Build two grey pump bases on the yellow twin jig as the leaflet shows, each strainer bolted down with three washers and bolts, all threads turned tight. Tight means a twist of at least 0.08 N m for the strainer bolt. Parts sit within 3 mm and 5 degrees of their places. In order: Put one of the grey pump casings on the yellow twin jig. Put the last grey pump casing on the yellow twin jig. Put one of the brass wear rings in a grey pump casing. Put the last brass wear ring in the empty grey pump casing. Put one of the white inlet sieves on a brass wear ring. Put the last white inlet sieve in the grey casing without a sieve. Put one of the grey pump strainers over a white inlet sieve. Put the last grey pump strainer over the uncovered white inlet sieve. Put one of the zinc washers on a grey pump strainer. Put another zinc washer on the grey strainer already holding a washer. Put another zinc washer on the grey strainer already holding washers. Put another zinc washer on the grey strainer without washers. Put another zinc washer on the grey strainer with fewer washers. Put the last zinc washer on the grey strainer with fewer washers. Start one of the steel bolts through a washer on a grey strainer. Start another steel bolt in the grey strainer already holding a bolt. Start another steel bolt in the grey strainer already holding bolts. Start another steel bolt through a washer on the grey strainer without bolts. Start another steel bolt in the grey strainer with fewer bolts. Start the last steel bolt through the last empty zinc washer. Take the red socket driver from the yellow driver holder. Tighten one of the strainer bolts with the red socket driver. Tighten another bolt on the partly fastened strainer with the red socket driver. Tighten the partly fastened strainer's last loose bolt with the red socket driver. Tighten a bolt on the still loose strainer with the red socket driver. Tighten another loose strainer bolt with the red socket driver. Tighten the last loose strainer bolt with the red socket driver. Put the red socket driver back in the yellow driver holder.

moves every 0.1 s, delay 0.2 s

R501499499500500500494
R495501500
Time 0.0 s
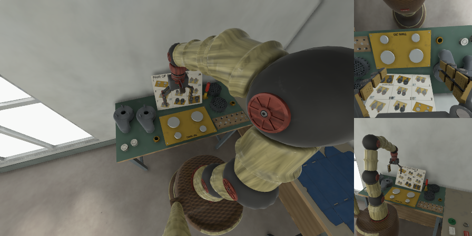C559 R503638360500600499404500473132e539530271

R486506501
R473512503
R462517505
R455520506
R452521505
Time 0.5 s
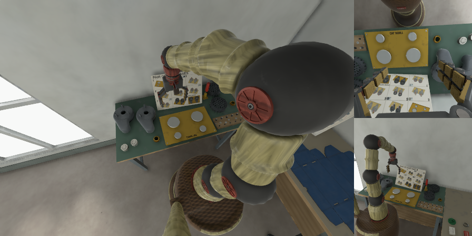C559 R492643362501600499404501473126e534531277

R452521505
R452521505501501502500
R452521506
R452521506
R452521506
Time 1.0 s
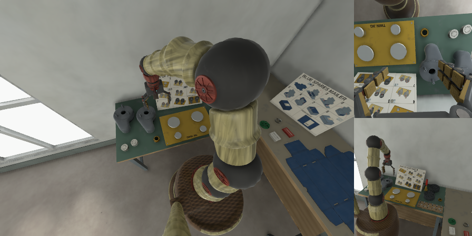C559 R464656365501600499403501474126e521537290

R452521506
R452521506
R452521506
R452520505
R452520506
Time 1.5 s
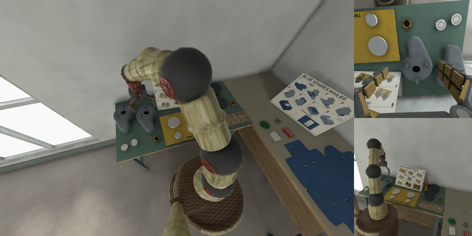C559 R442667368501600499403501474126e504547301

R452521506
R452521506
R452521506501501502500
R452520506
R453520506
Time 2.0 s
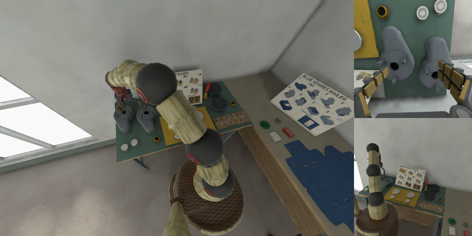C559 R416679371501600499403501475126e486562309

R454519506
R464519504
R478517503
R491511501
R498502500
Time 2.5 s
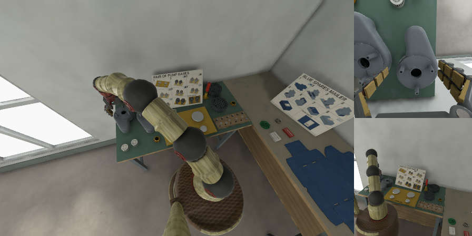C559 R396691374501600500403501475126e473579314

hold
hold
R501499500500500500500
hold
R501499501
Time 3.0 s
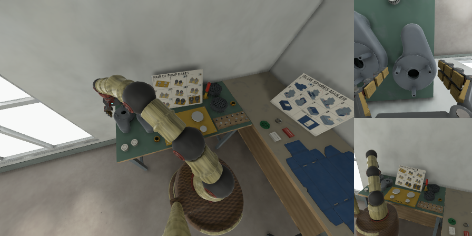C559 R395692374500600500403500475126e472580315

R500501506500501500500
R499506510500502500500
R499513509500502500500
R500518505
R501517501
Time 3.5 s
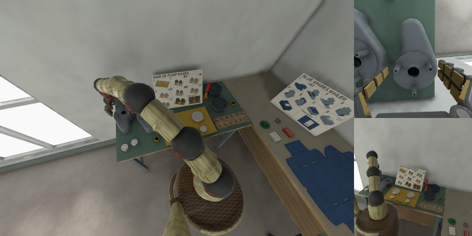C559 R394695378500600500403500477126e470584317

R502513499
hold
R502501499
hold
hold
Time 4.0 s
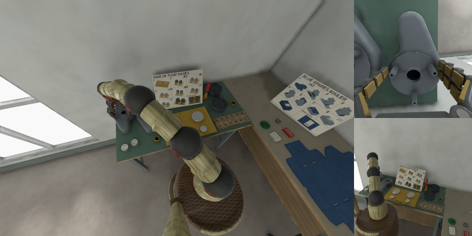C559 R394701378500600500403500477126e469587318

R501498499
hold
R502497498
R503496498
hold
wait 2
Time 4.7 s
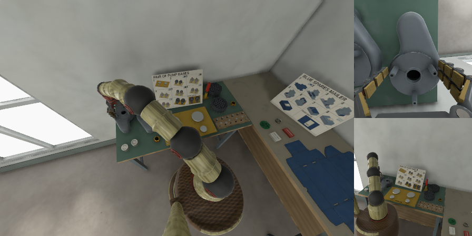C559 R394701378500600500403500477126e469587318

R501497499500500500469
R501497499
hold
hold
hold
hold
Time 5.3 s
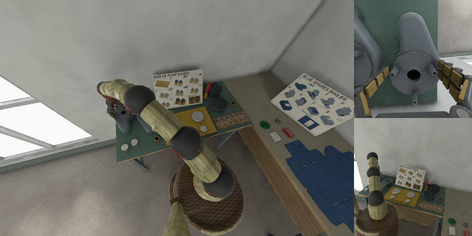C559 R394701378500600500403500477118e469587318

hold
hold
hold
hold
R502488499
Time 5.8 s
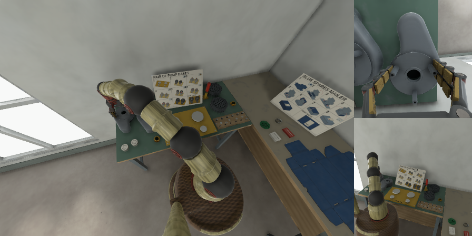C559 R394700378500600500403500477105e469587318

R502475499
R505458499
R511448497
R521446496
R529450495
R538459494500500500500
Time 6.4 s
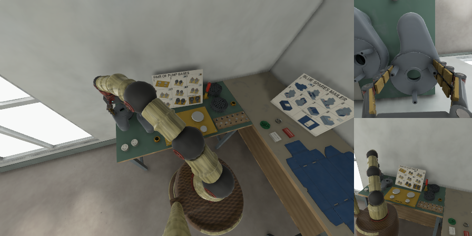C559 R399682377500600500403500477105e476575314

R544467493
R550477491499499500500
R553485490499499499500
R555492490
R555495491500499499500
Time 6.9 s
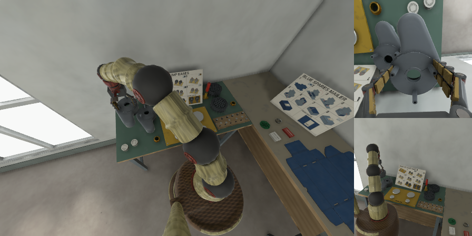C559 R421668373499600500403499476105e492556307

R555497490
R556497490500499499500
R556497490
R555498490500499499500
R555500490
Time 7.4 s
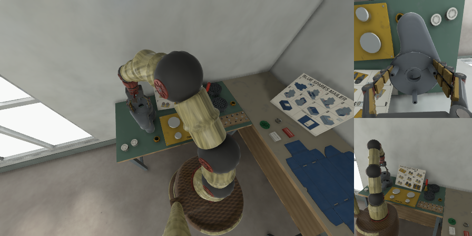C559 R446667369499600501403500474105e509545299

R555503490499499499500
R555507491
R554511491500499499500
R552515491
R550520491500499499500
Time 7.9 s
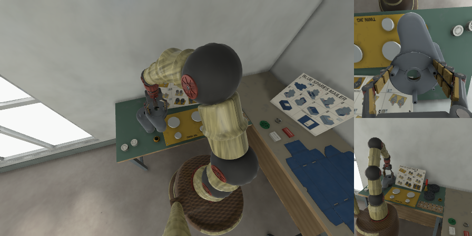C559 R476671364499600500404500473105e522539293

R546525492
R539527493e506503511
R526525495e500505514
R513521497e496507515
R504512499500499500500e496506510
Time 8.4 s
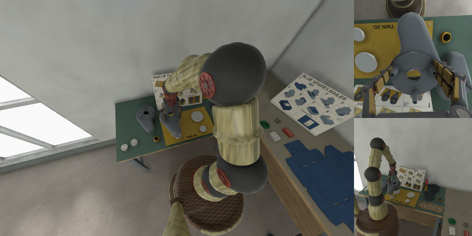C559 R496683361500600500404500472105e527540294

Re498503505
hold
hold
hold
R501498499
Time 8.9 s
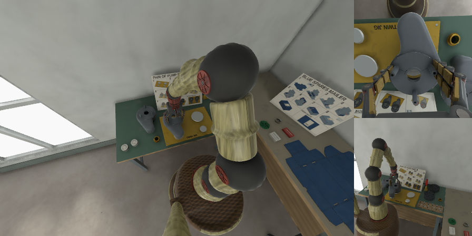C559 R498688361500600500404500471105e527541296

R501499499
hold
hold
hold
R500505502500501500500
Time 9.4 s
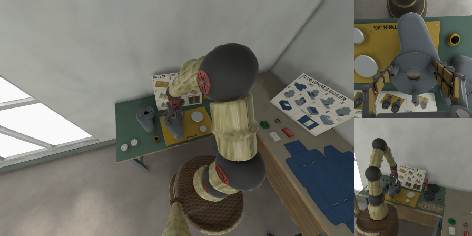C559 R498688360500600500404500471105e526542296

R499512505500502500500
R499516504
R500513502501501501500
R501512499
R502510498
R501506498
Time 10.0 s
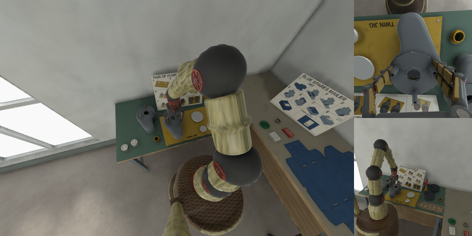C559 R497696362500600500404500473105e524545302

R501501499
hold
hold
R501499499500500500521
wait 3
R501499499
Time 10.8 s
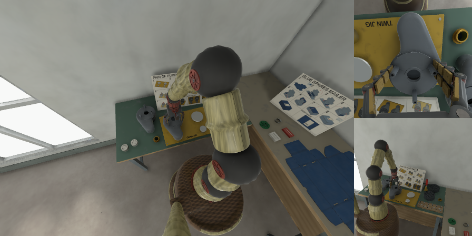C559 R497698362500600500404500473105e523546303

hold
hold
hold
R501493500
R501483500
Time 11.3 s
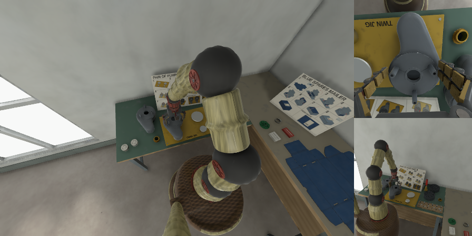C559 R497698362500600500404500473126e523546303

R501470499
R501458498
R496451501
R487452504
R473465508
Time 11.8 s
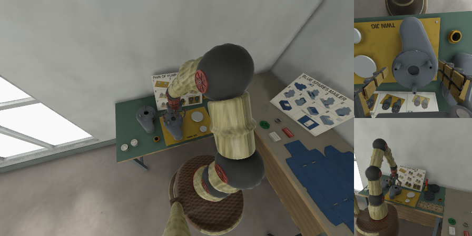C559 R496683362500600501404500473126e527540294

R460484511499499500500
R452501513
R451510514
R451513513
R452513512500499501500
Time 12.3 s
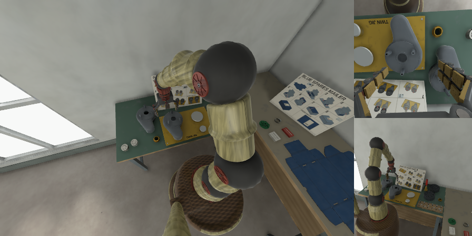C559 R479675367501600500404501473126e519542298

R452513512
R452514512
R453515512501499501500
R455516512
R465517509
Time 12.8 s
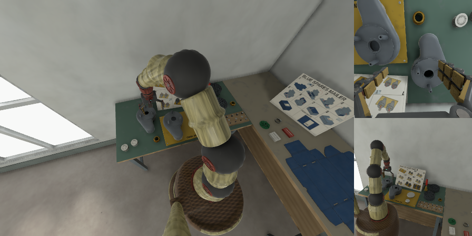C559 R453683374501600499404501472126e504553308

R480518505
R493514501
R500506499
hold
R501498500
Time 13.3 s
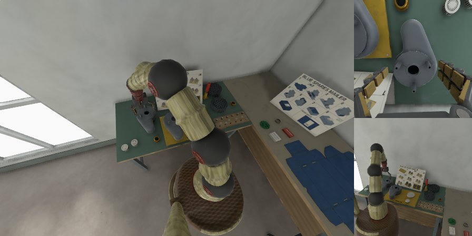C559 R441692377501600500404501471126e497560313

hold
hold
hold
hold
R501497500
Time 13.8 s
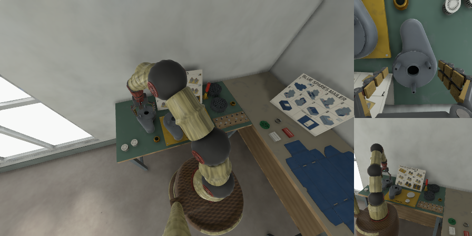C559 R441692377500600500404500471126e496560313

hold
hold
hold
R501509500500501501500
R502519502500502501500
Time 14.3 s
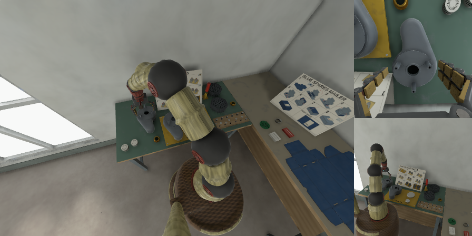C559 R441692377500600500404500471126e496560313

R502524501
R501520501500501500500
R501511499
R502503498
hold
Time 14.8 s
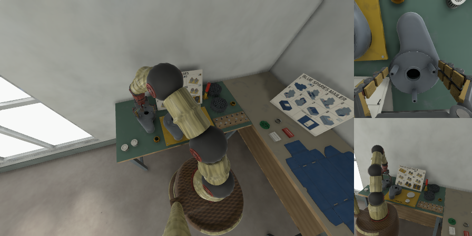C559 R441702378500600500404500473126e494565316

hold
hold
hold
R501498500500500500469
hold
hold
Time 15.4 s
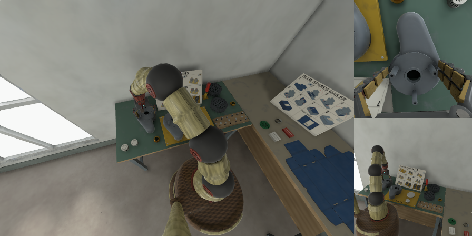C559 R441702378500600500404500473126e494565317

hold
hold
hold
hold
hold
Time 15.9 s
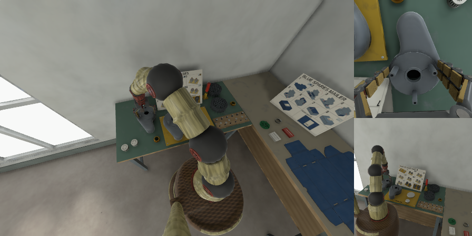C559 R441702378500600500404500473112e494565317

hold
hold
hold
hold
hold
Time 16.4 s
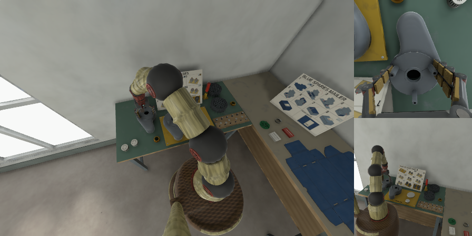C559 R441702378500600500404500473106e494565317

hold
R502498498
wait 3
R501487499
R503475499
R511461500
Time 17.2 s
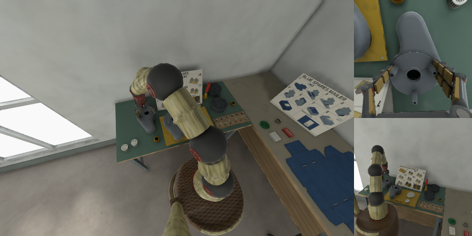C559 R441699377500600500404500473106e494564316

R522455499
R531453499
R537455499
R540459499
R542462500
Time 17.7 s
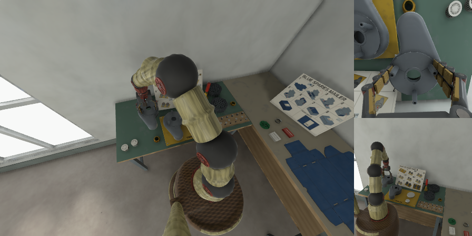C559 R454678377499600500404499473106e506552308

R546467499
R550472499
R553479498
R555485498
R556492498
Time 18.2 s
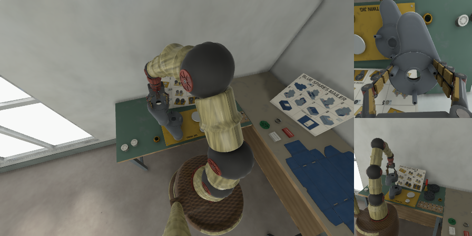C559 R476665377499600500404499473106e521542299

R556498499
R557501499
R557503498
R556506498
R556509498
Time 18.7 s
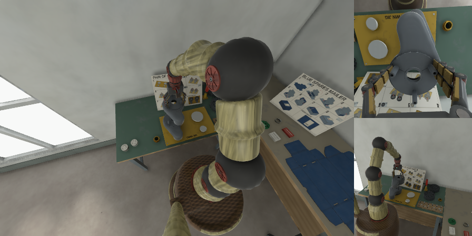C559 R504665377499600500404499473106e532538293

R555513499
R553517499
R551522498
R549526498
R546529498
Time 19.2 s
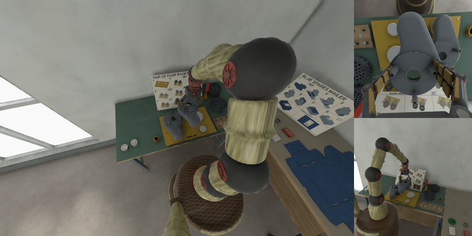C559 R530674376499600500404499473106e540539295

R540530498
R527526498
R514521498
R505511499
hold
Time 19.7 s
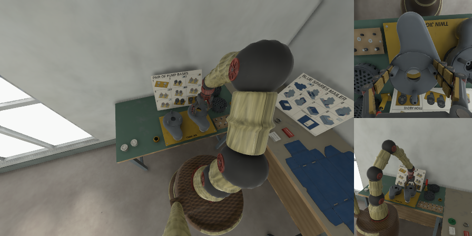C559 R546689376499600500404499473106e544544303

R500498499
hold
hold
hold
hold
R499498499
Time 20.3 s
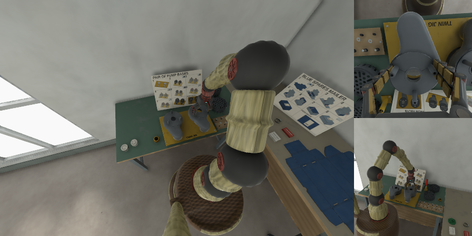C559 R547690376500600500404500473106e545544304

hold
hold
hold
R499504500
R498511502
R498514501
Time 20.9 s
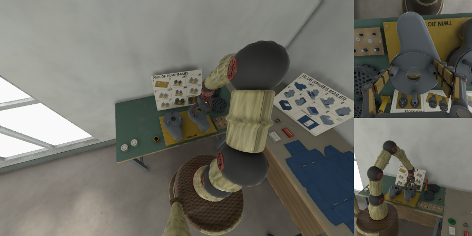C559 R546691376500600500404500473106e545545305

R499512500
R500511499
R501510498
R501505498
R500500499
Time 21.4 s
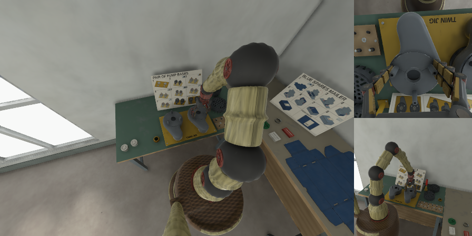C559 R546698377500600500404500473106e545548310

hold
hold
R500499498500500500520
hold
hold
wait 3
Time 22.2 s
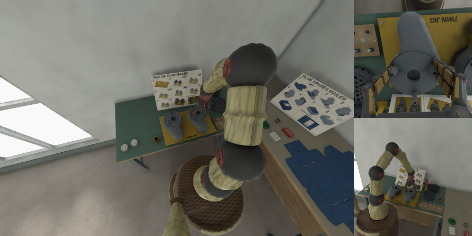C559 R546699376500600500404500473110e545548310

hold
R500499500
R500493500
R500483499
R501468499
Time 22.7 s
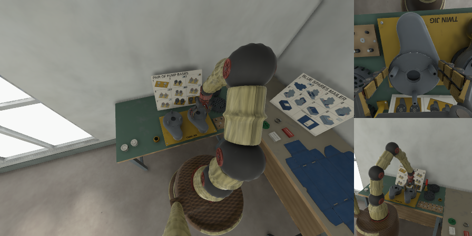C559 R546697377500600500404500473126e545548310

R502456499
R510455504
R524463511500501500500
R536481518499502500500
R544501522499503500500
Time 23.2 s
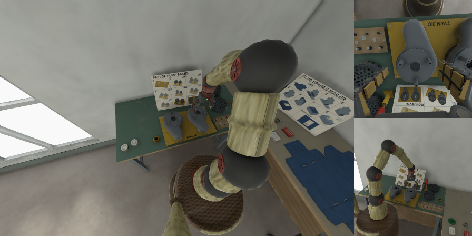C559 R551680379500600501404500474126e546541301

R547514523
R548517522500502499500
R547515521501502499500
R547513521501503499500
R547512522
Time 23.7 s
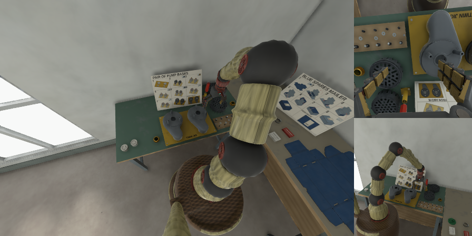C559 R574685390499600499403499477126e556548312

R547512522500502498500
R547511523501502498500
R548509523501503499500
R548509522
R547509522501502499500
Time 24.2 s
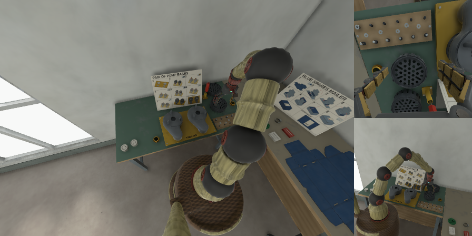C559 R598691403499600499402499482126e569559324

R547509523501502498500
R547508523501503498500
R544513521
R538522518501502499500
R527527512
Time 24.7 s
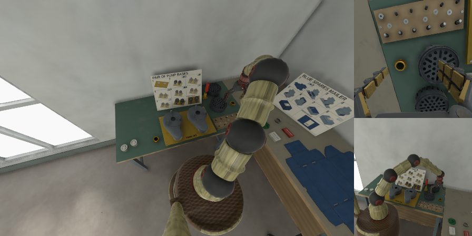C559 R622697415499600499401499486126e582574334

R513525506
R503516502
R499506499
hold
hold
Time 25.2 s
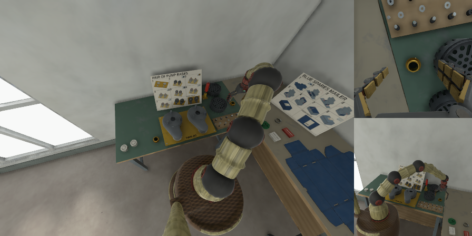C559 R630708418500600500401500487126e587584339

hold
R499502502500500500460
R499505504500500500460
R498507504500500500460
R499507503
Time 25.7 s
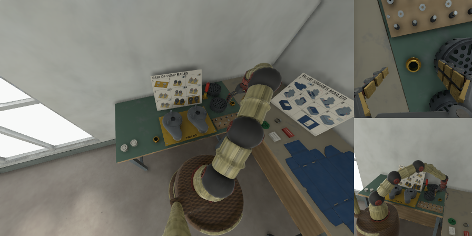C559 R630710420500600500401500487126e587586340

R499506502
R499506500500500500460
R499506499500500500460
R499505498501500500460
R499502498501500499462
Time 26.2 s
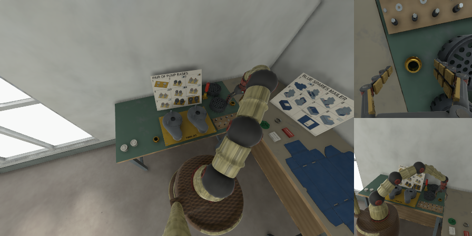C559 R629714421499600499401499487100e588589342

hold
R499498499500500500500
hold
hold
hold
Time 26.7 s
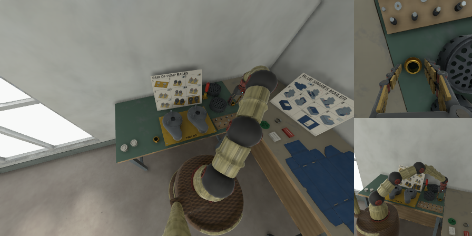C559 R629715421500600500401500487062e588589342

hold
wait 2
R499497498
R498497498
hold
hold
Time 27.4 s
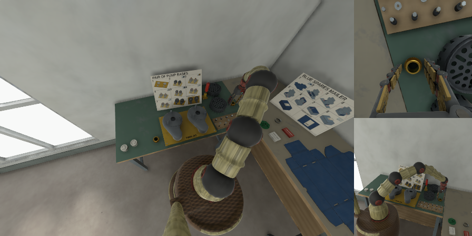C559 R629714421500600500401500487062e587589342

hold
R500498499500500500468
hold
hold
R499498498
hold
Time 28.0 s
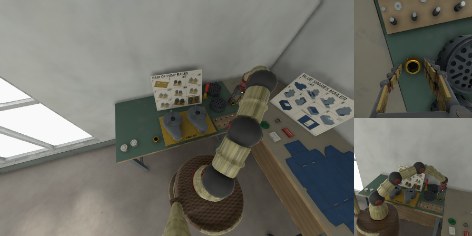C559 R629715421500600500401500487062e588589342

hold
hold
hold
hold
hold
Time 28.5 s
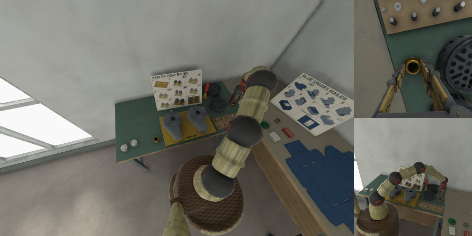C559 R629715421500600500401500487041e588589342

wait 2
R499488499
R497476498
R490464495
R480459490
R468462485
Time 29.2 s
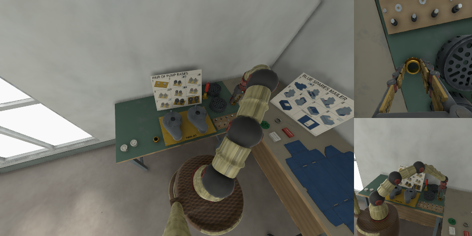C559 R627707420500600500401500487040e585583339

R460469482
R456476480
R454479480
R453483479
R453485478
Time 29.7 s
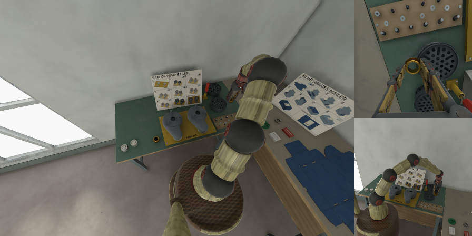C559 R611693412501600501401501487040e573566330

R452486478
R452486478
R452486478
R452487478
R452487478
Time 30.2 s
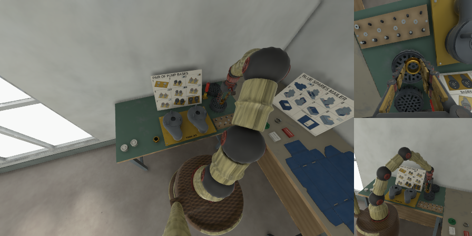C559 R586687402501600500401501487040e561554319

R452487478
R451488478
R451489479
R453493479
R457496480
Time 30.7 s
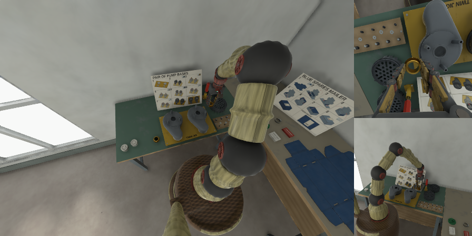C559 R559681390501600500401501487040e549546308

R466501484
R476504490
R488503495
R497500498
hold
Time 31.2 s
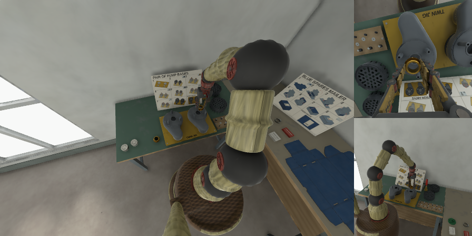C559 R544681383501600500401501487040e544544304

hold
hold
hold
R500499500
hold
hold
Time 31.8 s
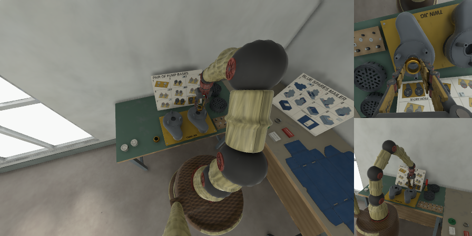C559 R544682383500600500401500487040e544544304

hold
R501505498
R501513498
R500517498
R500515500
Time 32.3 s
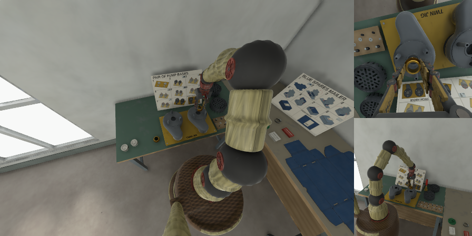C559 R544686383500600500401500487040e544545306

R500515499
R500515498
R500514498
R500512499
hold
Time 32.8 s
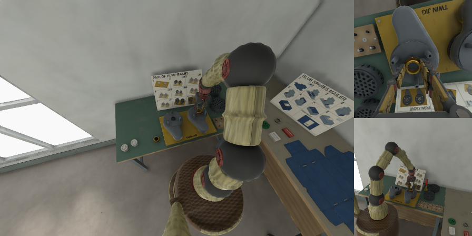C559 R544694383500600500401500487040e544549311

R500501499
hold
hold
R501499499500500500512
hold
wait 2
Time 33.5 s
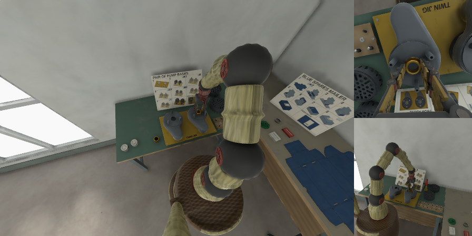C559 R544696383500600500401500487040e544550312

Re499496507
hold
hold
hold
hold
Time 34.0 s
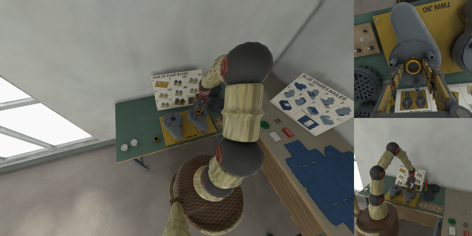C559 R544696383500600500401500487052e544549313

hold
R500488499500500500510
R499476499
R497461498501501500500
R493455494
R480461487500504500500
R466474479499506500500
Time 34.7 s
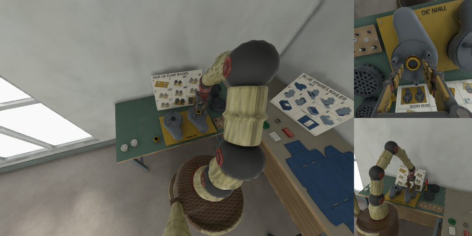C559 R544685382500600500401500487056e543543303

R457490474499508500500
R454501473500508501500
R454507472499508501500
R454507471499508501500
R454506472500508501500
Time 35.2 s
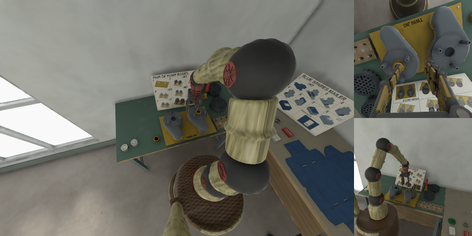C559 R525677372501600501400501499062e537539293

R454507471500508501500
R454507472500509501500
R454509472499509502500
R455511472499508502500
R456513472499508502500
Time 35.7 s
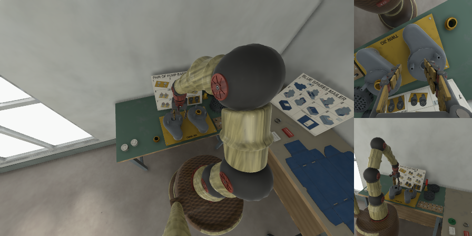C559 R501681358502600501401501514062e529539289

R457517473500508502500
R459523474500508501500
R462528476499507501500
R464531477499506502500
R466533479500506502500
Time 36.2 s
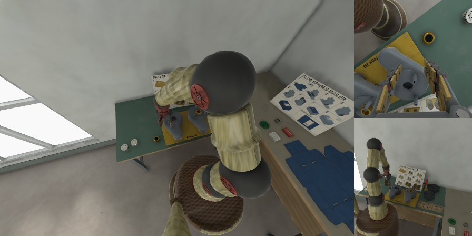C559 R477692343502600500404502529062e518543291

R469532480500506502500
R476525484500505502500
R484517489
R492508494500501501500
hold
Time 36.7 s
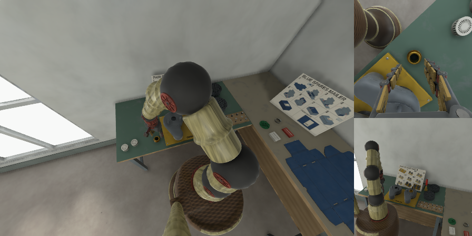C559 R464706335501600500407501538062e505550294

hold
hold
hold
hold
R502499500
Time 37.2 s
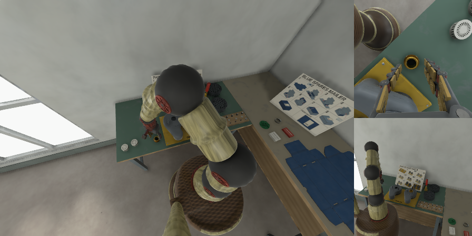C559 R462707334500600500407500538062e504551295

hold
hold
hold
R503505497
R504512496
R504516496
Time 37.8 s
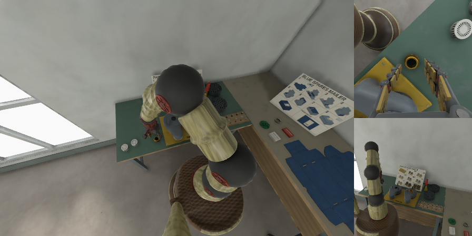C559 R462708334500600500407500538062e504551295

R502513499
R502507499
R501501499
hold
hold
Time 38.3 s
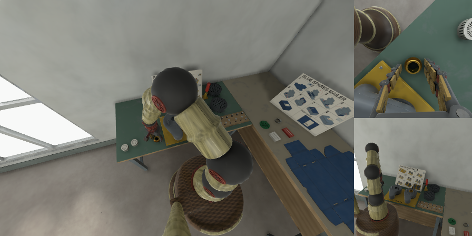C559 R463714333500600500407500538062e501554298

R501499499500500501468
R501499500
hold
hold
hold
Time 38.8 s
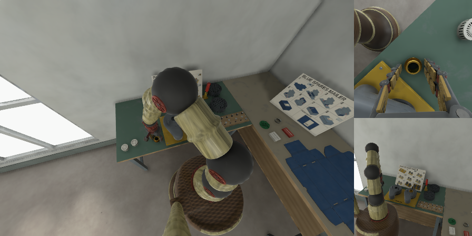C559 R463715333500600500407500538062e501554298

hold
hold
hold
hold
hold
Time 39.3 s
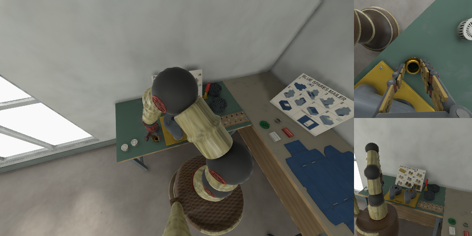C559 R463714333500600500407500538041e501554298

hold
hold
R502487500
R504475501500501500500
R509462508500502500500
R516456515500503499500
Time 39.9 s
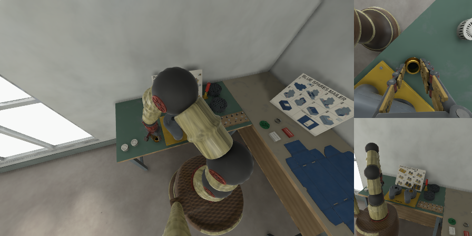C559 R464712333500600500407500538040e505551295

R521453523500504499500
R524455526500506499500
R527459529500506500500
R529462531500506500500
R532468534500507499500
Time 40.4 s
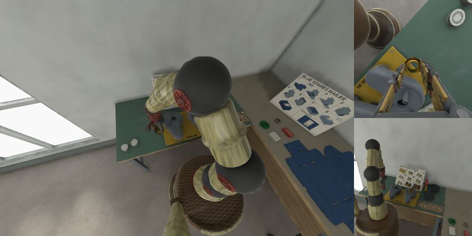C559 R472690343499600500411499545040e519542290

R534476537500507499500
R536490538500507499500
R535500537501507499500
R529506530501506499500
R520507520501504499500
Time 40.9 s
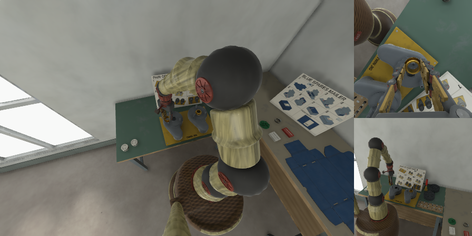C559 R490680363499600499417500556040e526541294

R511504509
R504500503501501499500
hold
hold
R502506499
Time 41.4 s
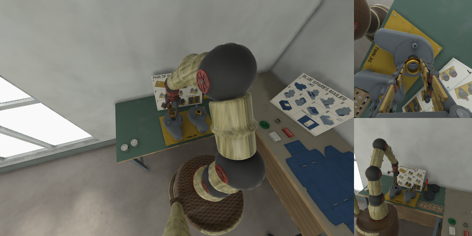C559 R495682369500600500420500560040e526542297

R502513499500501500500
R501517499
R500515500
R501515499
R502515498
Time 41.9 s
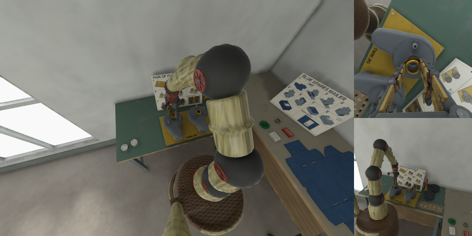C559 R495689369501600500420501560040e524545301

R502514499
R501512499
R501506499
R501501499
hold
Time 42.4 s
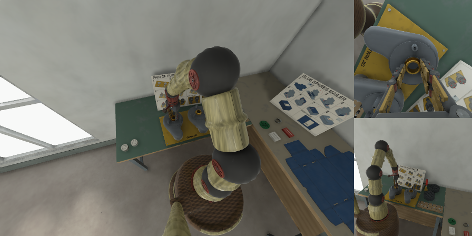C559 R495696368501600500420501560040e523548305

hold
R501499499500500501512
hold
hold
hold
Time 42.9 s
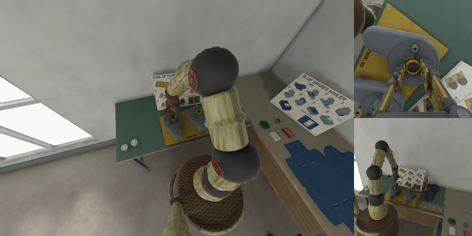C559 R495696369500600500420500560040e523548305

hold
hold
hold
hold
hold
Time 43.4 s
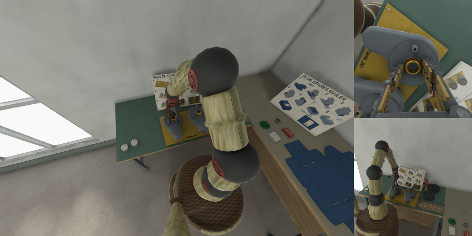C559 R495696368500600500420500560052e523548305

hold
R502488499500500500512
R500476499
R494464496
R485463490
R471478483
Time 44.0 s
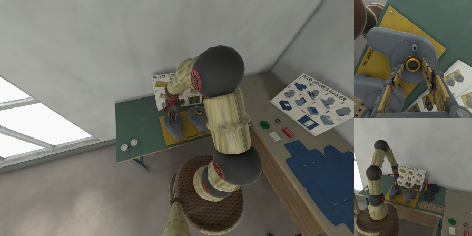C559 R494688368500600500420500560058e525544300

R459497477
R453510474
R452513474
R454514473
R455515472
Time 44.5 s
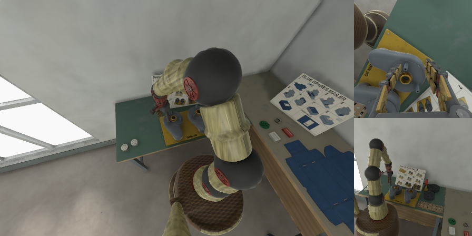C559 R471686356501600500420501560064e517544295

R455516472
R455518474
R455519474
R455519474
R455518473
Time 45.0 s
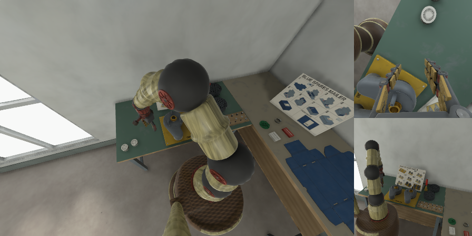C559 R448696343501600500420501560064e503549295

R456518473
R457518474
R459517476
R467513481
R477509487
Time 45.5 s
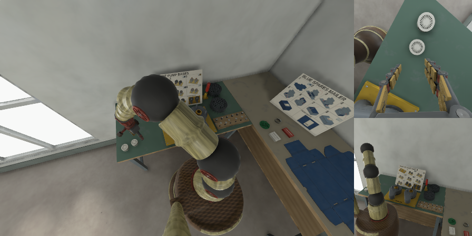C559 R426705330501600500420501560064e488558293

R489503493
R498500497
hold
hold
R502506496
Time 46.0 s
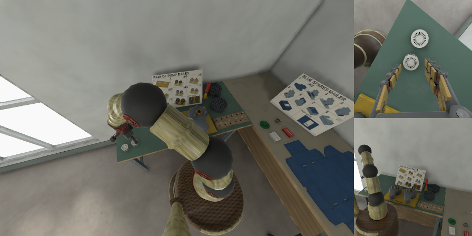C559 R421707328500600500420500560064e483561292

R502513493
R503517494
R502515498
R502509499
hold
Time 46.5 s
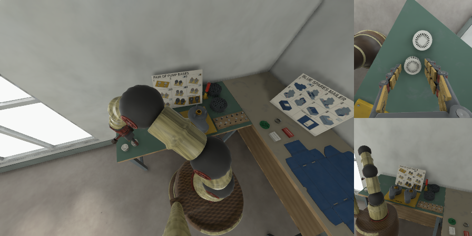C559 R422714326500600500420500560064e481564293

hold
hold
hold
hold
R501499500500500500473
hold
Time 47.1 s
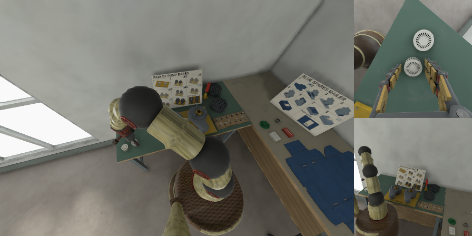C559 R422715326500600500420500560064e480564294

Re493498503
hold
R502498499
hold
hold
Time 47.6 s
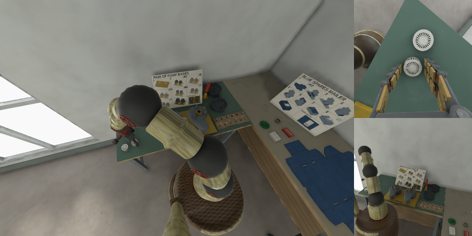C559 R422715326500600500420500560055e480564294

hold
hold
hold
hold
hold
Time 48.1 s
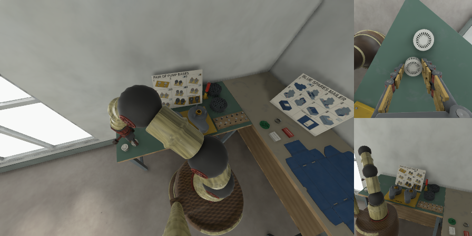C559 R422715326500600500420500560047e480564294

R502488500
R504478501
R515469508
R529469514
R538472521
R542476524
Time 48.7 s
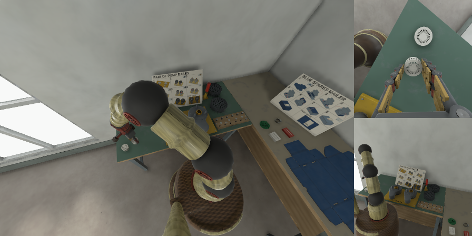C559 R428704329500600500420500560047e488557293

R543478525
R543479524
R544479524
R544479524
R544478525
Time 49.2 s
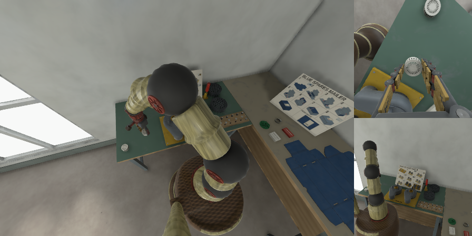C559 R449694342499600499420500560047e504548294

R545479525
R545480525
R545482525
R546484526
R546487526
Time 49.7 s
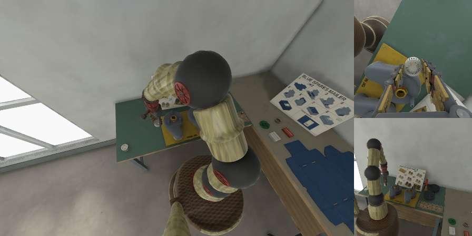C559 R473683356499600499420499560047e517543294

R545492525
R543498523
R534503519
R524505513
R512503506
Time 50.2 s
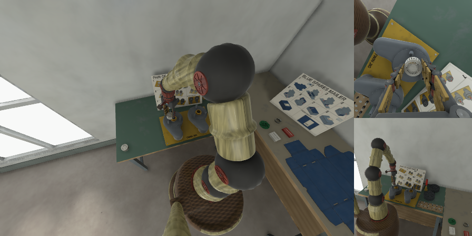C559 R492681367499600499420500560047e525542297

R505500502
hold
R501498499
R501500499
R501506499
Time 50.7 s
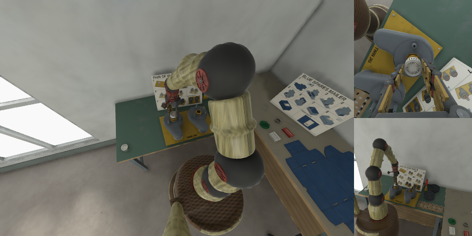C559 R495682369500600500420500560047e526542298

R502512499
R502516499
R501516499
R501515499
R501512499
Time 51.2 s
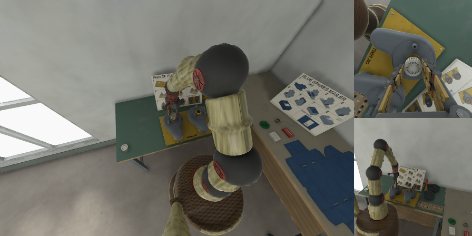C559 R495689368500600499420501560047e524545302

R502507499
hold
hold
R501499499
R501499499500500500511
hold
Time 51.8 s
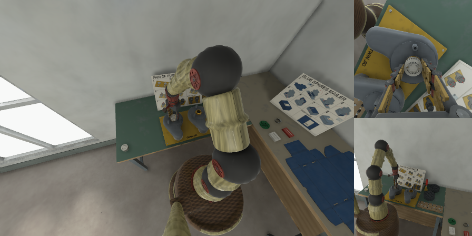C559 R495693369500600500420500560047e523546304

hold
hold
hold
hold
hold
hold
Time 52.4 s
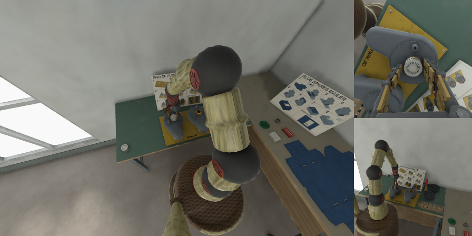C559 R495693368500600500420500560058e523546304

R501487500500500500506
R499476498
R488470492
R476474484
R463487478
R455502475
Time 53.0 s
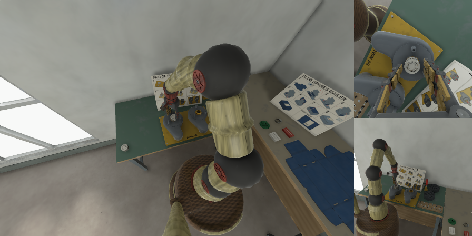C559 R490683366500600500420500560060e524542297

R452510473
R452512473
R453512472
R453513471
R453514471
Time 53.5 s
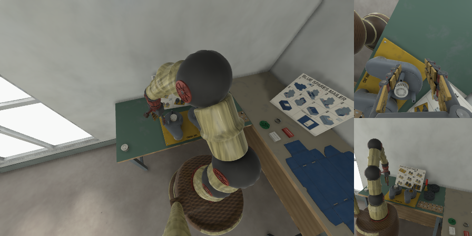C559 R463688351501600500420501560064e513545295

R453515472
R453515473
R453515473500499502500
R453515472
R452514472
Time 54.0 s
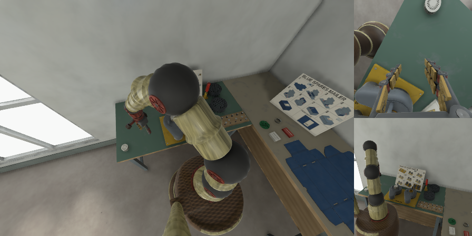C559 R439696337501600500420501560064e498551293

R452514472
R453514473
R454514474
R457513475
R466511479
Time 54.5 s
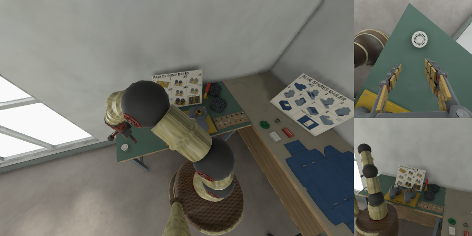C559 R416703324501600500420501560064e482560290

R477507485
R489503493
R497500497
hold
hold
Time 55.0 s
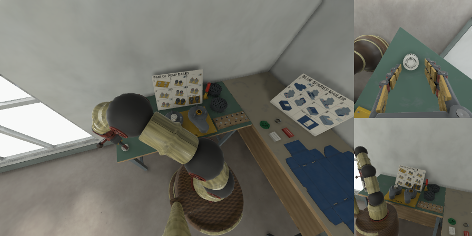C559 R406707318501600500420500560064e475565288

R503506497
R504513494
R504517494
R502514497
R502508499
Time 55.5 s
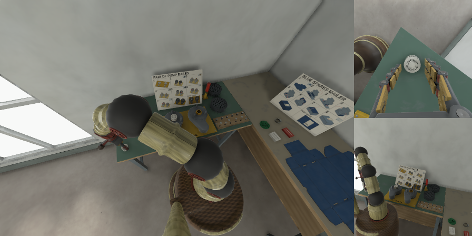C559 R406712317500600500420500560064e473567288

hold
hold
hold
R501499499500500500473
hold
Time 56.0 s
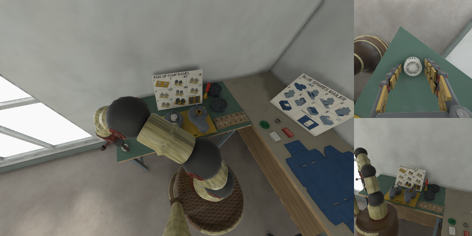C559 R406714316500600500420500560064e472568288

Re494500502
hold
hold
hold
hold
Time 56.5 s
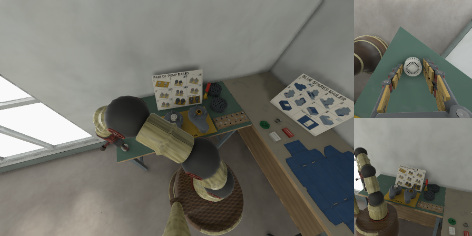C559 R406715316500600500420500560048e472568289

hold
hold
hold
R503486500
R506475502
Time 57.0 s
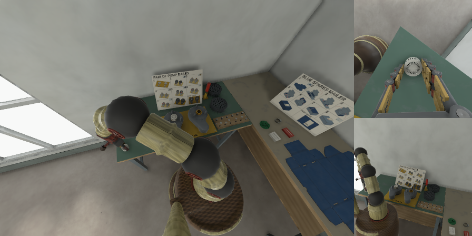C559 R406715316500600500420500560047e472568289

R519468509
R536472516
R546476521
R549479523
R550482523
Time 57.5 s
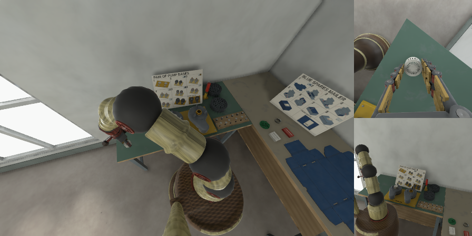C559 R421701324499600500420499560047e484557289

R550482523
R551482523
R551481523
R551482523
R551482524
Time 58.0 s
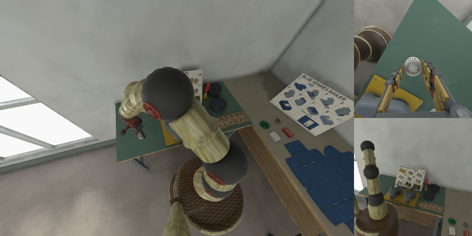C559 R446692336499600500420499560047e502548291

R551482524
R551482524
R551484523
R551485524
R552488524
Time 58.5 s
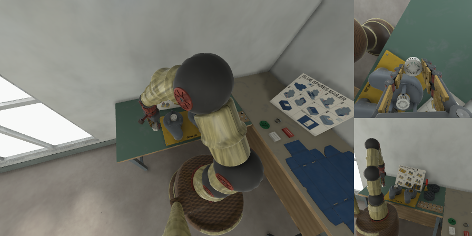C559 R469685347499600500420499560047e517541290

R553490525
R554493524
R553494525
R553497525
R554498525
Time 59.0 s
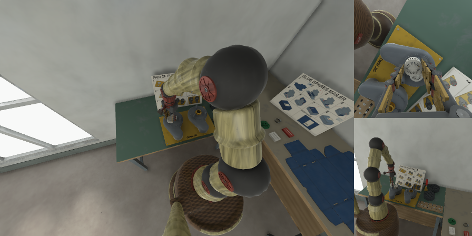C559 R495680360499600499420499560047e528539291

R554499524
R554499524
R553499525
R553500525
R552501524
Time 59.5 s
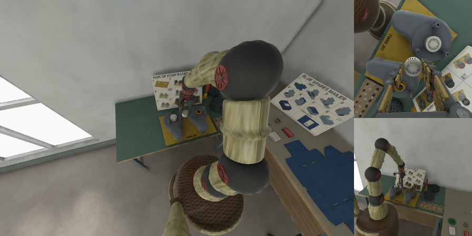C559 R522680373498600500420499560047e537540297

R549502523
R540503518
R528504512
R514502506
hold
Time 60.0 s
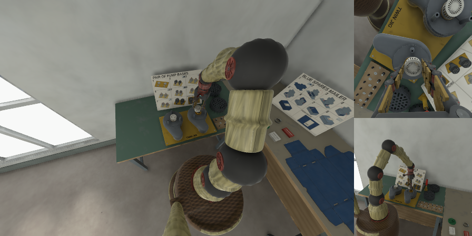C559 R544682383499600500420499560047e543543304

hold
hold
R500499499
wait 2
R500499499
hold
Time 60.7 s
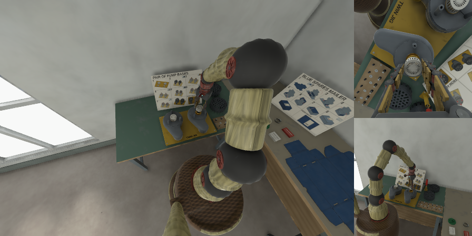C559 R544683383500600500420500560047e544544305

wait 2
R499506499
R499513498
R499517498
R500516499
R500515499
R501513498
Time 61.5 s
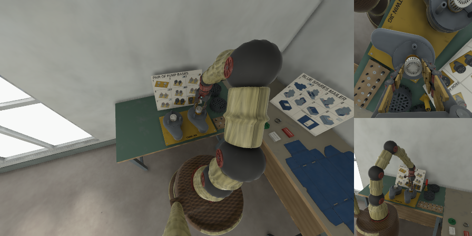C559 R544688383500600500420500560047e544546309

R500508499
hold
hold
R500499499500500499511
hold
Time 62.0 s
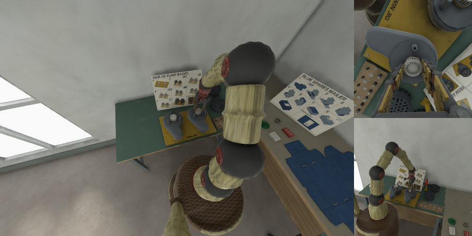C559 R544693383499600500420500560047e544548311

hold
hold
hold
hold
R500496498
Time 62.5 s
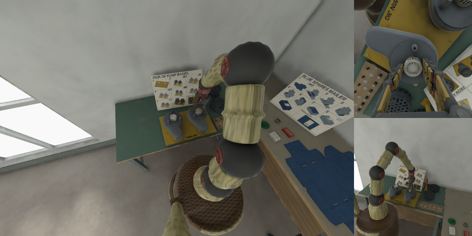C559 R544693383500600500420500560058e544548311

R500487498
R501475499500501500500
R507463501500505500500
R514460503500510500500
R525477508500518501500
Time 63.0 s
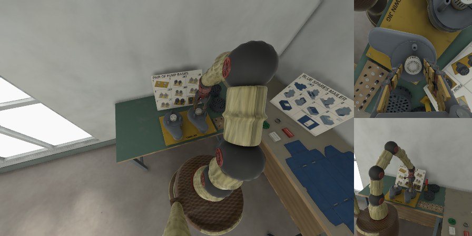C559 R545685383500600500421500562058e544544306

R535500511500526501500
R541516513499530500500
R541519513500530499500
R541519512500530499500
R540519511501530500500
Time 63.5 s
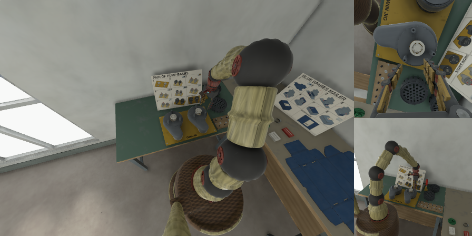C559 R562684389500600499455500589058e551547310

R540520511501530500500
R540521512501530499500
R539520512500529499500
R536519511500527499500
R527517508501521499500
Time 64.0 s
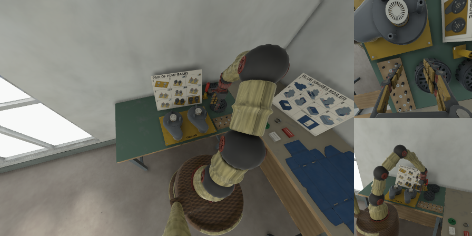C559 R580694395499600499502501600058e561556321

R517515504501513499500
R507508501501506499500
hold
hold
hold
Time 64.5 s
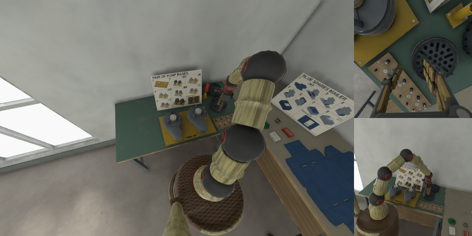C559 R590701398500600500529500596058e566561325

hold
hold
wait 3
R498502499500500500460
R498506500
R498508501
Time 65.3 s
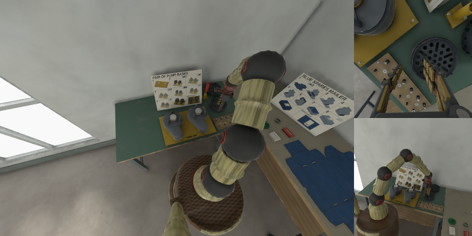C559 R590701399500600500529500596058e566561326

R498508501
R498507500
R499506499
hold
hold
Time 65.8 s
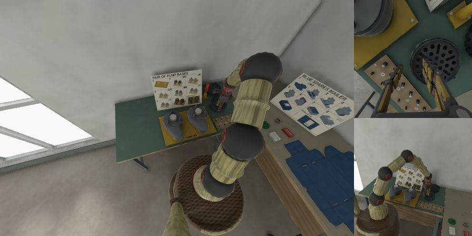C559 R590706399500600500529500596046e566564328

hold
hold
R499498498500500500482
hold
hold
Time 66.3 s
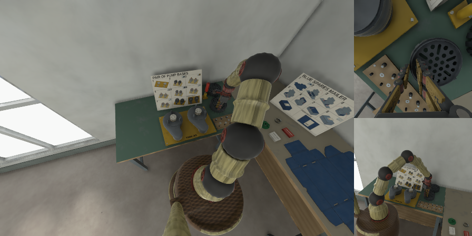C559 R590707399500600500529500596018e566564328

hold
hold
hold
hold
hold
hold
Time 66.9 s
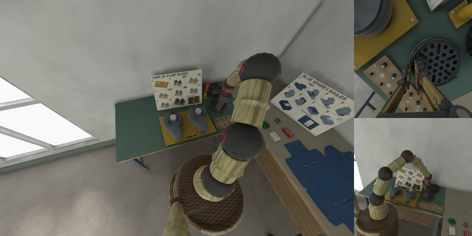C559 R590707399500600500529500596008e566564328

hold
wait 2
R499488499
R498477498501498500500
R493466494501493499500
R488463489500488499500
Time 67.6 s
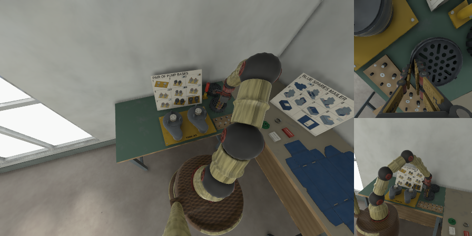C559 R589703399500600500528500596008e566562326

R484465487500484500500
R482470486499482500500
R482473486499481500500
R482474486499482500500
R482474485500482501500
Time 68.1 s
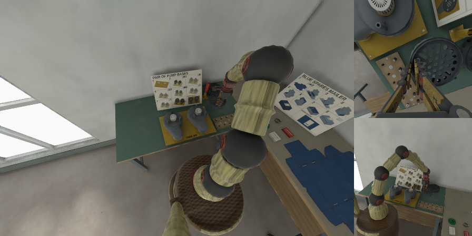C559 R583688394501600500503500600008e559551315

R482474484500482501500
R482476485500482500500
R482479486499482500500
R482484485499481500500
R482487486500481500500
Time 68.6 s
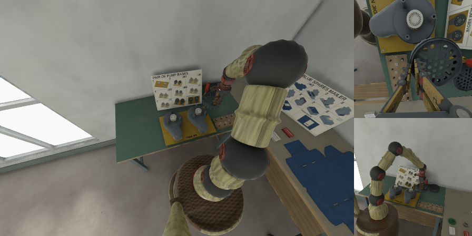C559 R574676387500600501471500596008e554543304

R482490485500482500500
R482491485500482500500
R481493485500482501500
R482494485500482501500
R483495486500483500500
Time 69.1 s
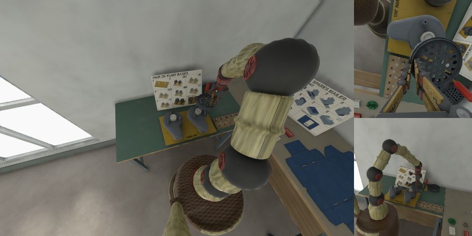C559 R564671379500600500438500578008e550539295

R484497487499484500500
R488503490499488500500
R492509493500493501500
R497508496500497501500
hold
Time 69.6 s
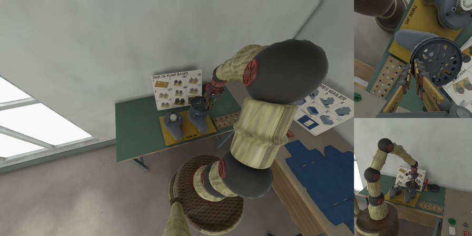C559 R557671374501600500421501562008e547538292

hold
Re500496504
hold
hold
R500506500500501500500
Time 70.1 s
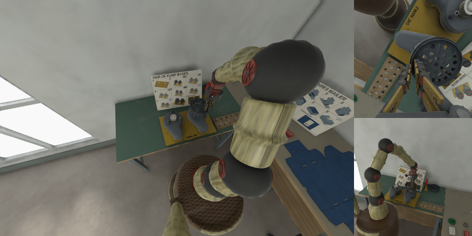C559 R557673373500600500420500560008e547538293

R501514500500502500500
R501517499
R500515499
R500514498
R500514499501500500500
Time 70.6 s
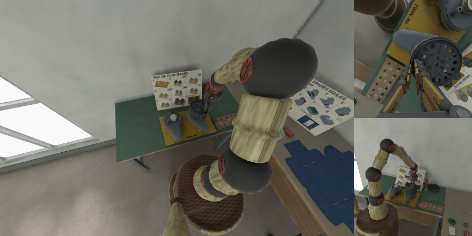C559 R557680374500600499421500562008e548540297

R500514499
R500513499
R500507498
hold
hold
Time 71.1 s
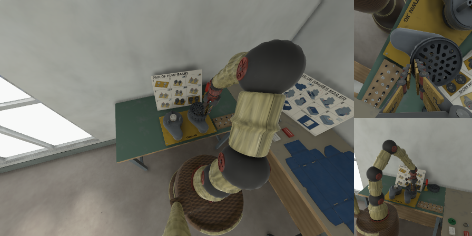C559 R557687373500600500421500562008e548543301

hold
R499499499500500500510
R499499499500500500507
hold
hold
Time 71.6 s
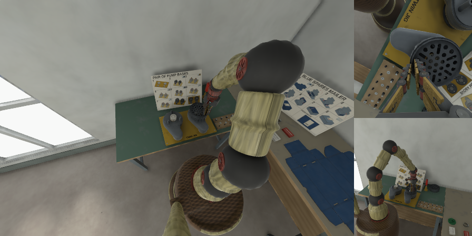C559 R557687374500600500421500562008e548543301

hold
hold
hold
hold
R501488500500500500503
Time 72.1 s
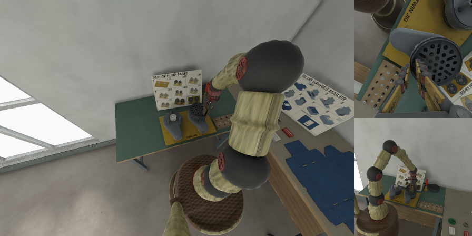C559 R557687373500600500421500562015e548543301

R503479503
R510478516501502500500
R518487528500503500500
R524497540500504500500
R527505544500504500500
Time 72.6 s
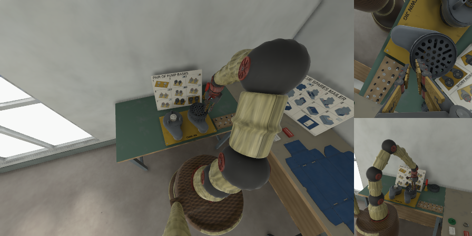C559 R562679383500600500423500564018e550542302

R528509543500504500500
R528509542500504500500
R527511542501504499500
R526512542501504499500
R526513542501505499500
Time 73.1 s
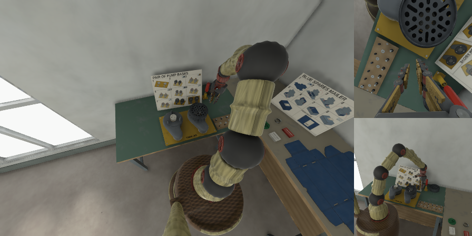C559 R576685405500600499428501569018e557553320

R526514542502505500500
R525514542502504500500
R526514542501504499500
R525514542501504499500
R525514541501504499500
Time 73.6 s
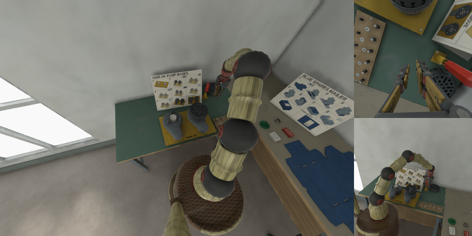C559 R588693425499600499433500575018e565570338

R525513540502504499500
R523512537502504499500
R518510529502503500500
R512506520501502500500
R505501509
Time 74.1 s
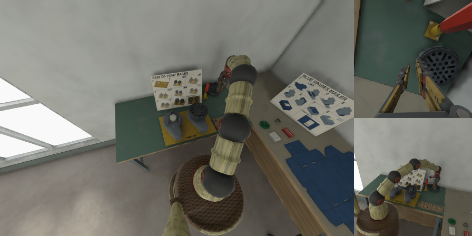C559 R600700445499600499439500579018e572592351

R501498502
hold
R499498498
R499500499
R497505502
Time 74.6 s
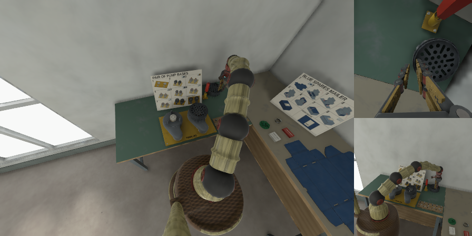C559 R602701448500600500439500579018e573595353

R496509504
R496512503
R498511501
R499506499
R499501498
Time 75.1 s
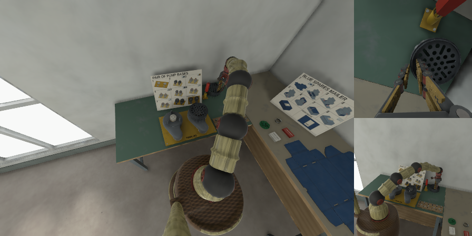C559 R601706449500600499439500579018e573599355

hold
hold
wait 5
R499498498500500499482
hold
hold
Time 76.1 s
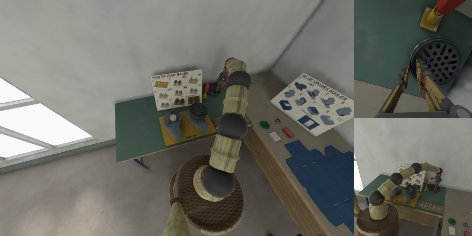C559 R601707449500600500439500579018e572600355

hold
hold
R499498498
hold
hold
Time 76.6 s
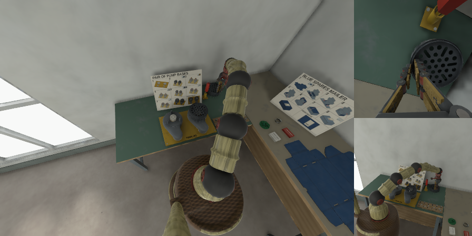C559 R601707449500600500439501579009e572599355

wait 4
R499497499
hold
hold
hold
R500486498
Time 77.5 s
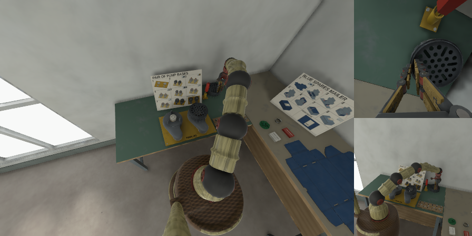C559 R601707449500600499439501579008e572599355

R499473498
R499456498
R497448496500499501500
R496443495500498501500
R494442495500498500500
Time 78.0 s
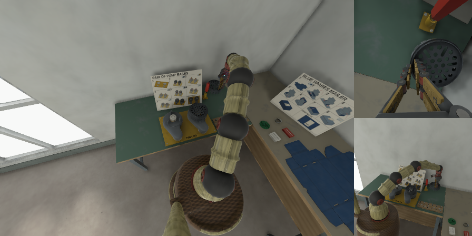C559 R600689449500600500438500579008e571591352

R492442494500497500500
R490442492500496500500
R489443490499495500500
R487442489499494500500
R484445487500492500500
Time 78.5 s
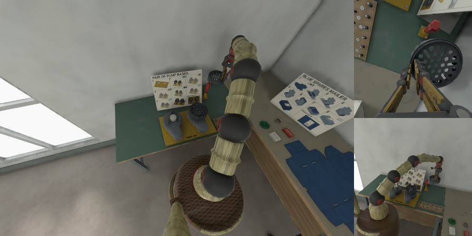C559 R596663446500600500434500575008e568577345

R481447485500491500500
R475451480500489501500
R469457476499486501500
R464471472499483500500
R460485470499482500500
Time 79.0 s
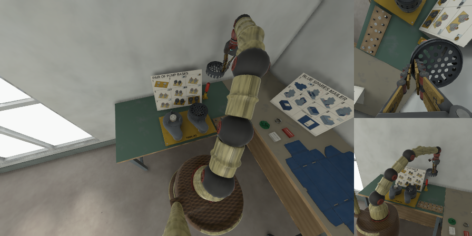C559 R586638438500600501421500561008e561562334

R458499468500481500500
R458507467500480501500
R459513467499480501500
R459516468499481500500
R459518468499481500500
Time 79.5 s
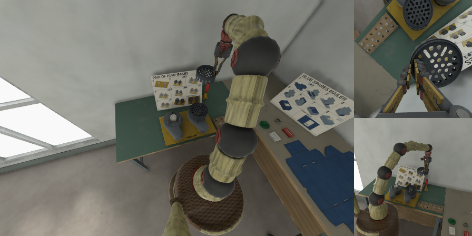C559 R563639421500600500404500527008e551548320

R459519468500481501500
R459519468500480501500
R458520467500480501500
R458520467499481501500
R459520468499481501500
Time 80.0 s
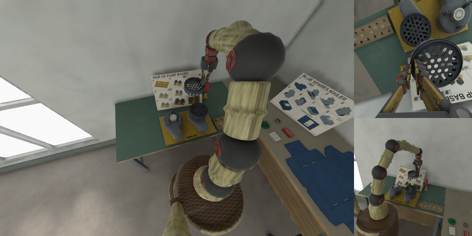C559 R544649406501600501400501495008e543542308

R459520469500481500500
R459520468500481500500
R460520468499480501500
R460520468499480501500
R461520469500481501500
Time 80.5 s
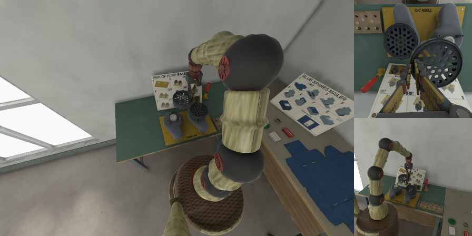C559 R523661390501600500408501461008e537540300

R464520471500483501500
R475519479499488501500
R487517489499493501500
R497511496
R501503499
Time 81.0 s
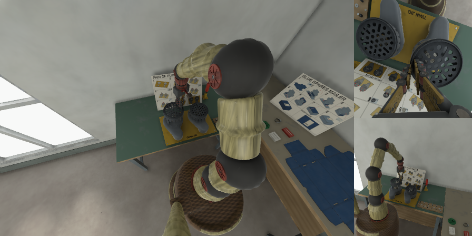C559 R507672379501600500421501439008e532541298

hold
hold
hold
hold
R502499500500500501500
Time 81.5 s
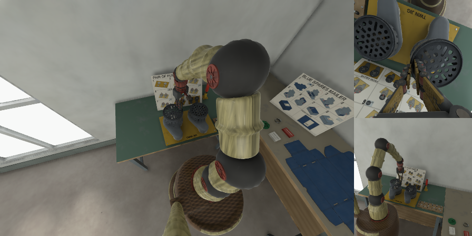C559 R507673378500600500421500439008e531541298

R503499501
hold
hold
hold
R501506499500498500500
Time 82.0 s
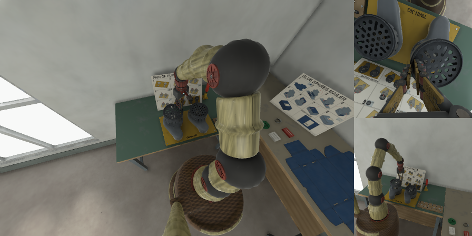C559 R507673378500600500421500439008e531541298

R501514499500496500500
R501517499
R501515499
R502514499
R502514499
R501513499
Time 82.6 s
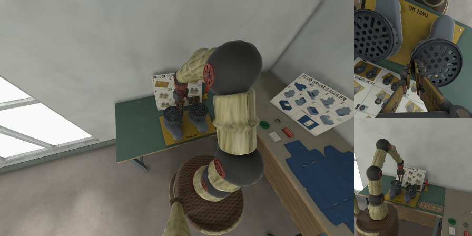C559 R507681378500600500423500436008e530544302

R501512499
R501507499
hold
hold
R500497500
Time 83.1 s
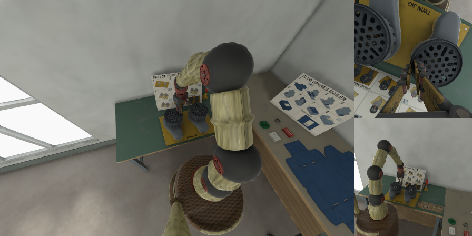C559 R507687378500600500423500436008e529546305

R500496501500499500500
R500497500
R501500499
R501500499
hold
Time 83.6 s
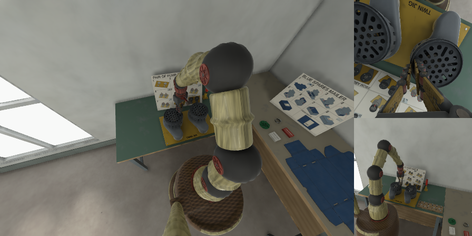C559 R507687379500600500424500435008e529546305

hold
R501499499500500500510
R501499499500500500507
hold
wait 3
R502493499
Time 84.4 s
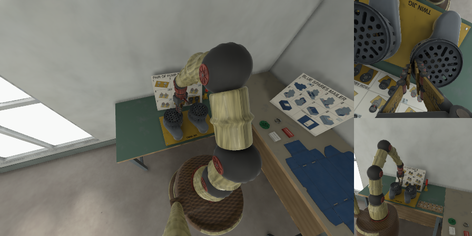C559 R507687379500600500424500435013e529546306

R503482499500499501500
R514476499501498503500
R532480497501496505500
R548488496502494508500
R556495496502493509500
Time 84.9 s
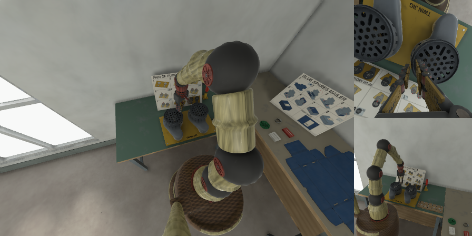C559 R511681378498600501425499434015e534542300

R558499496502493509500
R557501496501493509500
R556501496501493509500
R556502495501492509500
R556502495501492509500
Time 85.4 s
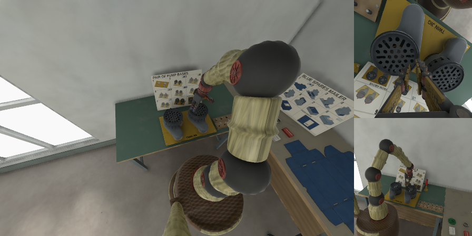C559 R538679377480598502435488425015e548542298

R556503495501493509500
R555508495500493508500
R553515495500493508500
R550522496500493508500
R548526495499493508500
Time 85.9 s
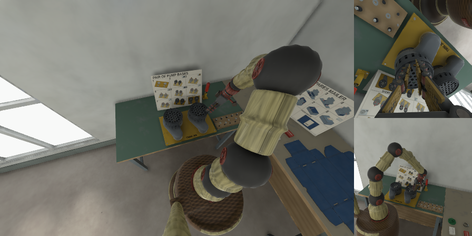C559 R567682375462593500448479417015e565548306

R546528494499494507500
R546529495499494507500
R543531495499494507500
R538535496500495506500
R526534497500497504500
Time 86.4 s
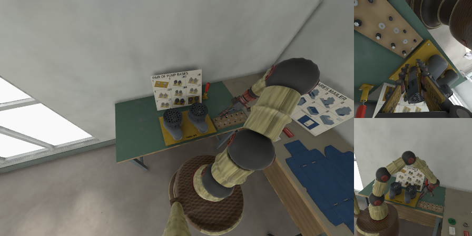C559 R594698373447585493464470412015e587566318

R513528497500498501500
R503518498
R499507499
hold
Re505499506
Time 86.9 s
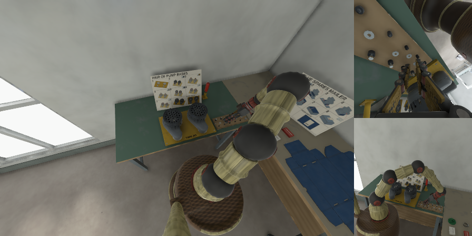C559 R601711372444582491468469411015e595577323

R500499499500500500500
hold
Re502499504
hold
hold
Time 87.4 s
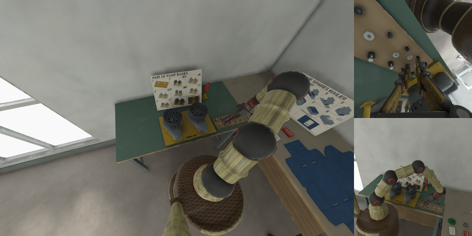C559 R601712373444582491468469411015e596576324

hold
hold
R499498499
R498498498
hold
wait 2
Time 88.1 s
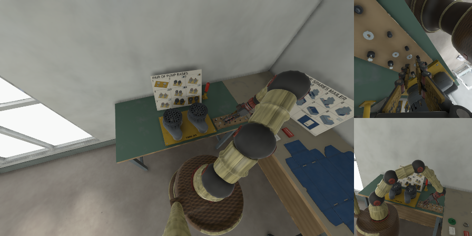C559 R601711372444582491468469411015e596576324

R500502502500500500485
R501506505
R500508504
R500506501
R499504498
R499501498
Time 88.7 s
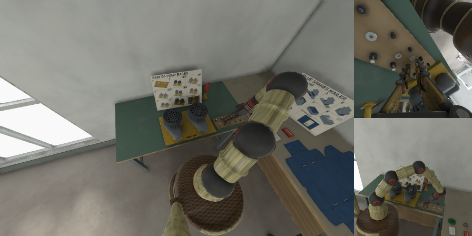C559 R601714374444582491468468411006e597579326

hold
hold
R501500493
R504500487
R506500483
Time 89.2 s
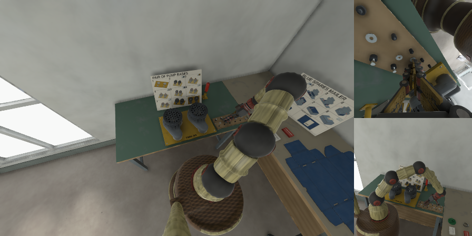C559 R602715374444582491468469411000e597579326

R506500482
R505500484
R504500486
R502500490
R500499495500499499500
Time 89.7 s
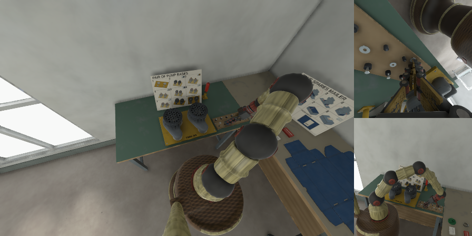C559 R605715366444582491468469411000e599578322

R499493497501498498500
R498488497503495495500
R498488495506490489500
R497494492510485484500
R497498491513482481500
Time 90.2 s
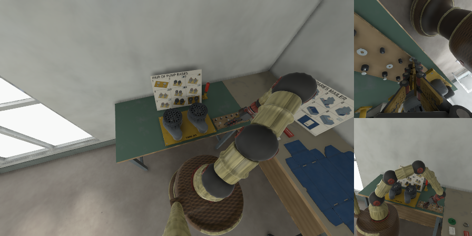C559 R605713364451587491473475407000e594572319

R497499491515481481500
R498499492517480482500
R497499492518480484500
R497499492519481486500e484486478
R497499492518483488500e486490478
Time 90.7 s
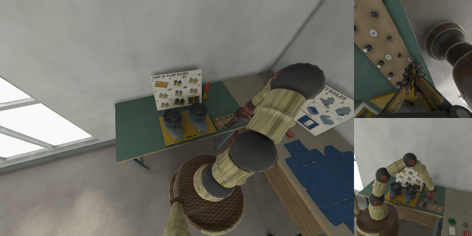C559 R604713361482598507503507400000e581559309

R499499493512489492500
R499499495507494496500
R499497499505495498500
R498498498504496498500
R498498497
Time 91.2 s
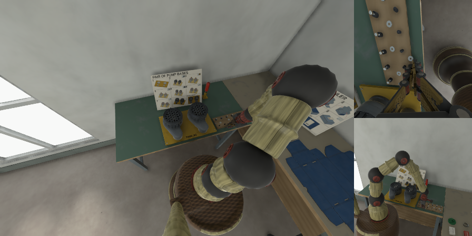C559 R603713359492597524523525406000e573559296

hold
hold
hold
R506499504501500500516
R512500508
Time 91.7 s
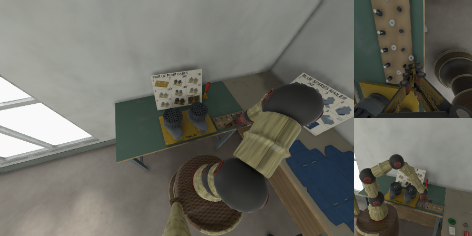C559 R603713358492596526526527407000e570561292

R514501510
R512503509
R507502505
hold
hold
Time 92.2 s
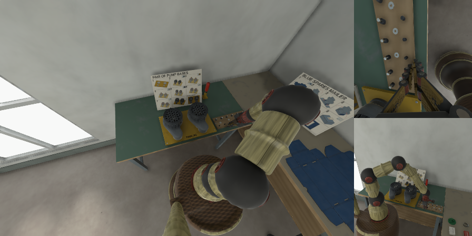C559 R609714363492596526526528407008e574565295

R499498499
R499502499
R500505499
R500506497
R500503496
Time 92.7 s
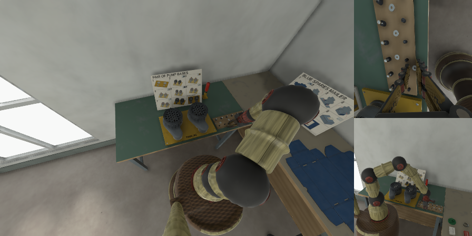C559 R609715363492596527526528407016e574566296

R500501496
hold
hold
hold
R499500498499500500483
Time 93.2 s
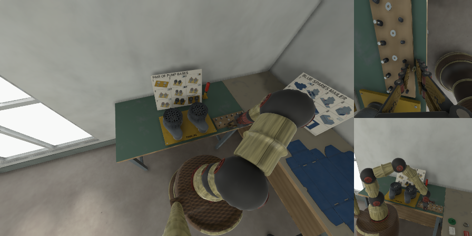C559 R610717362492596527526528408017e574568294

hold
hold
hold
hold
hold
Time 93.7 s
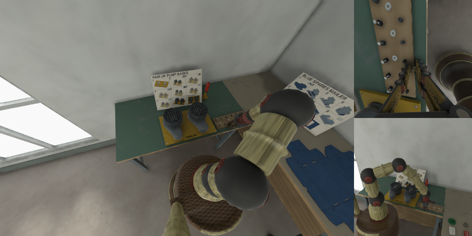C559 R610716362492596526526527407011e574568295

hold
hold
hold
hold
R499499500
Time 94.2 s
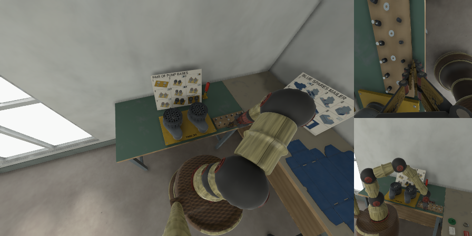C559 R610717362492596526526527407001e574568296

R500497499
R501489498
R499480499
R490472507500503499500e485487493
R479471516498506499500e481487497
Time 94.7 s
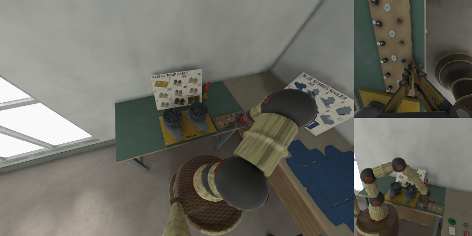C559 R610713361492596526526527407001e572566293

R469471523497509500500
R464472525496511501500
R461472521496512501500
R458470515495514501500
R456469508495515502500
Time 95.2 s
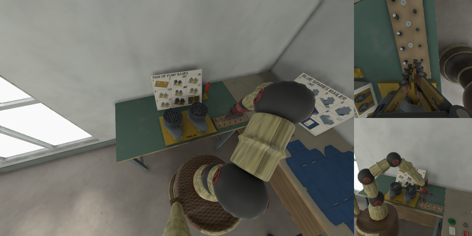C559 R593698372498598520508520402001e562558292

R455468504494516502500
R455469502494516503500
R454470502494517503500
R452476502494517504500
R450483502494518504500
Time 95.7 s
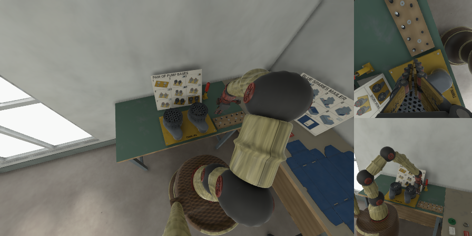C559 R572684375500599512482512402001e551550289

R448491502493519505500
R446495503494519505500
R445497503494519506500
R446497502494520506500
R446497502495520507500
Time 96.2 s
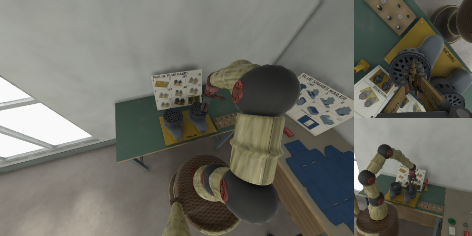C559 R542679377496600500447498415001e544548291

R446498502495520507500
R446498502496520508500
R446498503496520508500
R446497503497519509500
R446497503497519509500
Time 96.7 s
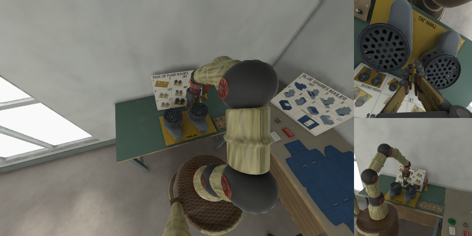C559 R517679378486599496424487437001e538549297

R448497503498519508500
R452499503498518508500
R466506502499513507500
R482511501499507505500
R495509500
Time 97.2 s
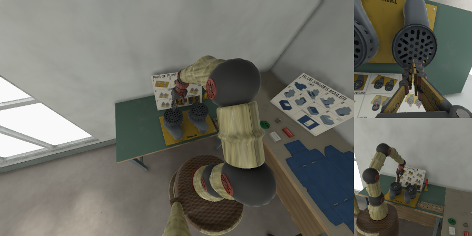C559 R493679380475597498410475463001e533551299

R500503500
hold
hold
hold
hold
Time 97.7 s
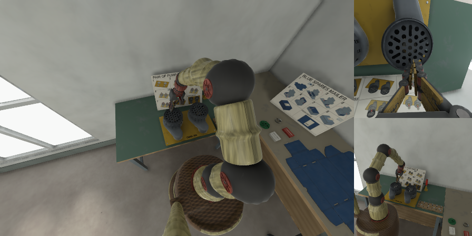C559 R491682380472596498410473465001e532552301

R502499500
R503499500
hold
hold
hold
R501502498
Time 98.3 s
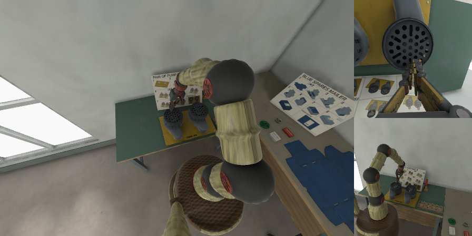C559 R491682380472596498410473465001e532552301

R502506498
R502507498
R501504499
R501502499
hold
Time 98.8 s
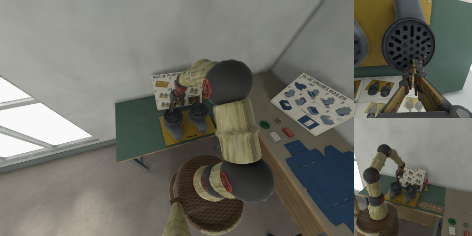C559 R491685380472596498410473465001e532553302

hold
hold
R501498499500500500510
hold
hold
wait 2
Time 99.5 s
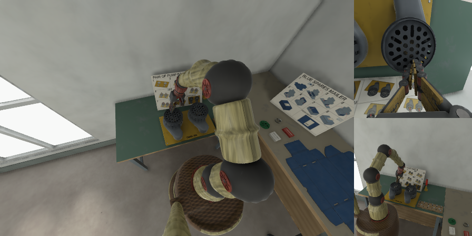C559 R491685380472596498410473465009e532553302

hold
R503498499
R505496500
R506495501
R507495502
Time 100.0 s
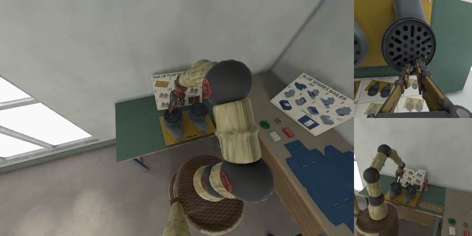C559 R492685380472596498410473465016e532553302

R506496501
R504495500
R502493500
R501491500
R501493499
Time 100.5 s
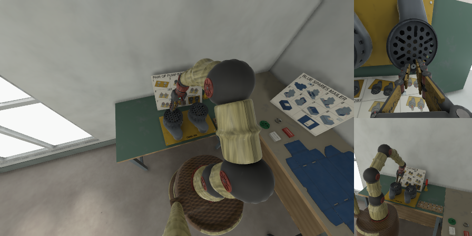C559 R494683380472596498410473465016e533552301

R501496499
hold
hold
R507490499501499500484
R514484498502498501500
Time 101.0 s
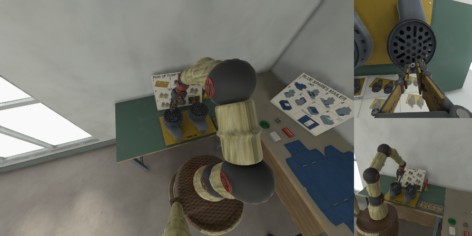C559 R494681381472596498410473465016e533552301

R530486497503494502500
R544495495504491503500
R552500496505489503500
R554500497505489503500
R554501495504489503500
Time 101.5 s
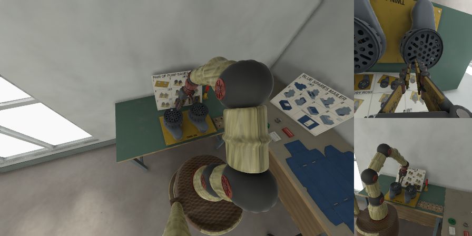C559 R510677380468595501416472453005e540549296

R554501495504489504500
R553501495505488504500
R554501495505488503500
R553502494504488504500
R553502495503489504500
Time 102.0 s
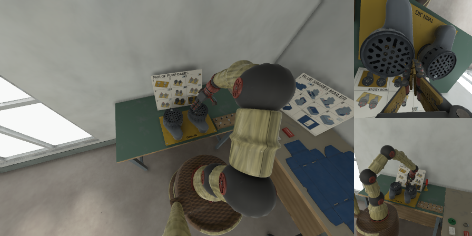C559 R537678378460592501430471435000e550551295

R553503495503489504500
R553504495503488504500
R551510495503488504500
R549515495503489504500
R548520495502490505500
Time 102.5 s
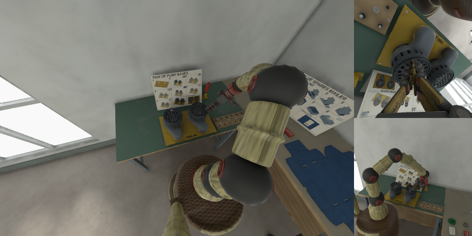C559 R567682375451587498450470419000e563556302

R547522495502490505500
R542528495502490504500
R534533496501492503500
R522540497500495502500
R511543497500497500500
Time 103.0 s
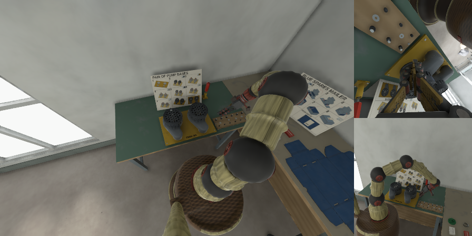C559 R587695374444583492466469411000e580570313

R503537498
R499526499
R499512499501500499500
hold
hold
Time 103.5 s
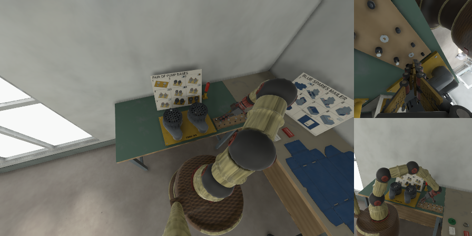C559 R590711373444582491469468410000e586580319

hold
R499499499
hold
R498499499
R497498498
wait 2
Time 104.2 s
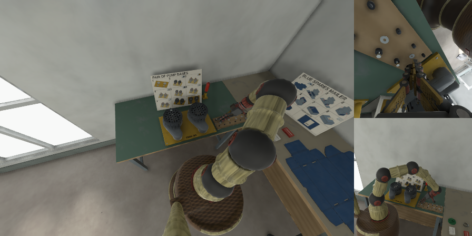C559 R590711373444582491468469410000e586580319

hold
R500503499
R501508499
R501509498
R500506498
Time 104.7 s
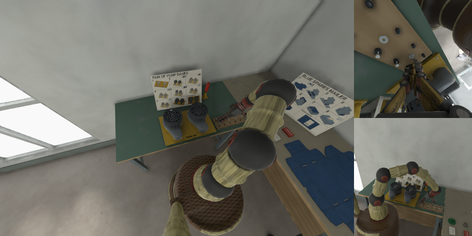C559 R590713373444582491468469410000e586581319

R501502493
R502500488
R503500484
R503500484
R503500484
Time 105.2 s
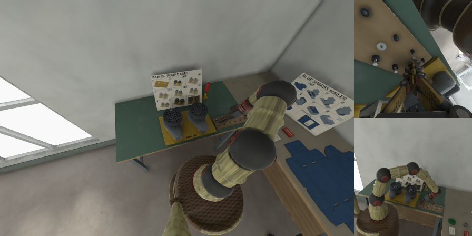C559 R591715370444582491468469410000e588581318

R503500485
R503500485
R503500486
R501500490
R500499495
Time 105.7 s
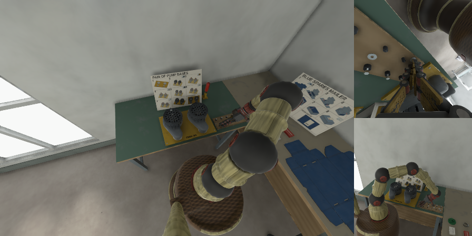C559 R593715363444582491468469410000e589579314

R499494497501498498500
R498488497503495495500
R498488495506490489500
R497494493510485484500
R497498491513482481500
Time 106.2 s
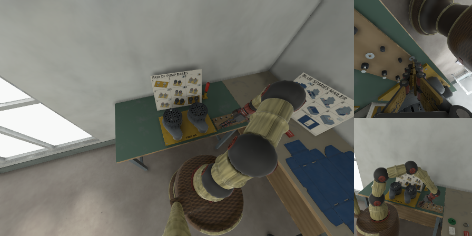C559 R593712360454589491475478406000e584574311

R497499491515481481500
R498499491517480482500
R497500491518480484500
R497499492519481486500
R497499493518483488500
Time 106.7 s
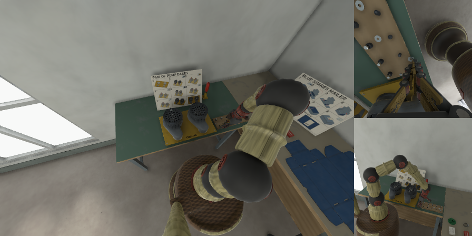C559 R592713357482598507503507400000e569564297

R498499493514487491500
R499499495510491495500
R500499498505496497500
R500499499502499499500
hold
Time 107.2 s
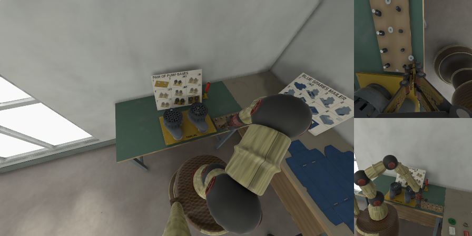C559 R592713355493596526526527407000e562563285

hold
hold
hold
R499497498
hold
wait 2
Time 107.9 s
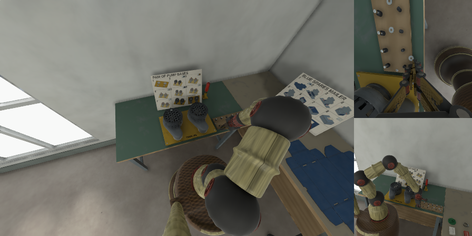C559 R592713355493596526526527407000e561563284

R506499504500500500516
R512500509
R514502511
R512504509
R507502505
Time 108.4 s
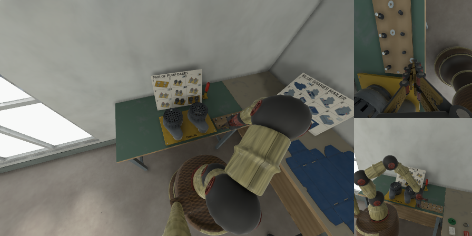C559 R595714358493596526526527407004e564565288

hold
hold
R499499498
R499502499
R500505499
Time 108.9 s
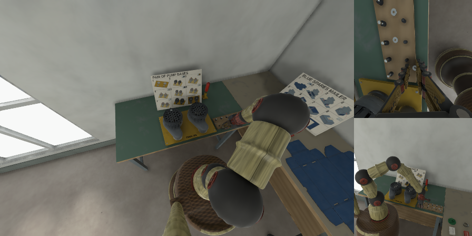C559 R597714360493596526526527407016e565566289

R500505497
R500504496
R500501497
hold
hold
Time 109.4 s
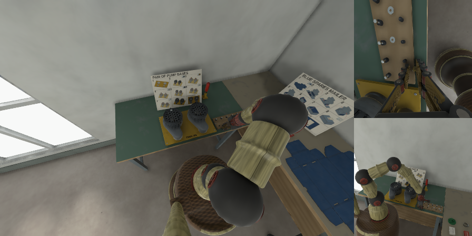C559 R597717359493596527526528407016e566567289

hold
R500500498500500500484
hold
hold
hold
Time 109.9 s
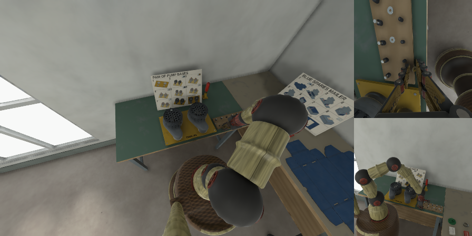C559 R598717359492596527526528408017e566568289

hold
hold
hold
hold
hold
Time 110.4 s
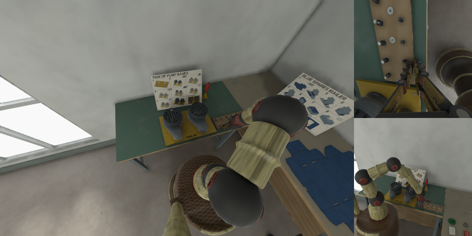C559 R598717359492596527526528408004e566567289

hold
hold
hold
R499499500
R500496499
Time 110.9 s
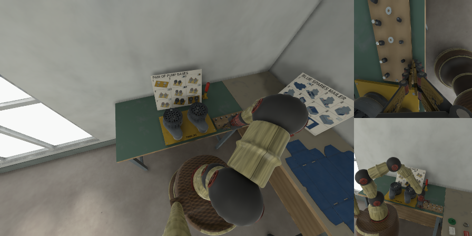C559 R598717359492596526526527407001e566567290

R500488498
R499478500500500500500
R495470512499500500500e490489496
R489467526497500500500e490490504
R481465532495500499500
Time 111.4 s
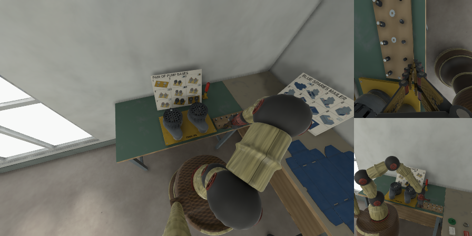C559 R597710360493596526526527407001e563563287

R473464530495501499500
R463464518495501500500
R456463505494501500500
R453465496494501500500
R451468493494501501500
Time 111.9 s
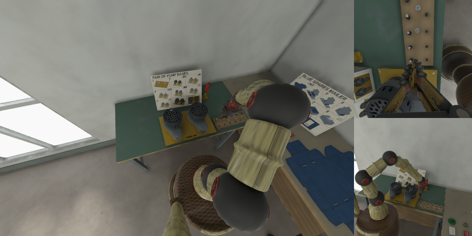C559 R580691371496599515525516404001e555555287

R449474492493501501500
R447478493492501501500
R445483493492501501500
R444486493493501501500
R443492492492501501500
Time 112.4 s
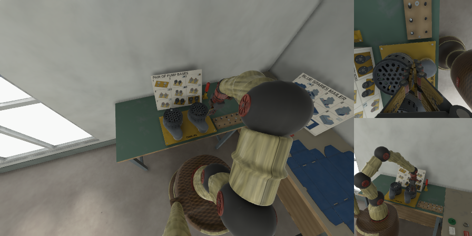C559 R553679368497600503523504403001e546549281

R443496491492501501500
R443499492492501502500
R443499492492501502500
R443499492492501501500
R442500491492501501500e482507519
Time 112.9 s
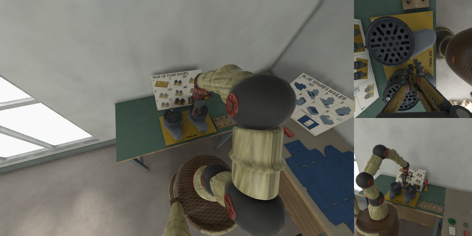C559 R524678364498599489521490403001e540549286

R443500491492501502500e481509520
R443499492492501502500e480509521
R445499492493502502500e478509521
R449502492493502502500e478511521
R464508494495501502500e482512519
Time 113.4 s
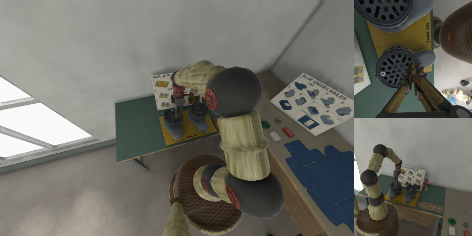C559 R495677360498597476518477404001e530552294

R480513496497500502500e488511517
R493510498e493507511
Re497505506
hold
hold
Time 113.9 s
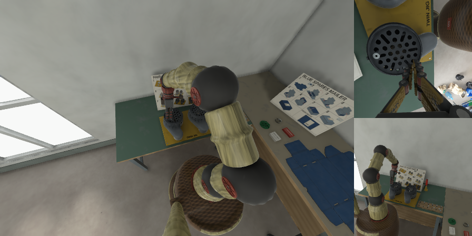C559 R487682359497596473519474405001e525555299

hold
hold
R502499500
hold
hold
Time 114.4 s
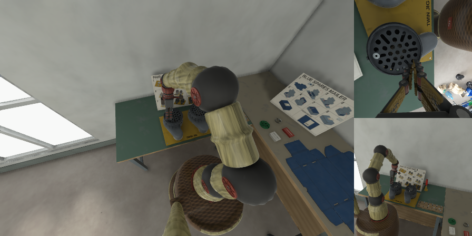C559 R487682359497596473519474405001e525555299

hold
R502503499
R503507499
R503508499
R502506499
R502502499500500500500
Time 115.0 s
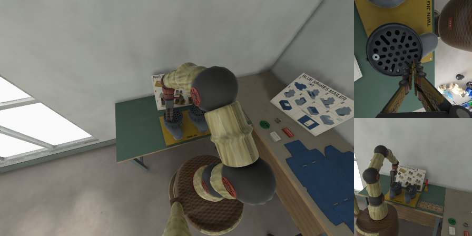C559 R487684359497596473519474405001e525556301

hold
hold
hold
hold
hold
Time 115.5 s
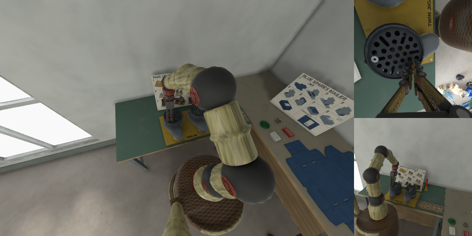C559 R488685359497596472519473405001e524556301

R501499499500500500510
hold
hold
R501498500
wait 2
R501498500
R501497502
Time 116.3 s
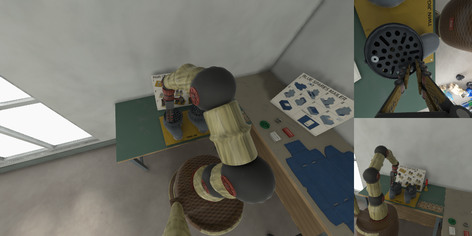C559 R487685359497596472519473405016e524557301

R500496504
R500495506
R500495505
R501494502
R502493500
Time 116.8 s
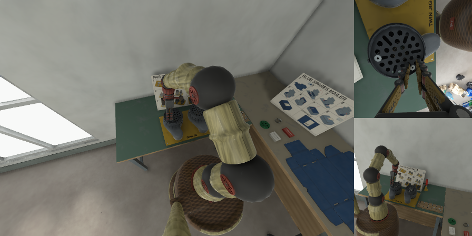C559 R487684361497596472519473405016e524557302

R502492499
R501493499
hold
hold
hold
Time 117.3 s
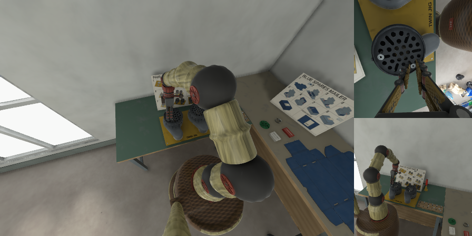C559 R487681362497596472519473405016e524556302

R508491500500502501484
R516484501500504501500
R532486504499508503500
R546494506499511504500
R556500507499513504500
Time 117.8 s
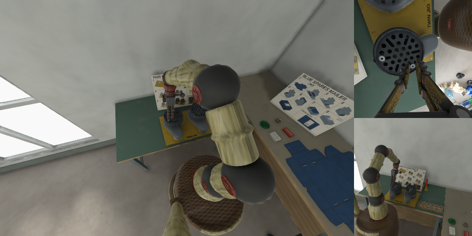C559 R491678362495596473515474405016e529554299

R557500508499514504500
R556500507499514504500
R556500507500514503500
R556500507500514503500
R556501508500514504500
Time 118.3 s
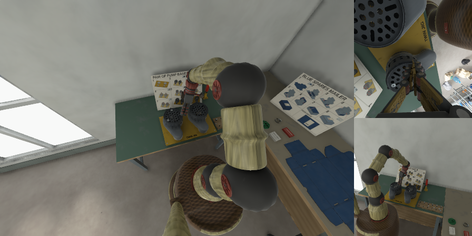C559 R518678366479594474494472404000e541553299

R556501508500513504500
R556501508501513503500
R556501507501514503500
R555503507501514503500
R555504507501514503500
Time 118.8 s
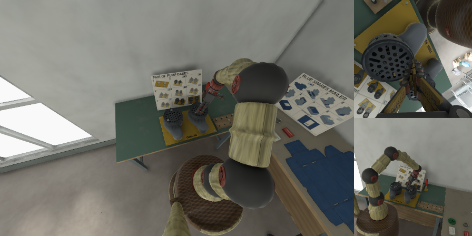C559 R550679371464592482470471409000e554554301

R554505508502514503500
R554506508502514503500
R554508508502513503500
R554509507502513503500
R553510507502514503500
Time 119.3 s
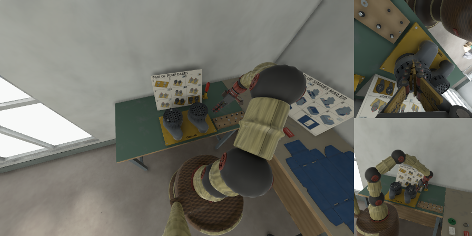C559 R576682376455589493452470418000e569560306

R553510507503514503500
R553510508503514503500
R553509508503514503500
R553511508503514502500
R550516507504513502500
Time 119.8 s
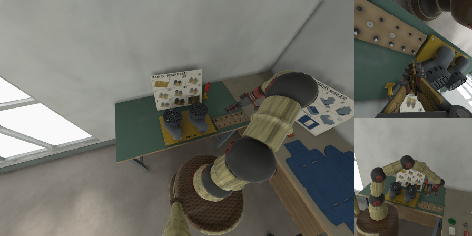C559 R604688380449586509436468430000e587569309

R545524506503512502500
R533535505502509501500
R520542504502506500500
R508538501
R501527500
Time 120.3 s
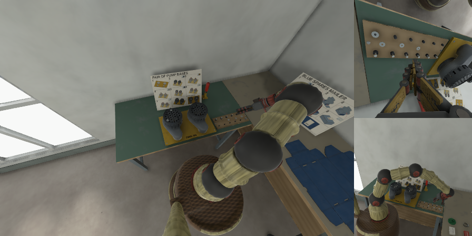C559 R627704384448582523424468443000e601583312

R498513500
hold
hold
hold
hold
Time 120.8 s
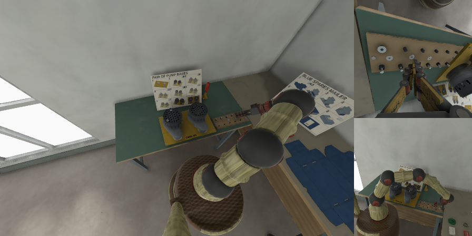C559 R627711384449582524423469444000e603587313

hold
Re498507498
R498498498
hold
hold
hold
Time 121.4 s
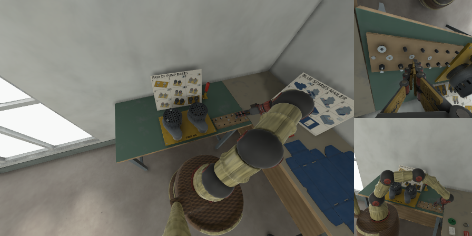C559 R627711384449583524423469444000e603587313

R499503500
R499507501
R499508501
R500505499
R501502494
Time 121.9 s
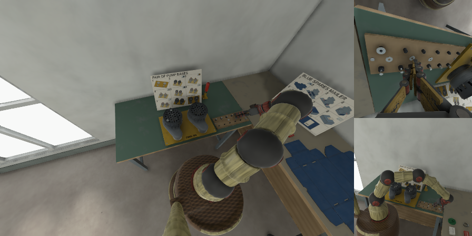C559 R627714385449583524423469444000e603589314

R502500488
R503500484
R504500483
R504500483
R503500484
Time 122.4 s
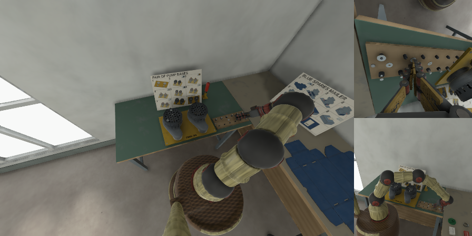C559 R629715380449583524423469444000e605589311

R503500485
R502500486
R501500490
R500499495
R499493497499496497500
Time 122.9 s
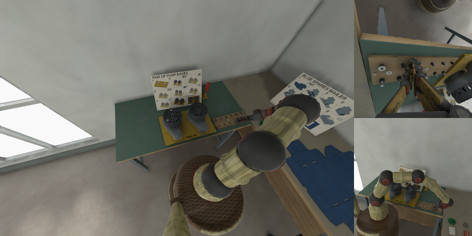C559 R631715374449582524423469444000e605587308

R498488497499491494500
R497488496500483489500
R496493493501476485500
R496498492502471482500
R497499492504470481500
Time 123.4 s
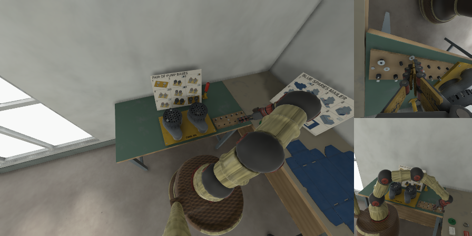C559 R630712371457589514434479428000e600582309

R497499492506470481500
R497499492508470482500
R496499493510470483500
R496499493512470485500
R496499493513470487500
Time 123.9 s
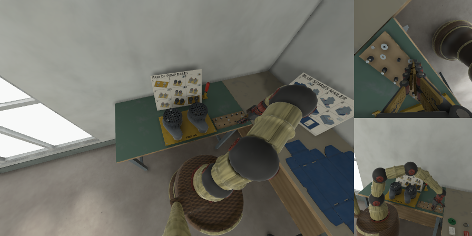C559 R629713368483598509479505402000e588574305

R497499493514472489500
R497499494512478492500
R498498496509485495500
R499498498504492498500
Re497505496
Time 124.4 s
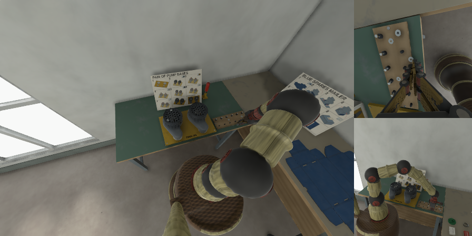C559 R628713366493596526525527407000e581571297

R499499499
hold
R499498499501500500516
R502498503
R504499506
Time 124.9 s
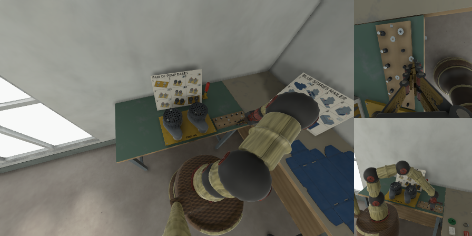C559 R627713366492596526526527408000e581572296

R504501508
R503503506
hold
R500499499
hold
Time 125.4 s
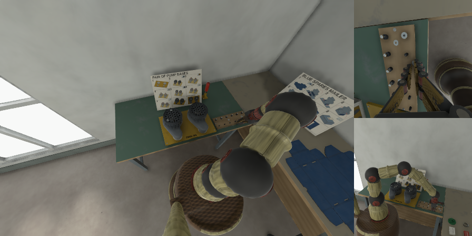C559 R629714369492596526526528408014e582574298

R499499499
R499502499
R499504499
R500505497
R501504496
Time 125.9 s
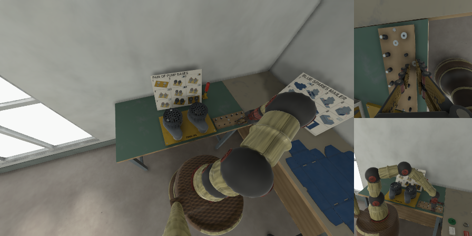C559 R629716369492596527526528408016e583575298

hold
hold
hold
R499499498500500500484
hold
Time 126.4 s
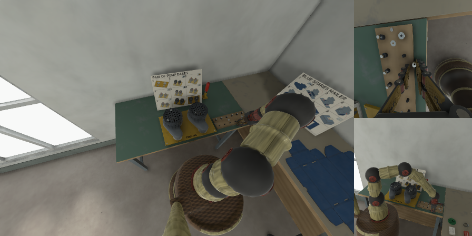C559 R630717368492596527526528408016e584575298

hold
hold
hold
hold
hold
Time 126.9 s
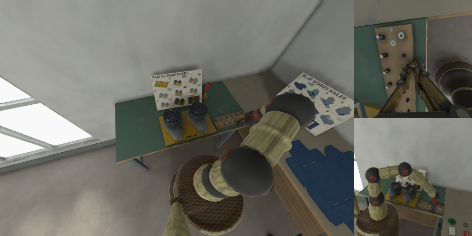C559 R630717368492596527526528408003e583575298

R499500501
hold
hold
R499499500
R499496498
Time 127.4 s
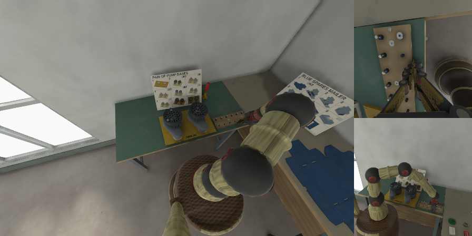C559 R630717368492596526526527407001e584575299

R499488497
R497479499500500499500
R489472507499500499500
R478471517498500499500
R469471524496499499500
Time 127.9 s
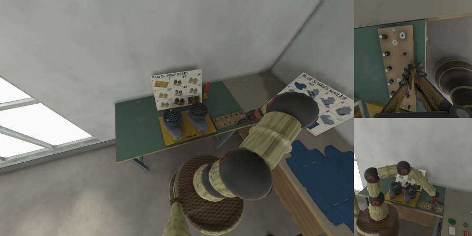C559 R628710368493596526526527407001e580571296

R462472525496499499500
R456474517495499498500
R452475507495499498500
R450477499495499498500e472486493
R449478494495499499500e473488490
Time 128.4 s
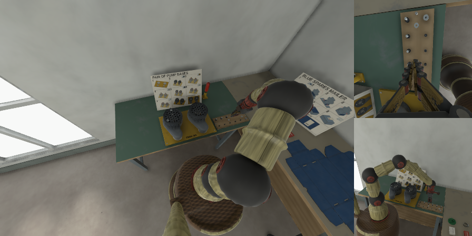C559 R608697377497598518528518406001e567562297

R448480492494499499500e474490490
R448480493494499498500
R448480493493499498500
R448480492493499498500
R448481492494499499500
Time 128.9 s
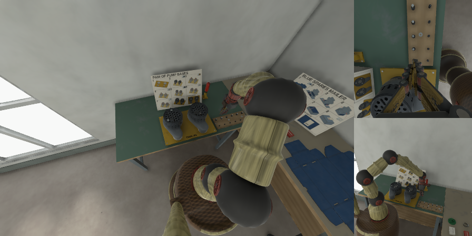C559 R582687375502600508530507405001e554555290

R448482492494499499500
R447486492494499498500
R446492492493499498500
R445496492493499498500
R445497492493499498500
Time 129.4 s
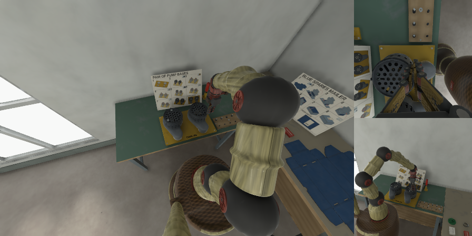C559 R555680371508600497532495405001e545551287

R445497492493499498500
R445497491493499499500
R445497492494499499500
R446497491494499499500e480507516
R447497492494500498500e478509518
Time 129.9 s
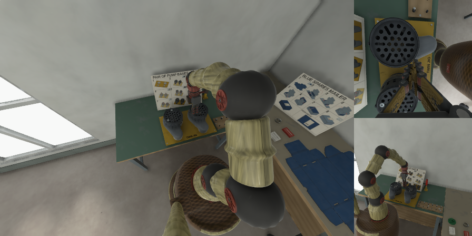C559 R527678367513598486533482407001e536552292

R451499493494500498500e478510519
R466506495495500499500e482510518
R482513496e489510516
R494510497e495507510
Re498505505
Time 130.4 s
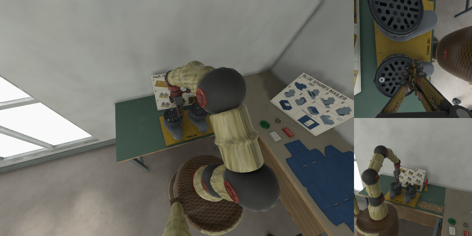C559 R507680364518596478533473409001e528555298

R501499499
hold
hold
hold
R502499500
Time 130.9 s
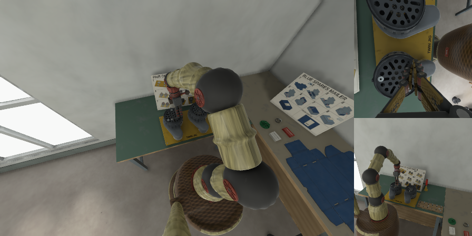C559 R505681364517596478533474409001e527556299

R503499500
hold
hold
hold
R502503499
R502507500
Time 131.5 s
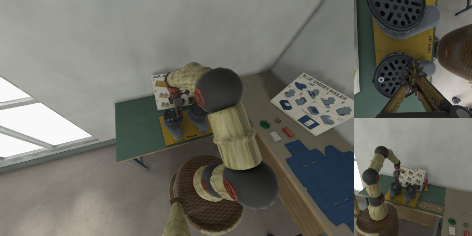C559 R506681364517596478533474409001e527556299

R502508500
R502505500
R501502499
hold
R501498499
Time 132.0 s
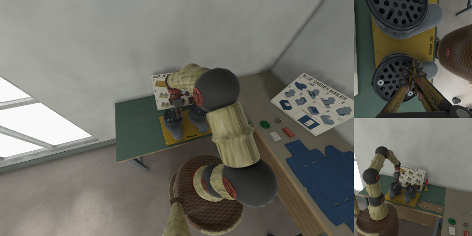C559 R506685364517596478533473409001e526557300

hold
hold
hold
R501499499500499500510
hold
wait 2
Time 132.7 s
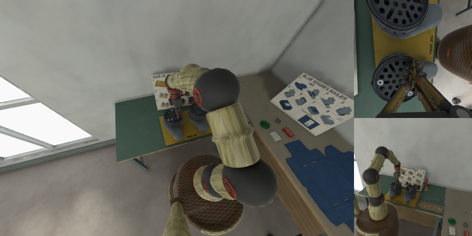C559 R506685364517596478533473410001e526557301

hold
hold
hold
hold
R501497501
R500496502
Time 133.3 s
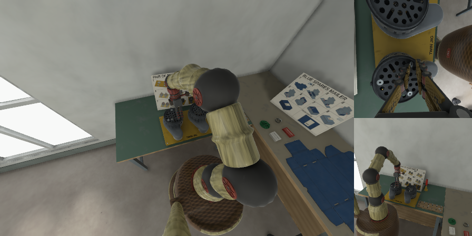C559 R506685364517596478533473410016e526557301

R500496504
R499496505
R500495505
R500494502
R501494500
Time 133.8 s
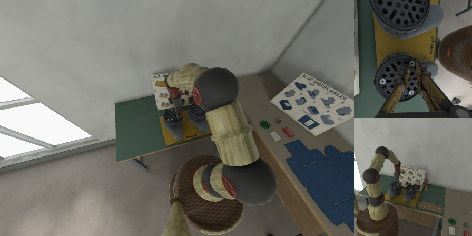C559 R505684367517596478533474410016e526557302

R501492499
R501493499
hold
hold
hold
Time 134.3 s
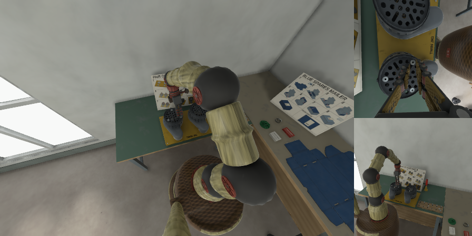C559 R505681367517596478533474410016e526556301

R508490500500500500484
R517483500500500499500
R534485501501500496500
R549493502501499494500
R557498503501499493500
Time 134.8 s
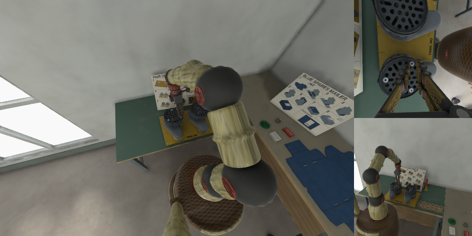C559 R512677367519596479533473409016e529554299

R559498503501499493500
R559498502502499493500
R559499502502499492500
R559500503502498492500
R559503503501498492500
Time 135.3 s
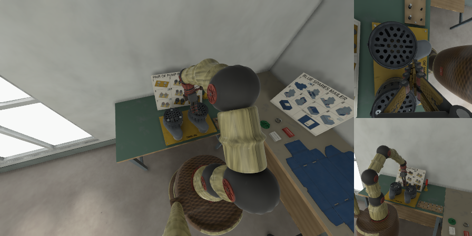C559 R538676369528594481531472409000e536553297

R558507503501499492500
R557512502502499492500
R556516502502498493500
R554520501502498493500
R552525502502499493500
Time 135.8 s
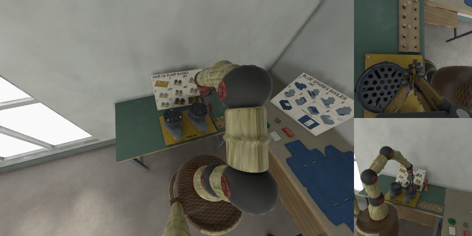C559 R571682371541590484530470409000e543555300

R550529502502499493500
R549530502501499493500
R548530502502498493500
R545532501502498494500
R539532501502499495500
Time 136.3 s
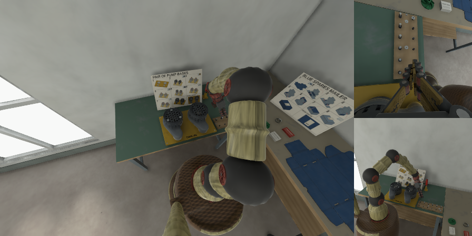C559 R594695372549586485528469409000e551563309

R526529500501499496500
R512524500501499497500
R502514499
R499504499
hold
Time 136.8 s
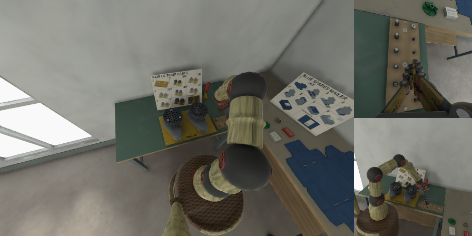C559 R608710373555583487527468409000e556573316

hold
hold
hold
hold
R498498498
hold
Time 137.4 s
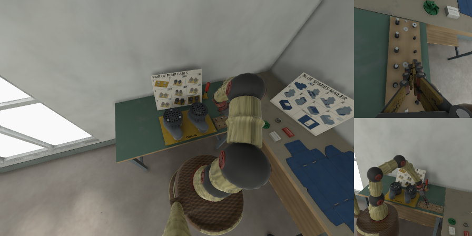C559 R608711373555583488527469409000e556573316

hold
hold
R505499506
R511500512
R514503516
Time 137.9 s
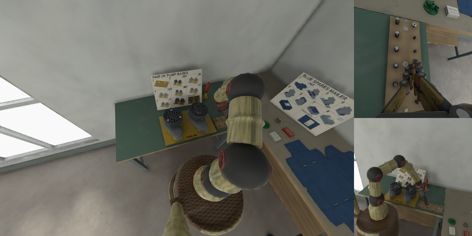C559 R608710373555583488527469409000e556573317

R513505516
R508507510
R503507502
R504504493
R507501487
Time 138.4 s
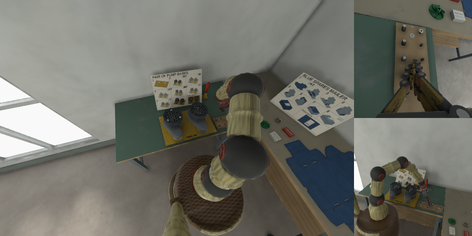C559 R614714380555583487527468409000e559578322

R510501484
R510500484
R508500482
R505500481
R504500481
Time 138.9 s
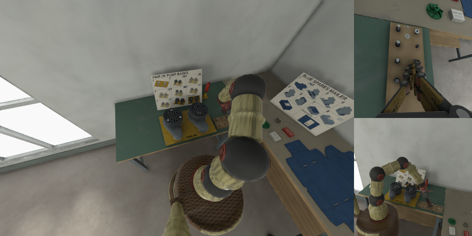C559 R619714374555583488527469409000e562576319

R503500483
R502500489
R500499494
R499494498502500502500
R498489497503501506500
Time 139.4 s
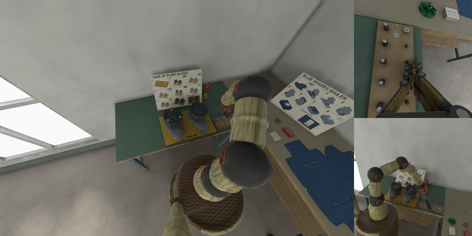C559 R620714368555583488527469409000e562574316

R495489494508501514500
R493495490512501521500
R493498491513501522500
R494499492513501520500
R493499493512501519500e519488487
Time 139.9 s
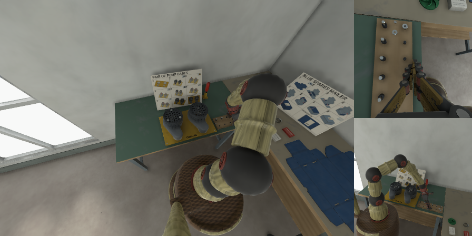C559 R618712365535594498531487406000e567564307

R494499493511501518500e517493487
R496499493511501516500
R496499494511500515500
R496499494509500513500
R496498496508500511500
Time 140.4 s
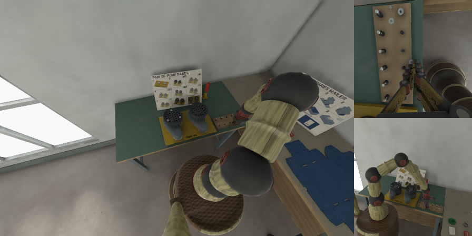C559 R615713362505598518529515405000e575561299

hold
R498498498502500502500
hold
hold
R506498505500500500516
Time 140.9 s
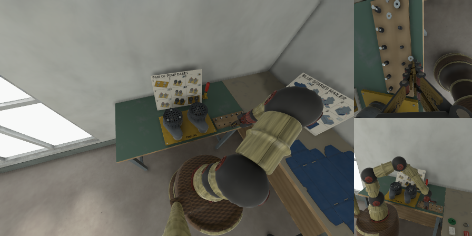C559 R613713361493596526526527407000e575566294

R512498510
R514500512
R511502509
R506501505
hold
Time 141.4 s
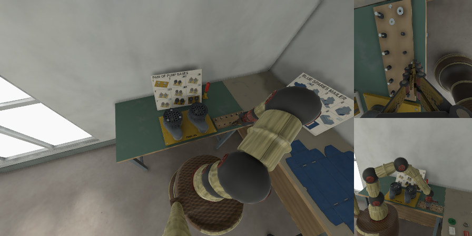C559 R618714365492596526526527407000e578568297

hold
hold
R499501499
R499504499
R500506497
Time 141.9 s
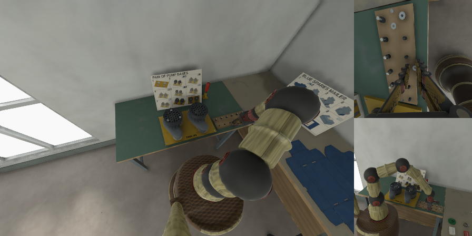C559 R619714366493596526526527407016e579568298

R500504496
R500502496
hold
hold
R499500498500500500500
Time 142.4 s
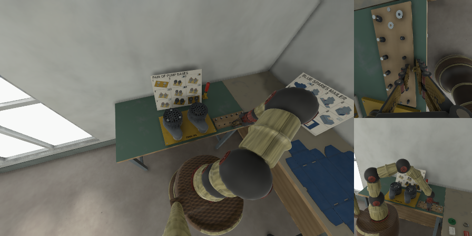C559 R619717365492596526526527407017e579570298

R499500498500500500484
hold
hold
hold
hold
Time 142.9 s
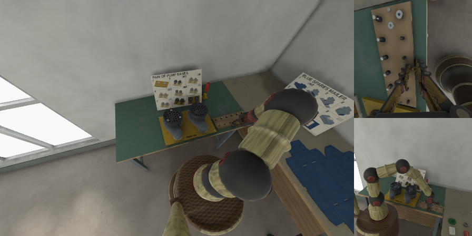C559 R619717365492596527526528407016e579570297

hold
hold
hold
R499500500
hold
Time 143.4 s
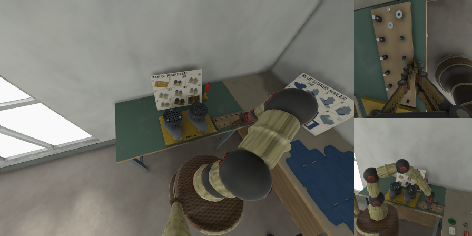C559 R619717365492596526526527407002e579570298

hold
hold
R500499500
R500496499
R500488498
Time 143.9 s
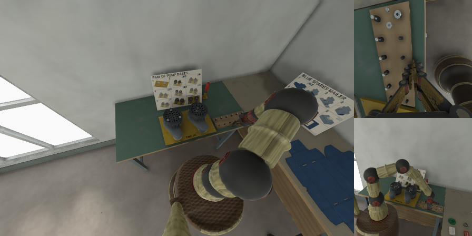C559 R619717365493596525526527407001e579570298

R498478500501501500500
R489471509500504500500
R477470518498507500500
R467471526496510500500
R462472528494513500500
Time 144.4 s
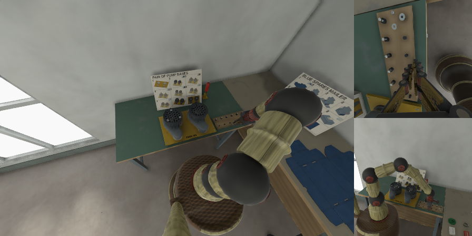C559 R615707368494596526521526406001e573564296

R458473524493518501500
R456472520492522502500
R453472515491526503500
R452473514491528504500
R451475513491529506500
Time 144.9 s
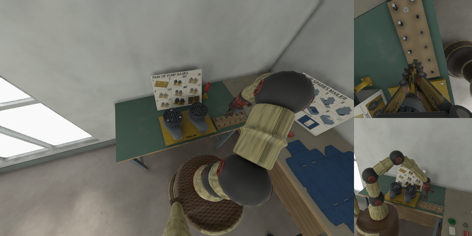C559 R596695379500599515493515401001e561555299

R450476513491529507500
R449479513491530508500
R447481513491530509500
R446484514492531510500
R446487514494531511500
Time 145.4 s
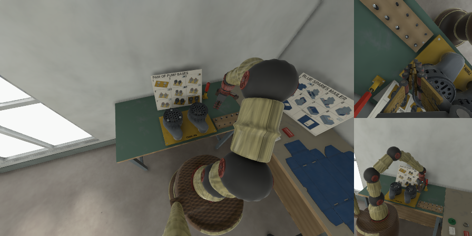C559 R570683386495600499443496418001e554553305

R447490513495531512500
R451493513496529512500
R464502510498521510500
R479510505499512506500
R492509501500506504500
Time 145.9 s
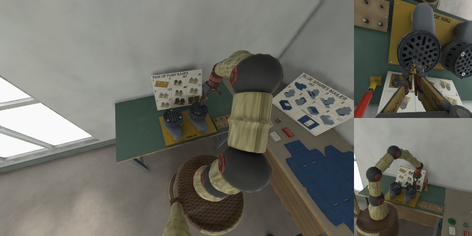C559 R544678393476597496412477458001e550554309

hold
R501499499
hold
R499500499
R499503499
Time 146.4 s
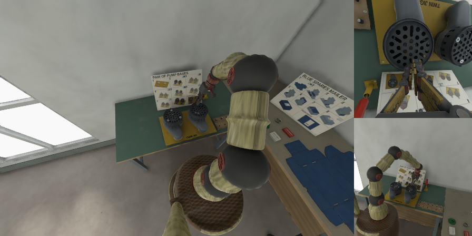C559 R541682394472596498410473465001e550555310

R499506498
R499507498
R499505498
R499502499
R500500499
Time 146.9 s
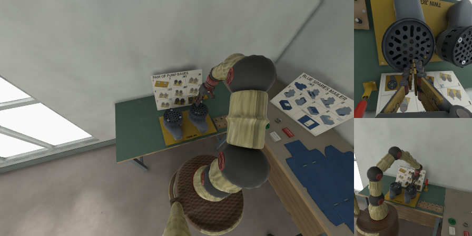C559 R540685394472596498410473465001e550556312

hold
hold
hold
hold
R500498499500500500510
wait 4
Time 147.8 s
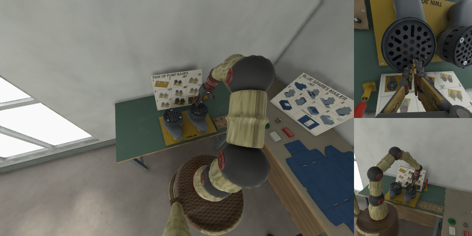C559 R541685394472596498410473465001e550556312

hold
hold
hold
R500498499
R502497500
R505496501
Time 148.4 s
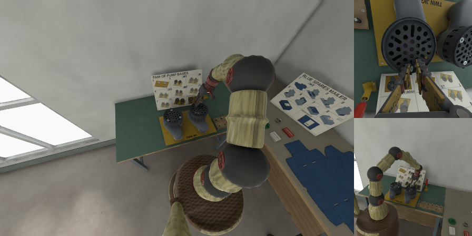C559 R541685394472596498410473465016e550556312

R506495501
R505495500
R503494500
R501493499
R500492499
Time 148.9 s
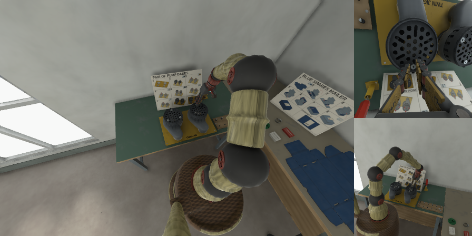C559 R543684395472596498410473465016e551556312

R499493499
hold
hold
hold
R506491497500497499507
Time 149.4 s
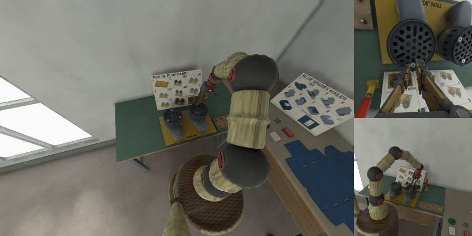C559 R543681395472596498410473465016e551555311

R515485496500494498500
R531490494501488497500
R545502492501482497500
R553510491501478496500
R556512491501478496500
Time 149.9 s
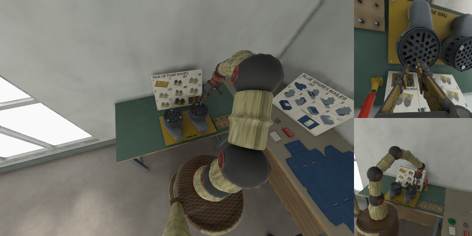C559 R555679393476597495416476451023e554555311

R555512490501478495500
R554512490502478495500
R553513490502478495500
R554514490503478496500
R554515491503478496500
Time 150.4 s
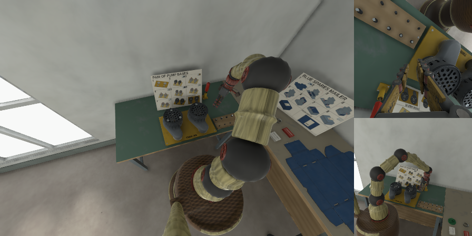C559 R586687388486598489444483419023e564559314

R554516491503478496500
R553516491503478496500
R553515491504478496500
R553515490504478496500
R554515491504478497500
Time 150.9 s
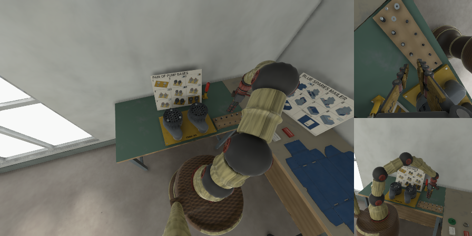C559 R611695385493599491475490404023e575565316

R553516491504478497500
R553516491505478497500
R551516491505479498500
R547516491504481498500
R533518494503486498500
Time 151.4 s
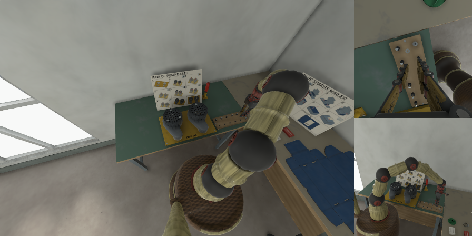C559 R638704381498600497514498401023e588572316

R516518497502493499500
R504512499501497499500
hold
R499498499500500499500
hold
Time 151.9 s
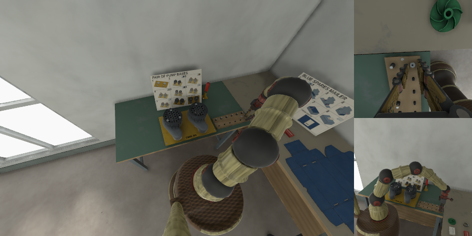C559 R647711379500600500528500404023e593577317

R500498499
hold
hold
hold
Re496511496
hold
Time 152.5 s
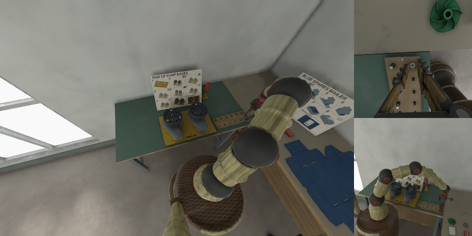C559 R647711380500600500527500404023e593577317

R499497498
hold
hold
R499503499
R499507500
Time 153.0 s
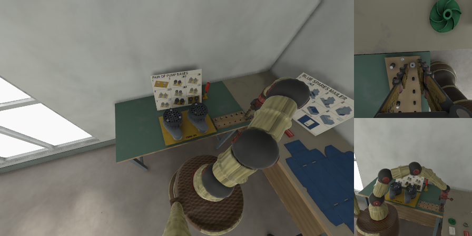C559 R647711380500600500527500404023e593578316

R499508500
R499506500
hold
hold
hold
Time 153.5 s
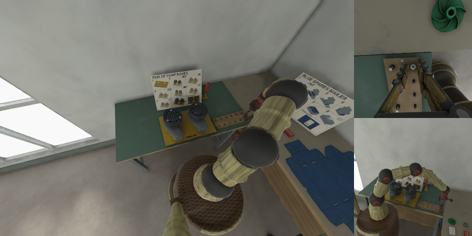C559 R647715380500600499527500404023e594580317

hold
R500498499500500500487
hold
hold
hold
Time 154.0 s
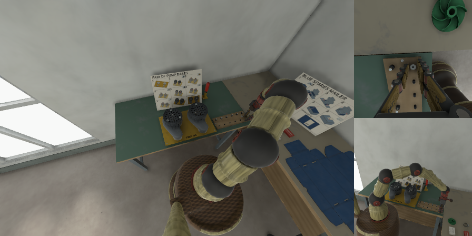C559 R647715380500600499527500404023e594580317

hold
hold
hold
hold
hold
hold
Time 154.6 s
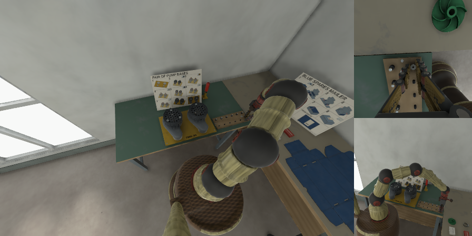C559 R647715380500600499527500404014e594580317

R499496498
R498493498
R494491495
R488492490
R483497486
R483502486
R488508490
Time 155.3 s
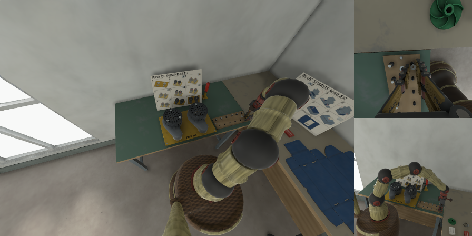C559 R643712377500600500527500404014e591576315

R496509496
R499506499
hold
hold
hold
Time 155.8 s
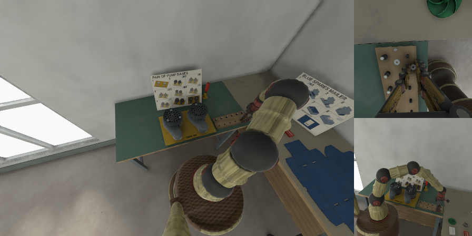C559 R640716375500600499527499404014e590577315

hold
hold
R500498499500500500510
R500498499501500500507
hold
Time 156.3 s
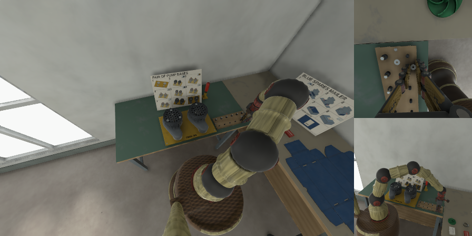C559 R640716375500600499527499404014e590577315

hold
R499498499
hold
R499494499
R499487499
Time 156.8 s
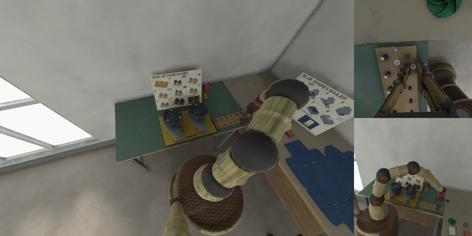C559 R641716375500600500527500404021e590577314

R499484499
hold
hold
R500499499
hold
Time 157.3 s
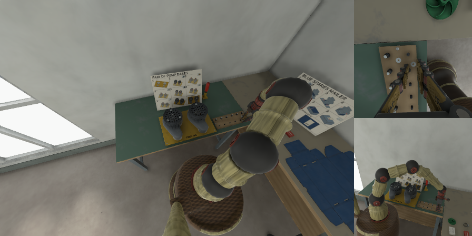C559 R640712375500600500527500404021e589575313

R500497499499503501479
R499496499497508502500
R499496500496514504500
R499497500494519507500
R500497500493523509500
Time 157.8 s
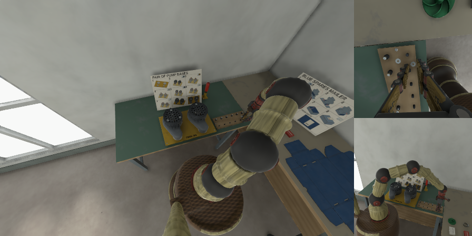C559 R640711375497600497516497401021e591576315

R501498501494526510500
R500498501495527511500
R499498499496527512500
R499498500497526512500
R499498501498526512500
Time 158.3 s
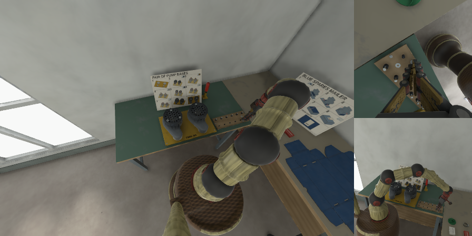C559 R640711376473596493469484406000e599583318

R499498502500527512500
R500498502501527513500
R500498501502526512500
R500499501503525511500
R499498501504521509500
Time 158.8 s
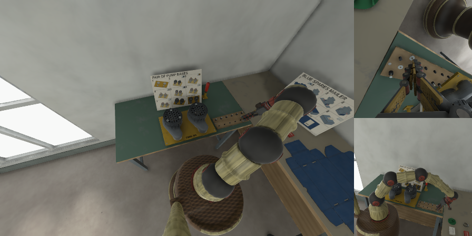C559 R640711377454589508436474427000e608587315

R499498501503516507500
R500498500502510504500
R499499499501505502500
hold
Re500510499
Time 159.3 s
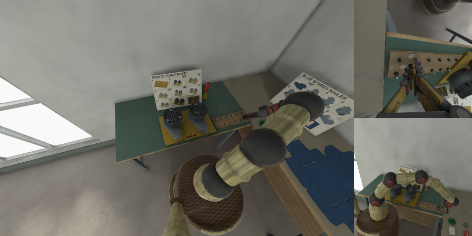C559 R640711378449583524423469445000e611588311

hold
hold
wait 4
R498498498
hold
hold
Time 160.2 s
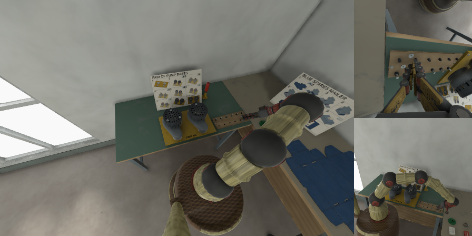C559 R640711378449583524423469445000e610588311

R500498499
R500499499
R500503499
R501508499500499500500
R501509499
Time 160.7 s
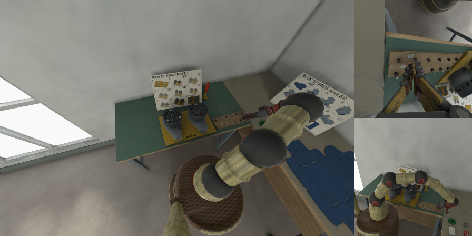C559 R640711378449583524423469444000e611589311

R500507498
R500502495
R500501491
R501500493
R500499496
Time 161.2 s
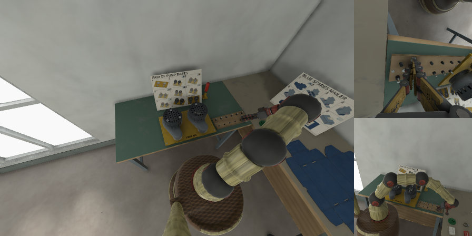C559 R641715377449583524423469444000e612591311

R499493498500496498500
R498488497500491494500
R496488495500483489500
R495494492500476484500
R496498492502472481500
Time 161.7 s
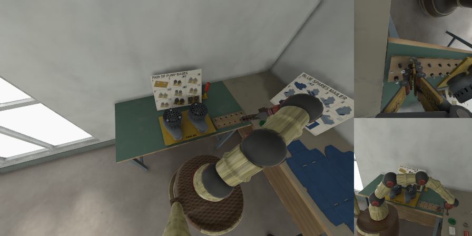C559 R640712375453586518429475434000e608587311

R496499492504470481500
R496499492506469482500
R496499492508469482500
R496499492510470483500
R496499492512470485500
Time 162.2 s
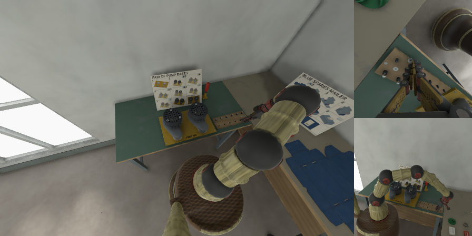C559 R639713372475597507463497407000e597578310

R496499493514471487500
R496499493514473489500
R496498494511478492500
R497499495508485495500
R499499498505492498500
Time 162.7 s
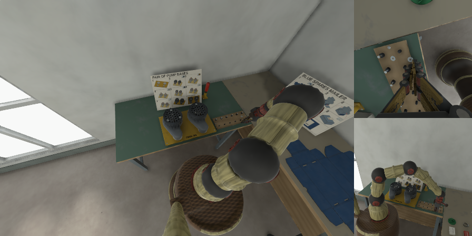C559 R637713369492597523519524405000e589572302

R499499499502497499500
hold
hold
R506498504500500500516
R512498508
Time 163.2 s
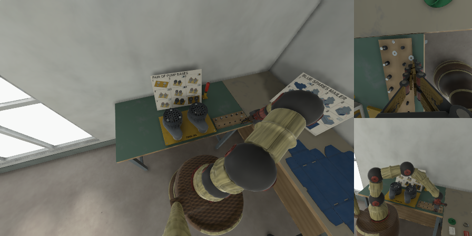C559 R637713368493596526526527408000e587573299

R515500510
R512502509
R507501505
R502499501
hold
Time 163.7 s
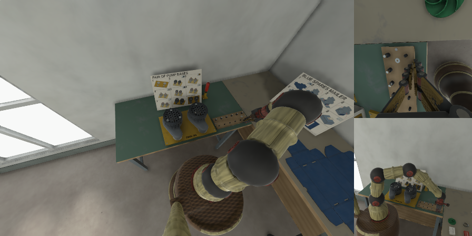C559 R643714373492596526526527407012e591577302

Re498510498
R499501499
R500504499
R500506497
R501504496
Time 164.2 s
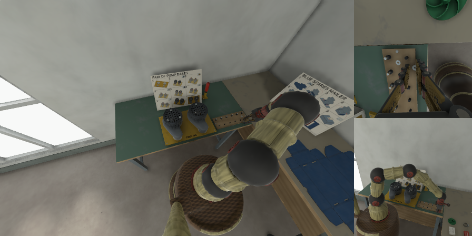C559 R643715373493596526526527408016e591578302

R500501496
hold
hold
hold
hold
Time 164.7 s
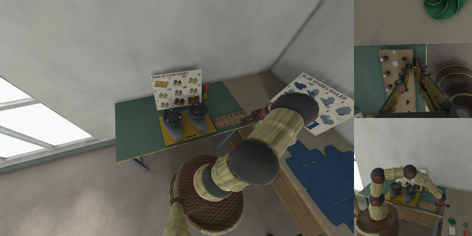C559 R643717372493596527526528408016e592579302

R499499499500500500484
hold
hold
hold
hold
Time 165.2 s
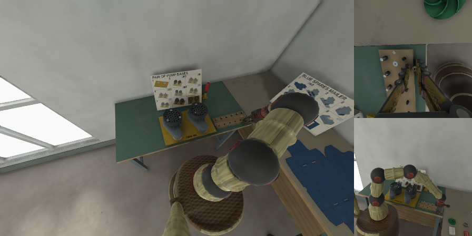C559 R643717372492596527526528408012e592579302

hold
hold
hold
hold
hold
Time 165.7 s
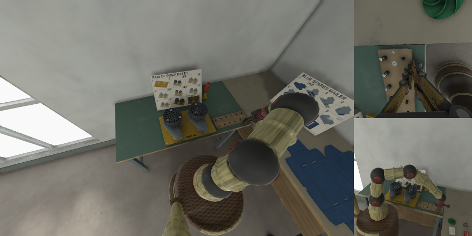C559 R643717372492596526526527407001e592579303

R499498500
R500496498
R500488498
R498478499
R488471508499500500500
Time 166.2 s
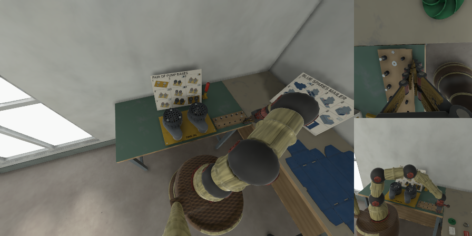C559 R643716371493596526526527407001e591578301

R476469518497501500500
R466470525496501500500
R459472525495500500500
R453475516494500500500
R449477506493501500500
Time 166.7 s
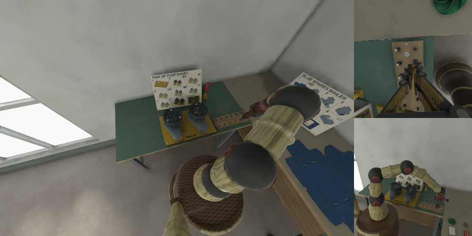C559 R633703379494597522526523406001e581569303

R446479499493501500500
R445481495492501500500
R445483494492501500500
R445483494491501500500
R445482494491501500500
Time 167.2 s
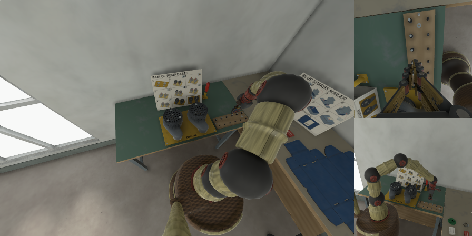C559 R607692381496599510524510404001e566560301

R445482493491502501500
R445483493492502501500
R445484494492501501500
R444486493491501501500
R443488493491501501500
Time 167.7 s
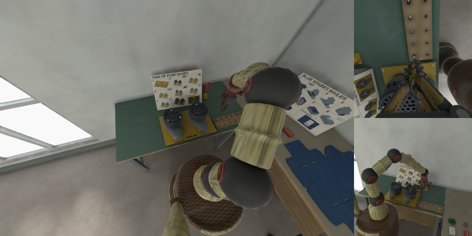C559 R579684378497600495521496402001e555555299

R443489494491501501500
R443490494491502501500
R444492494491502501500
R448496494492501501500
R463504495494501501500
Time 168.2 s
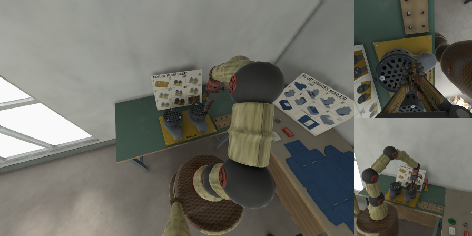C559 R550678375498598479519480404001e545553302

R479511496
R492510498
Re499514501
R501498499500500501500
hold
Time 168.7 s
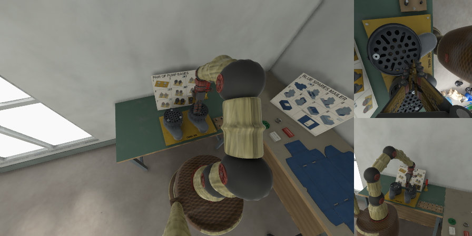C559 R536682373497596473518473405001e542556305

R500499499
hold
hold
R501499500
hold
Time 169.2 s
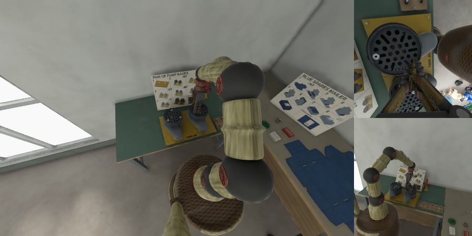C559 R536682373497596472518473405001e542557306

hold
hold
R502503498
R502507498
R502508498
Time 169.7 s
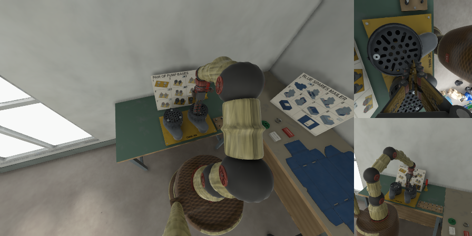C559 R537682374497596472518473405001e542557306

R501506500
R501503499
hold
hold
R500498499
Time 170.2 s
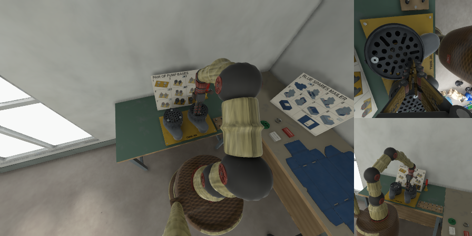C559 R537685373497596472518473405001e542558307

hold
hold
R500498499500500500510
hold
hold
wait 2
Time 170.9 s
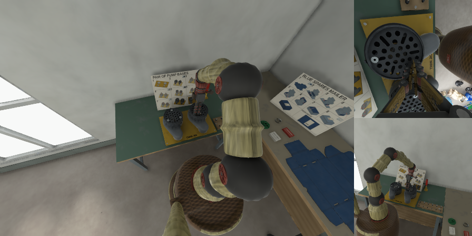C559 R537685373497596472518473405002e542558307

hold
R500498500
R500497502
R500496504
R499496505
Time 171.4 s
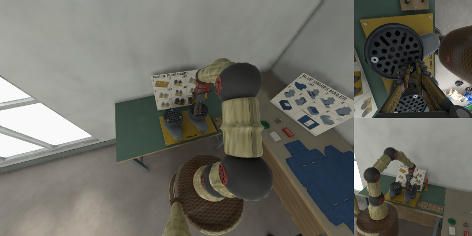C559 R537685374497596472518473405016e542558308

R499496504
R500495503
R500493501
R500492499
R500493498
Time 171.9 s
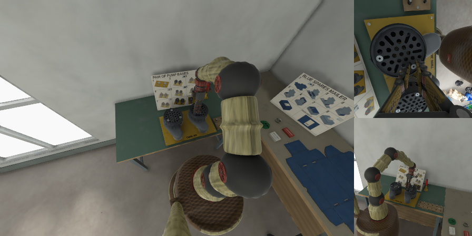C559 R537683376497596472518473405016e542558308

R501495499
hold
hold
R500499499
R503494499500500500484
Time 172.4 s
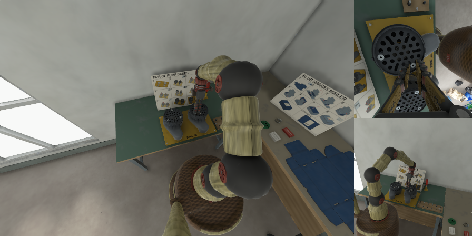C559 R537682376497596472518473405016e542557308

R509487499500500501500
R522486501499501502500
R538493503499502504500
R550501505498502506500
R555504505498502506500
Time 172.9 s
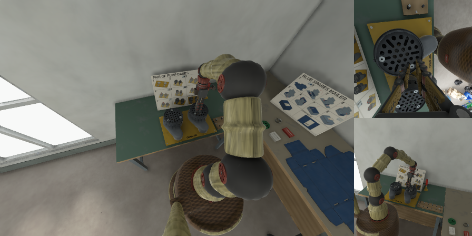C559 R545678377493596472518473405014e546557308

R555505505498503506500
R554505504498502505500
R553505504498502505500
R553505504498502505500
R553505504498502505500
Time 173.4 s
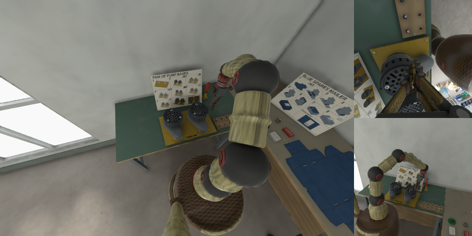C559 R570681380482593469517471406000e561563316

R553506504499502505500
R553506504499502505500
R553506504499502505500
R553506504498502505500
R552505505498502505500
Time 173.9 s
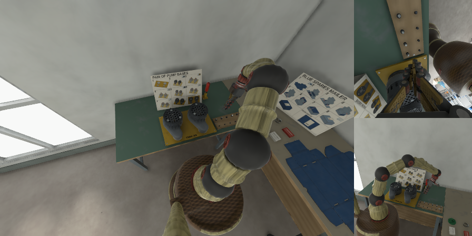C559 R601684383469589467516470406000e579573324

R552506504499503505500
R552507504499503505500
R549513503499502505500
R543523504499502504500
R531535503499501503500
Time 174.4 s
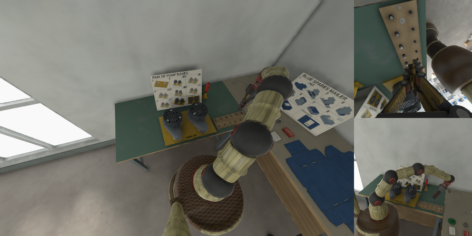C559 R626688386459585466515469406000e598592332

R518543501
R506542499500500500500
R500532499
R498519499
R498507499
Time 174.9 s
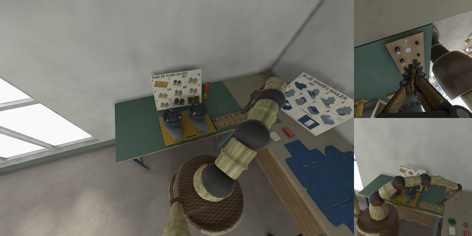C559 R638707387455582465515468406000e607611336

Re500516501
hold
hold
hold
hold
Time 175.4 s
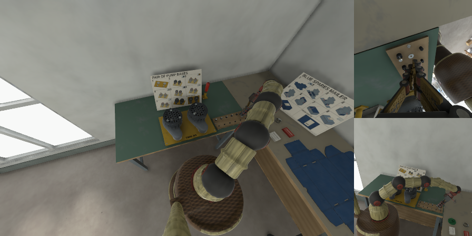C559 R638711387455582465515469406000e607613336

hold
R498497498
hold
R498497498
hold
hold
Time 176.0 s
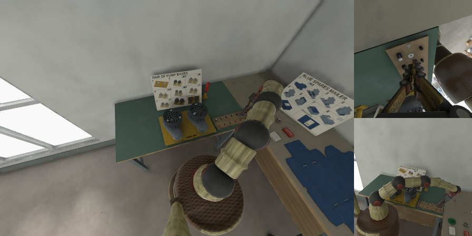C559 R637711387455583465515469406000e607613336

R500503499
R501508500
R500509499
R500506498
R501503492
R502500486
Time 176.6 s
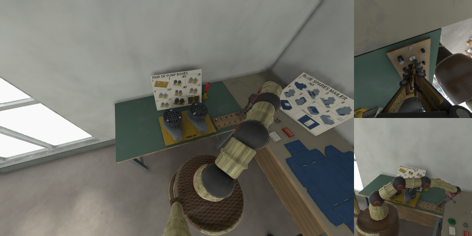C559 R638714387455582465515469406000e607616336

R503500482
R504500482
R504500482
R503500482
R503500482
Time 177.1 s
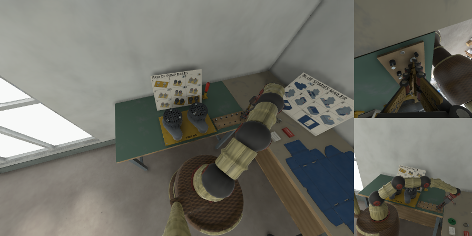C559 R640715381455583466515469406000e609611333

R502500484
R501500490
R499499495
R499493497502499498500
R499488497506499496500
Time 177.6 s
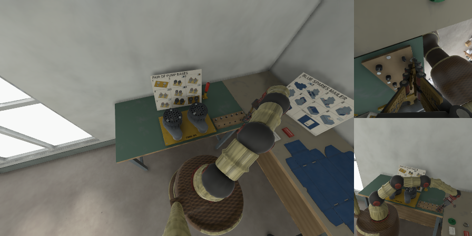C559 R641715375455583465515469406000e609609330

R499488495513498492500
R499493493519496488500
R499496492522496486500
R499498492523496485500
R499500493524495486500
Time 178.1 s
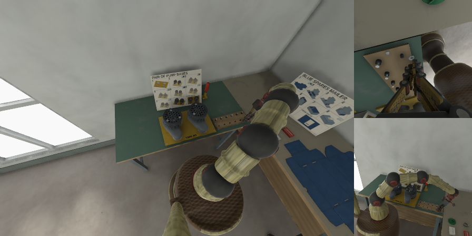C559 R641712372470594486516490402000e601589319

R499500493525495487500
R500499493522496489500
R500498494517497492500
R500498496510498495500
Re494503492
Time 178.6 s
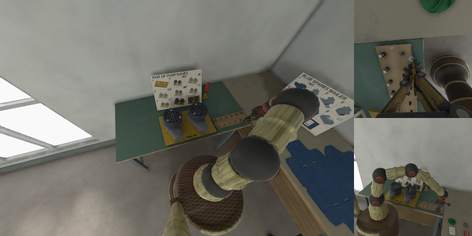C559 R641713370491597523525524406000e590576302

R499499499501500500500
hold
hold
R502497503500500500516
R504498507
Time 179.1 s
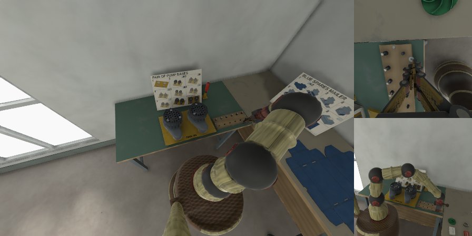C559 R641713369492596526526527407000e589576299

R504501508
R502503505
R501501502
R500498500501500499500
hold
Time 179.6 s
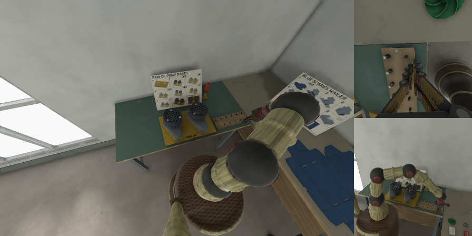C559 R643714373492596526526527407010e591578302

R499499499
R499502499
R500504499
R500505497
R500504496
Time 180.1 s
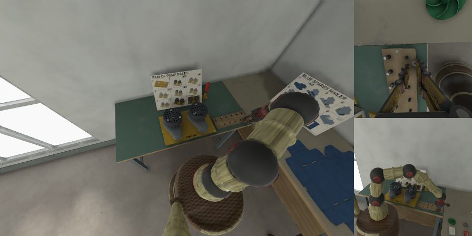C559 R643715373492596526526528408016e591579302

hold
hold
R500499499
hold
hold
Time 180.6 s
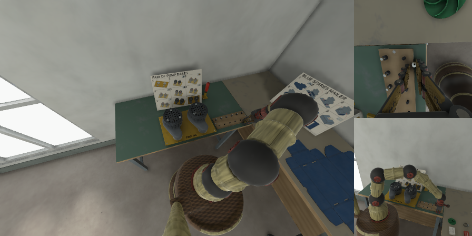C559 R643717372492596527526528408016e591579302

R500499499500500500484
hold
hold
hold
hold
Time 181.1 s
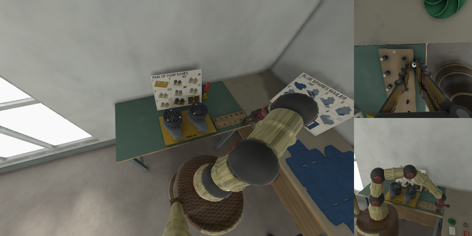C559 R643717372492596527526528408009e592579302

R499499498
hold
hold
hold
hold
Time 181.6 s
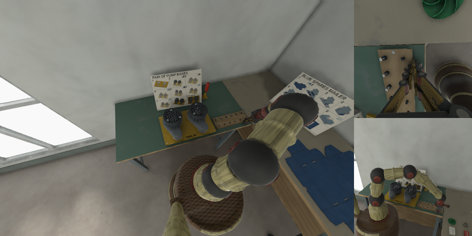C559 R643717372493596526526527407001e591579303

R499498499
R500496498
R500488497
R498479499
R489473506499500500500
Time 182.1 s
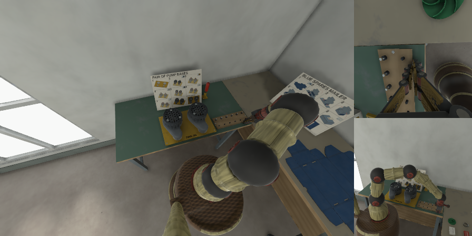C559 R643716371492596526526527408001e591578301

R479472516498500499500
R469472523496500498500
R463472525495499498500
R456475519494499498500
R453477511494498498500
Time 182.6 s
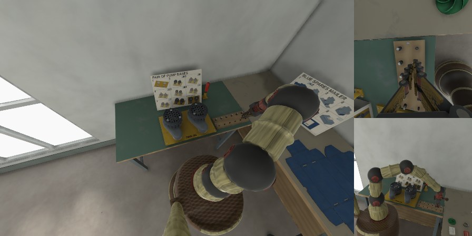C559 R630701381496598521528521406001e581570302

R449481502493498497500
R449482498492498497500
R448483497491499497500
R448483497490499497500
R448483497490499496500
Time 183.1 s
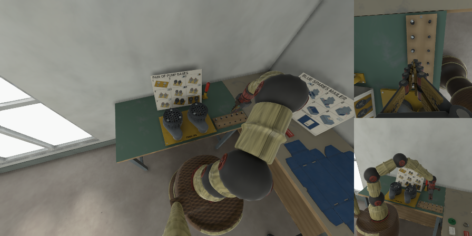C559 R607693382501600509531508405001e566561302

R448483497491498496500
R448484496491498497500
R448484496491499497500
R448484496491499497500
R448484496491498496500
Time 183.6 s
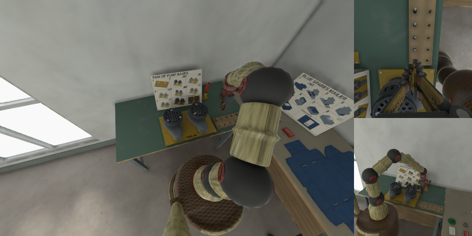C559 R578684380510599491533488406001e554557302

R449485496491498497500
R453487496492499497500
R467498497494500498500
R482509498
R494510499498500501500
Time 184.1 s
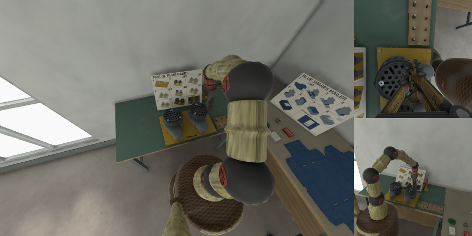C559 R557679379518596479533474409001e544556305

hold
hold
Re499509496
hold
hold
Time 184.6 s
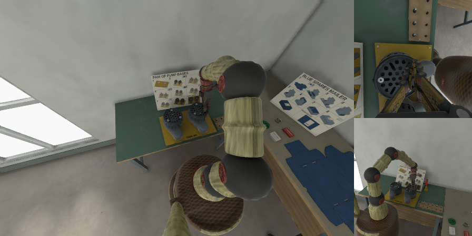C559 R555682379517596478534473410001e543557306

R500503499
R500508499
R500509499
R500506499
R500502499
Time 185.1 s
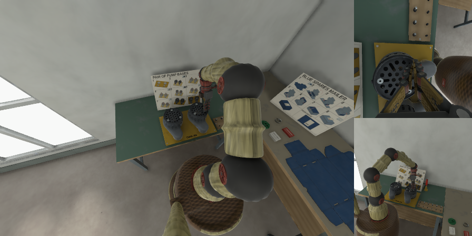C559 R555685379517596477534473410001e543559308

hold
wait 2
R500499499
R501499499
R501500499
R501499499
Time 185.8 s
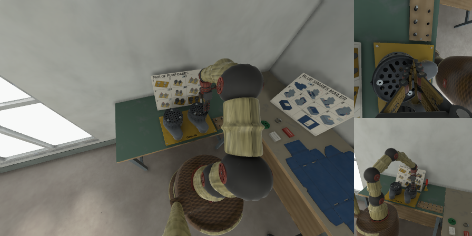C559 R556685379517596478534473410001e544560308

hold
hold
R500499499500500500510
hold
Re499506499
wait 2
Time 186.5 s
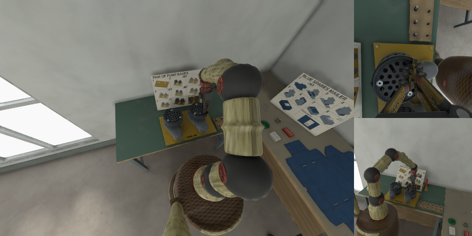C559 R556686379517596478534473410009e544560308

hold
R500498500
R499497502
R498496504
R498496505
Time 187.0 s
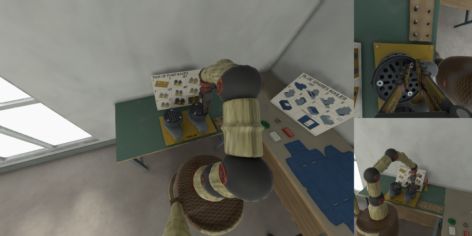C559 R555685380517596478534473410016e544560308

R498495504
R499494502
R500493500
R500492499
R500492499
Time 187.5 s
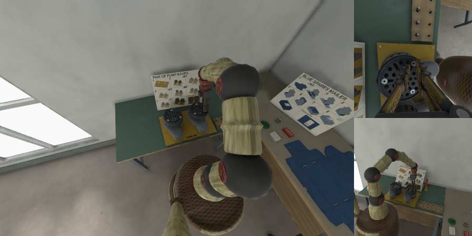C559 R555683381517596477534473410016e543560309

hold
hold
hold
R504491499501502501500
R510485498503506501500
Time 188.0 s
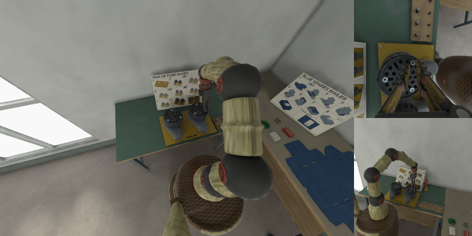C559 R555682382517596478534473410016e543560308

R523492496506514503500
R536507493509522505500
R542520492510526506500
R542526494511526504500
R537532494510523502500
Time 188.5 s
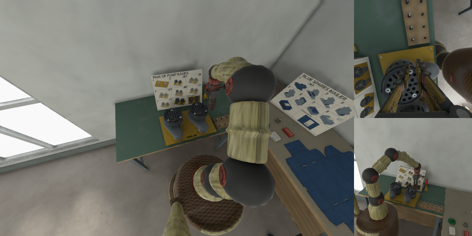C559 R568683380505599486508486401016e551558303

R531535495510520501500
R522539495507514500500
R514539497505509500500
R506533499
R501523499502502499500
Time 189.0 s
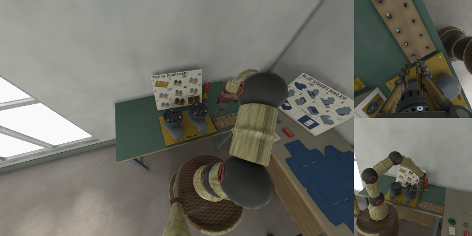C559 R582704378499600499476499403016e558564305

R499511499
hold
R499498498
Re499507499
hold
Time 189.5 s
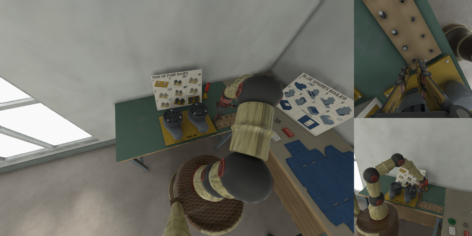C559 R583709378500600500475500403016e559566307

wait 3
R499498499
hold
hold
R499502497
R499506495
R499508495
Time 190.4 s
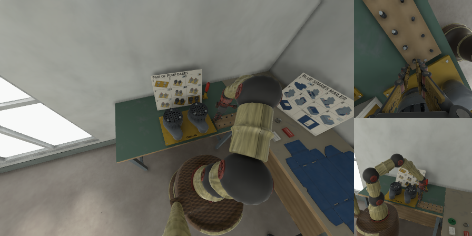C559 R583709378500600500475500403016e559567306

R499507497
hold
R500500499500500500500
hold
hold
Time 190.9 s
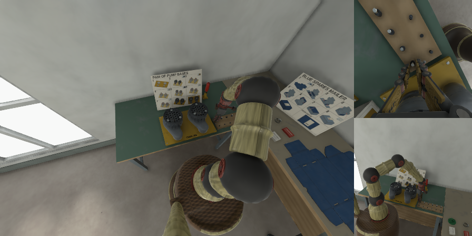C559 R582713377500600500475500403016e560569307

R499498499500500500484
hold
hold
hold
hold
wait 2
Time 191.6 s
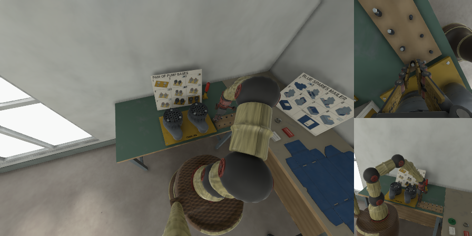C559 R582713377500600500475500403008e560569308

hold
hold
hold
R499488499
R499476499
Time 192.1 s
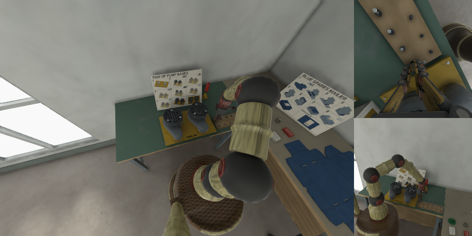C559 R582713377500600500475500403007e560569308

R496462499500498500500e492485485
R492455498500496500500e490484481
R484451500500491500500
R475453500499486500500
R467458500499482500500
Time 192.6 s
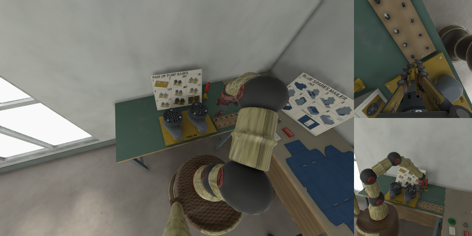C559 R579694377500600501481501402007e555560298

R462462500499480500500
R456472499499476501500
R451482500499472501500
R448491500499471501500
R446494500500470501500
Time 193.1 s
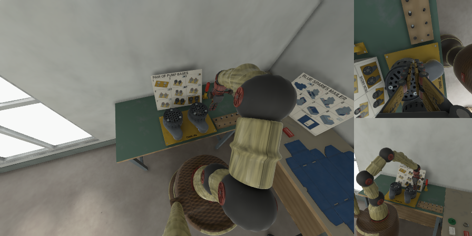C559 R559678378501600500520500402007e547553290

R446496500500470501500
R447496500500470501500
R447497500500470501500
R447497500500470501500
R447497500500470501500
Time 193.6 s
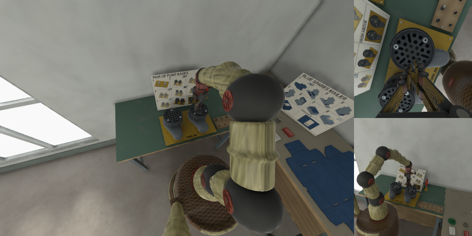C559 R529676378501600500571499430007e540552290

R447497500500470501500
R447498500500469501500
R447498500500470501500
R449500500499471501500
R455503500500474501500
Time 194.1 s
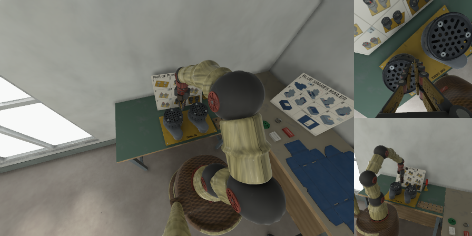C559 R504675379501600500596499471007e532553293

R470509500500482501500
R485514499500491502500
R496510499500496502500
hold
R502499499500500500500
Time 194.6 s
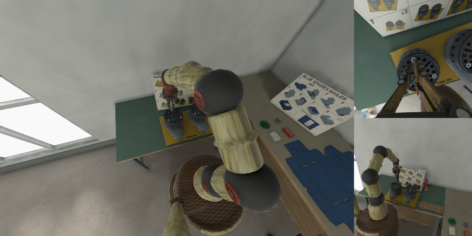C559 R490680379500600500600500499007e527556297

hold
hold
hold
hold
R502498500
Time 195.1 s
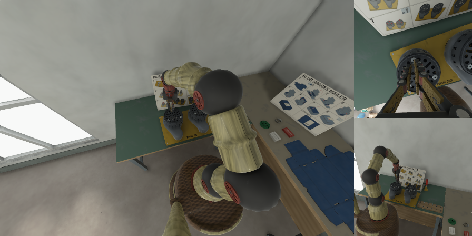C559 R490680379500600500600500498007e526556297

R503498500
Re500506499
hold
hold
hold
R502499501
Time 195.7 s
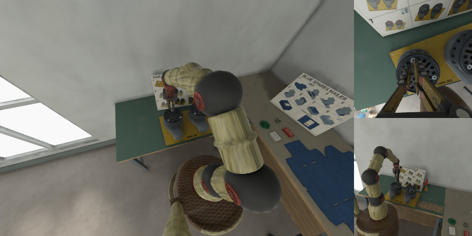C559 R491680379500600500600500498007e527556297

R503501503
R502503503
R501504501
R501504499
R501503498
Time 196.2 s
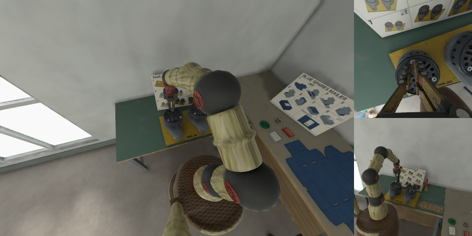C559 R491682380500600500600500498007e526557298

R502503498
R502503499
hold
R501500499
hold
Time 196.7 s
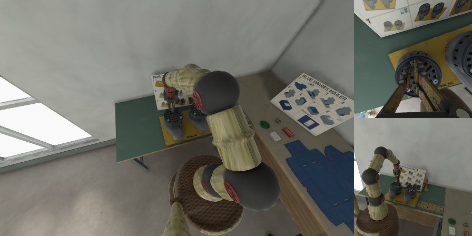C559 R491684380500600500600500498007e526558299

hold
R500499499500524501500
R498499499500548501500
R498499500500560500500
R498499501500560500500
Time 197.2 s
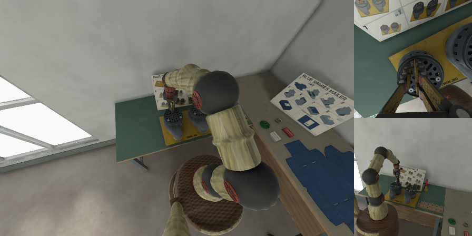C559 R491684380500600500594500466007e526558299

R499499501500560501500
R500499502500561501500
R501499502500561501500
R501499502500560501500
R502499502500560501500
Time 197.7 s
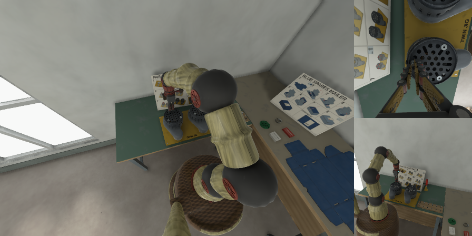C559 R489684381500600500513500401007e525558300

R503499502500561501500
R504499501500561501500
R504499501500560501500
R504499500499560500500
R505499499499561500500
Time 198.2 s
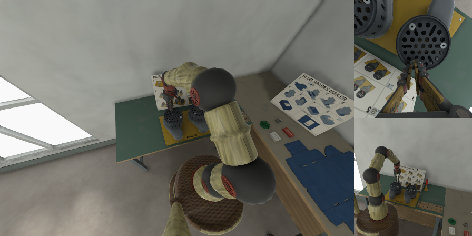C559 R490684383500600501418500442007e525558301

R505499499500561500500
R505499498500560501500
R505498497500560501500
R504498497500560501500
R504498496500561500500
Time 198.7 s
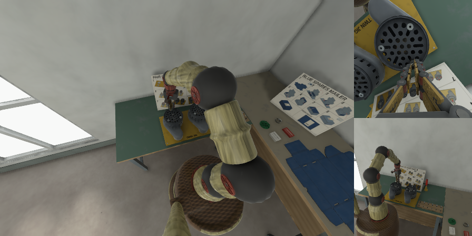C559 R492684383500600500417500555007e525557302

R503498496500561500500
R503498496500560501500
R502498496500560501500
R501498496500560501500
R501498496500556500500
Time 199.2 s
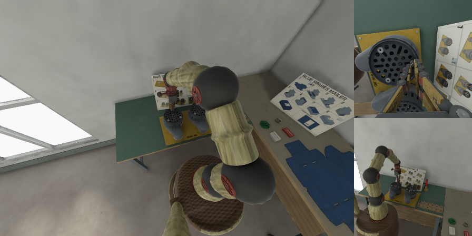C559 R493684381500600500500500600007e526556301

R501498497500536500500
R501498499500515500500
hold
hold
R501498499500499501510
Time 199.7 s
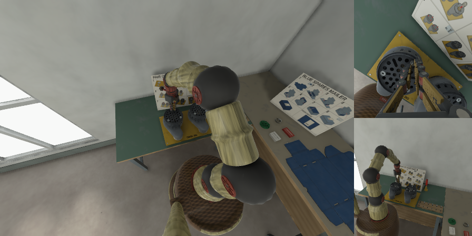C559 R493685381501600500552500586007e526556301

hold
R501498499500500500500
Re502513495
Re502513495
hold
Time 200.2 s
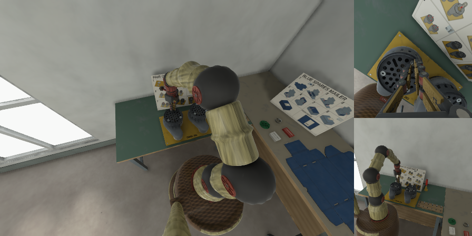C559 R493684381500600500551500586011e526557300

R502496499
R502487500
R505477500500498500500
R519471499500488500500
R536473499500477500500
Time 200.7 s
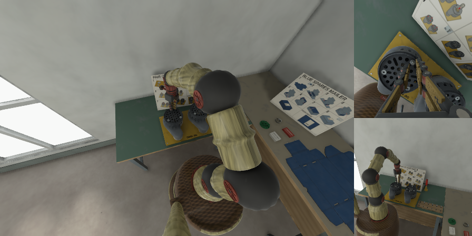C559 R494678381500600500549500587017e528556297

R550483499500469500500
R556493500500465500500
R558499501500463499500
R558499501500463499500
R558499499500462499500
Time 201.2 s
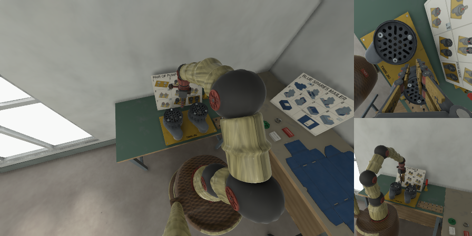C559 R517673381499600500499500600017e536552292

R558499499500462499500
R558498499500462498500
R558499500500463498500
R558501500500463498500
R558505500500463498500
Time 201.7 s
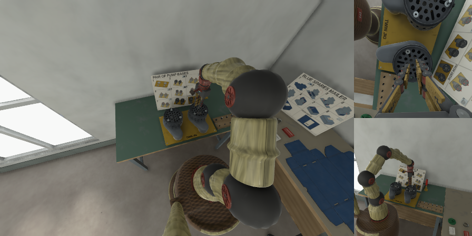C559 R549673381499600500431499573017e544551291

R557511499500463498500
R555517499500464499500
R551523500500466499500
R548530500500469498500
R543536499500472498500
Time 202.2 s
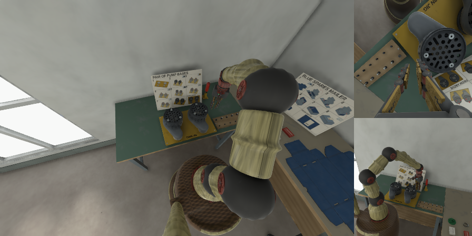C559 R574680382498600500403498523017e553554297

R539540499500474498500
R534542499501477498500
R529542499501480499500
R518535499501487499500
R508527499501494499500
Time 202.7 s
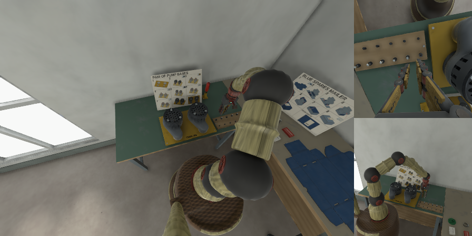C559 R595703382499600499403499476017e564564308

R501514498
hold
R499498499500500499500
hold
R500499500
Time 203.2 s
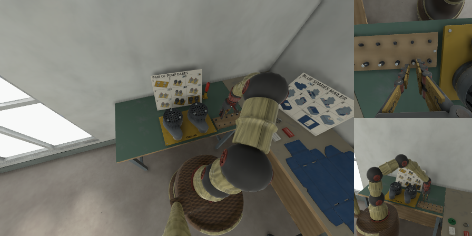C559 R596708381500600500404500473017e566568311

hold
hold
R498498499
R497498498
hold
R499498499
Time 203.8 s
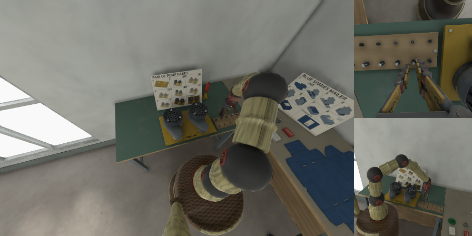C559 R596709382500600500404500473017e566568311

hold
hold
R500503499
R500507499
R500509499
R500506500
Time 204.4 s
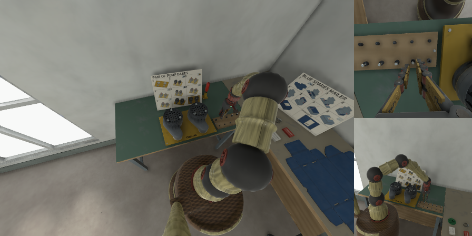C559 R596710382500600500404500473017e566569312

R499502499
hold
hold
hold
R500499499500500500483
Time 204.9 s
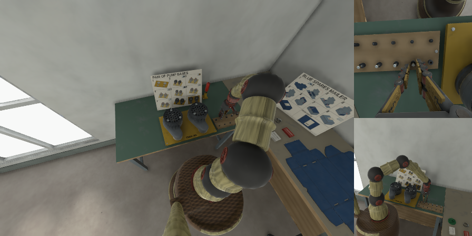C559 R596712382500600500404500473017e566570313

hold
hold
Re496509494
Re496509494
hold
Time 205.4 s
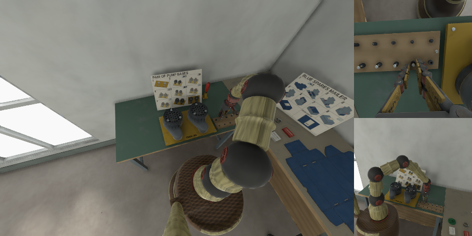C559 R596713382500600500404500473016e566571312

hold
hold
hold
hold
R499487499
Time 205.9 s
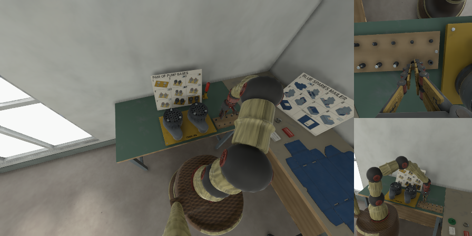C559 R596712382500600500404500473007e566572312

R498475499500499500500
R493460497500495500500
R486454495500490500500
R476452494500483500500e482479477
R467456492499476500500e480481477
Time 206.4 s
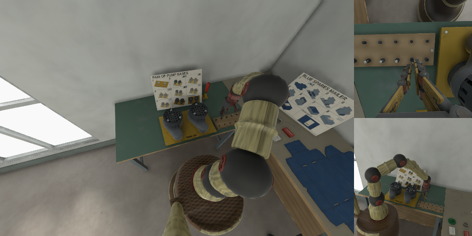C559 R593699381500600501406500466007e562564305

R461460490499471500500e479482476
R458462491499468500500e480483477
R457465489499467501500
R456466489499466501500
R453472488499464501500
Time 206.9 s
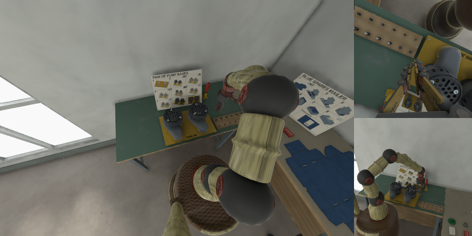C559 R574679377501600500434501425007e552554291

R449478488499462501500
R448484487499461501500
R448486487499460501500
R447487487499460501500
R447487487500460501500
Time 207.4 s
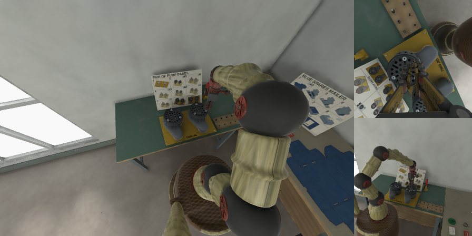C559 R549668371501600500496500400007e544549279

R448488487500459501500
R448489486499459501500
R448488487499460501500e493500495
R448488488499460501500e493500496
R448488487499459501500e493500499
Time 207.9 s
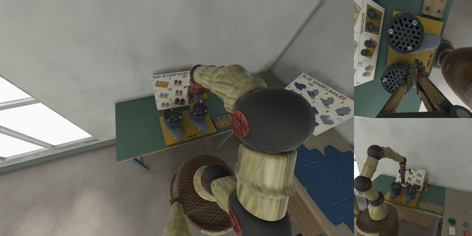C559 R522662365501600500563500422007e540546273

R448488487499459501500e492498501
R448490487499460501500e491499504
R449495488500461502500e490501507
R455510489500465502500e488504512
R464527491500471501500e485509516
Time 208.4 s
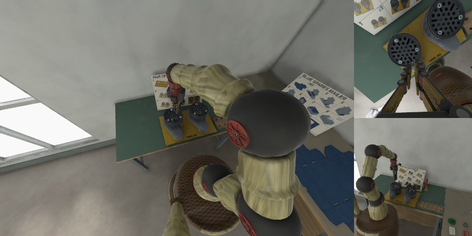C559 R495658359501600500598499482007e536546273

R479541494499482501500
R492546497500492501500
R500539498
R501528498
R501513499
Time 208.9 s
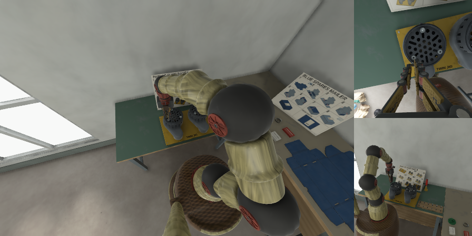C559 R485676356501600500599499511007e531550280

R501504499
hold
hold
hold
hold
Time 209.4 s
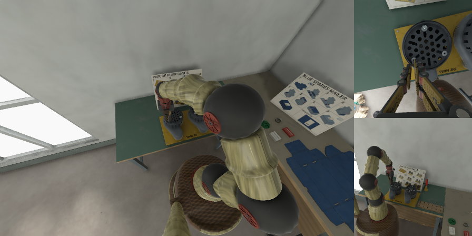C559 R485680356500600500599500511007e530551281

R502499500
R503499500
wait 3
R502500501
R502501503
R502503503
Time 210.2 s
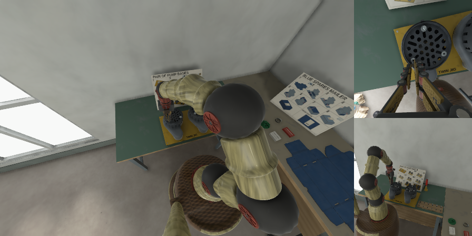C559 R486680357500600500599500511007e529552282

R501504501
R501505499
R501504498
hold
hold
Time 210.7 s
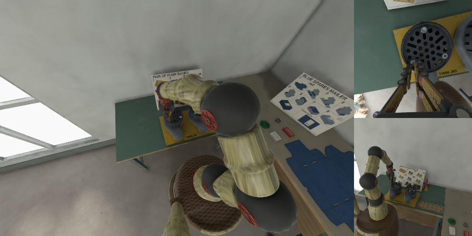C559 R486683357500600500599500511007e529553284

R502498500
hold
hold
R501498500
hold
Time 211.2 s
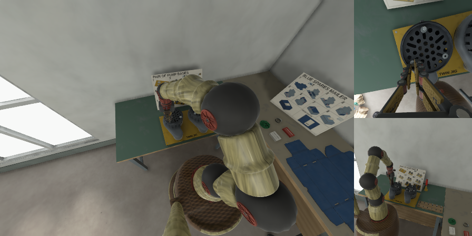C559 R486683357500600500599500511007e529553284

hold
R501499500
R501500500
R501502500
hold
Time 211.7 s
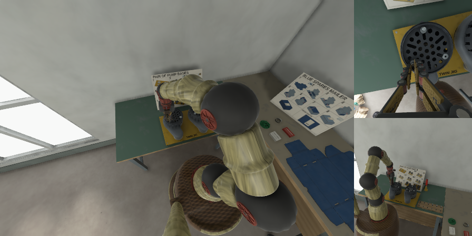C559 R486683358500600500599500511007e528553284

hold
R500501500500524501500
R499501500500548501500
R498501501500560500500
R499501501500561500500
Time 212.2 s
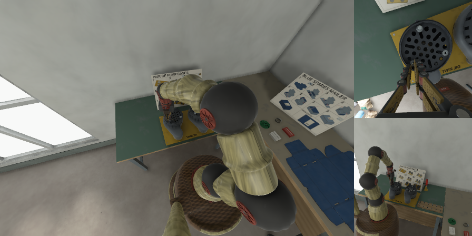C559 R485683358500600500598500478007e528553285

R499501502500561501500
R500501502500561501500
R501501502500561501500
R502500502500561500500
R503500502500561500500
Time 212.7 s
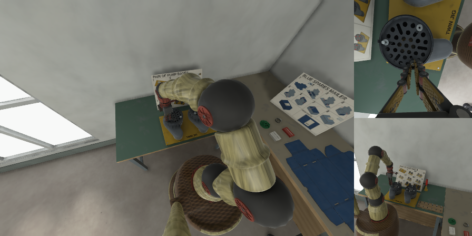C559 R484683359500600500526500403007e527553286

R503500502500561500500
R504500501500561501500
R505500501500561501500
R505500500500561500500
R505499499500561500500
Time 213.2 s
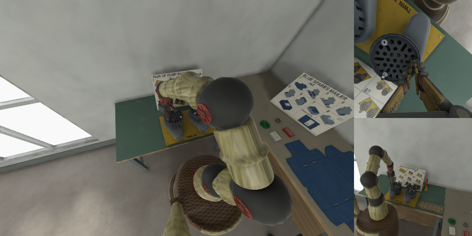C559 R485683361499600500426500433007e527552287

R505499498500561500500
R505499498500561501500
R505499497500560501500
R505499497499560501500
R504499496499560500500
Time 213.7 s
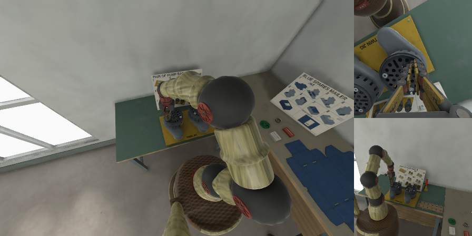C559 R486684361500600501406500535007e527552287

R504499496500561500500
R503498496500561500500
R502498495500560501500
R501498495500560501500
R500498496500556501500
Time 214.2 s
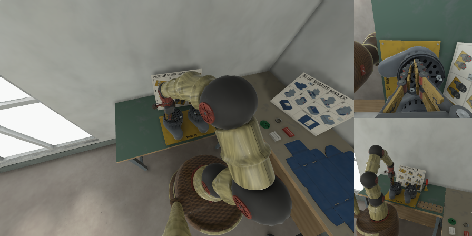C559 R487684359500600500487500599007e528551286

R500498497500536500500
R501498499500514500500
R501498499
hold
R501498499500500500510
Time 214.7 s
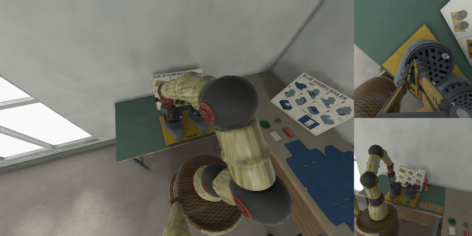C559 R487684358500600500540500592007e528551286

hold
hold
hold
hold
hold
R501497500
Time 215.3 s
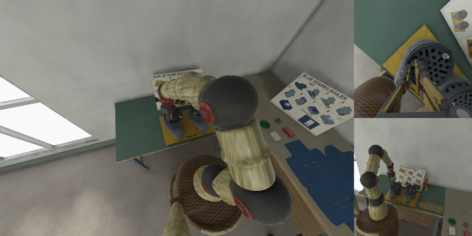C559 R487684358501600500540500592017e528551286

R502488500
R505478500500498500500
R518471503500492500500
R532473506500484500500
R545482509500477500500
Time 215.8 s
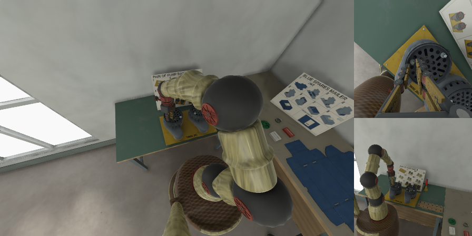C559 R488678358500600500538500592017e531548282

R552494510499473500500
R554499511499472499500
R554499512500471499500
R555499511501471499500
R556499511501471499500
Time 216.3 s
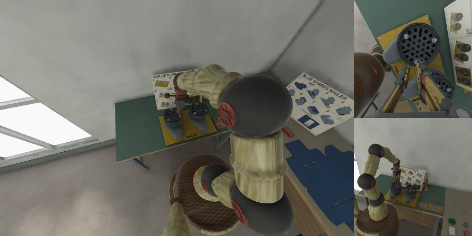C559 R514672365499600500490500600017e538546280

R556499511500472498500
R555499511500472498500
R555500511500471498500
R555500511500471499500
R554502511500471499500
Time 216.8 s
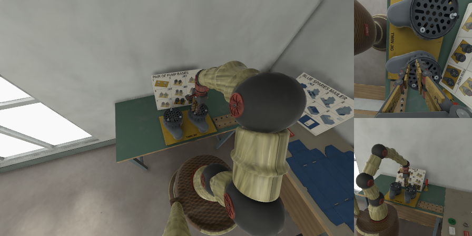C559 R542672371499600500442500582017e543546283

R554505511501472498500
R553510511501472498500
R552514511501472499500
R551519510500473499500
R549522510500474498500
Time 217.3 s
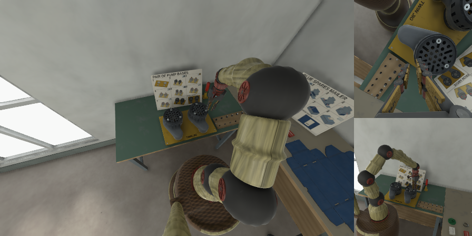C559 R569676377499600500410499543017e551549292

R547526509500475498500
R545529509501476498500
R544531508501477499500
R542532508501477499500
R539533508501479499500
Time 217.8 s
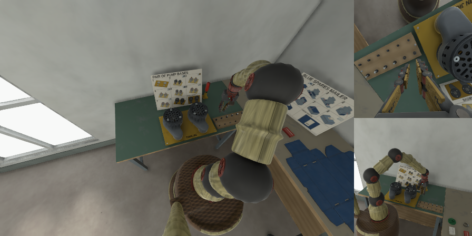C559 R591689381499600500400499504017e563558305

R533533506501481498500
R521529504501488498500
R509523501500494499500
R502513500
Re499509500
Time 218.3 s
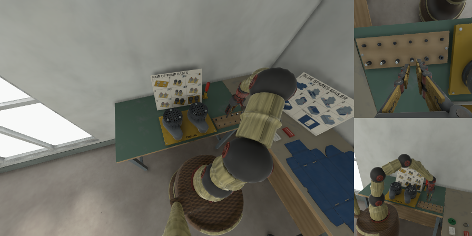C559 R607705385499600500403499474017e572568315

R499499498501500499500
hold
R499498499
hold
hold
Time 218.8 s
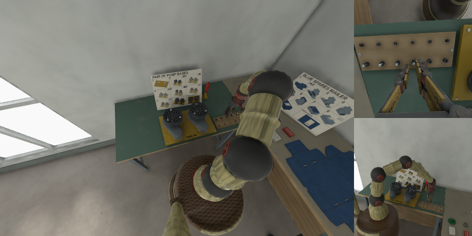C559 R608708385500600500404500473017e572569315

R499498499
R498497499
hold
hold
R499499499
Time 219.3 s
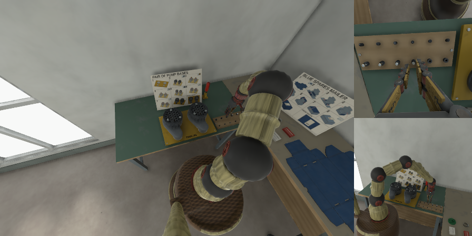C559 R608708385500600500404500473017e572569315

hold
R499501499
R499505499
R499508499
R499508499
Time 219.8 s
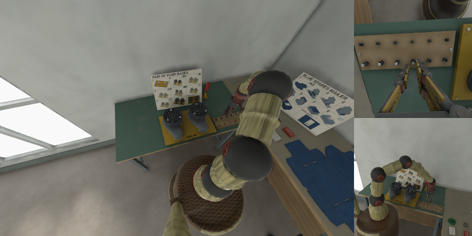C559 R607708385500600500404500473017e572570315

R499505499
hold
hold
hold
hold
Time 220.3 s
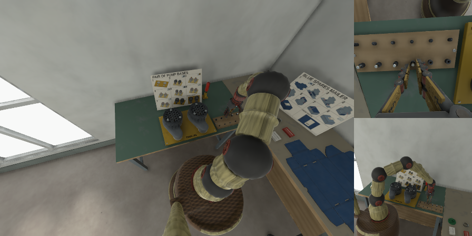C559 R607712385500600500404500473017e573571316

hold
R500499498
hold
hold
hold
R499498499500500500483
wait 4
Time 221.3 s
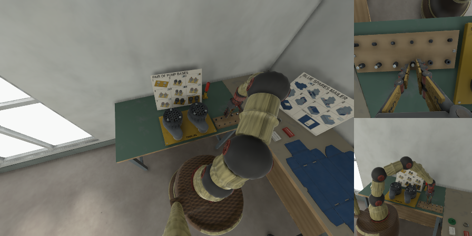C559 R607712385500600500404500473017e573571317

hold
hold
hold
hold
hold
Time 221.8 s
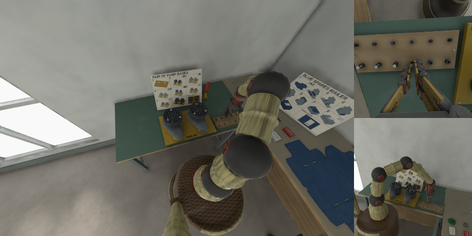C559 R607712385500600500404500473007e573571316

R499487498
R498475498500499500500
R492461497500494500500
R484456495500488500500
R472457493500479500500
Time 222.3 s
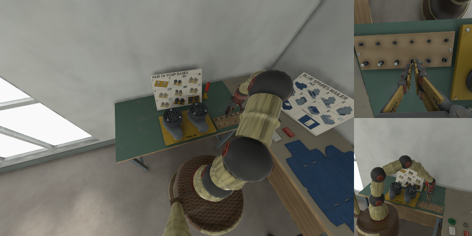C559 R606704384500600500405500470007e570566312

R463462491499471500500e476481479
R456467490499466500500e475483479
R454470489499464500500e476484479
R453470489499463501500e478483479
R453472488499463501500e479486478
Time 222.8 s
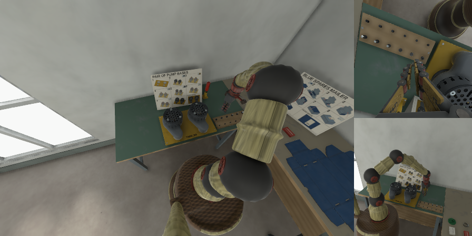C559 R588684381501600501431501427007e558555300

R452473488499463501500
R452474488499463501500
R451476488499462501500
R450479488499461501500
R449482487499460501500
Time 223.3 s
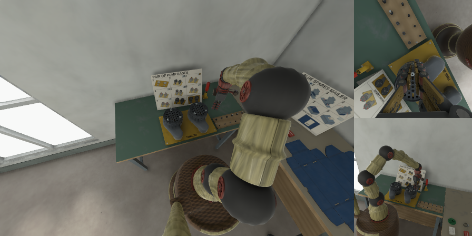C559 R564671375501600500491500400007e548547287

R449483488500460501500
R449484487500460501500
R450484487499460501500
R450484488499460501500
R450484489499460501500
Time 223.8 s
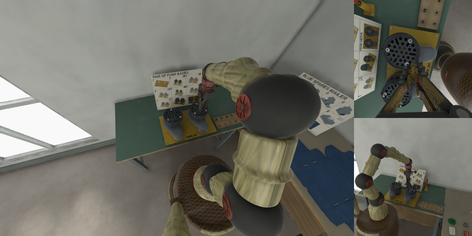C559 R538663369501600500559500419007e542544277

R450487488499460501500
R451491488500461501500
R456507488500465501500
R464525490499471501500
R479541494499482501500
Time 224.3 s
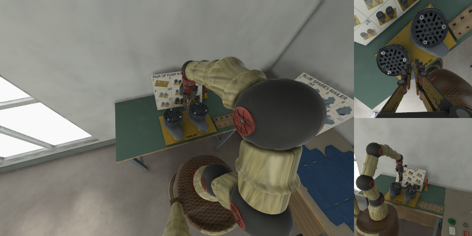C559 R513659364501600501597499475007e539542274

R492545499
R500539499
R502527498
R501513498501500501500
hold
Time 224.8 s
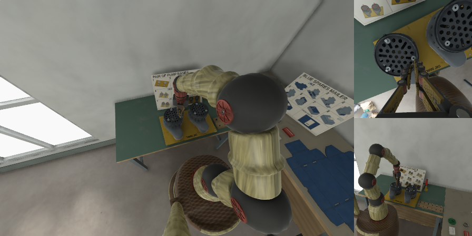C559 R507679362500600500600500490007e535547282

hold
hold
hold
hold
R503499500
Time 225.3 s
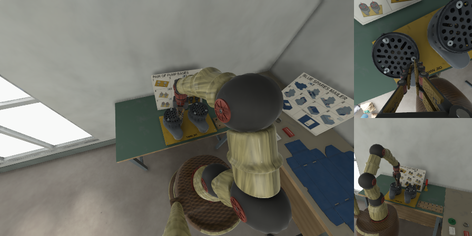C559 R507680362500600500600500490007e535547283

hold
R503499500
hold
hold
hold
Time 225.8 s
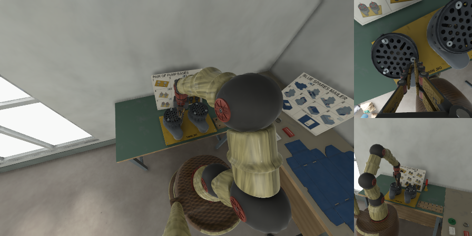C559 R508680362500600500600500490007e535547283

R501500502
R501501505
R501503504
R501503502
R501503499
R502502499
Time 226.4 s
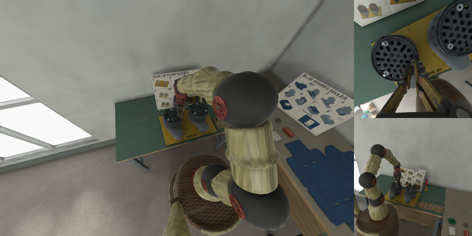C559 R507681364500600500600500490007e534548285

R502501499
hold
hold
hold
R500498500
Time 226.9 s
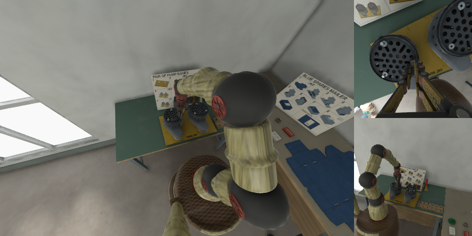C559 R508683364500600500600500490007e534549286

R499498500
Re499506502
R501499500
R502501499
R502503499
R501503499
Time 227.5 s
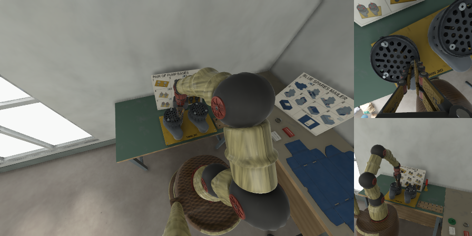C559 R507683364500600500600500490007e534549286

hold
hold
R499500500500524500500
R498500501500548500500
R498500502500559501500
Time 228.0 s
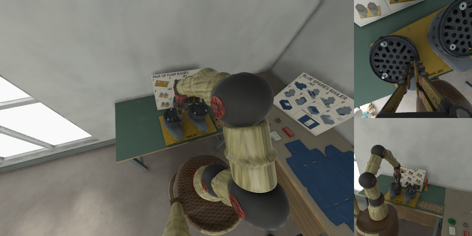C559 R507683364500600500599500488007e533549287

R499500502500561501500
R500500503500561501500
R501500503500561500500
R502500503501561500500
R502500503501561500500
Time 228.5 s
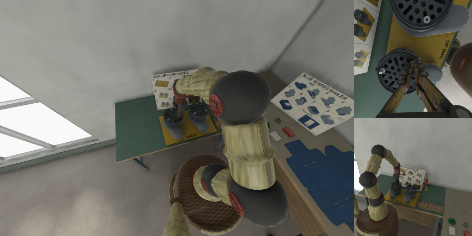C559 R506683366500600499538499407007e533549289

R503500502501561501500
R504500502500561501500
R504500501500561501500
R505500500500561500500
R505500499500560500500
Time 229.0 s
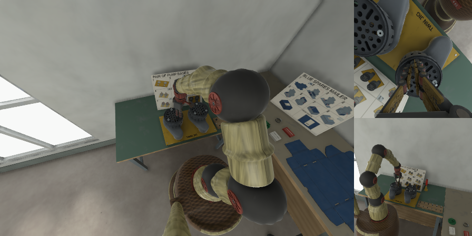C559 R507684367500600500427500432007e533549290

R505500498500560500500
R505499497500561501500
R505499497500561501500
R505499496500561500500
R504499496499561500500
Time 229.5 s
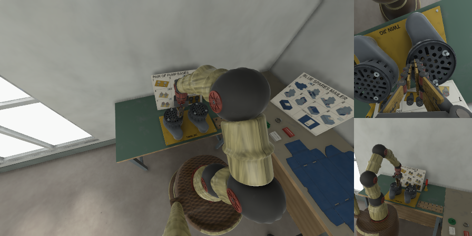C559 R508684367500600500403500522007e534549289

R503499495500561501500
R502499495500560501500
R501499495500560500500
R500499495499560500500
R500499495500560501500
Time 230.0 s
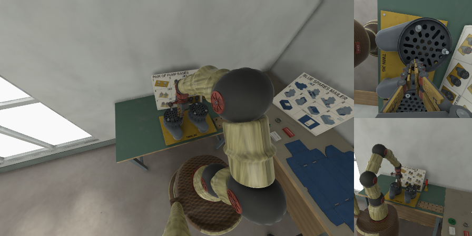C559 R509684366500600500475500597007e534548288

R499499496500556501500
R499499497500536501500
R500499498500514500500
hold
hold
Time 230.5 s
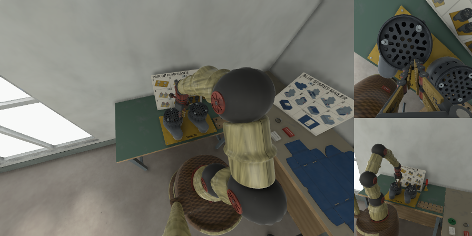C559 R509684364500600500557500582007e534548288

R501499499500500500510
hold
hold
hold
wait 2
R501496500
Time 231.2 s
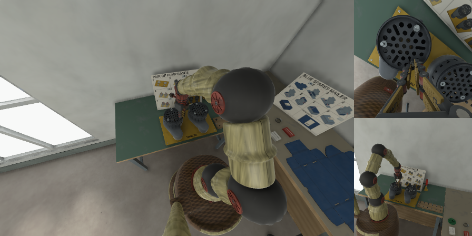C559 R509684364501600500558500581016e534548288

R501487499500499501500
R500476498500497501500
R496470494500489500500
R492470490500479500500
R490479486499473500500
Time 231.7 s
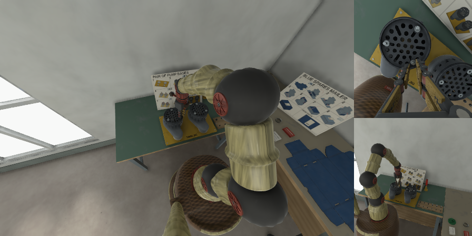C559 R508676364500600501552500585017e535545283

R490488486499471500500
R490496486499470499500
R489500487500471500500
R489505486500472500500
R491510486500474500500
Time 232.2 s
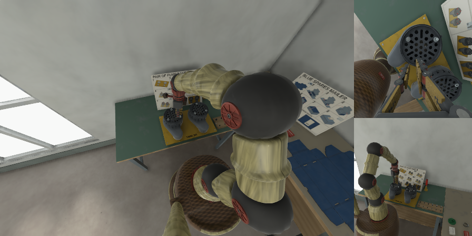C559 R503671358501600500508500600017e535543277

R494516490500481500500
R497518494499489501500
R500512498499495501500
hold
R502499499
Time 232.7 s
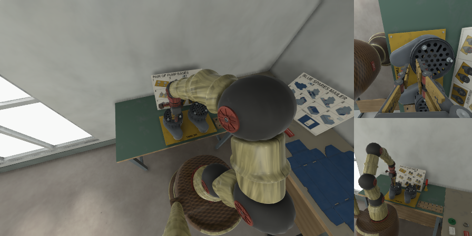C559 R499678353500600500474501597017e534544279

hold
R501500499
R501505499
R502513499
R503516499
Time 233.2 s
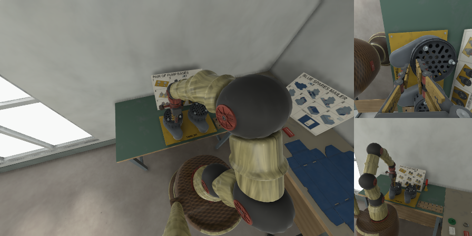C559 R499679353500600500474500597017e533545280

R502514499
R501507499
R501502498
hold
hold
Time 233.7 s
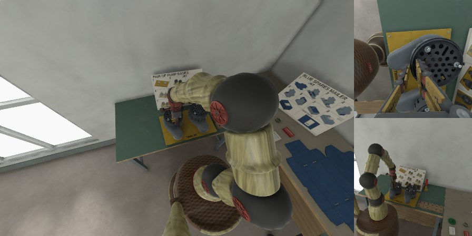C559 R499686353500600500474500597017e532546282

R501500499500499500483
hold
R501500499500500500500
hold
hold
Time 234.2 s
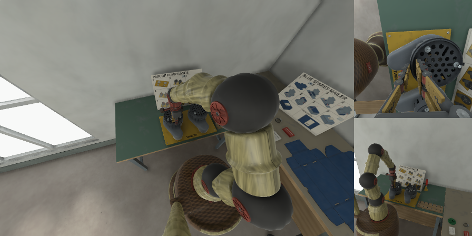C559 R499686353500600500473500596017e532546282

hold
hold
hold
hold
hold
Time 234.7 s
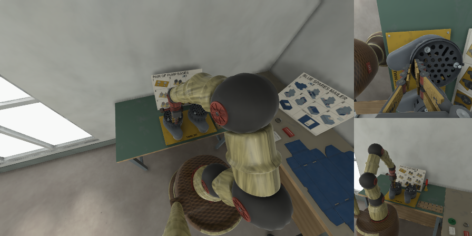C559 R499686353500600500474500596009e532547282

R501498499
R501497500
R500498500
R500499500
R501499500
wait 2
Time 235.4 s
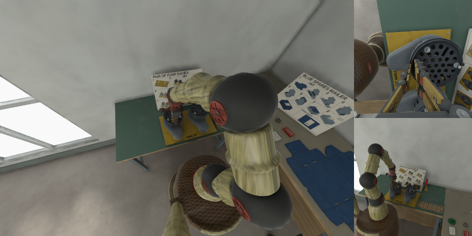C559 R499686353500600500474500596009e532547283

R501498500
R501497500500499500500
R501498500
hold
R501500499
R501499499
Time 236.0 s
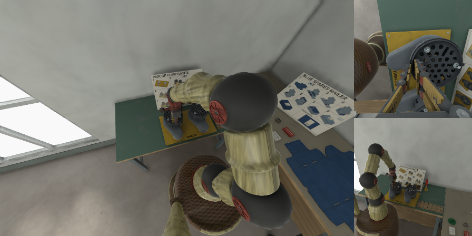C559 R499686353500600500473500596009e532547283

hold
hold
R501499499500500500510
R501499499500500500506
hold
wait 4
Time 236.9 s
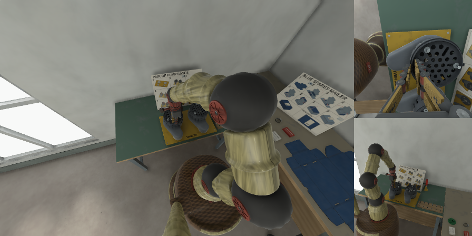C559 R499686353500600500473500596015e532547283

hold
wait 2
R501488500500500500503
R503476500
R510464502501497500500
R521461504500493500500
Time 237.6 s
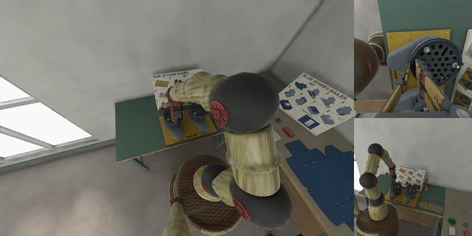C559 R499681353500600500473500596015e533545280

R535473509500488500500
R548490514499483500500
R554501515499481499500
R555503516500480499500
R555504515501480499500
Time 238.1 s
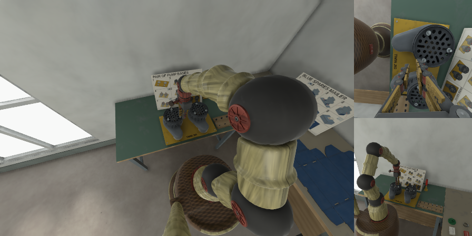C559 R519672359499600500448500586018e539542276

R556505515500480499500
R556505515500480498500
R556505515500480498500
R555505515501480499500
R555507514501480499500
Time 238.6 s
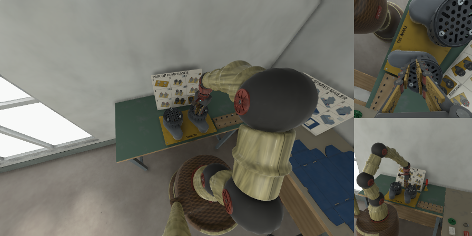C559 R544674367499600499424500565018e544543283

R554510514501481498500
R553512514500481498500
R553514515500481498500
R553517514500481499500
R551520513501481499500
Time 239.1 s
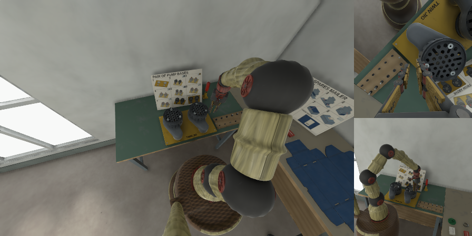C559 R571680375499600499406499535018e552548294

R550522513501481498500
R549523512501482498500
R548524513500482499500
R548524513500482499500
R548524513501482498500
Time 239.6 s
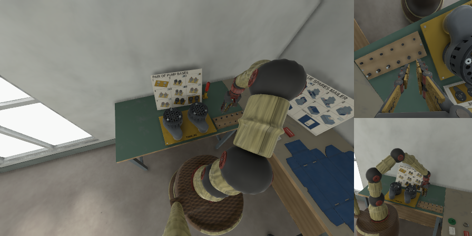C559 R597691382499600499400499502018e565557308

R547524512501483498500
R542523510501484499500
R529523507501489499500
R515521503501494499500
R504513500
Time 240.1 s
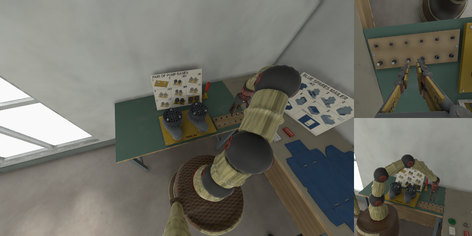C559 R619705388499600499403499474018e578568318

Re496516495
hold
hold
R499503499
R499507500
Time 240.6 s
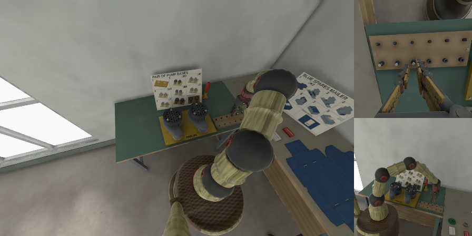C559 R620708388500600500404499473018e579571319

R498509500
R499506500
R499503498
hold
hold
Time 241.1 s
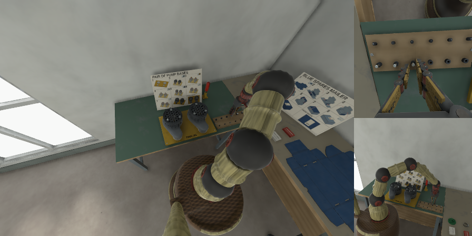C559 R619712389500600500404500473018e580573320

hold
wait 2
R498498499
Re495510495
Re495510495
R499498498
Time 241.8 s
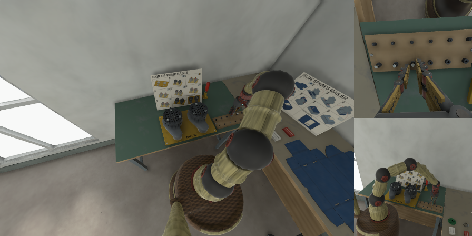C559 R619712388500600500404500473018e579574320

hold
R499498499
R499498499500500500482
hold
hold
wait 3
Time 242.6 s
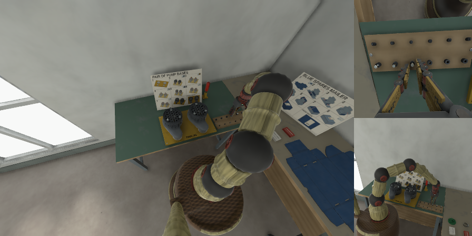C559 R619712388500600500404499473018e579575319

hold
hold
hold
hold
hold
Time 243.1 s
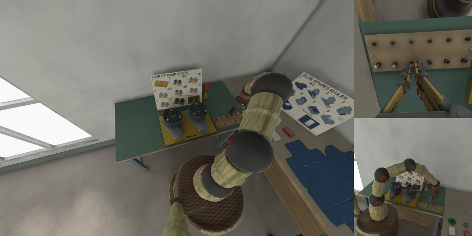C559 R619712388500600500404499473007e579575319

hold
R499488499
R499475499
R497460499500498499500
R493453498500494500500
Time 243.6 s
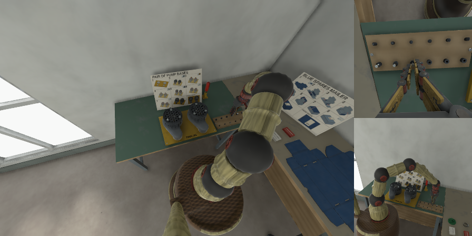C559 R618705388500600500404500473007e577572317

R483451500500485500500
R472456501500476500500
R461468502499468500500
R456477502499463500500
R455484502499461500500
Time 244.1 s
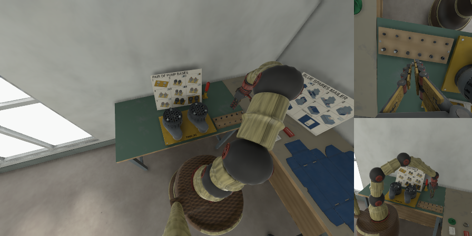C559 R608686389501600501417501444007e568560310

R455486502499461501500
R455487502500461501500
R455487501500461501500
R455486501500461501500
R455485501500461501500
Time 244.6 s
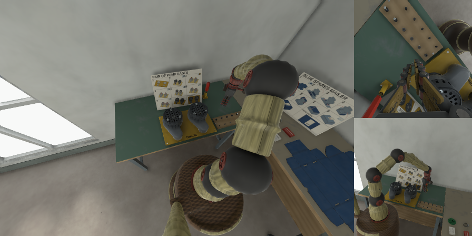C559 R585679391501600500474500403007e558555305

R455483502500461500500
R455480502500461500500
R454476502499461500500
R455472501499461501500
R455470502500461501500
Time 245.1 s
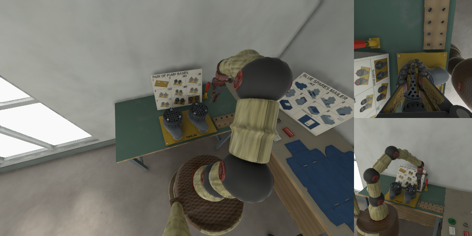C559 R562670392501600500543500410007e549551301

R456474502500462501500
R459490502500465501500
R465510501500469501500
R478531500499480501500
R491541500500492501500
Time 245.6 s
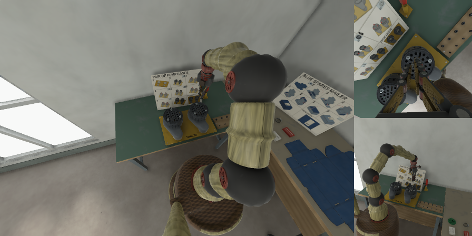C559 R541663393500600500589500455007e543548299

R500537500
R502525499501500500500
R502512498
hold
hold
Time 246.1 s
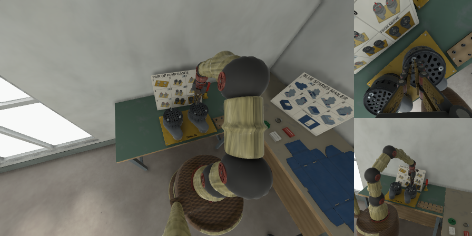C559 R538679393500600500593500462007e541553305

hold
R500499499
hold
R501499499
hold
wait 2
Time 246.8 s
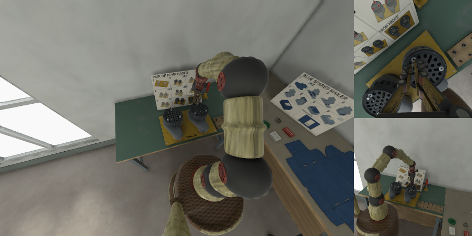C559 R539680393500600500592500462007e542553305

R502500502
R503502504
R502503503
R501504500
R500503499
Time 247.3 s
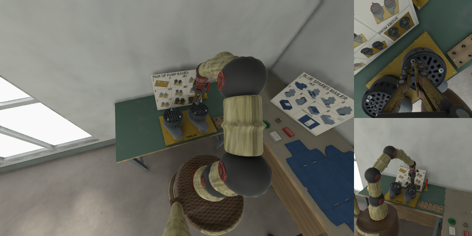C559 R539681395500600500592500462007e542554307

R500503498
R500503499
R500505499
hold
R501505498
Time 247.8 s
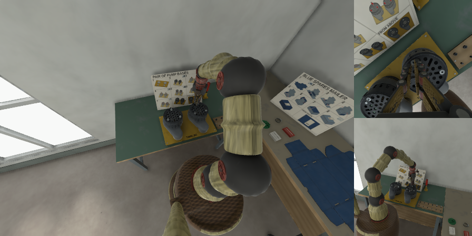C559 R539682395500600500592500462007e542555308

hold
hold
R501500497
R500495497
R499492495
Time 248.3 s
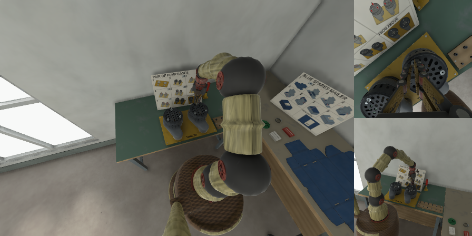C559 R539682395500600501592500462007e542555308

R498490493
R499493494
hold
hold
hold
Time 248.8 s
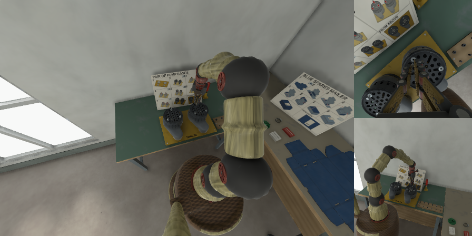C559 R539679393500600500592500462007e542553306

hold
R502499501
R504501503
R504503502
R502504501
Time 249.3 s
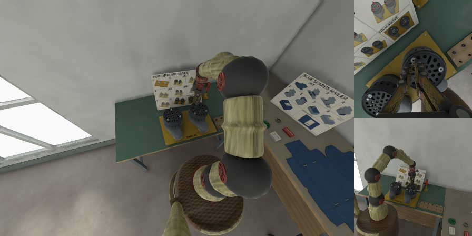C559 R540680394500600500592500462007e542554306

R500504499
R500503499
R500503498
R500503499
R500502499
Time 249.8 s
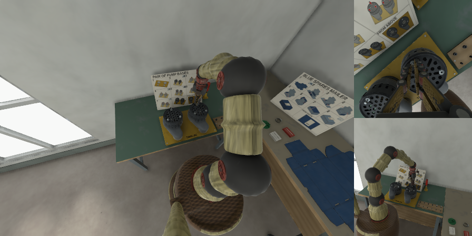C559 R540683395500600500592500462007e542555308

hold
hold
R499500499500524501500
R498500500500549501500
R498500500500560501500
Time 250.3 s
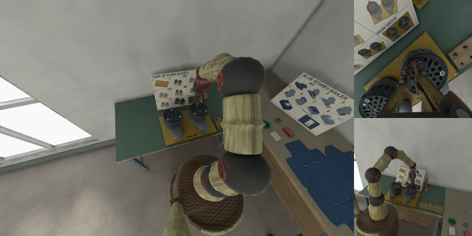C559 R540683395500600500587500451007e542555308

R498500501500561500500
R499500501500561501500
R500500501500561501500
R500500501500561501500
R501500501500561501500
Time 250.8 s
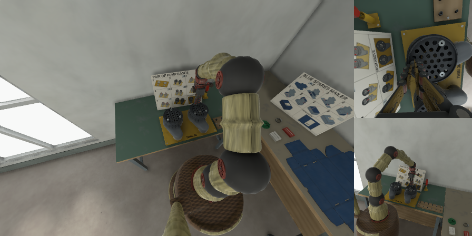C559 R539683396500600500487500401007e542555309

R502500500500561501500
R502500500500561501500
R502499499500562500500
R503499499500562500500
R503499498500561501500
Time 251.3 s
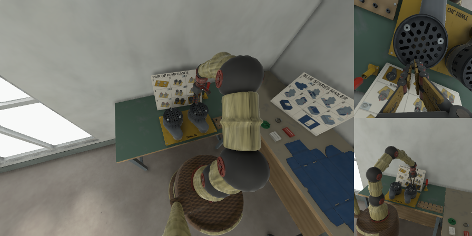C559 R540683397501600501406501466007e542555310

R503499498500561501500
R503499497500561501500
R502499496500561501500
R502499496500561500500
R502499496500561500500
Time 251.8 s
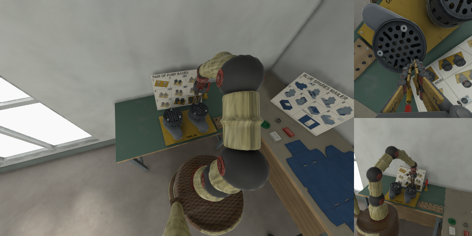C559 R541683397500600501419500559007e542555310

R501499495500561501500
R501499495500561501500
R500499495500561501500
R499499495500561500500
R499498495500561500500
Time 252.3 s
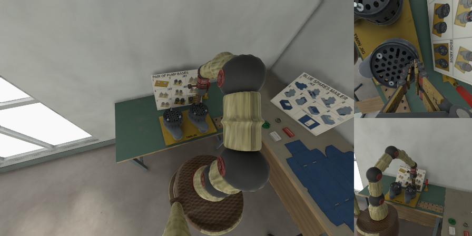C559 R542684396500600500526500596007e543554309

R499498496500556501500
R499498497500536501500
R500498498500514500500
Re499514498
hold
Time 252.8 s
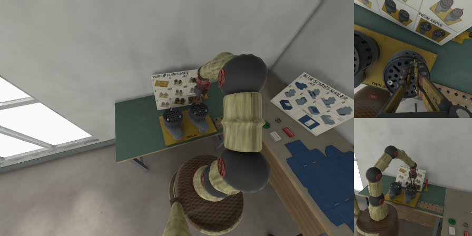C559 R541684395500600500579500561007e543554309

R500498499500500500500
R500498499500500500510
hold
hold
hold
R500499499
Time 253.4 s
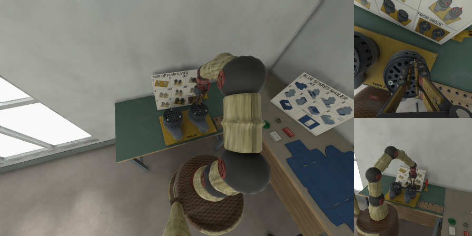C559 R541684395500600500579500561009e543555308

hold
R500497499
R500488499
R503478498500498500500
R513471498500489500500
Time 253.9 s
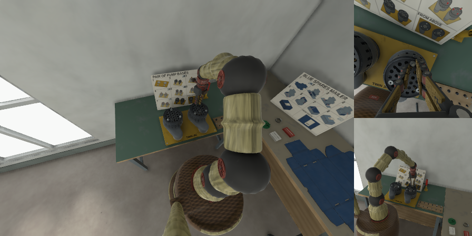C559 R541682395500600500579500561017e543554308

R525472498500479500500
R536485498500470500500
R543502498499464500500
R545512498499461499500
R545513499500461499500
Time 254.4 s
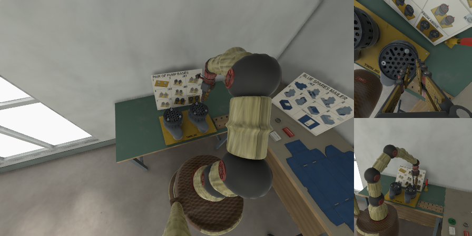C559 R555674395500600500549500587017e547551305

R544513497500461499500
R545513496500461499500
R544515496500461499500
R544515497500461499500
R544516498500461499500
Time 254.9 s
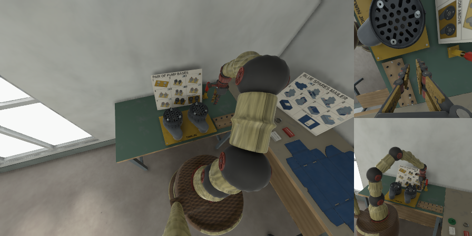C559 R580683394499600500474500596017e556555309

R544516498500461499500
R544516497501461499500
R544516496501460499500
R544515497500460499500
R543515497500461499500
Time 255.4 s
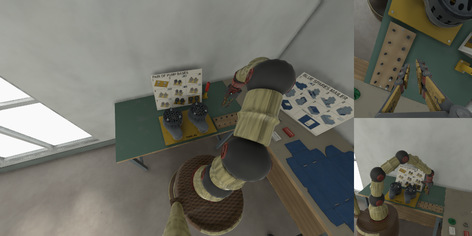C559 R603692393499600500417499556017e568561314

R543516498500461499500
R543516497501461498500
R542516497501463498500
R538516497501466499500
R526518498500476499500
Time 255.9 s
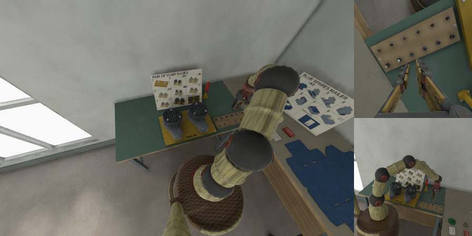C559 R624700392499600500400499497017e580570319

R513518498500487499500
R503510499
R500502499
hold
hold
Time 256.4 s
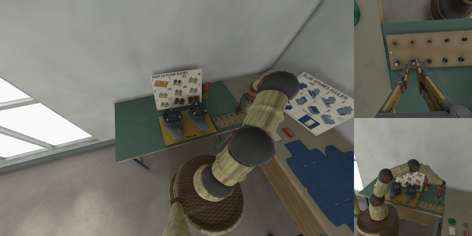C559 R631708392500600500404500473017e585575322

hold
R499498499
hold
R498497499
hold
R499497499500499500500
R499498498
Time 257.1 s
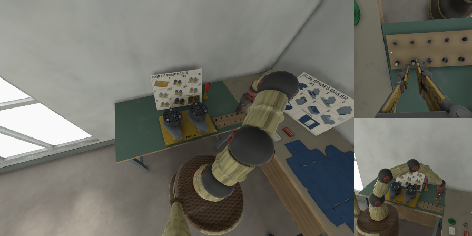C559 R631707392500600500404500474017e585575322

hold
R499501499
R499505500
R499508500
R499508499
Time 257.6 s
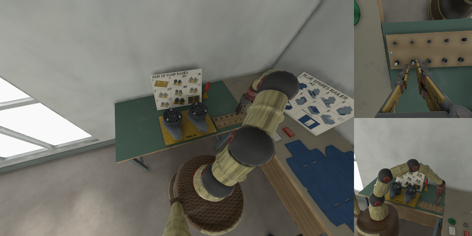C559 R631708392500600500404500473017e585576322

R500505499
hold
hold
hold
hold
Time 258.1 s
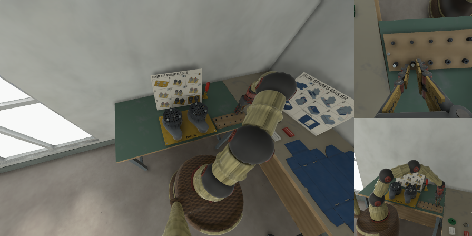C559 R631712392500600500404500473017e586577323

R499498499500500500483
hold
hold
hold
hold
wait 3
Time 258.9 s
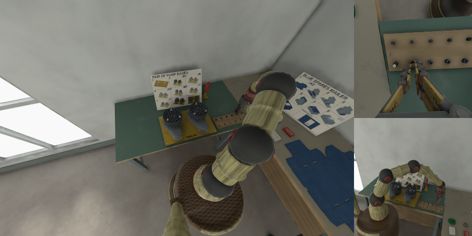C559 R631712392500600500404500473008e586577323

hold
hold
R499487499
R498475498500499500500
R492461497501494500500
R482457494500488500500
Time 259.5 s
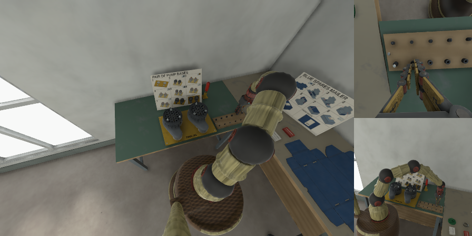C559 R631709392500600500404500473007e584575321

R470458493500479500500
R460466490499471500500
R453475489499466500500
R450479489499464500500
R448481488499463501500
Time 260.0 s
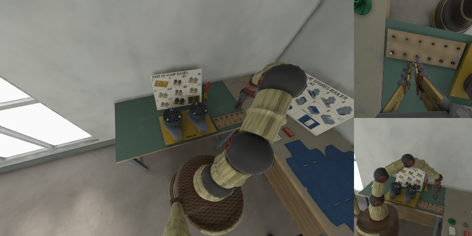C559 R618690389501600501419501442007e573561312

R449481488499462501500
R449482487499462501500
R448482487499462501500
R448481488499462501500
R448480488499463501500
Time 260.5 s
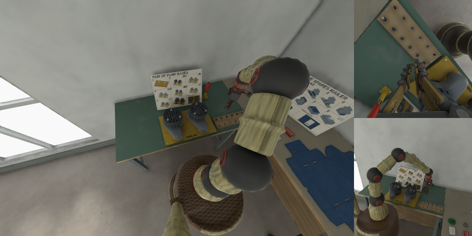C559 R592681383501600500472501404007e559551302

R449479488500463501500
R450477488500464501500
R451474488499464501500
R452473489499465500500
R453471490499466501500
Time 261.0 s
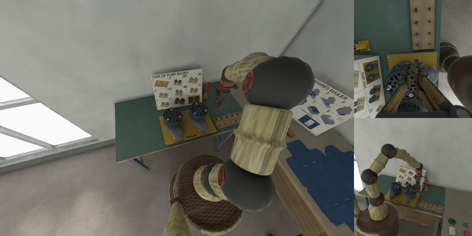C559 R566670378501600501537500407007e549544290

R454471489499466501500
R454472489499465501500
R455479489500466501500
R463504491499473501500
R475530494499482501500
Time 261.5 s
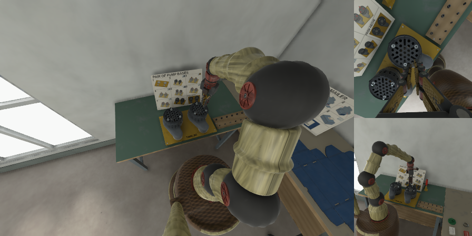C559 R542657373501600500584499446007e543539279

R488547498499491501500
R497548500
R501539499501499501500
R502527498
R501513497
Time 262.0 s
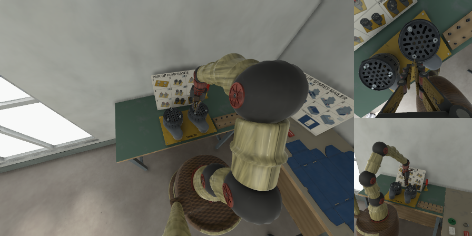C559 R533674371500600499594499467007e541544287

hold
hold
hold
R501499500
hold
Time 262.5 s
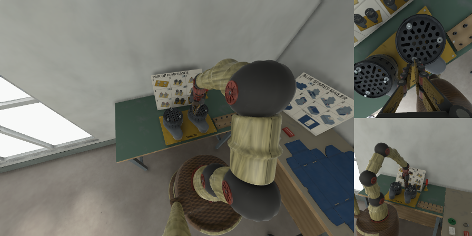C559 R533679371500600500594500467007e541545289

R502499500
R503499500
hold
R501499499
hold
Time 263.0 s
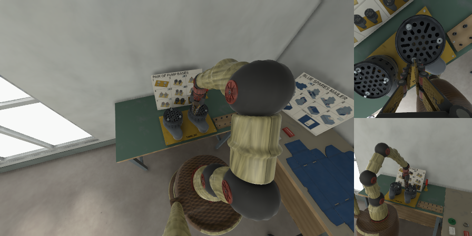C559 R534679371500600500594500467007e541545289

hold
R503500501
R505502502
R504503501
R502504500
R501504499
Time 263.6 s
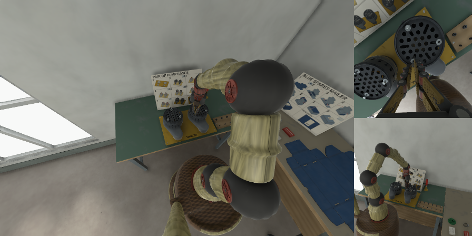C559 R535680372500600500594500467007e541546291

R501503499
hold
R500499499
hold
hold
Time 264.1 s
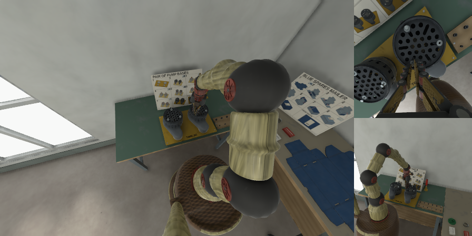C559 R535682372500600500594500467007e541546292

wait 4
R500498498
hold
hold
R501499499
R501499500
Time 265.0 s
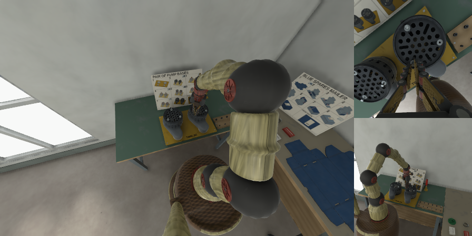C559 R535682371500600500594500467007e541546291

hold
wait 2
R501500499
R501502499e500505503
R500503499
R500501499
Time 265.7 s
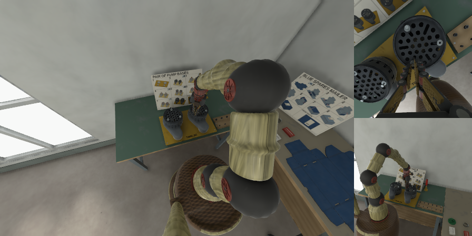C559 R535683372500600500594500467007e541547292

hold
hold
R500500499500524500500
R499500499500549500500
R499500500500560500500
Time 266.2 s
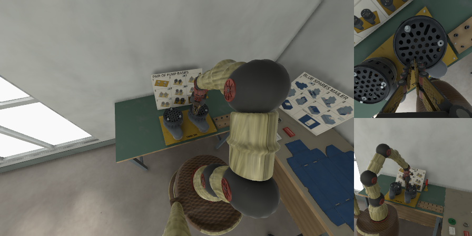C559 R535682372500600500593500464007e541546292

R499500501500561501500
R500500501500561501500
R501500501500561501500
R501500501500561500500
R502500501500561500500
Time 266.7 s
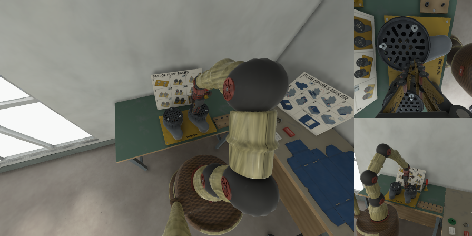C559 R534682373500600500514500401007e541546293

R503500500500561501500
R503500500500561501500
R504500499500561501500
R504500498499561500500
R504500498499561500500
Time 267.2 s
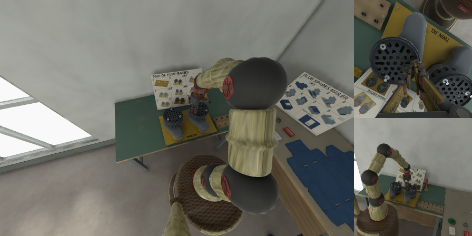C559 R534682375500600501419500441007e541546294

R504500497499561500500
R504499496500561501500
R504499496500561501500
R503499495500561500500
R502499495499561500500
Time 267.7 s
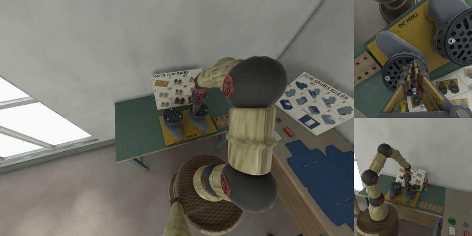C559 R536683374500600501416499554007e541546294

R502499495500561500500
R501499494500561501500
R500499494500561501500
R500499495499561500500
R499499495499561500500
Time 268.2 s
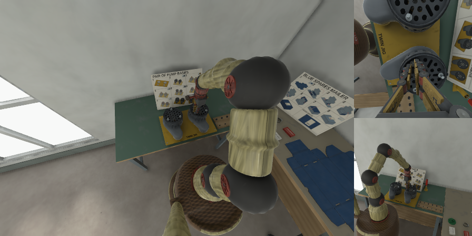C559 R537683373500600501499499600007e541546293

R498499496500557500500
R499499497500536500500
R500498498500514500500
hold
hold
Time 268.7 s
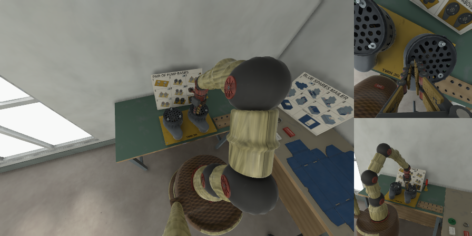C559 R536683372500600500576500565007e541545293

R500498498500500500510
hold
hold
hold
hold
R501499500
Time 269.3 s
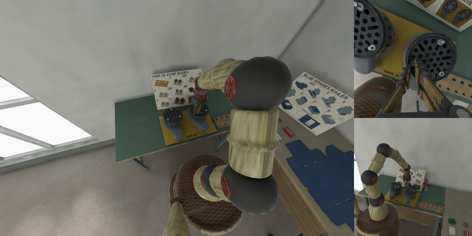C559 R536683372500600500576500565017e541545292

R501497500
R501488499500499501500
R504477500500497500500
R519472503500487500500
R534475507500476500500
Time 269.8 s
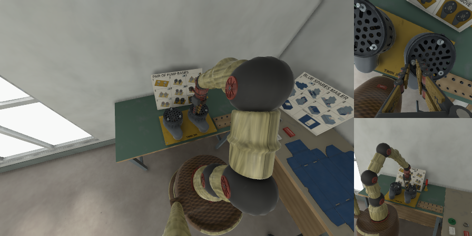C559 R537678372500600500575500566017e542544290

R548487509499467500500
R554498512500463500500
R556506512500461499500
R556507511500460499500
R555509510500460499500
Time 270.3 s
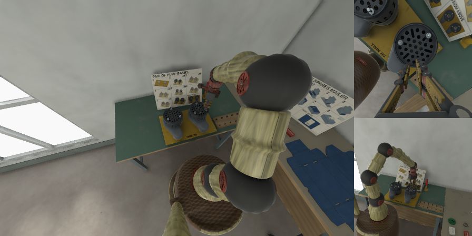C559 R562674378499600500520500598017e548544293

R554510510500461499500
R554513510501462498500
R553514511501462498500
R552516510501462498500
R552517510500462498500
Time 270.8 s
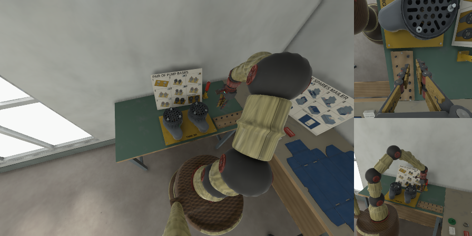C559 R587680383499600500459500591017e559550303

R552518510500462499500
R552518510501462499500
R551518510501462499500
R551518510501462498500
R551518511501463498500
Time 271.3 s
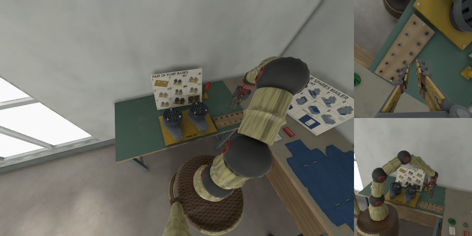C559 R614690389498600500410499544017e574560314

R551518510501463498500
R548520509500464499500
R542522509500468499500
R528523506501479498500
R513521502501490498500
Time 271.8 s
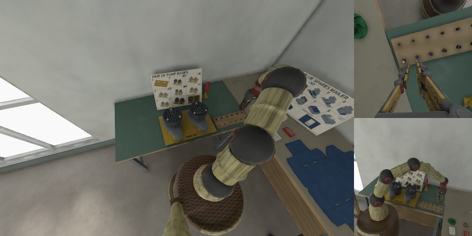C559 R641702395499600499403498478017e589574323

R502511500
R499502500501499499500
hold
hold
hold
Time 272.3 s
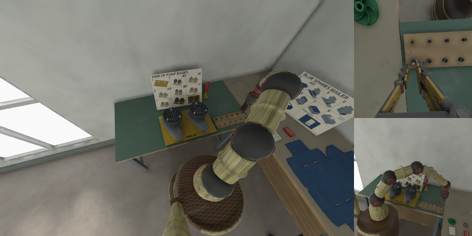C559 R643706395500600500404500472017e592578325

R499499499
R498499499
hold
R498498499
hold
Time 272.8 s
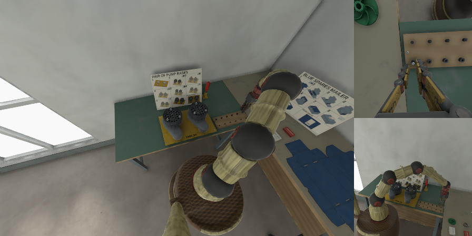C559 R643707395500600500404500473017e592578325

hold
hold
R500502499e504502506
R500506499
R500508500
R499508498
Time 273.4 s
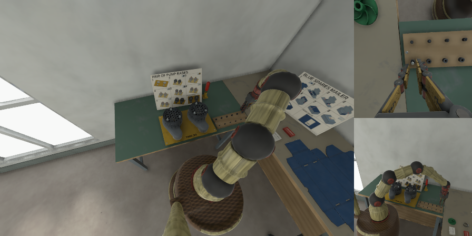C559 R643710396500600500404500473017e592580326

R499503499
hold
hold
hold
hold
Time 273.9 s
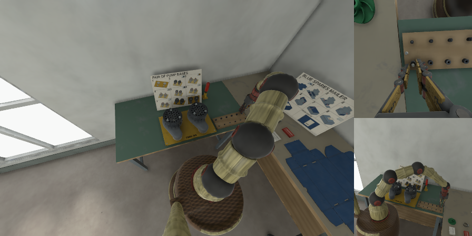C559 R643713396500600500404500473017e593582327

hold
R500497498
hold
hold
hold
R499498499500501500483
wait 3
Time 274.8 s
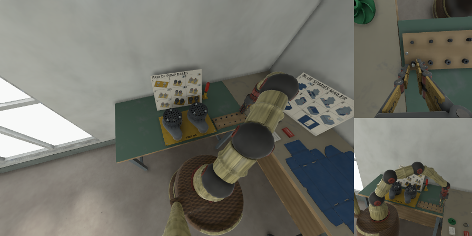C559 R643712395500600500404500473017e593581327

hold
hold
hold
hold
hold
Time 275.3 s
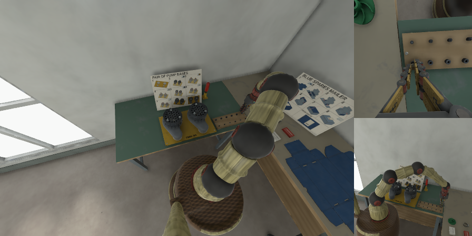C559 R643712395500600500404500473007e593581327

hold
R499487499
R499475499
R498459499500499500500
R495451497500496500500
R486448496500489500500
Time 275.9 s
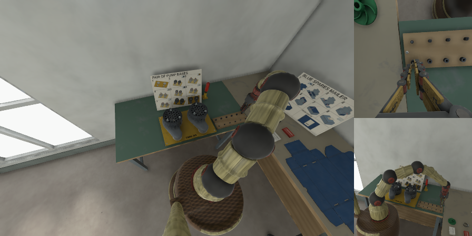C559 R642704395500600500404500473007e591576324

R475453494500482500500
R463462492499473500500
R455471490499466500500
R450479488499463501500
R448481488499461501500
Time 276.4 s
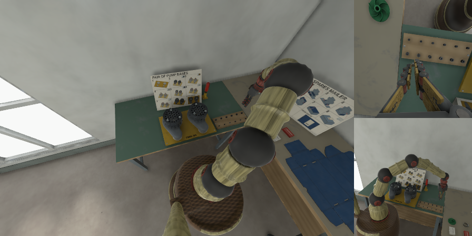C559 R629683393501600501421501439007e579561315

R448482488499461501500
R448482488499461500500
R448483488499461501500
R448482488499460501500
R448482488499460501500
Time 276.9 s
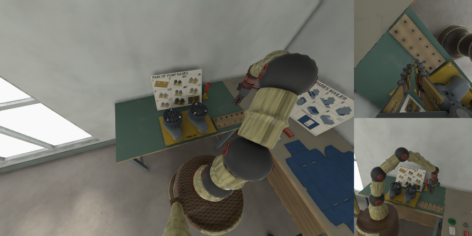C559 R605675387501600500471501404007e565550305

R448482489500460501500
R447482489500461501500
R447482488499461501500
R448482488499461500500
R449484489500461501500
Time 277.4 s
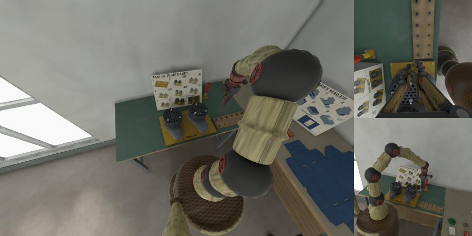C559 R576665382501600500547500412007e553543294

R455496490500466501500
R464512491499473501500
R479531495499483501500
R491542498
R499539499500498501500
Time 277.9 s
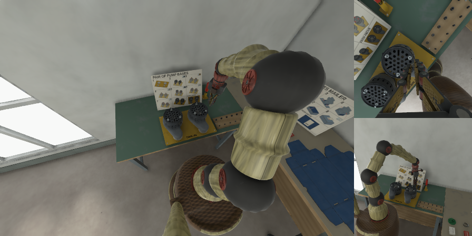C559 R556668378501600500585499448007e547542291

R501527499
R501512498
hold
R499499498
hold
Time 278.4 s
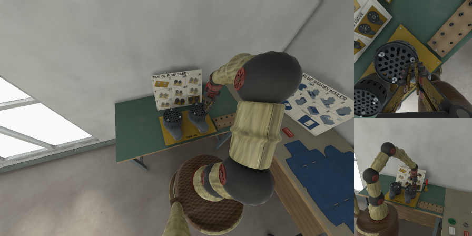C559 R556680377500600500586500450007e547545296

hold
hold
hold
R501499499
hold
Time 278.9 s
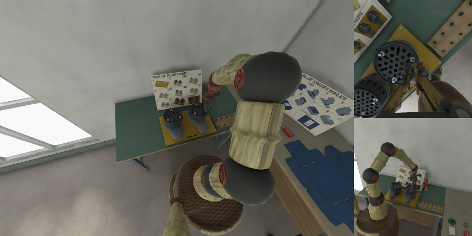C559 R556680377500600500586500450007e547545296

hold
hold
R501500502
R502501505
R501503504
R500503501
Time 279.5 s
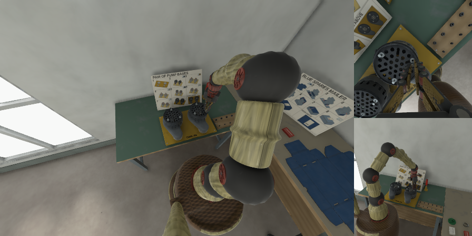C559 R556681378500600499586500450007e548546298

R500504499501500500500
R500504498
hold
hold
hold
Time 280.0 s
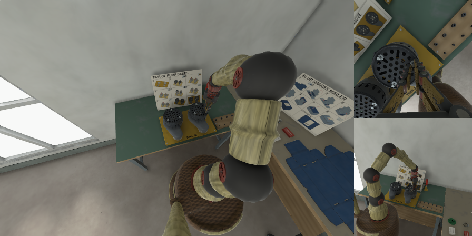C559 R556684379500600500586500450007e548547299

hold
hold
R500499500
R500499501
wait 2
R500499499
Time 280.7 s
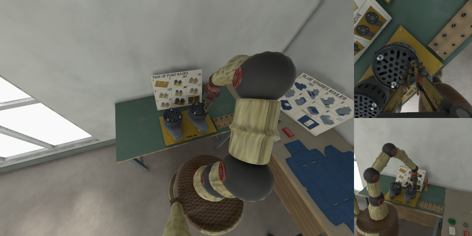C559 R556684379500600500586500450007e548547300

R500501499
hold
hold
R499501500500524500500
R499501501500549500500
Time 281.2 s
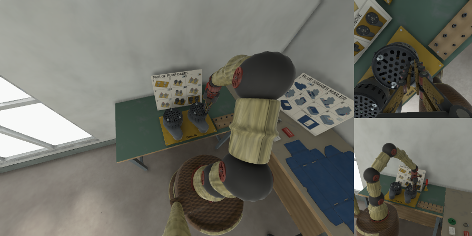C559 R556684380500600500586500450007e548547300

R499501502500560500500
R500501502500561501500
R501501502501561501500
R501501502501561500500
R502501502500561500500
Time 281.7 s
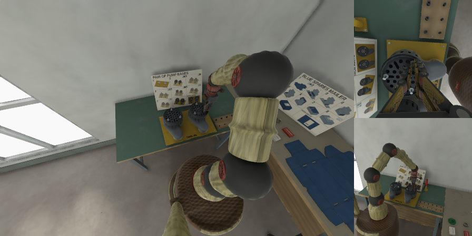C559 R556684381500600500506500400007e548548301

R503501501500561500500
R503500500500561501500
R504500500501561500500
R504500499500561500500
R504500498500561500500
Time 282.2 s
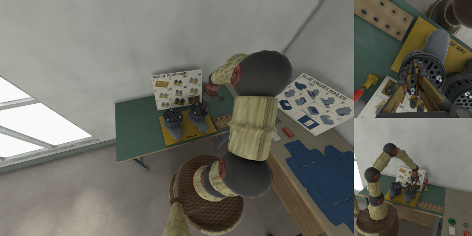C559 R556684382500600500420500440007e548548302

R503500498500561500500
R503500497500560500500
R503499496500560501500
R502499496500561501500
R502499496500561500500
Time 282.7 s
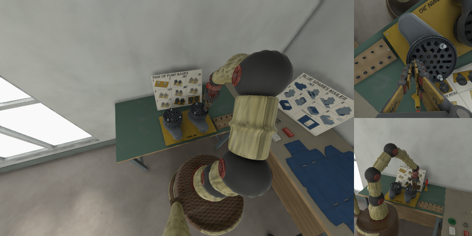C559 R558684382500600500415500553007e549548302

R501499496500560500500
R500499495500560500500
R499499495500560500500
R498499496500560500500
R498499496500561500500
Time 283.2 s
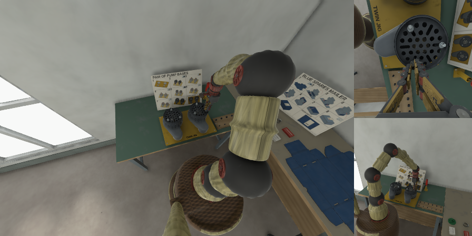C559 R559684380500600500497500600007e549547301

R497499497500561500500
R497499497501556500500
R498498498501536500500
R499498499
hold
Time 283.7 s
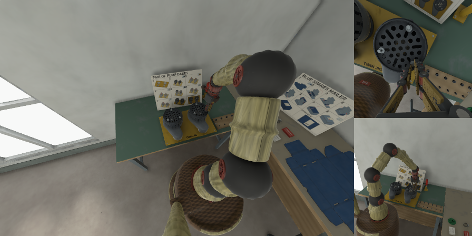C559 R558685379500600500584500554007e548547300

R500498499500500500500
hold
R500498499500500500510
hold
hold
hold
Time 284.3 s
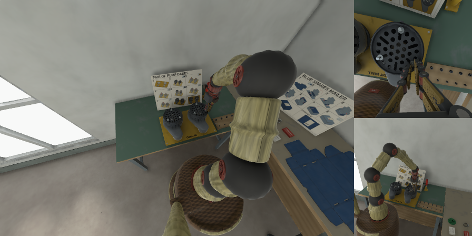C559 R558685379500600500587500550007e548547300

hold
hold
hold
hold
R500488499500499500527
R500477501500495500500
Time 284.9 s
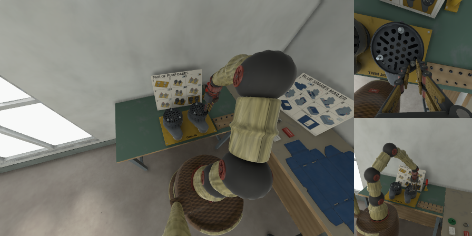C559 R558684379500600500587500550017e548547300

R501472509500483500500
R503477516500470500500
R504485521500462500500
R504492522500459500500
R504496521499459500500
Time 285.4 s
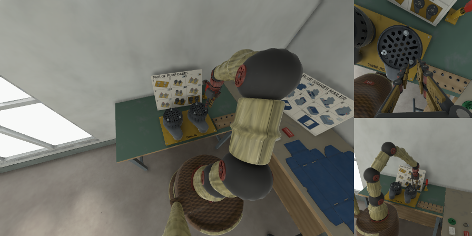C559 R559674384500600500568500573028e548545300

R505495521500459500500
R504495520500460500500
R504495520501460500500
R503495521501459500500
R504495521500459500500
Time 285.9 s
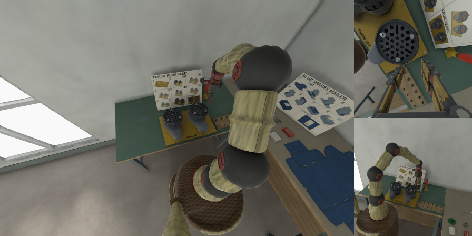C559 R561672395500600499501501600044e550548308

R504495521500459499500
R504495522501459499500
R503495521501460500500
R503495520500460500500
R504495521500459500500
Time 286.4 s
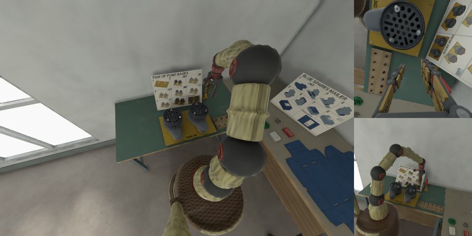C559 R563670408500600500428500569044e551552316

R504495521500459500500
R504496521501460500500
R503495521501460499500
R503495521501459499500
R503495520500459500500
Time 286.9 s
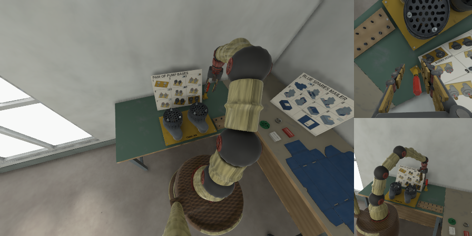C559 R565669419499600500400500510044e552558324

R504495521500459500500
R504495521501459500500
R503495521501460500500
R503495520501460499500
R503496520501460499500
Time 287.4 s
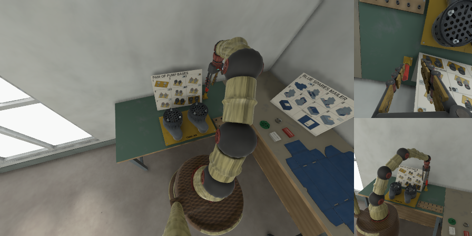C559 R567667430499600500420499440044e554564333

R503497518500463500500
R502502514500472500500
R501507509501481500500
R500506503501491500500
R500500500501497500500
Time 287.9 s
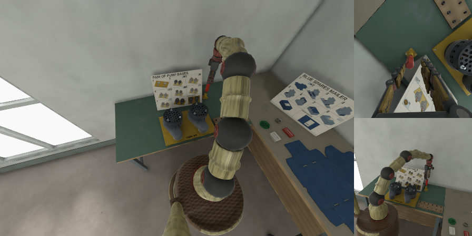C559 R569668440500600499470499405044e555571340

hold
R499498498
hold
hold
R499498498
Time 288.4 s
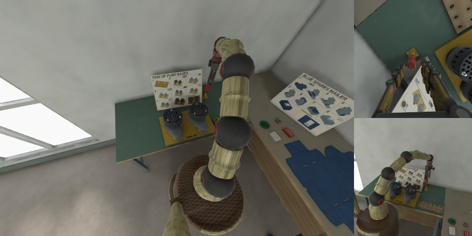C559 R569669441500600500475500403044e555571340

hold
hold
R499498498
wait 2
R497508501
R496518503
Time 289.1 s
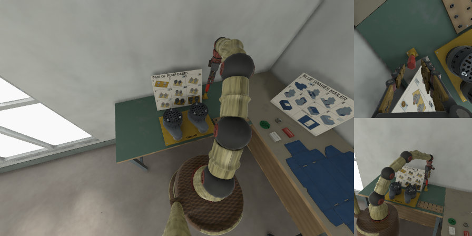C559 R569669440500600500475500403044e555571340

R496527503
R498528501
R499526498
R500520498
R500510498
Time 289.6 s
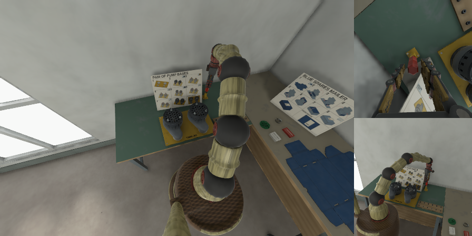C559 R568682442500600499475499403044e555577343

R499503498
hold
hold
R499498498500499500468
hold
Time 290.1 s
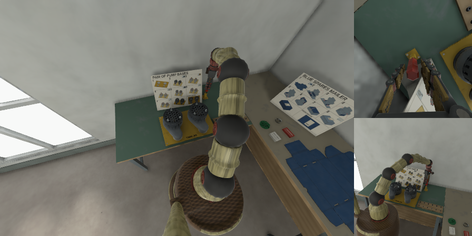C559 R568685442500600500475500403044e555578344

hold
R500498499
hold
hold
hold
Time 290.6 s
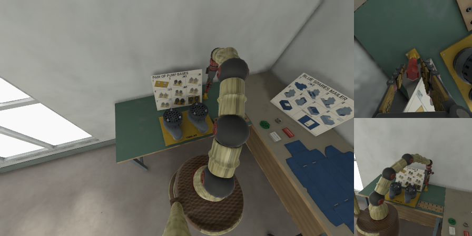C559 R568685442499600500476500403035e555578344

hold
hold
hold
hold
hold
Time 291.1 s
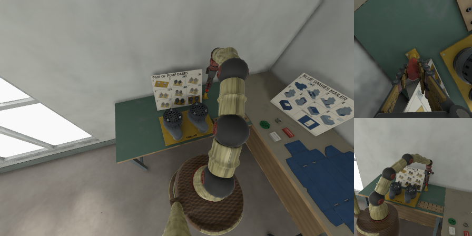C559 R568685442500600500476500403025e555578344

hold
hold
Re499509502
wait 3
R499487498
R499474498
R500459499
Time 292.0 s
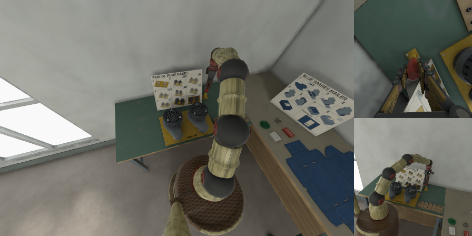C559 R568683441500600500476500403025e555578343

R499450498
R496446496500498499500
R492446493500495499500
R483451486500490500500
R474457478500484500500
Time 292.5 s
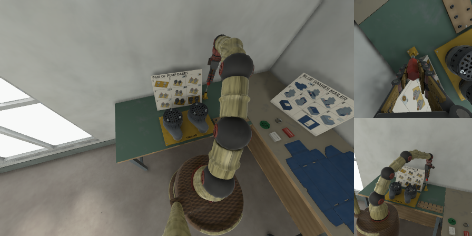C559 R566661441500600500479500402025e553568338

R467466472499479500500
R462474468499475500500
R459485466499473500500
R458491465499473500500
R458495465499472500500
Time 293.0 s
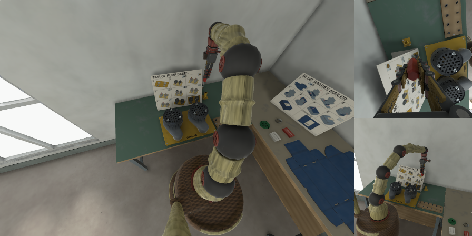C559 R548645425501600501522500402025e546554324

R458497465499472501500
R458498465499472501500
R458498465500472500500
R457498465500472500500
R458497464499472500500
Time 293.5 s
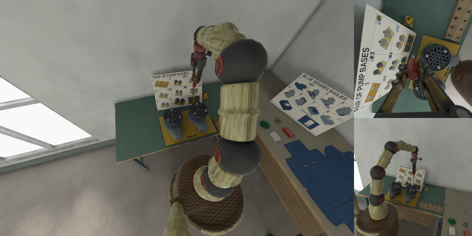C559 R526645408501600501567500426025e538546309

R459498464499472501500
R459498465499473501500
R459498465499473501500
R459498466499472500500
R460499467499473500500
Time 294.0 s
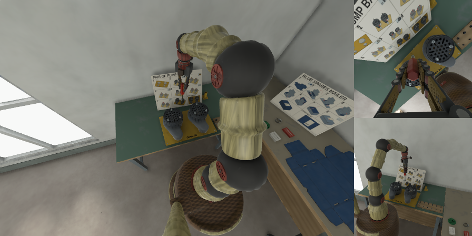C559 R506644392500600500593500462025e533541296

R464501469499476501500
R476507478499483501500
R489513488500491501500
R497510496
hold
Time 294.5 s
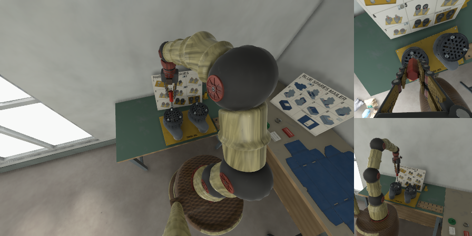C559 R491648379501600500600499498025e530539290

hold
R502498499500500500500
R501498500
R501500504
R502502507
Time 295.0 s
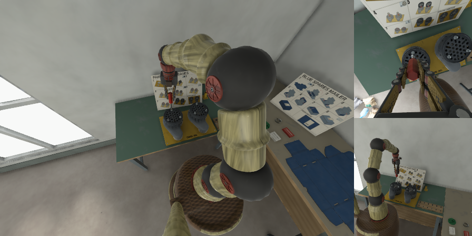C559 R491649379500600500600500498025e529540290

R502505505
R502505502
R501506499
R501506498
R501504498
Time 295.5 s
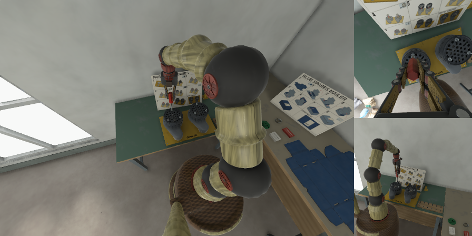C559 R491653381500600500600500498025e529541293

hold
hold
R502498499500522501500
R501497500500544501500
R501497500500554501500
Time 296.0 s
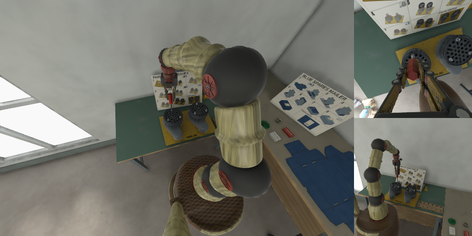C559 R491653381500600500599500487025e529541293

R501497499500555501500
R501497499500555501500
R501497499500555501500
R501497500500555501500
R501498499500555501500
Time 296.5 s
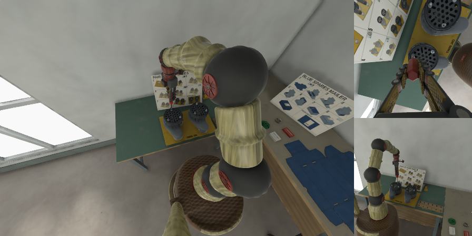C559 R491653381500600500544500410025e529541293

R502498499500555501500
R502498499500555501500
R502498500499555501500
R501498500499555501500
R501498499500555501500
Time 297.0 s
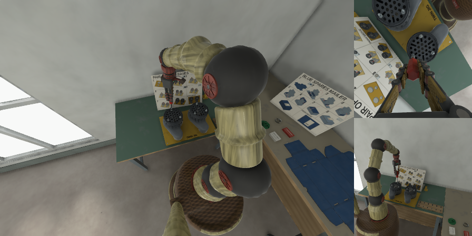C559 R491653381500600500448500414025e529541293

R501498498500555500500
R502498498500555501500
R502498499500555501500
R502498499499555501500
R501498499499555501500
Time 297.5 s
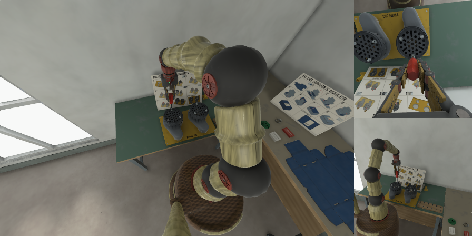C559 R491653381500600500400500507025e529541293

R501498499500555501500
R501498498500555501500
R502498498500555501500
R502498499500555501500
R501498499499555501500
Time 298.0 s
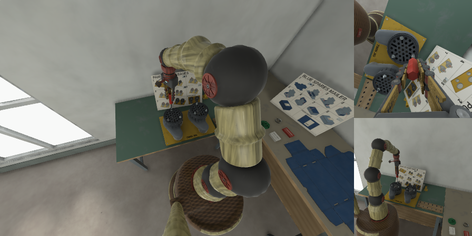C559 R491653381500600500443500582025e529541293

R501498499499555500500
R501498499500555500500
R501498498500555501500
R502498498500555501500
R501498499499551501500
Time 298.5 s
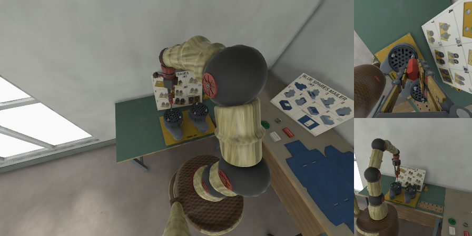C559 R491653381500600500547500588025e529541293

R501498499499533500500
R501498499499513500500
hold
hold
R501494498500497500500
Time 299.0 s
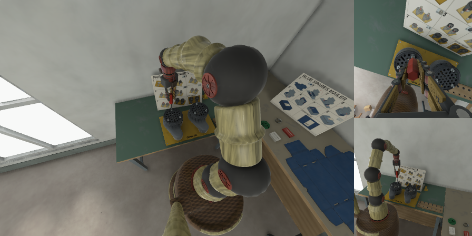C559 R491653381500600500577500563025e529541293

R501491499500491500500
R501492499500473500500
R502496500499455500500
R502499500499446500500
R502498500500445500500
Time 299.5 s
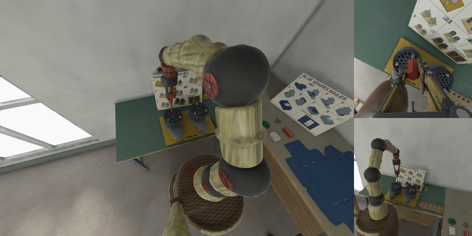C559 R491651381500600500549500587025e529540293

R502498499501444500500
R502497499501444500500
R501498499500444500500
R501498500500444499500
R501499500500443499500
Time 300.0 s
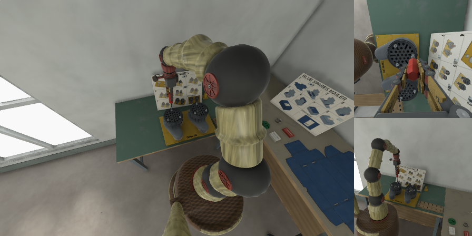C559 R491651381500600500453500588025e529540293

R501498499500443500500
R502498499500444500500
R502497499500444500500
R501498499500444499500
R501498500500444499500
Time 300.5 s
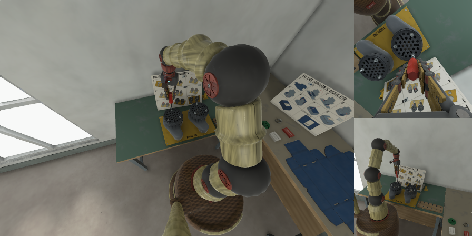C559 R491651381500600500400500496025e529540293

R501498500500444500500
R501498499500443500500
R501498498500443500500
R501498499500444500500
R501498499500444500500
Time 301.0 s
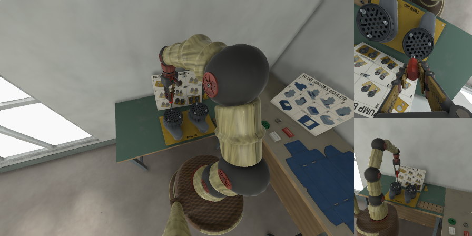C559 R491652381500600500452500412025e529540293

R501498499500444500500
R501498499500444500500
R502498499500443500500
R502498499501443500500
R502498499501444500500
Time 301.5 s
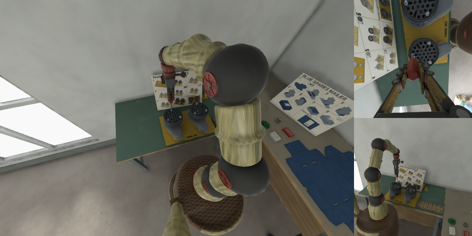C559 R491652381500600499549500413025e529540293

R501498499500444500500
R501498499500447499500
R501500499500466500500
R502502499500487500500
R502503499
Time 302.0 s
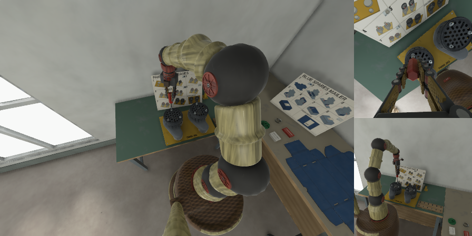C559 R491652381500600500597500474025e529540293

R501502499500504500500
R501501499500523500500
R501499499500543500500
R502498499500554501500
R502498499500556501500
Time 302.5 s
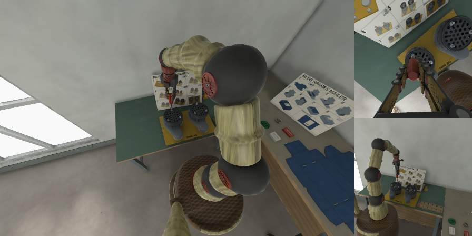C559 R491654381500600500579500439025e528541293

R502498499499557501500
R501498499499557500500
R501498499499557500500
R501498499499557500500
R502498499500557501500
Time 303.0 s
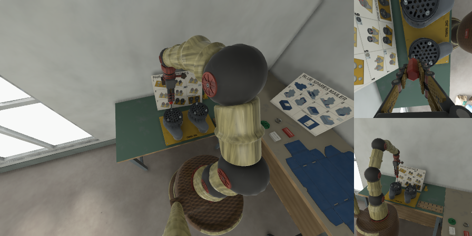C559 R491654381500600500489500401025e528541293

R502498499500557501500
R502498499499557501500
R501498499499557500500
R501498499499557500500
R501498499500557500500
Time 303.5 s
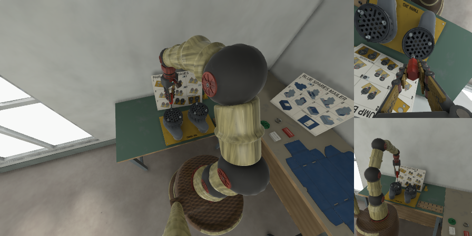C559 R491654381501600500409500459025e528541293

R502498498500557501500
R502498498500557501500
R502498499500557501500
R502498499500557501500
R502498499500557500500
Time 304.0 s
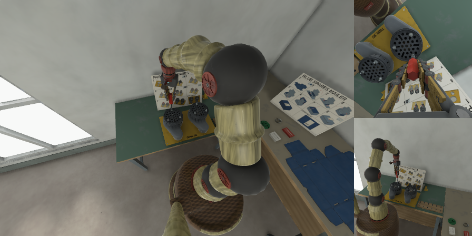C559 R491654381500600500412500548025e528541293

R501498499500557500500
R501498499500557500500
R501498498500556501500
R502498498500556501500
R501498498500557501500
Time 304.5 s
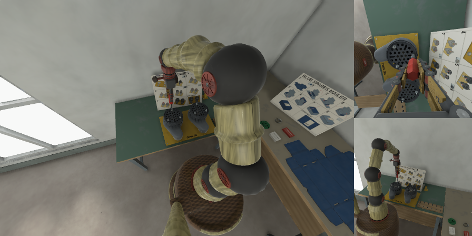C559 R491654381500600500496500600025e528541293

R501498499499557500500
R501498499499553500500
R501498499499534500500
R502498498500514500500
hold
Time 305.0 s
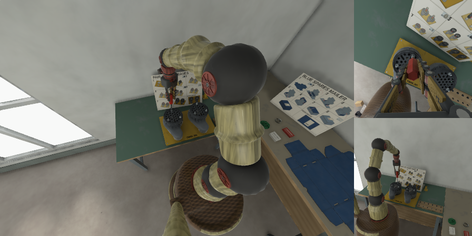C559 R491654381500600500576500565025e528541293

hold
R501494499499497500500
R501491500499491500500
R501492500499473500500
R502497499500455500500
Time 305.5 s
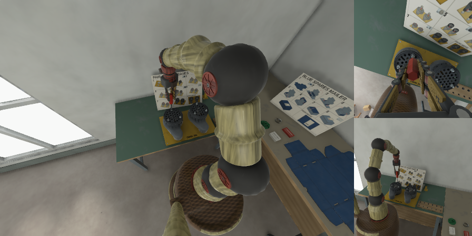C559 R491652381500600500574500567025e529540293

R502498499500446500500
R501498499500444500500
R501498500500444500500
R501499500500444500500
R502498500500444500500
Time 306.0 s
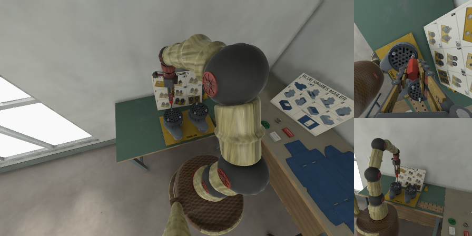C559 R491652381501600500491500600025e529540293

R502498499500444500500
R502498499500444500500
R501498499500443500500
R501498500500443500500
R501498499500444500500
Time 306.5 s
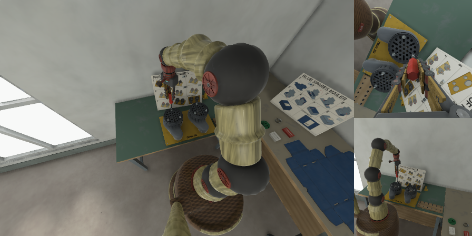C559 R491652381500600500411500545025e529540293

R501498499500444500500
R501498499500444500500
R501498499500444500500
R501498499500444499500
R502498499500443499500
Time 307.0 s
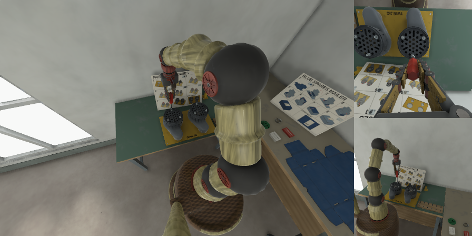C559 R491652381500600500415500448025e529540293

R501498499500443500500
R501498499500444500500
R502498499500444500500
R502498499500444500500
R501498499500444500500
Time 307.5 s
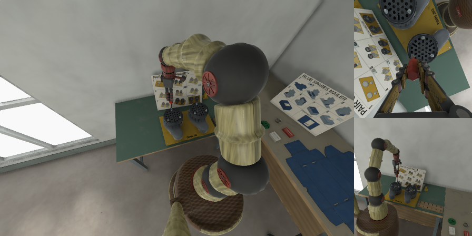C559 R491652381500600500510500401025e529540293

R501498499500443500500
R501498499500443500500
R502498499500444500500
R502499499501448500500
R502500499501466500500
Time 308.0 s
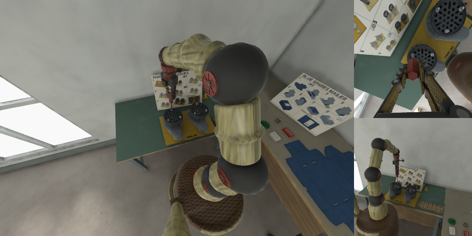C559 R491652381500600500585500448025e529540293

R501502499
R501503499500498500500
R501503499499503500500
R502501499500523500500
R502499499500544501500
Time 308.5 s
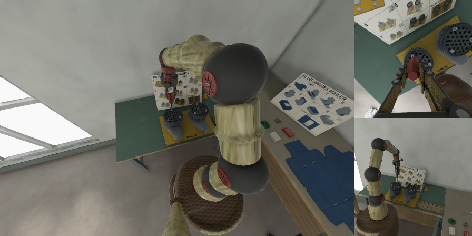C559 R491654381500600500597500474025e528540294

R502497499500554501500
R501497499500556500500
R501498499500557500500
R501498499500557500500
R502498499499557501500
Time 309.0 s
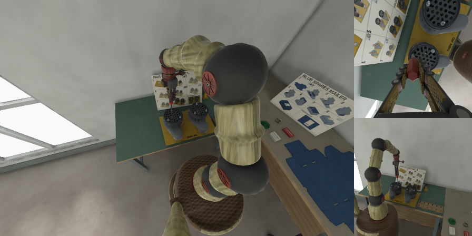C559 R491654381500600501539500408025e528540293

R502498499499557501500
R502498499499557501500
R501498499499557500500
R501498499499557500500
R501498499500557500500
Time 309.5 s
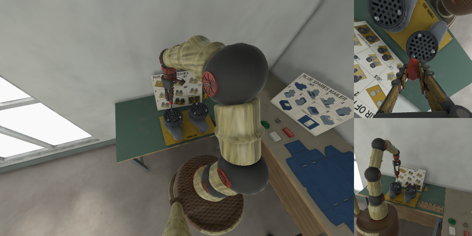C559 R491654381500600500433501426025e528540293

R502498499500557501500
R502498499500557501500
R502498499500557501500
R502498499500557501500
R502498499500557501500
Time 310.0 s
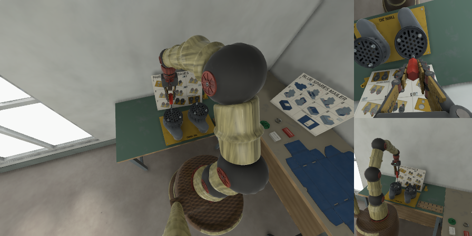C559 R491654381500600500402500520025e528540294

R501498498500557501500
R501498498500556501500
R501498498500556501500
R501498499500557501500
R501498499500557501500
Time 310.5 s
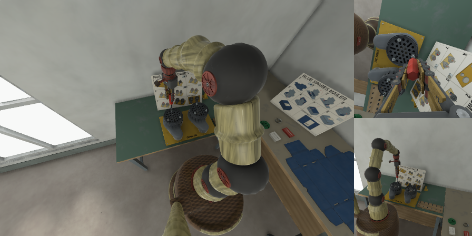C559 R491654381500600500466500594025e528540293

R501498499500557501500
R501498499500557501500
R501498499500557501500
R501498499500553501500
R501498499500534501500
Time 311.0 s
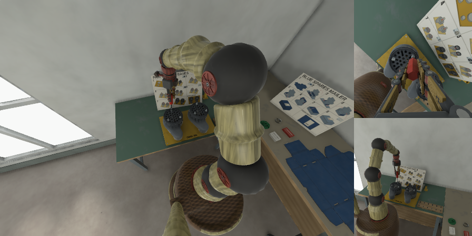C559 R491654381500600500555500584025e528540293

R501498499500514500500
hold
hold
hold
hold
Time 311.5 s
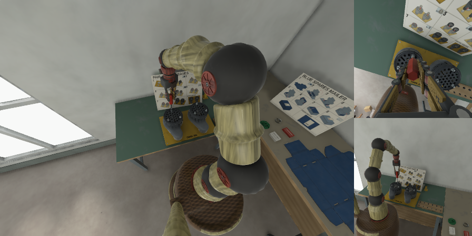C559 R491654381501600500578499563025e528540294

R503498499
R504498500
hold
hold
hold
R502495499500497500500
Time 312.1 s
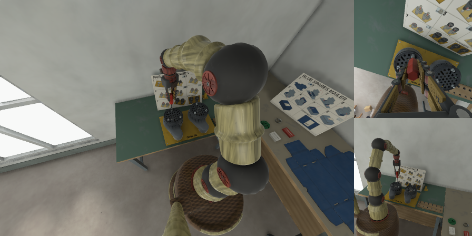C559 R491654381500600500578500563025e529540294

R502492499500491500500
R502492499500473499500
R501495499500455499500
R501498499500446500500
R501499499500444500500
R502498499500444500500
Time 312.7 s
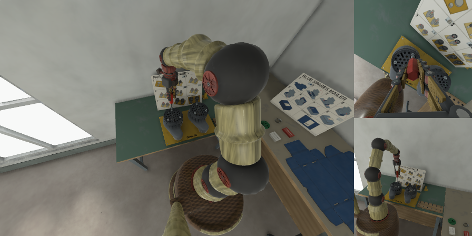C559 R491652381500600500541500591025e529540293

R502498499500444500500
R502498500500444500500
R501498500500444500500
R501498500500444500500
R501498499500443499500
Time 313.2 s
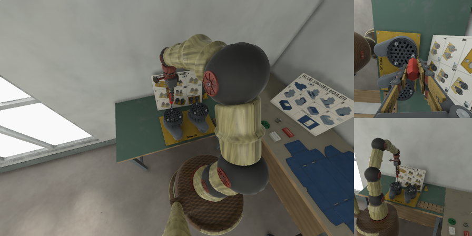C559 R492653381500600500444500583025e529540293

R501498499500443499500
R501498499500444500500
R502498499500444500500
R502498499500444500500
R501498499500444500500
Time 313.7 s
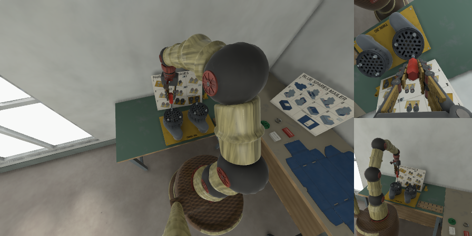C559 R491653381500600500400500496025e529540293

R501498499500444500500
R501498499500443499500
R501498499500443499500
R501498499500444500500
R501498499500444500500
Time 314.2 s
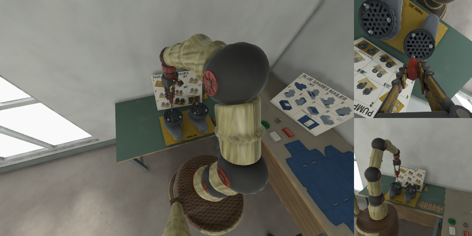C559 R491653381500600500452500412025e528540293

R502498499500444500500
R501498499500443500500
R501498499500443500500
R501498499500444500500
R502498499500444500500
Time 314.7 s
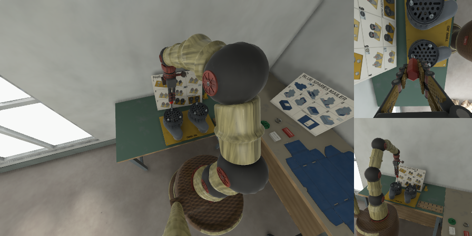C559 R491653381500600500549500413025e528540293

R502498499500447500500
R502500499501466500500
R501502499
R501503499500498500500
R501503499500504501500
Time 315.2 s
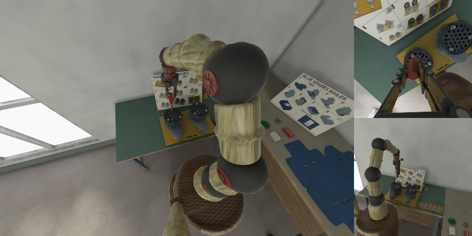C559 R491653381500600500597500475025e529540293

R501503499500523501500
R501503499500544501500
R501503500500555501500
R501503500500558501500
R502503500500558501500
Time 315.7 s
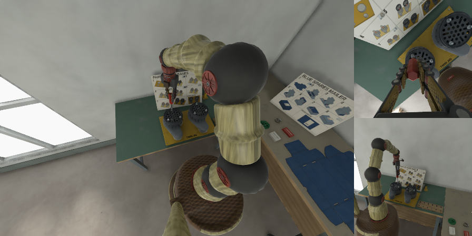C559 R491653382500600500579500439025e528540294

R502503499500558501500
R502503499500558501500
R502503499500558500500
R502503499500558500500
R502503499501558500500
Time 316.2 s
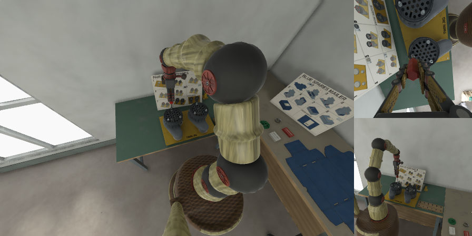C559 R491653382500600500489500401025e528540295

R502503499501558500500
R502503499500558500500
R502498499500558501500
R502498498500557501500
R502498498501557501500
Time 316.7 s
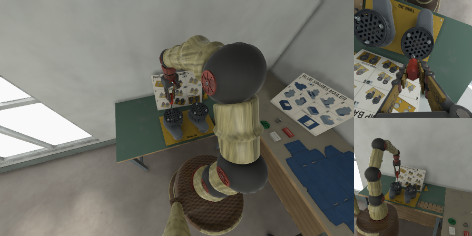C559 R491655382500600500409500459025e528540294

R502498499500556500500
R501498499500556500500
R502498499500557500500
R502498499500557501500
R502498499500557501500
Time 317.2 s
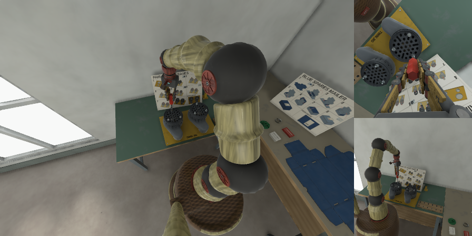C559 R492655381500600500424500565025e529540294

R502498499500557500500
R501498499500557499500
R501498499500557500500
R501498499500557500500
R502498499500557500500
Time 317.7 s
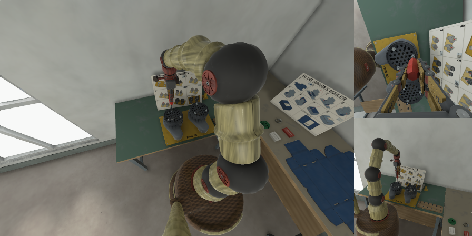C559 R492655381500600500507500600025e529540294

R502498499500553500500
R502498499500534499500
R501498499500513499500
R501498499e500509500
Re499509499
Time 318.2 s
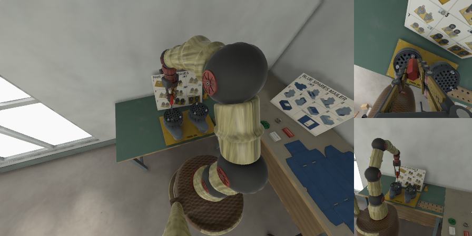C559 R492655381500600500577500563025e528540294

Re501509499
Re501509499
hold
R501494499500497500500
R502491499500491500500
R502492499500473500500
R502496499500456500500
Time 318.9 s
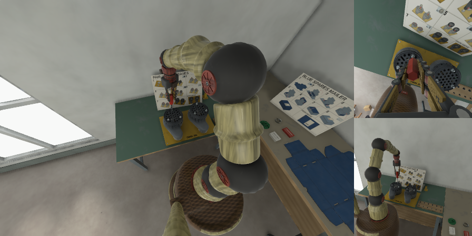C559 R491654381500600500575500566025e529540293

R501498499500446500500
R501498500500444500500
R502498500500444500500
R502498499500444500500
R502498499500444500500
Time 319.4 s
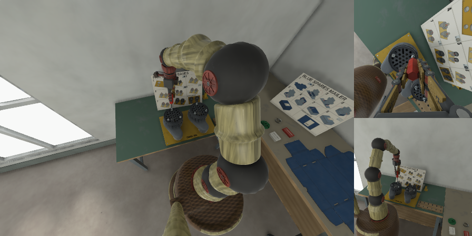C559 R492653381500600500491500600025e529540293

R501498499500444500500
R501498499500444500500
R501498499500444500500
R501498500500443499500
R502498500500443499500
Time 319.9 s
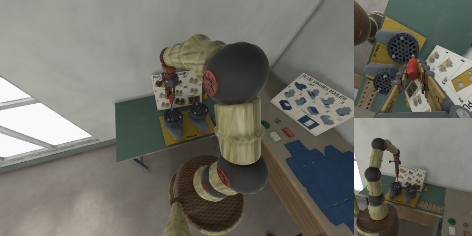C559 R491653381500600500411500545025e529540293

R501498499500444500500
R501498499500444500500
R502498499500444500500
R501498499500444500500
R501498499500444500500
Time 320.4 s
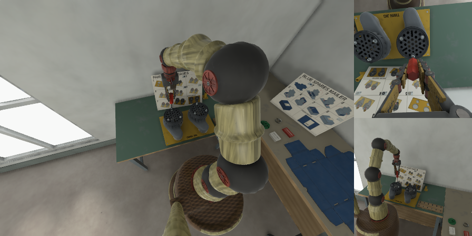C559 R491653381500600500410500456025e529540294

R501498499500443500500
R501498499500443500500
R501498499501444500500
R502498499501444500500
R502498499500443499500
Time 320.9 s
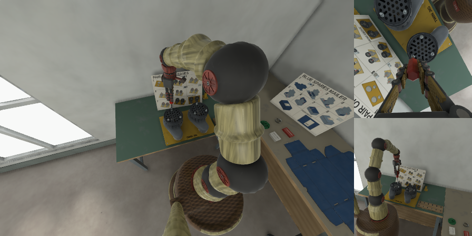C559 R491653381500600500500500400025e529540293

R501498499500443499500
R501499499500444500500
R502498499500444500500
R502498499500447500500
R501500499500466500500
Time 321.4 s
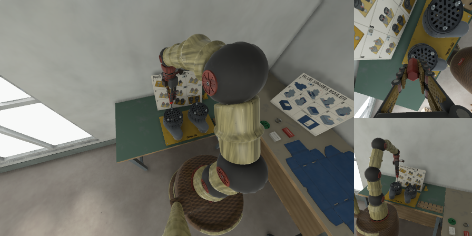C559 R491653381500600500580500439025e529540293

R501502499
R501502499500498500500
R502501499500504500500
R502500499500523500500
R502499499500544500500
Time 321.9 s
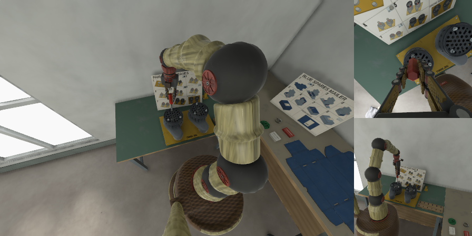C559 R491654381500600500597500475025e528540294

R502498499500554500500
R502498499500556500500
R502498499500557500500
R502498500499557500500
R502498500499557500500
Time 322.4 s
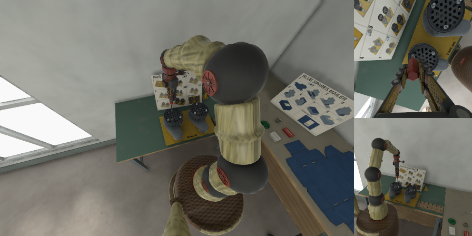C559 R491655381499600500548501412025e529540293

R502498499499557500500
R501498499500557499500
R501498499500557499500
R502498499500557500500
R502498499500557501500
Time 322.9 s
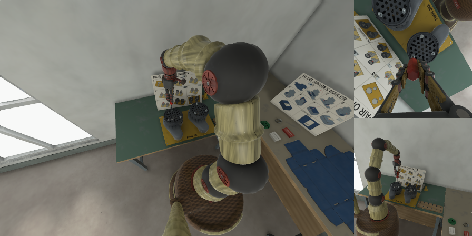C559 R491655381500600500441501420025e528540294

R502498499500557501500
R502498499500557500500
R502498499500557500500
R502498499500557500500
R502498499500557500500
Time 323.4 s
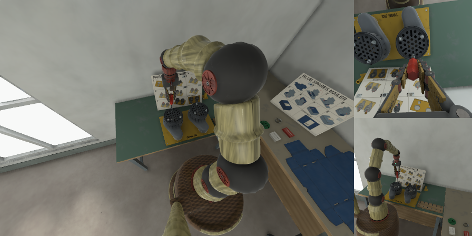C559 R492655381500600500400500510025e529540294

R502498499500557500500
R502498499500557500500
R502498499500557500500
R502498499500557500500
R501498498500557500500
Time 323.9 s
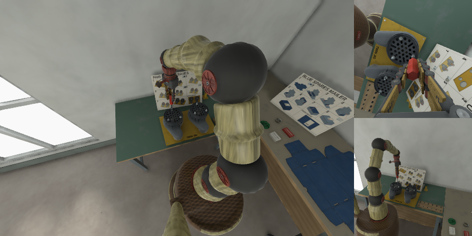C559 R492655381500600500448500586025e529540294

R501498498500557500500
R501498499500557500500
R502498499500557500500
R502498499500553500500
R502498499500534500500
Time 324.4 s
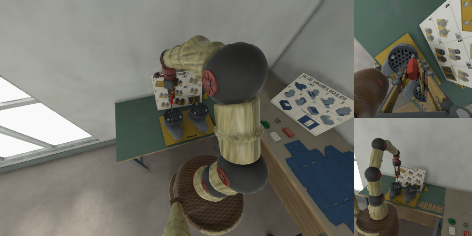C559 R492655381500600500547500588025e529540294

hold
hold
R501498499
hold
R501495499500498500500
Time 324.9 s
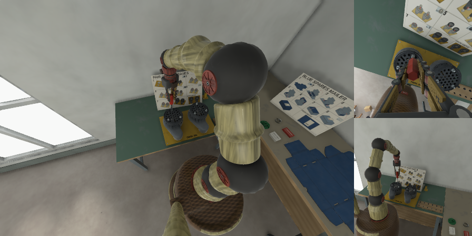C559 R492655381500600500577500563025e529540294

R502492499500492500500
R502492499500474500500
R502495499500455499500
R501499499500446499500
R501499500500445500500
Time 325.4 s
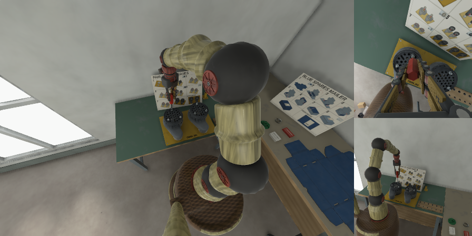C559 R492653381500600500551500586025e529540293

R501498500500445500500
R502498499500445500500
R502498499500445500500
R502498499500445500500
R501498500500444500500
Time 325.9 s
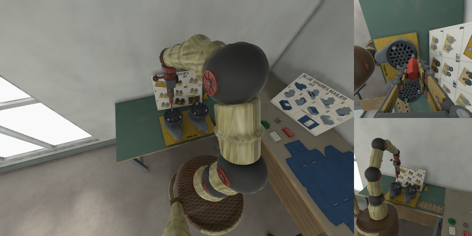C559 R492654381500600500464500593025e529540293

R501498499500444499500
R501498499500445499500
R501498499500445500500
R501498499500444500500
R502498500500444500500
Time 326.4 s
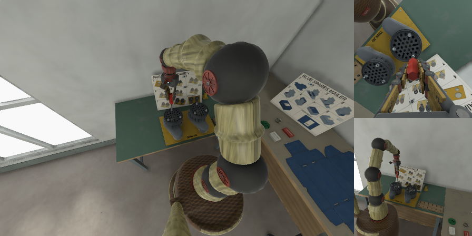C559 R491653381500600500401500510025e529540293

R501498499500445499500
R501499499500449499500
R501500499500467500500
R502502499500487500500
R502502499
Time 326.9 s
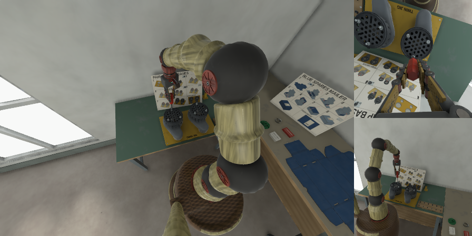C559 R491654381500600500429500430025e528540294

R501502499500503500500
R501502499500521500500
R502502500500541500500
R502502500500552500500
R502502499500551500500
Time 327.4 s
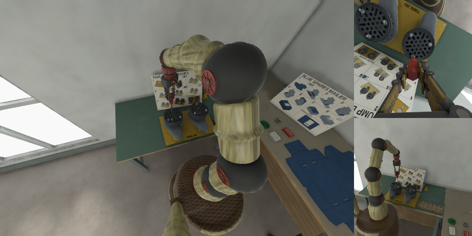C559 R491654382500600500418500443025e528540295

R502501498500533500500
R502501498500513500500
hold
hold
R502501499500520500500
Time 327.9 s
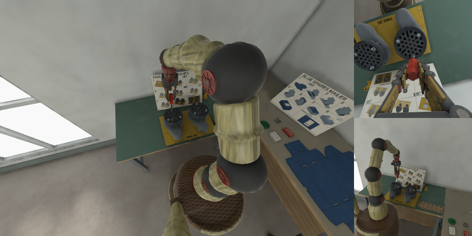C559 R491654382500600500400500497025e528540294

R502501499500539500500
R502501498500548501500
R502498499500545501500
R502498499500529500500
R501497499500512500500
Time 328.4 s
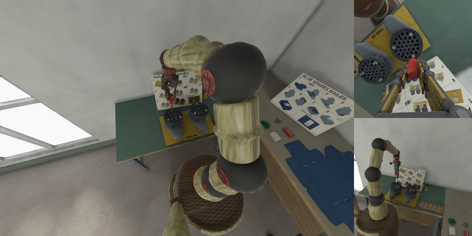C559 R492655381500600500412500547025e529540294

hold
hold
R502498499500520500500
R502498499500539501500
R502498499500548501500
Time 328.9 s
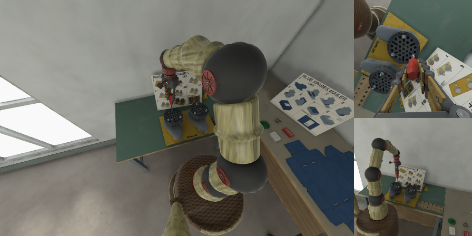C559 R492655381500600500423500563025e528540294

R502498498500546500500
R501498498500530500500
R501498498500513500500
hold
R502498499
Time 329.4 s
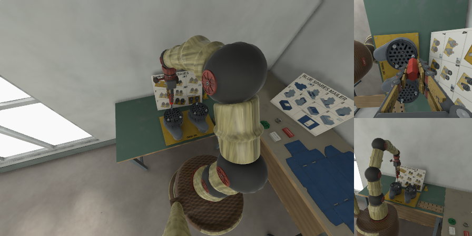C559 R492655381500600500478500598025e528540294

R502498499500500500500
R502498499500492500500
R502498499500484500500
R501498499500487500500
R501498499
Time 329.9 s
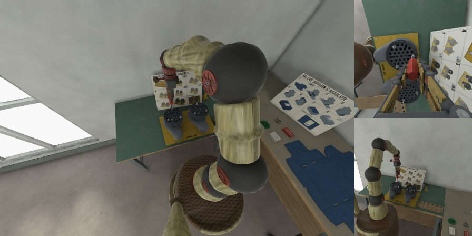C559 R492655381500600500471500596025e529540294

R501497499499499500500
R501495499
R502493499
R502490499500499500500
R501483499500498500500
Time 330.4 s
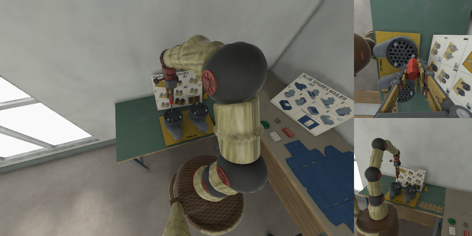C559 R492654381500600500463500593025e529540294

R501476498500494500500
R500472495500479500500
R500473492500463500500
R499478490500454500500
R499486489500451500500
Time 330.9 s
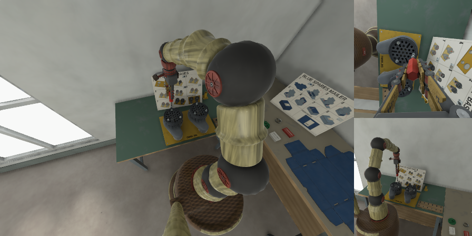C559 R491645380500600500445500583025e530537289

R499492489500450499500
R499494490500450499500
R499494490499450500500
R499496490499450500500
R499497489500450500500
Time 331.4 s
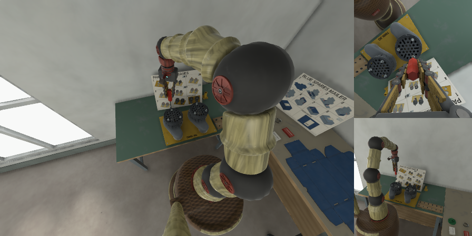C559 R490639375500600500400500509025e531536285

R499499489500451500500
R499499489500451500500
R500499490500450500500
R500500490500450500500
R499500489500450500500
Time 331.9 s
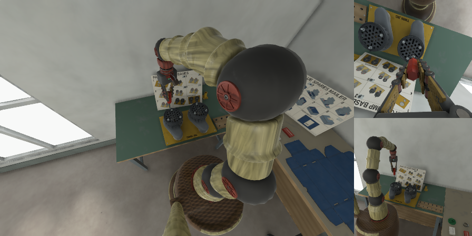C559 R489639370500600500431500428025e532535281

R498501489500450500500
R499501489500450500500
R499501490500450500500
R499500490500451500500
R499500490500451500500
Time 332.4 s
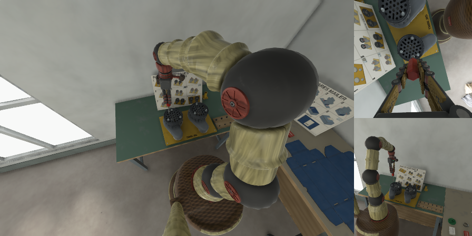C559 R488640365500600500514500401025e533534278

R499501489500450500500
R499502489500450500500
R499504489500450500500
R499507490500452500500
R500510490500455500500
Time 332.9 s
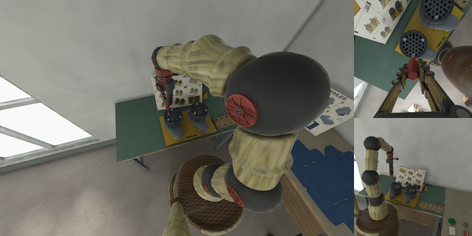C559 R486642360500600500586500450025e534534275

R500512493500466500500
R500513495500478500500
R501509497500489500500
hold
hold
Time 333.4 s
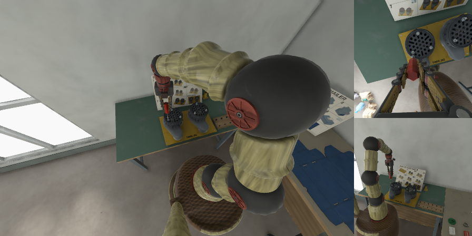C559 R486649357500600500599500510025e533535275

hold
R501500504
R501502508
R501504507
R501505502
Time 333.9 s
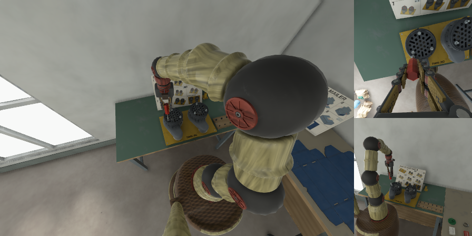C559 R485649358500600500599500510025e532535277

R501506499
R502506498
R502504499
hold
hold
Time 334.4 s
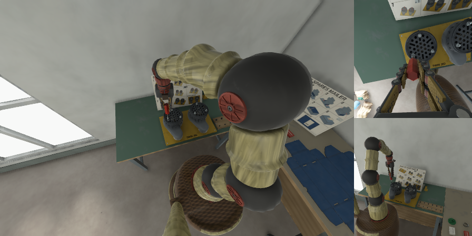C559 R485653359500600500599500510025e532536278

R501498499500522500500
R501497499500544500500
R501497499500554500500
R501497500500554500500
R502497500500555500500
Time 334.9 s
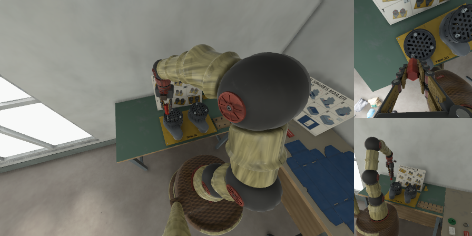C559 R485653359500600500596500470025e532536278

R502497500500555500500
R502498500500555500500
R502498500500555500500
R502498500500555500500
R502498500500555500500
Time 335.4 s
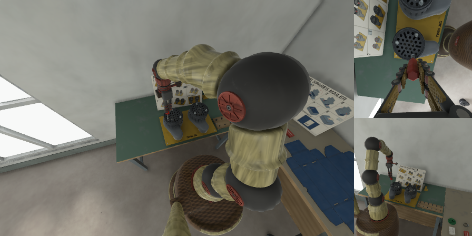C559 R485653359500600500518500402025e532536279

R502498499500556500500
R502498499501556500500
R503498499501555500500
R503498499501555500500
R502498499500555500500
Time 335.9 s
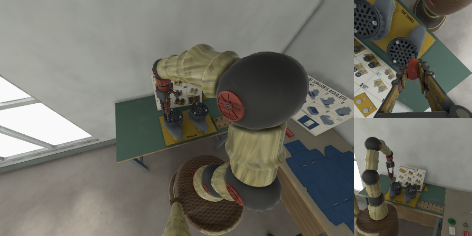C559 R486653359500600500427500432025e532536279

R502498499500555500500
R502498499500555500500
R502498499500555500500
R502498498500555500500
R502498498500555500500
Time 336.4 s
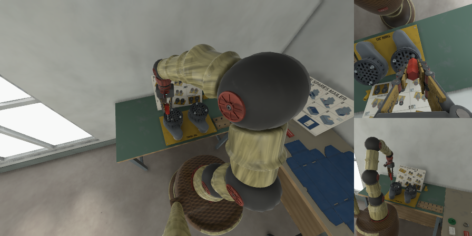C559 R486653359500600500401500515025e532536279

R502498498500555500500
R502498499500555500500
R501498499500555500500
R501498499500555500500
R501498499500555500500
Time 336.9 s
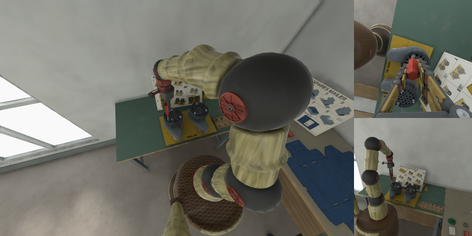C559 R486653359500600500468500595025e532536278

R501498499500555500500
R501498499500555500500
R501498499500552500500
R501498499500533500500
R501498499500513499500
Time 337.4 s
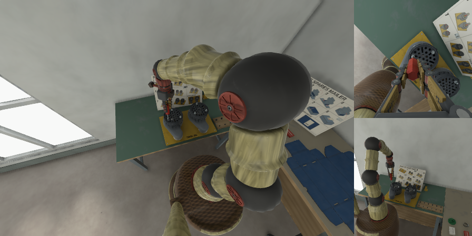C559 R486654359500600500561500579025e532536278

hold
hold
R502494499500497500500
R502491499500491500500
R502492499500473500500
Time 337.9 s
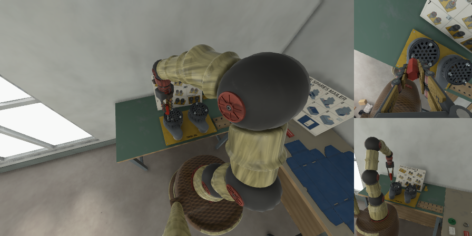C559 R486653359500600500569500572025e532536278

R502496499500455500500
R502499499500446500500
R502499499500444500500
R502498499500444500500
R502497500500444500500
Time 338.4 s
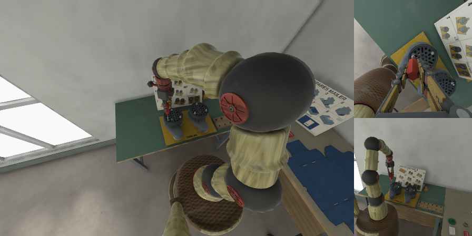C559 R486652359500600500510500599025e532535278

R502498500500444500500
R502498500500444499500
R502498500500444499500
R501498500500444500500
R501499499500444500500
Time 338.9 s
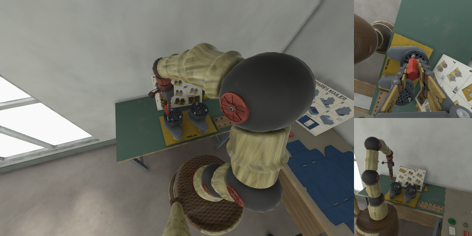C559 R486651359500600500415500553025e532535278

R501499499500443500500
R501498499500443500500
R501498500500444500500
R501498500500444500500
R501498500500444499500
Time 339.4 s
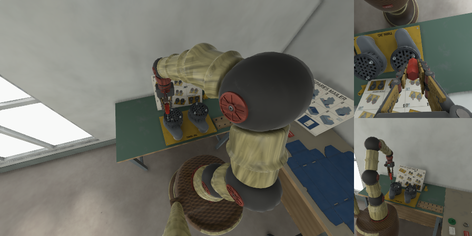C559 R486652359500600500407500464025e532535278

R501498499501444499500
R501498499500443500500
R501498498500443500500
R501498499500444500500
R501498499500444500500
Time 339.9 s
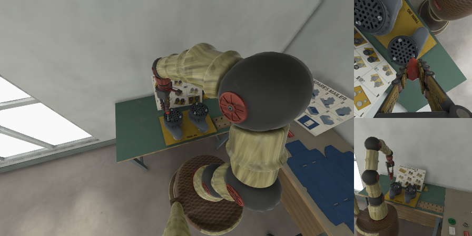C559 R486652359500600500492500400025e532535278

R501498499500444500500
R501498499500443500500
R501498498500443500500
R501498498500444500500
R501498498501448500500
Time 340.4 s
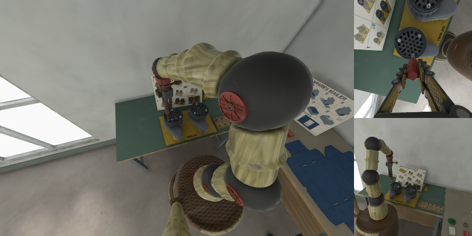C559 R485652359500600500581500441025e532535278

R502500499501466500500
R502503499
R501503499500498500500
R501502500500504500500
R501500500500523500500
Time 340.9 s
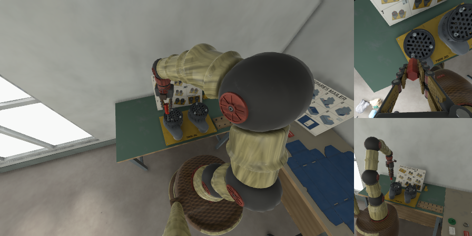C559 R485653359500600500599500487025e532535278

R502499500500543501500
R502498499500554501500
R502498500500556500500
R501498500500557500500
R501498500500557500500
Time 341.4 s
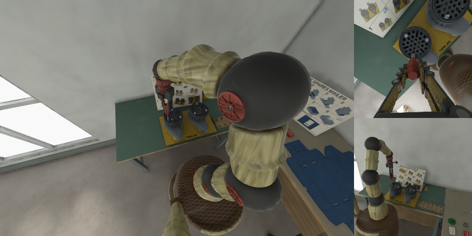C559 R485654359500600500566500425025e532536279

R502498500500557500500
R502498500500557501500
R502498499500557501500
R502498499501557500500
R502498499500557500500
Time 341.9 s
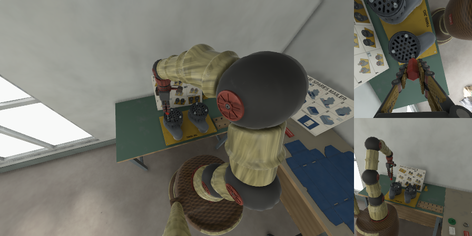C559 R486654360500600500479500402025e532536279

R502498499500556501500
R503498499500556501500
R502498499500557500500
R502498499500557500500
R502498499500557500500
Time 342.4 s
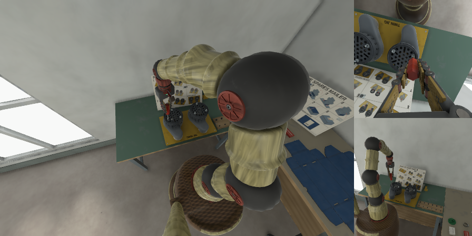C559 R486654359500600500403500477025e532536279

R502498499500557500500
R502498498500557500500
R502498498500557500500
R502498498500557500500
R502498498500557500500
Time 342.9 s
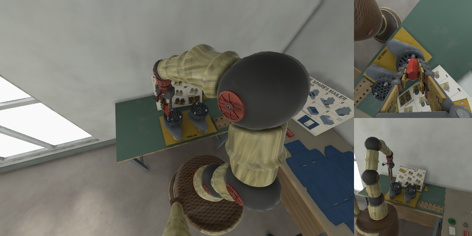C559 R486654359500600500430500571025e532536278

R501498498500557500500
R501498499500557500500
R501498499499557500500
R501498499499557500500
R501498499500553500500
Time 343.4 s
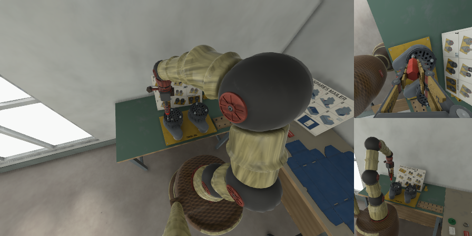C559 R486654359500600500515500599025e532536278

R501498499500534500500
R501498499500513500500
hold
hold
R502495499500497500500
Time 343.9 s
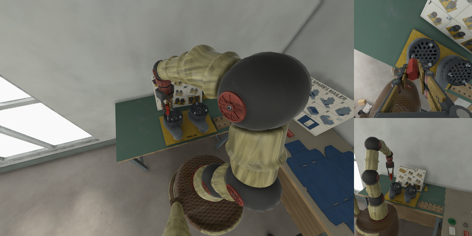C559 R486654359500600500569500572025e532536279

R502491499500492500500
R502492499500474500500
R502496499500455500500
R502499499500445499500
R501498500500444500500
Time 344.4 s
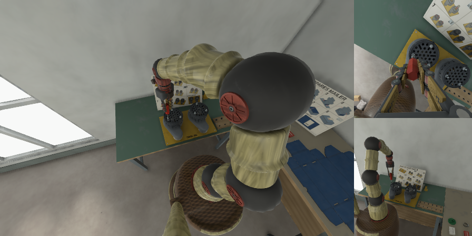C559 R486652359500600500548500587025e532535278

R501498500500444500500
R502498500500444500500
R502498499500444500500
R502498500500444500500
R502498500500444500500
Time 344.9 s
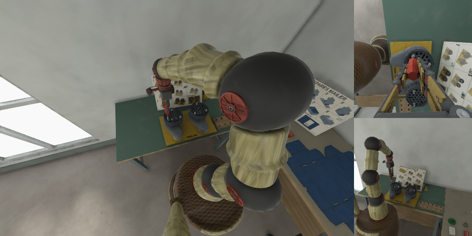C559 R486652359500600500451500587025e532535278

R502498500500444499500
R501498500500444499500
R501498500500444500500
R501498499500443500500
R501498499500443500500
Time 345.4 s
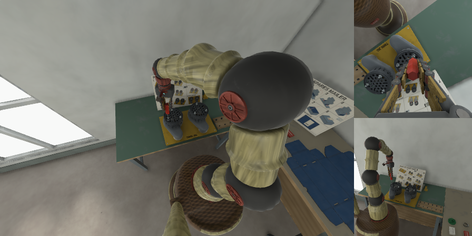C559 R486652359500600500400500505025e532535278

R501498499500444500500
R501498500500444500500
R501498500500444500500
R501498499500444500500
R501498498501443500500
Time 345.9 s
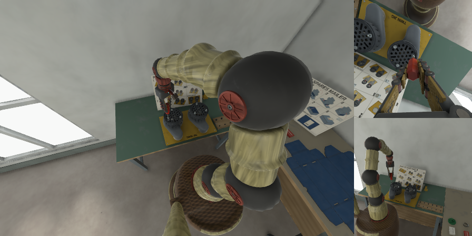C559 R486652360500600500452500412025e532535279

R501498498501443500500
R501498499500444500500
R501498499500444499500
R501499499500444500500
R501498498500443500500
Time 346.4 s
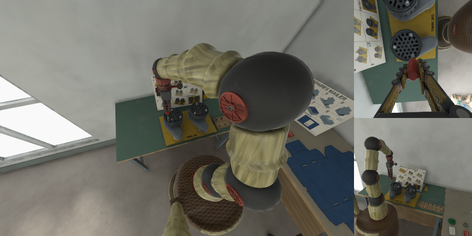C559 R485652359500600500550500413025e532535279

R501498498500443500500
R501498499501447500500
R501501499500467500500
R502502499500487500500
R502503499
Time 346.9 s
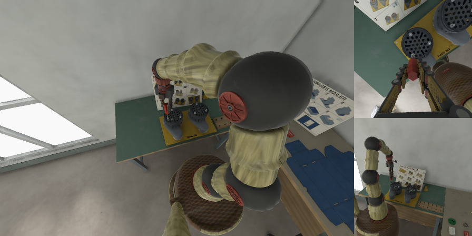C559 R485652359500600500598500483025e532535278

R501502499500504500500
R501500499500523500500
R501499500500543500500
R502498500500554500500
R502498500500557500500
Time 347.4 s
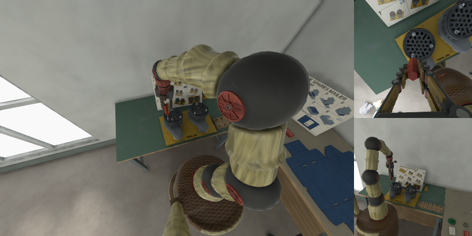C559 R485654359500600500590500457025e532536279

R502498500500557500500
R502498500500557500500
R502498500500557500500
R502498499500557500500
R502498499500557500500
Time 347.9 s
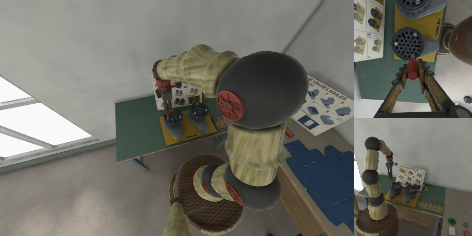C559 R485654359500600500510500400025e532536279

R502498499500557500500
R503498499500557500500
R503498499500557500500
R503498499500557500500
R502498499500557500500
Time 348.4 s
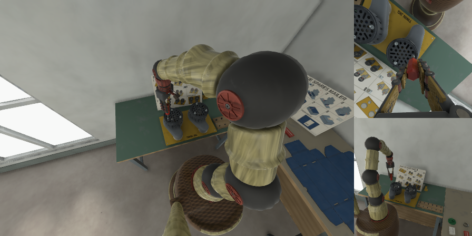C559 R486654359500600500426500432025e532536279

R502498499500557500500
R502498499500556500500
R502498498500556500500
R502498498500557500500
R502498498500557500500
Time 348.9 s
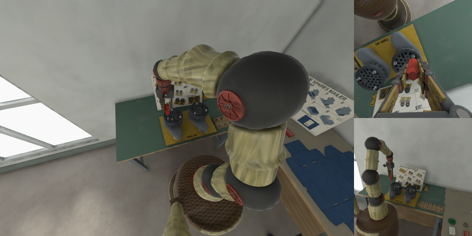C559 R486654359500600500407500537025e532536279

R502498498500557500500
R501498498500557500500
R501498499500557500500
R501498499499557500500
R501498499499557500500
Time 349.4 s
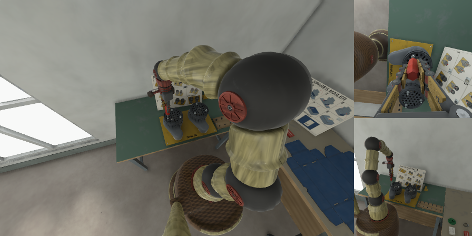C559 R486654359500600500485500599025e532536278

R501498499500557500500
R501498498500553500500
R501498499500534500500
R501498499
R501498499500502500500
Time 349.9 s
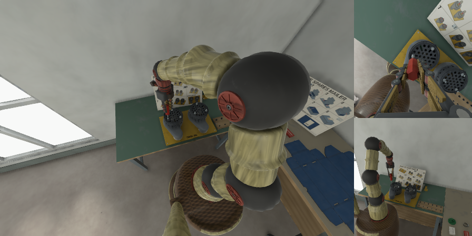C559 R486654359500600500568500573025e532536279

hold
hold
R502494499500497500500
R502491499499491500500
R502492499500474500500
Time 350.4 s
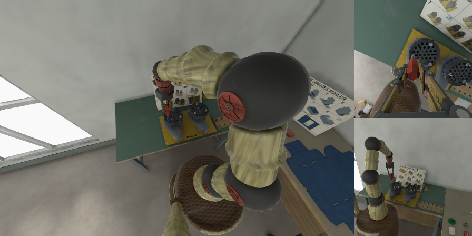C559 R486654359500600500569500572025e532535278

R502497500500456500500
R502498500500446500500
R501498500500444500500
R501498500500444500500
R502498499500444500500
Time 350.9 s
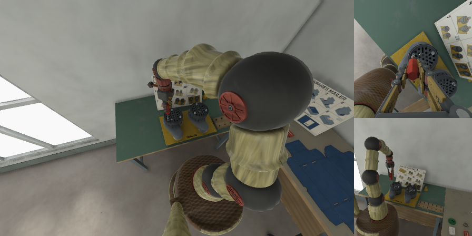C559 R486652359500600500500500600025e532535278

R502498499500444500500
R502498500500444500500
R502498500500443500500
R501498500500443500500
R501498500501444500500
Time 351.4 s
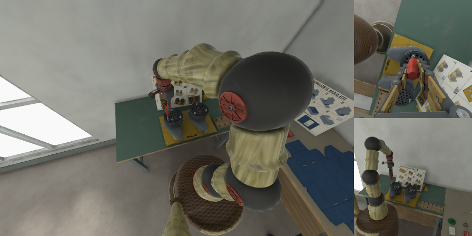C559 R486652359500600500421500561025e532535279

R501498500501444500500
R501498499500444499500
R501498499500444499500
R501498500500443500500
R501498500500443500500
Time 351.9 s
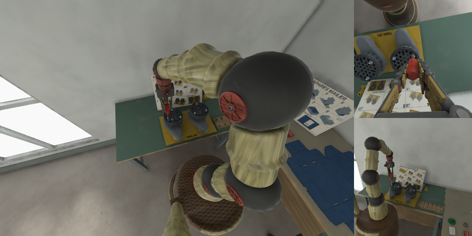C559 R486652359500600500406500465025e532535279

R501498499500444500500
R501498499500444500500
R501498499500444500500
R501498499501444500500
R501498499501443500500
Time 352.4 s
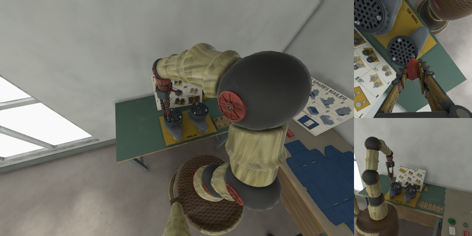C559 R486652359500600500481500402025e532535279

R501498498500443500500
R501498498500444499500
R501499499500444500500
R501498499500444500500
R502498499500447500500
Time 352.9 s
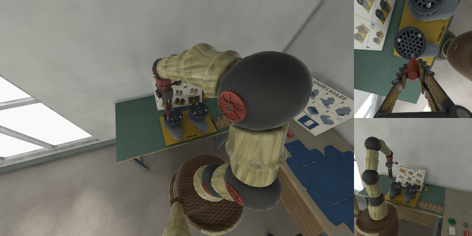C559 R485652359500600500574500433025e532535278

R502500499500466500500
R501503498500487500500
R501503499
R501502499501504500500
R502500499500523500500
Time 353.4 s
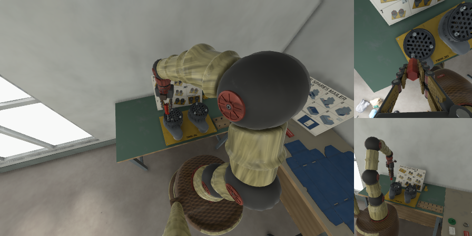C559 R485654359500600500599500487025e532536279

R502499499500543501500
R502498500500554500500
R501498500500556500500
R501498500500557500500
R502498500500557500500
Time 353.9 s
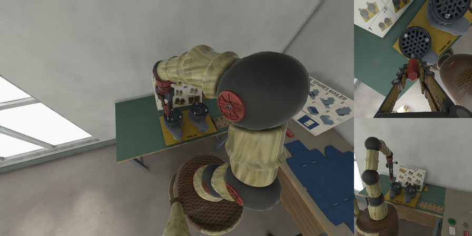C559 R485654359500600500573500432025e531536279

R502498500500557501500
R502498500500557501500
R502498499500557500500
R502498499500556500500
R502498499500556500500
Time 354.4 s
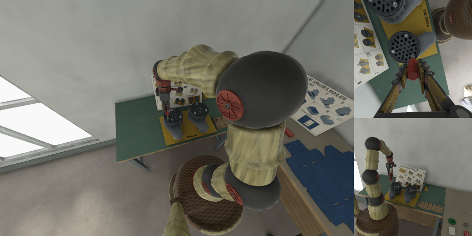C559 R485655359500600500479500402025e531536279

R503498499500557500500
R503498499500557500500
R503498499500557500500
R502498499500557500500
R502498498500557500500
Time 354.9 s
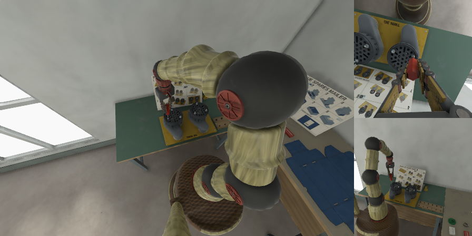C559 R486655359500600500406500467025e532536279

R502498498500557500500
R502498498500557500500
R502498499500557500500
R502498499500557500500
R501498498500557500500
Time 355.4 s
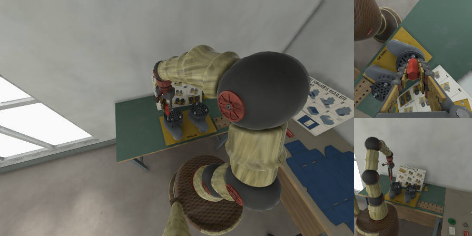C559 R486655359500600500423500564025e532536279

R501498498500557500500
R501498499500557500500
R501498499500557500500
R501498499500557500500
R501498499500553500500
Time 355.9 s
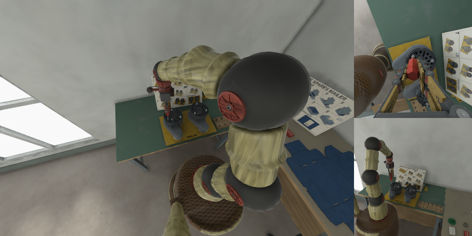C559 R486655359500600500526500597025e532536279

R501498499500534500500
R501498499500513500500
hold
hold
R502494499500497500500
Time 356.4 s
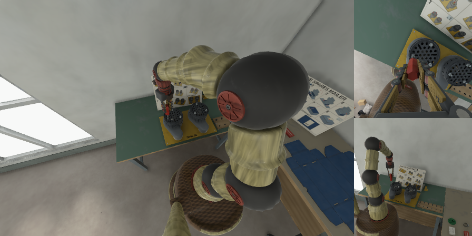C559 R486655359500600500570500572025e532536279

R502491499500491500500
R502492499500474500500
R502496499500456500500
R501498500500446500500
R501499500500444500500
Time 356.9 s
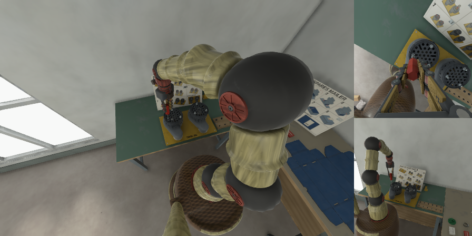C559 R486653359500600500549500587025e532535278

R502499500500444499500
R502498500500444500500
R502497500500444500500
R502498500500444500500
R502498499500443500500
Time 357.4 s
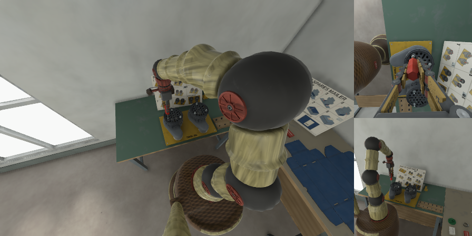C559 R486653359500600500443500582025e532535278

R501498500500443500500
R501498500500444499500
R501498500500444499500
R501498499500444500500
R501498499500444500500
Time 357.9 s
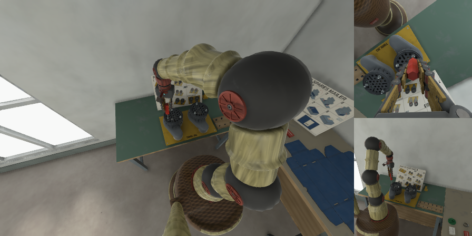C559 R486653359501600500400501505025e532535279

R501498499500444500500
R501498500500443500500
R501498500500443500500
R501498499500444500500
R501498499501444500500
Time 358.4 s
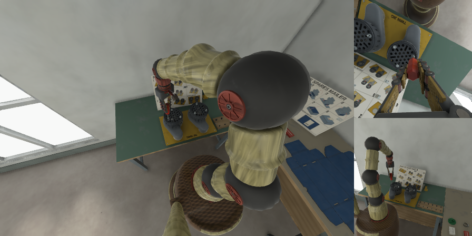C559 R486653360500600500444500417025e532535279

R501498499501444500500
R501498498500443500500
R501498498500443500500
R501498499500444500500
R501498499500444500500
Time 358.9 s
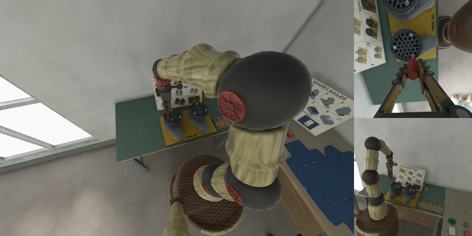C559 R485653359500600500550500414025e532535279

R501498499500444500500
R501499499501447500500
R502500499501466500500
R502502498500487500500
R501502499
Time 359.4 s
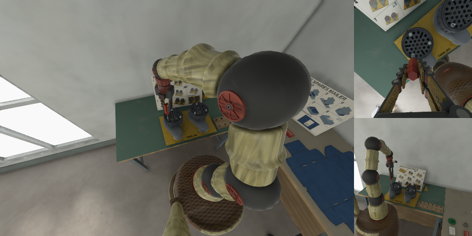C559 R485653359500600500598500482025e532535278

R501501499500504500500
R501500499500523500500
R502499499500543500500
R502498500500554500500
R502498500500556500500
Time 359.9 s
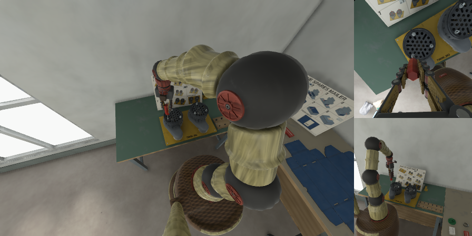C559 R485655359500600500594500466025e532536279

R502498500500557500500
R502498500500557500500
R502498500500557500500
R502498500500557500500
R502498499500557500500
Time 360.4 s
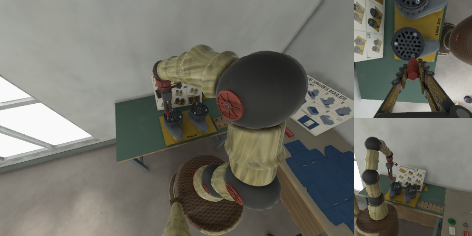C559 R486655359500600500520500402025e532536279

R502498499500557500500
R502498499500557500500
R503498499500557500500
R503498499500557500500
R503498499500557500500
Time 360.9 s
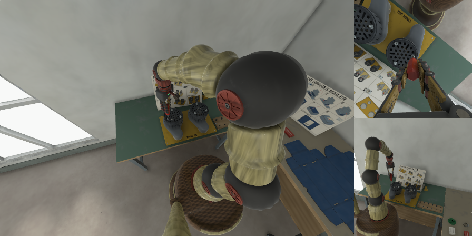C559 R486655359500600500426500432025e532536279

R502498499500557500500
R502498498500557500500
R502498498500556500500
R502498498500556500500
R502498498500557500500
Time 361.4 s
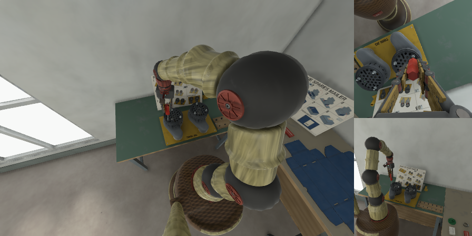C559 R486655359500600500404500529025e532536279

R501498498500557500500
R501498499499557500500
R501498499499557500500
R501498499499557500500
R501498498500557500500
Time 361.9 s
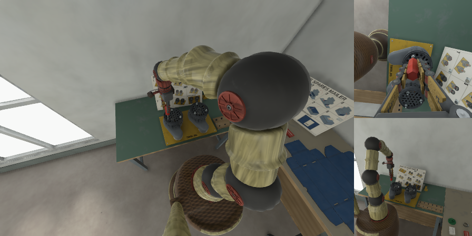C559 R486655359500600500475500597025e532536279

R501498498500557500500
R501498498500553500500
R501498499500534500500
R501498499500514500500
hold
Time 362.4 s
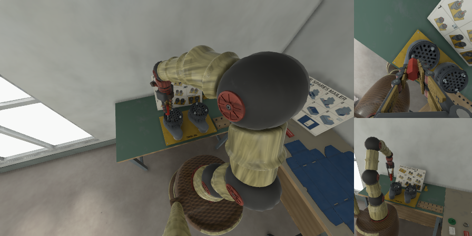C559 R486655359500600500566500575025e532536279

hold
R502495499499497500500
R502493499499491500500
R502492500500474500500
R502495499500456500500
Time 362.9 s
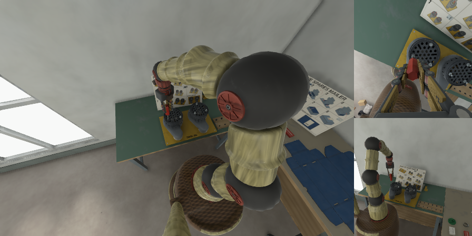C559 R486655359500600500568500574025e532535279

R502498499500446500500
R501499500500445500500
R501498501500445500500
R502498500500445500500
R502498499500445500500
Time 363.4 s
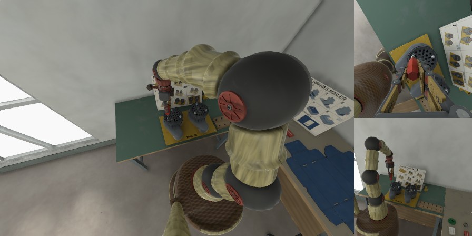C559 R486653359500600500482500598025e532535279

R502498499500445500500
R502498500500444500500
R501498500500444500500
R501498500500445500500
R501498500500445500500
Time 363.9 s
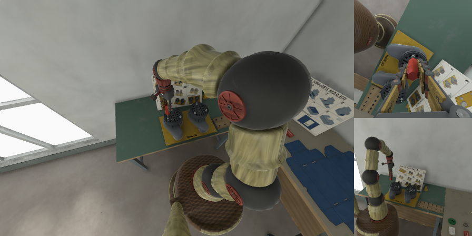C559 R486653359500600500407500537025e532535279

R501498500500445500500
R501498500500445500500
R501498499501444500500
R501498499501448500500
R501500499500467500500
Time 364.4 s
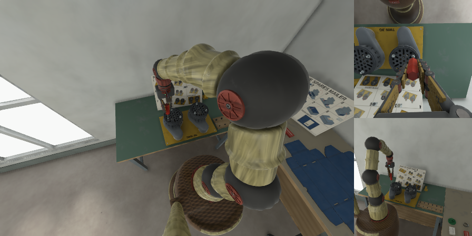C559 R486653359500600500413500451025e532535279

R501502499500487500500
R501503500
R502501499500503500500
R502499499500521500500
R502498499500541500500
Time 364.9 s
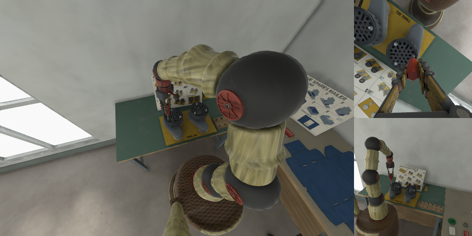C559 R486655360500600500438500422025e531536280

R502498499500551500500
R503498498500549500500
R502498498500532500500
R502498499
hold
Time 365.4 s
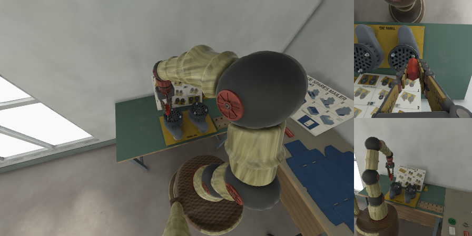C559 R486655359500600500402500479025e532536279

hold
R502498499500493500500
R502498499500485500500
R502498499500488500500
R501498499500495499500
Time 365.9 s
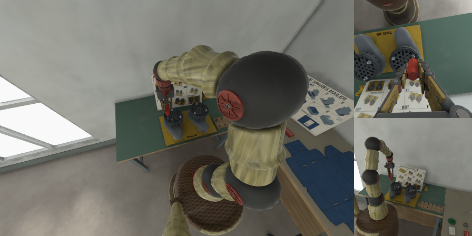C559 R486655359500600500403500477025e532536279

R501497499
R501495499
R502493499
R502491499
R502483500500499500500
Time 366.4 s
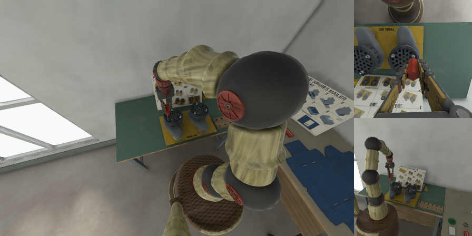C559 R486654359500600500405500469025e532535279

R503474500500494500500
R507469500500478500500
R512471500500462500500
R515478501499453500500
R516486502499449499500
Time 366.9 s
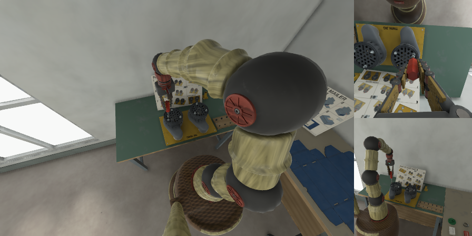C559 R488644359500600500414500450025e535533274

R516494502500448499500
R515497502500448500500
R515498501500448500500
R516499501501448499500
R516501501501448499500
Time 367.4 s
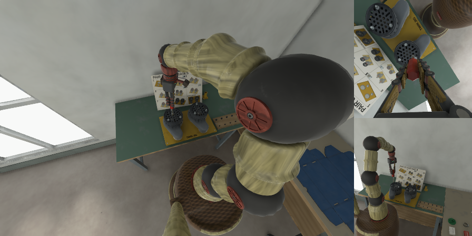C559 R496639361500600499497499400025e537533272

R516502501500448500500
R516503501500448500500
R516504501500448500500
R515507501500449499500
R514511501500453499500
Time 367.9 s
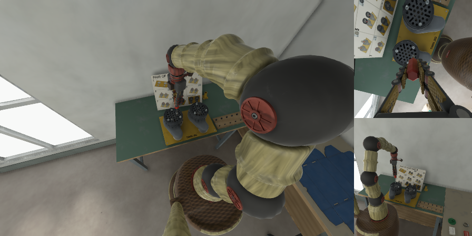C559 R502641362500600500573500432025e538533272

R511515500500464500500
R508516500500477500500
R504510500501489500500
R502503499
hold
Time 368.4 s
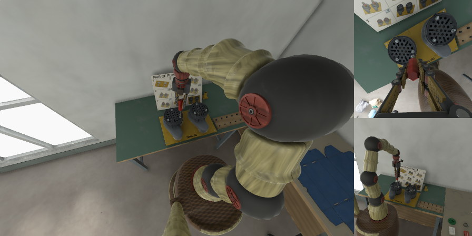C559 R507649363500600499599500490025e538534274

hold
R501500504
R501502509
R502505507
R502506503
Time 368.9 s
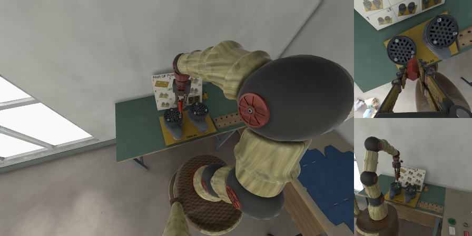C559 R507649364500600500600500490025e537534276

R502506499
R501505498
R501503498
R501501499
hold
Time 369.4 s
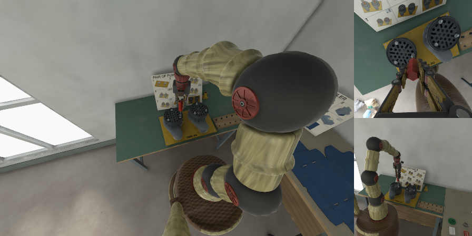C559 R507653365500600500599500490025e537535277

hold
R502498499500522501500
R501497499500544501500
R501497499500554501500
R501497500499555500500
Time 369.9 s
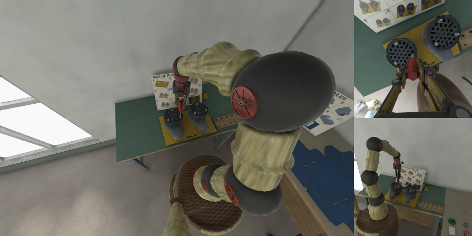C559 R507653365500600500595500470025e537535277

R501498500499555501500
R502498500500555501500
R502498499500555501500
R502498499500555500500
R501498499499555500500
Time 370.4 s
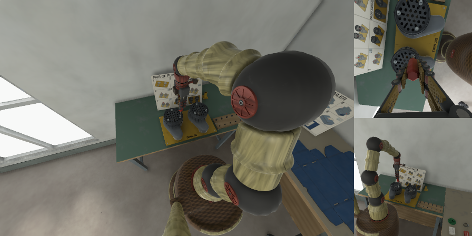C559 R507653365500600500517500401025e537535277

R502498499499555500500
R502498499499555501500
R502498499500555501500
R502498499500555501500
R502498499500555501500
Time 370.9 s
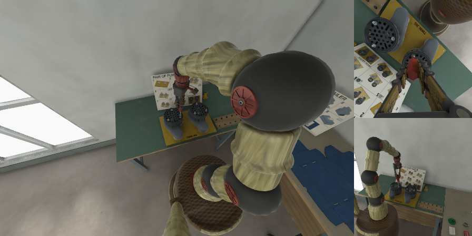C559 R508653365500600500434500425025e537535277

R502498499499555501500
R502498499499555500500
R502498499500555500500
R502498498500555500500
R502498498500555500500
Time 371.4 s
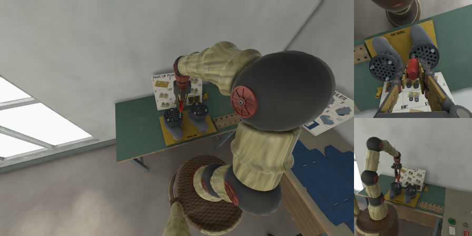C559 R508653365500600500401500515025e537535278

R502498498500555500500
R501498498500555500500
R501498498499555500500
R501498498499555500500
R501498498499555501500
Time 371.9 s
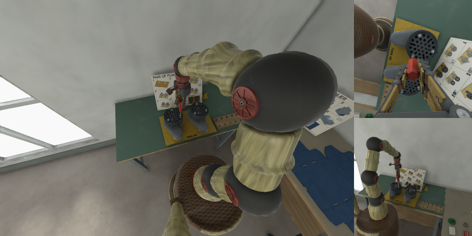C559 R508653365500600500468500595025e537535277

R501498498500555500500
R501498498499556500500
R501498499499556501500
R501498499499551501500
R501498499500533500500
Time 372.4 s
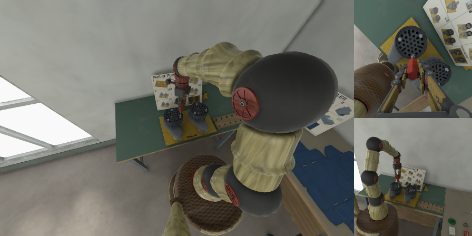C559 R508653365500600500563500578025e537535277

R501498499500513500500
hold
hold
R501495499499497500500
R501491499500491500500
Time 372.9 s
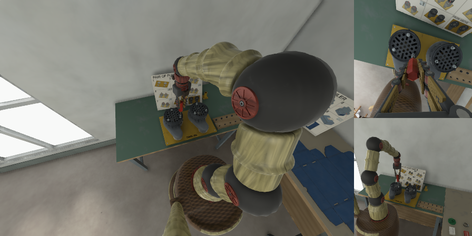C559 R508653365500600500583500556025e537535277

R501492499500473500500
R502496499500455500500
R502498500500446500500
R502498500500444500500
R502498500500444500500
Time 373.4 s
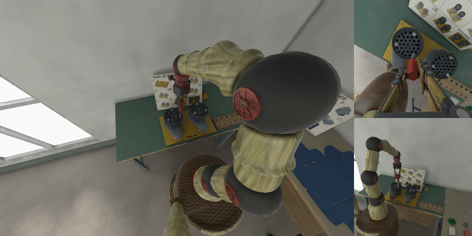C559 R508652365500600500539500592025e537534277

R502498499500444500500
R502498500500444500500
R502498500500444500500
R501498500500444500500
R501498500500444499500
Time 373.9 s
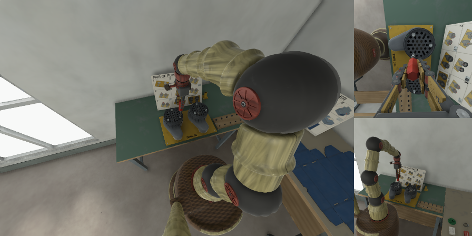C559 R508652365500600500451500587025e537534277

R501498500500443499500
R501499499500443500500
R501498499500444500500
R502498499500444500500
R501498500500444500500
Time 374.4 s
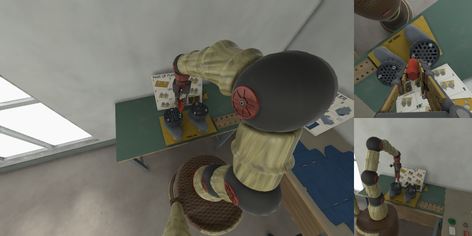C559 R508652365500600500400500504025e537534277

R501499500500444500500
R501498500500444500500
R501498499500443500500
R501498499500443500500
R501498498501444500500
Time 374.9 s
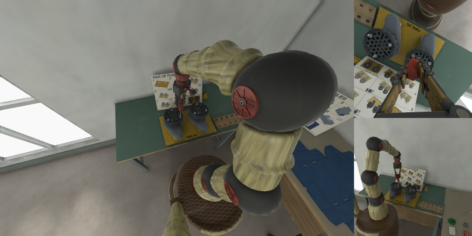C559 R508652366500600500453500412025e537535277

R501498498501444500500
R501498498500444499500
R501498499500443499500
R501498500500443500500
R501498499500444500500
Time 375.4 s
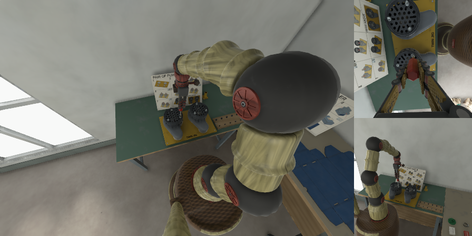C559 R507652365500600500541500409025e537534277

R501499498500448500500
R501501498500466500500
R502502499
R502503500500498500500
R501502500500504500500
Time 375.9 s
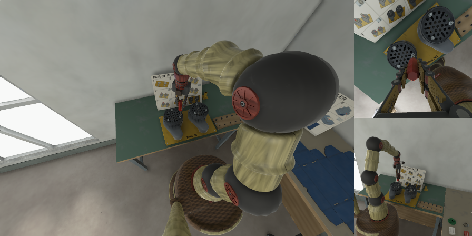C559 R507652365500600500595500468025e537535277

R501501499500523500500
R501499499500543500500
R502498499500554501500
R502498499500556501500
R502498499500557500500
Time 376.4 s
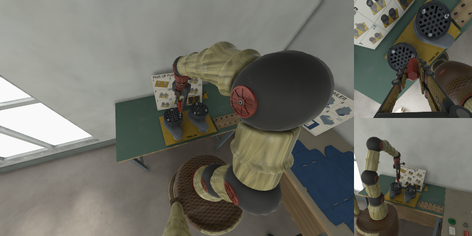C559 R507654365500600500574500432025e537535278

R502498499499557500500
R502498500499557500500
R502498499499557500500
R502498499500557500500
R502498499500557501500
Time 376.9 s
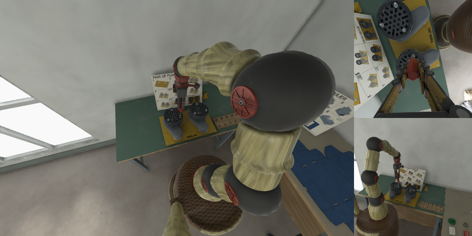C559 R508654365500600500480500402025e537535278

R502498499500557501500
R502498499500557501500
R502498499499557500500
R502498499499557501500
R502498499500557501500
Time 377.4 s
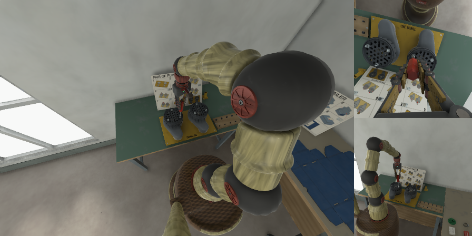C559 R508654365500600500403500477025e537535278

R502498498500557500500
R501498498500557500500
R501498498500557500500
R502498498500556500500
R502498498500556501500
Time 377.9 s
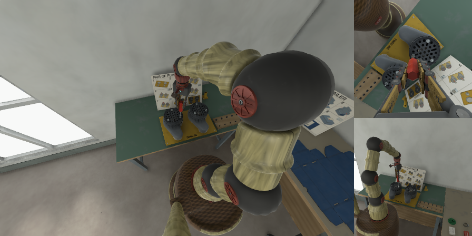C559 R508654365500600500423500564025e537535278

R502498498500557501500
R501498499499557500500
R501498499499557500500
R500498499499557500500
R501498498500557500500
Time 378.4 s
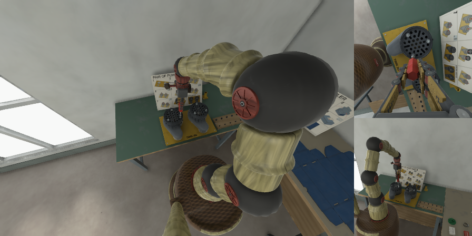C559 R508654365500600500515500599025e537535278

R501498498500553500500
R501498499500534500500
R501498499499514500500
hold
hold
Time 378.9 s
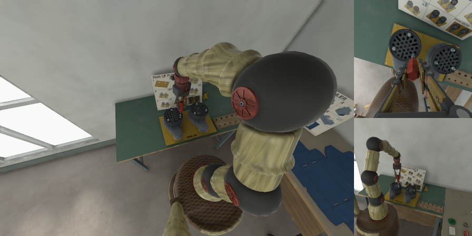C559 R508654365500600500582500557025e537535278

R502495499500496500500
R502492499500490500500
R502492499500473500500
R502496499500456500500
R502498500500446500500
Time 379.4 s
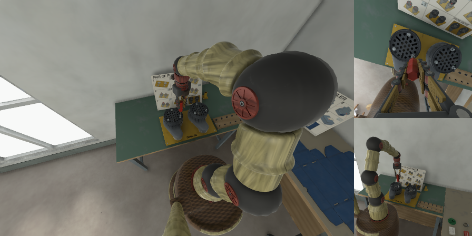C559 R508652365500600500576500565025e537534277

R501498500500444500500
R501498500500444500500
R502498500500444500500
R502498500500444500500
R502498500500444500500
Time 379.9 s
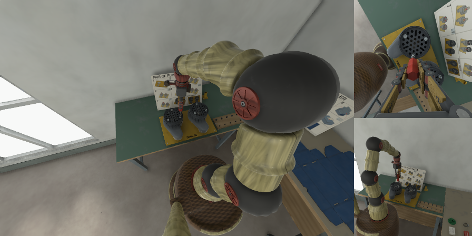C559 R508652365500600500490500599025e537534277

R501498499500444499500
R501498499500444499500
R501498500500444500500
R502498500500443500500
R502498500500443500500
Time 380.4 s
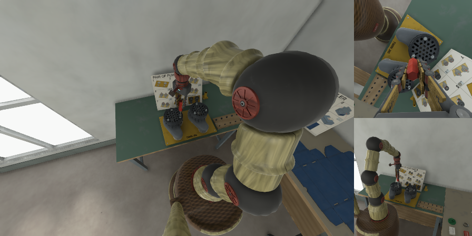C559 R508652365500600500410500544025e537534277

R501498500500444500500
R500498500500444500500
R500498499500444499500
R501498499500444499500
R501498499500444500500
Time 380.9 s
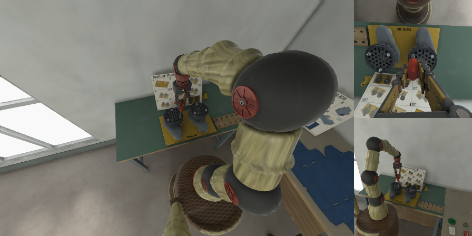C559 R508652366500600500416500446025e537535277

R501498499500443500500
R501498499500443500500
R501498499500444500500
R501499499500444500500
R501499498500444500500
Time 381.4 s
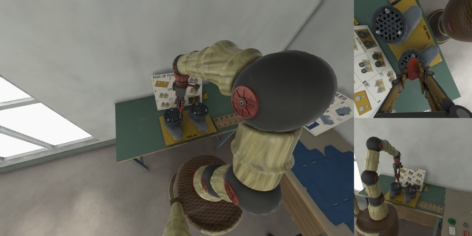C559 R507652365500600500502500400025e537535278

R501498498500443500500
R502498499500443500500
R502498499500447500500
R502501499500467500500
R501502499501487500500
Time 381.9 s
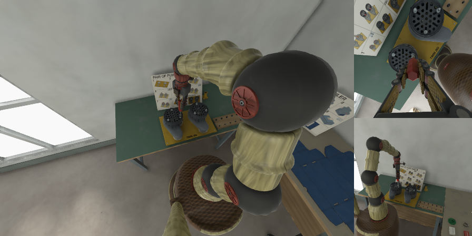C559 R507652365500600500586500449025e537535278

R501503499
R501502499500504500500
R502501499500523501500
R502499499500543501500
R501498499500554501500
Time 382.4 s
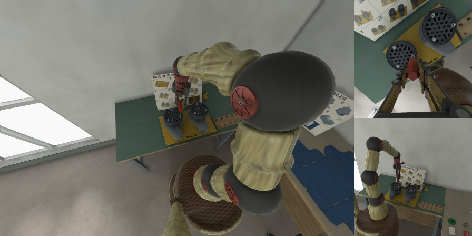C559 R507654365500600500590500456025e537535278

R501498499500557500500
R501498500499557500500
R502498500499557501500
R502498499500557501500
R502498499500557501500
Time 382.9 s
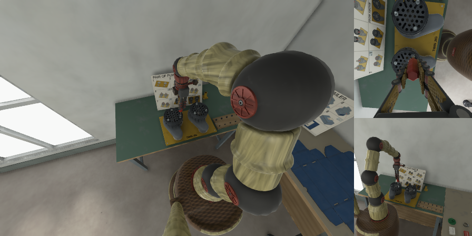C559 R507654365500600500521500402025e537535278

R502498499499557500500
R502498499499557501500
R502498499499557501500
R502498499500557501500
R502498499500557500500
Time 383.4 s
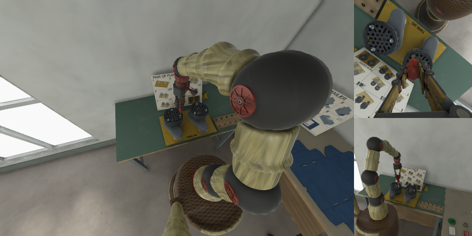C559 R508654365500600500427500432025e537535278

R502498499500557500500
R502498498500557501500
R502498498500557501500
R502498498500556500500
R501498499499556500500
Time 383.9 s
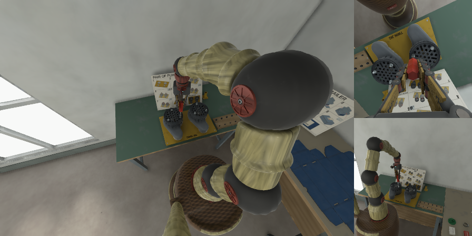C559 R508654365500600500407500538025e537535278

R501498499499557500500
R501498498500557500500
R501498498500557500500
R502498498500557501500
R501498498500557501500
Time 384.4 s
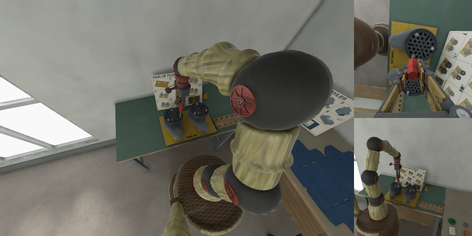C559 R508654365500600500474500597025e537535277

R501498498499557500500
R500498499499557500500
R501498499499553500500
R501498499500534500500
R501498499500513500500
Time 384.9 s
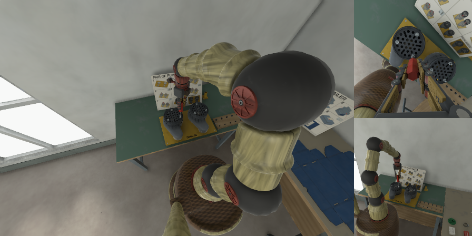C559 R508654365500600500575500566025e537535278

hold
R502498499
hold
R502494499500498500500
R501491499500492500500
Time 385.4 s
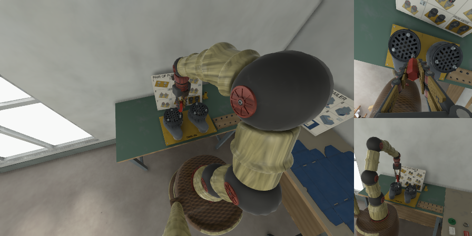C559 R508654365500600500582500557025e537535278

R502492499500473500500
R502496499500455500500
R502498500500446500500
R501499500500444500500
R502499500500444500500
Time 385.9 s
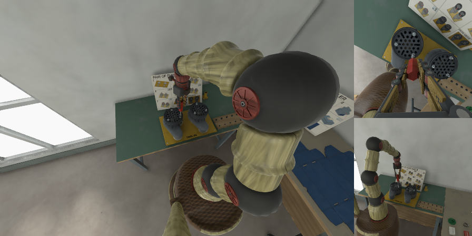C559 R508652365500600500539500592025e537534277

R502498499500444500500
R502498499500444500500
R501498500500444499500
R501498500500444499500
R501498500500444500500
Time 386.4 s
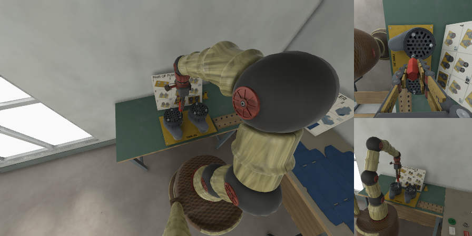C559 R508653365500600500451500587025e537535277

R502498500500443500500
R502498500500443500500
R501498500500444500500
R501498500500444500500
R501498499500444499500
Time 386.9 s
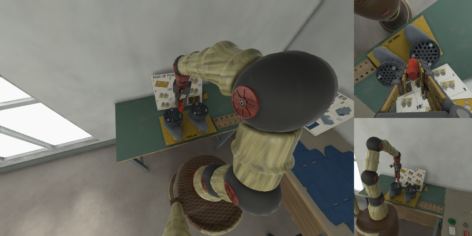C559 R508652365500600500400500494025e537535278

R501498499500444499500
R500498499500443500500
R501498499500443500500
R501498499500444500500
R501498499500444500500
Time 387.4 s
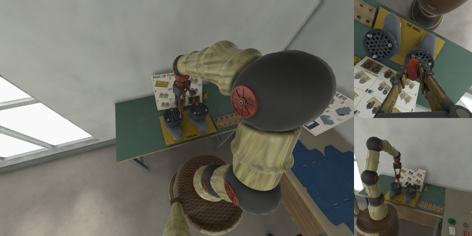C559 R508652365500600500453500412025e537535278

R501498499500444500500
R501498499500444500500
R501498499500444500500
R501498499500443500500
R501499499500443500500
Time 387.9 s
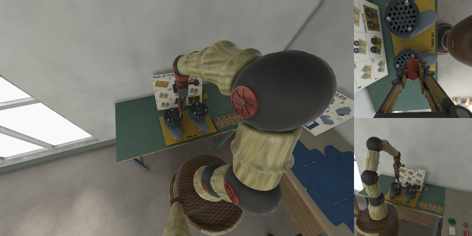C559 R507652365500600500550500414025e537535278

R501499498501447500500
R502501498501466500500
R502502499
R502503499
R501502499499504500500
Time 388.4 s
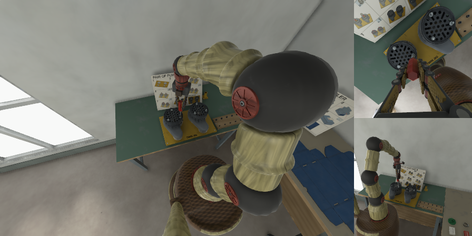C559 R507653365500600501595500468025e537535278

R501500499500523500500
R501499499500543500500
R502498499500554501500
R502498500500556501500
R502498500499557501500
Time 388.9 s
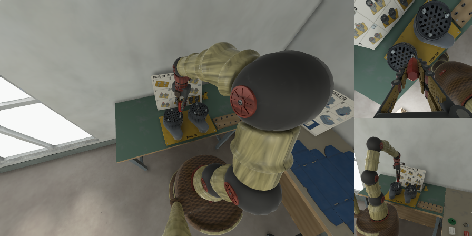C559 R507654365500600500566500425025e537535278

R501499500499557500500
R502499499499557500500
R502499499500557500500
R502498499500557501500
R502498499500557501500
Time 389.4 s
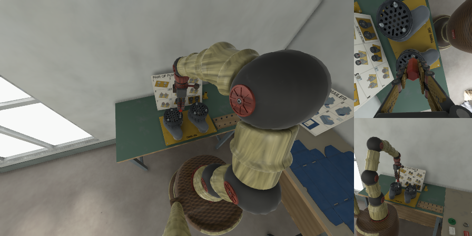C559 R508654365500600500480500402025e537535278

R502498499499557501500
R502498499499557500500
R502498499499557500500
R502498498500557500500
R502498498500557501500
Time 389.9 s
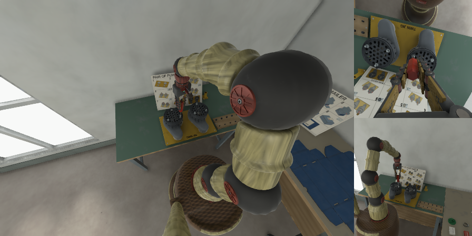C559 R508655366500600500403500477025e537535278

R502498498500557501500
R502498498500557500500
R501498498499557500500
R501498498499557500500
R501498498500557500500
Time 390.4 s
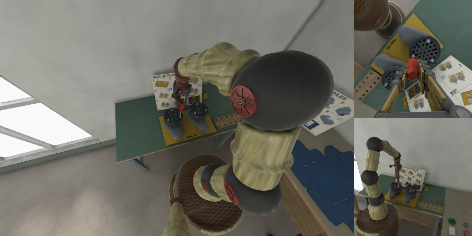C559 R508655365500600500430500572025e537535278

R502498498500557500500
R502498498500557501500
R501498499499557501500
R501498499499556500500
R500499499499556500500
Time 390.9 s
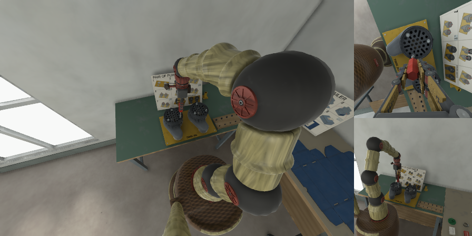C559 R508655365500600500526500597025e537535278

R501499499500553500500
R501499499500535500500
hold
hold
hold
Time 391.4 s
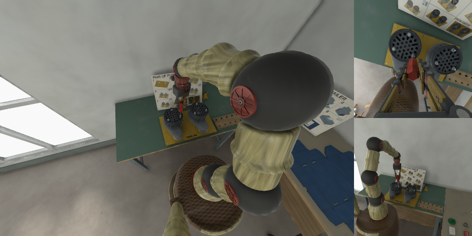C559 R508655365500600500583500556025e537535278

R502495499500497500500
R502491499500491500500
R502492499500473500500
R502496499500455500500
R501498499500446500500
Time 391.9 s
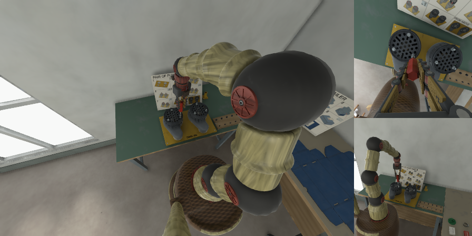C559 R508653365500600500571500570025e537535277

R501498500500445500500
R502498500500444499500
R502498499500444500500
R502498499500444500500
R502498500500444500500
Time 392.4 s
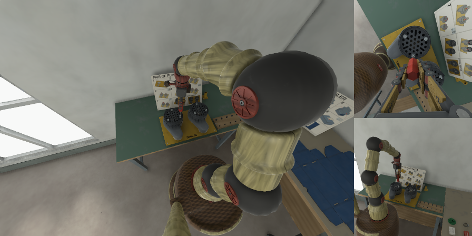C559 R508653365500600500490500599025e537535277

R502498500500444499500
R501498500500444500500
R501498500500443500500
R501498500500443500500
R501498500500444499500
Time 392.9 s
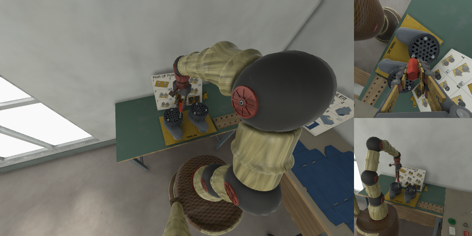C559 R508653365500600500410500544025e537535277

R501498499500444500500
R501498499500444500500
R501498499500444500500
R501498500500443500500
R501498500500443500500
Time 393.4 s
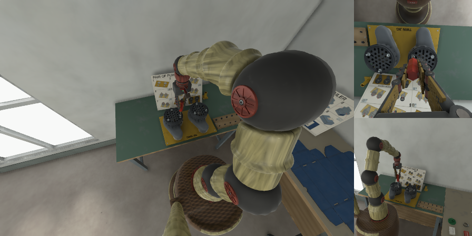C559 R508653365500600500421500438025e537535278

R501498499500444500500
R501498499501444500500
R501498499501444500500
R501498498500443499500
R501499498500443499500
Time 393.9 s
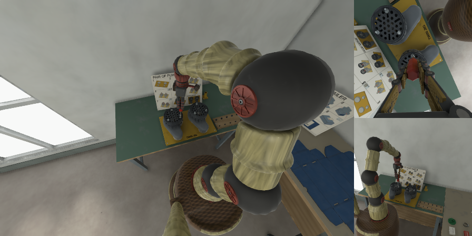C559 R508653365500600500502500400025e537535277

R501499499500444500500
R501498499500444500500
R501498499500447500500
R501500498500466500500
R502502499
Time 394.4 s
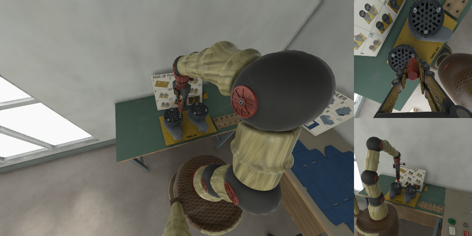C559 R507653365500600500586500449025e537535278

R502502499500498500500
R502501499500504500500
R501500499500523500500
R501499499500543501500
R501499499500554501500
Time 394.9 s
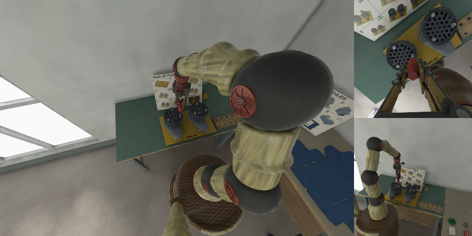C559 R507654365500600500593500462025e537535278

R502499499499557501500
R502499500499557501500
R502499500499557500500
R501499499499557500500
R502499499500557500500
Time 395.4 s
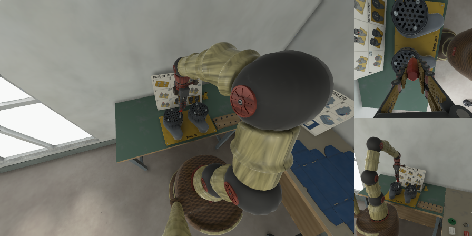C559 R507655366500600500510500401025e537535278

R502499499500556501500
R502498499499557501500
R502498499499557501500
R502498499499557500500
R502498498500557500500
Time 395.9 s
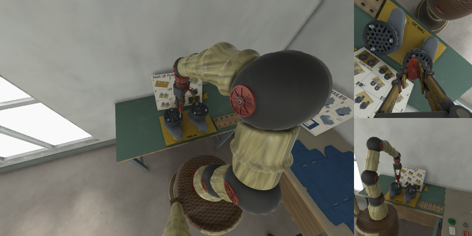C559 R508655366500600500427500432025e537535278

R502498498500557500500
R502498498500557501500
R502498499500557501500
R502498499499557500500
R501498499499557500500
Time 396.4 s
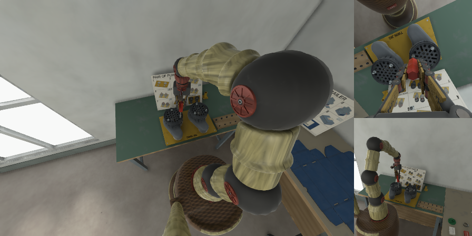C559 R508655365500600500407500538025e537535278

R501498498500557500500
R501498498500557500500
R502498498500557500500
R502498498500557500500
R501498498499557500500
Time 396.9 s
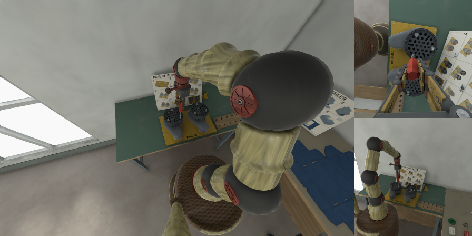C559 R508655365500600500475500597025e537535278

R501498499499556500500
R501498499499556500500
R501498499500553500500
R501498499500535500500
hold
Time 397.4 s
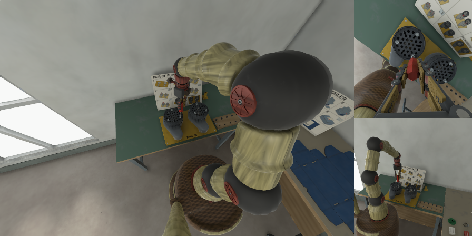C559 R508655365500600500569500572025e537535278

hold
hold
R501495499500497500500
R501493499500492500500
R502493499500474500500
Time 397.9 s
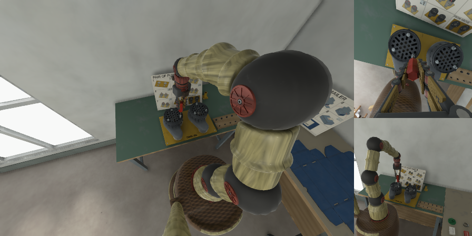C559 R508655365500600500582500557025e537535278

R502495499500456500500
R502498499500446500500
R502498500500445500500
R502499500500445500500
R502498499500445500500
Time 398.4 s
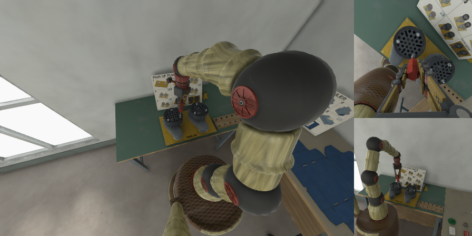C559 R508653365500600500531500595025e537535278

R502498499500445500500
R502498499500445500500
R501498500500445500500
R501498500500444499500
R501498500500444499500
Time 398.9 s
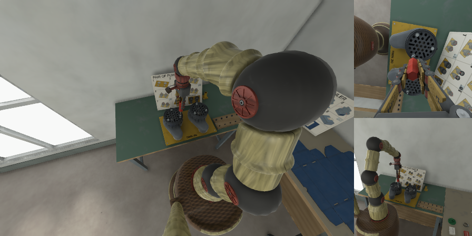C559 R508653365500600500437500578025e537535278

R501498500500445500500
R501498500500445500500
R501498500500445500500
R501499499500444500500
R501499499500448500500
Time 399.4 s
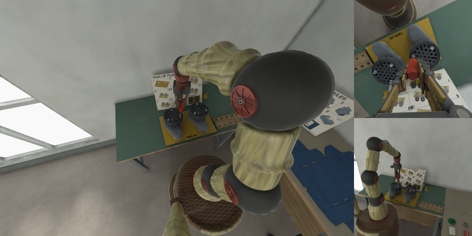C559 R508653365500600500401500488025e537535278

R501500499500467500500
R501501499500487500500
R502502499
R502502499500504500500
R502502499500522500500
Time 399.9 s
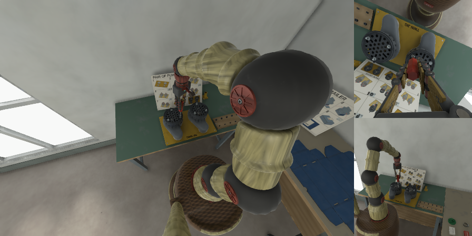C559 R508654365500600500425500434025e537535278

R502502499500541500500
R502502499500551500500
R502502499500550500500
R502500498500533500500
hold
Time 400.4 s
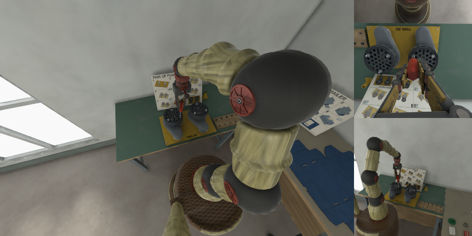C559 R508654366500600500400500494025e537535279

hold
hold
R502500499500520500500
R502500499500539500500
R502500498500548501500
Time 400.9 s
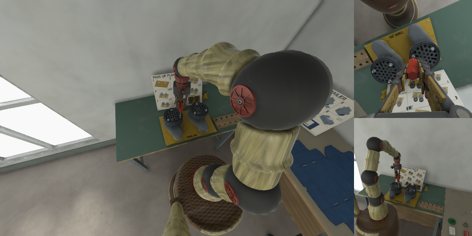C559 R508654366500600500401500515025e537535278

R502499498500545501500
R502498498500529500500
R501498499
hold
hold
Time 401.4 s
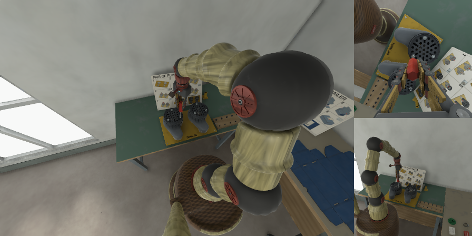C559 R508655365500600500426500568025e537535278

R502498499500520500500
R502498498500539501500
R501498498500548501500
R501498498500546500500
R501498499499531500500
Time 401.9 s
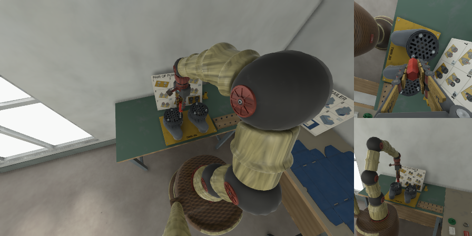C559 R508655365500600500454500589025e537535278

hold
hold
hold
R502498498500492500500
R502498499500484500500
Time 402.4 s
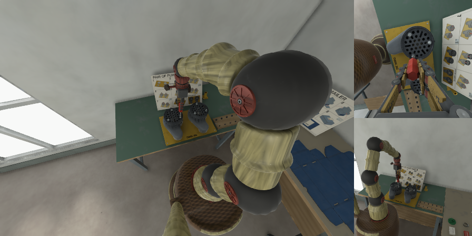C559 R508655365500600500486500599025e537535278

R502498499500486500500
hold
R501497499
R501495499
R501493499
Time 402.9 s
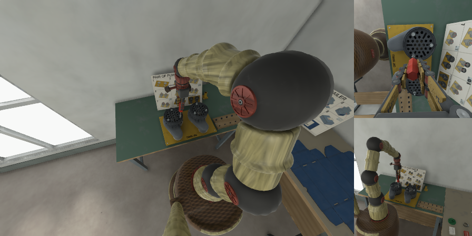C559 R508655365500600500471500596025e537535278

R501491499
R502484499
R502474500500498500500
R504464501500487500500
R507460501500474500500
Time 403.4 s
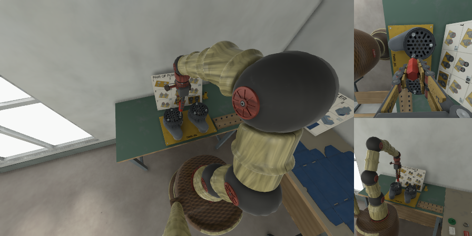C559 R508650365500600500471500596025e538534275

R510469502500462500500
R512481502500453499500
R513491503499449499500
R513495503499449499500
R513498502500449500500
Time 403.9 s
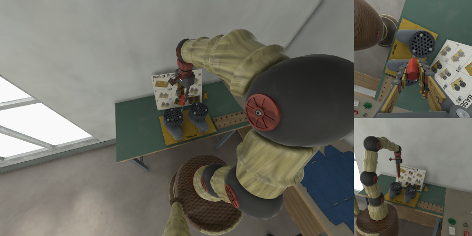C559 R512636367500600500416500554025e540532272

R513499502500448500500
R513501501500448500500
R513502502500449499500
R513503502501449499500
R513503502500449499500
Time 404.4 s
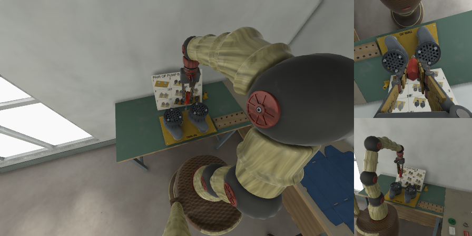C559 R518636368500600499404500473025e540532272

R512504502500448500500
R512504503500448500500
R513504502500449500500
R513504502500449499500
R513504502501448499500
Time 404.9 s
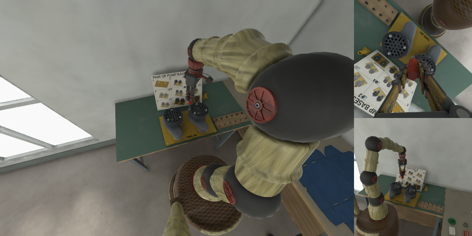C559 R524639370500600499472499404025e541533273

R512504502500448500500
R512504501500449500500
R513505502500449500500
R512507502500450499500
R511509502500453499500
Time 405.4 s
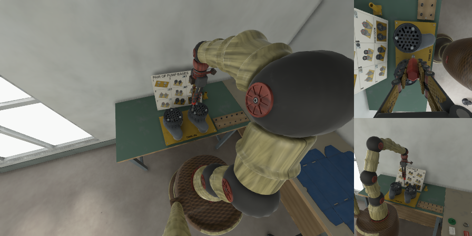C559 R530642371500600500561500420025e541533275

R509512501500464500500
R506513500500476500500
R503508499501488500500
R501502499
hold
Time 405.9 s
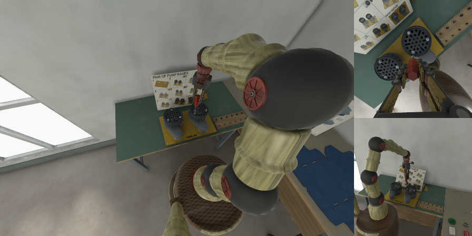C559 R534648372500600499594500465025e542534278

R501498499500500500500
hold
hold
R502501502
R503503505
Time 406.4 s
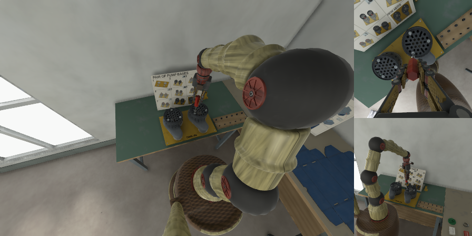C559 R534649372500600500594500466025e542534278

R503505505
R502506502
R501507499
R501506498
R501503498
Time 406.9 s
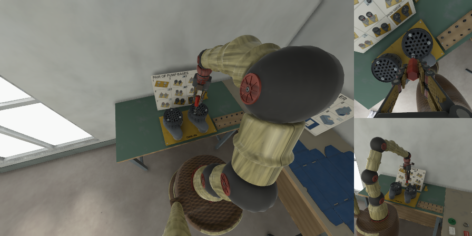C559 R535652374500600500594500466025e542535281

hold
hold
R501498499500522500500
R501497500500544500500
R501497500500554500500
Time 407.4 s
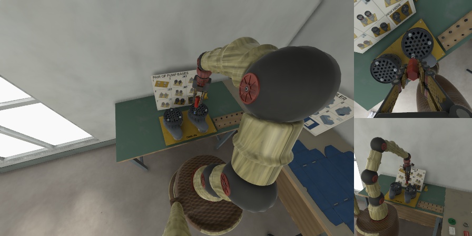C559 R535653374500600500593500464025e542535281

R501497500500555500500
R501498499500555500500
R501498499500555500500
R502498499500555500500
R502498499500555500500
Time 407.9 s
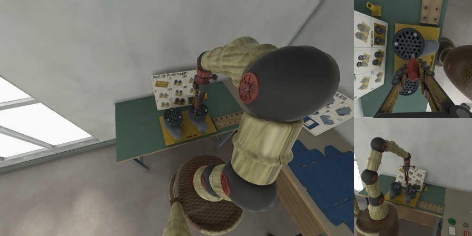C559 R535653374500600500512500401025e542535282

R502498499500555500500
R501498499501555500500
R501498499501555500500
R501498499501555500500
R502498499500555500500
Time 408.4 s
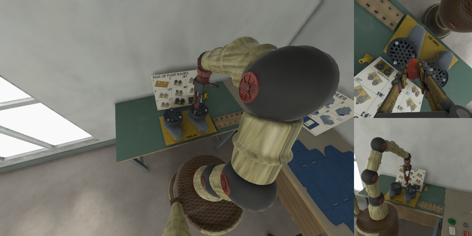C559 R535653374500600500423500436025e542535282

R502498499500555500500
R502498499501555500500
R501498498501555500500
R501498498501556500500
R501498498500556500500
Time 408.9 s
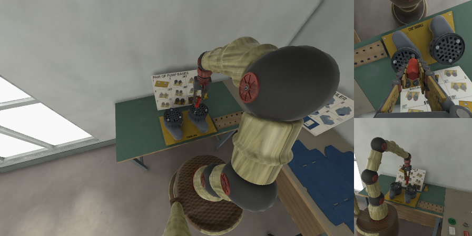C559 R535653374500600500402500520025e542535281

R501498498500555500500
R500498499500555500500
R500498498500555500500
R500498498500555500500
R500498498501555500500
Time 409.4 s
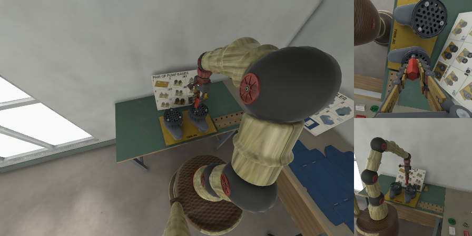C559 R535653374500600500464500593025e542535281

R500498499500555500500
R500498499500555500500
R500498500500555501500
R500498499501555500500
R500498499501552500500
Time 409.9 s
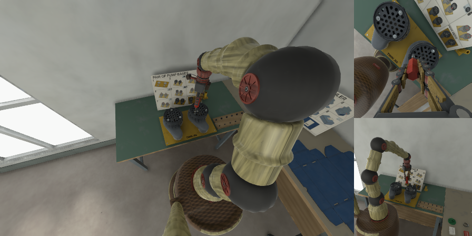C559 R535654373500600500559500581025e542535281

R500498499501533500500
R501498500500513501500
hold
hold
hold
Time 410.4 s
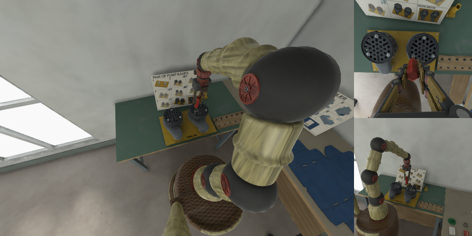C559 R535654374500600500594500534025e542535282

hold
R499498499
hold
hold
hold
R500495499501497500500
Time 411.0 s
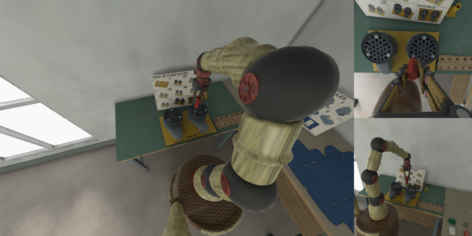C559 R535654374500600500594500534025e541535282

R500492498501491500500
R500492498500473500500
R501496498500455500500
R502498499499446500500
R502499499499444500500
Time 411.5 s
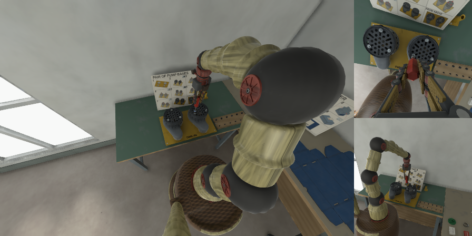C559 R534652374500600500575499566025e542535280

R501498499500444500500
R501498499500444500500
R501498499500444500500
R502499499500444500500
R502498499500444500500
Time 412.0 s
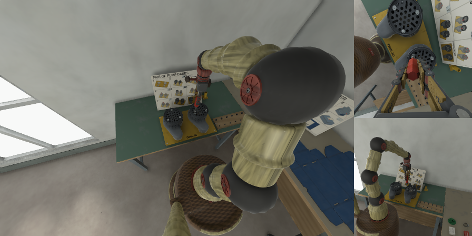C559 R535652374500600500484500599025e542535281

R501498499500444499500
R501498500500444499500
R501499500500443500500
R501498500500443500500
R501498500500444500500
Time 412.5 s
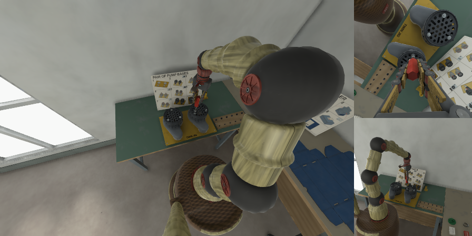C559 R535652374500600500408500538025e542535281

R500498499500444499500
R500498499500444499500
R500498499500443500500
R500498500500443500500
R500499500500444500500
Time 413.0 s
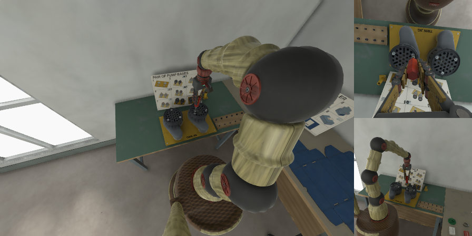C559 R535652374500600500426500433025e542535281

R500498499500444500500
R500498499500444500500
R500498499500444499500
R500498499500444499500
R500498498500443500500
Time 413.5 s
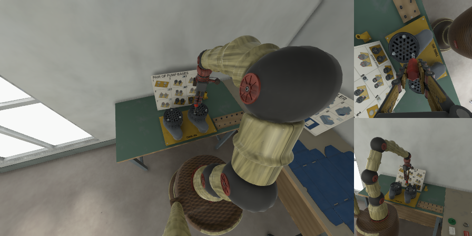C559 R535652374500600500507500400025e542535281

R500498498500443500500
R501499498500447500500
R501501499500467500500
R501503499500487500500
R500503499
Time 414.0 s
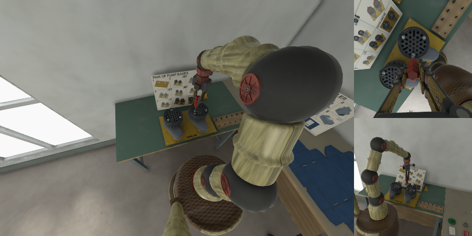C559 R534652374500600500582500443025e542535281

R500502499500504501500
R500500499500523501500
R501499499500543501500
R501498499500554501500
R501498499500557501500
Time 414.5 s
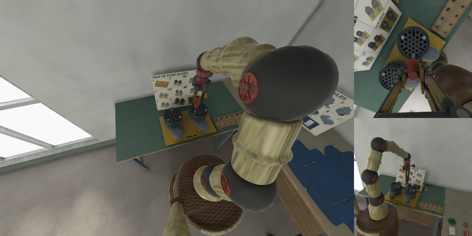C559 R535654374500600500555500416025e541535282

R501498499500557501500
R501498499500557501500
R501498499500557501500
R500498499500557501500
R500498499500557501500
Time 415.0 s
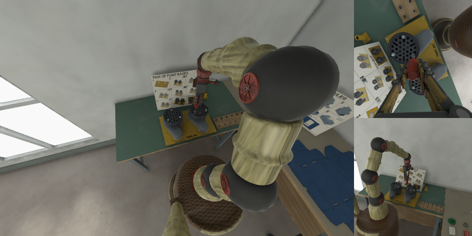C559 R535654374500600500456500410025e542535282

R501498499500557501500
R501498499500557501500
R501498498500557501500
R501498498500556501500
R501498498500557501500
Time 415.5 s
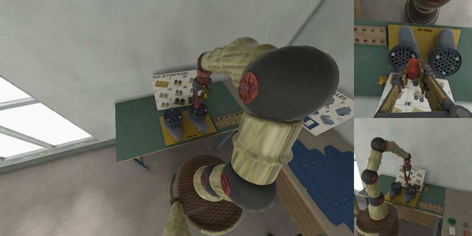C559 R535654374500600500400500491025e542535282

R500498498500557501500
R500498498500557500500
R500498498500557501500
R500498498500557501500
R500498498500557501500
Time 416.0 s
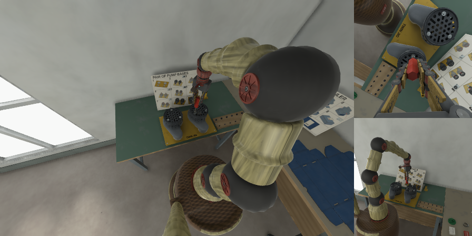C559 R535654374500600500441500581025e542535281

R500498499500557501500
R500498499500557501500
R499498499500557501500
R499498499500557500500
R499498499500557500500
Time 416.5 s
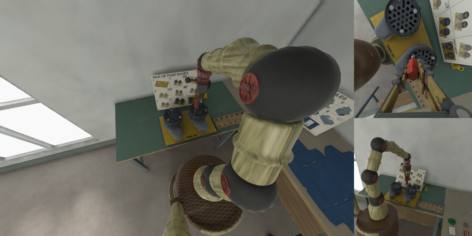C559 R535654373500600500530500595025e542535281

R500498499500557501500
R500498499500553501500
R500498499500534501500
hold
hold
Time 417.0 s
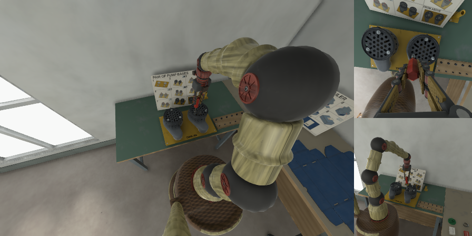C559 R534654374500600500593500536025e541535282

hold
R500495499500497500500
R500491499500491500500
R501492498500473501500
R501496498500455500500
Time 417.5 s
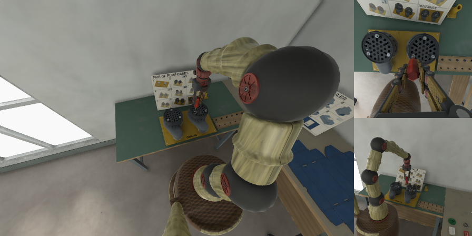C559 R534652374500600500590500544025e542535281

R502499499500446500500
R501499499500445500500
R501498499500444500500
R502498499500444499500
R502498499500444499500
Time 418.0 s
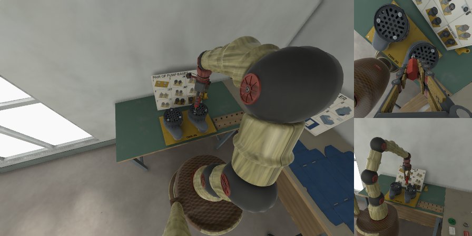C559 R535652373500600500525500597025e542535281

R501498499500444500500
R501498499500444500500
R501498500500444500500
R501499500500443500500
R501498500500443500500
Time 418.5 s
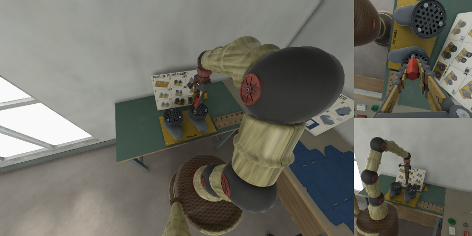C559 R535652374500600500431500572025e542535281

R501498500500444499500
R501498499500444499500
R500498499500444500500
R500498499500444500500
R501498500500444500500
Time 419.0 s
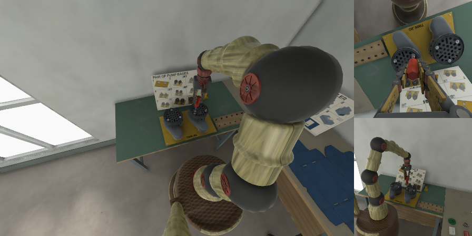C559 R535652374500600500405500469025e542535281

R500499500500443499500
R500498500500443500500
R500498499500444500500
R500498499500444500500
R500498498500444499500
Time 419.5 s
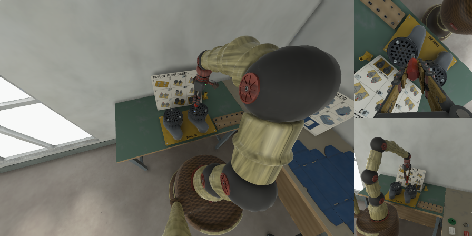C559 R535652374500600500477500403025e542535281

R500498499500443500500
R500498499500443500500
R500499499500444500500
R500499498500448500500
R501500498500466500500
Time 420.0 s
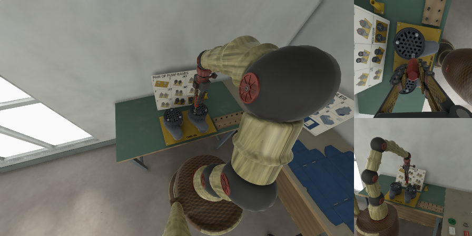C559 R534652374500600500563500423025e541535281

R501502498
R501503499
R500502499501504500500
R501500500500522500500
R501499500500543501500
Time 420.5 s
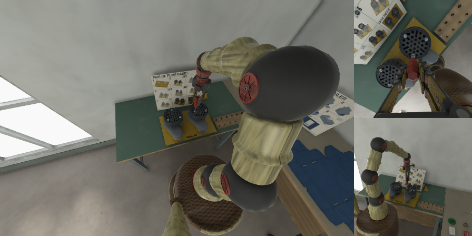C559 R534654374500600500582500443025e541535282

R501499500500555501500
R501499499501557500500
R501499499501557500500
R501499499500557501500
R501498499500557501500
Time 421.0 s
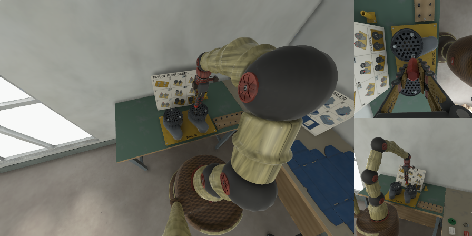C559 R535654374500600500506500400025e542535282

R501499499500557501500
R501498499500556501500
R501498499500556501500
R501498499500557500500
R501498498500557501500
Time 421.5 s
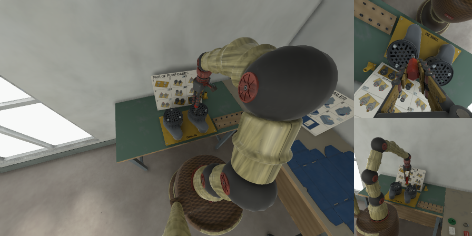C559 R535654374500600500412500452025e542536282

R501498498501557501500
R501498498501557501500
R501498498500557500500
R500499499500557500500
R500499498500557500500
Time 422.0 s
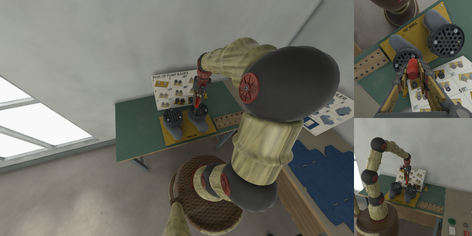C559 R535654374500600500409500541025e542535282

R500498498500557501500
R501498498501557501500
R500498498500557501500
R500498499500557500500
R500498499500556500500
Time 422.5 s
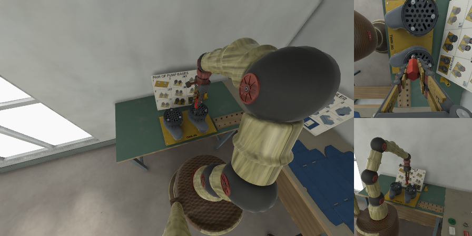C559 R535654373500600500499500600025e542535281

R500499499500557501500
R500499499500557501500
R500499499500557500500
R500499499500553500500
R500498499500534500500
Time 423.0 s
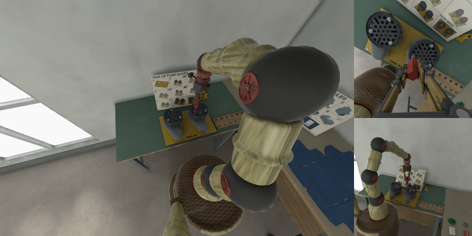C559 R534654374500600500585500553025e541535282

R500498499500513500500
hold
hold
R501495499500497501500
R501492499500491501500
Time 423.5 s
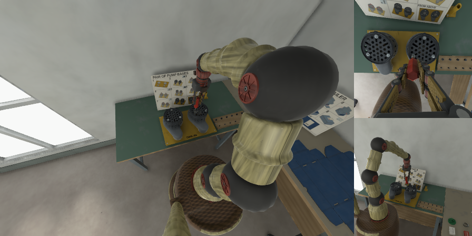C559 R534654374500600500594500534025e541535282

R501492499500474500500
R501495499500456500500
R501498499500446500500
R501499499500444500500
R501499499500444499500
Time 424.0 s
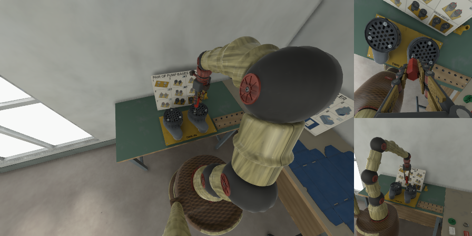C559 R535653374500600500553500585025e542535281

R501498499500444499500
R501498499500444500500
R502498499500443500500
R502498499500443500500
R501498499500444500500
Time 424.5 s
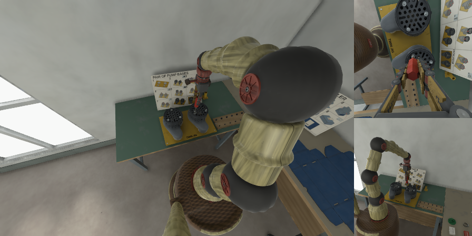C559 R535653374500600500465500594025e542535281

R501498500500444500500
R501498500500444499500
R501498500500444499500
R500498500500444500500
R500498499500443500500
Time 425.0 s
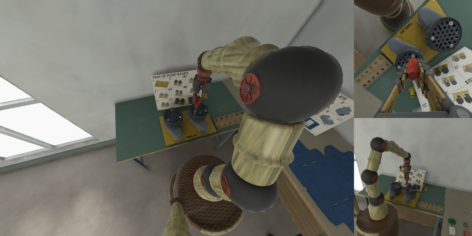C559 R535653374500600500402500519025e542535281

R501499499500443500500
R501499499500444499500
R500498500500444499500
R499498500500444500500
R500498499500444500500
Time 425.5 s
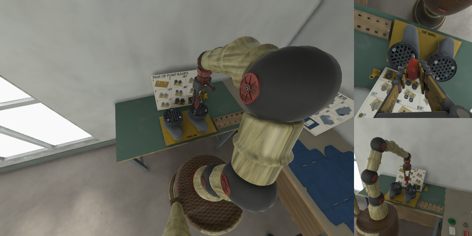C559 R535653374500600500432500426025e542535281

R501498499500444500500
R500498499500443500500
R500498499500443500500
R500498499500444499500
R500498498500444500500
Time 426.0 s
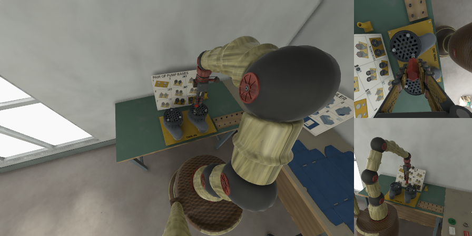C559 R535653374500600500528500404025e542535282

R500499498500447500500
R501501498500466500500
R501502499500487500500
R500503499
R500502499501504500500
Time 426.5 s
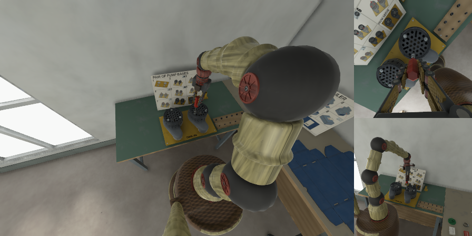C559 R534653374500600500584500445025e541535282

R501501499501523500500
R501498499500543501500
R501498500500554501500
R501498500500557501500
R501498499500557500500
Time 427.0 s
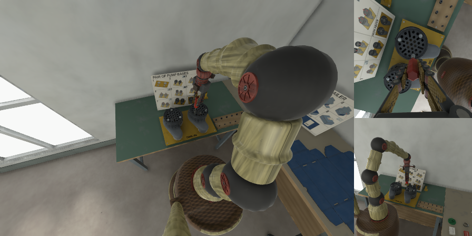C559 R534655374500600500536500407025e541536282

R501498499501557500500
R501498499501556500500
R502498499500556501500
R502498499500557501500
R501498499500557501500
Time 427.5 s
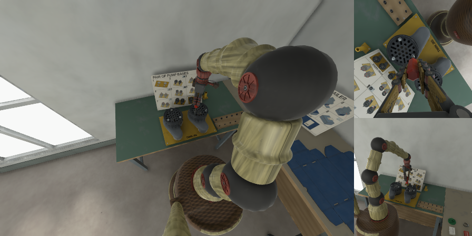C559 R535655374500600500448500415025e542536282

R501498498500557500500
R501498498500557500500
R501498498501557500500
R501498498500557500500
R501498498500557500500
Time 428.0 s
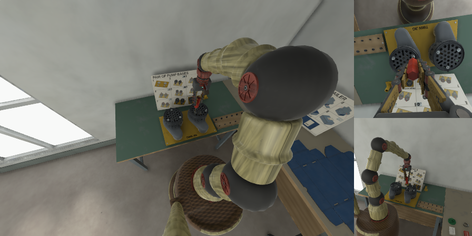C559 R535655374500600500400500501025e542535282

R501499499500557501500
R501499498500557500500
R500499498500557500500
R500499498500557500500
R500499498500557500500
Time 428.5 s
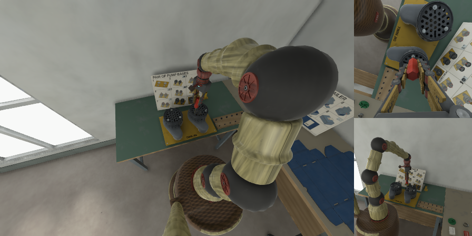C559 R535655374500600500450500587025e542535282

R500499499500557501500
R500499499500557501500
R500498499500557500500
R500498499500557500500
R500498499500557500500
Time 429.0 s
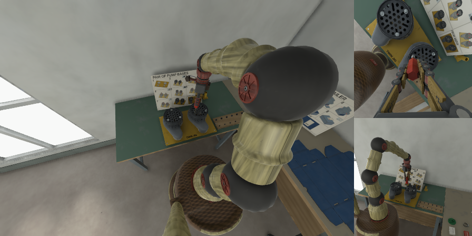C559 R535655374500600500549500587025e541536282

R500498499500553500500
R500498499500534500500
hold
hold
hold
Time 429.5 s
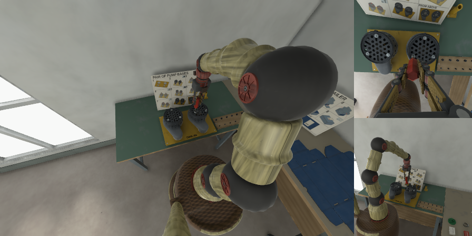C559 R534655374500600500594500534025e541536282

R501495499500497500500
R501492499500491500500
R501492499500474500500
R501496499500456500500
R501498499500446500500
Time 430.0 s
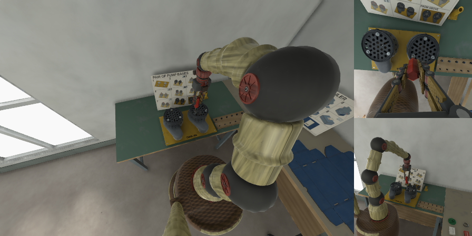C559 R535653374500600500582500557025e542535281

R501498499500444500500
R501498499500444500500
R501498499500444500500
R502498499500444500500
R502498499500444500500
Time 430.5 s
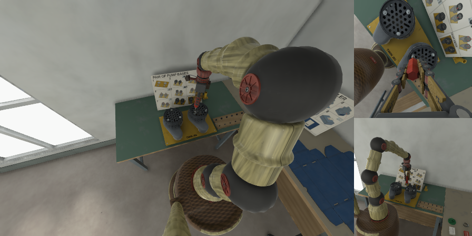C559 R535653374500600500495500600025e542535281

R501499499500444499500
R501499499500443499500
R501498500500443500500
R501498500499444500500
R501498500500444499500
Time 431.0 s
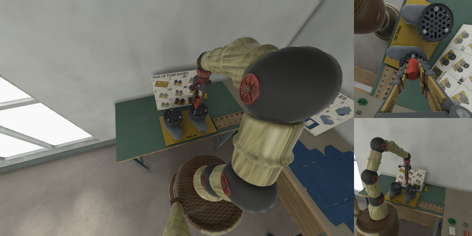C559 R535653374500600500417500556025e542535281

R501498500500444499500
R500498499500444500500
R500498499500443500500
R500498500500443500500
R500498500500444500500
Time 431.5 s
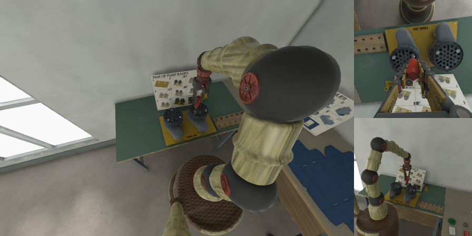C559 R535653374500600500413500450025e542535281

R500499499500444500500
R500498499500444500500
R500498499500444499500
R500498499500443499500
R500498499500443500500
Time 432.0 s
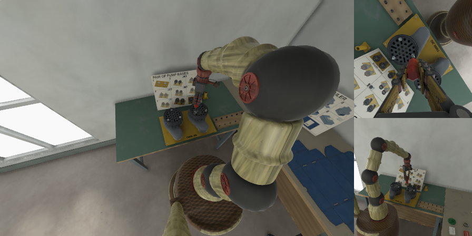C559 R535653374500600500487500401025e542535282

R500498499500444500500
R501498499500444500500
R501499498500447500500
R501500498500466500500
R500502499
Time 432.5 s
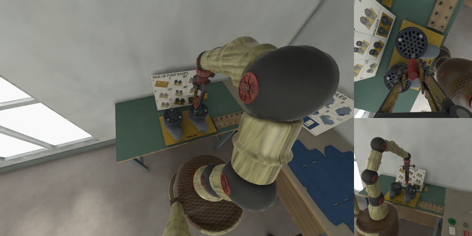C559 R534653374500600500577500436025e542535282

R500502499500498500500
R500501499500503500500
R501500499501523501500
R501499499501544501500
R501498499501554501500
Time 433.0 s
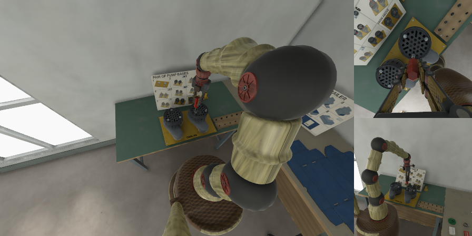C559 R534655374500600500576500435025e541536282

R501498500500556501500
R501498500500557501500
R501498500500557501500
R501498499501557500500
R501498499501557500500
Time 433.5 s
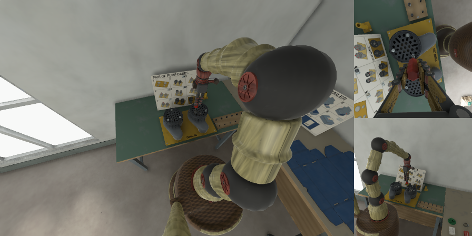C559 R535655374500600500475500403025e541536283

R501498499501557501500
R502498499500557501500
R502498499500557501500
R501498498500557501500
R501498498501557500500
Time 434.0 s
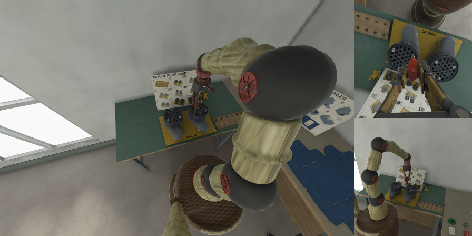C559 R535655374500600500408500462025e542536282

R501498498501557500500
R501498498500557500500
R501499498500557501500
R500499498500557501500
R500499498500557500500
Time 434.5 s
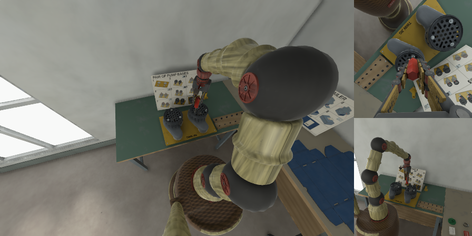C559 R535655374500600500420500560025e542536282

R500498498500556500500
R500498498500556501500
R500498499500557501500
R500498499500557501500
R500498499500557501500
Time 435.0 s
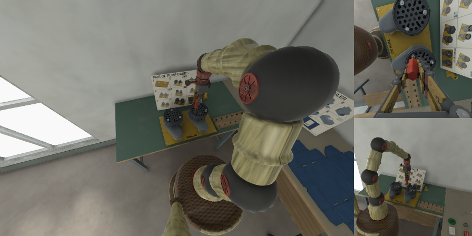C559 R535655374500600500519500598025e542535282

R499498499500557500500
R499498499500557500500
R500498499500553501500
R501498499500534501500
hold
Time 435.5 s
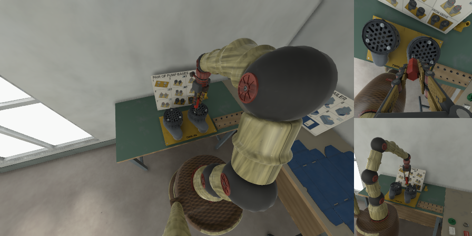C559 R535655374500600500592500539025e542535282

R500498499500502500500
hold
hold
R500495499500497500500
R501493499500492500500
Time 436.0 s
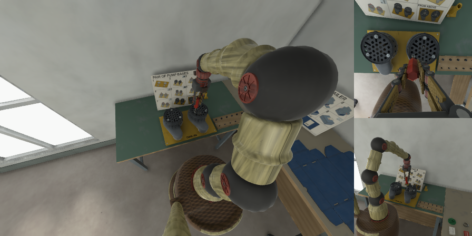C559 R534655374500600500594500534025e541536282

R501493499500474500500
R501496498500456500500
R501498499500447500500
R501498499500445500500
R502499499500445500500
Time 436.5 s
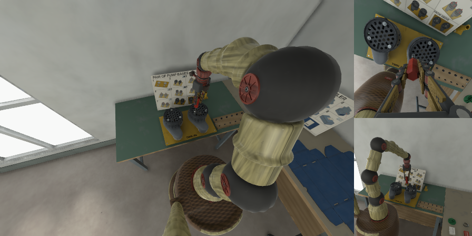C559 R534653374500600500562500579025e542535281

R502498499500445500500
R501498499500445500500
R501498499500444499500
R501499499500444499500
R501498499500445500500
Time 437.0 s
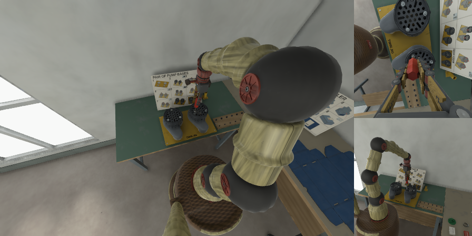C559 R535653374500600500467500594025e542535281

R501498500500445500500
R501498500500445500500
R501499500500445499500
R501498500500444499500
R501498499500444499500
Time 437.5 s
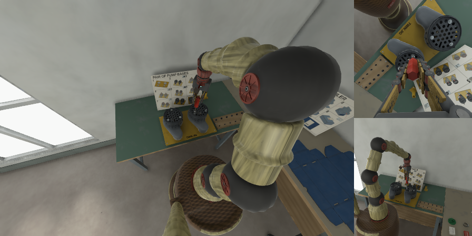C559 R535654374500600500403500524025e542535282

R500498499500448500500
R500500499500467500500
R501502499
R501503499500498500500
R501501499500503500500
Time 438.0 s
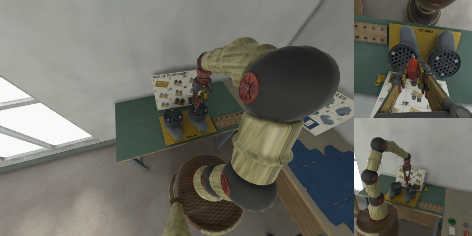C559 R535654374500600500410500455025e542535282

R501500499500521500500
R501499499500540500500
R501498498500550500500
R501498498501549500500
R501498498501532500500
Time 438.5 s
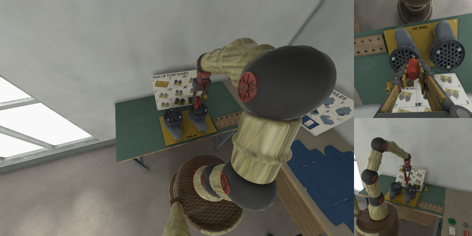C559 R535655374500600500400500501025e542536282

hold
hold
hold
R501498499499520501500
R500498498500539501500
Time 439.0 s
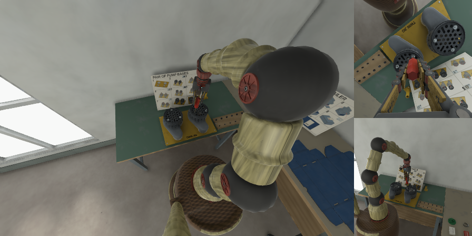C559 R535655374500600501404500528025e542536282

R500498498500548500500
R500498498500546500500
R501498498500530501500
hold
hold
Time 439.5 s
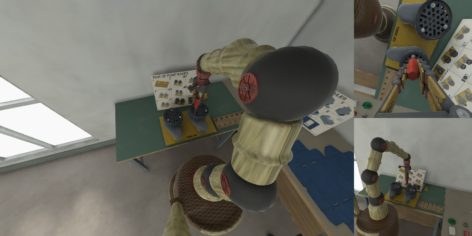C559 R535655373500600500444500583025e542535282

R500498499
R500498499499500500500
R500498499499493500500
R501498499500485500500
R501498498500488500500
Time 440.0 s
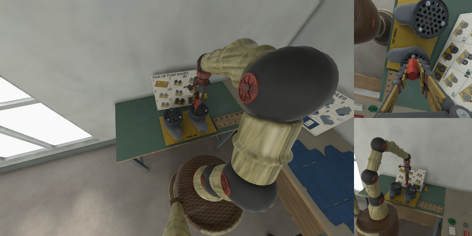C559 R535655374500600500441500581025e542536282

R501498499500495500500
R500497499
R500495499
R501494499
R501491499
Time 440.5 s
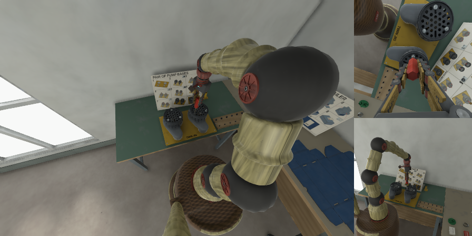C559 R535654374500600500433500574025e542535281

R501483499500498500500
R502475500500493500500
R505471500500478500500
R509473501499462500500
R511480501499453500500
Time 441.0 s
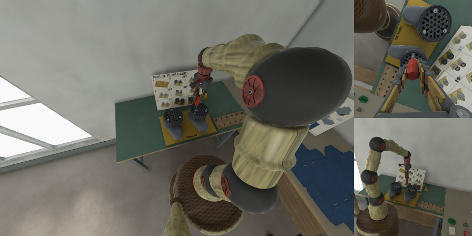C559 R536646374500600500423500564025e542534278

R511487502500450500500
R511493502500449500500
R512494501500449499500
R512497501500449499500
R511497501500449499500
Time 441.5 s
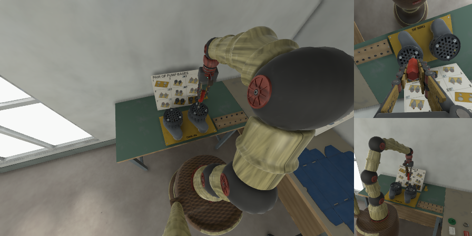C559 R541640375500600500402500480025e543533277

R511499501500449500500
R511499501500449500500
R511501501500449500500
R511501501501449499500
R511501501501449499500
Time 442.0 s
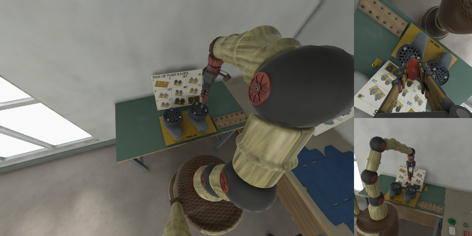C559 R547640376500600499465499406025e544534279

R511501501500449499500
R511503501500449500500
R511505501500449500500
R511507501500451500500
R510510501500454499500
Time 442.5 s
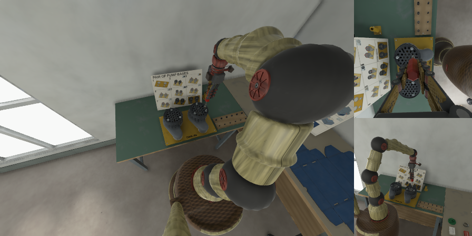C559 R552642377500600500546500411025e545534280

R507513500500465499500
R504515499500477500500
R502509499500489500500
R501502499501496500500
hold
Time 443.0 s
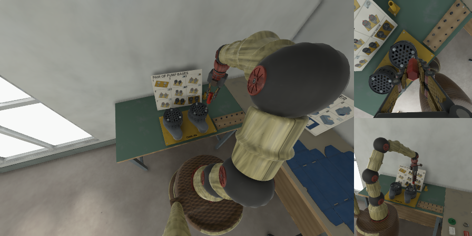C559 R556649378500600499586500448025e546535284

hold
hold
hold
R502500504
R504502507
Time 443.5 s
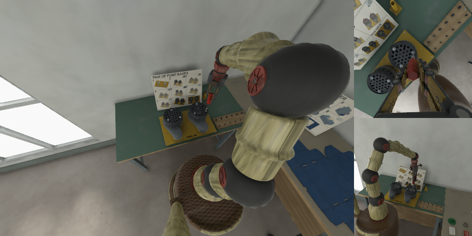C559 R556649378500600500586500449025e546535284

R504504505
R502506501
R500507499
R500506498
R500503499
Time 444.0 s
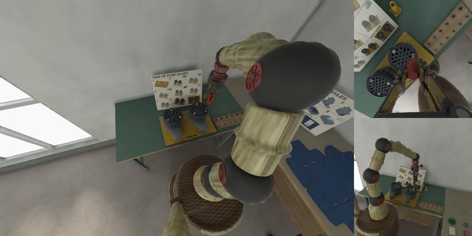C559 R557652380500600500586500449025e546536287

R500500499
hold
hold
R500498499500522500500
R500498499500544501500
R500497499500554501500
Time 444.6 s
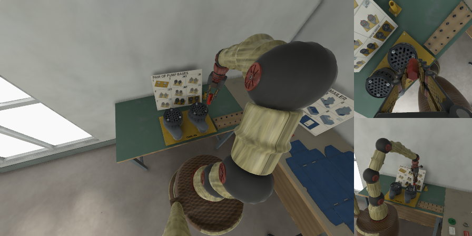C559 R557653380500600500580500439025e546537288

R500497498500555501500
R500498498500555500500
R500498498500555500500
R500498499500555501500
R501498499500555501500
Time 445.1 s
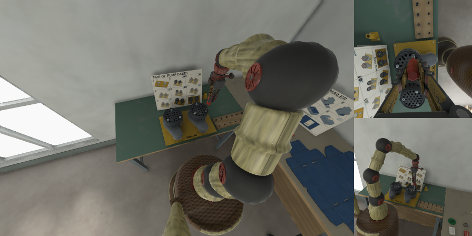C559 R557653380500600500493500400025e546537287

R501498498500555501500
R500498498500555501500
R500498498500555500500
R500498498500555500500
R500498498500555501500
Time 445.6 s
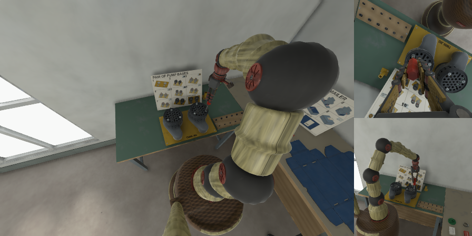C559 R557653380500600500418500443025e546537287

R500498498500555501500
R499498498500555501500
R499498498500555501500
R499498498500555501500
R499498498500555501500
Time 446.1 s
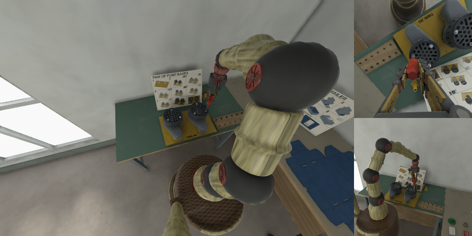C559 R557654380500600500407500538025e546537287

R499498499500555501500
R499498499500555501500
R499498499500555501500
R499498499500555501500
R499498499500555501500
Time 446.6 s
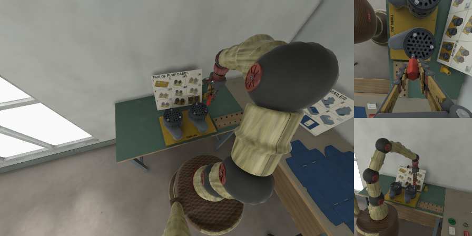C559 R557654380500600500482500598025e546537287

R499498499500555501500
R499498499500555500500
R499498499500555500500
R500498499500555501500
R500498499500552501500
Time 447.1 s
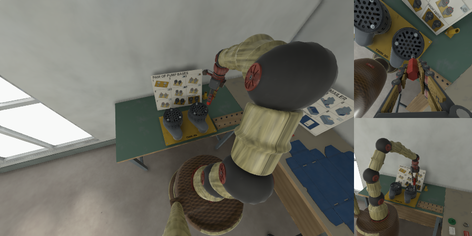C559 R557654380500600500579500561025e546537287

R500498498500533501500
R499498498500513500500
hold
hold
hold
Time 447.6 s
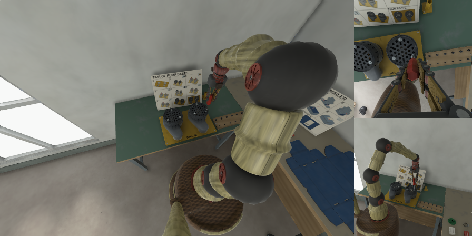C559 R557654380500600500599500516025e546537287

hold
R500494499500497501500
R500491499500491500500
R500492498500473500500
R499496498500455500500
R500498498500446500500
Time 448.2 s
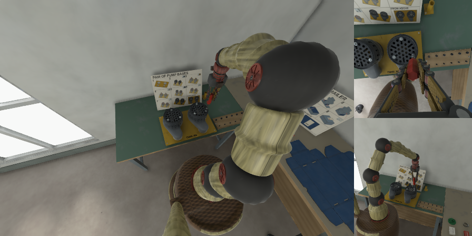C559 R557652380500600500594500533025e546536286

R500498499500444500500
R501499499500444500500
R501498498500444499500
R501498498500444499500
R500498498500444499500
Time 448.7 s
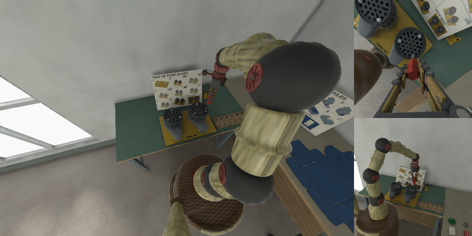C559 R557652380500600500513500599025e546536286

R500499499499444500500
R500498499499444500500
R501498499500444500500
R501498499500443500500
R501498499500443500500
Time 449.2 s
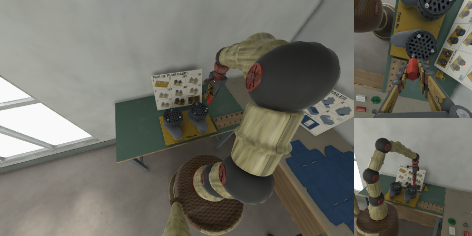C559 R557652380500600500429500571025e546536286

R500498500500444499500
R500498500500444499500
R500498499500444500500
R500498499500444500500
R500498499500443500500
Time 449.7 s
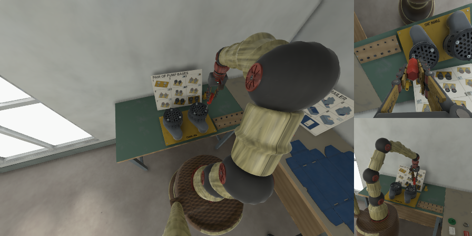C559 R557652380500600500403500477025e547536287

R500498499500443500500
R500498499500444500500
R500499499500444499500
R499499499500444499500
R499498499500444500500
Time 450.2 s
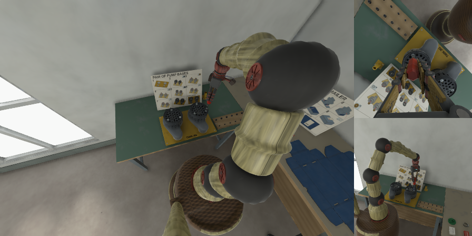C559 R557652380500600500469500405025e546536287

R499498499500443500500
R500498499500443500500
R500498498500447500500
R500500499500467500500
R500502499500487500500
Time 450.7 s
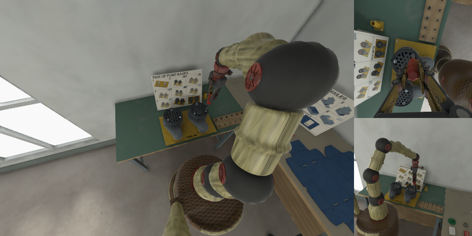C559 R557652380500600500564500423025e546536287

R500503499
R500502499501504500500
R500501498501523500500
R500499498500543500500
R500498499500554500500
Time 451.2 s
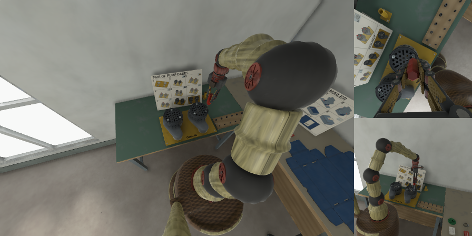C559 R557654380500600500556500417025e547537287

R500498499500557501500
R501498499500557501500
R501498498500557501500
R500498498500557501500
R500498498500556500500
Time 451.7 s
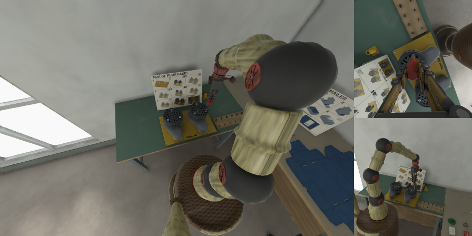C559 R557654380500600500458500409025e547537287

R500498498499556500500
R500498498499557501500
R500498498500557501500
R500498498500557501500
R500498498500557500500
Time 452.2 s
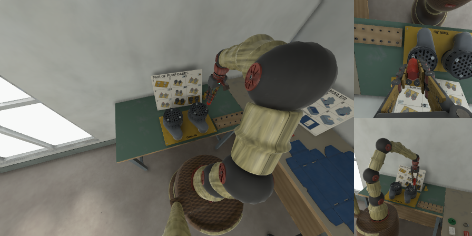C559 R557654380500600500402500479025e547537287

R499498498500557500500
R499498498500557500500
R499498498500557501500
R500498499500557501500
R500498499500557501500
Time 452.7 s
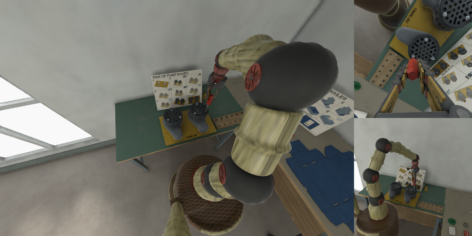C559 R557654380500600500431500573025e547537287

R499498499500557500500
R499498498500557500500
R499498498500557500500
R500498498500557501500
R500498499499557501500
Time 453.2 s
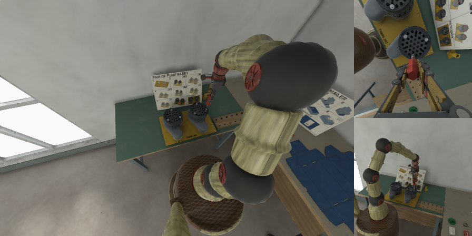C559 R557654380500600500527500596025e547537287

R499498499499557501500
R499498499499557500500
R499498499500553500500
R499498499500534500500
hold
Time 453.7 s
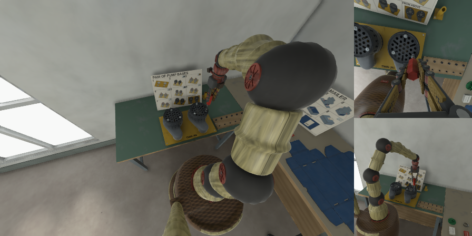C559 R557654380500600500596500528025e546537287

R500498499500502501500
hold
hold
R499494498500497500500
R499491498500491500500
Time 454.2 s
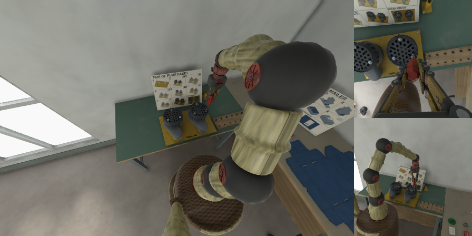C559 R557654380500600500599500516025e546537288

R499492498500473500500
R500496498500455500500
R500498499500446500500
R501498499500445500500
R501499498500444500500
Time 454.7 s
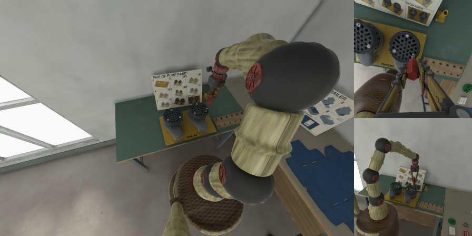C559 R557652380500600500567500574025e546536287

R500499498500444499500
R500498498500444499500
R500497499500444500500
R501498499499444500500
R501499499500444499500
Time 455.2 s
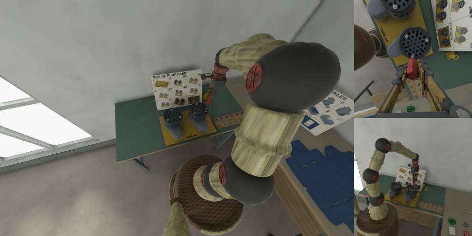C559 R557652380500600500483500598025e547536286

R501499499500443499500
R500498499500443500500
R500498499500444500500
R501498499500444500500
R501498499500444499500
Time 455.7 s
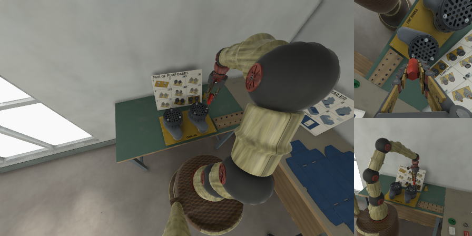C559 R557652380500600500404500527025e547536287

R500498499500444499500
R500498499500443499500
R500498499500443500500
R500498499500444500500
R500498500500444500500
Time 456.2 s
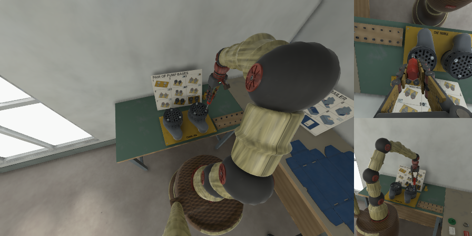C559 R557652380500600500420500440025e547536287

R499498499500444499500
R499498499500444499500
R499498499500443499500
R500498499500443500500
R500498499500444500500
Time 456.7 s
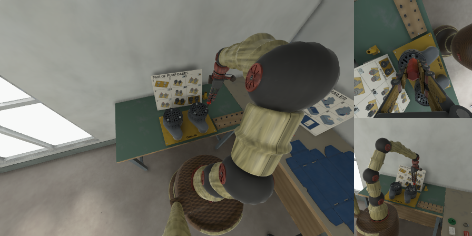C559 R557652380500600500520500402025e546537287

R500499499500448500500
R499501499500466500500
R499503498
R500503498500498500500
R500502498500504500500
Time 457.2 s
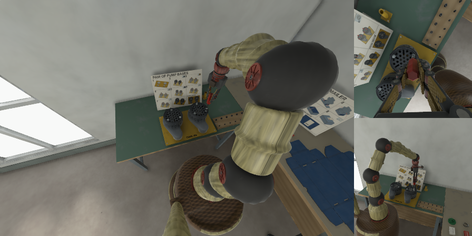C559 R557653380500600500572500431025e546537287

R500500499500523500500
R500498499500543501500
R500498499500554501500
R500498499500556501500
R500498499500557500500
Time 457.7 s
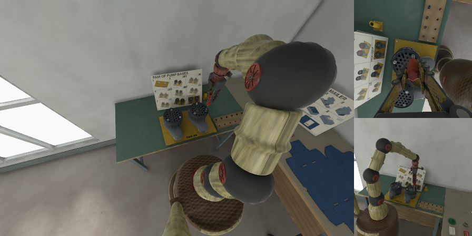C559 R557654380500600500528500404025e547537287

R500498498500557501500
R501498498500557501500
R500498498500557501500
R500498498499557501500
R500498498499557501500
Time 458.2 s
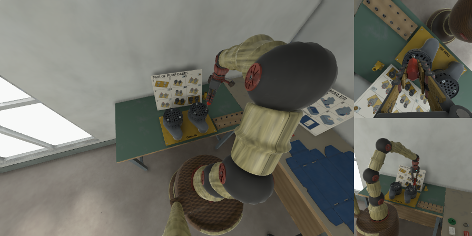C559 R557654380500600500432500426025e547537287

R500498498500557501500
R499498498500557501500
R499498498500557501500
R499498498500557501500
R499498498500557501500
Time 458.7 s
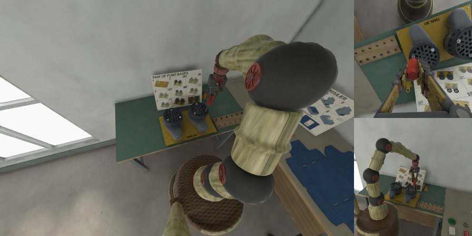C559 R557654380500600500405500530025e547537287

R499498498500557501500
R499498498500556501500
R499498499500556501500
R499498499499557501500
R499498499499557501500
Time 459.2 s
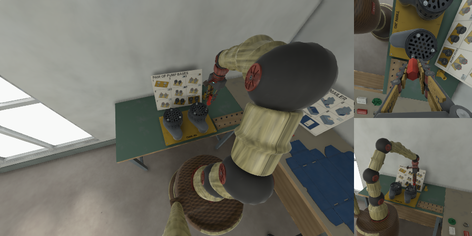C559 R557654380500600500466500594025e546537287

R499498498500557501500
R499498498500557500500
R499498498500557500500
R499498499499557501500
R500498499499557501500
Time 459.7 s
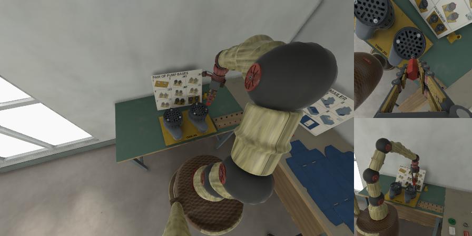C559 R557655380500600500571500570025e546537287

R500498499500553501500
R499498499500534500500
R499498499500513500500
hold
hold
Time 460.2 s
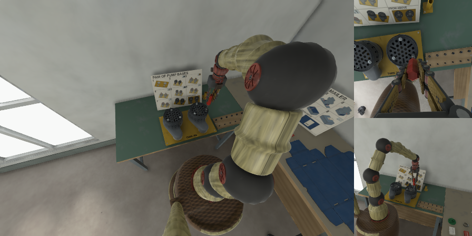C559 R557655380500600500599500517025e546537288

R500494498500497501500
R500491498500491501500
R500492498500474500500
R500496498500456500500
R500498499500446500500
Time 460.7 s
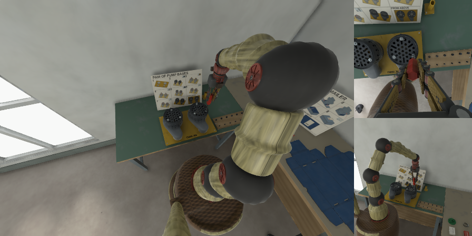C559 R557653380500600500594500533025e546537287

R500499499500444499500
R500499498500444499500
R500498498500444500500
R500497498500444500500
R501498499500444500500
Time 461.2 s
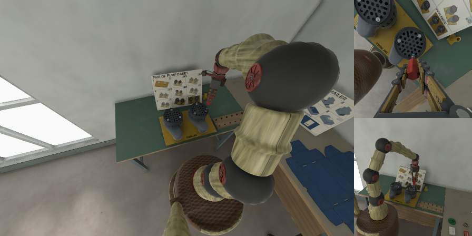C559 R557653380500600500513500599025e547537287

R501499499500444499500
R501499499500443499500
R500498499500443500500
R500498499500444500500
R501498499500444499500
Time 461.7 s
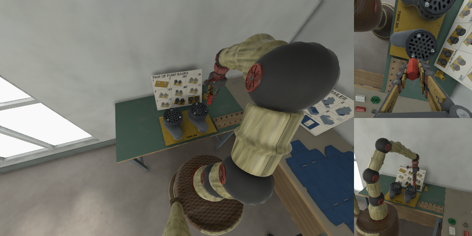C559 R557653380500600500429500570025e547537287

R501498499500444499500
R500498499500444500500
R500498499499443500500
R500498499500443499500
R500498500500444499500
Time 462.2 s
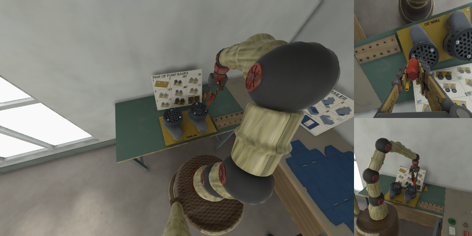C559 R557653380500600500403500477025e547537287

R500498499500444500500
R500498499500444500500
R500498499500444500500
R499498499500443499500
R499498499500443500500
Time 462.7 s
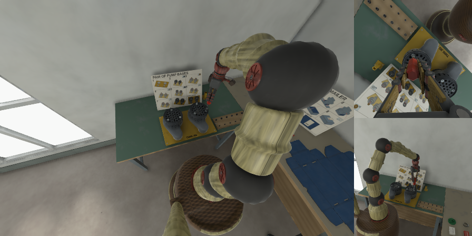C559 R557653380500600500469500405025e547537287

R499498499500444500500
R500498499500444500500
R500499499500447500500
R500501498500466500500
R500503498
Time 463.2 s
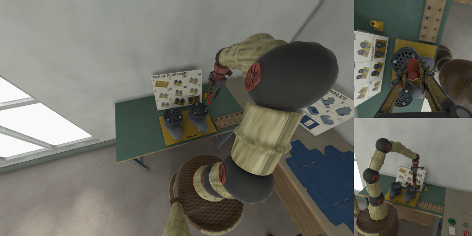C559 R557653380500600500569500427025e547537287

R499503499501498500500
R499501499500504500500
R500500499500523500500
R500499499500543501500
R501498499500554501500
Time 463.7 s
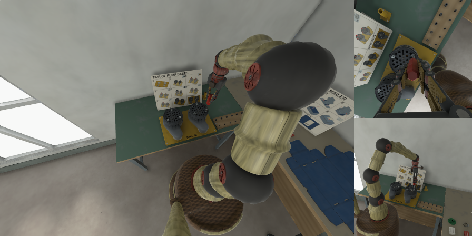C559 R557655380500600500562500422025e546537288

R500498499500556501500
R500498498500557501500
R500498498500557501500
R500498498500557501500
R500498498499557501500
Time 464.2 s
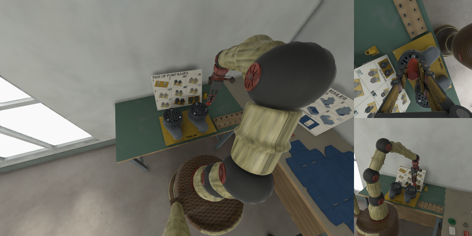C559 R557655380500600500468500405025e547537288

R500498498499557501500
R500498498500557501500
R500498498500557501500
R499498498500557501500
R499498498500557501500
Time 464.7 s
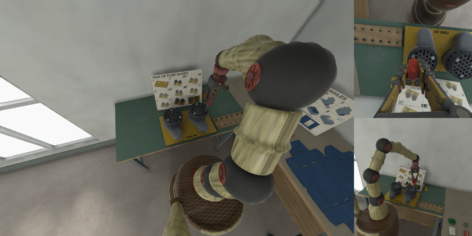C559 R557655380500600500401500489025e547537288

R499498498500557501500
R499498498500557501500
R499498498500557501500
R499498498500556501500
R499498499500556501500
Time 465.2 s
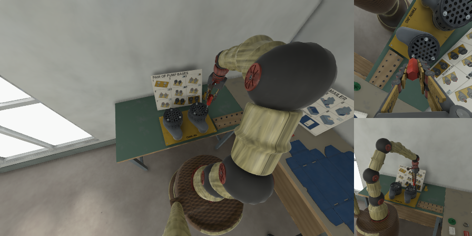C559 R557655380500600500432500573025e546537287

R499498499500557501500
R499498499500557501500
R499498499500557501500
R499498499500557501500
R499498499500557501500
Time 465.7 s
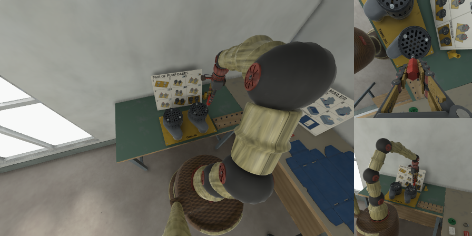C559 R557655380500600500527500596025e547537288

R499498499500557501500
R499498499500557501500
R499498499500553500500
R499498499500534500500
R499498498500513501500
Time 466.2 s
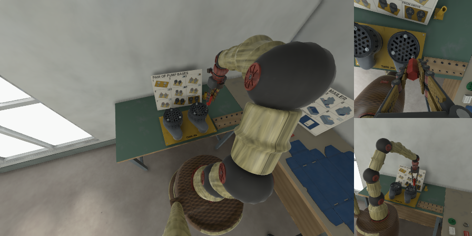C559 R557655380500600500598500521025e546537288

R500498498500502501500
hold
hold
R499494499499497500500
R499491499499491500500
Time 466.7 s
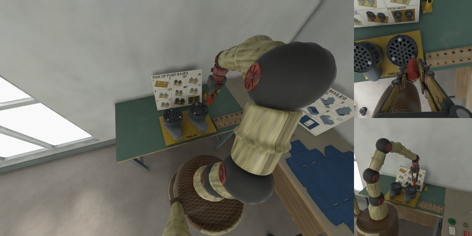C559 R557655380500600500599500517025e546537288

R500492498500473500500
R500496498500456500500
R500498498500446500500
R500499499500444500500
R501499499500444500500
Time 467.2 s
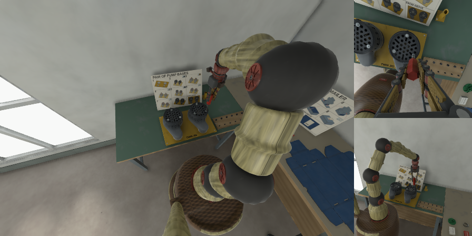C559 R557653380500600500567500574025e546537287

R501498498500444500500
R501498498500444500500
R500498498500444500500
R500498499500444499500
R500498499500444499500
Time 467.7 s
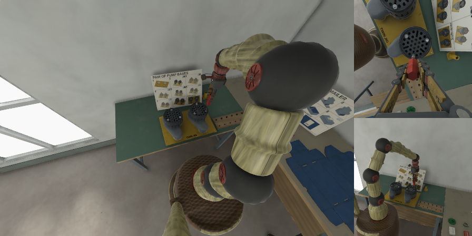C559 R557653380500600500483500598025e547537287

R501498499500444500500
R501498499500443500500
R501498499500443500500
R500498499500444500500
R500498499500444500500
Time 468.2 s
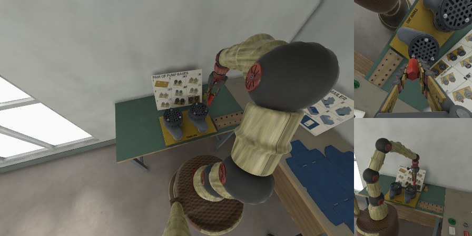C559 R557653380500600500407500536025e547537287

R500498500500444499500
R500498499500444499500
R500498499500444499500
R500498499500443500500
R500498499500443500500
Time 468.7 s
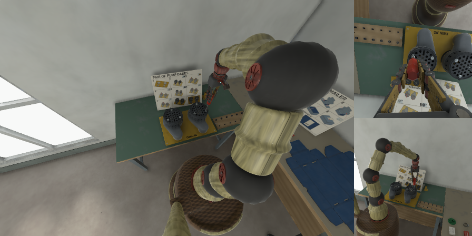C559 R557653380500600500420500440025e547537287

R500499499500444500500
R499499499500444500500
R499498499500444500500
R499498499500443499500
R500498499500443499500
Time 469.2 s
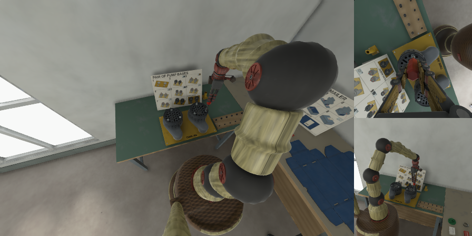C559 R557653380500600500509500400025e547537287

R499498499500447500500
R500500499500467500500
R500502499500487500500
R500502498
R500501499500504500500
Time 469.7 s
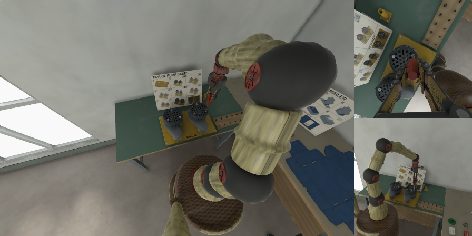C559 R557654380500600500572500431025e547537288

R500500499500523500500
R501499499500543500500
R501498498500554500500
R501498498500557500500
R500498498500557500500
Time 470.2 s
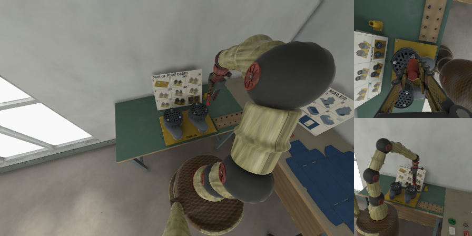C559 R557655380500600500518500402025e547537288

R500498498500557500500
R500498498499557500500
R501498498499557501500
R501498498500557501500
R500498498500557500500
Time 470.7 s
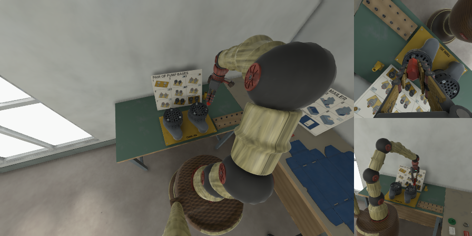C559 R557655380500600500432500426025e547537288

R500498498500557500500
R500498498500557500500
R500498498500557501500
R500498498500557500500
R499498498500557500500
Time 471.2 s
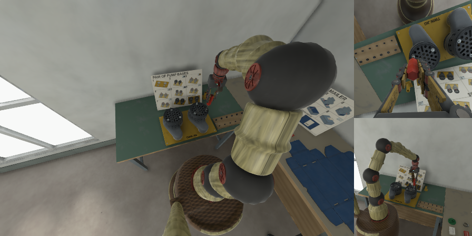C559 R557655380500600500402500520025e547537287

R499498498500557500500
R500498499500556501500
R500498499500556501500
R499498499500557500500
R499498498500557500500
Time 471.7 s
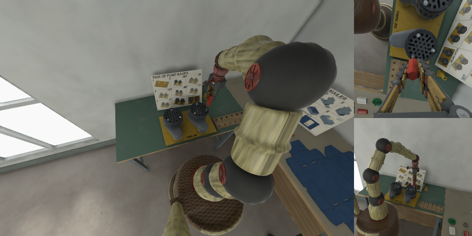C559 R557655380500600500466500594025e547537288

R499498498500557500500
R500498498500557500500
R500498499500557500500
R500498499500557501500
R499498499500557500500
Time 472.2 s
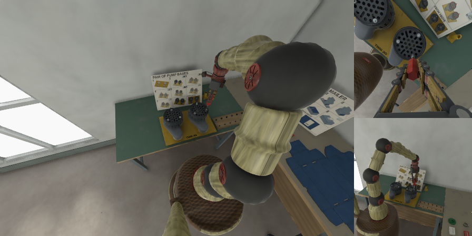C559 R557655380500600500571500570025e547537287

R499498499500553500500
R499498499500534500500
R500498499
hold
R500498499500501501500
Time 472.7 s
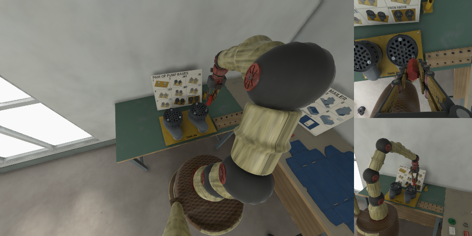C559 R557655380501600500599499517025e546537288

hold
hold
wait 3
R499498498
hold
hold
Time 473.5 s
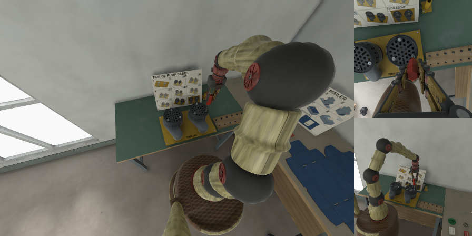C559 R557655380500600500599500516025e546537288

R499498499
R499496499499498501500
R499493499500495501500
R499493498500483500500
R500495498500464500500
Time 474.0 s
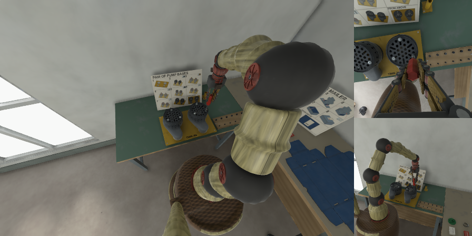C559 R556654380500600500598500519025e546537287

R500497498500450500500
R500498499500446500500
R500498499500445500500
R501499498500445500500
R501498498500445500500
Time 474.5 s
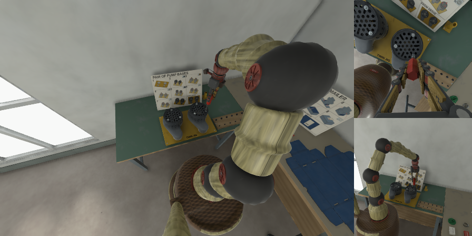C559 R556653380500600500552500585025e546537287

R501498498500445499500
R500498499500445499500
R500498499500444500500
R500498499500444500500
R501498499500445500500
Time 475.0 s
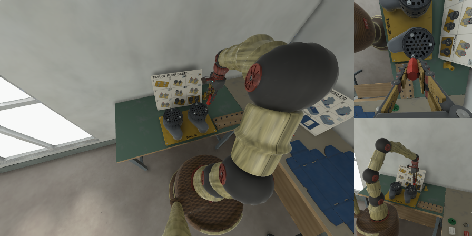C559 R557653380500600500447500585025e547537287

R501499499500445499500
R501498499500445499500
R500498499500444499500
R500498499500444500500
R500500499500457500500
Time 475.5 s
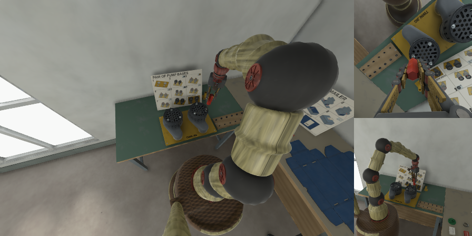C559 R557653380500600500401500512025e546537287

R500501499500478500500
R500502499
R500502499
R500502499500512500500
R500502499500532500500
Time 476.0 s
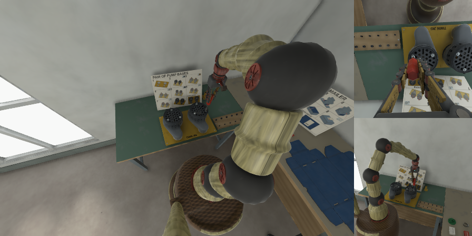C559 R557654380500600500404500472025e547537288

R500502499500548500500
R500502498500553500500
R500502497500542500500
R500502497500522501500
R500501498500507501500
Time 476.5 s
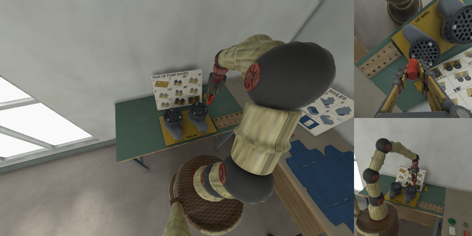C559 R557654380501600500411501545025e546537288

hold
hold
R499501498500520500500
R499501498500539501500
R500501498500548501500
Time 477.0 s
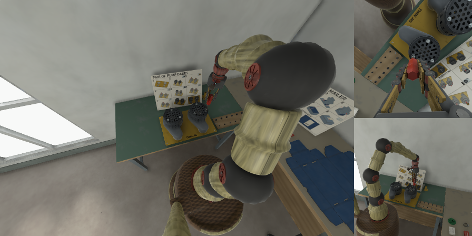C559 R557655380501600500422501562025e546537288

R500500498500546501500
R500498498500529500500
R500498498500511500500
hold
R499498498500501500500
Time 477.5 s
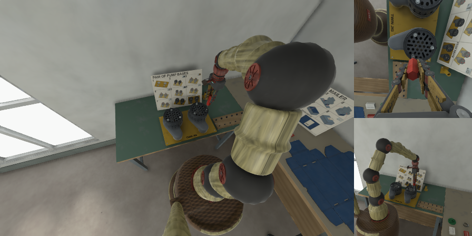C559 R557655380500600500462500592025e546537288

hold
hold
R500498499500520500500
R499498499500539501500
R499498499500549501500
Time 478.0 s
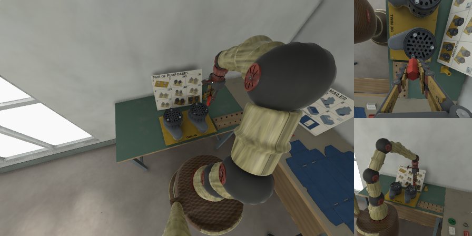C559 R557655380500600500471500596025e546537287

R499498498500546500500
R499498498500530500500
R499498498500513500500
hold
hold
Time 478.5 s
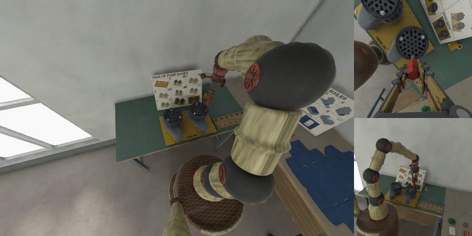C559 R556655380500600500530500596026e546537287

R500498499500492500500
R500498499500484500500
R500498498500487500500
hold
R500497499
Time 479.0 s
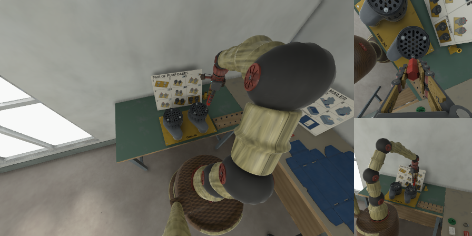C559 R557655380500600500516500599025e546537287

R500495499
R500493499
R500491499500499500500
R499484499500497500500
R499476499500493500500
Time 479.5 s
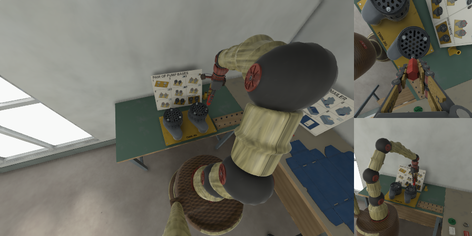C559 R557653380500600500515500599025e546537287

R497472501500478500500
R495474503499463500500
R493480505499454500500
R493486506500451500500
R493492505500450500500
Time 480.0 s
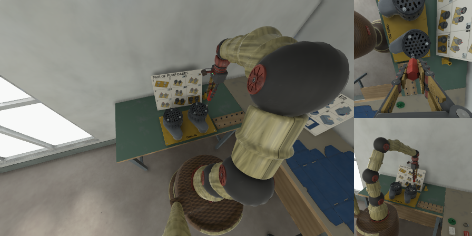C559 R555642382500600500468500595025e546535284

R494493504500450500500
R494495504500450500500
R494496504500450500500
R493497504500451500500
R493498505500451500500
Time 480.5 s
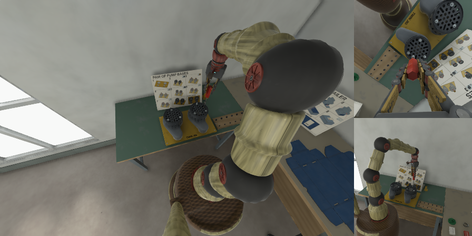C559 R551639385500600500403500524025e545535286

R493499505500450500500
R494499505500450500500
R494499504501450500500
R493500504501450500500
R493501504500450500500
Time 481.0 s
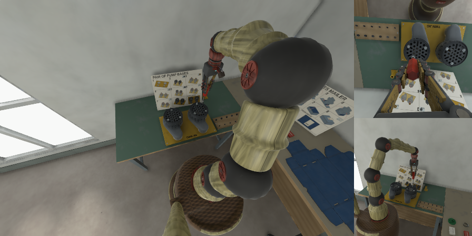C559 R548639387500600500415500447025e544536288

R493501504500450499500
R494501505500450500500
R494501505500450500500
R494501504500450500500
R493501504501450500500
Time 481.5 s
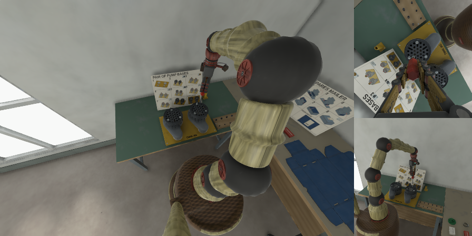C559 R544641390500600499490499400025e544537292

R493502504501450500500
R493504504500451500500
R494507504500452500500
R494510505500455500500
R496512503501466500500
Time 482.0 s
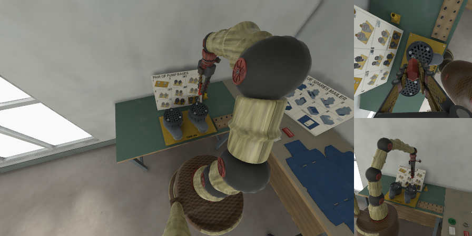C559 R541644393500600500571500430025e543538295

R497512501501478500500
R499508499500489500500
R500502499500496500500
hold
hold
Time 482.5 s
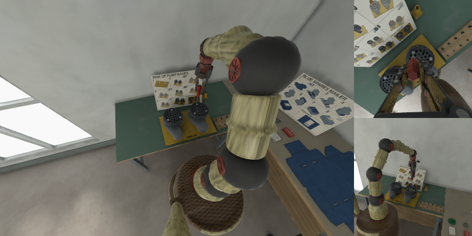C559 R539649394500600500592500461025e542539297

hold
hold
hold
R501498499
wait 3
R503500503
R505502507
R504504506
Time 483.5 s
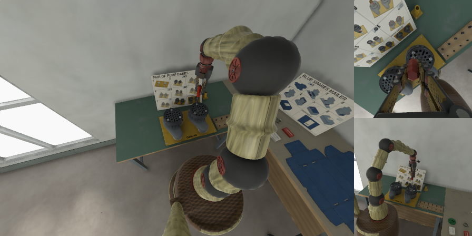C559 R540649395500600500592500460025e542540298

R502505502
R500507498
R500506497
R500503498
R500500499
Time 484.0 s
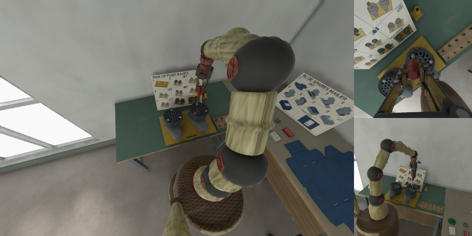C559 R541653396500600500592500460025e543541300

hold
hold
R501498499500522500500
R501497499500544500500
R501497499500554500500
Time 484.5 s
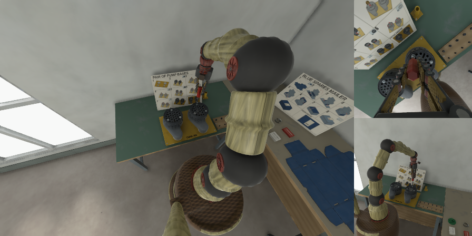C559 R541653397500600500582500442025e543541301

R501497498500554500500
R501497498500555500500
R501498498500555500500
R501498498500555500500
R501498498500555500500
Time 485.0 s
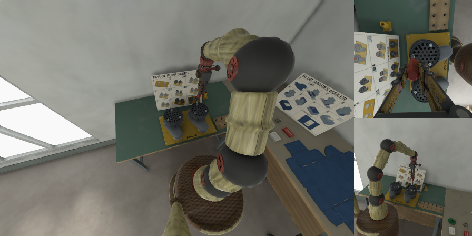C559 R541653396500600500507500400025e543541300

R501498498500555501500
R501498498500555501500
R500498498500555500500
R500498498500555500500
R500498498500555500500
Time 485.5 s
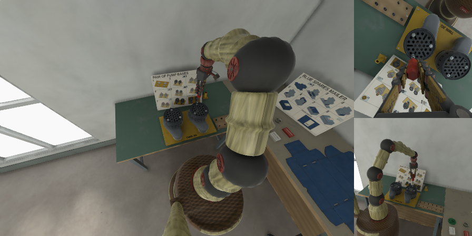C559 R541653396500600500420500440025e543541300

R500498498500555500500
R500498498500555500500
R500498498500555500500
R500498498500556500500
R500498498500556500500
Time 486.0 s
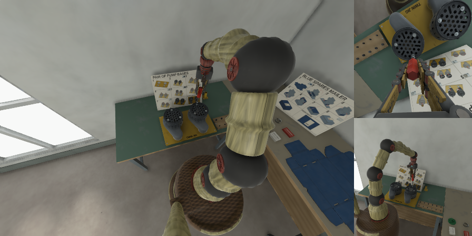C559 R541653396500600500410500544025e543541300

R500498499500555500500
R500498499500555500500
R500498499500555500500
R500498499500555500500
R500498499500555500500
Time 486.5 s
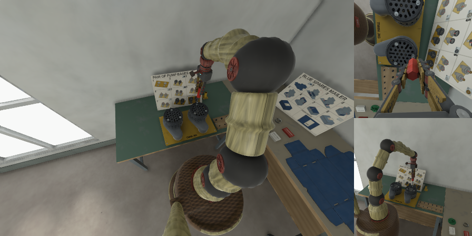C559 R541654396500600500489500599025e543541300

R500498499500555500500
R500498500500555500500
R500498500500555500500
R500498500500555500500
R500498499500551500500
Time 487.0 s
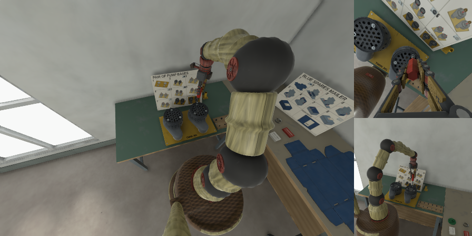C559 R540654396500600500577500564025e543541300

R501498499500533500500
R501498499500513500500
hold
hold
R500494498500497500500
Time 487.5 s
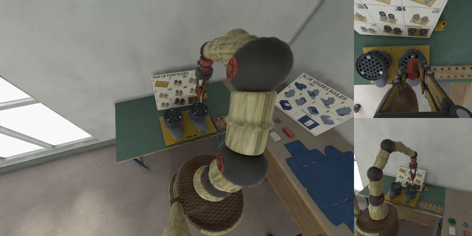C559 R541654396500600500596500529025e543541301

R500491498500491500500
R500492498500473499500
R500496498500455499500
R500498498500446500500
R500498498499444500500
R501498498499444500500
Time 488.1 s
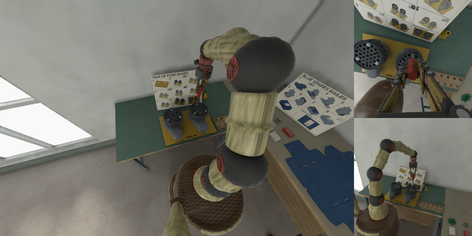C559 R540652396501600500572500569025e542541300

R500498498500444500500
R501498498500444500500
R501498498500444500500
R501498499500444500500
R501498499500444500500
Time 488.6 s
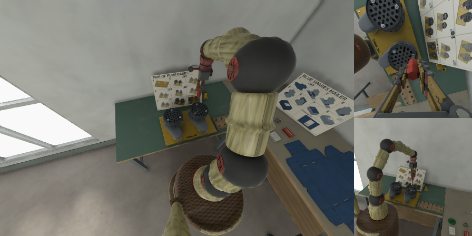C559 R541652396500600500480500598025e543541299

R501498499500444500500
R501498499500444499500
R501498499500443499500
R501498499500443500500
R501498499500444500500
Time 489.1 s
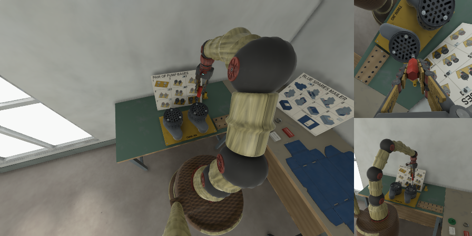C559 R541652396500600500403500524025e543541299

R501498500500444500500
R501498500500444499500
R501498500500444499500
R500499499500443500500
R500499499500443500500
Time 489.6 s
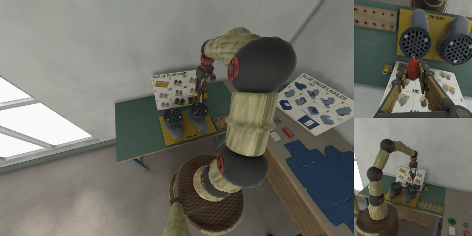C559 R541652396500600500428500430025e543541300

R500498499500444500500
R500498499500444499500
R500498500500444499500
R499498500500443500500
R499498499500443500500
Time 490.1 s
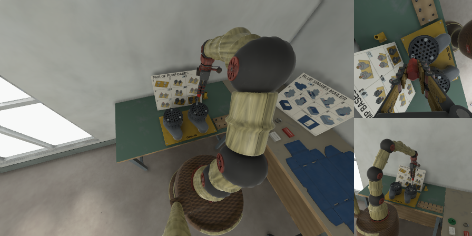C559 R541652396500600500512500401025e543541300

R500499499500448500500
R500501498500467500500
R500502499500487500500
R500503499
R500502499500503500500
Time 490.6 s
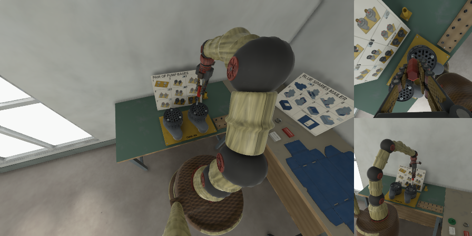C559 R541652396500600500580500440025e543541300

R501500498500523500500
R501498498500544500500
R501498498500554500500
R501498498500556500500
R501498498500557500500
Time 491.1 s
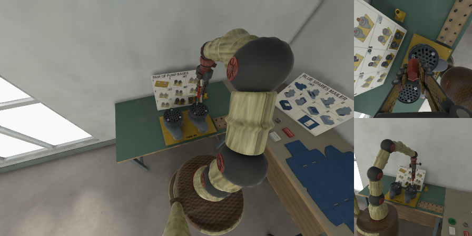C559 R541654396500600500541500409025e543541300

R501498498499557500500
R501498498499557500500
R501498498500557500500
R500498498500557500500
R500498498500557500500
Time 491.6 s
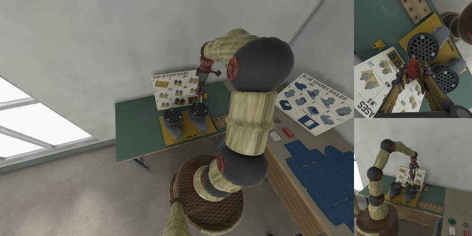C559 R541654396500600500451500413025e543541300

R500498498500557500500
R500498498500557500500
R500498498500557500500
R500498498500557500500
R500498498500557500500
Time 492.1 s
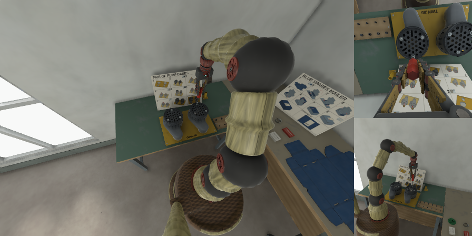C559 R541654396500600500400500507025e543541300

R500498498500557500500
R500498498500557500500
R500498499500557500500
R500498499500557500500
R500498499499556500500
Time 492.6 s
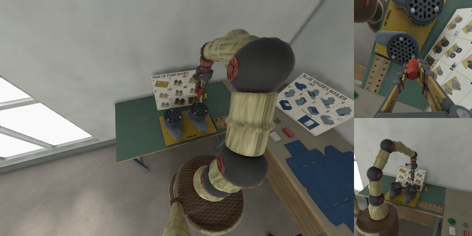C559 R541654396500600500455500589025e543541300

R500498499499556500500
R500498499500557500500
R500498499500557500500
R500498499500557500500
R500498500500557500500
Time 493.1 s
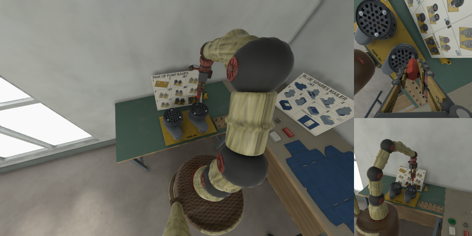C559 R540654396500600500544500590025e543541300

R500498500500553500500
R500498499499534500500
R500498499500513500500
R500498499500502500500
hold
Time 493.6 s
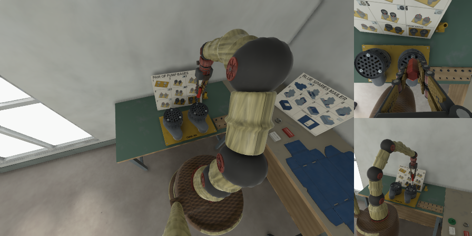C559 R540654396500600500596500529025e542541301

hold
R500494498500497500500
R500491498500491500500
R500492498500474500500
R500496498500456500500
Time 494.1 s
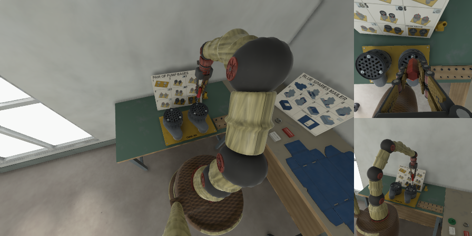C559 R540653396500600500594500534025e542541300

R500498499500446500500
R501499499500444500500
R501498498500444500500
R501498497500444500500
R501498498500444500500
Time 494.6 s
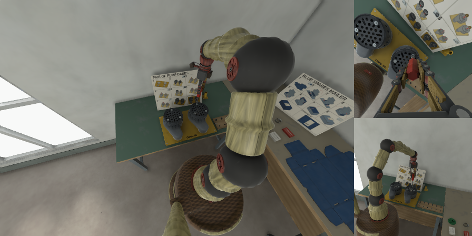C559 R540652396500600500530500595025e543541300

R501498498500443500500
R501498499500443499500
R501498498500444499500
R501498498500444500500
R501498499500444500500
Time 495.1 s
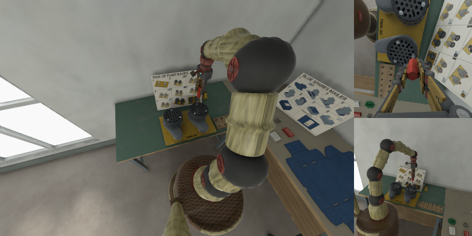C559 R541652395500600500427500569025e543541299

R501498500500444500500
R501498500500444499500
R501498499500443499500
R501498499500443500500
R501498499500444500500
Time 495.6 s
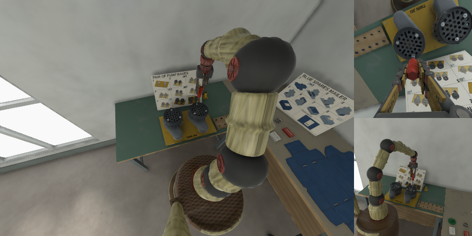C559 R541652396500600500401500484025e543541299

R501498500500444500500
R500498500500444499500
R500498500500444499500
R500498499500443500500
R500498499500443500500
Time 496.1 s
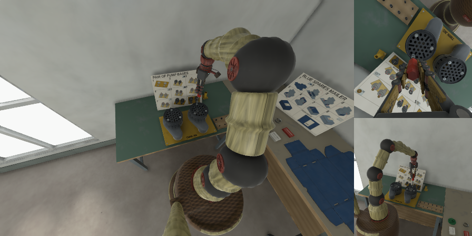C559 R541652396500600500462500408025e543541300

R500498499500444500500
R499499500500444500500
R499499500500444500500
R499499499500447500500
R500500498500466500500
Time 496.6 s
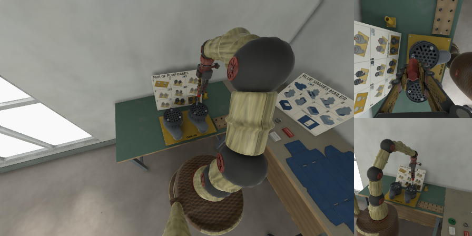C559 R541652397500600500559500419025e543541301

R500502498501487500500
R500503499
R500502499500504500500
R501500499500523500500
R501499499500543500500
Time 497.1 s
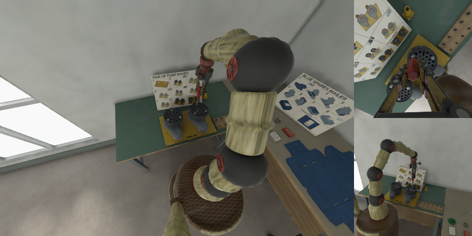C559 R541654397500600500577500436025e543541301

R501498498500554500500
R501498498500556500500
R501498498500557500500
R501498498500557500500
R501498498500557500500
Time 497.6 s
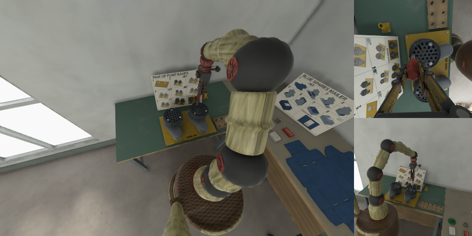C559 R541654396500600500501500400025e543541301

R501498498500557500500
R501498498500557500500
R501498498500557500500
R500498498500557500500
R500498498500557500500
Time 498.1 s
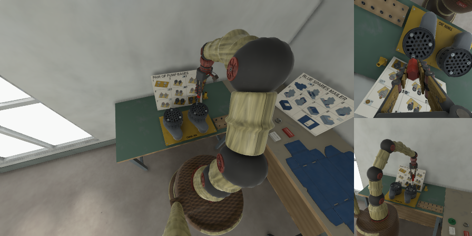C559 R541654396500600500414500448025e543541300

R500498498500556500500
R500498498500556500500
R500498498500557500500
R500498498500557500500
R500498498500557500500
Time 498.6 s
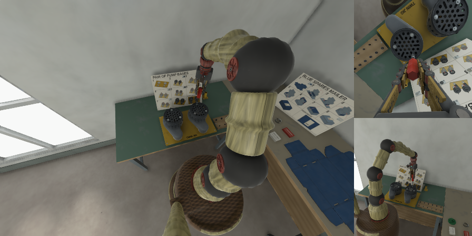C559 R541654396500600500411500546025e543541300

R500498499500557500500
R499498499500557500500
R499498499500557500500
R500498499500557500500
R500498499500557500500
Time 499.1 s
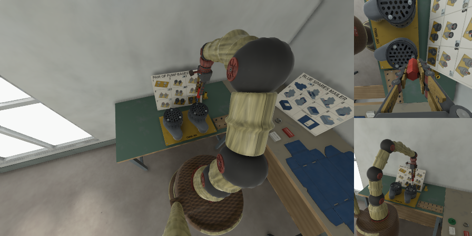C559 R540654396500600500504500600025e543541300

R500498500500557500500
R500498500500557500500
R501498500500557500500
R501498499500553500500
R501498499500534500500
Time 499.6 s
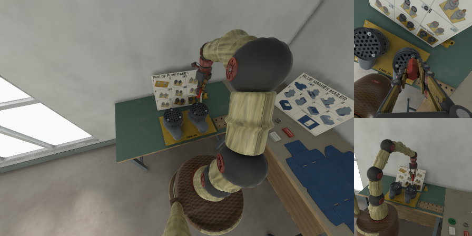C559 R540654396500600500583500556025e543541301

R500498499500513500500
hold
hold
R500494498500497500500
R500491498500491500500
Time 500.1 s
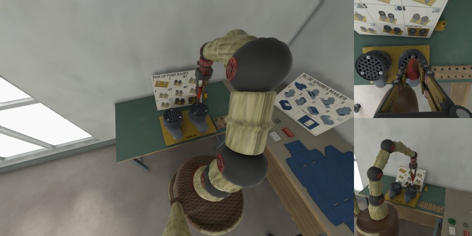C559 R540654396500600500596500529025e543542301

R500492498500474500500
R500496498500455500500
R500498499500446500500
R500498499500444500500
R501498498500444500500
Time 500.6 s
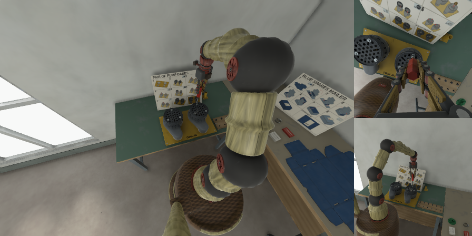C559 R540652396500600500565500576025e542541300

R501498497500444500500
R501498498500444500500
R501498498500444500500
R501498499500444499500
R501498499500444499500
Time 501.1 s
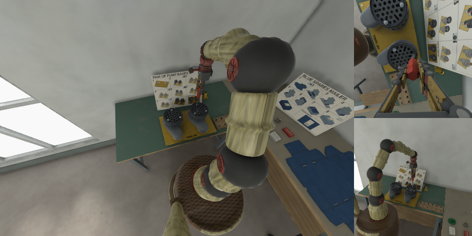C559 R541652396500600500470500595025e543541300

R501498499500443500500
R501498499500443500500
R501498499500444500500
R501498499500444499500
R501498499500444499500
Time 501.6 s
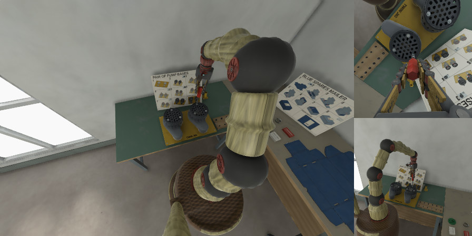C559 R541652396500600500403500524025e543541300

R501499499500444500500
R501498500500444500500
R501498500500443500500
R500498500500443499500
R500499499500444499500
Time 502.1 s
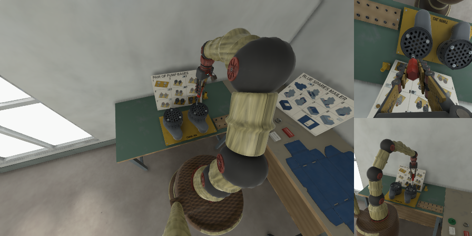C559 R541652396500600500428500430025e543541300

R500498499500444500500
R500498499500444500500
R500498500500444500500
R499498500500443500500
R499498499500443500500
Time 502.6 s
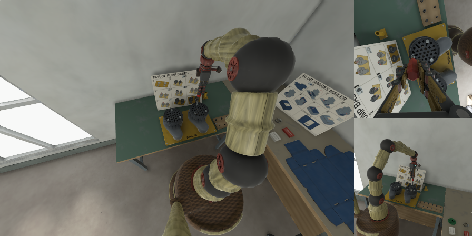C559 R541653396500600500522500402025e543541300

R499499499500447500500
R500501499500467500500
R500502499500487500500
R500503499
R500502498501504500500
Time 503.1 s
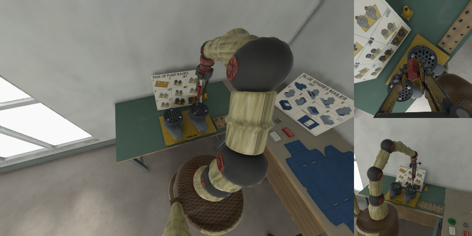C559 R541653397500600500580500440025e543541301

R501500498501523500500
R501498498500543500500
R501498499500554500500
R501498499500557500500
R501498498500557500500
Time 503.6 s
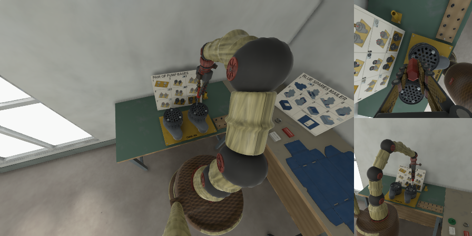C559 R541655396500600500541500409025e543541301

R501498498500557500500
R501498498500557500500
R501498498500557500500
R501498498500557500500
R501498498500557500500
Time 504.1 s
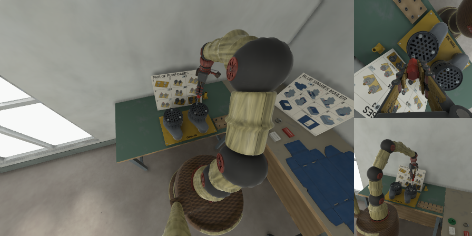C559 R541655396500600500442500418025e543541301

R500498498500557500500
R500498498500557500500
R500498498500557500500
R500498498500557500500
R500498498500557500500
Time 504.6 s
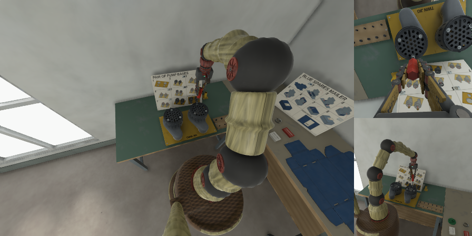C559 R541655396500600500400500508025e543541300

R500498498500556500500
R500498498500556500500
R499498499500557500500
R499498499500557500500
R500498499500557500500
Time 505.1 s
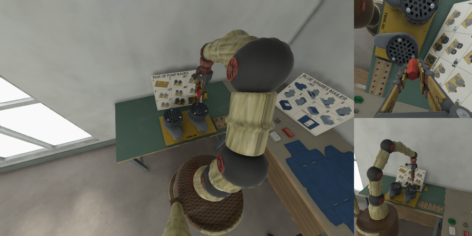C559 R541655396500600500464500593025e543541300

R500498499500557500500
R500498499500557500500
R500498499500557500500
R500498500500557500500
R500498500500557500500
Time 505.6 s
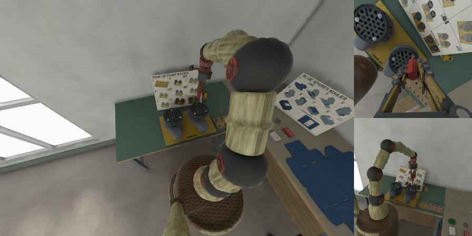C559 R540655396500600500553500585025e543541300

R500498500500553500500
R501498499500534500500
R501498499500513500500
hold
R500498498
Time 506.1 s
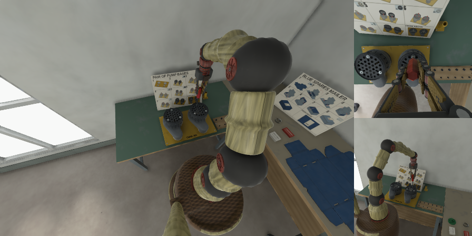C559 R541655396500600500596500529025e543542301

R500497498
R500494498500497500500
R500491499500491500500
R500492499500473500500
R500496498500455500500
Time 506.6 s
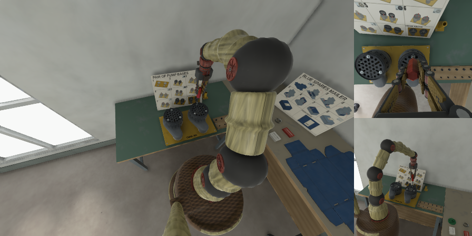C559 R540653396500600500594500534025e543541300

R500499498500446500500
R500499498500445500500
R501498498500444500500
R501497498500444500500
R501498498500444499500
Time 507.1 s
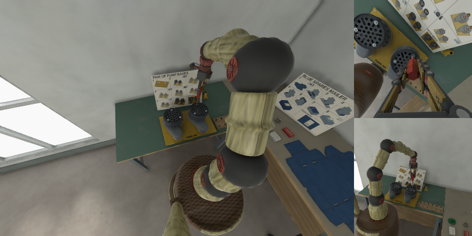C559 R540653396500600500520500598025e543541300

R501498498500444499500
R501498499500444500500
R501498499500444500500
R501498499500444500500
R501498499500443499500
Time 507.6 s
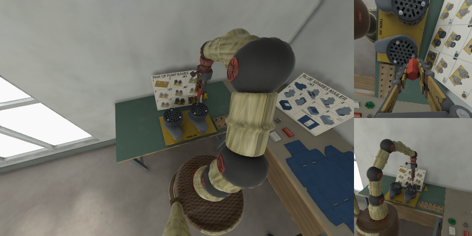C559 R541653396500600500435500576025e543541300

R501498499500443499500
R501498499500444500500
R501498499500444500500
R501498500500444500500
R501498500500444499500
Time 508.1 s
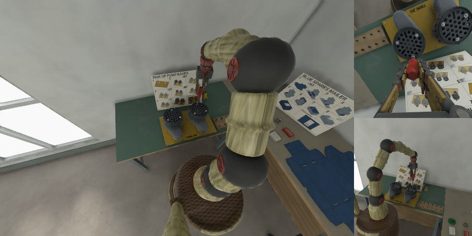C559 R541653396500600500403500474025e543541300

R501498500500443499500
R500498499500443499500
R500498499500444500500
R500498499500444500500
R500498500500444500500
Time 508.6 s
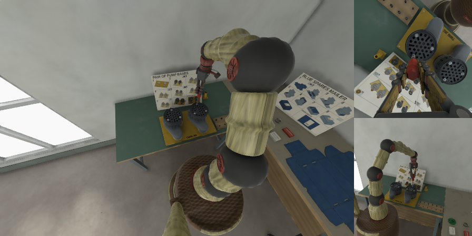C559 R541653396500600500471500404025e543541300

R499499500500444500500
R499499500500443500500
R499498499500443499500
R500498499500447499500
R500500498500467500500
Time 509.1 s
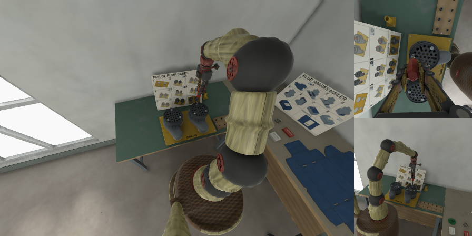C559 R541653397500600500567500426025e543541301

R500502498500487501500
R500502499
R500501499500504500500
R501500499500523500500
R501499498500543500500
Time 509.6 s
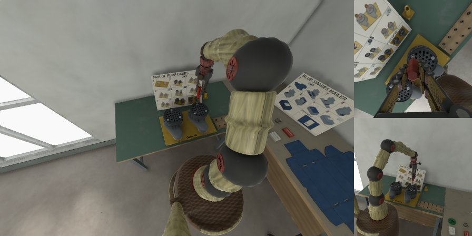C559 R541654397500600500577500436025e543542301

R501498498501554500500
R501498498500557500500
R501498498500557500500
R501498499500557500500
R501498498500556500500
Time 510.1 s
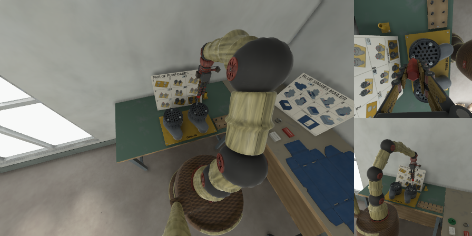C559 R541655396500600500500500400025e543542301

R501498498500557500500
R501498498500557500500
R501498498500557500500
R500498498500557500500
R500498498500557500500
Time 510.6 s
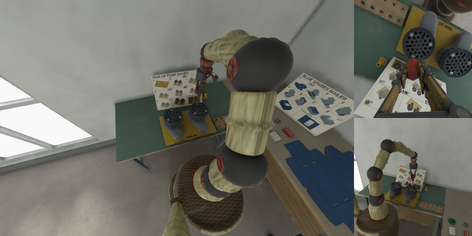C559 R541655396500600500410500457025e543541301

R500498498500557500500
R500498498500557500500
R500498498500557500500
R500498498500557500500
R500498498500557500500
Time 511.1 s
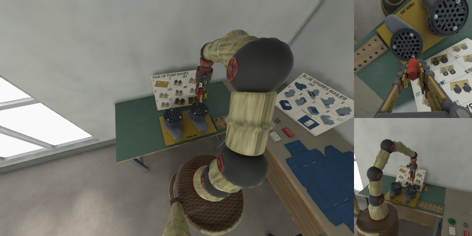C559 R541655396500600500417500556025e543541300

R499498499500557500500
R499498499500557500500
R500498499500556500500
R500498499500557500500
R500498499500557500500
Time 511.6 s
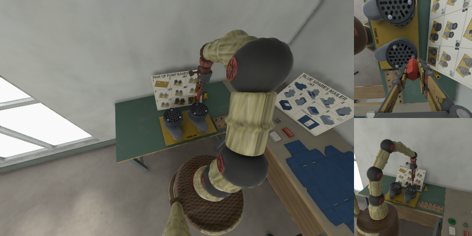C559 R541655396500600500494500600025e543541300

R500498500500557500500
R500498500500557500500
R500498500500557500500
R501498499500553500500
R501498499500534500500
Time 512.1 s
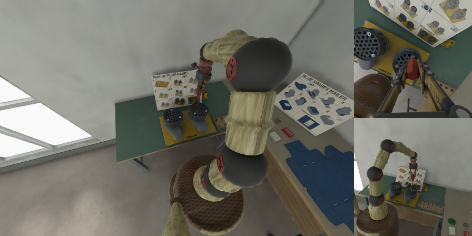C559 R540655396500600500588500548025e542542301

R500498499500513500500
hold
hold
R500495498500498500500
R500493498500492500500
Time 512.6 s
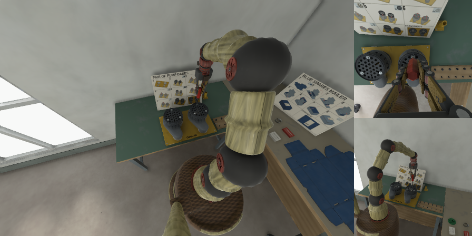C559 R540655396500600500596500529025e542542301

R500493498500474500500
R500495499501456500500
R500498498500446500500
R501498498500445500500
R501498499500445500500
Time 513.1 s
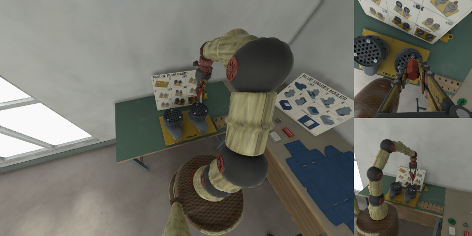C559 R540653396500600500566500575025e542541300

R501498498500445500500
R501498498500445500500
R501498498500445500500
R501498498500444499500
R501498499500444499500
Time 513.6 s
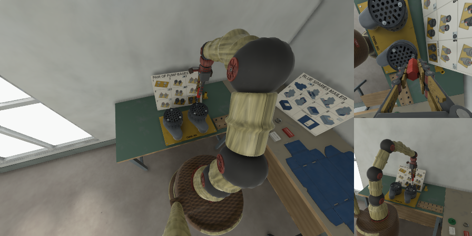C559 R541653396500600500473500596025e543541300

R501498499500445500500
R501498499500445500500
R501498499500445499500
R501498499500444499500
R501498499500444500500
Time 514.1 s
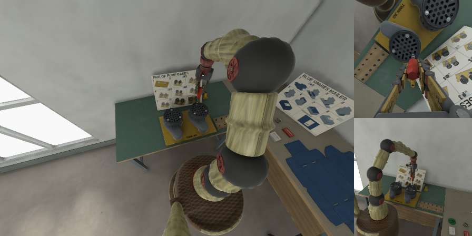C559 R541653396500600500402500519025e543541300

R501499499500448500500
R501500499500467500500
R500502499
R500502499500498500500
R500501499500503500500
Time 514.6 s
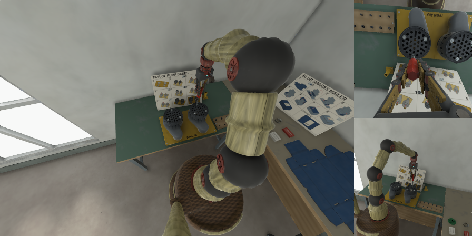C559 R541654396500600500408500460025e543541300

R500500498500521500500
R500499498500541500500
R500498498500551500500
R500498498500549500500
R500498498500532500500
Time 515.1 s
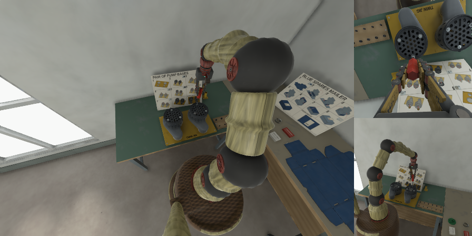C559 R541655396500600500401500516025e543541300

hold
hold
hold
R501498499500493500500
R501498499499485500500
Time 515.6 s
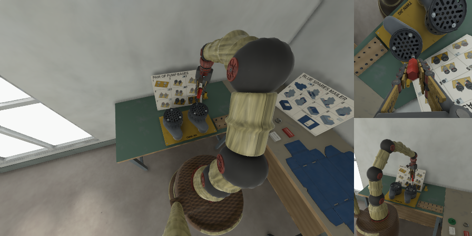C559 R541655396500600500406500533025e543541300

R500498499499487500500
hold
R500497499
R500495498
R500494498
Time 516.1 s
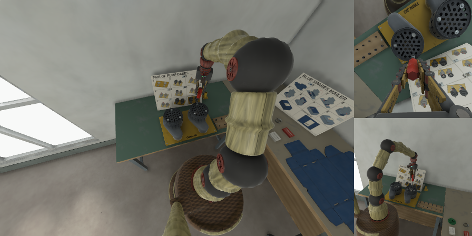C559 R541655396500600500402500519025e543541300

R501492499
R501485500
R503478501500498500500
R512475507500490500500
R522479515500480500500
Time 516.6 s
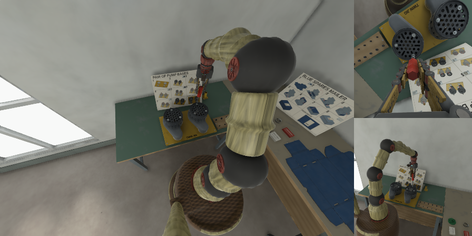C559 R542648396500600500401500516025e543540299

R532492523500472500500
R538506528500467499500
R538516530501465499500
R534519531501464499500
R525520535501464499500
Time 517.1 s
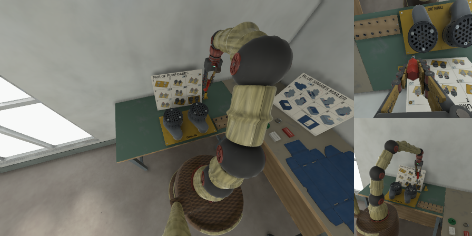C559 R557648408499600499405499469025e548545310

R516520539501464499500
R509521543501465499500
R506521544501465500500
R503520543501467500500
R502518539502470500500
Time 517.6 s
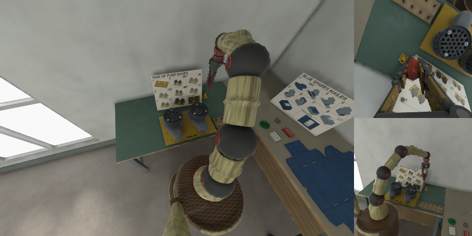C559 R566659429500600498443498418025e553560330

R500515528502478500500
R499512516502486500500
R498506506
hold
hold
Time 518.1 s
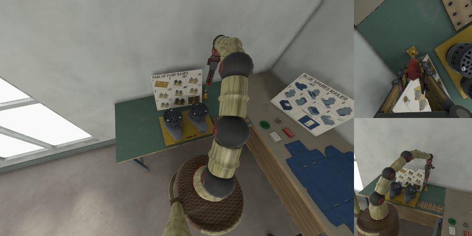C559 R567668442500600499474499403025e554571341

hold
hold
hold
hold
R498497498
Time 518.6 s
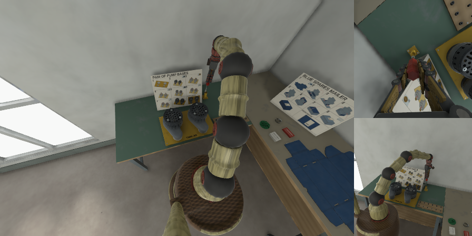C559 R566668442500600500474500403025e554571341

hold
hold
hold
R503500498
R507501497
R506504497
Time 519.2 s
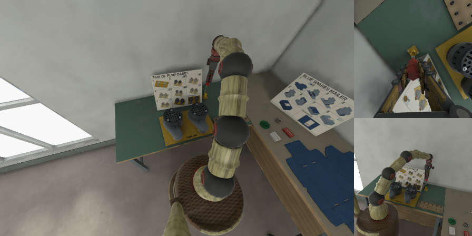C559 R567668442500600500474500403025e554571341

R502507497
R499509498
R498507498
R498503499
hold
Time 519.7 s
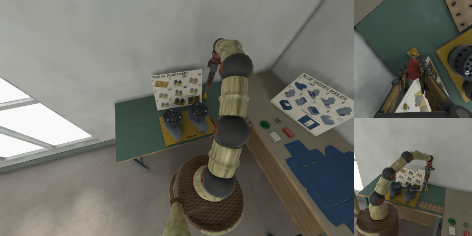C559 R568672442500600500474500403025e555572342

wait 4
R499497498
hold
hold
hold
R499508498
R499519498
R499526498
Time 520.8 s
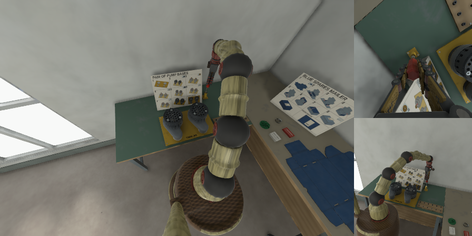C559 R568673442500600500474500403025e555573342

R499522499
R500516498
R500509498
R499503498
R499499498
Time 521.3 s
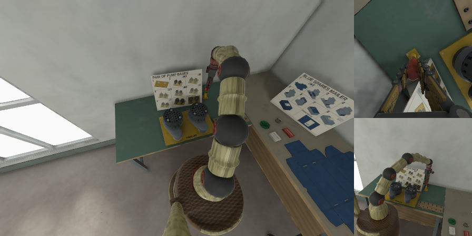C559 R568684442500600500474500403025e555577344

hold
R499498498500499500500
hold
hold
R499498499500500500519
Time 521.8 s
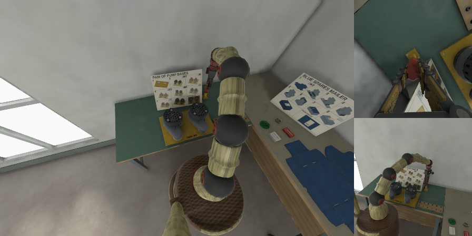C559 R568685442500600500475500403025e555577344

hold
hold
hold
R500498498
hold
hold
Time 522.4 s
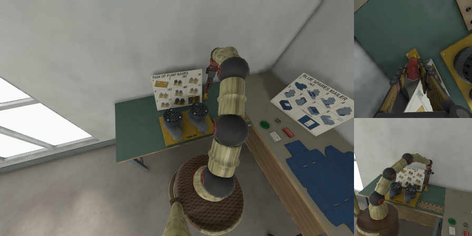C559 R568685442500600500475500403044e555577344

hold
R499496499
R499488499
R499478498
R499465498
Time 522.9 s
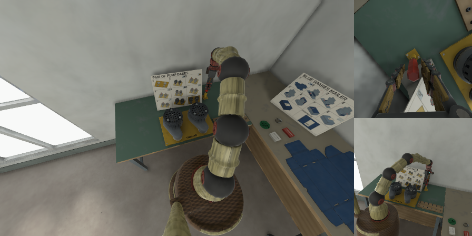C559 R568684442500600500475500403045e555576344

R499457497
R498454491
R497457481
R495467467
R494478457
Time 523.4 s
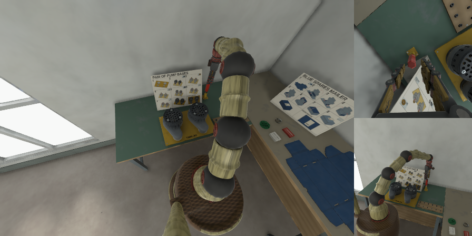C559 R568664438500600500475500403044e554566337

R493486453
R494489456
R495491466
R496494477
R497496488
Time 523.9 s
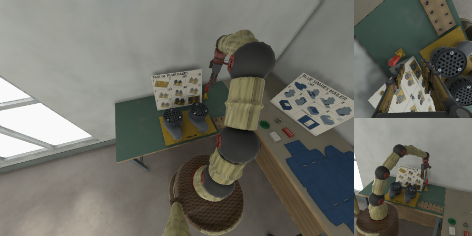C559 R565656417500600501475501403045e552552320

R499499495
hold
hold
hold
hold
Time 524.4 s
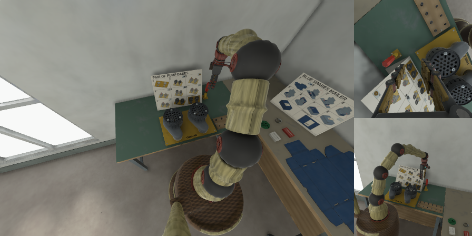C559 R565656415500600500475500403045e551550317

hold
hold
hold
hold
hold
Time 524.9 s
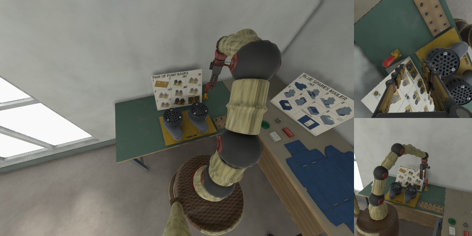C559 R565656415500600500475500403044e551550317

hold
hold
hold
hold
hold
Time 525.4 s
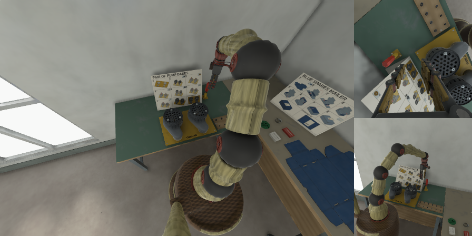C559 R565656415500600500475500403044e551550317

done
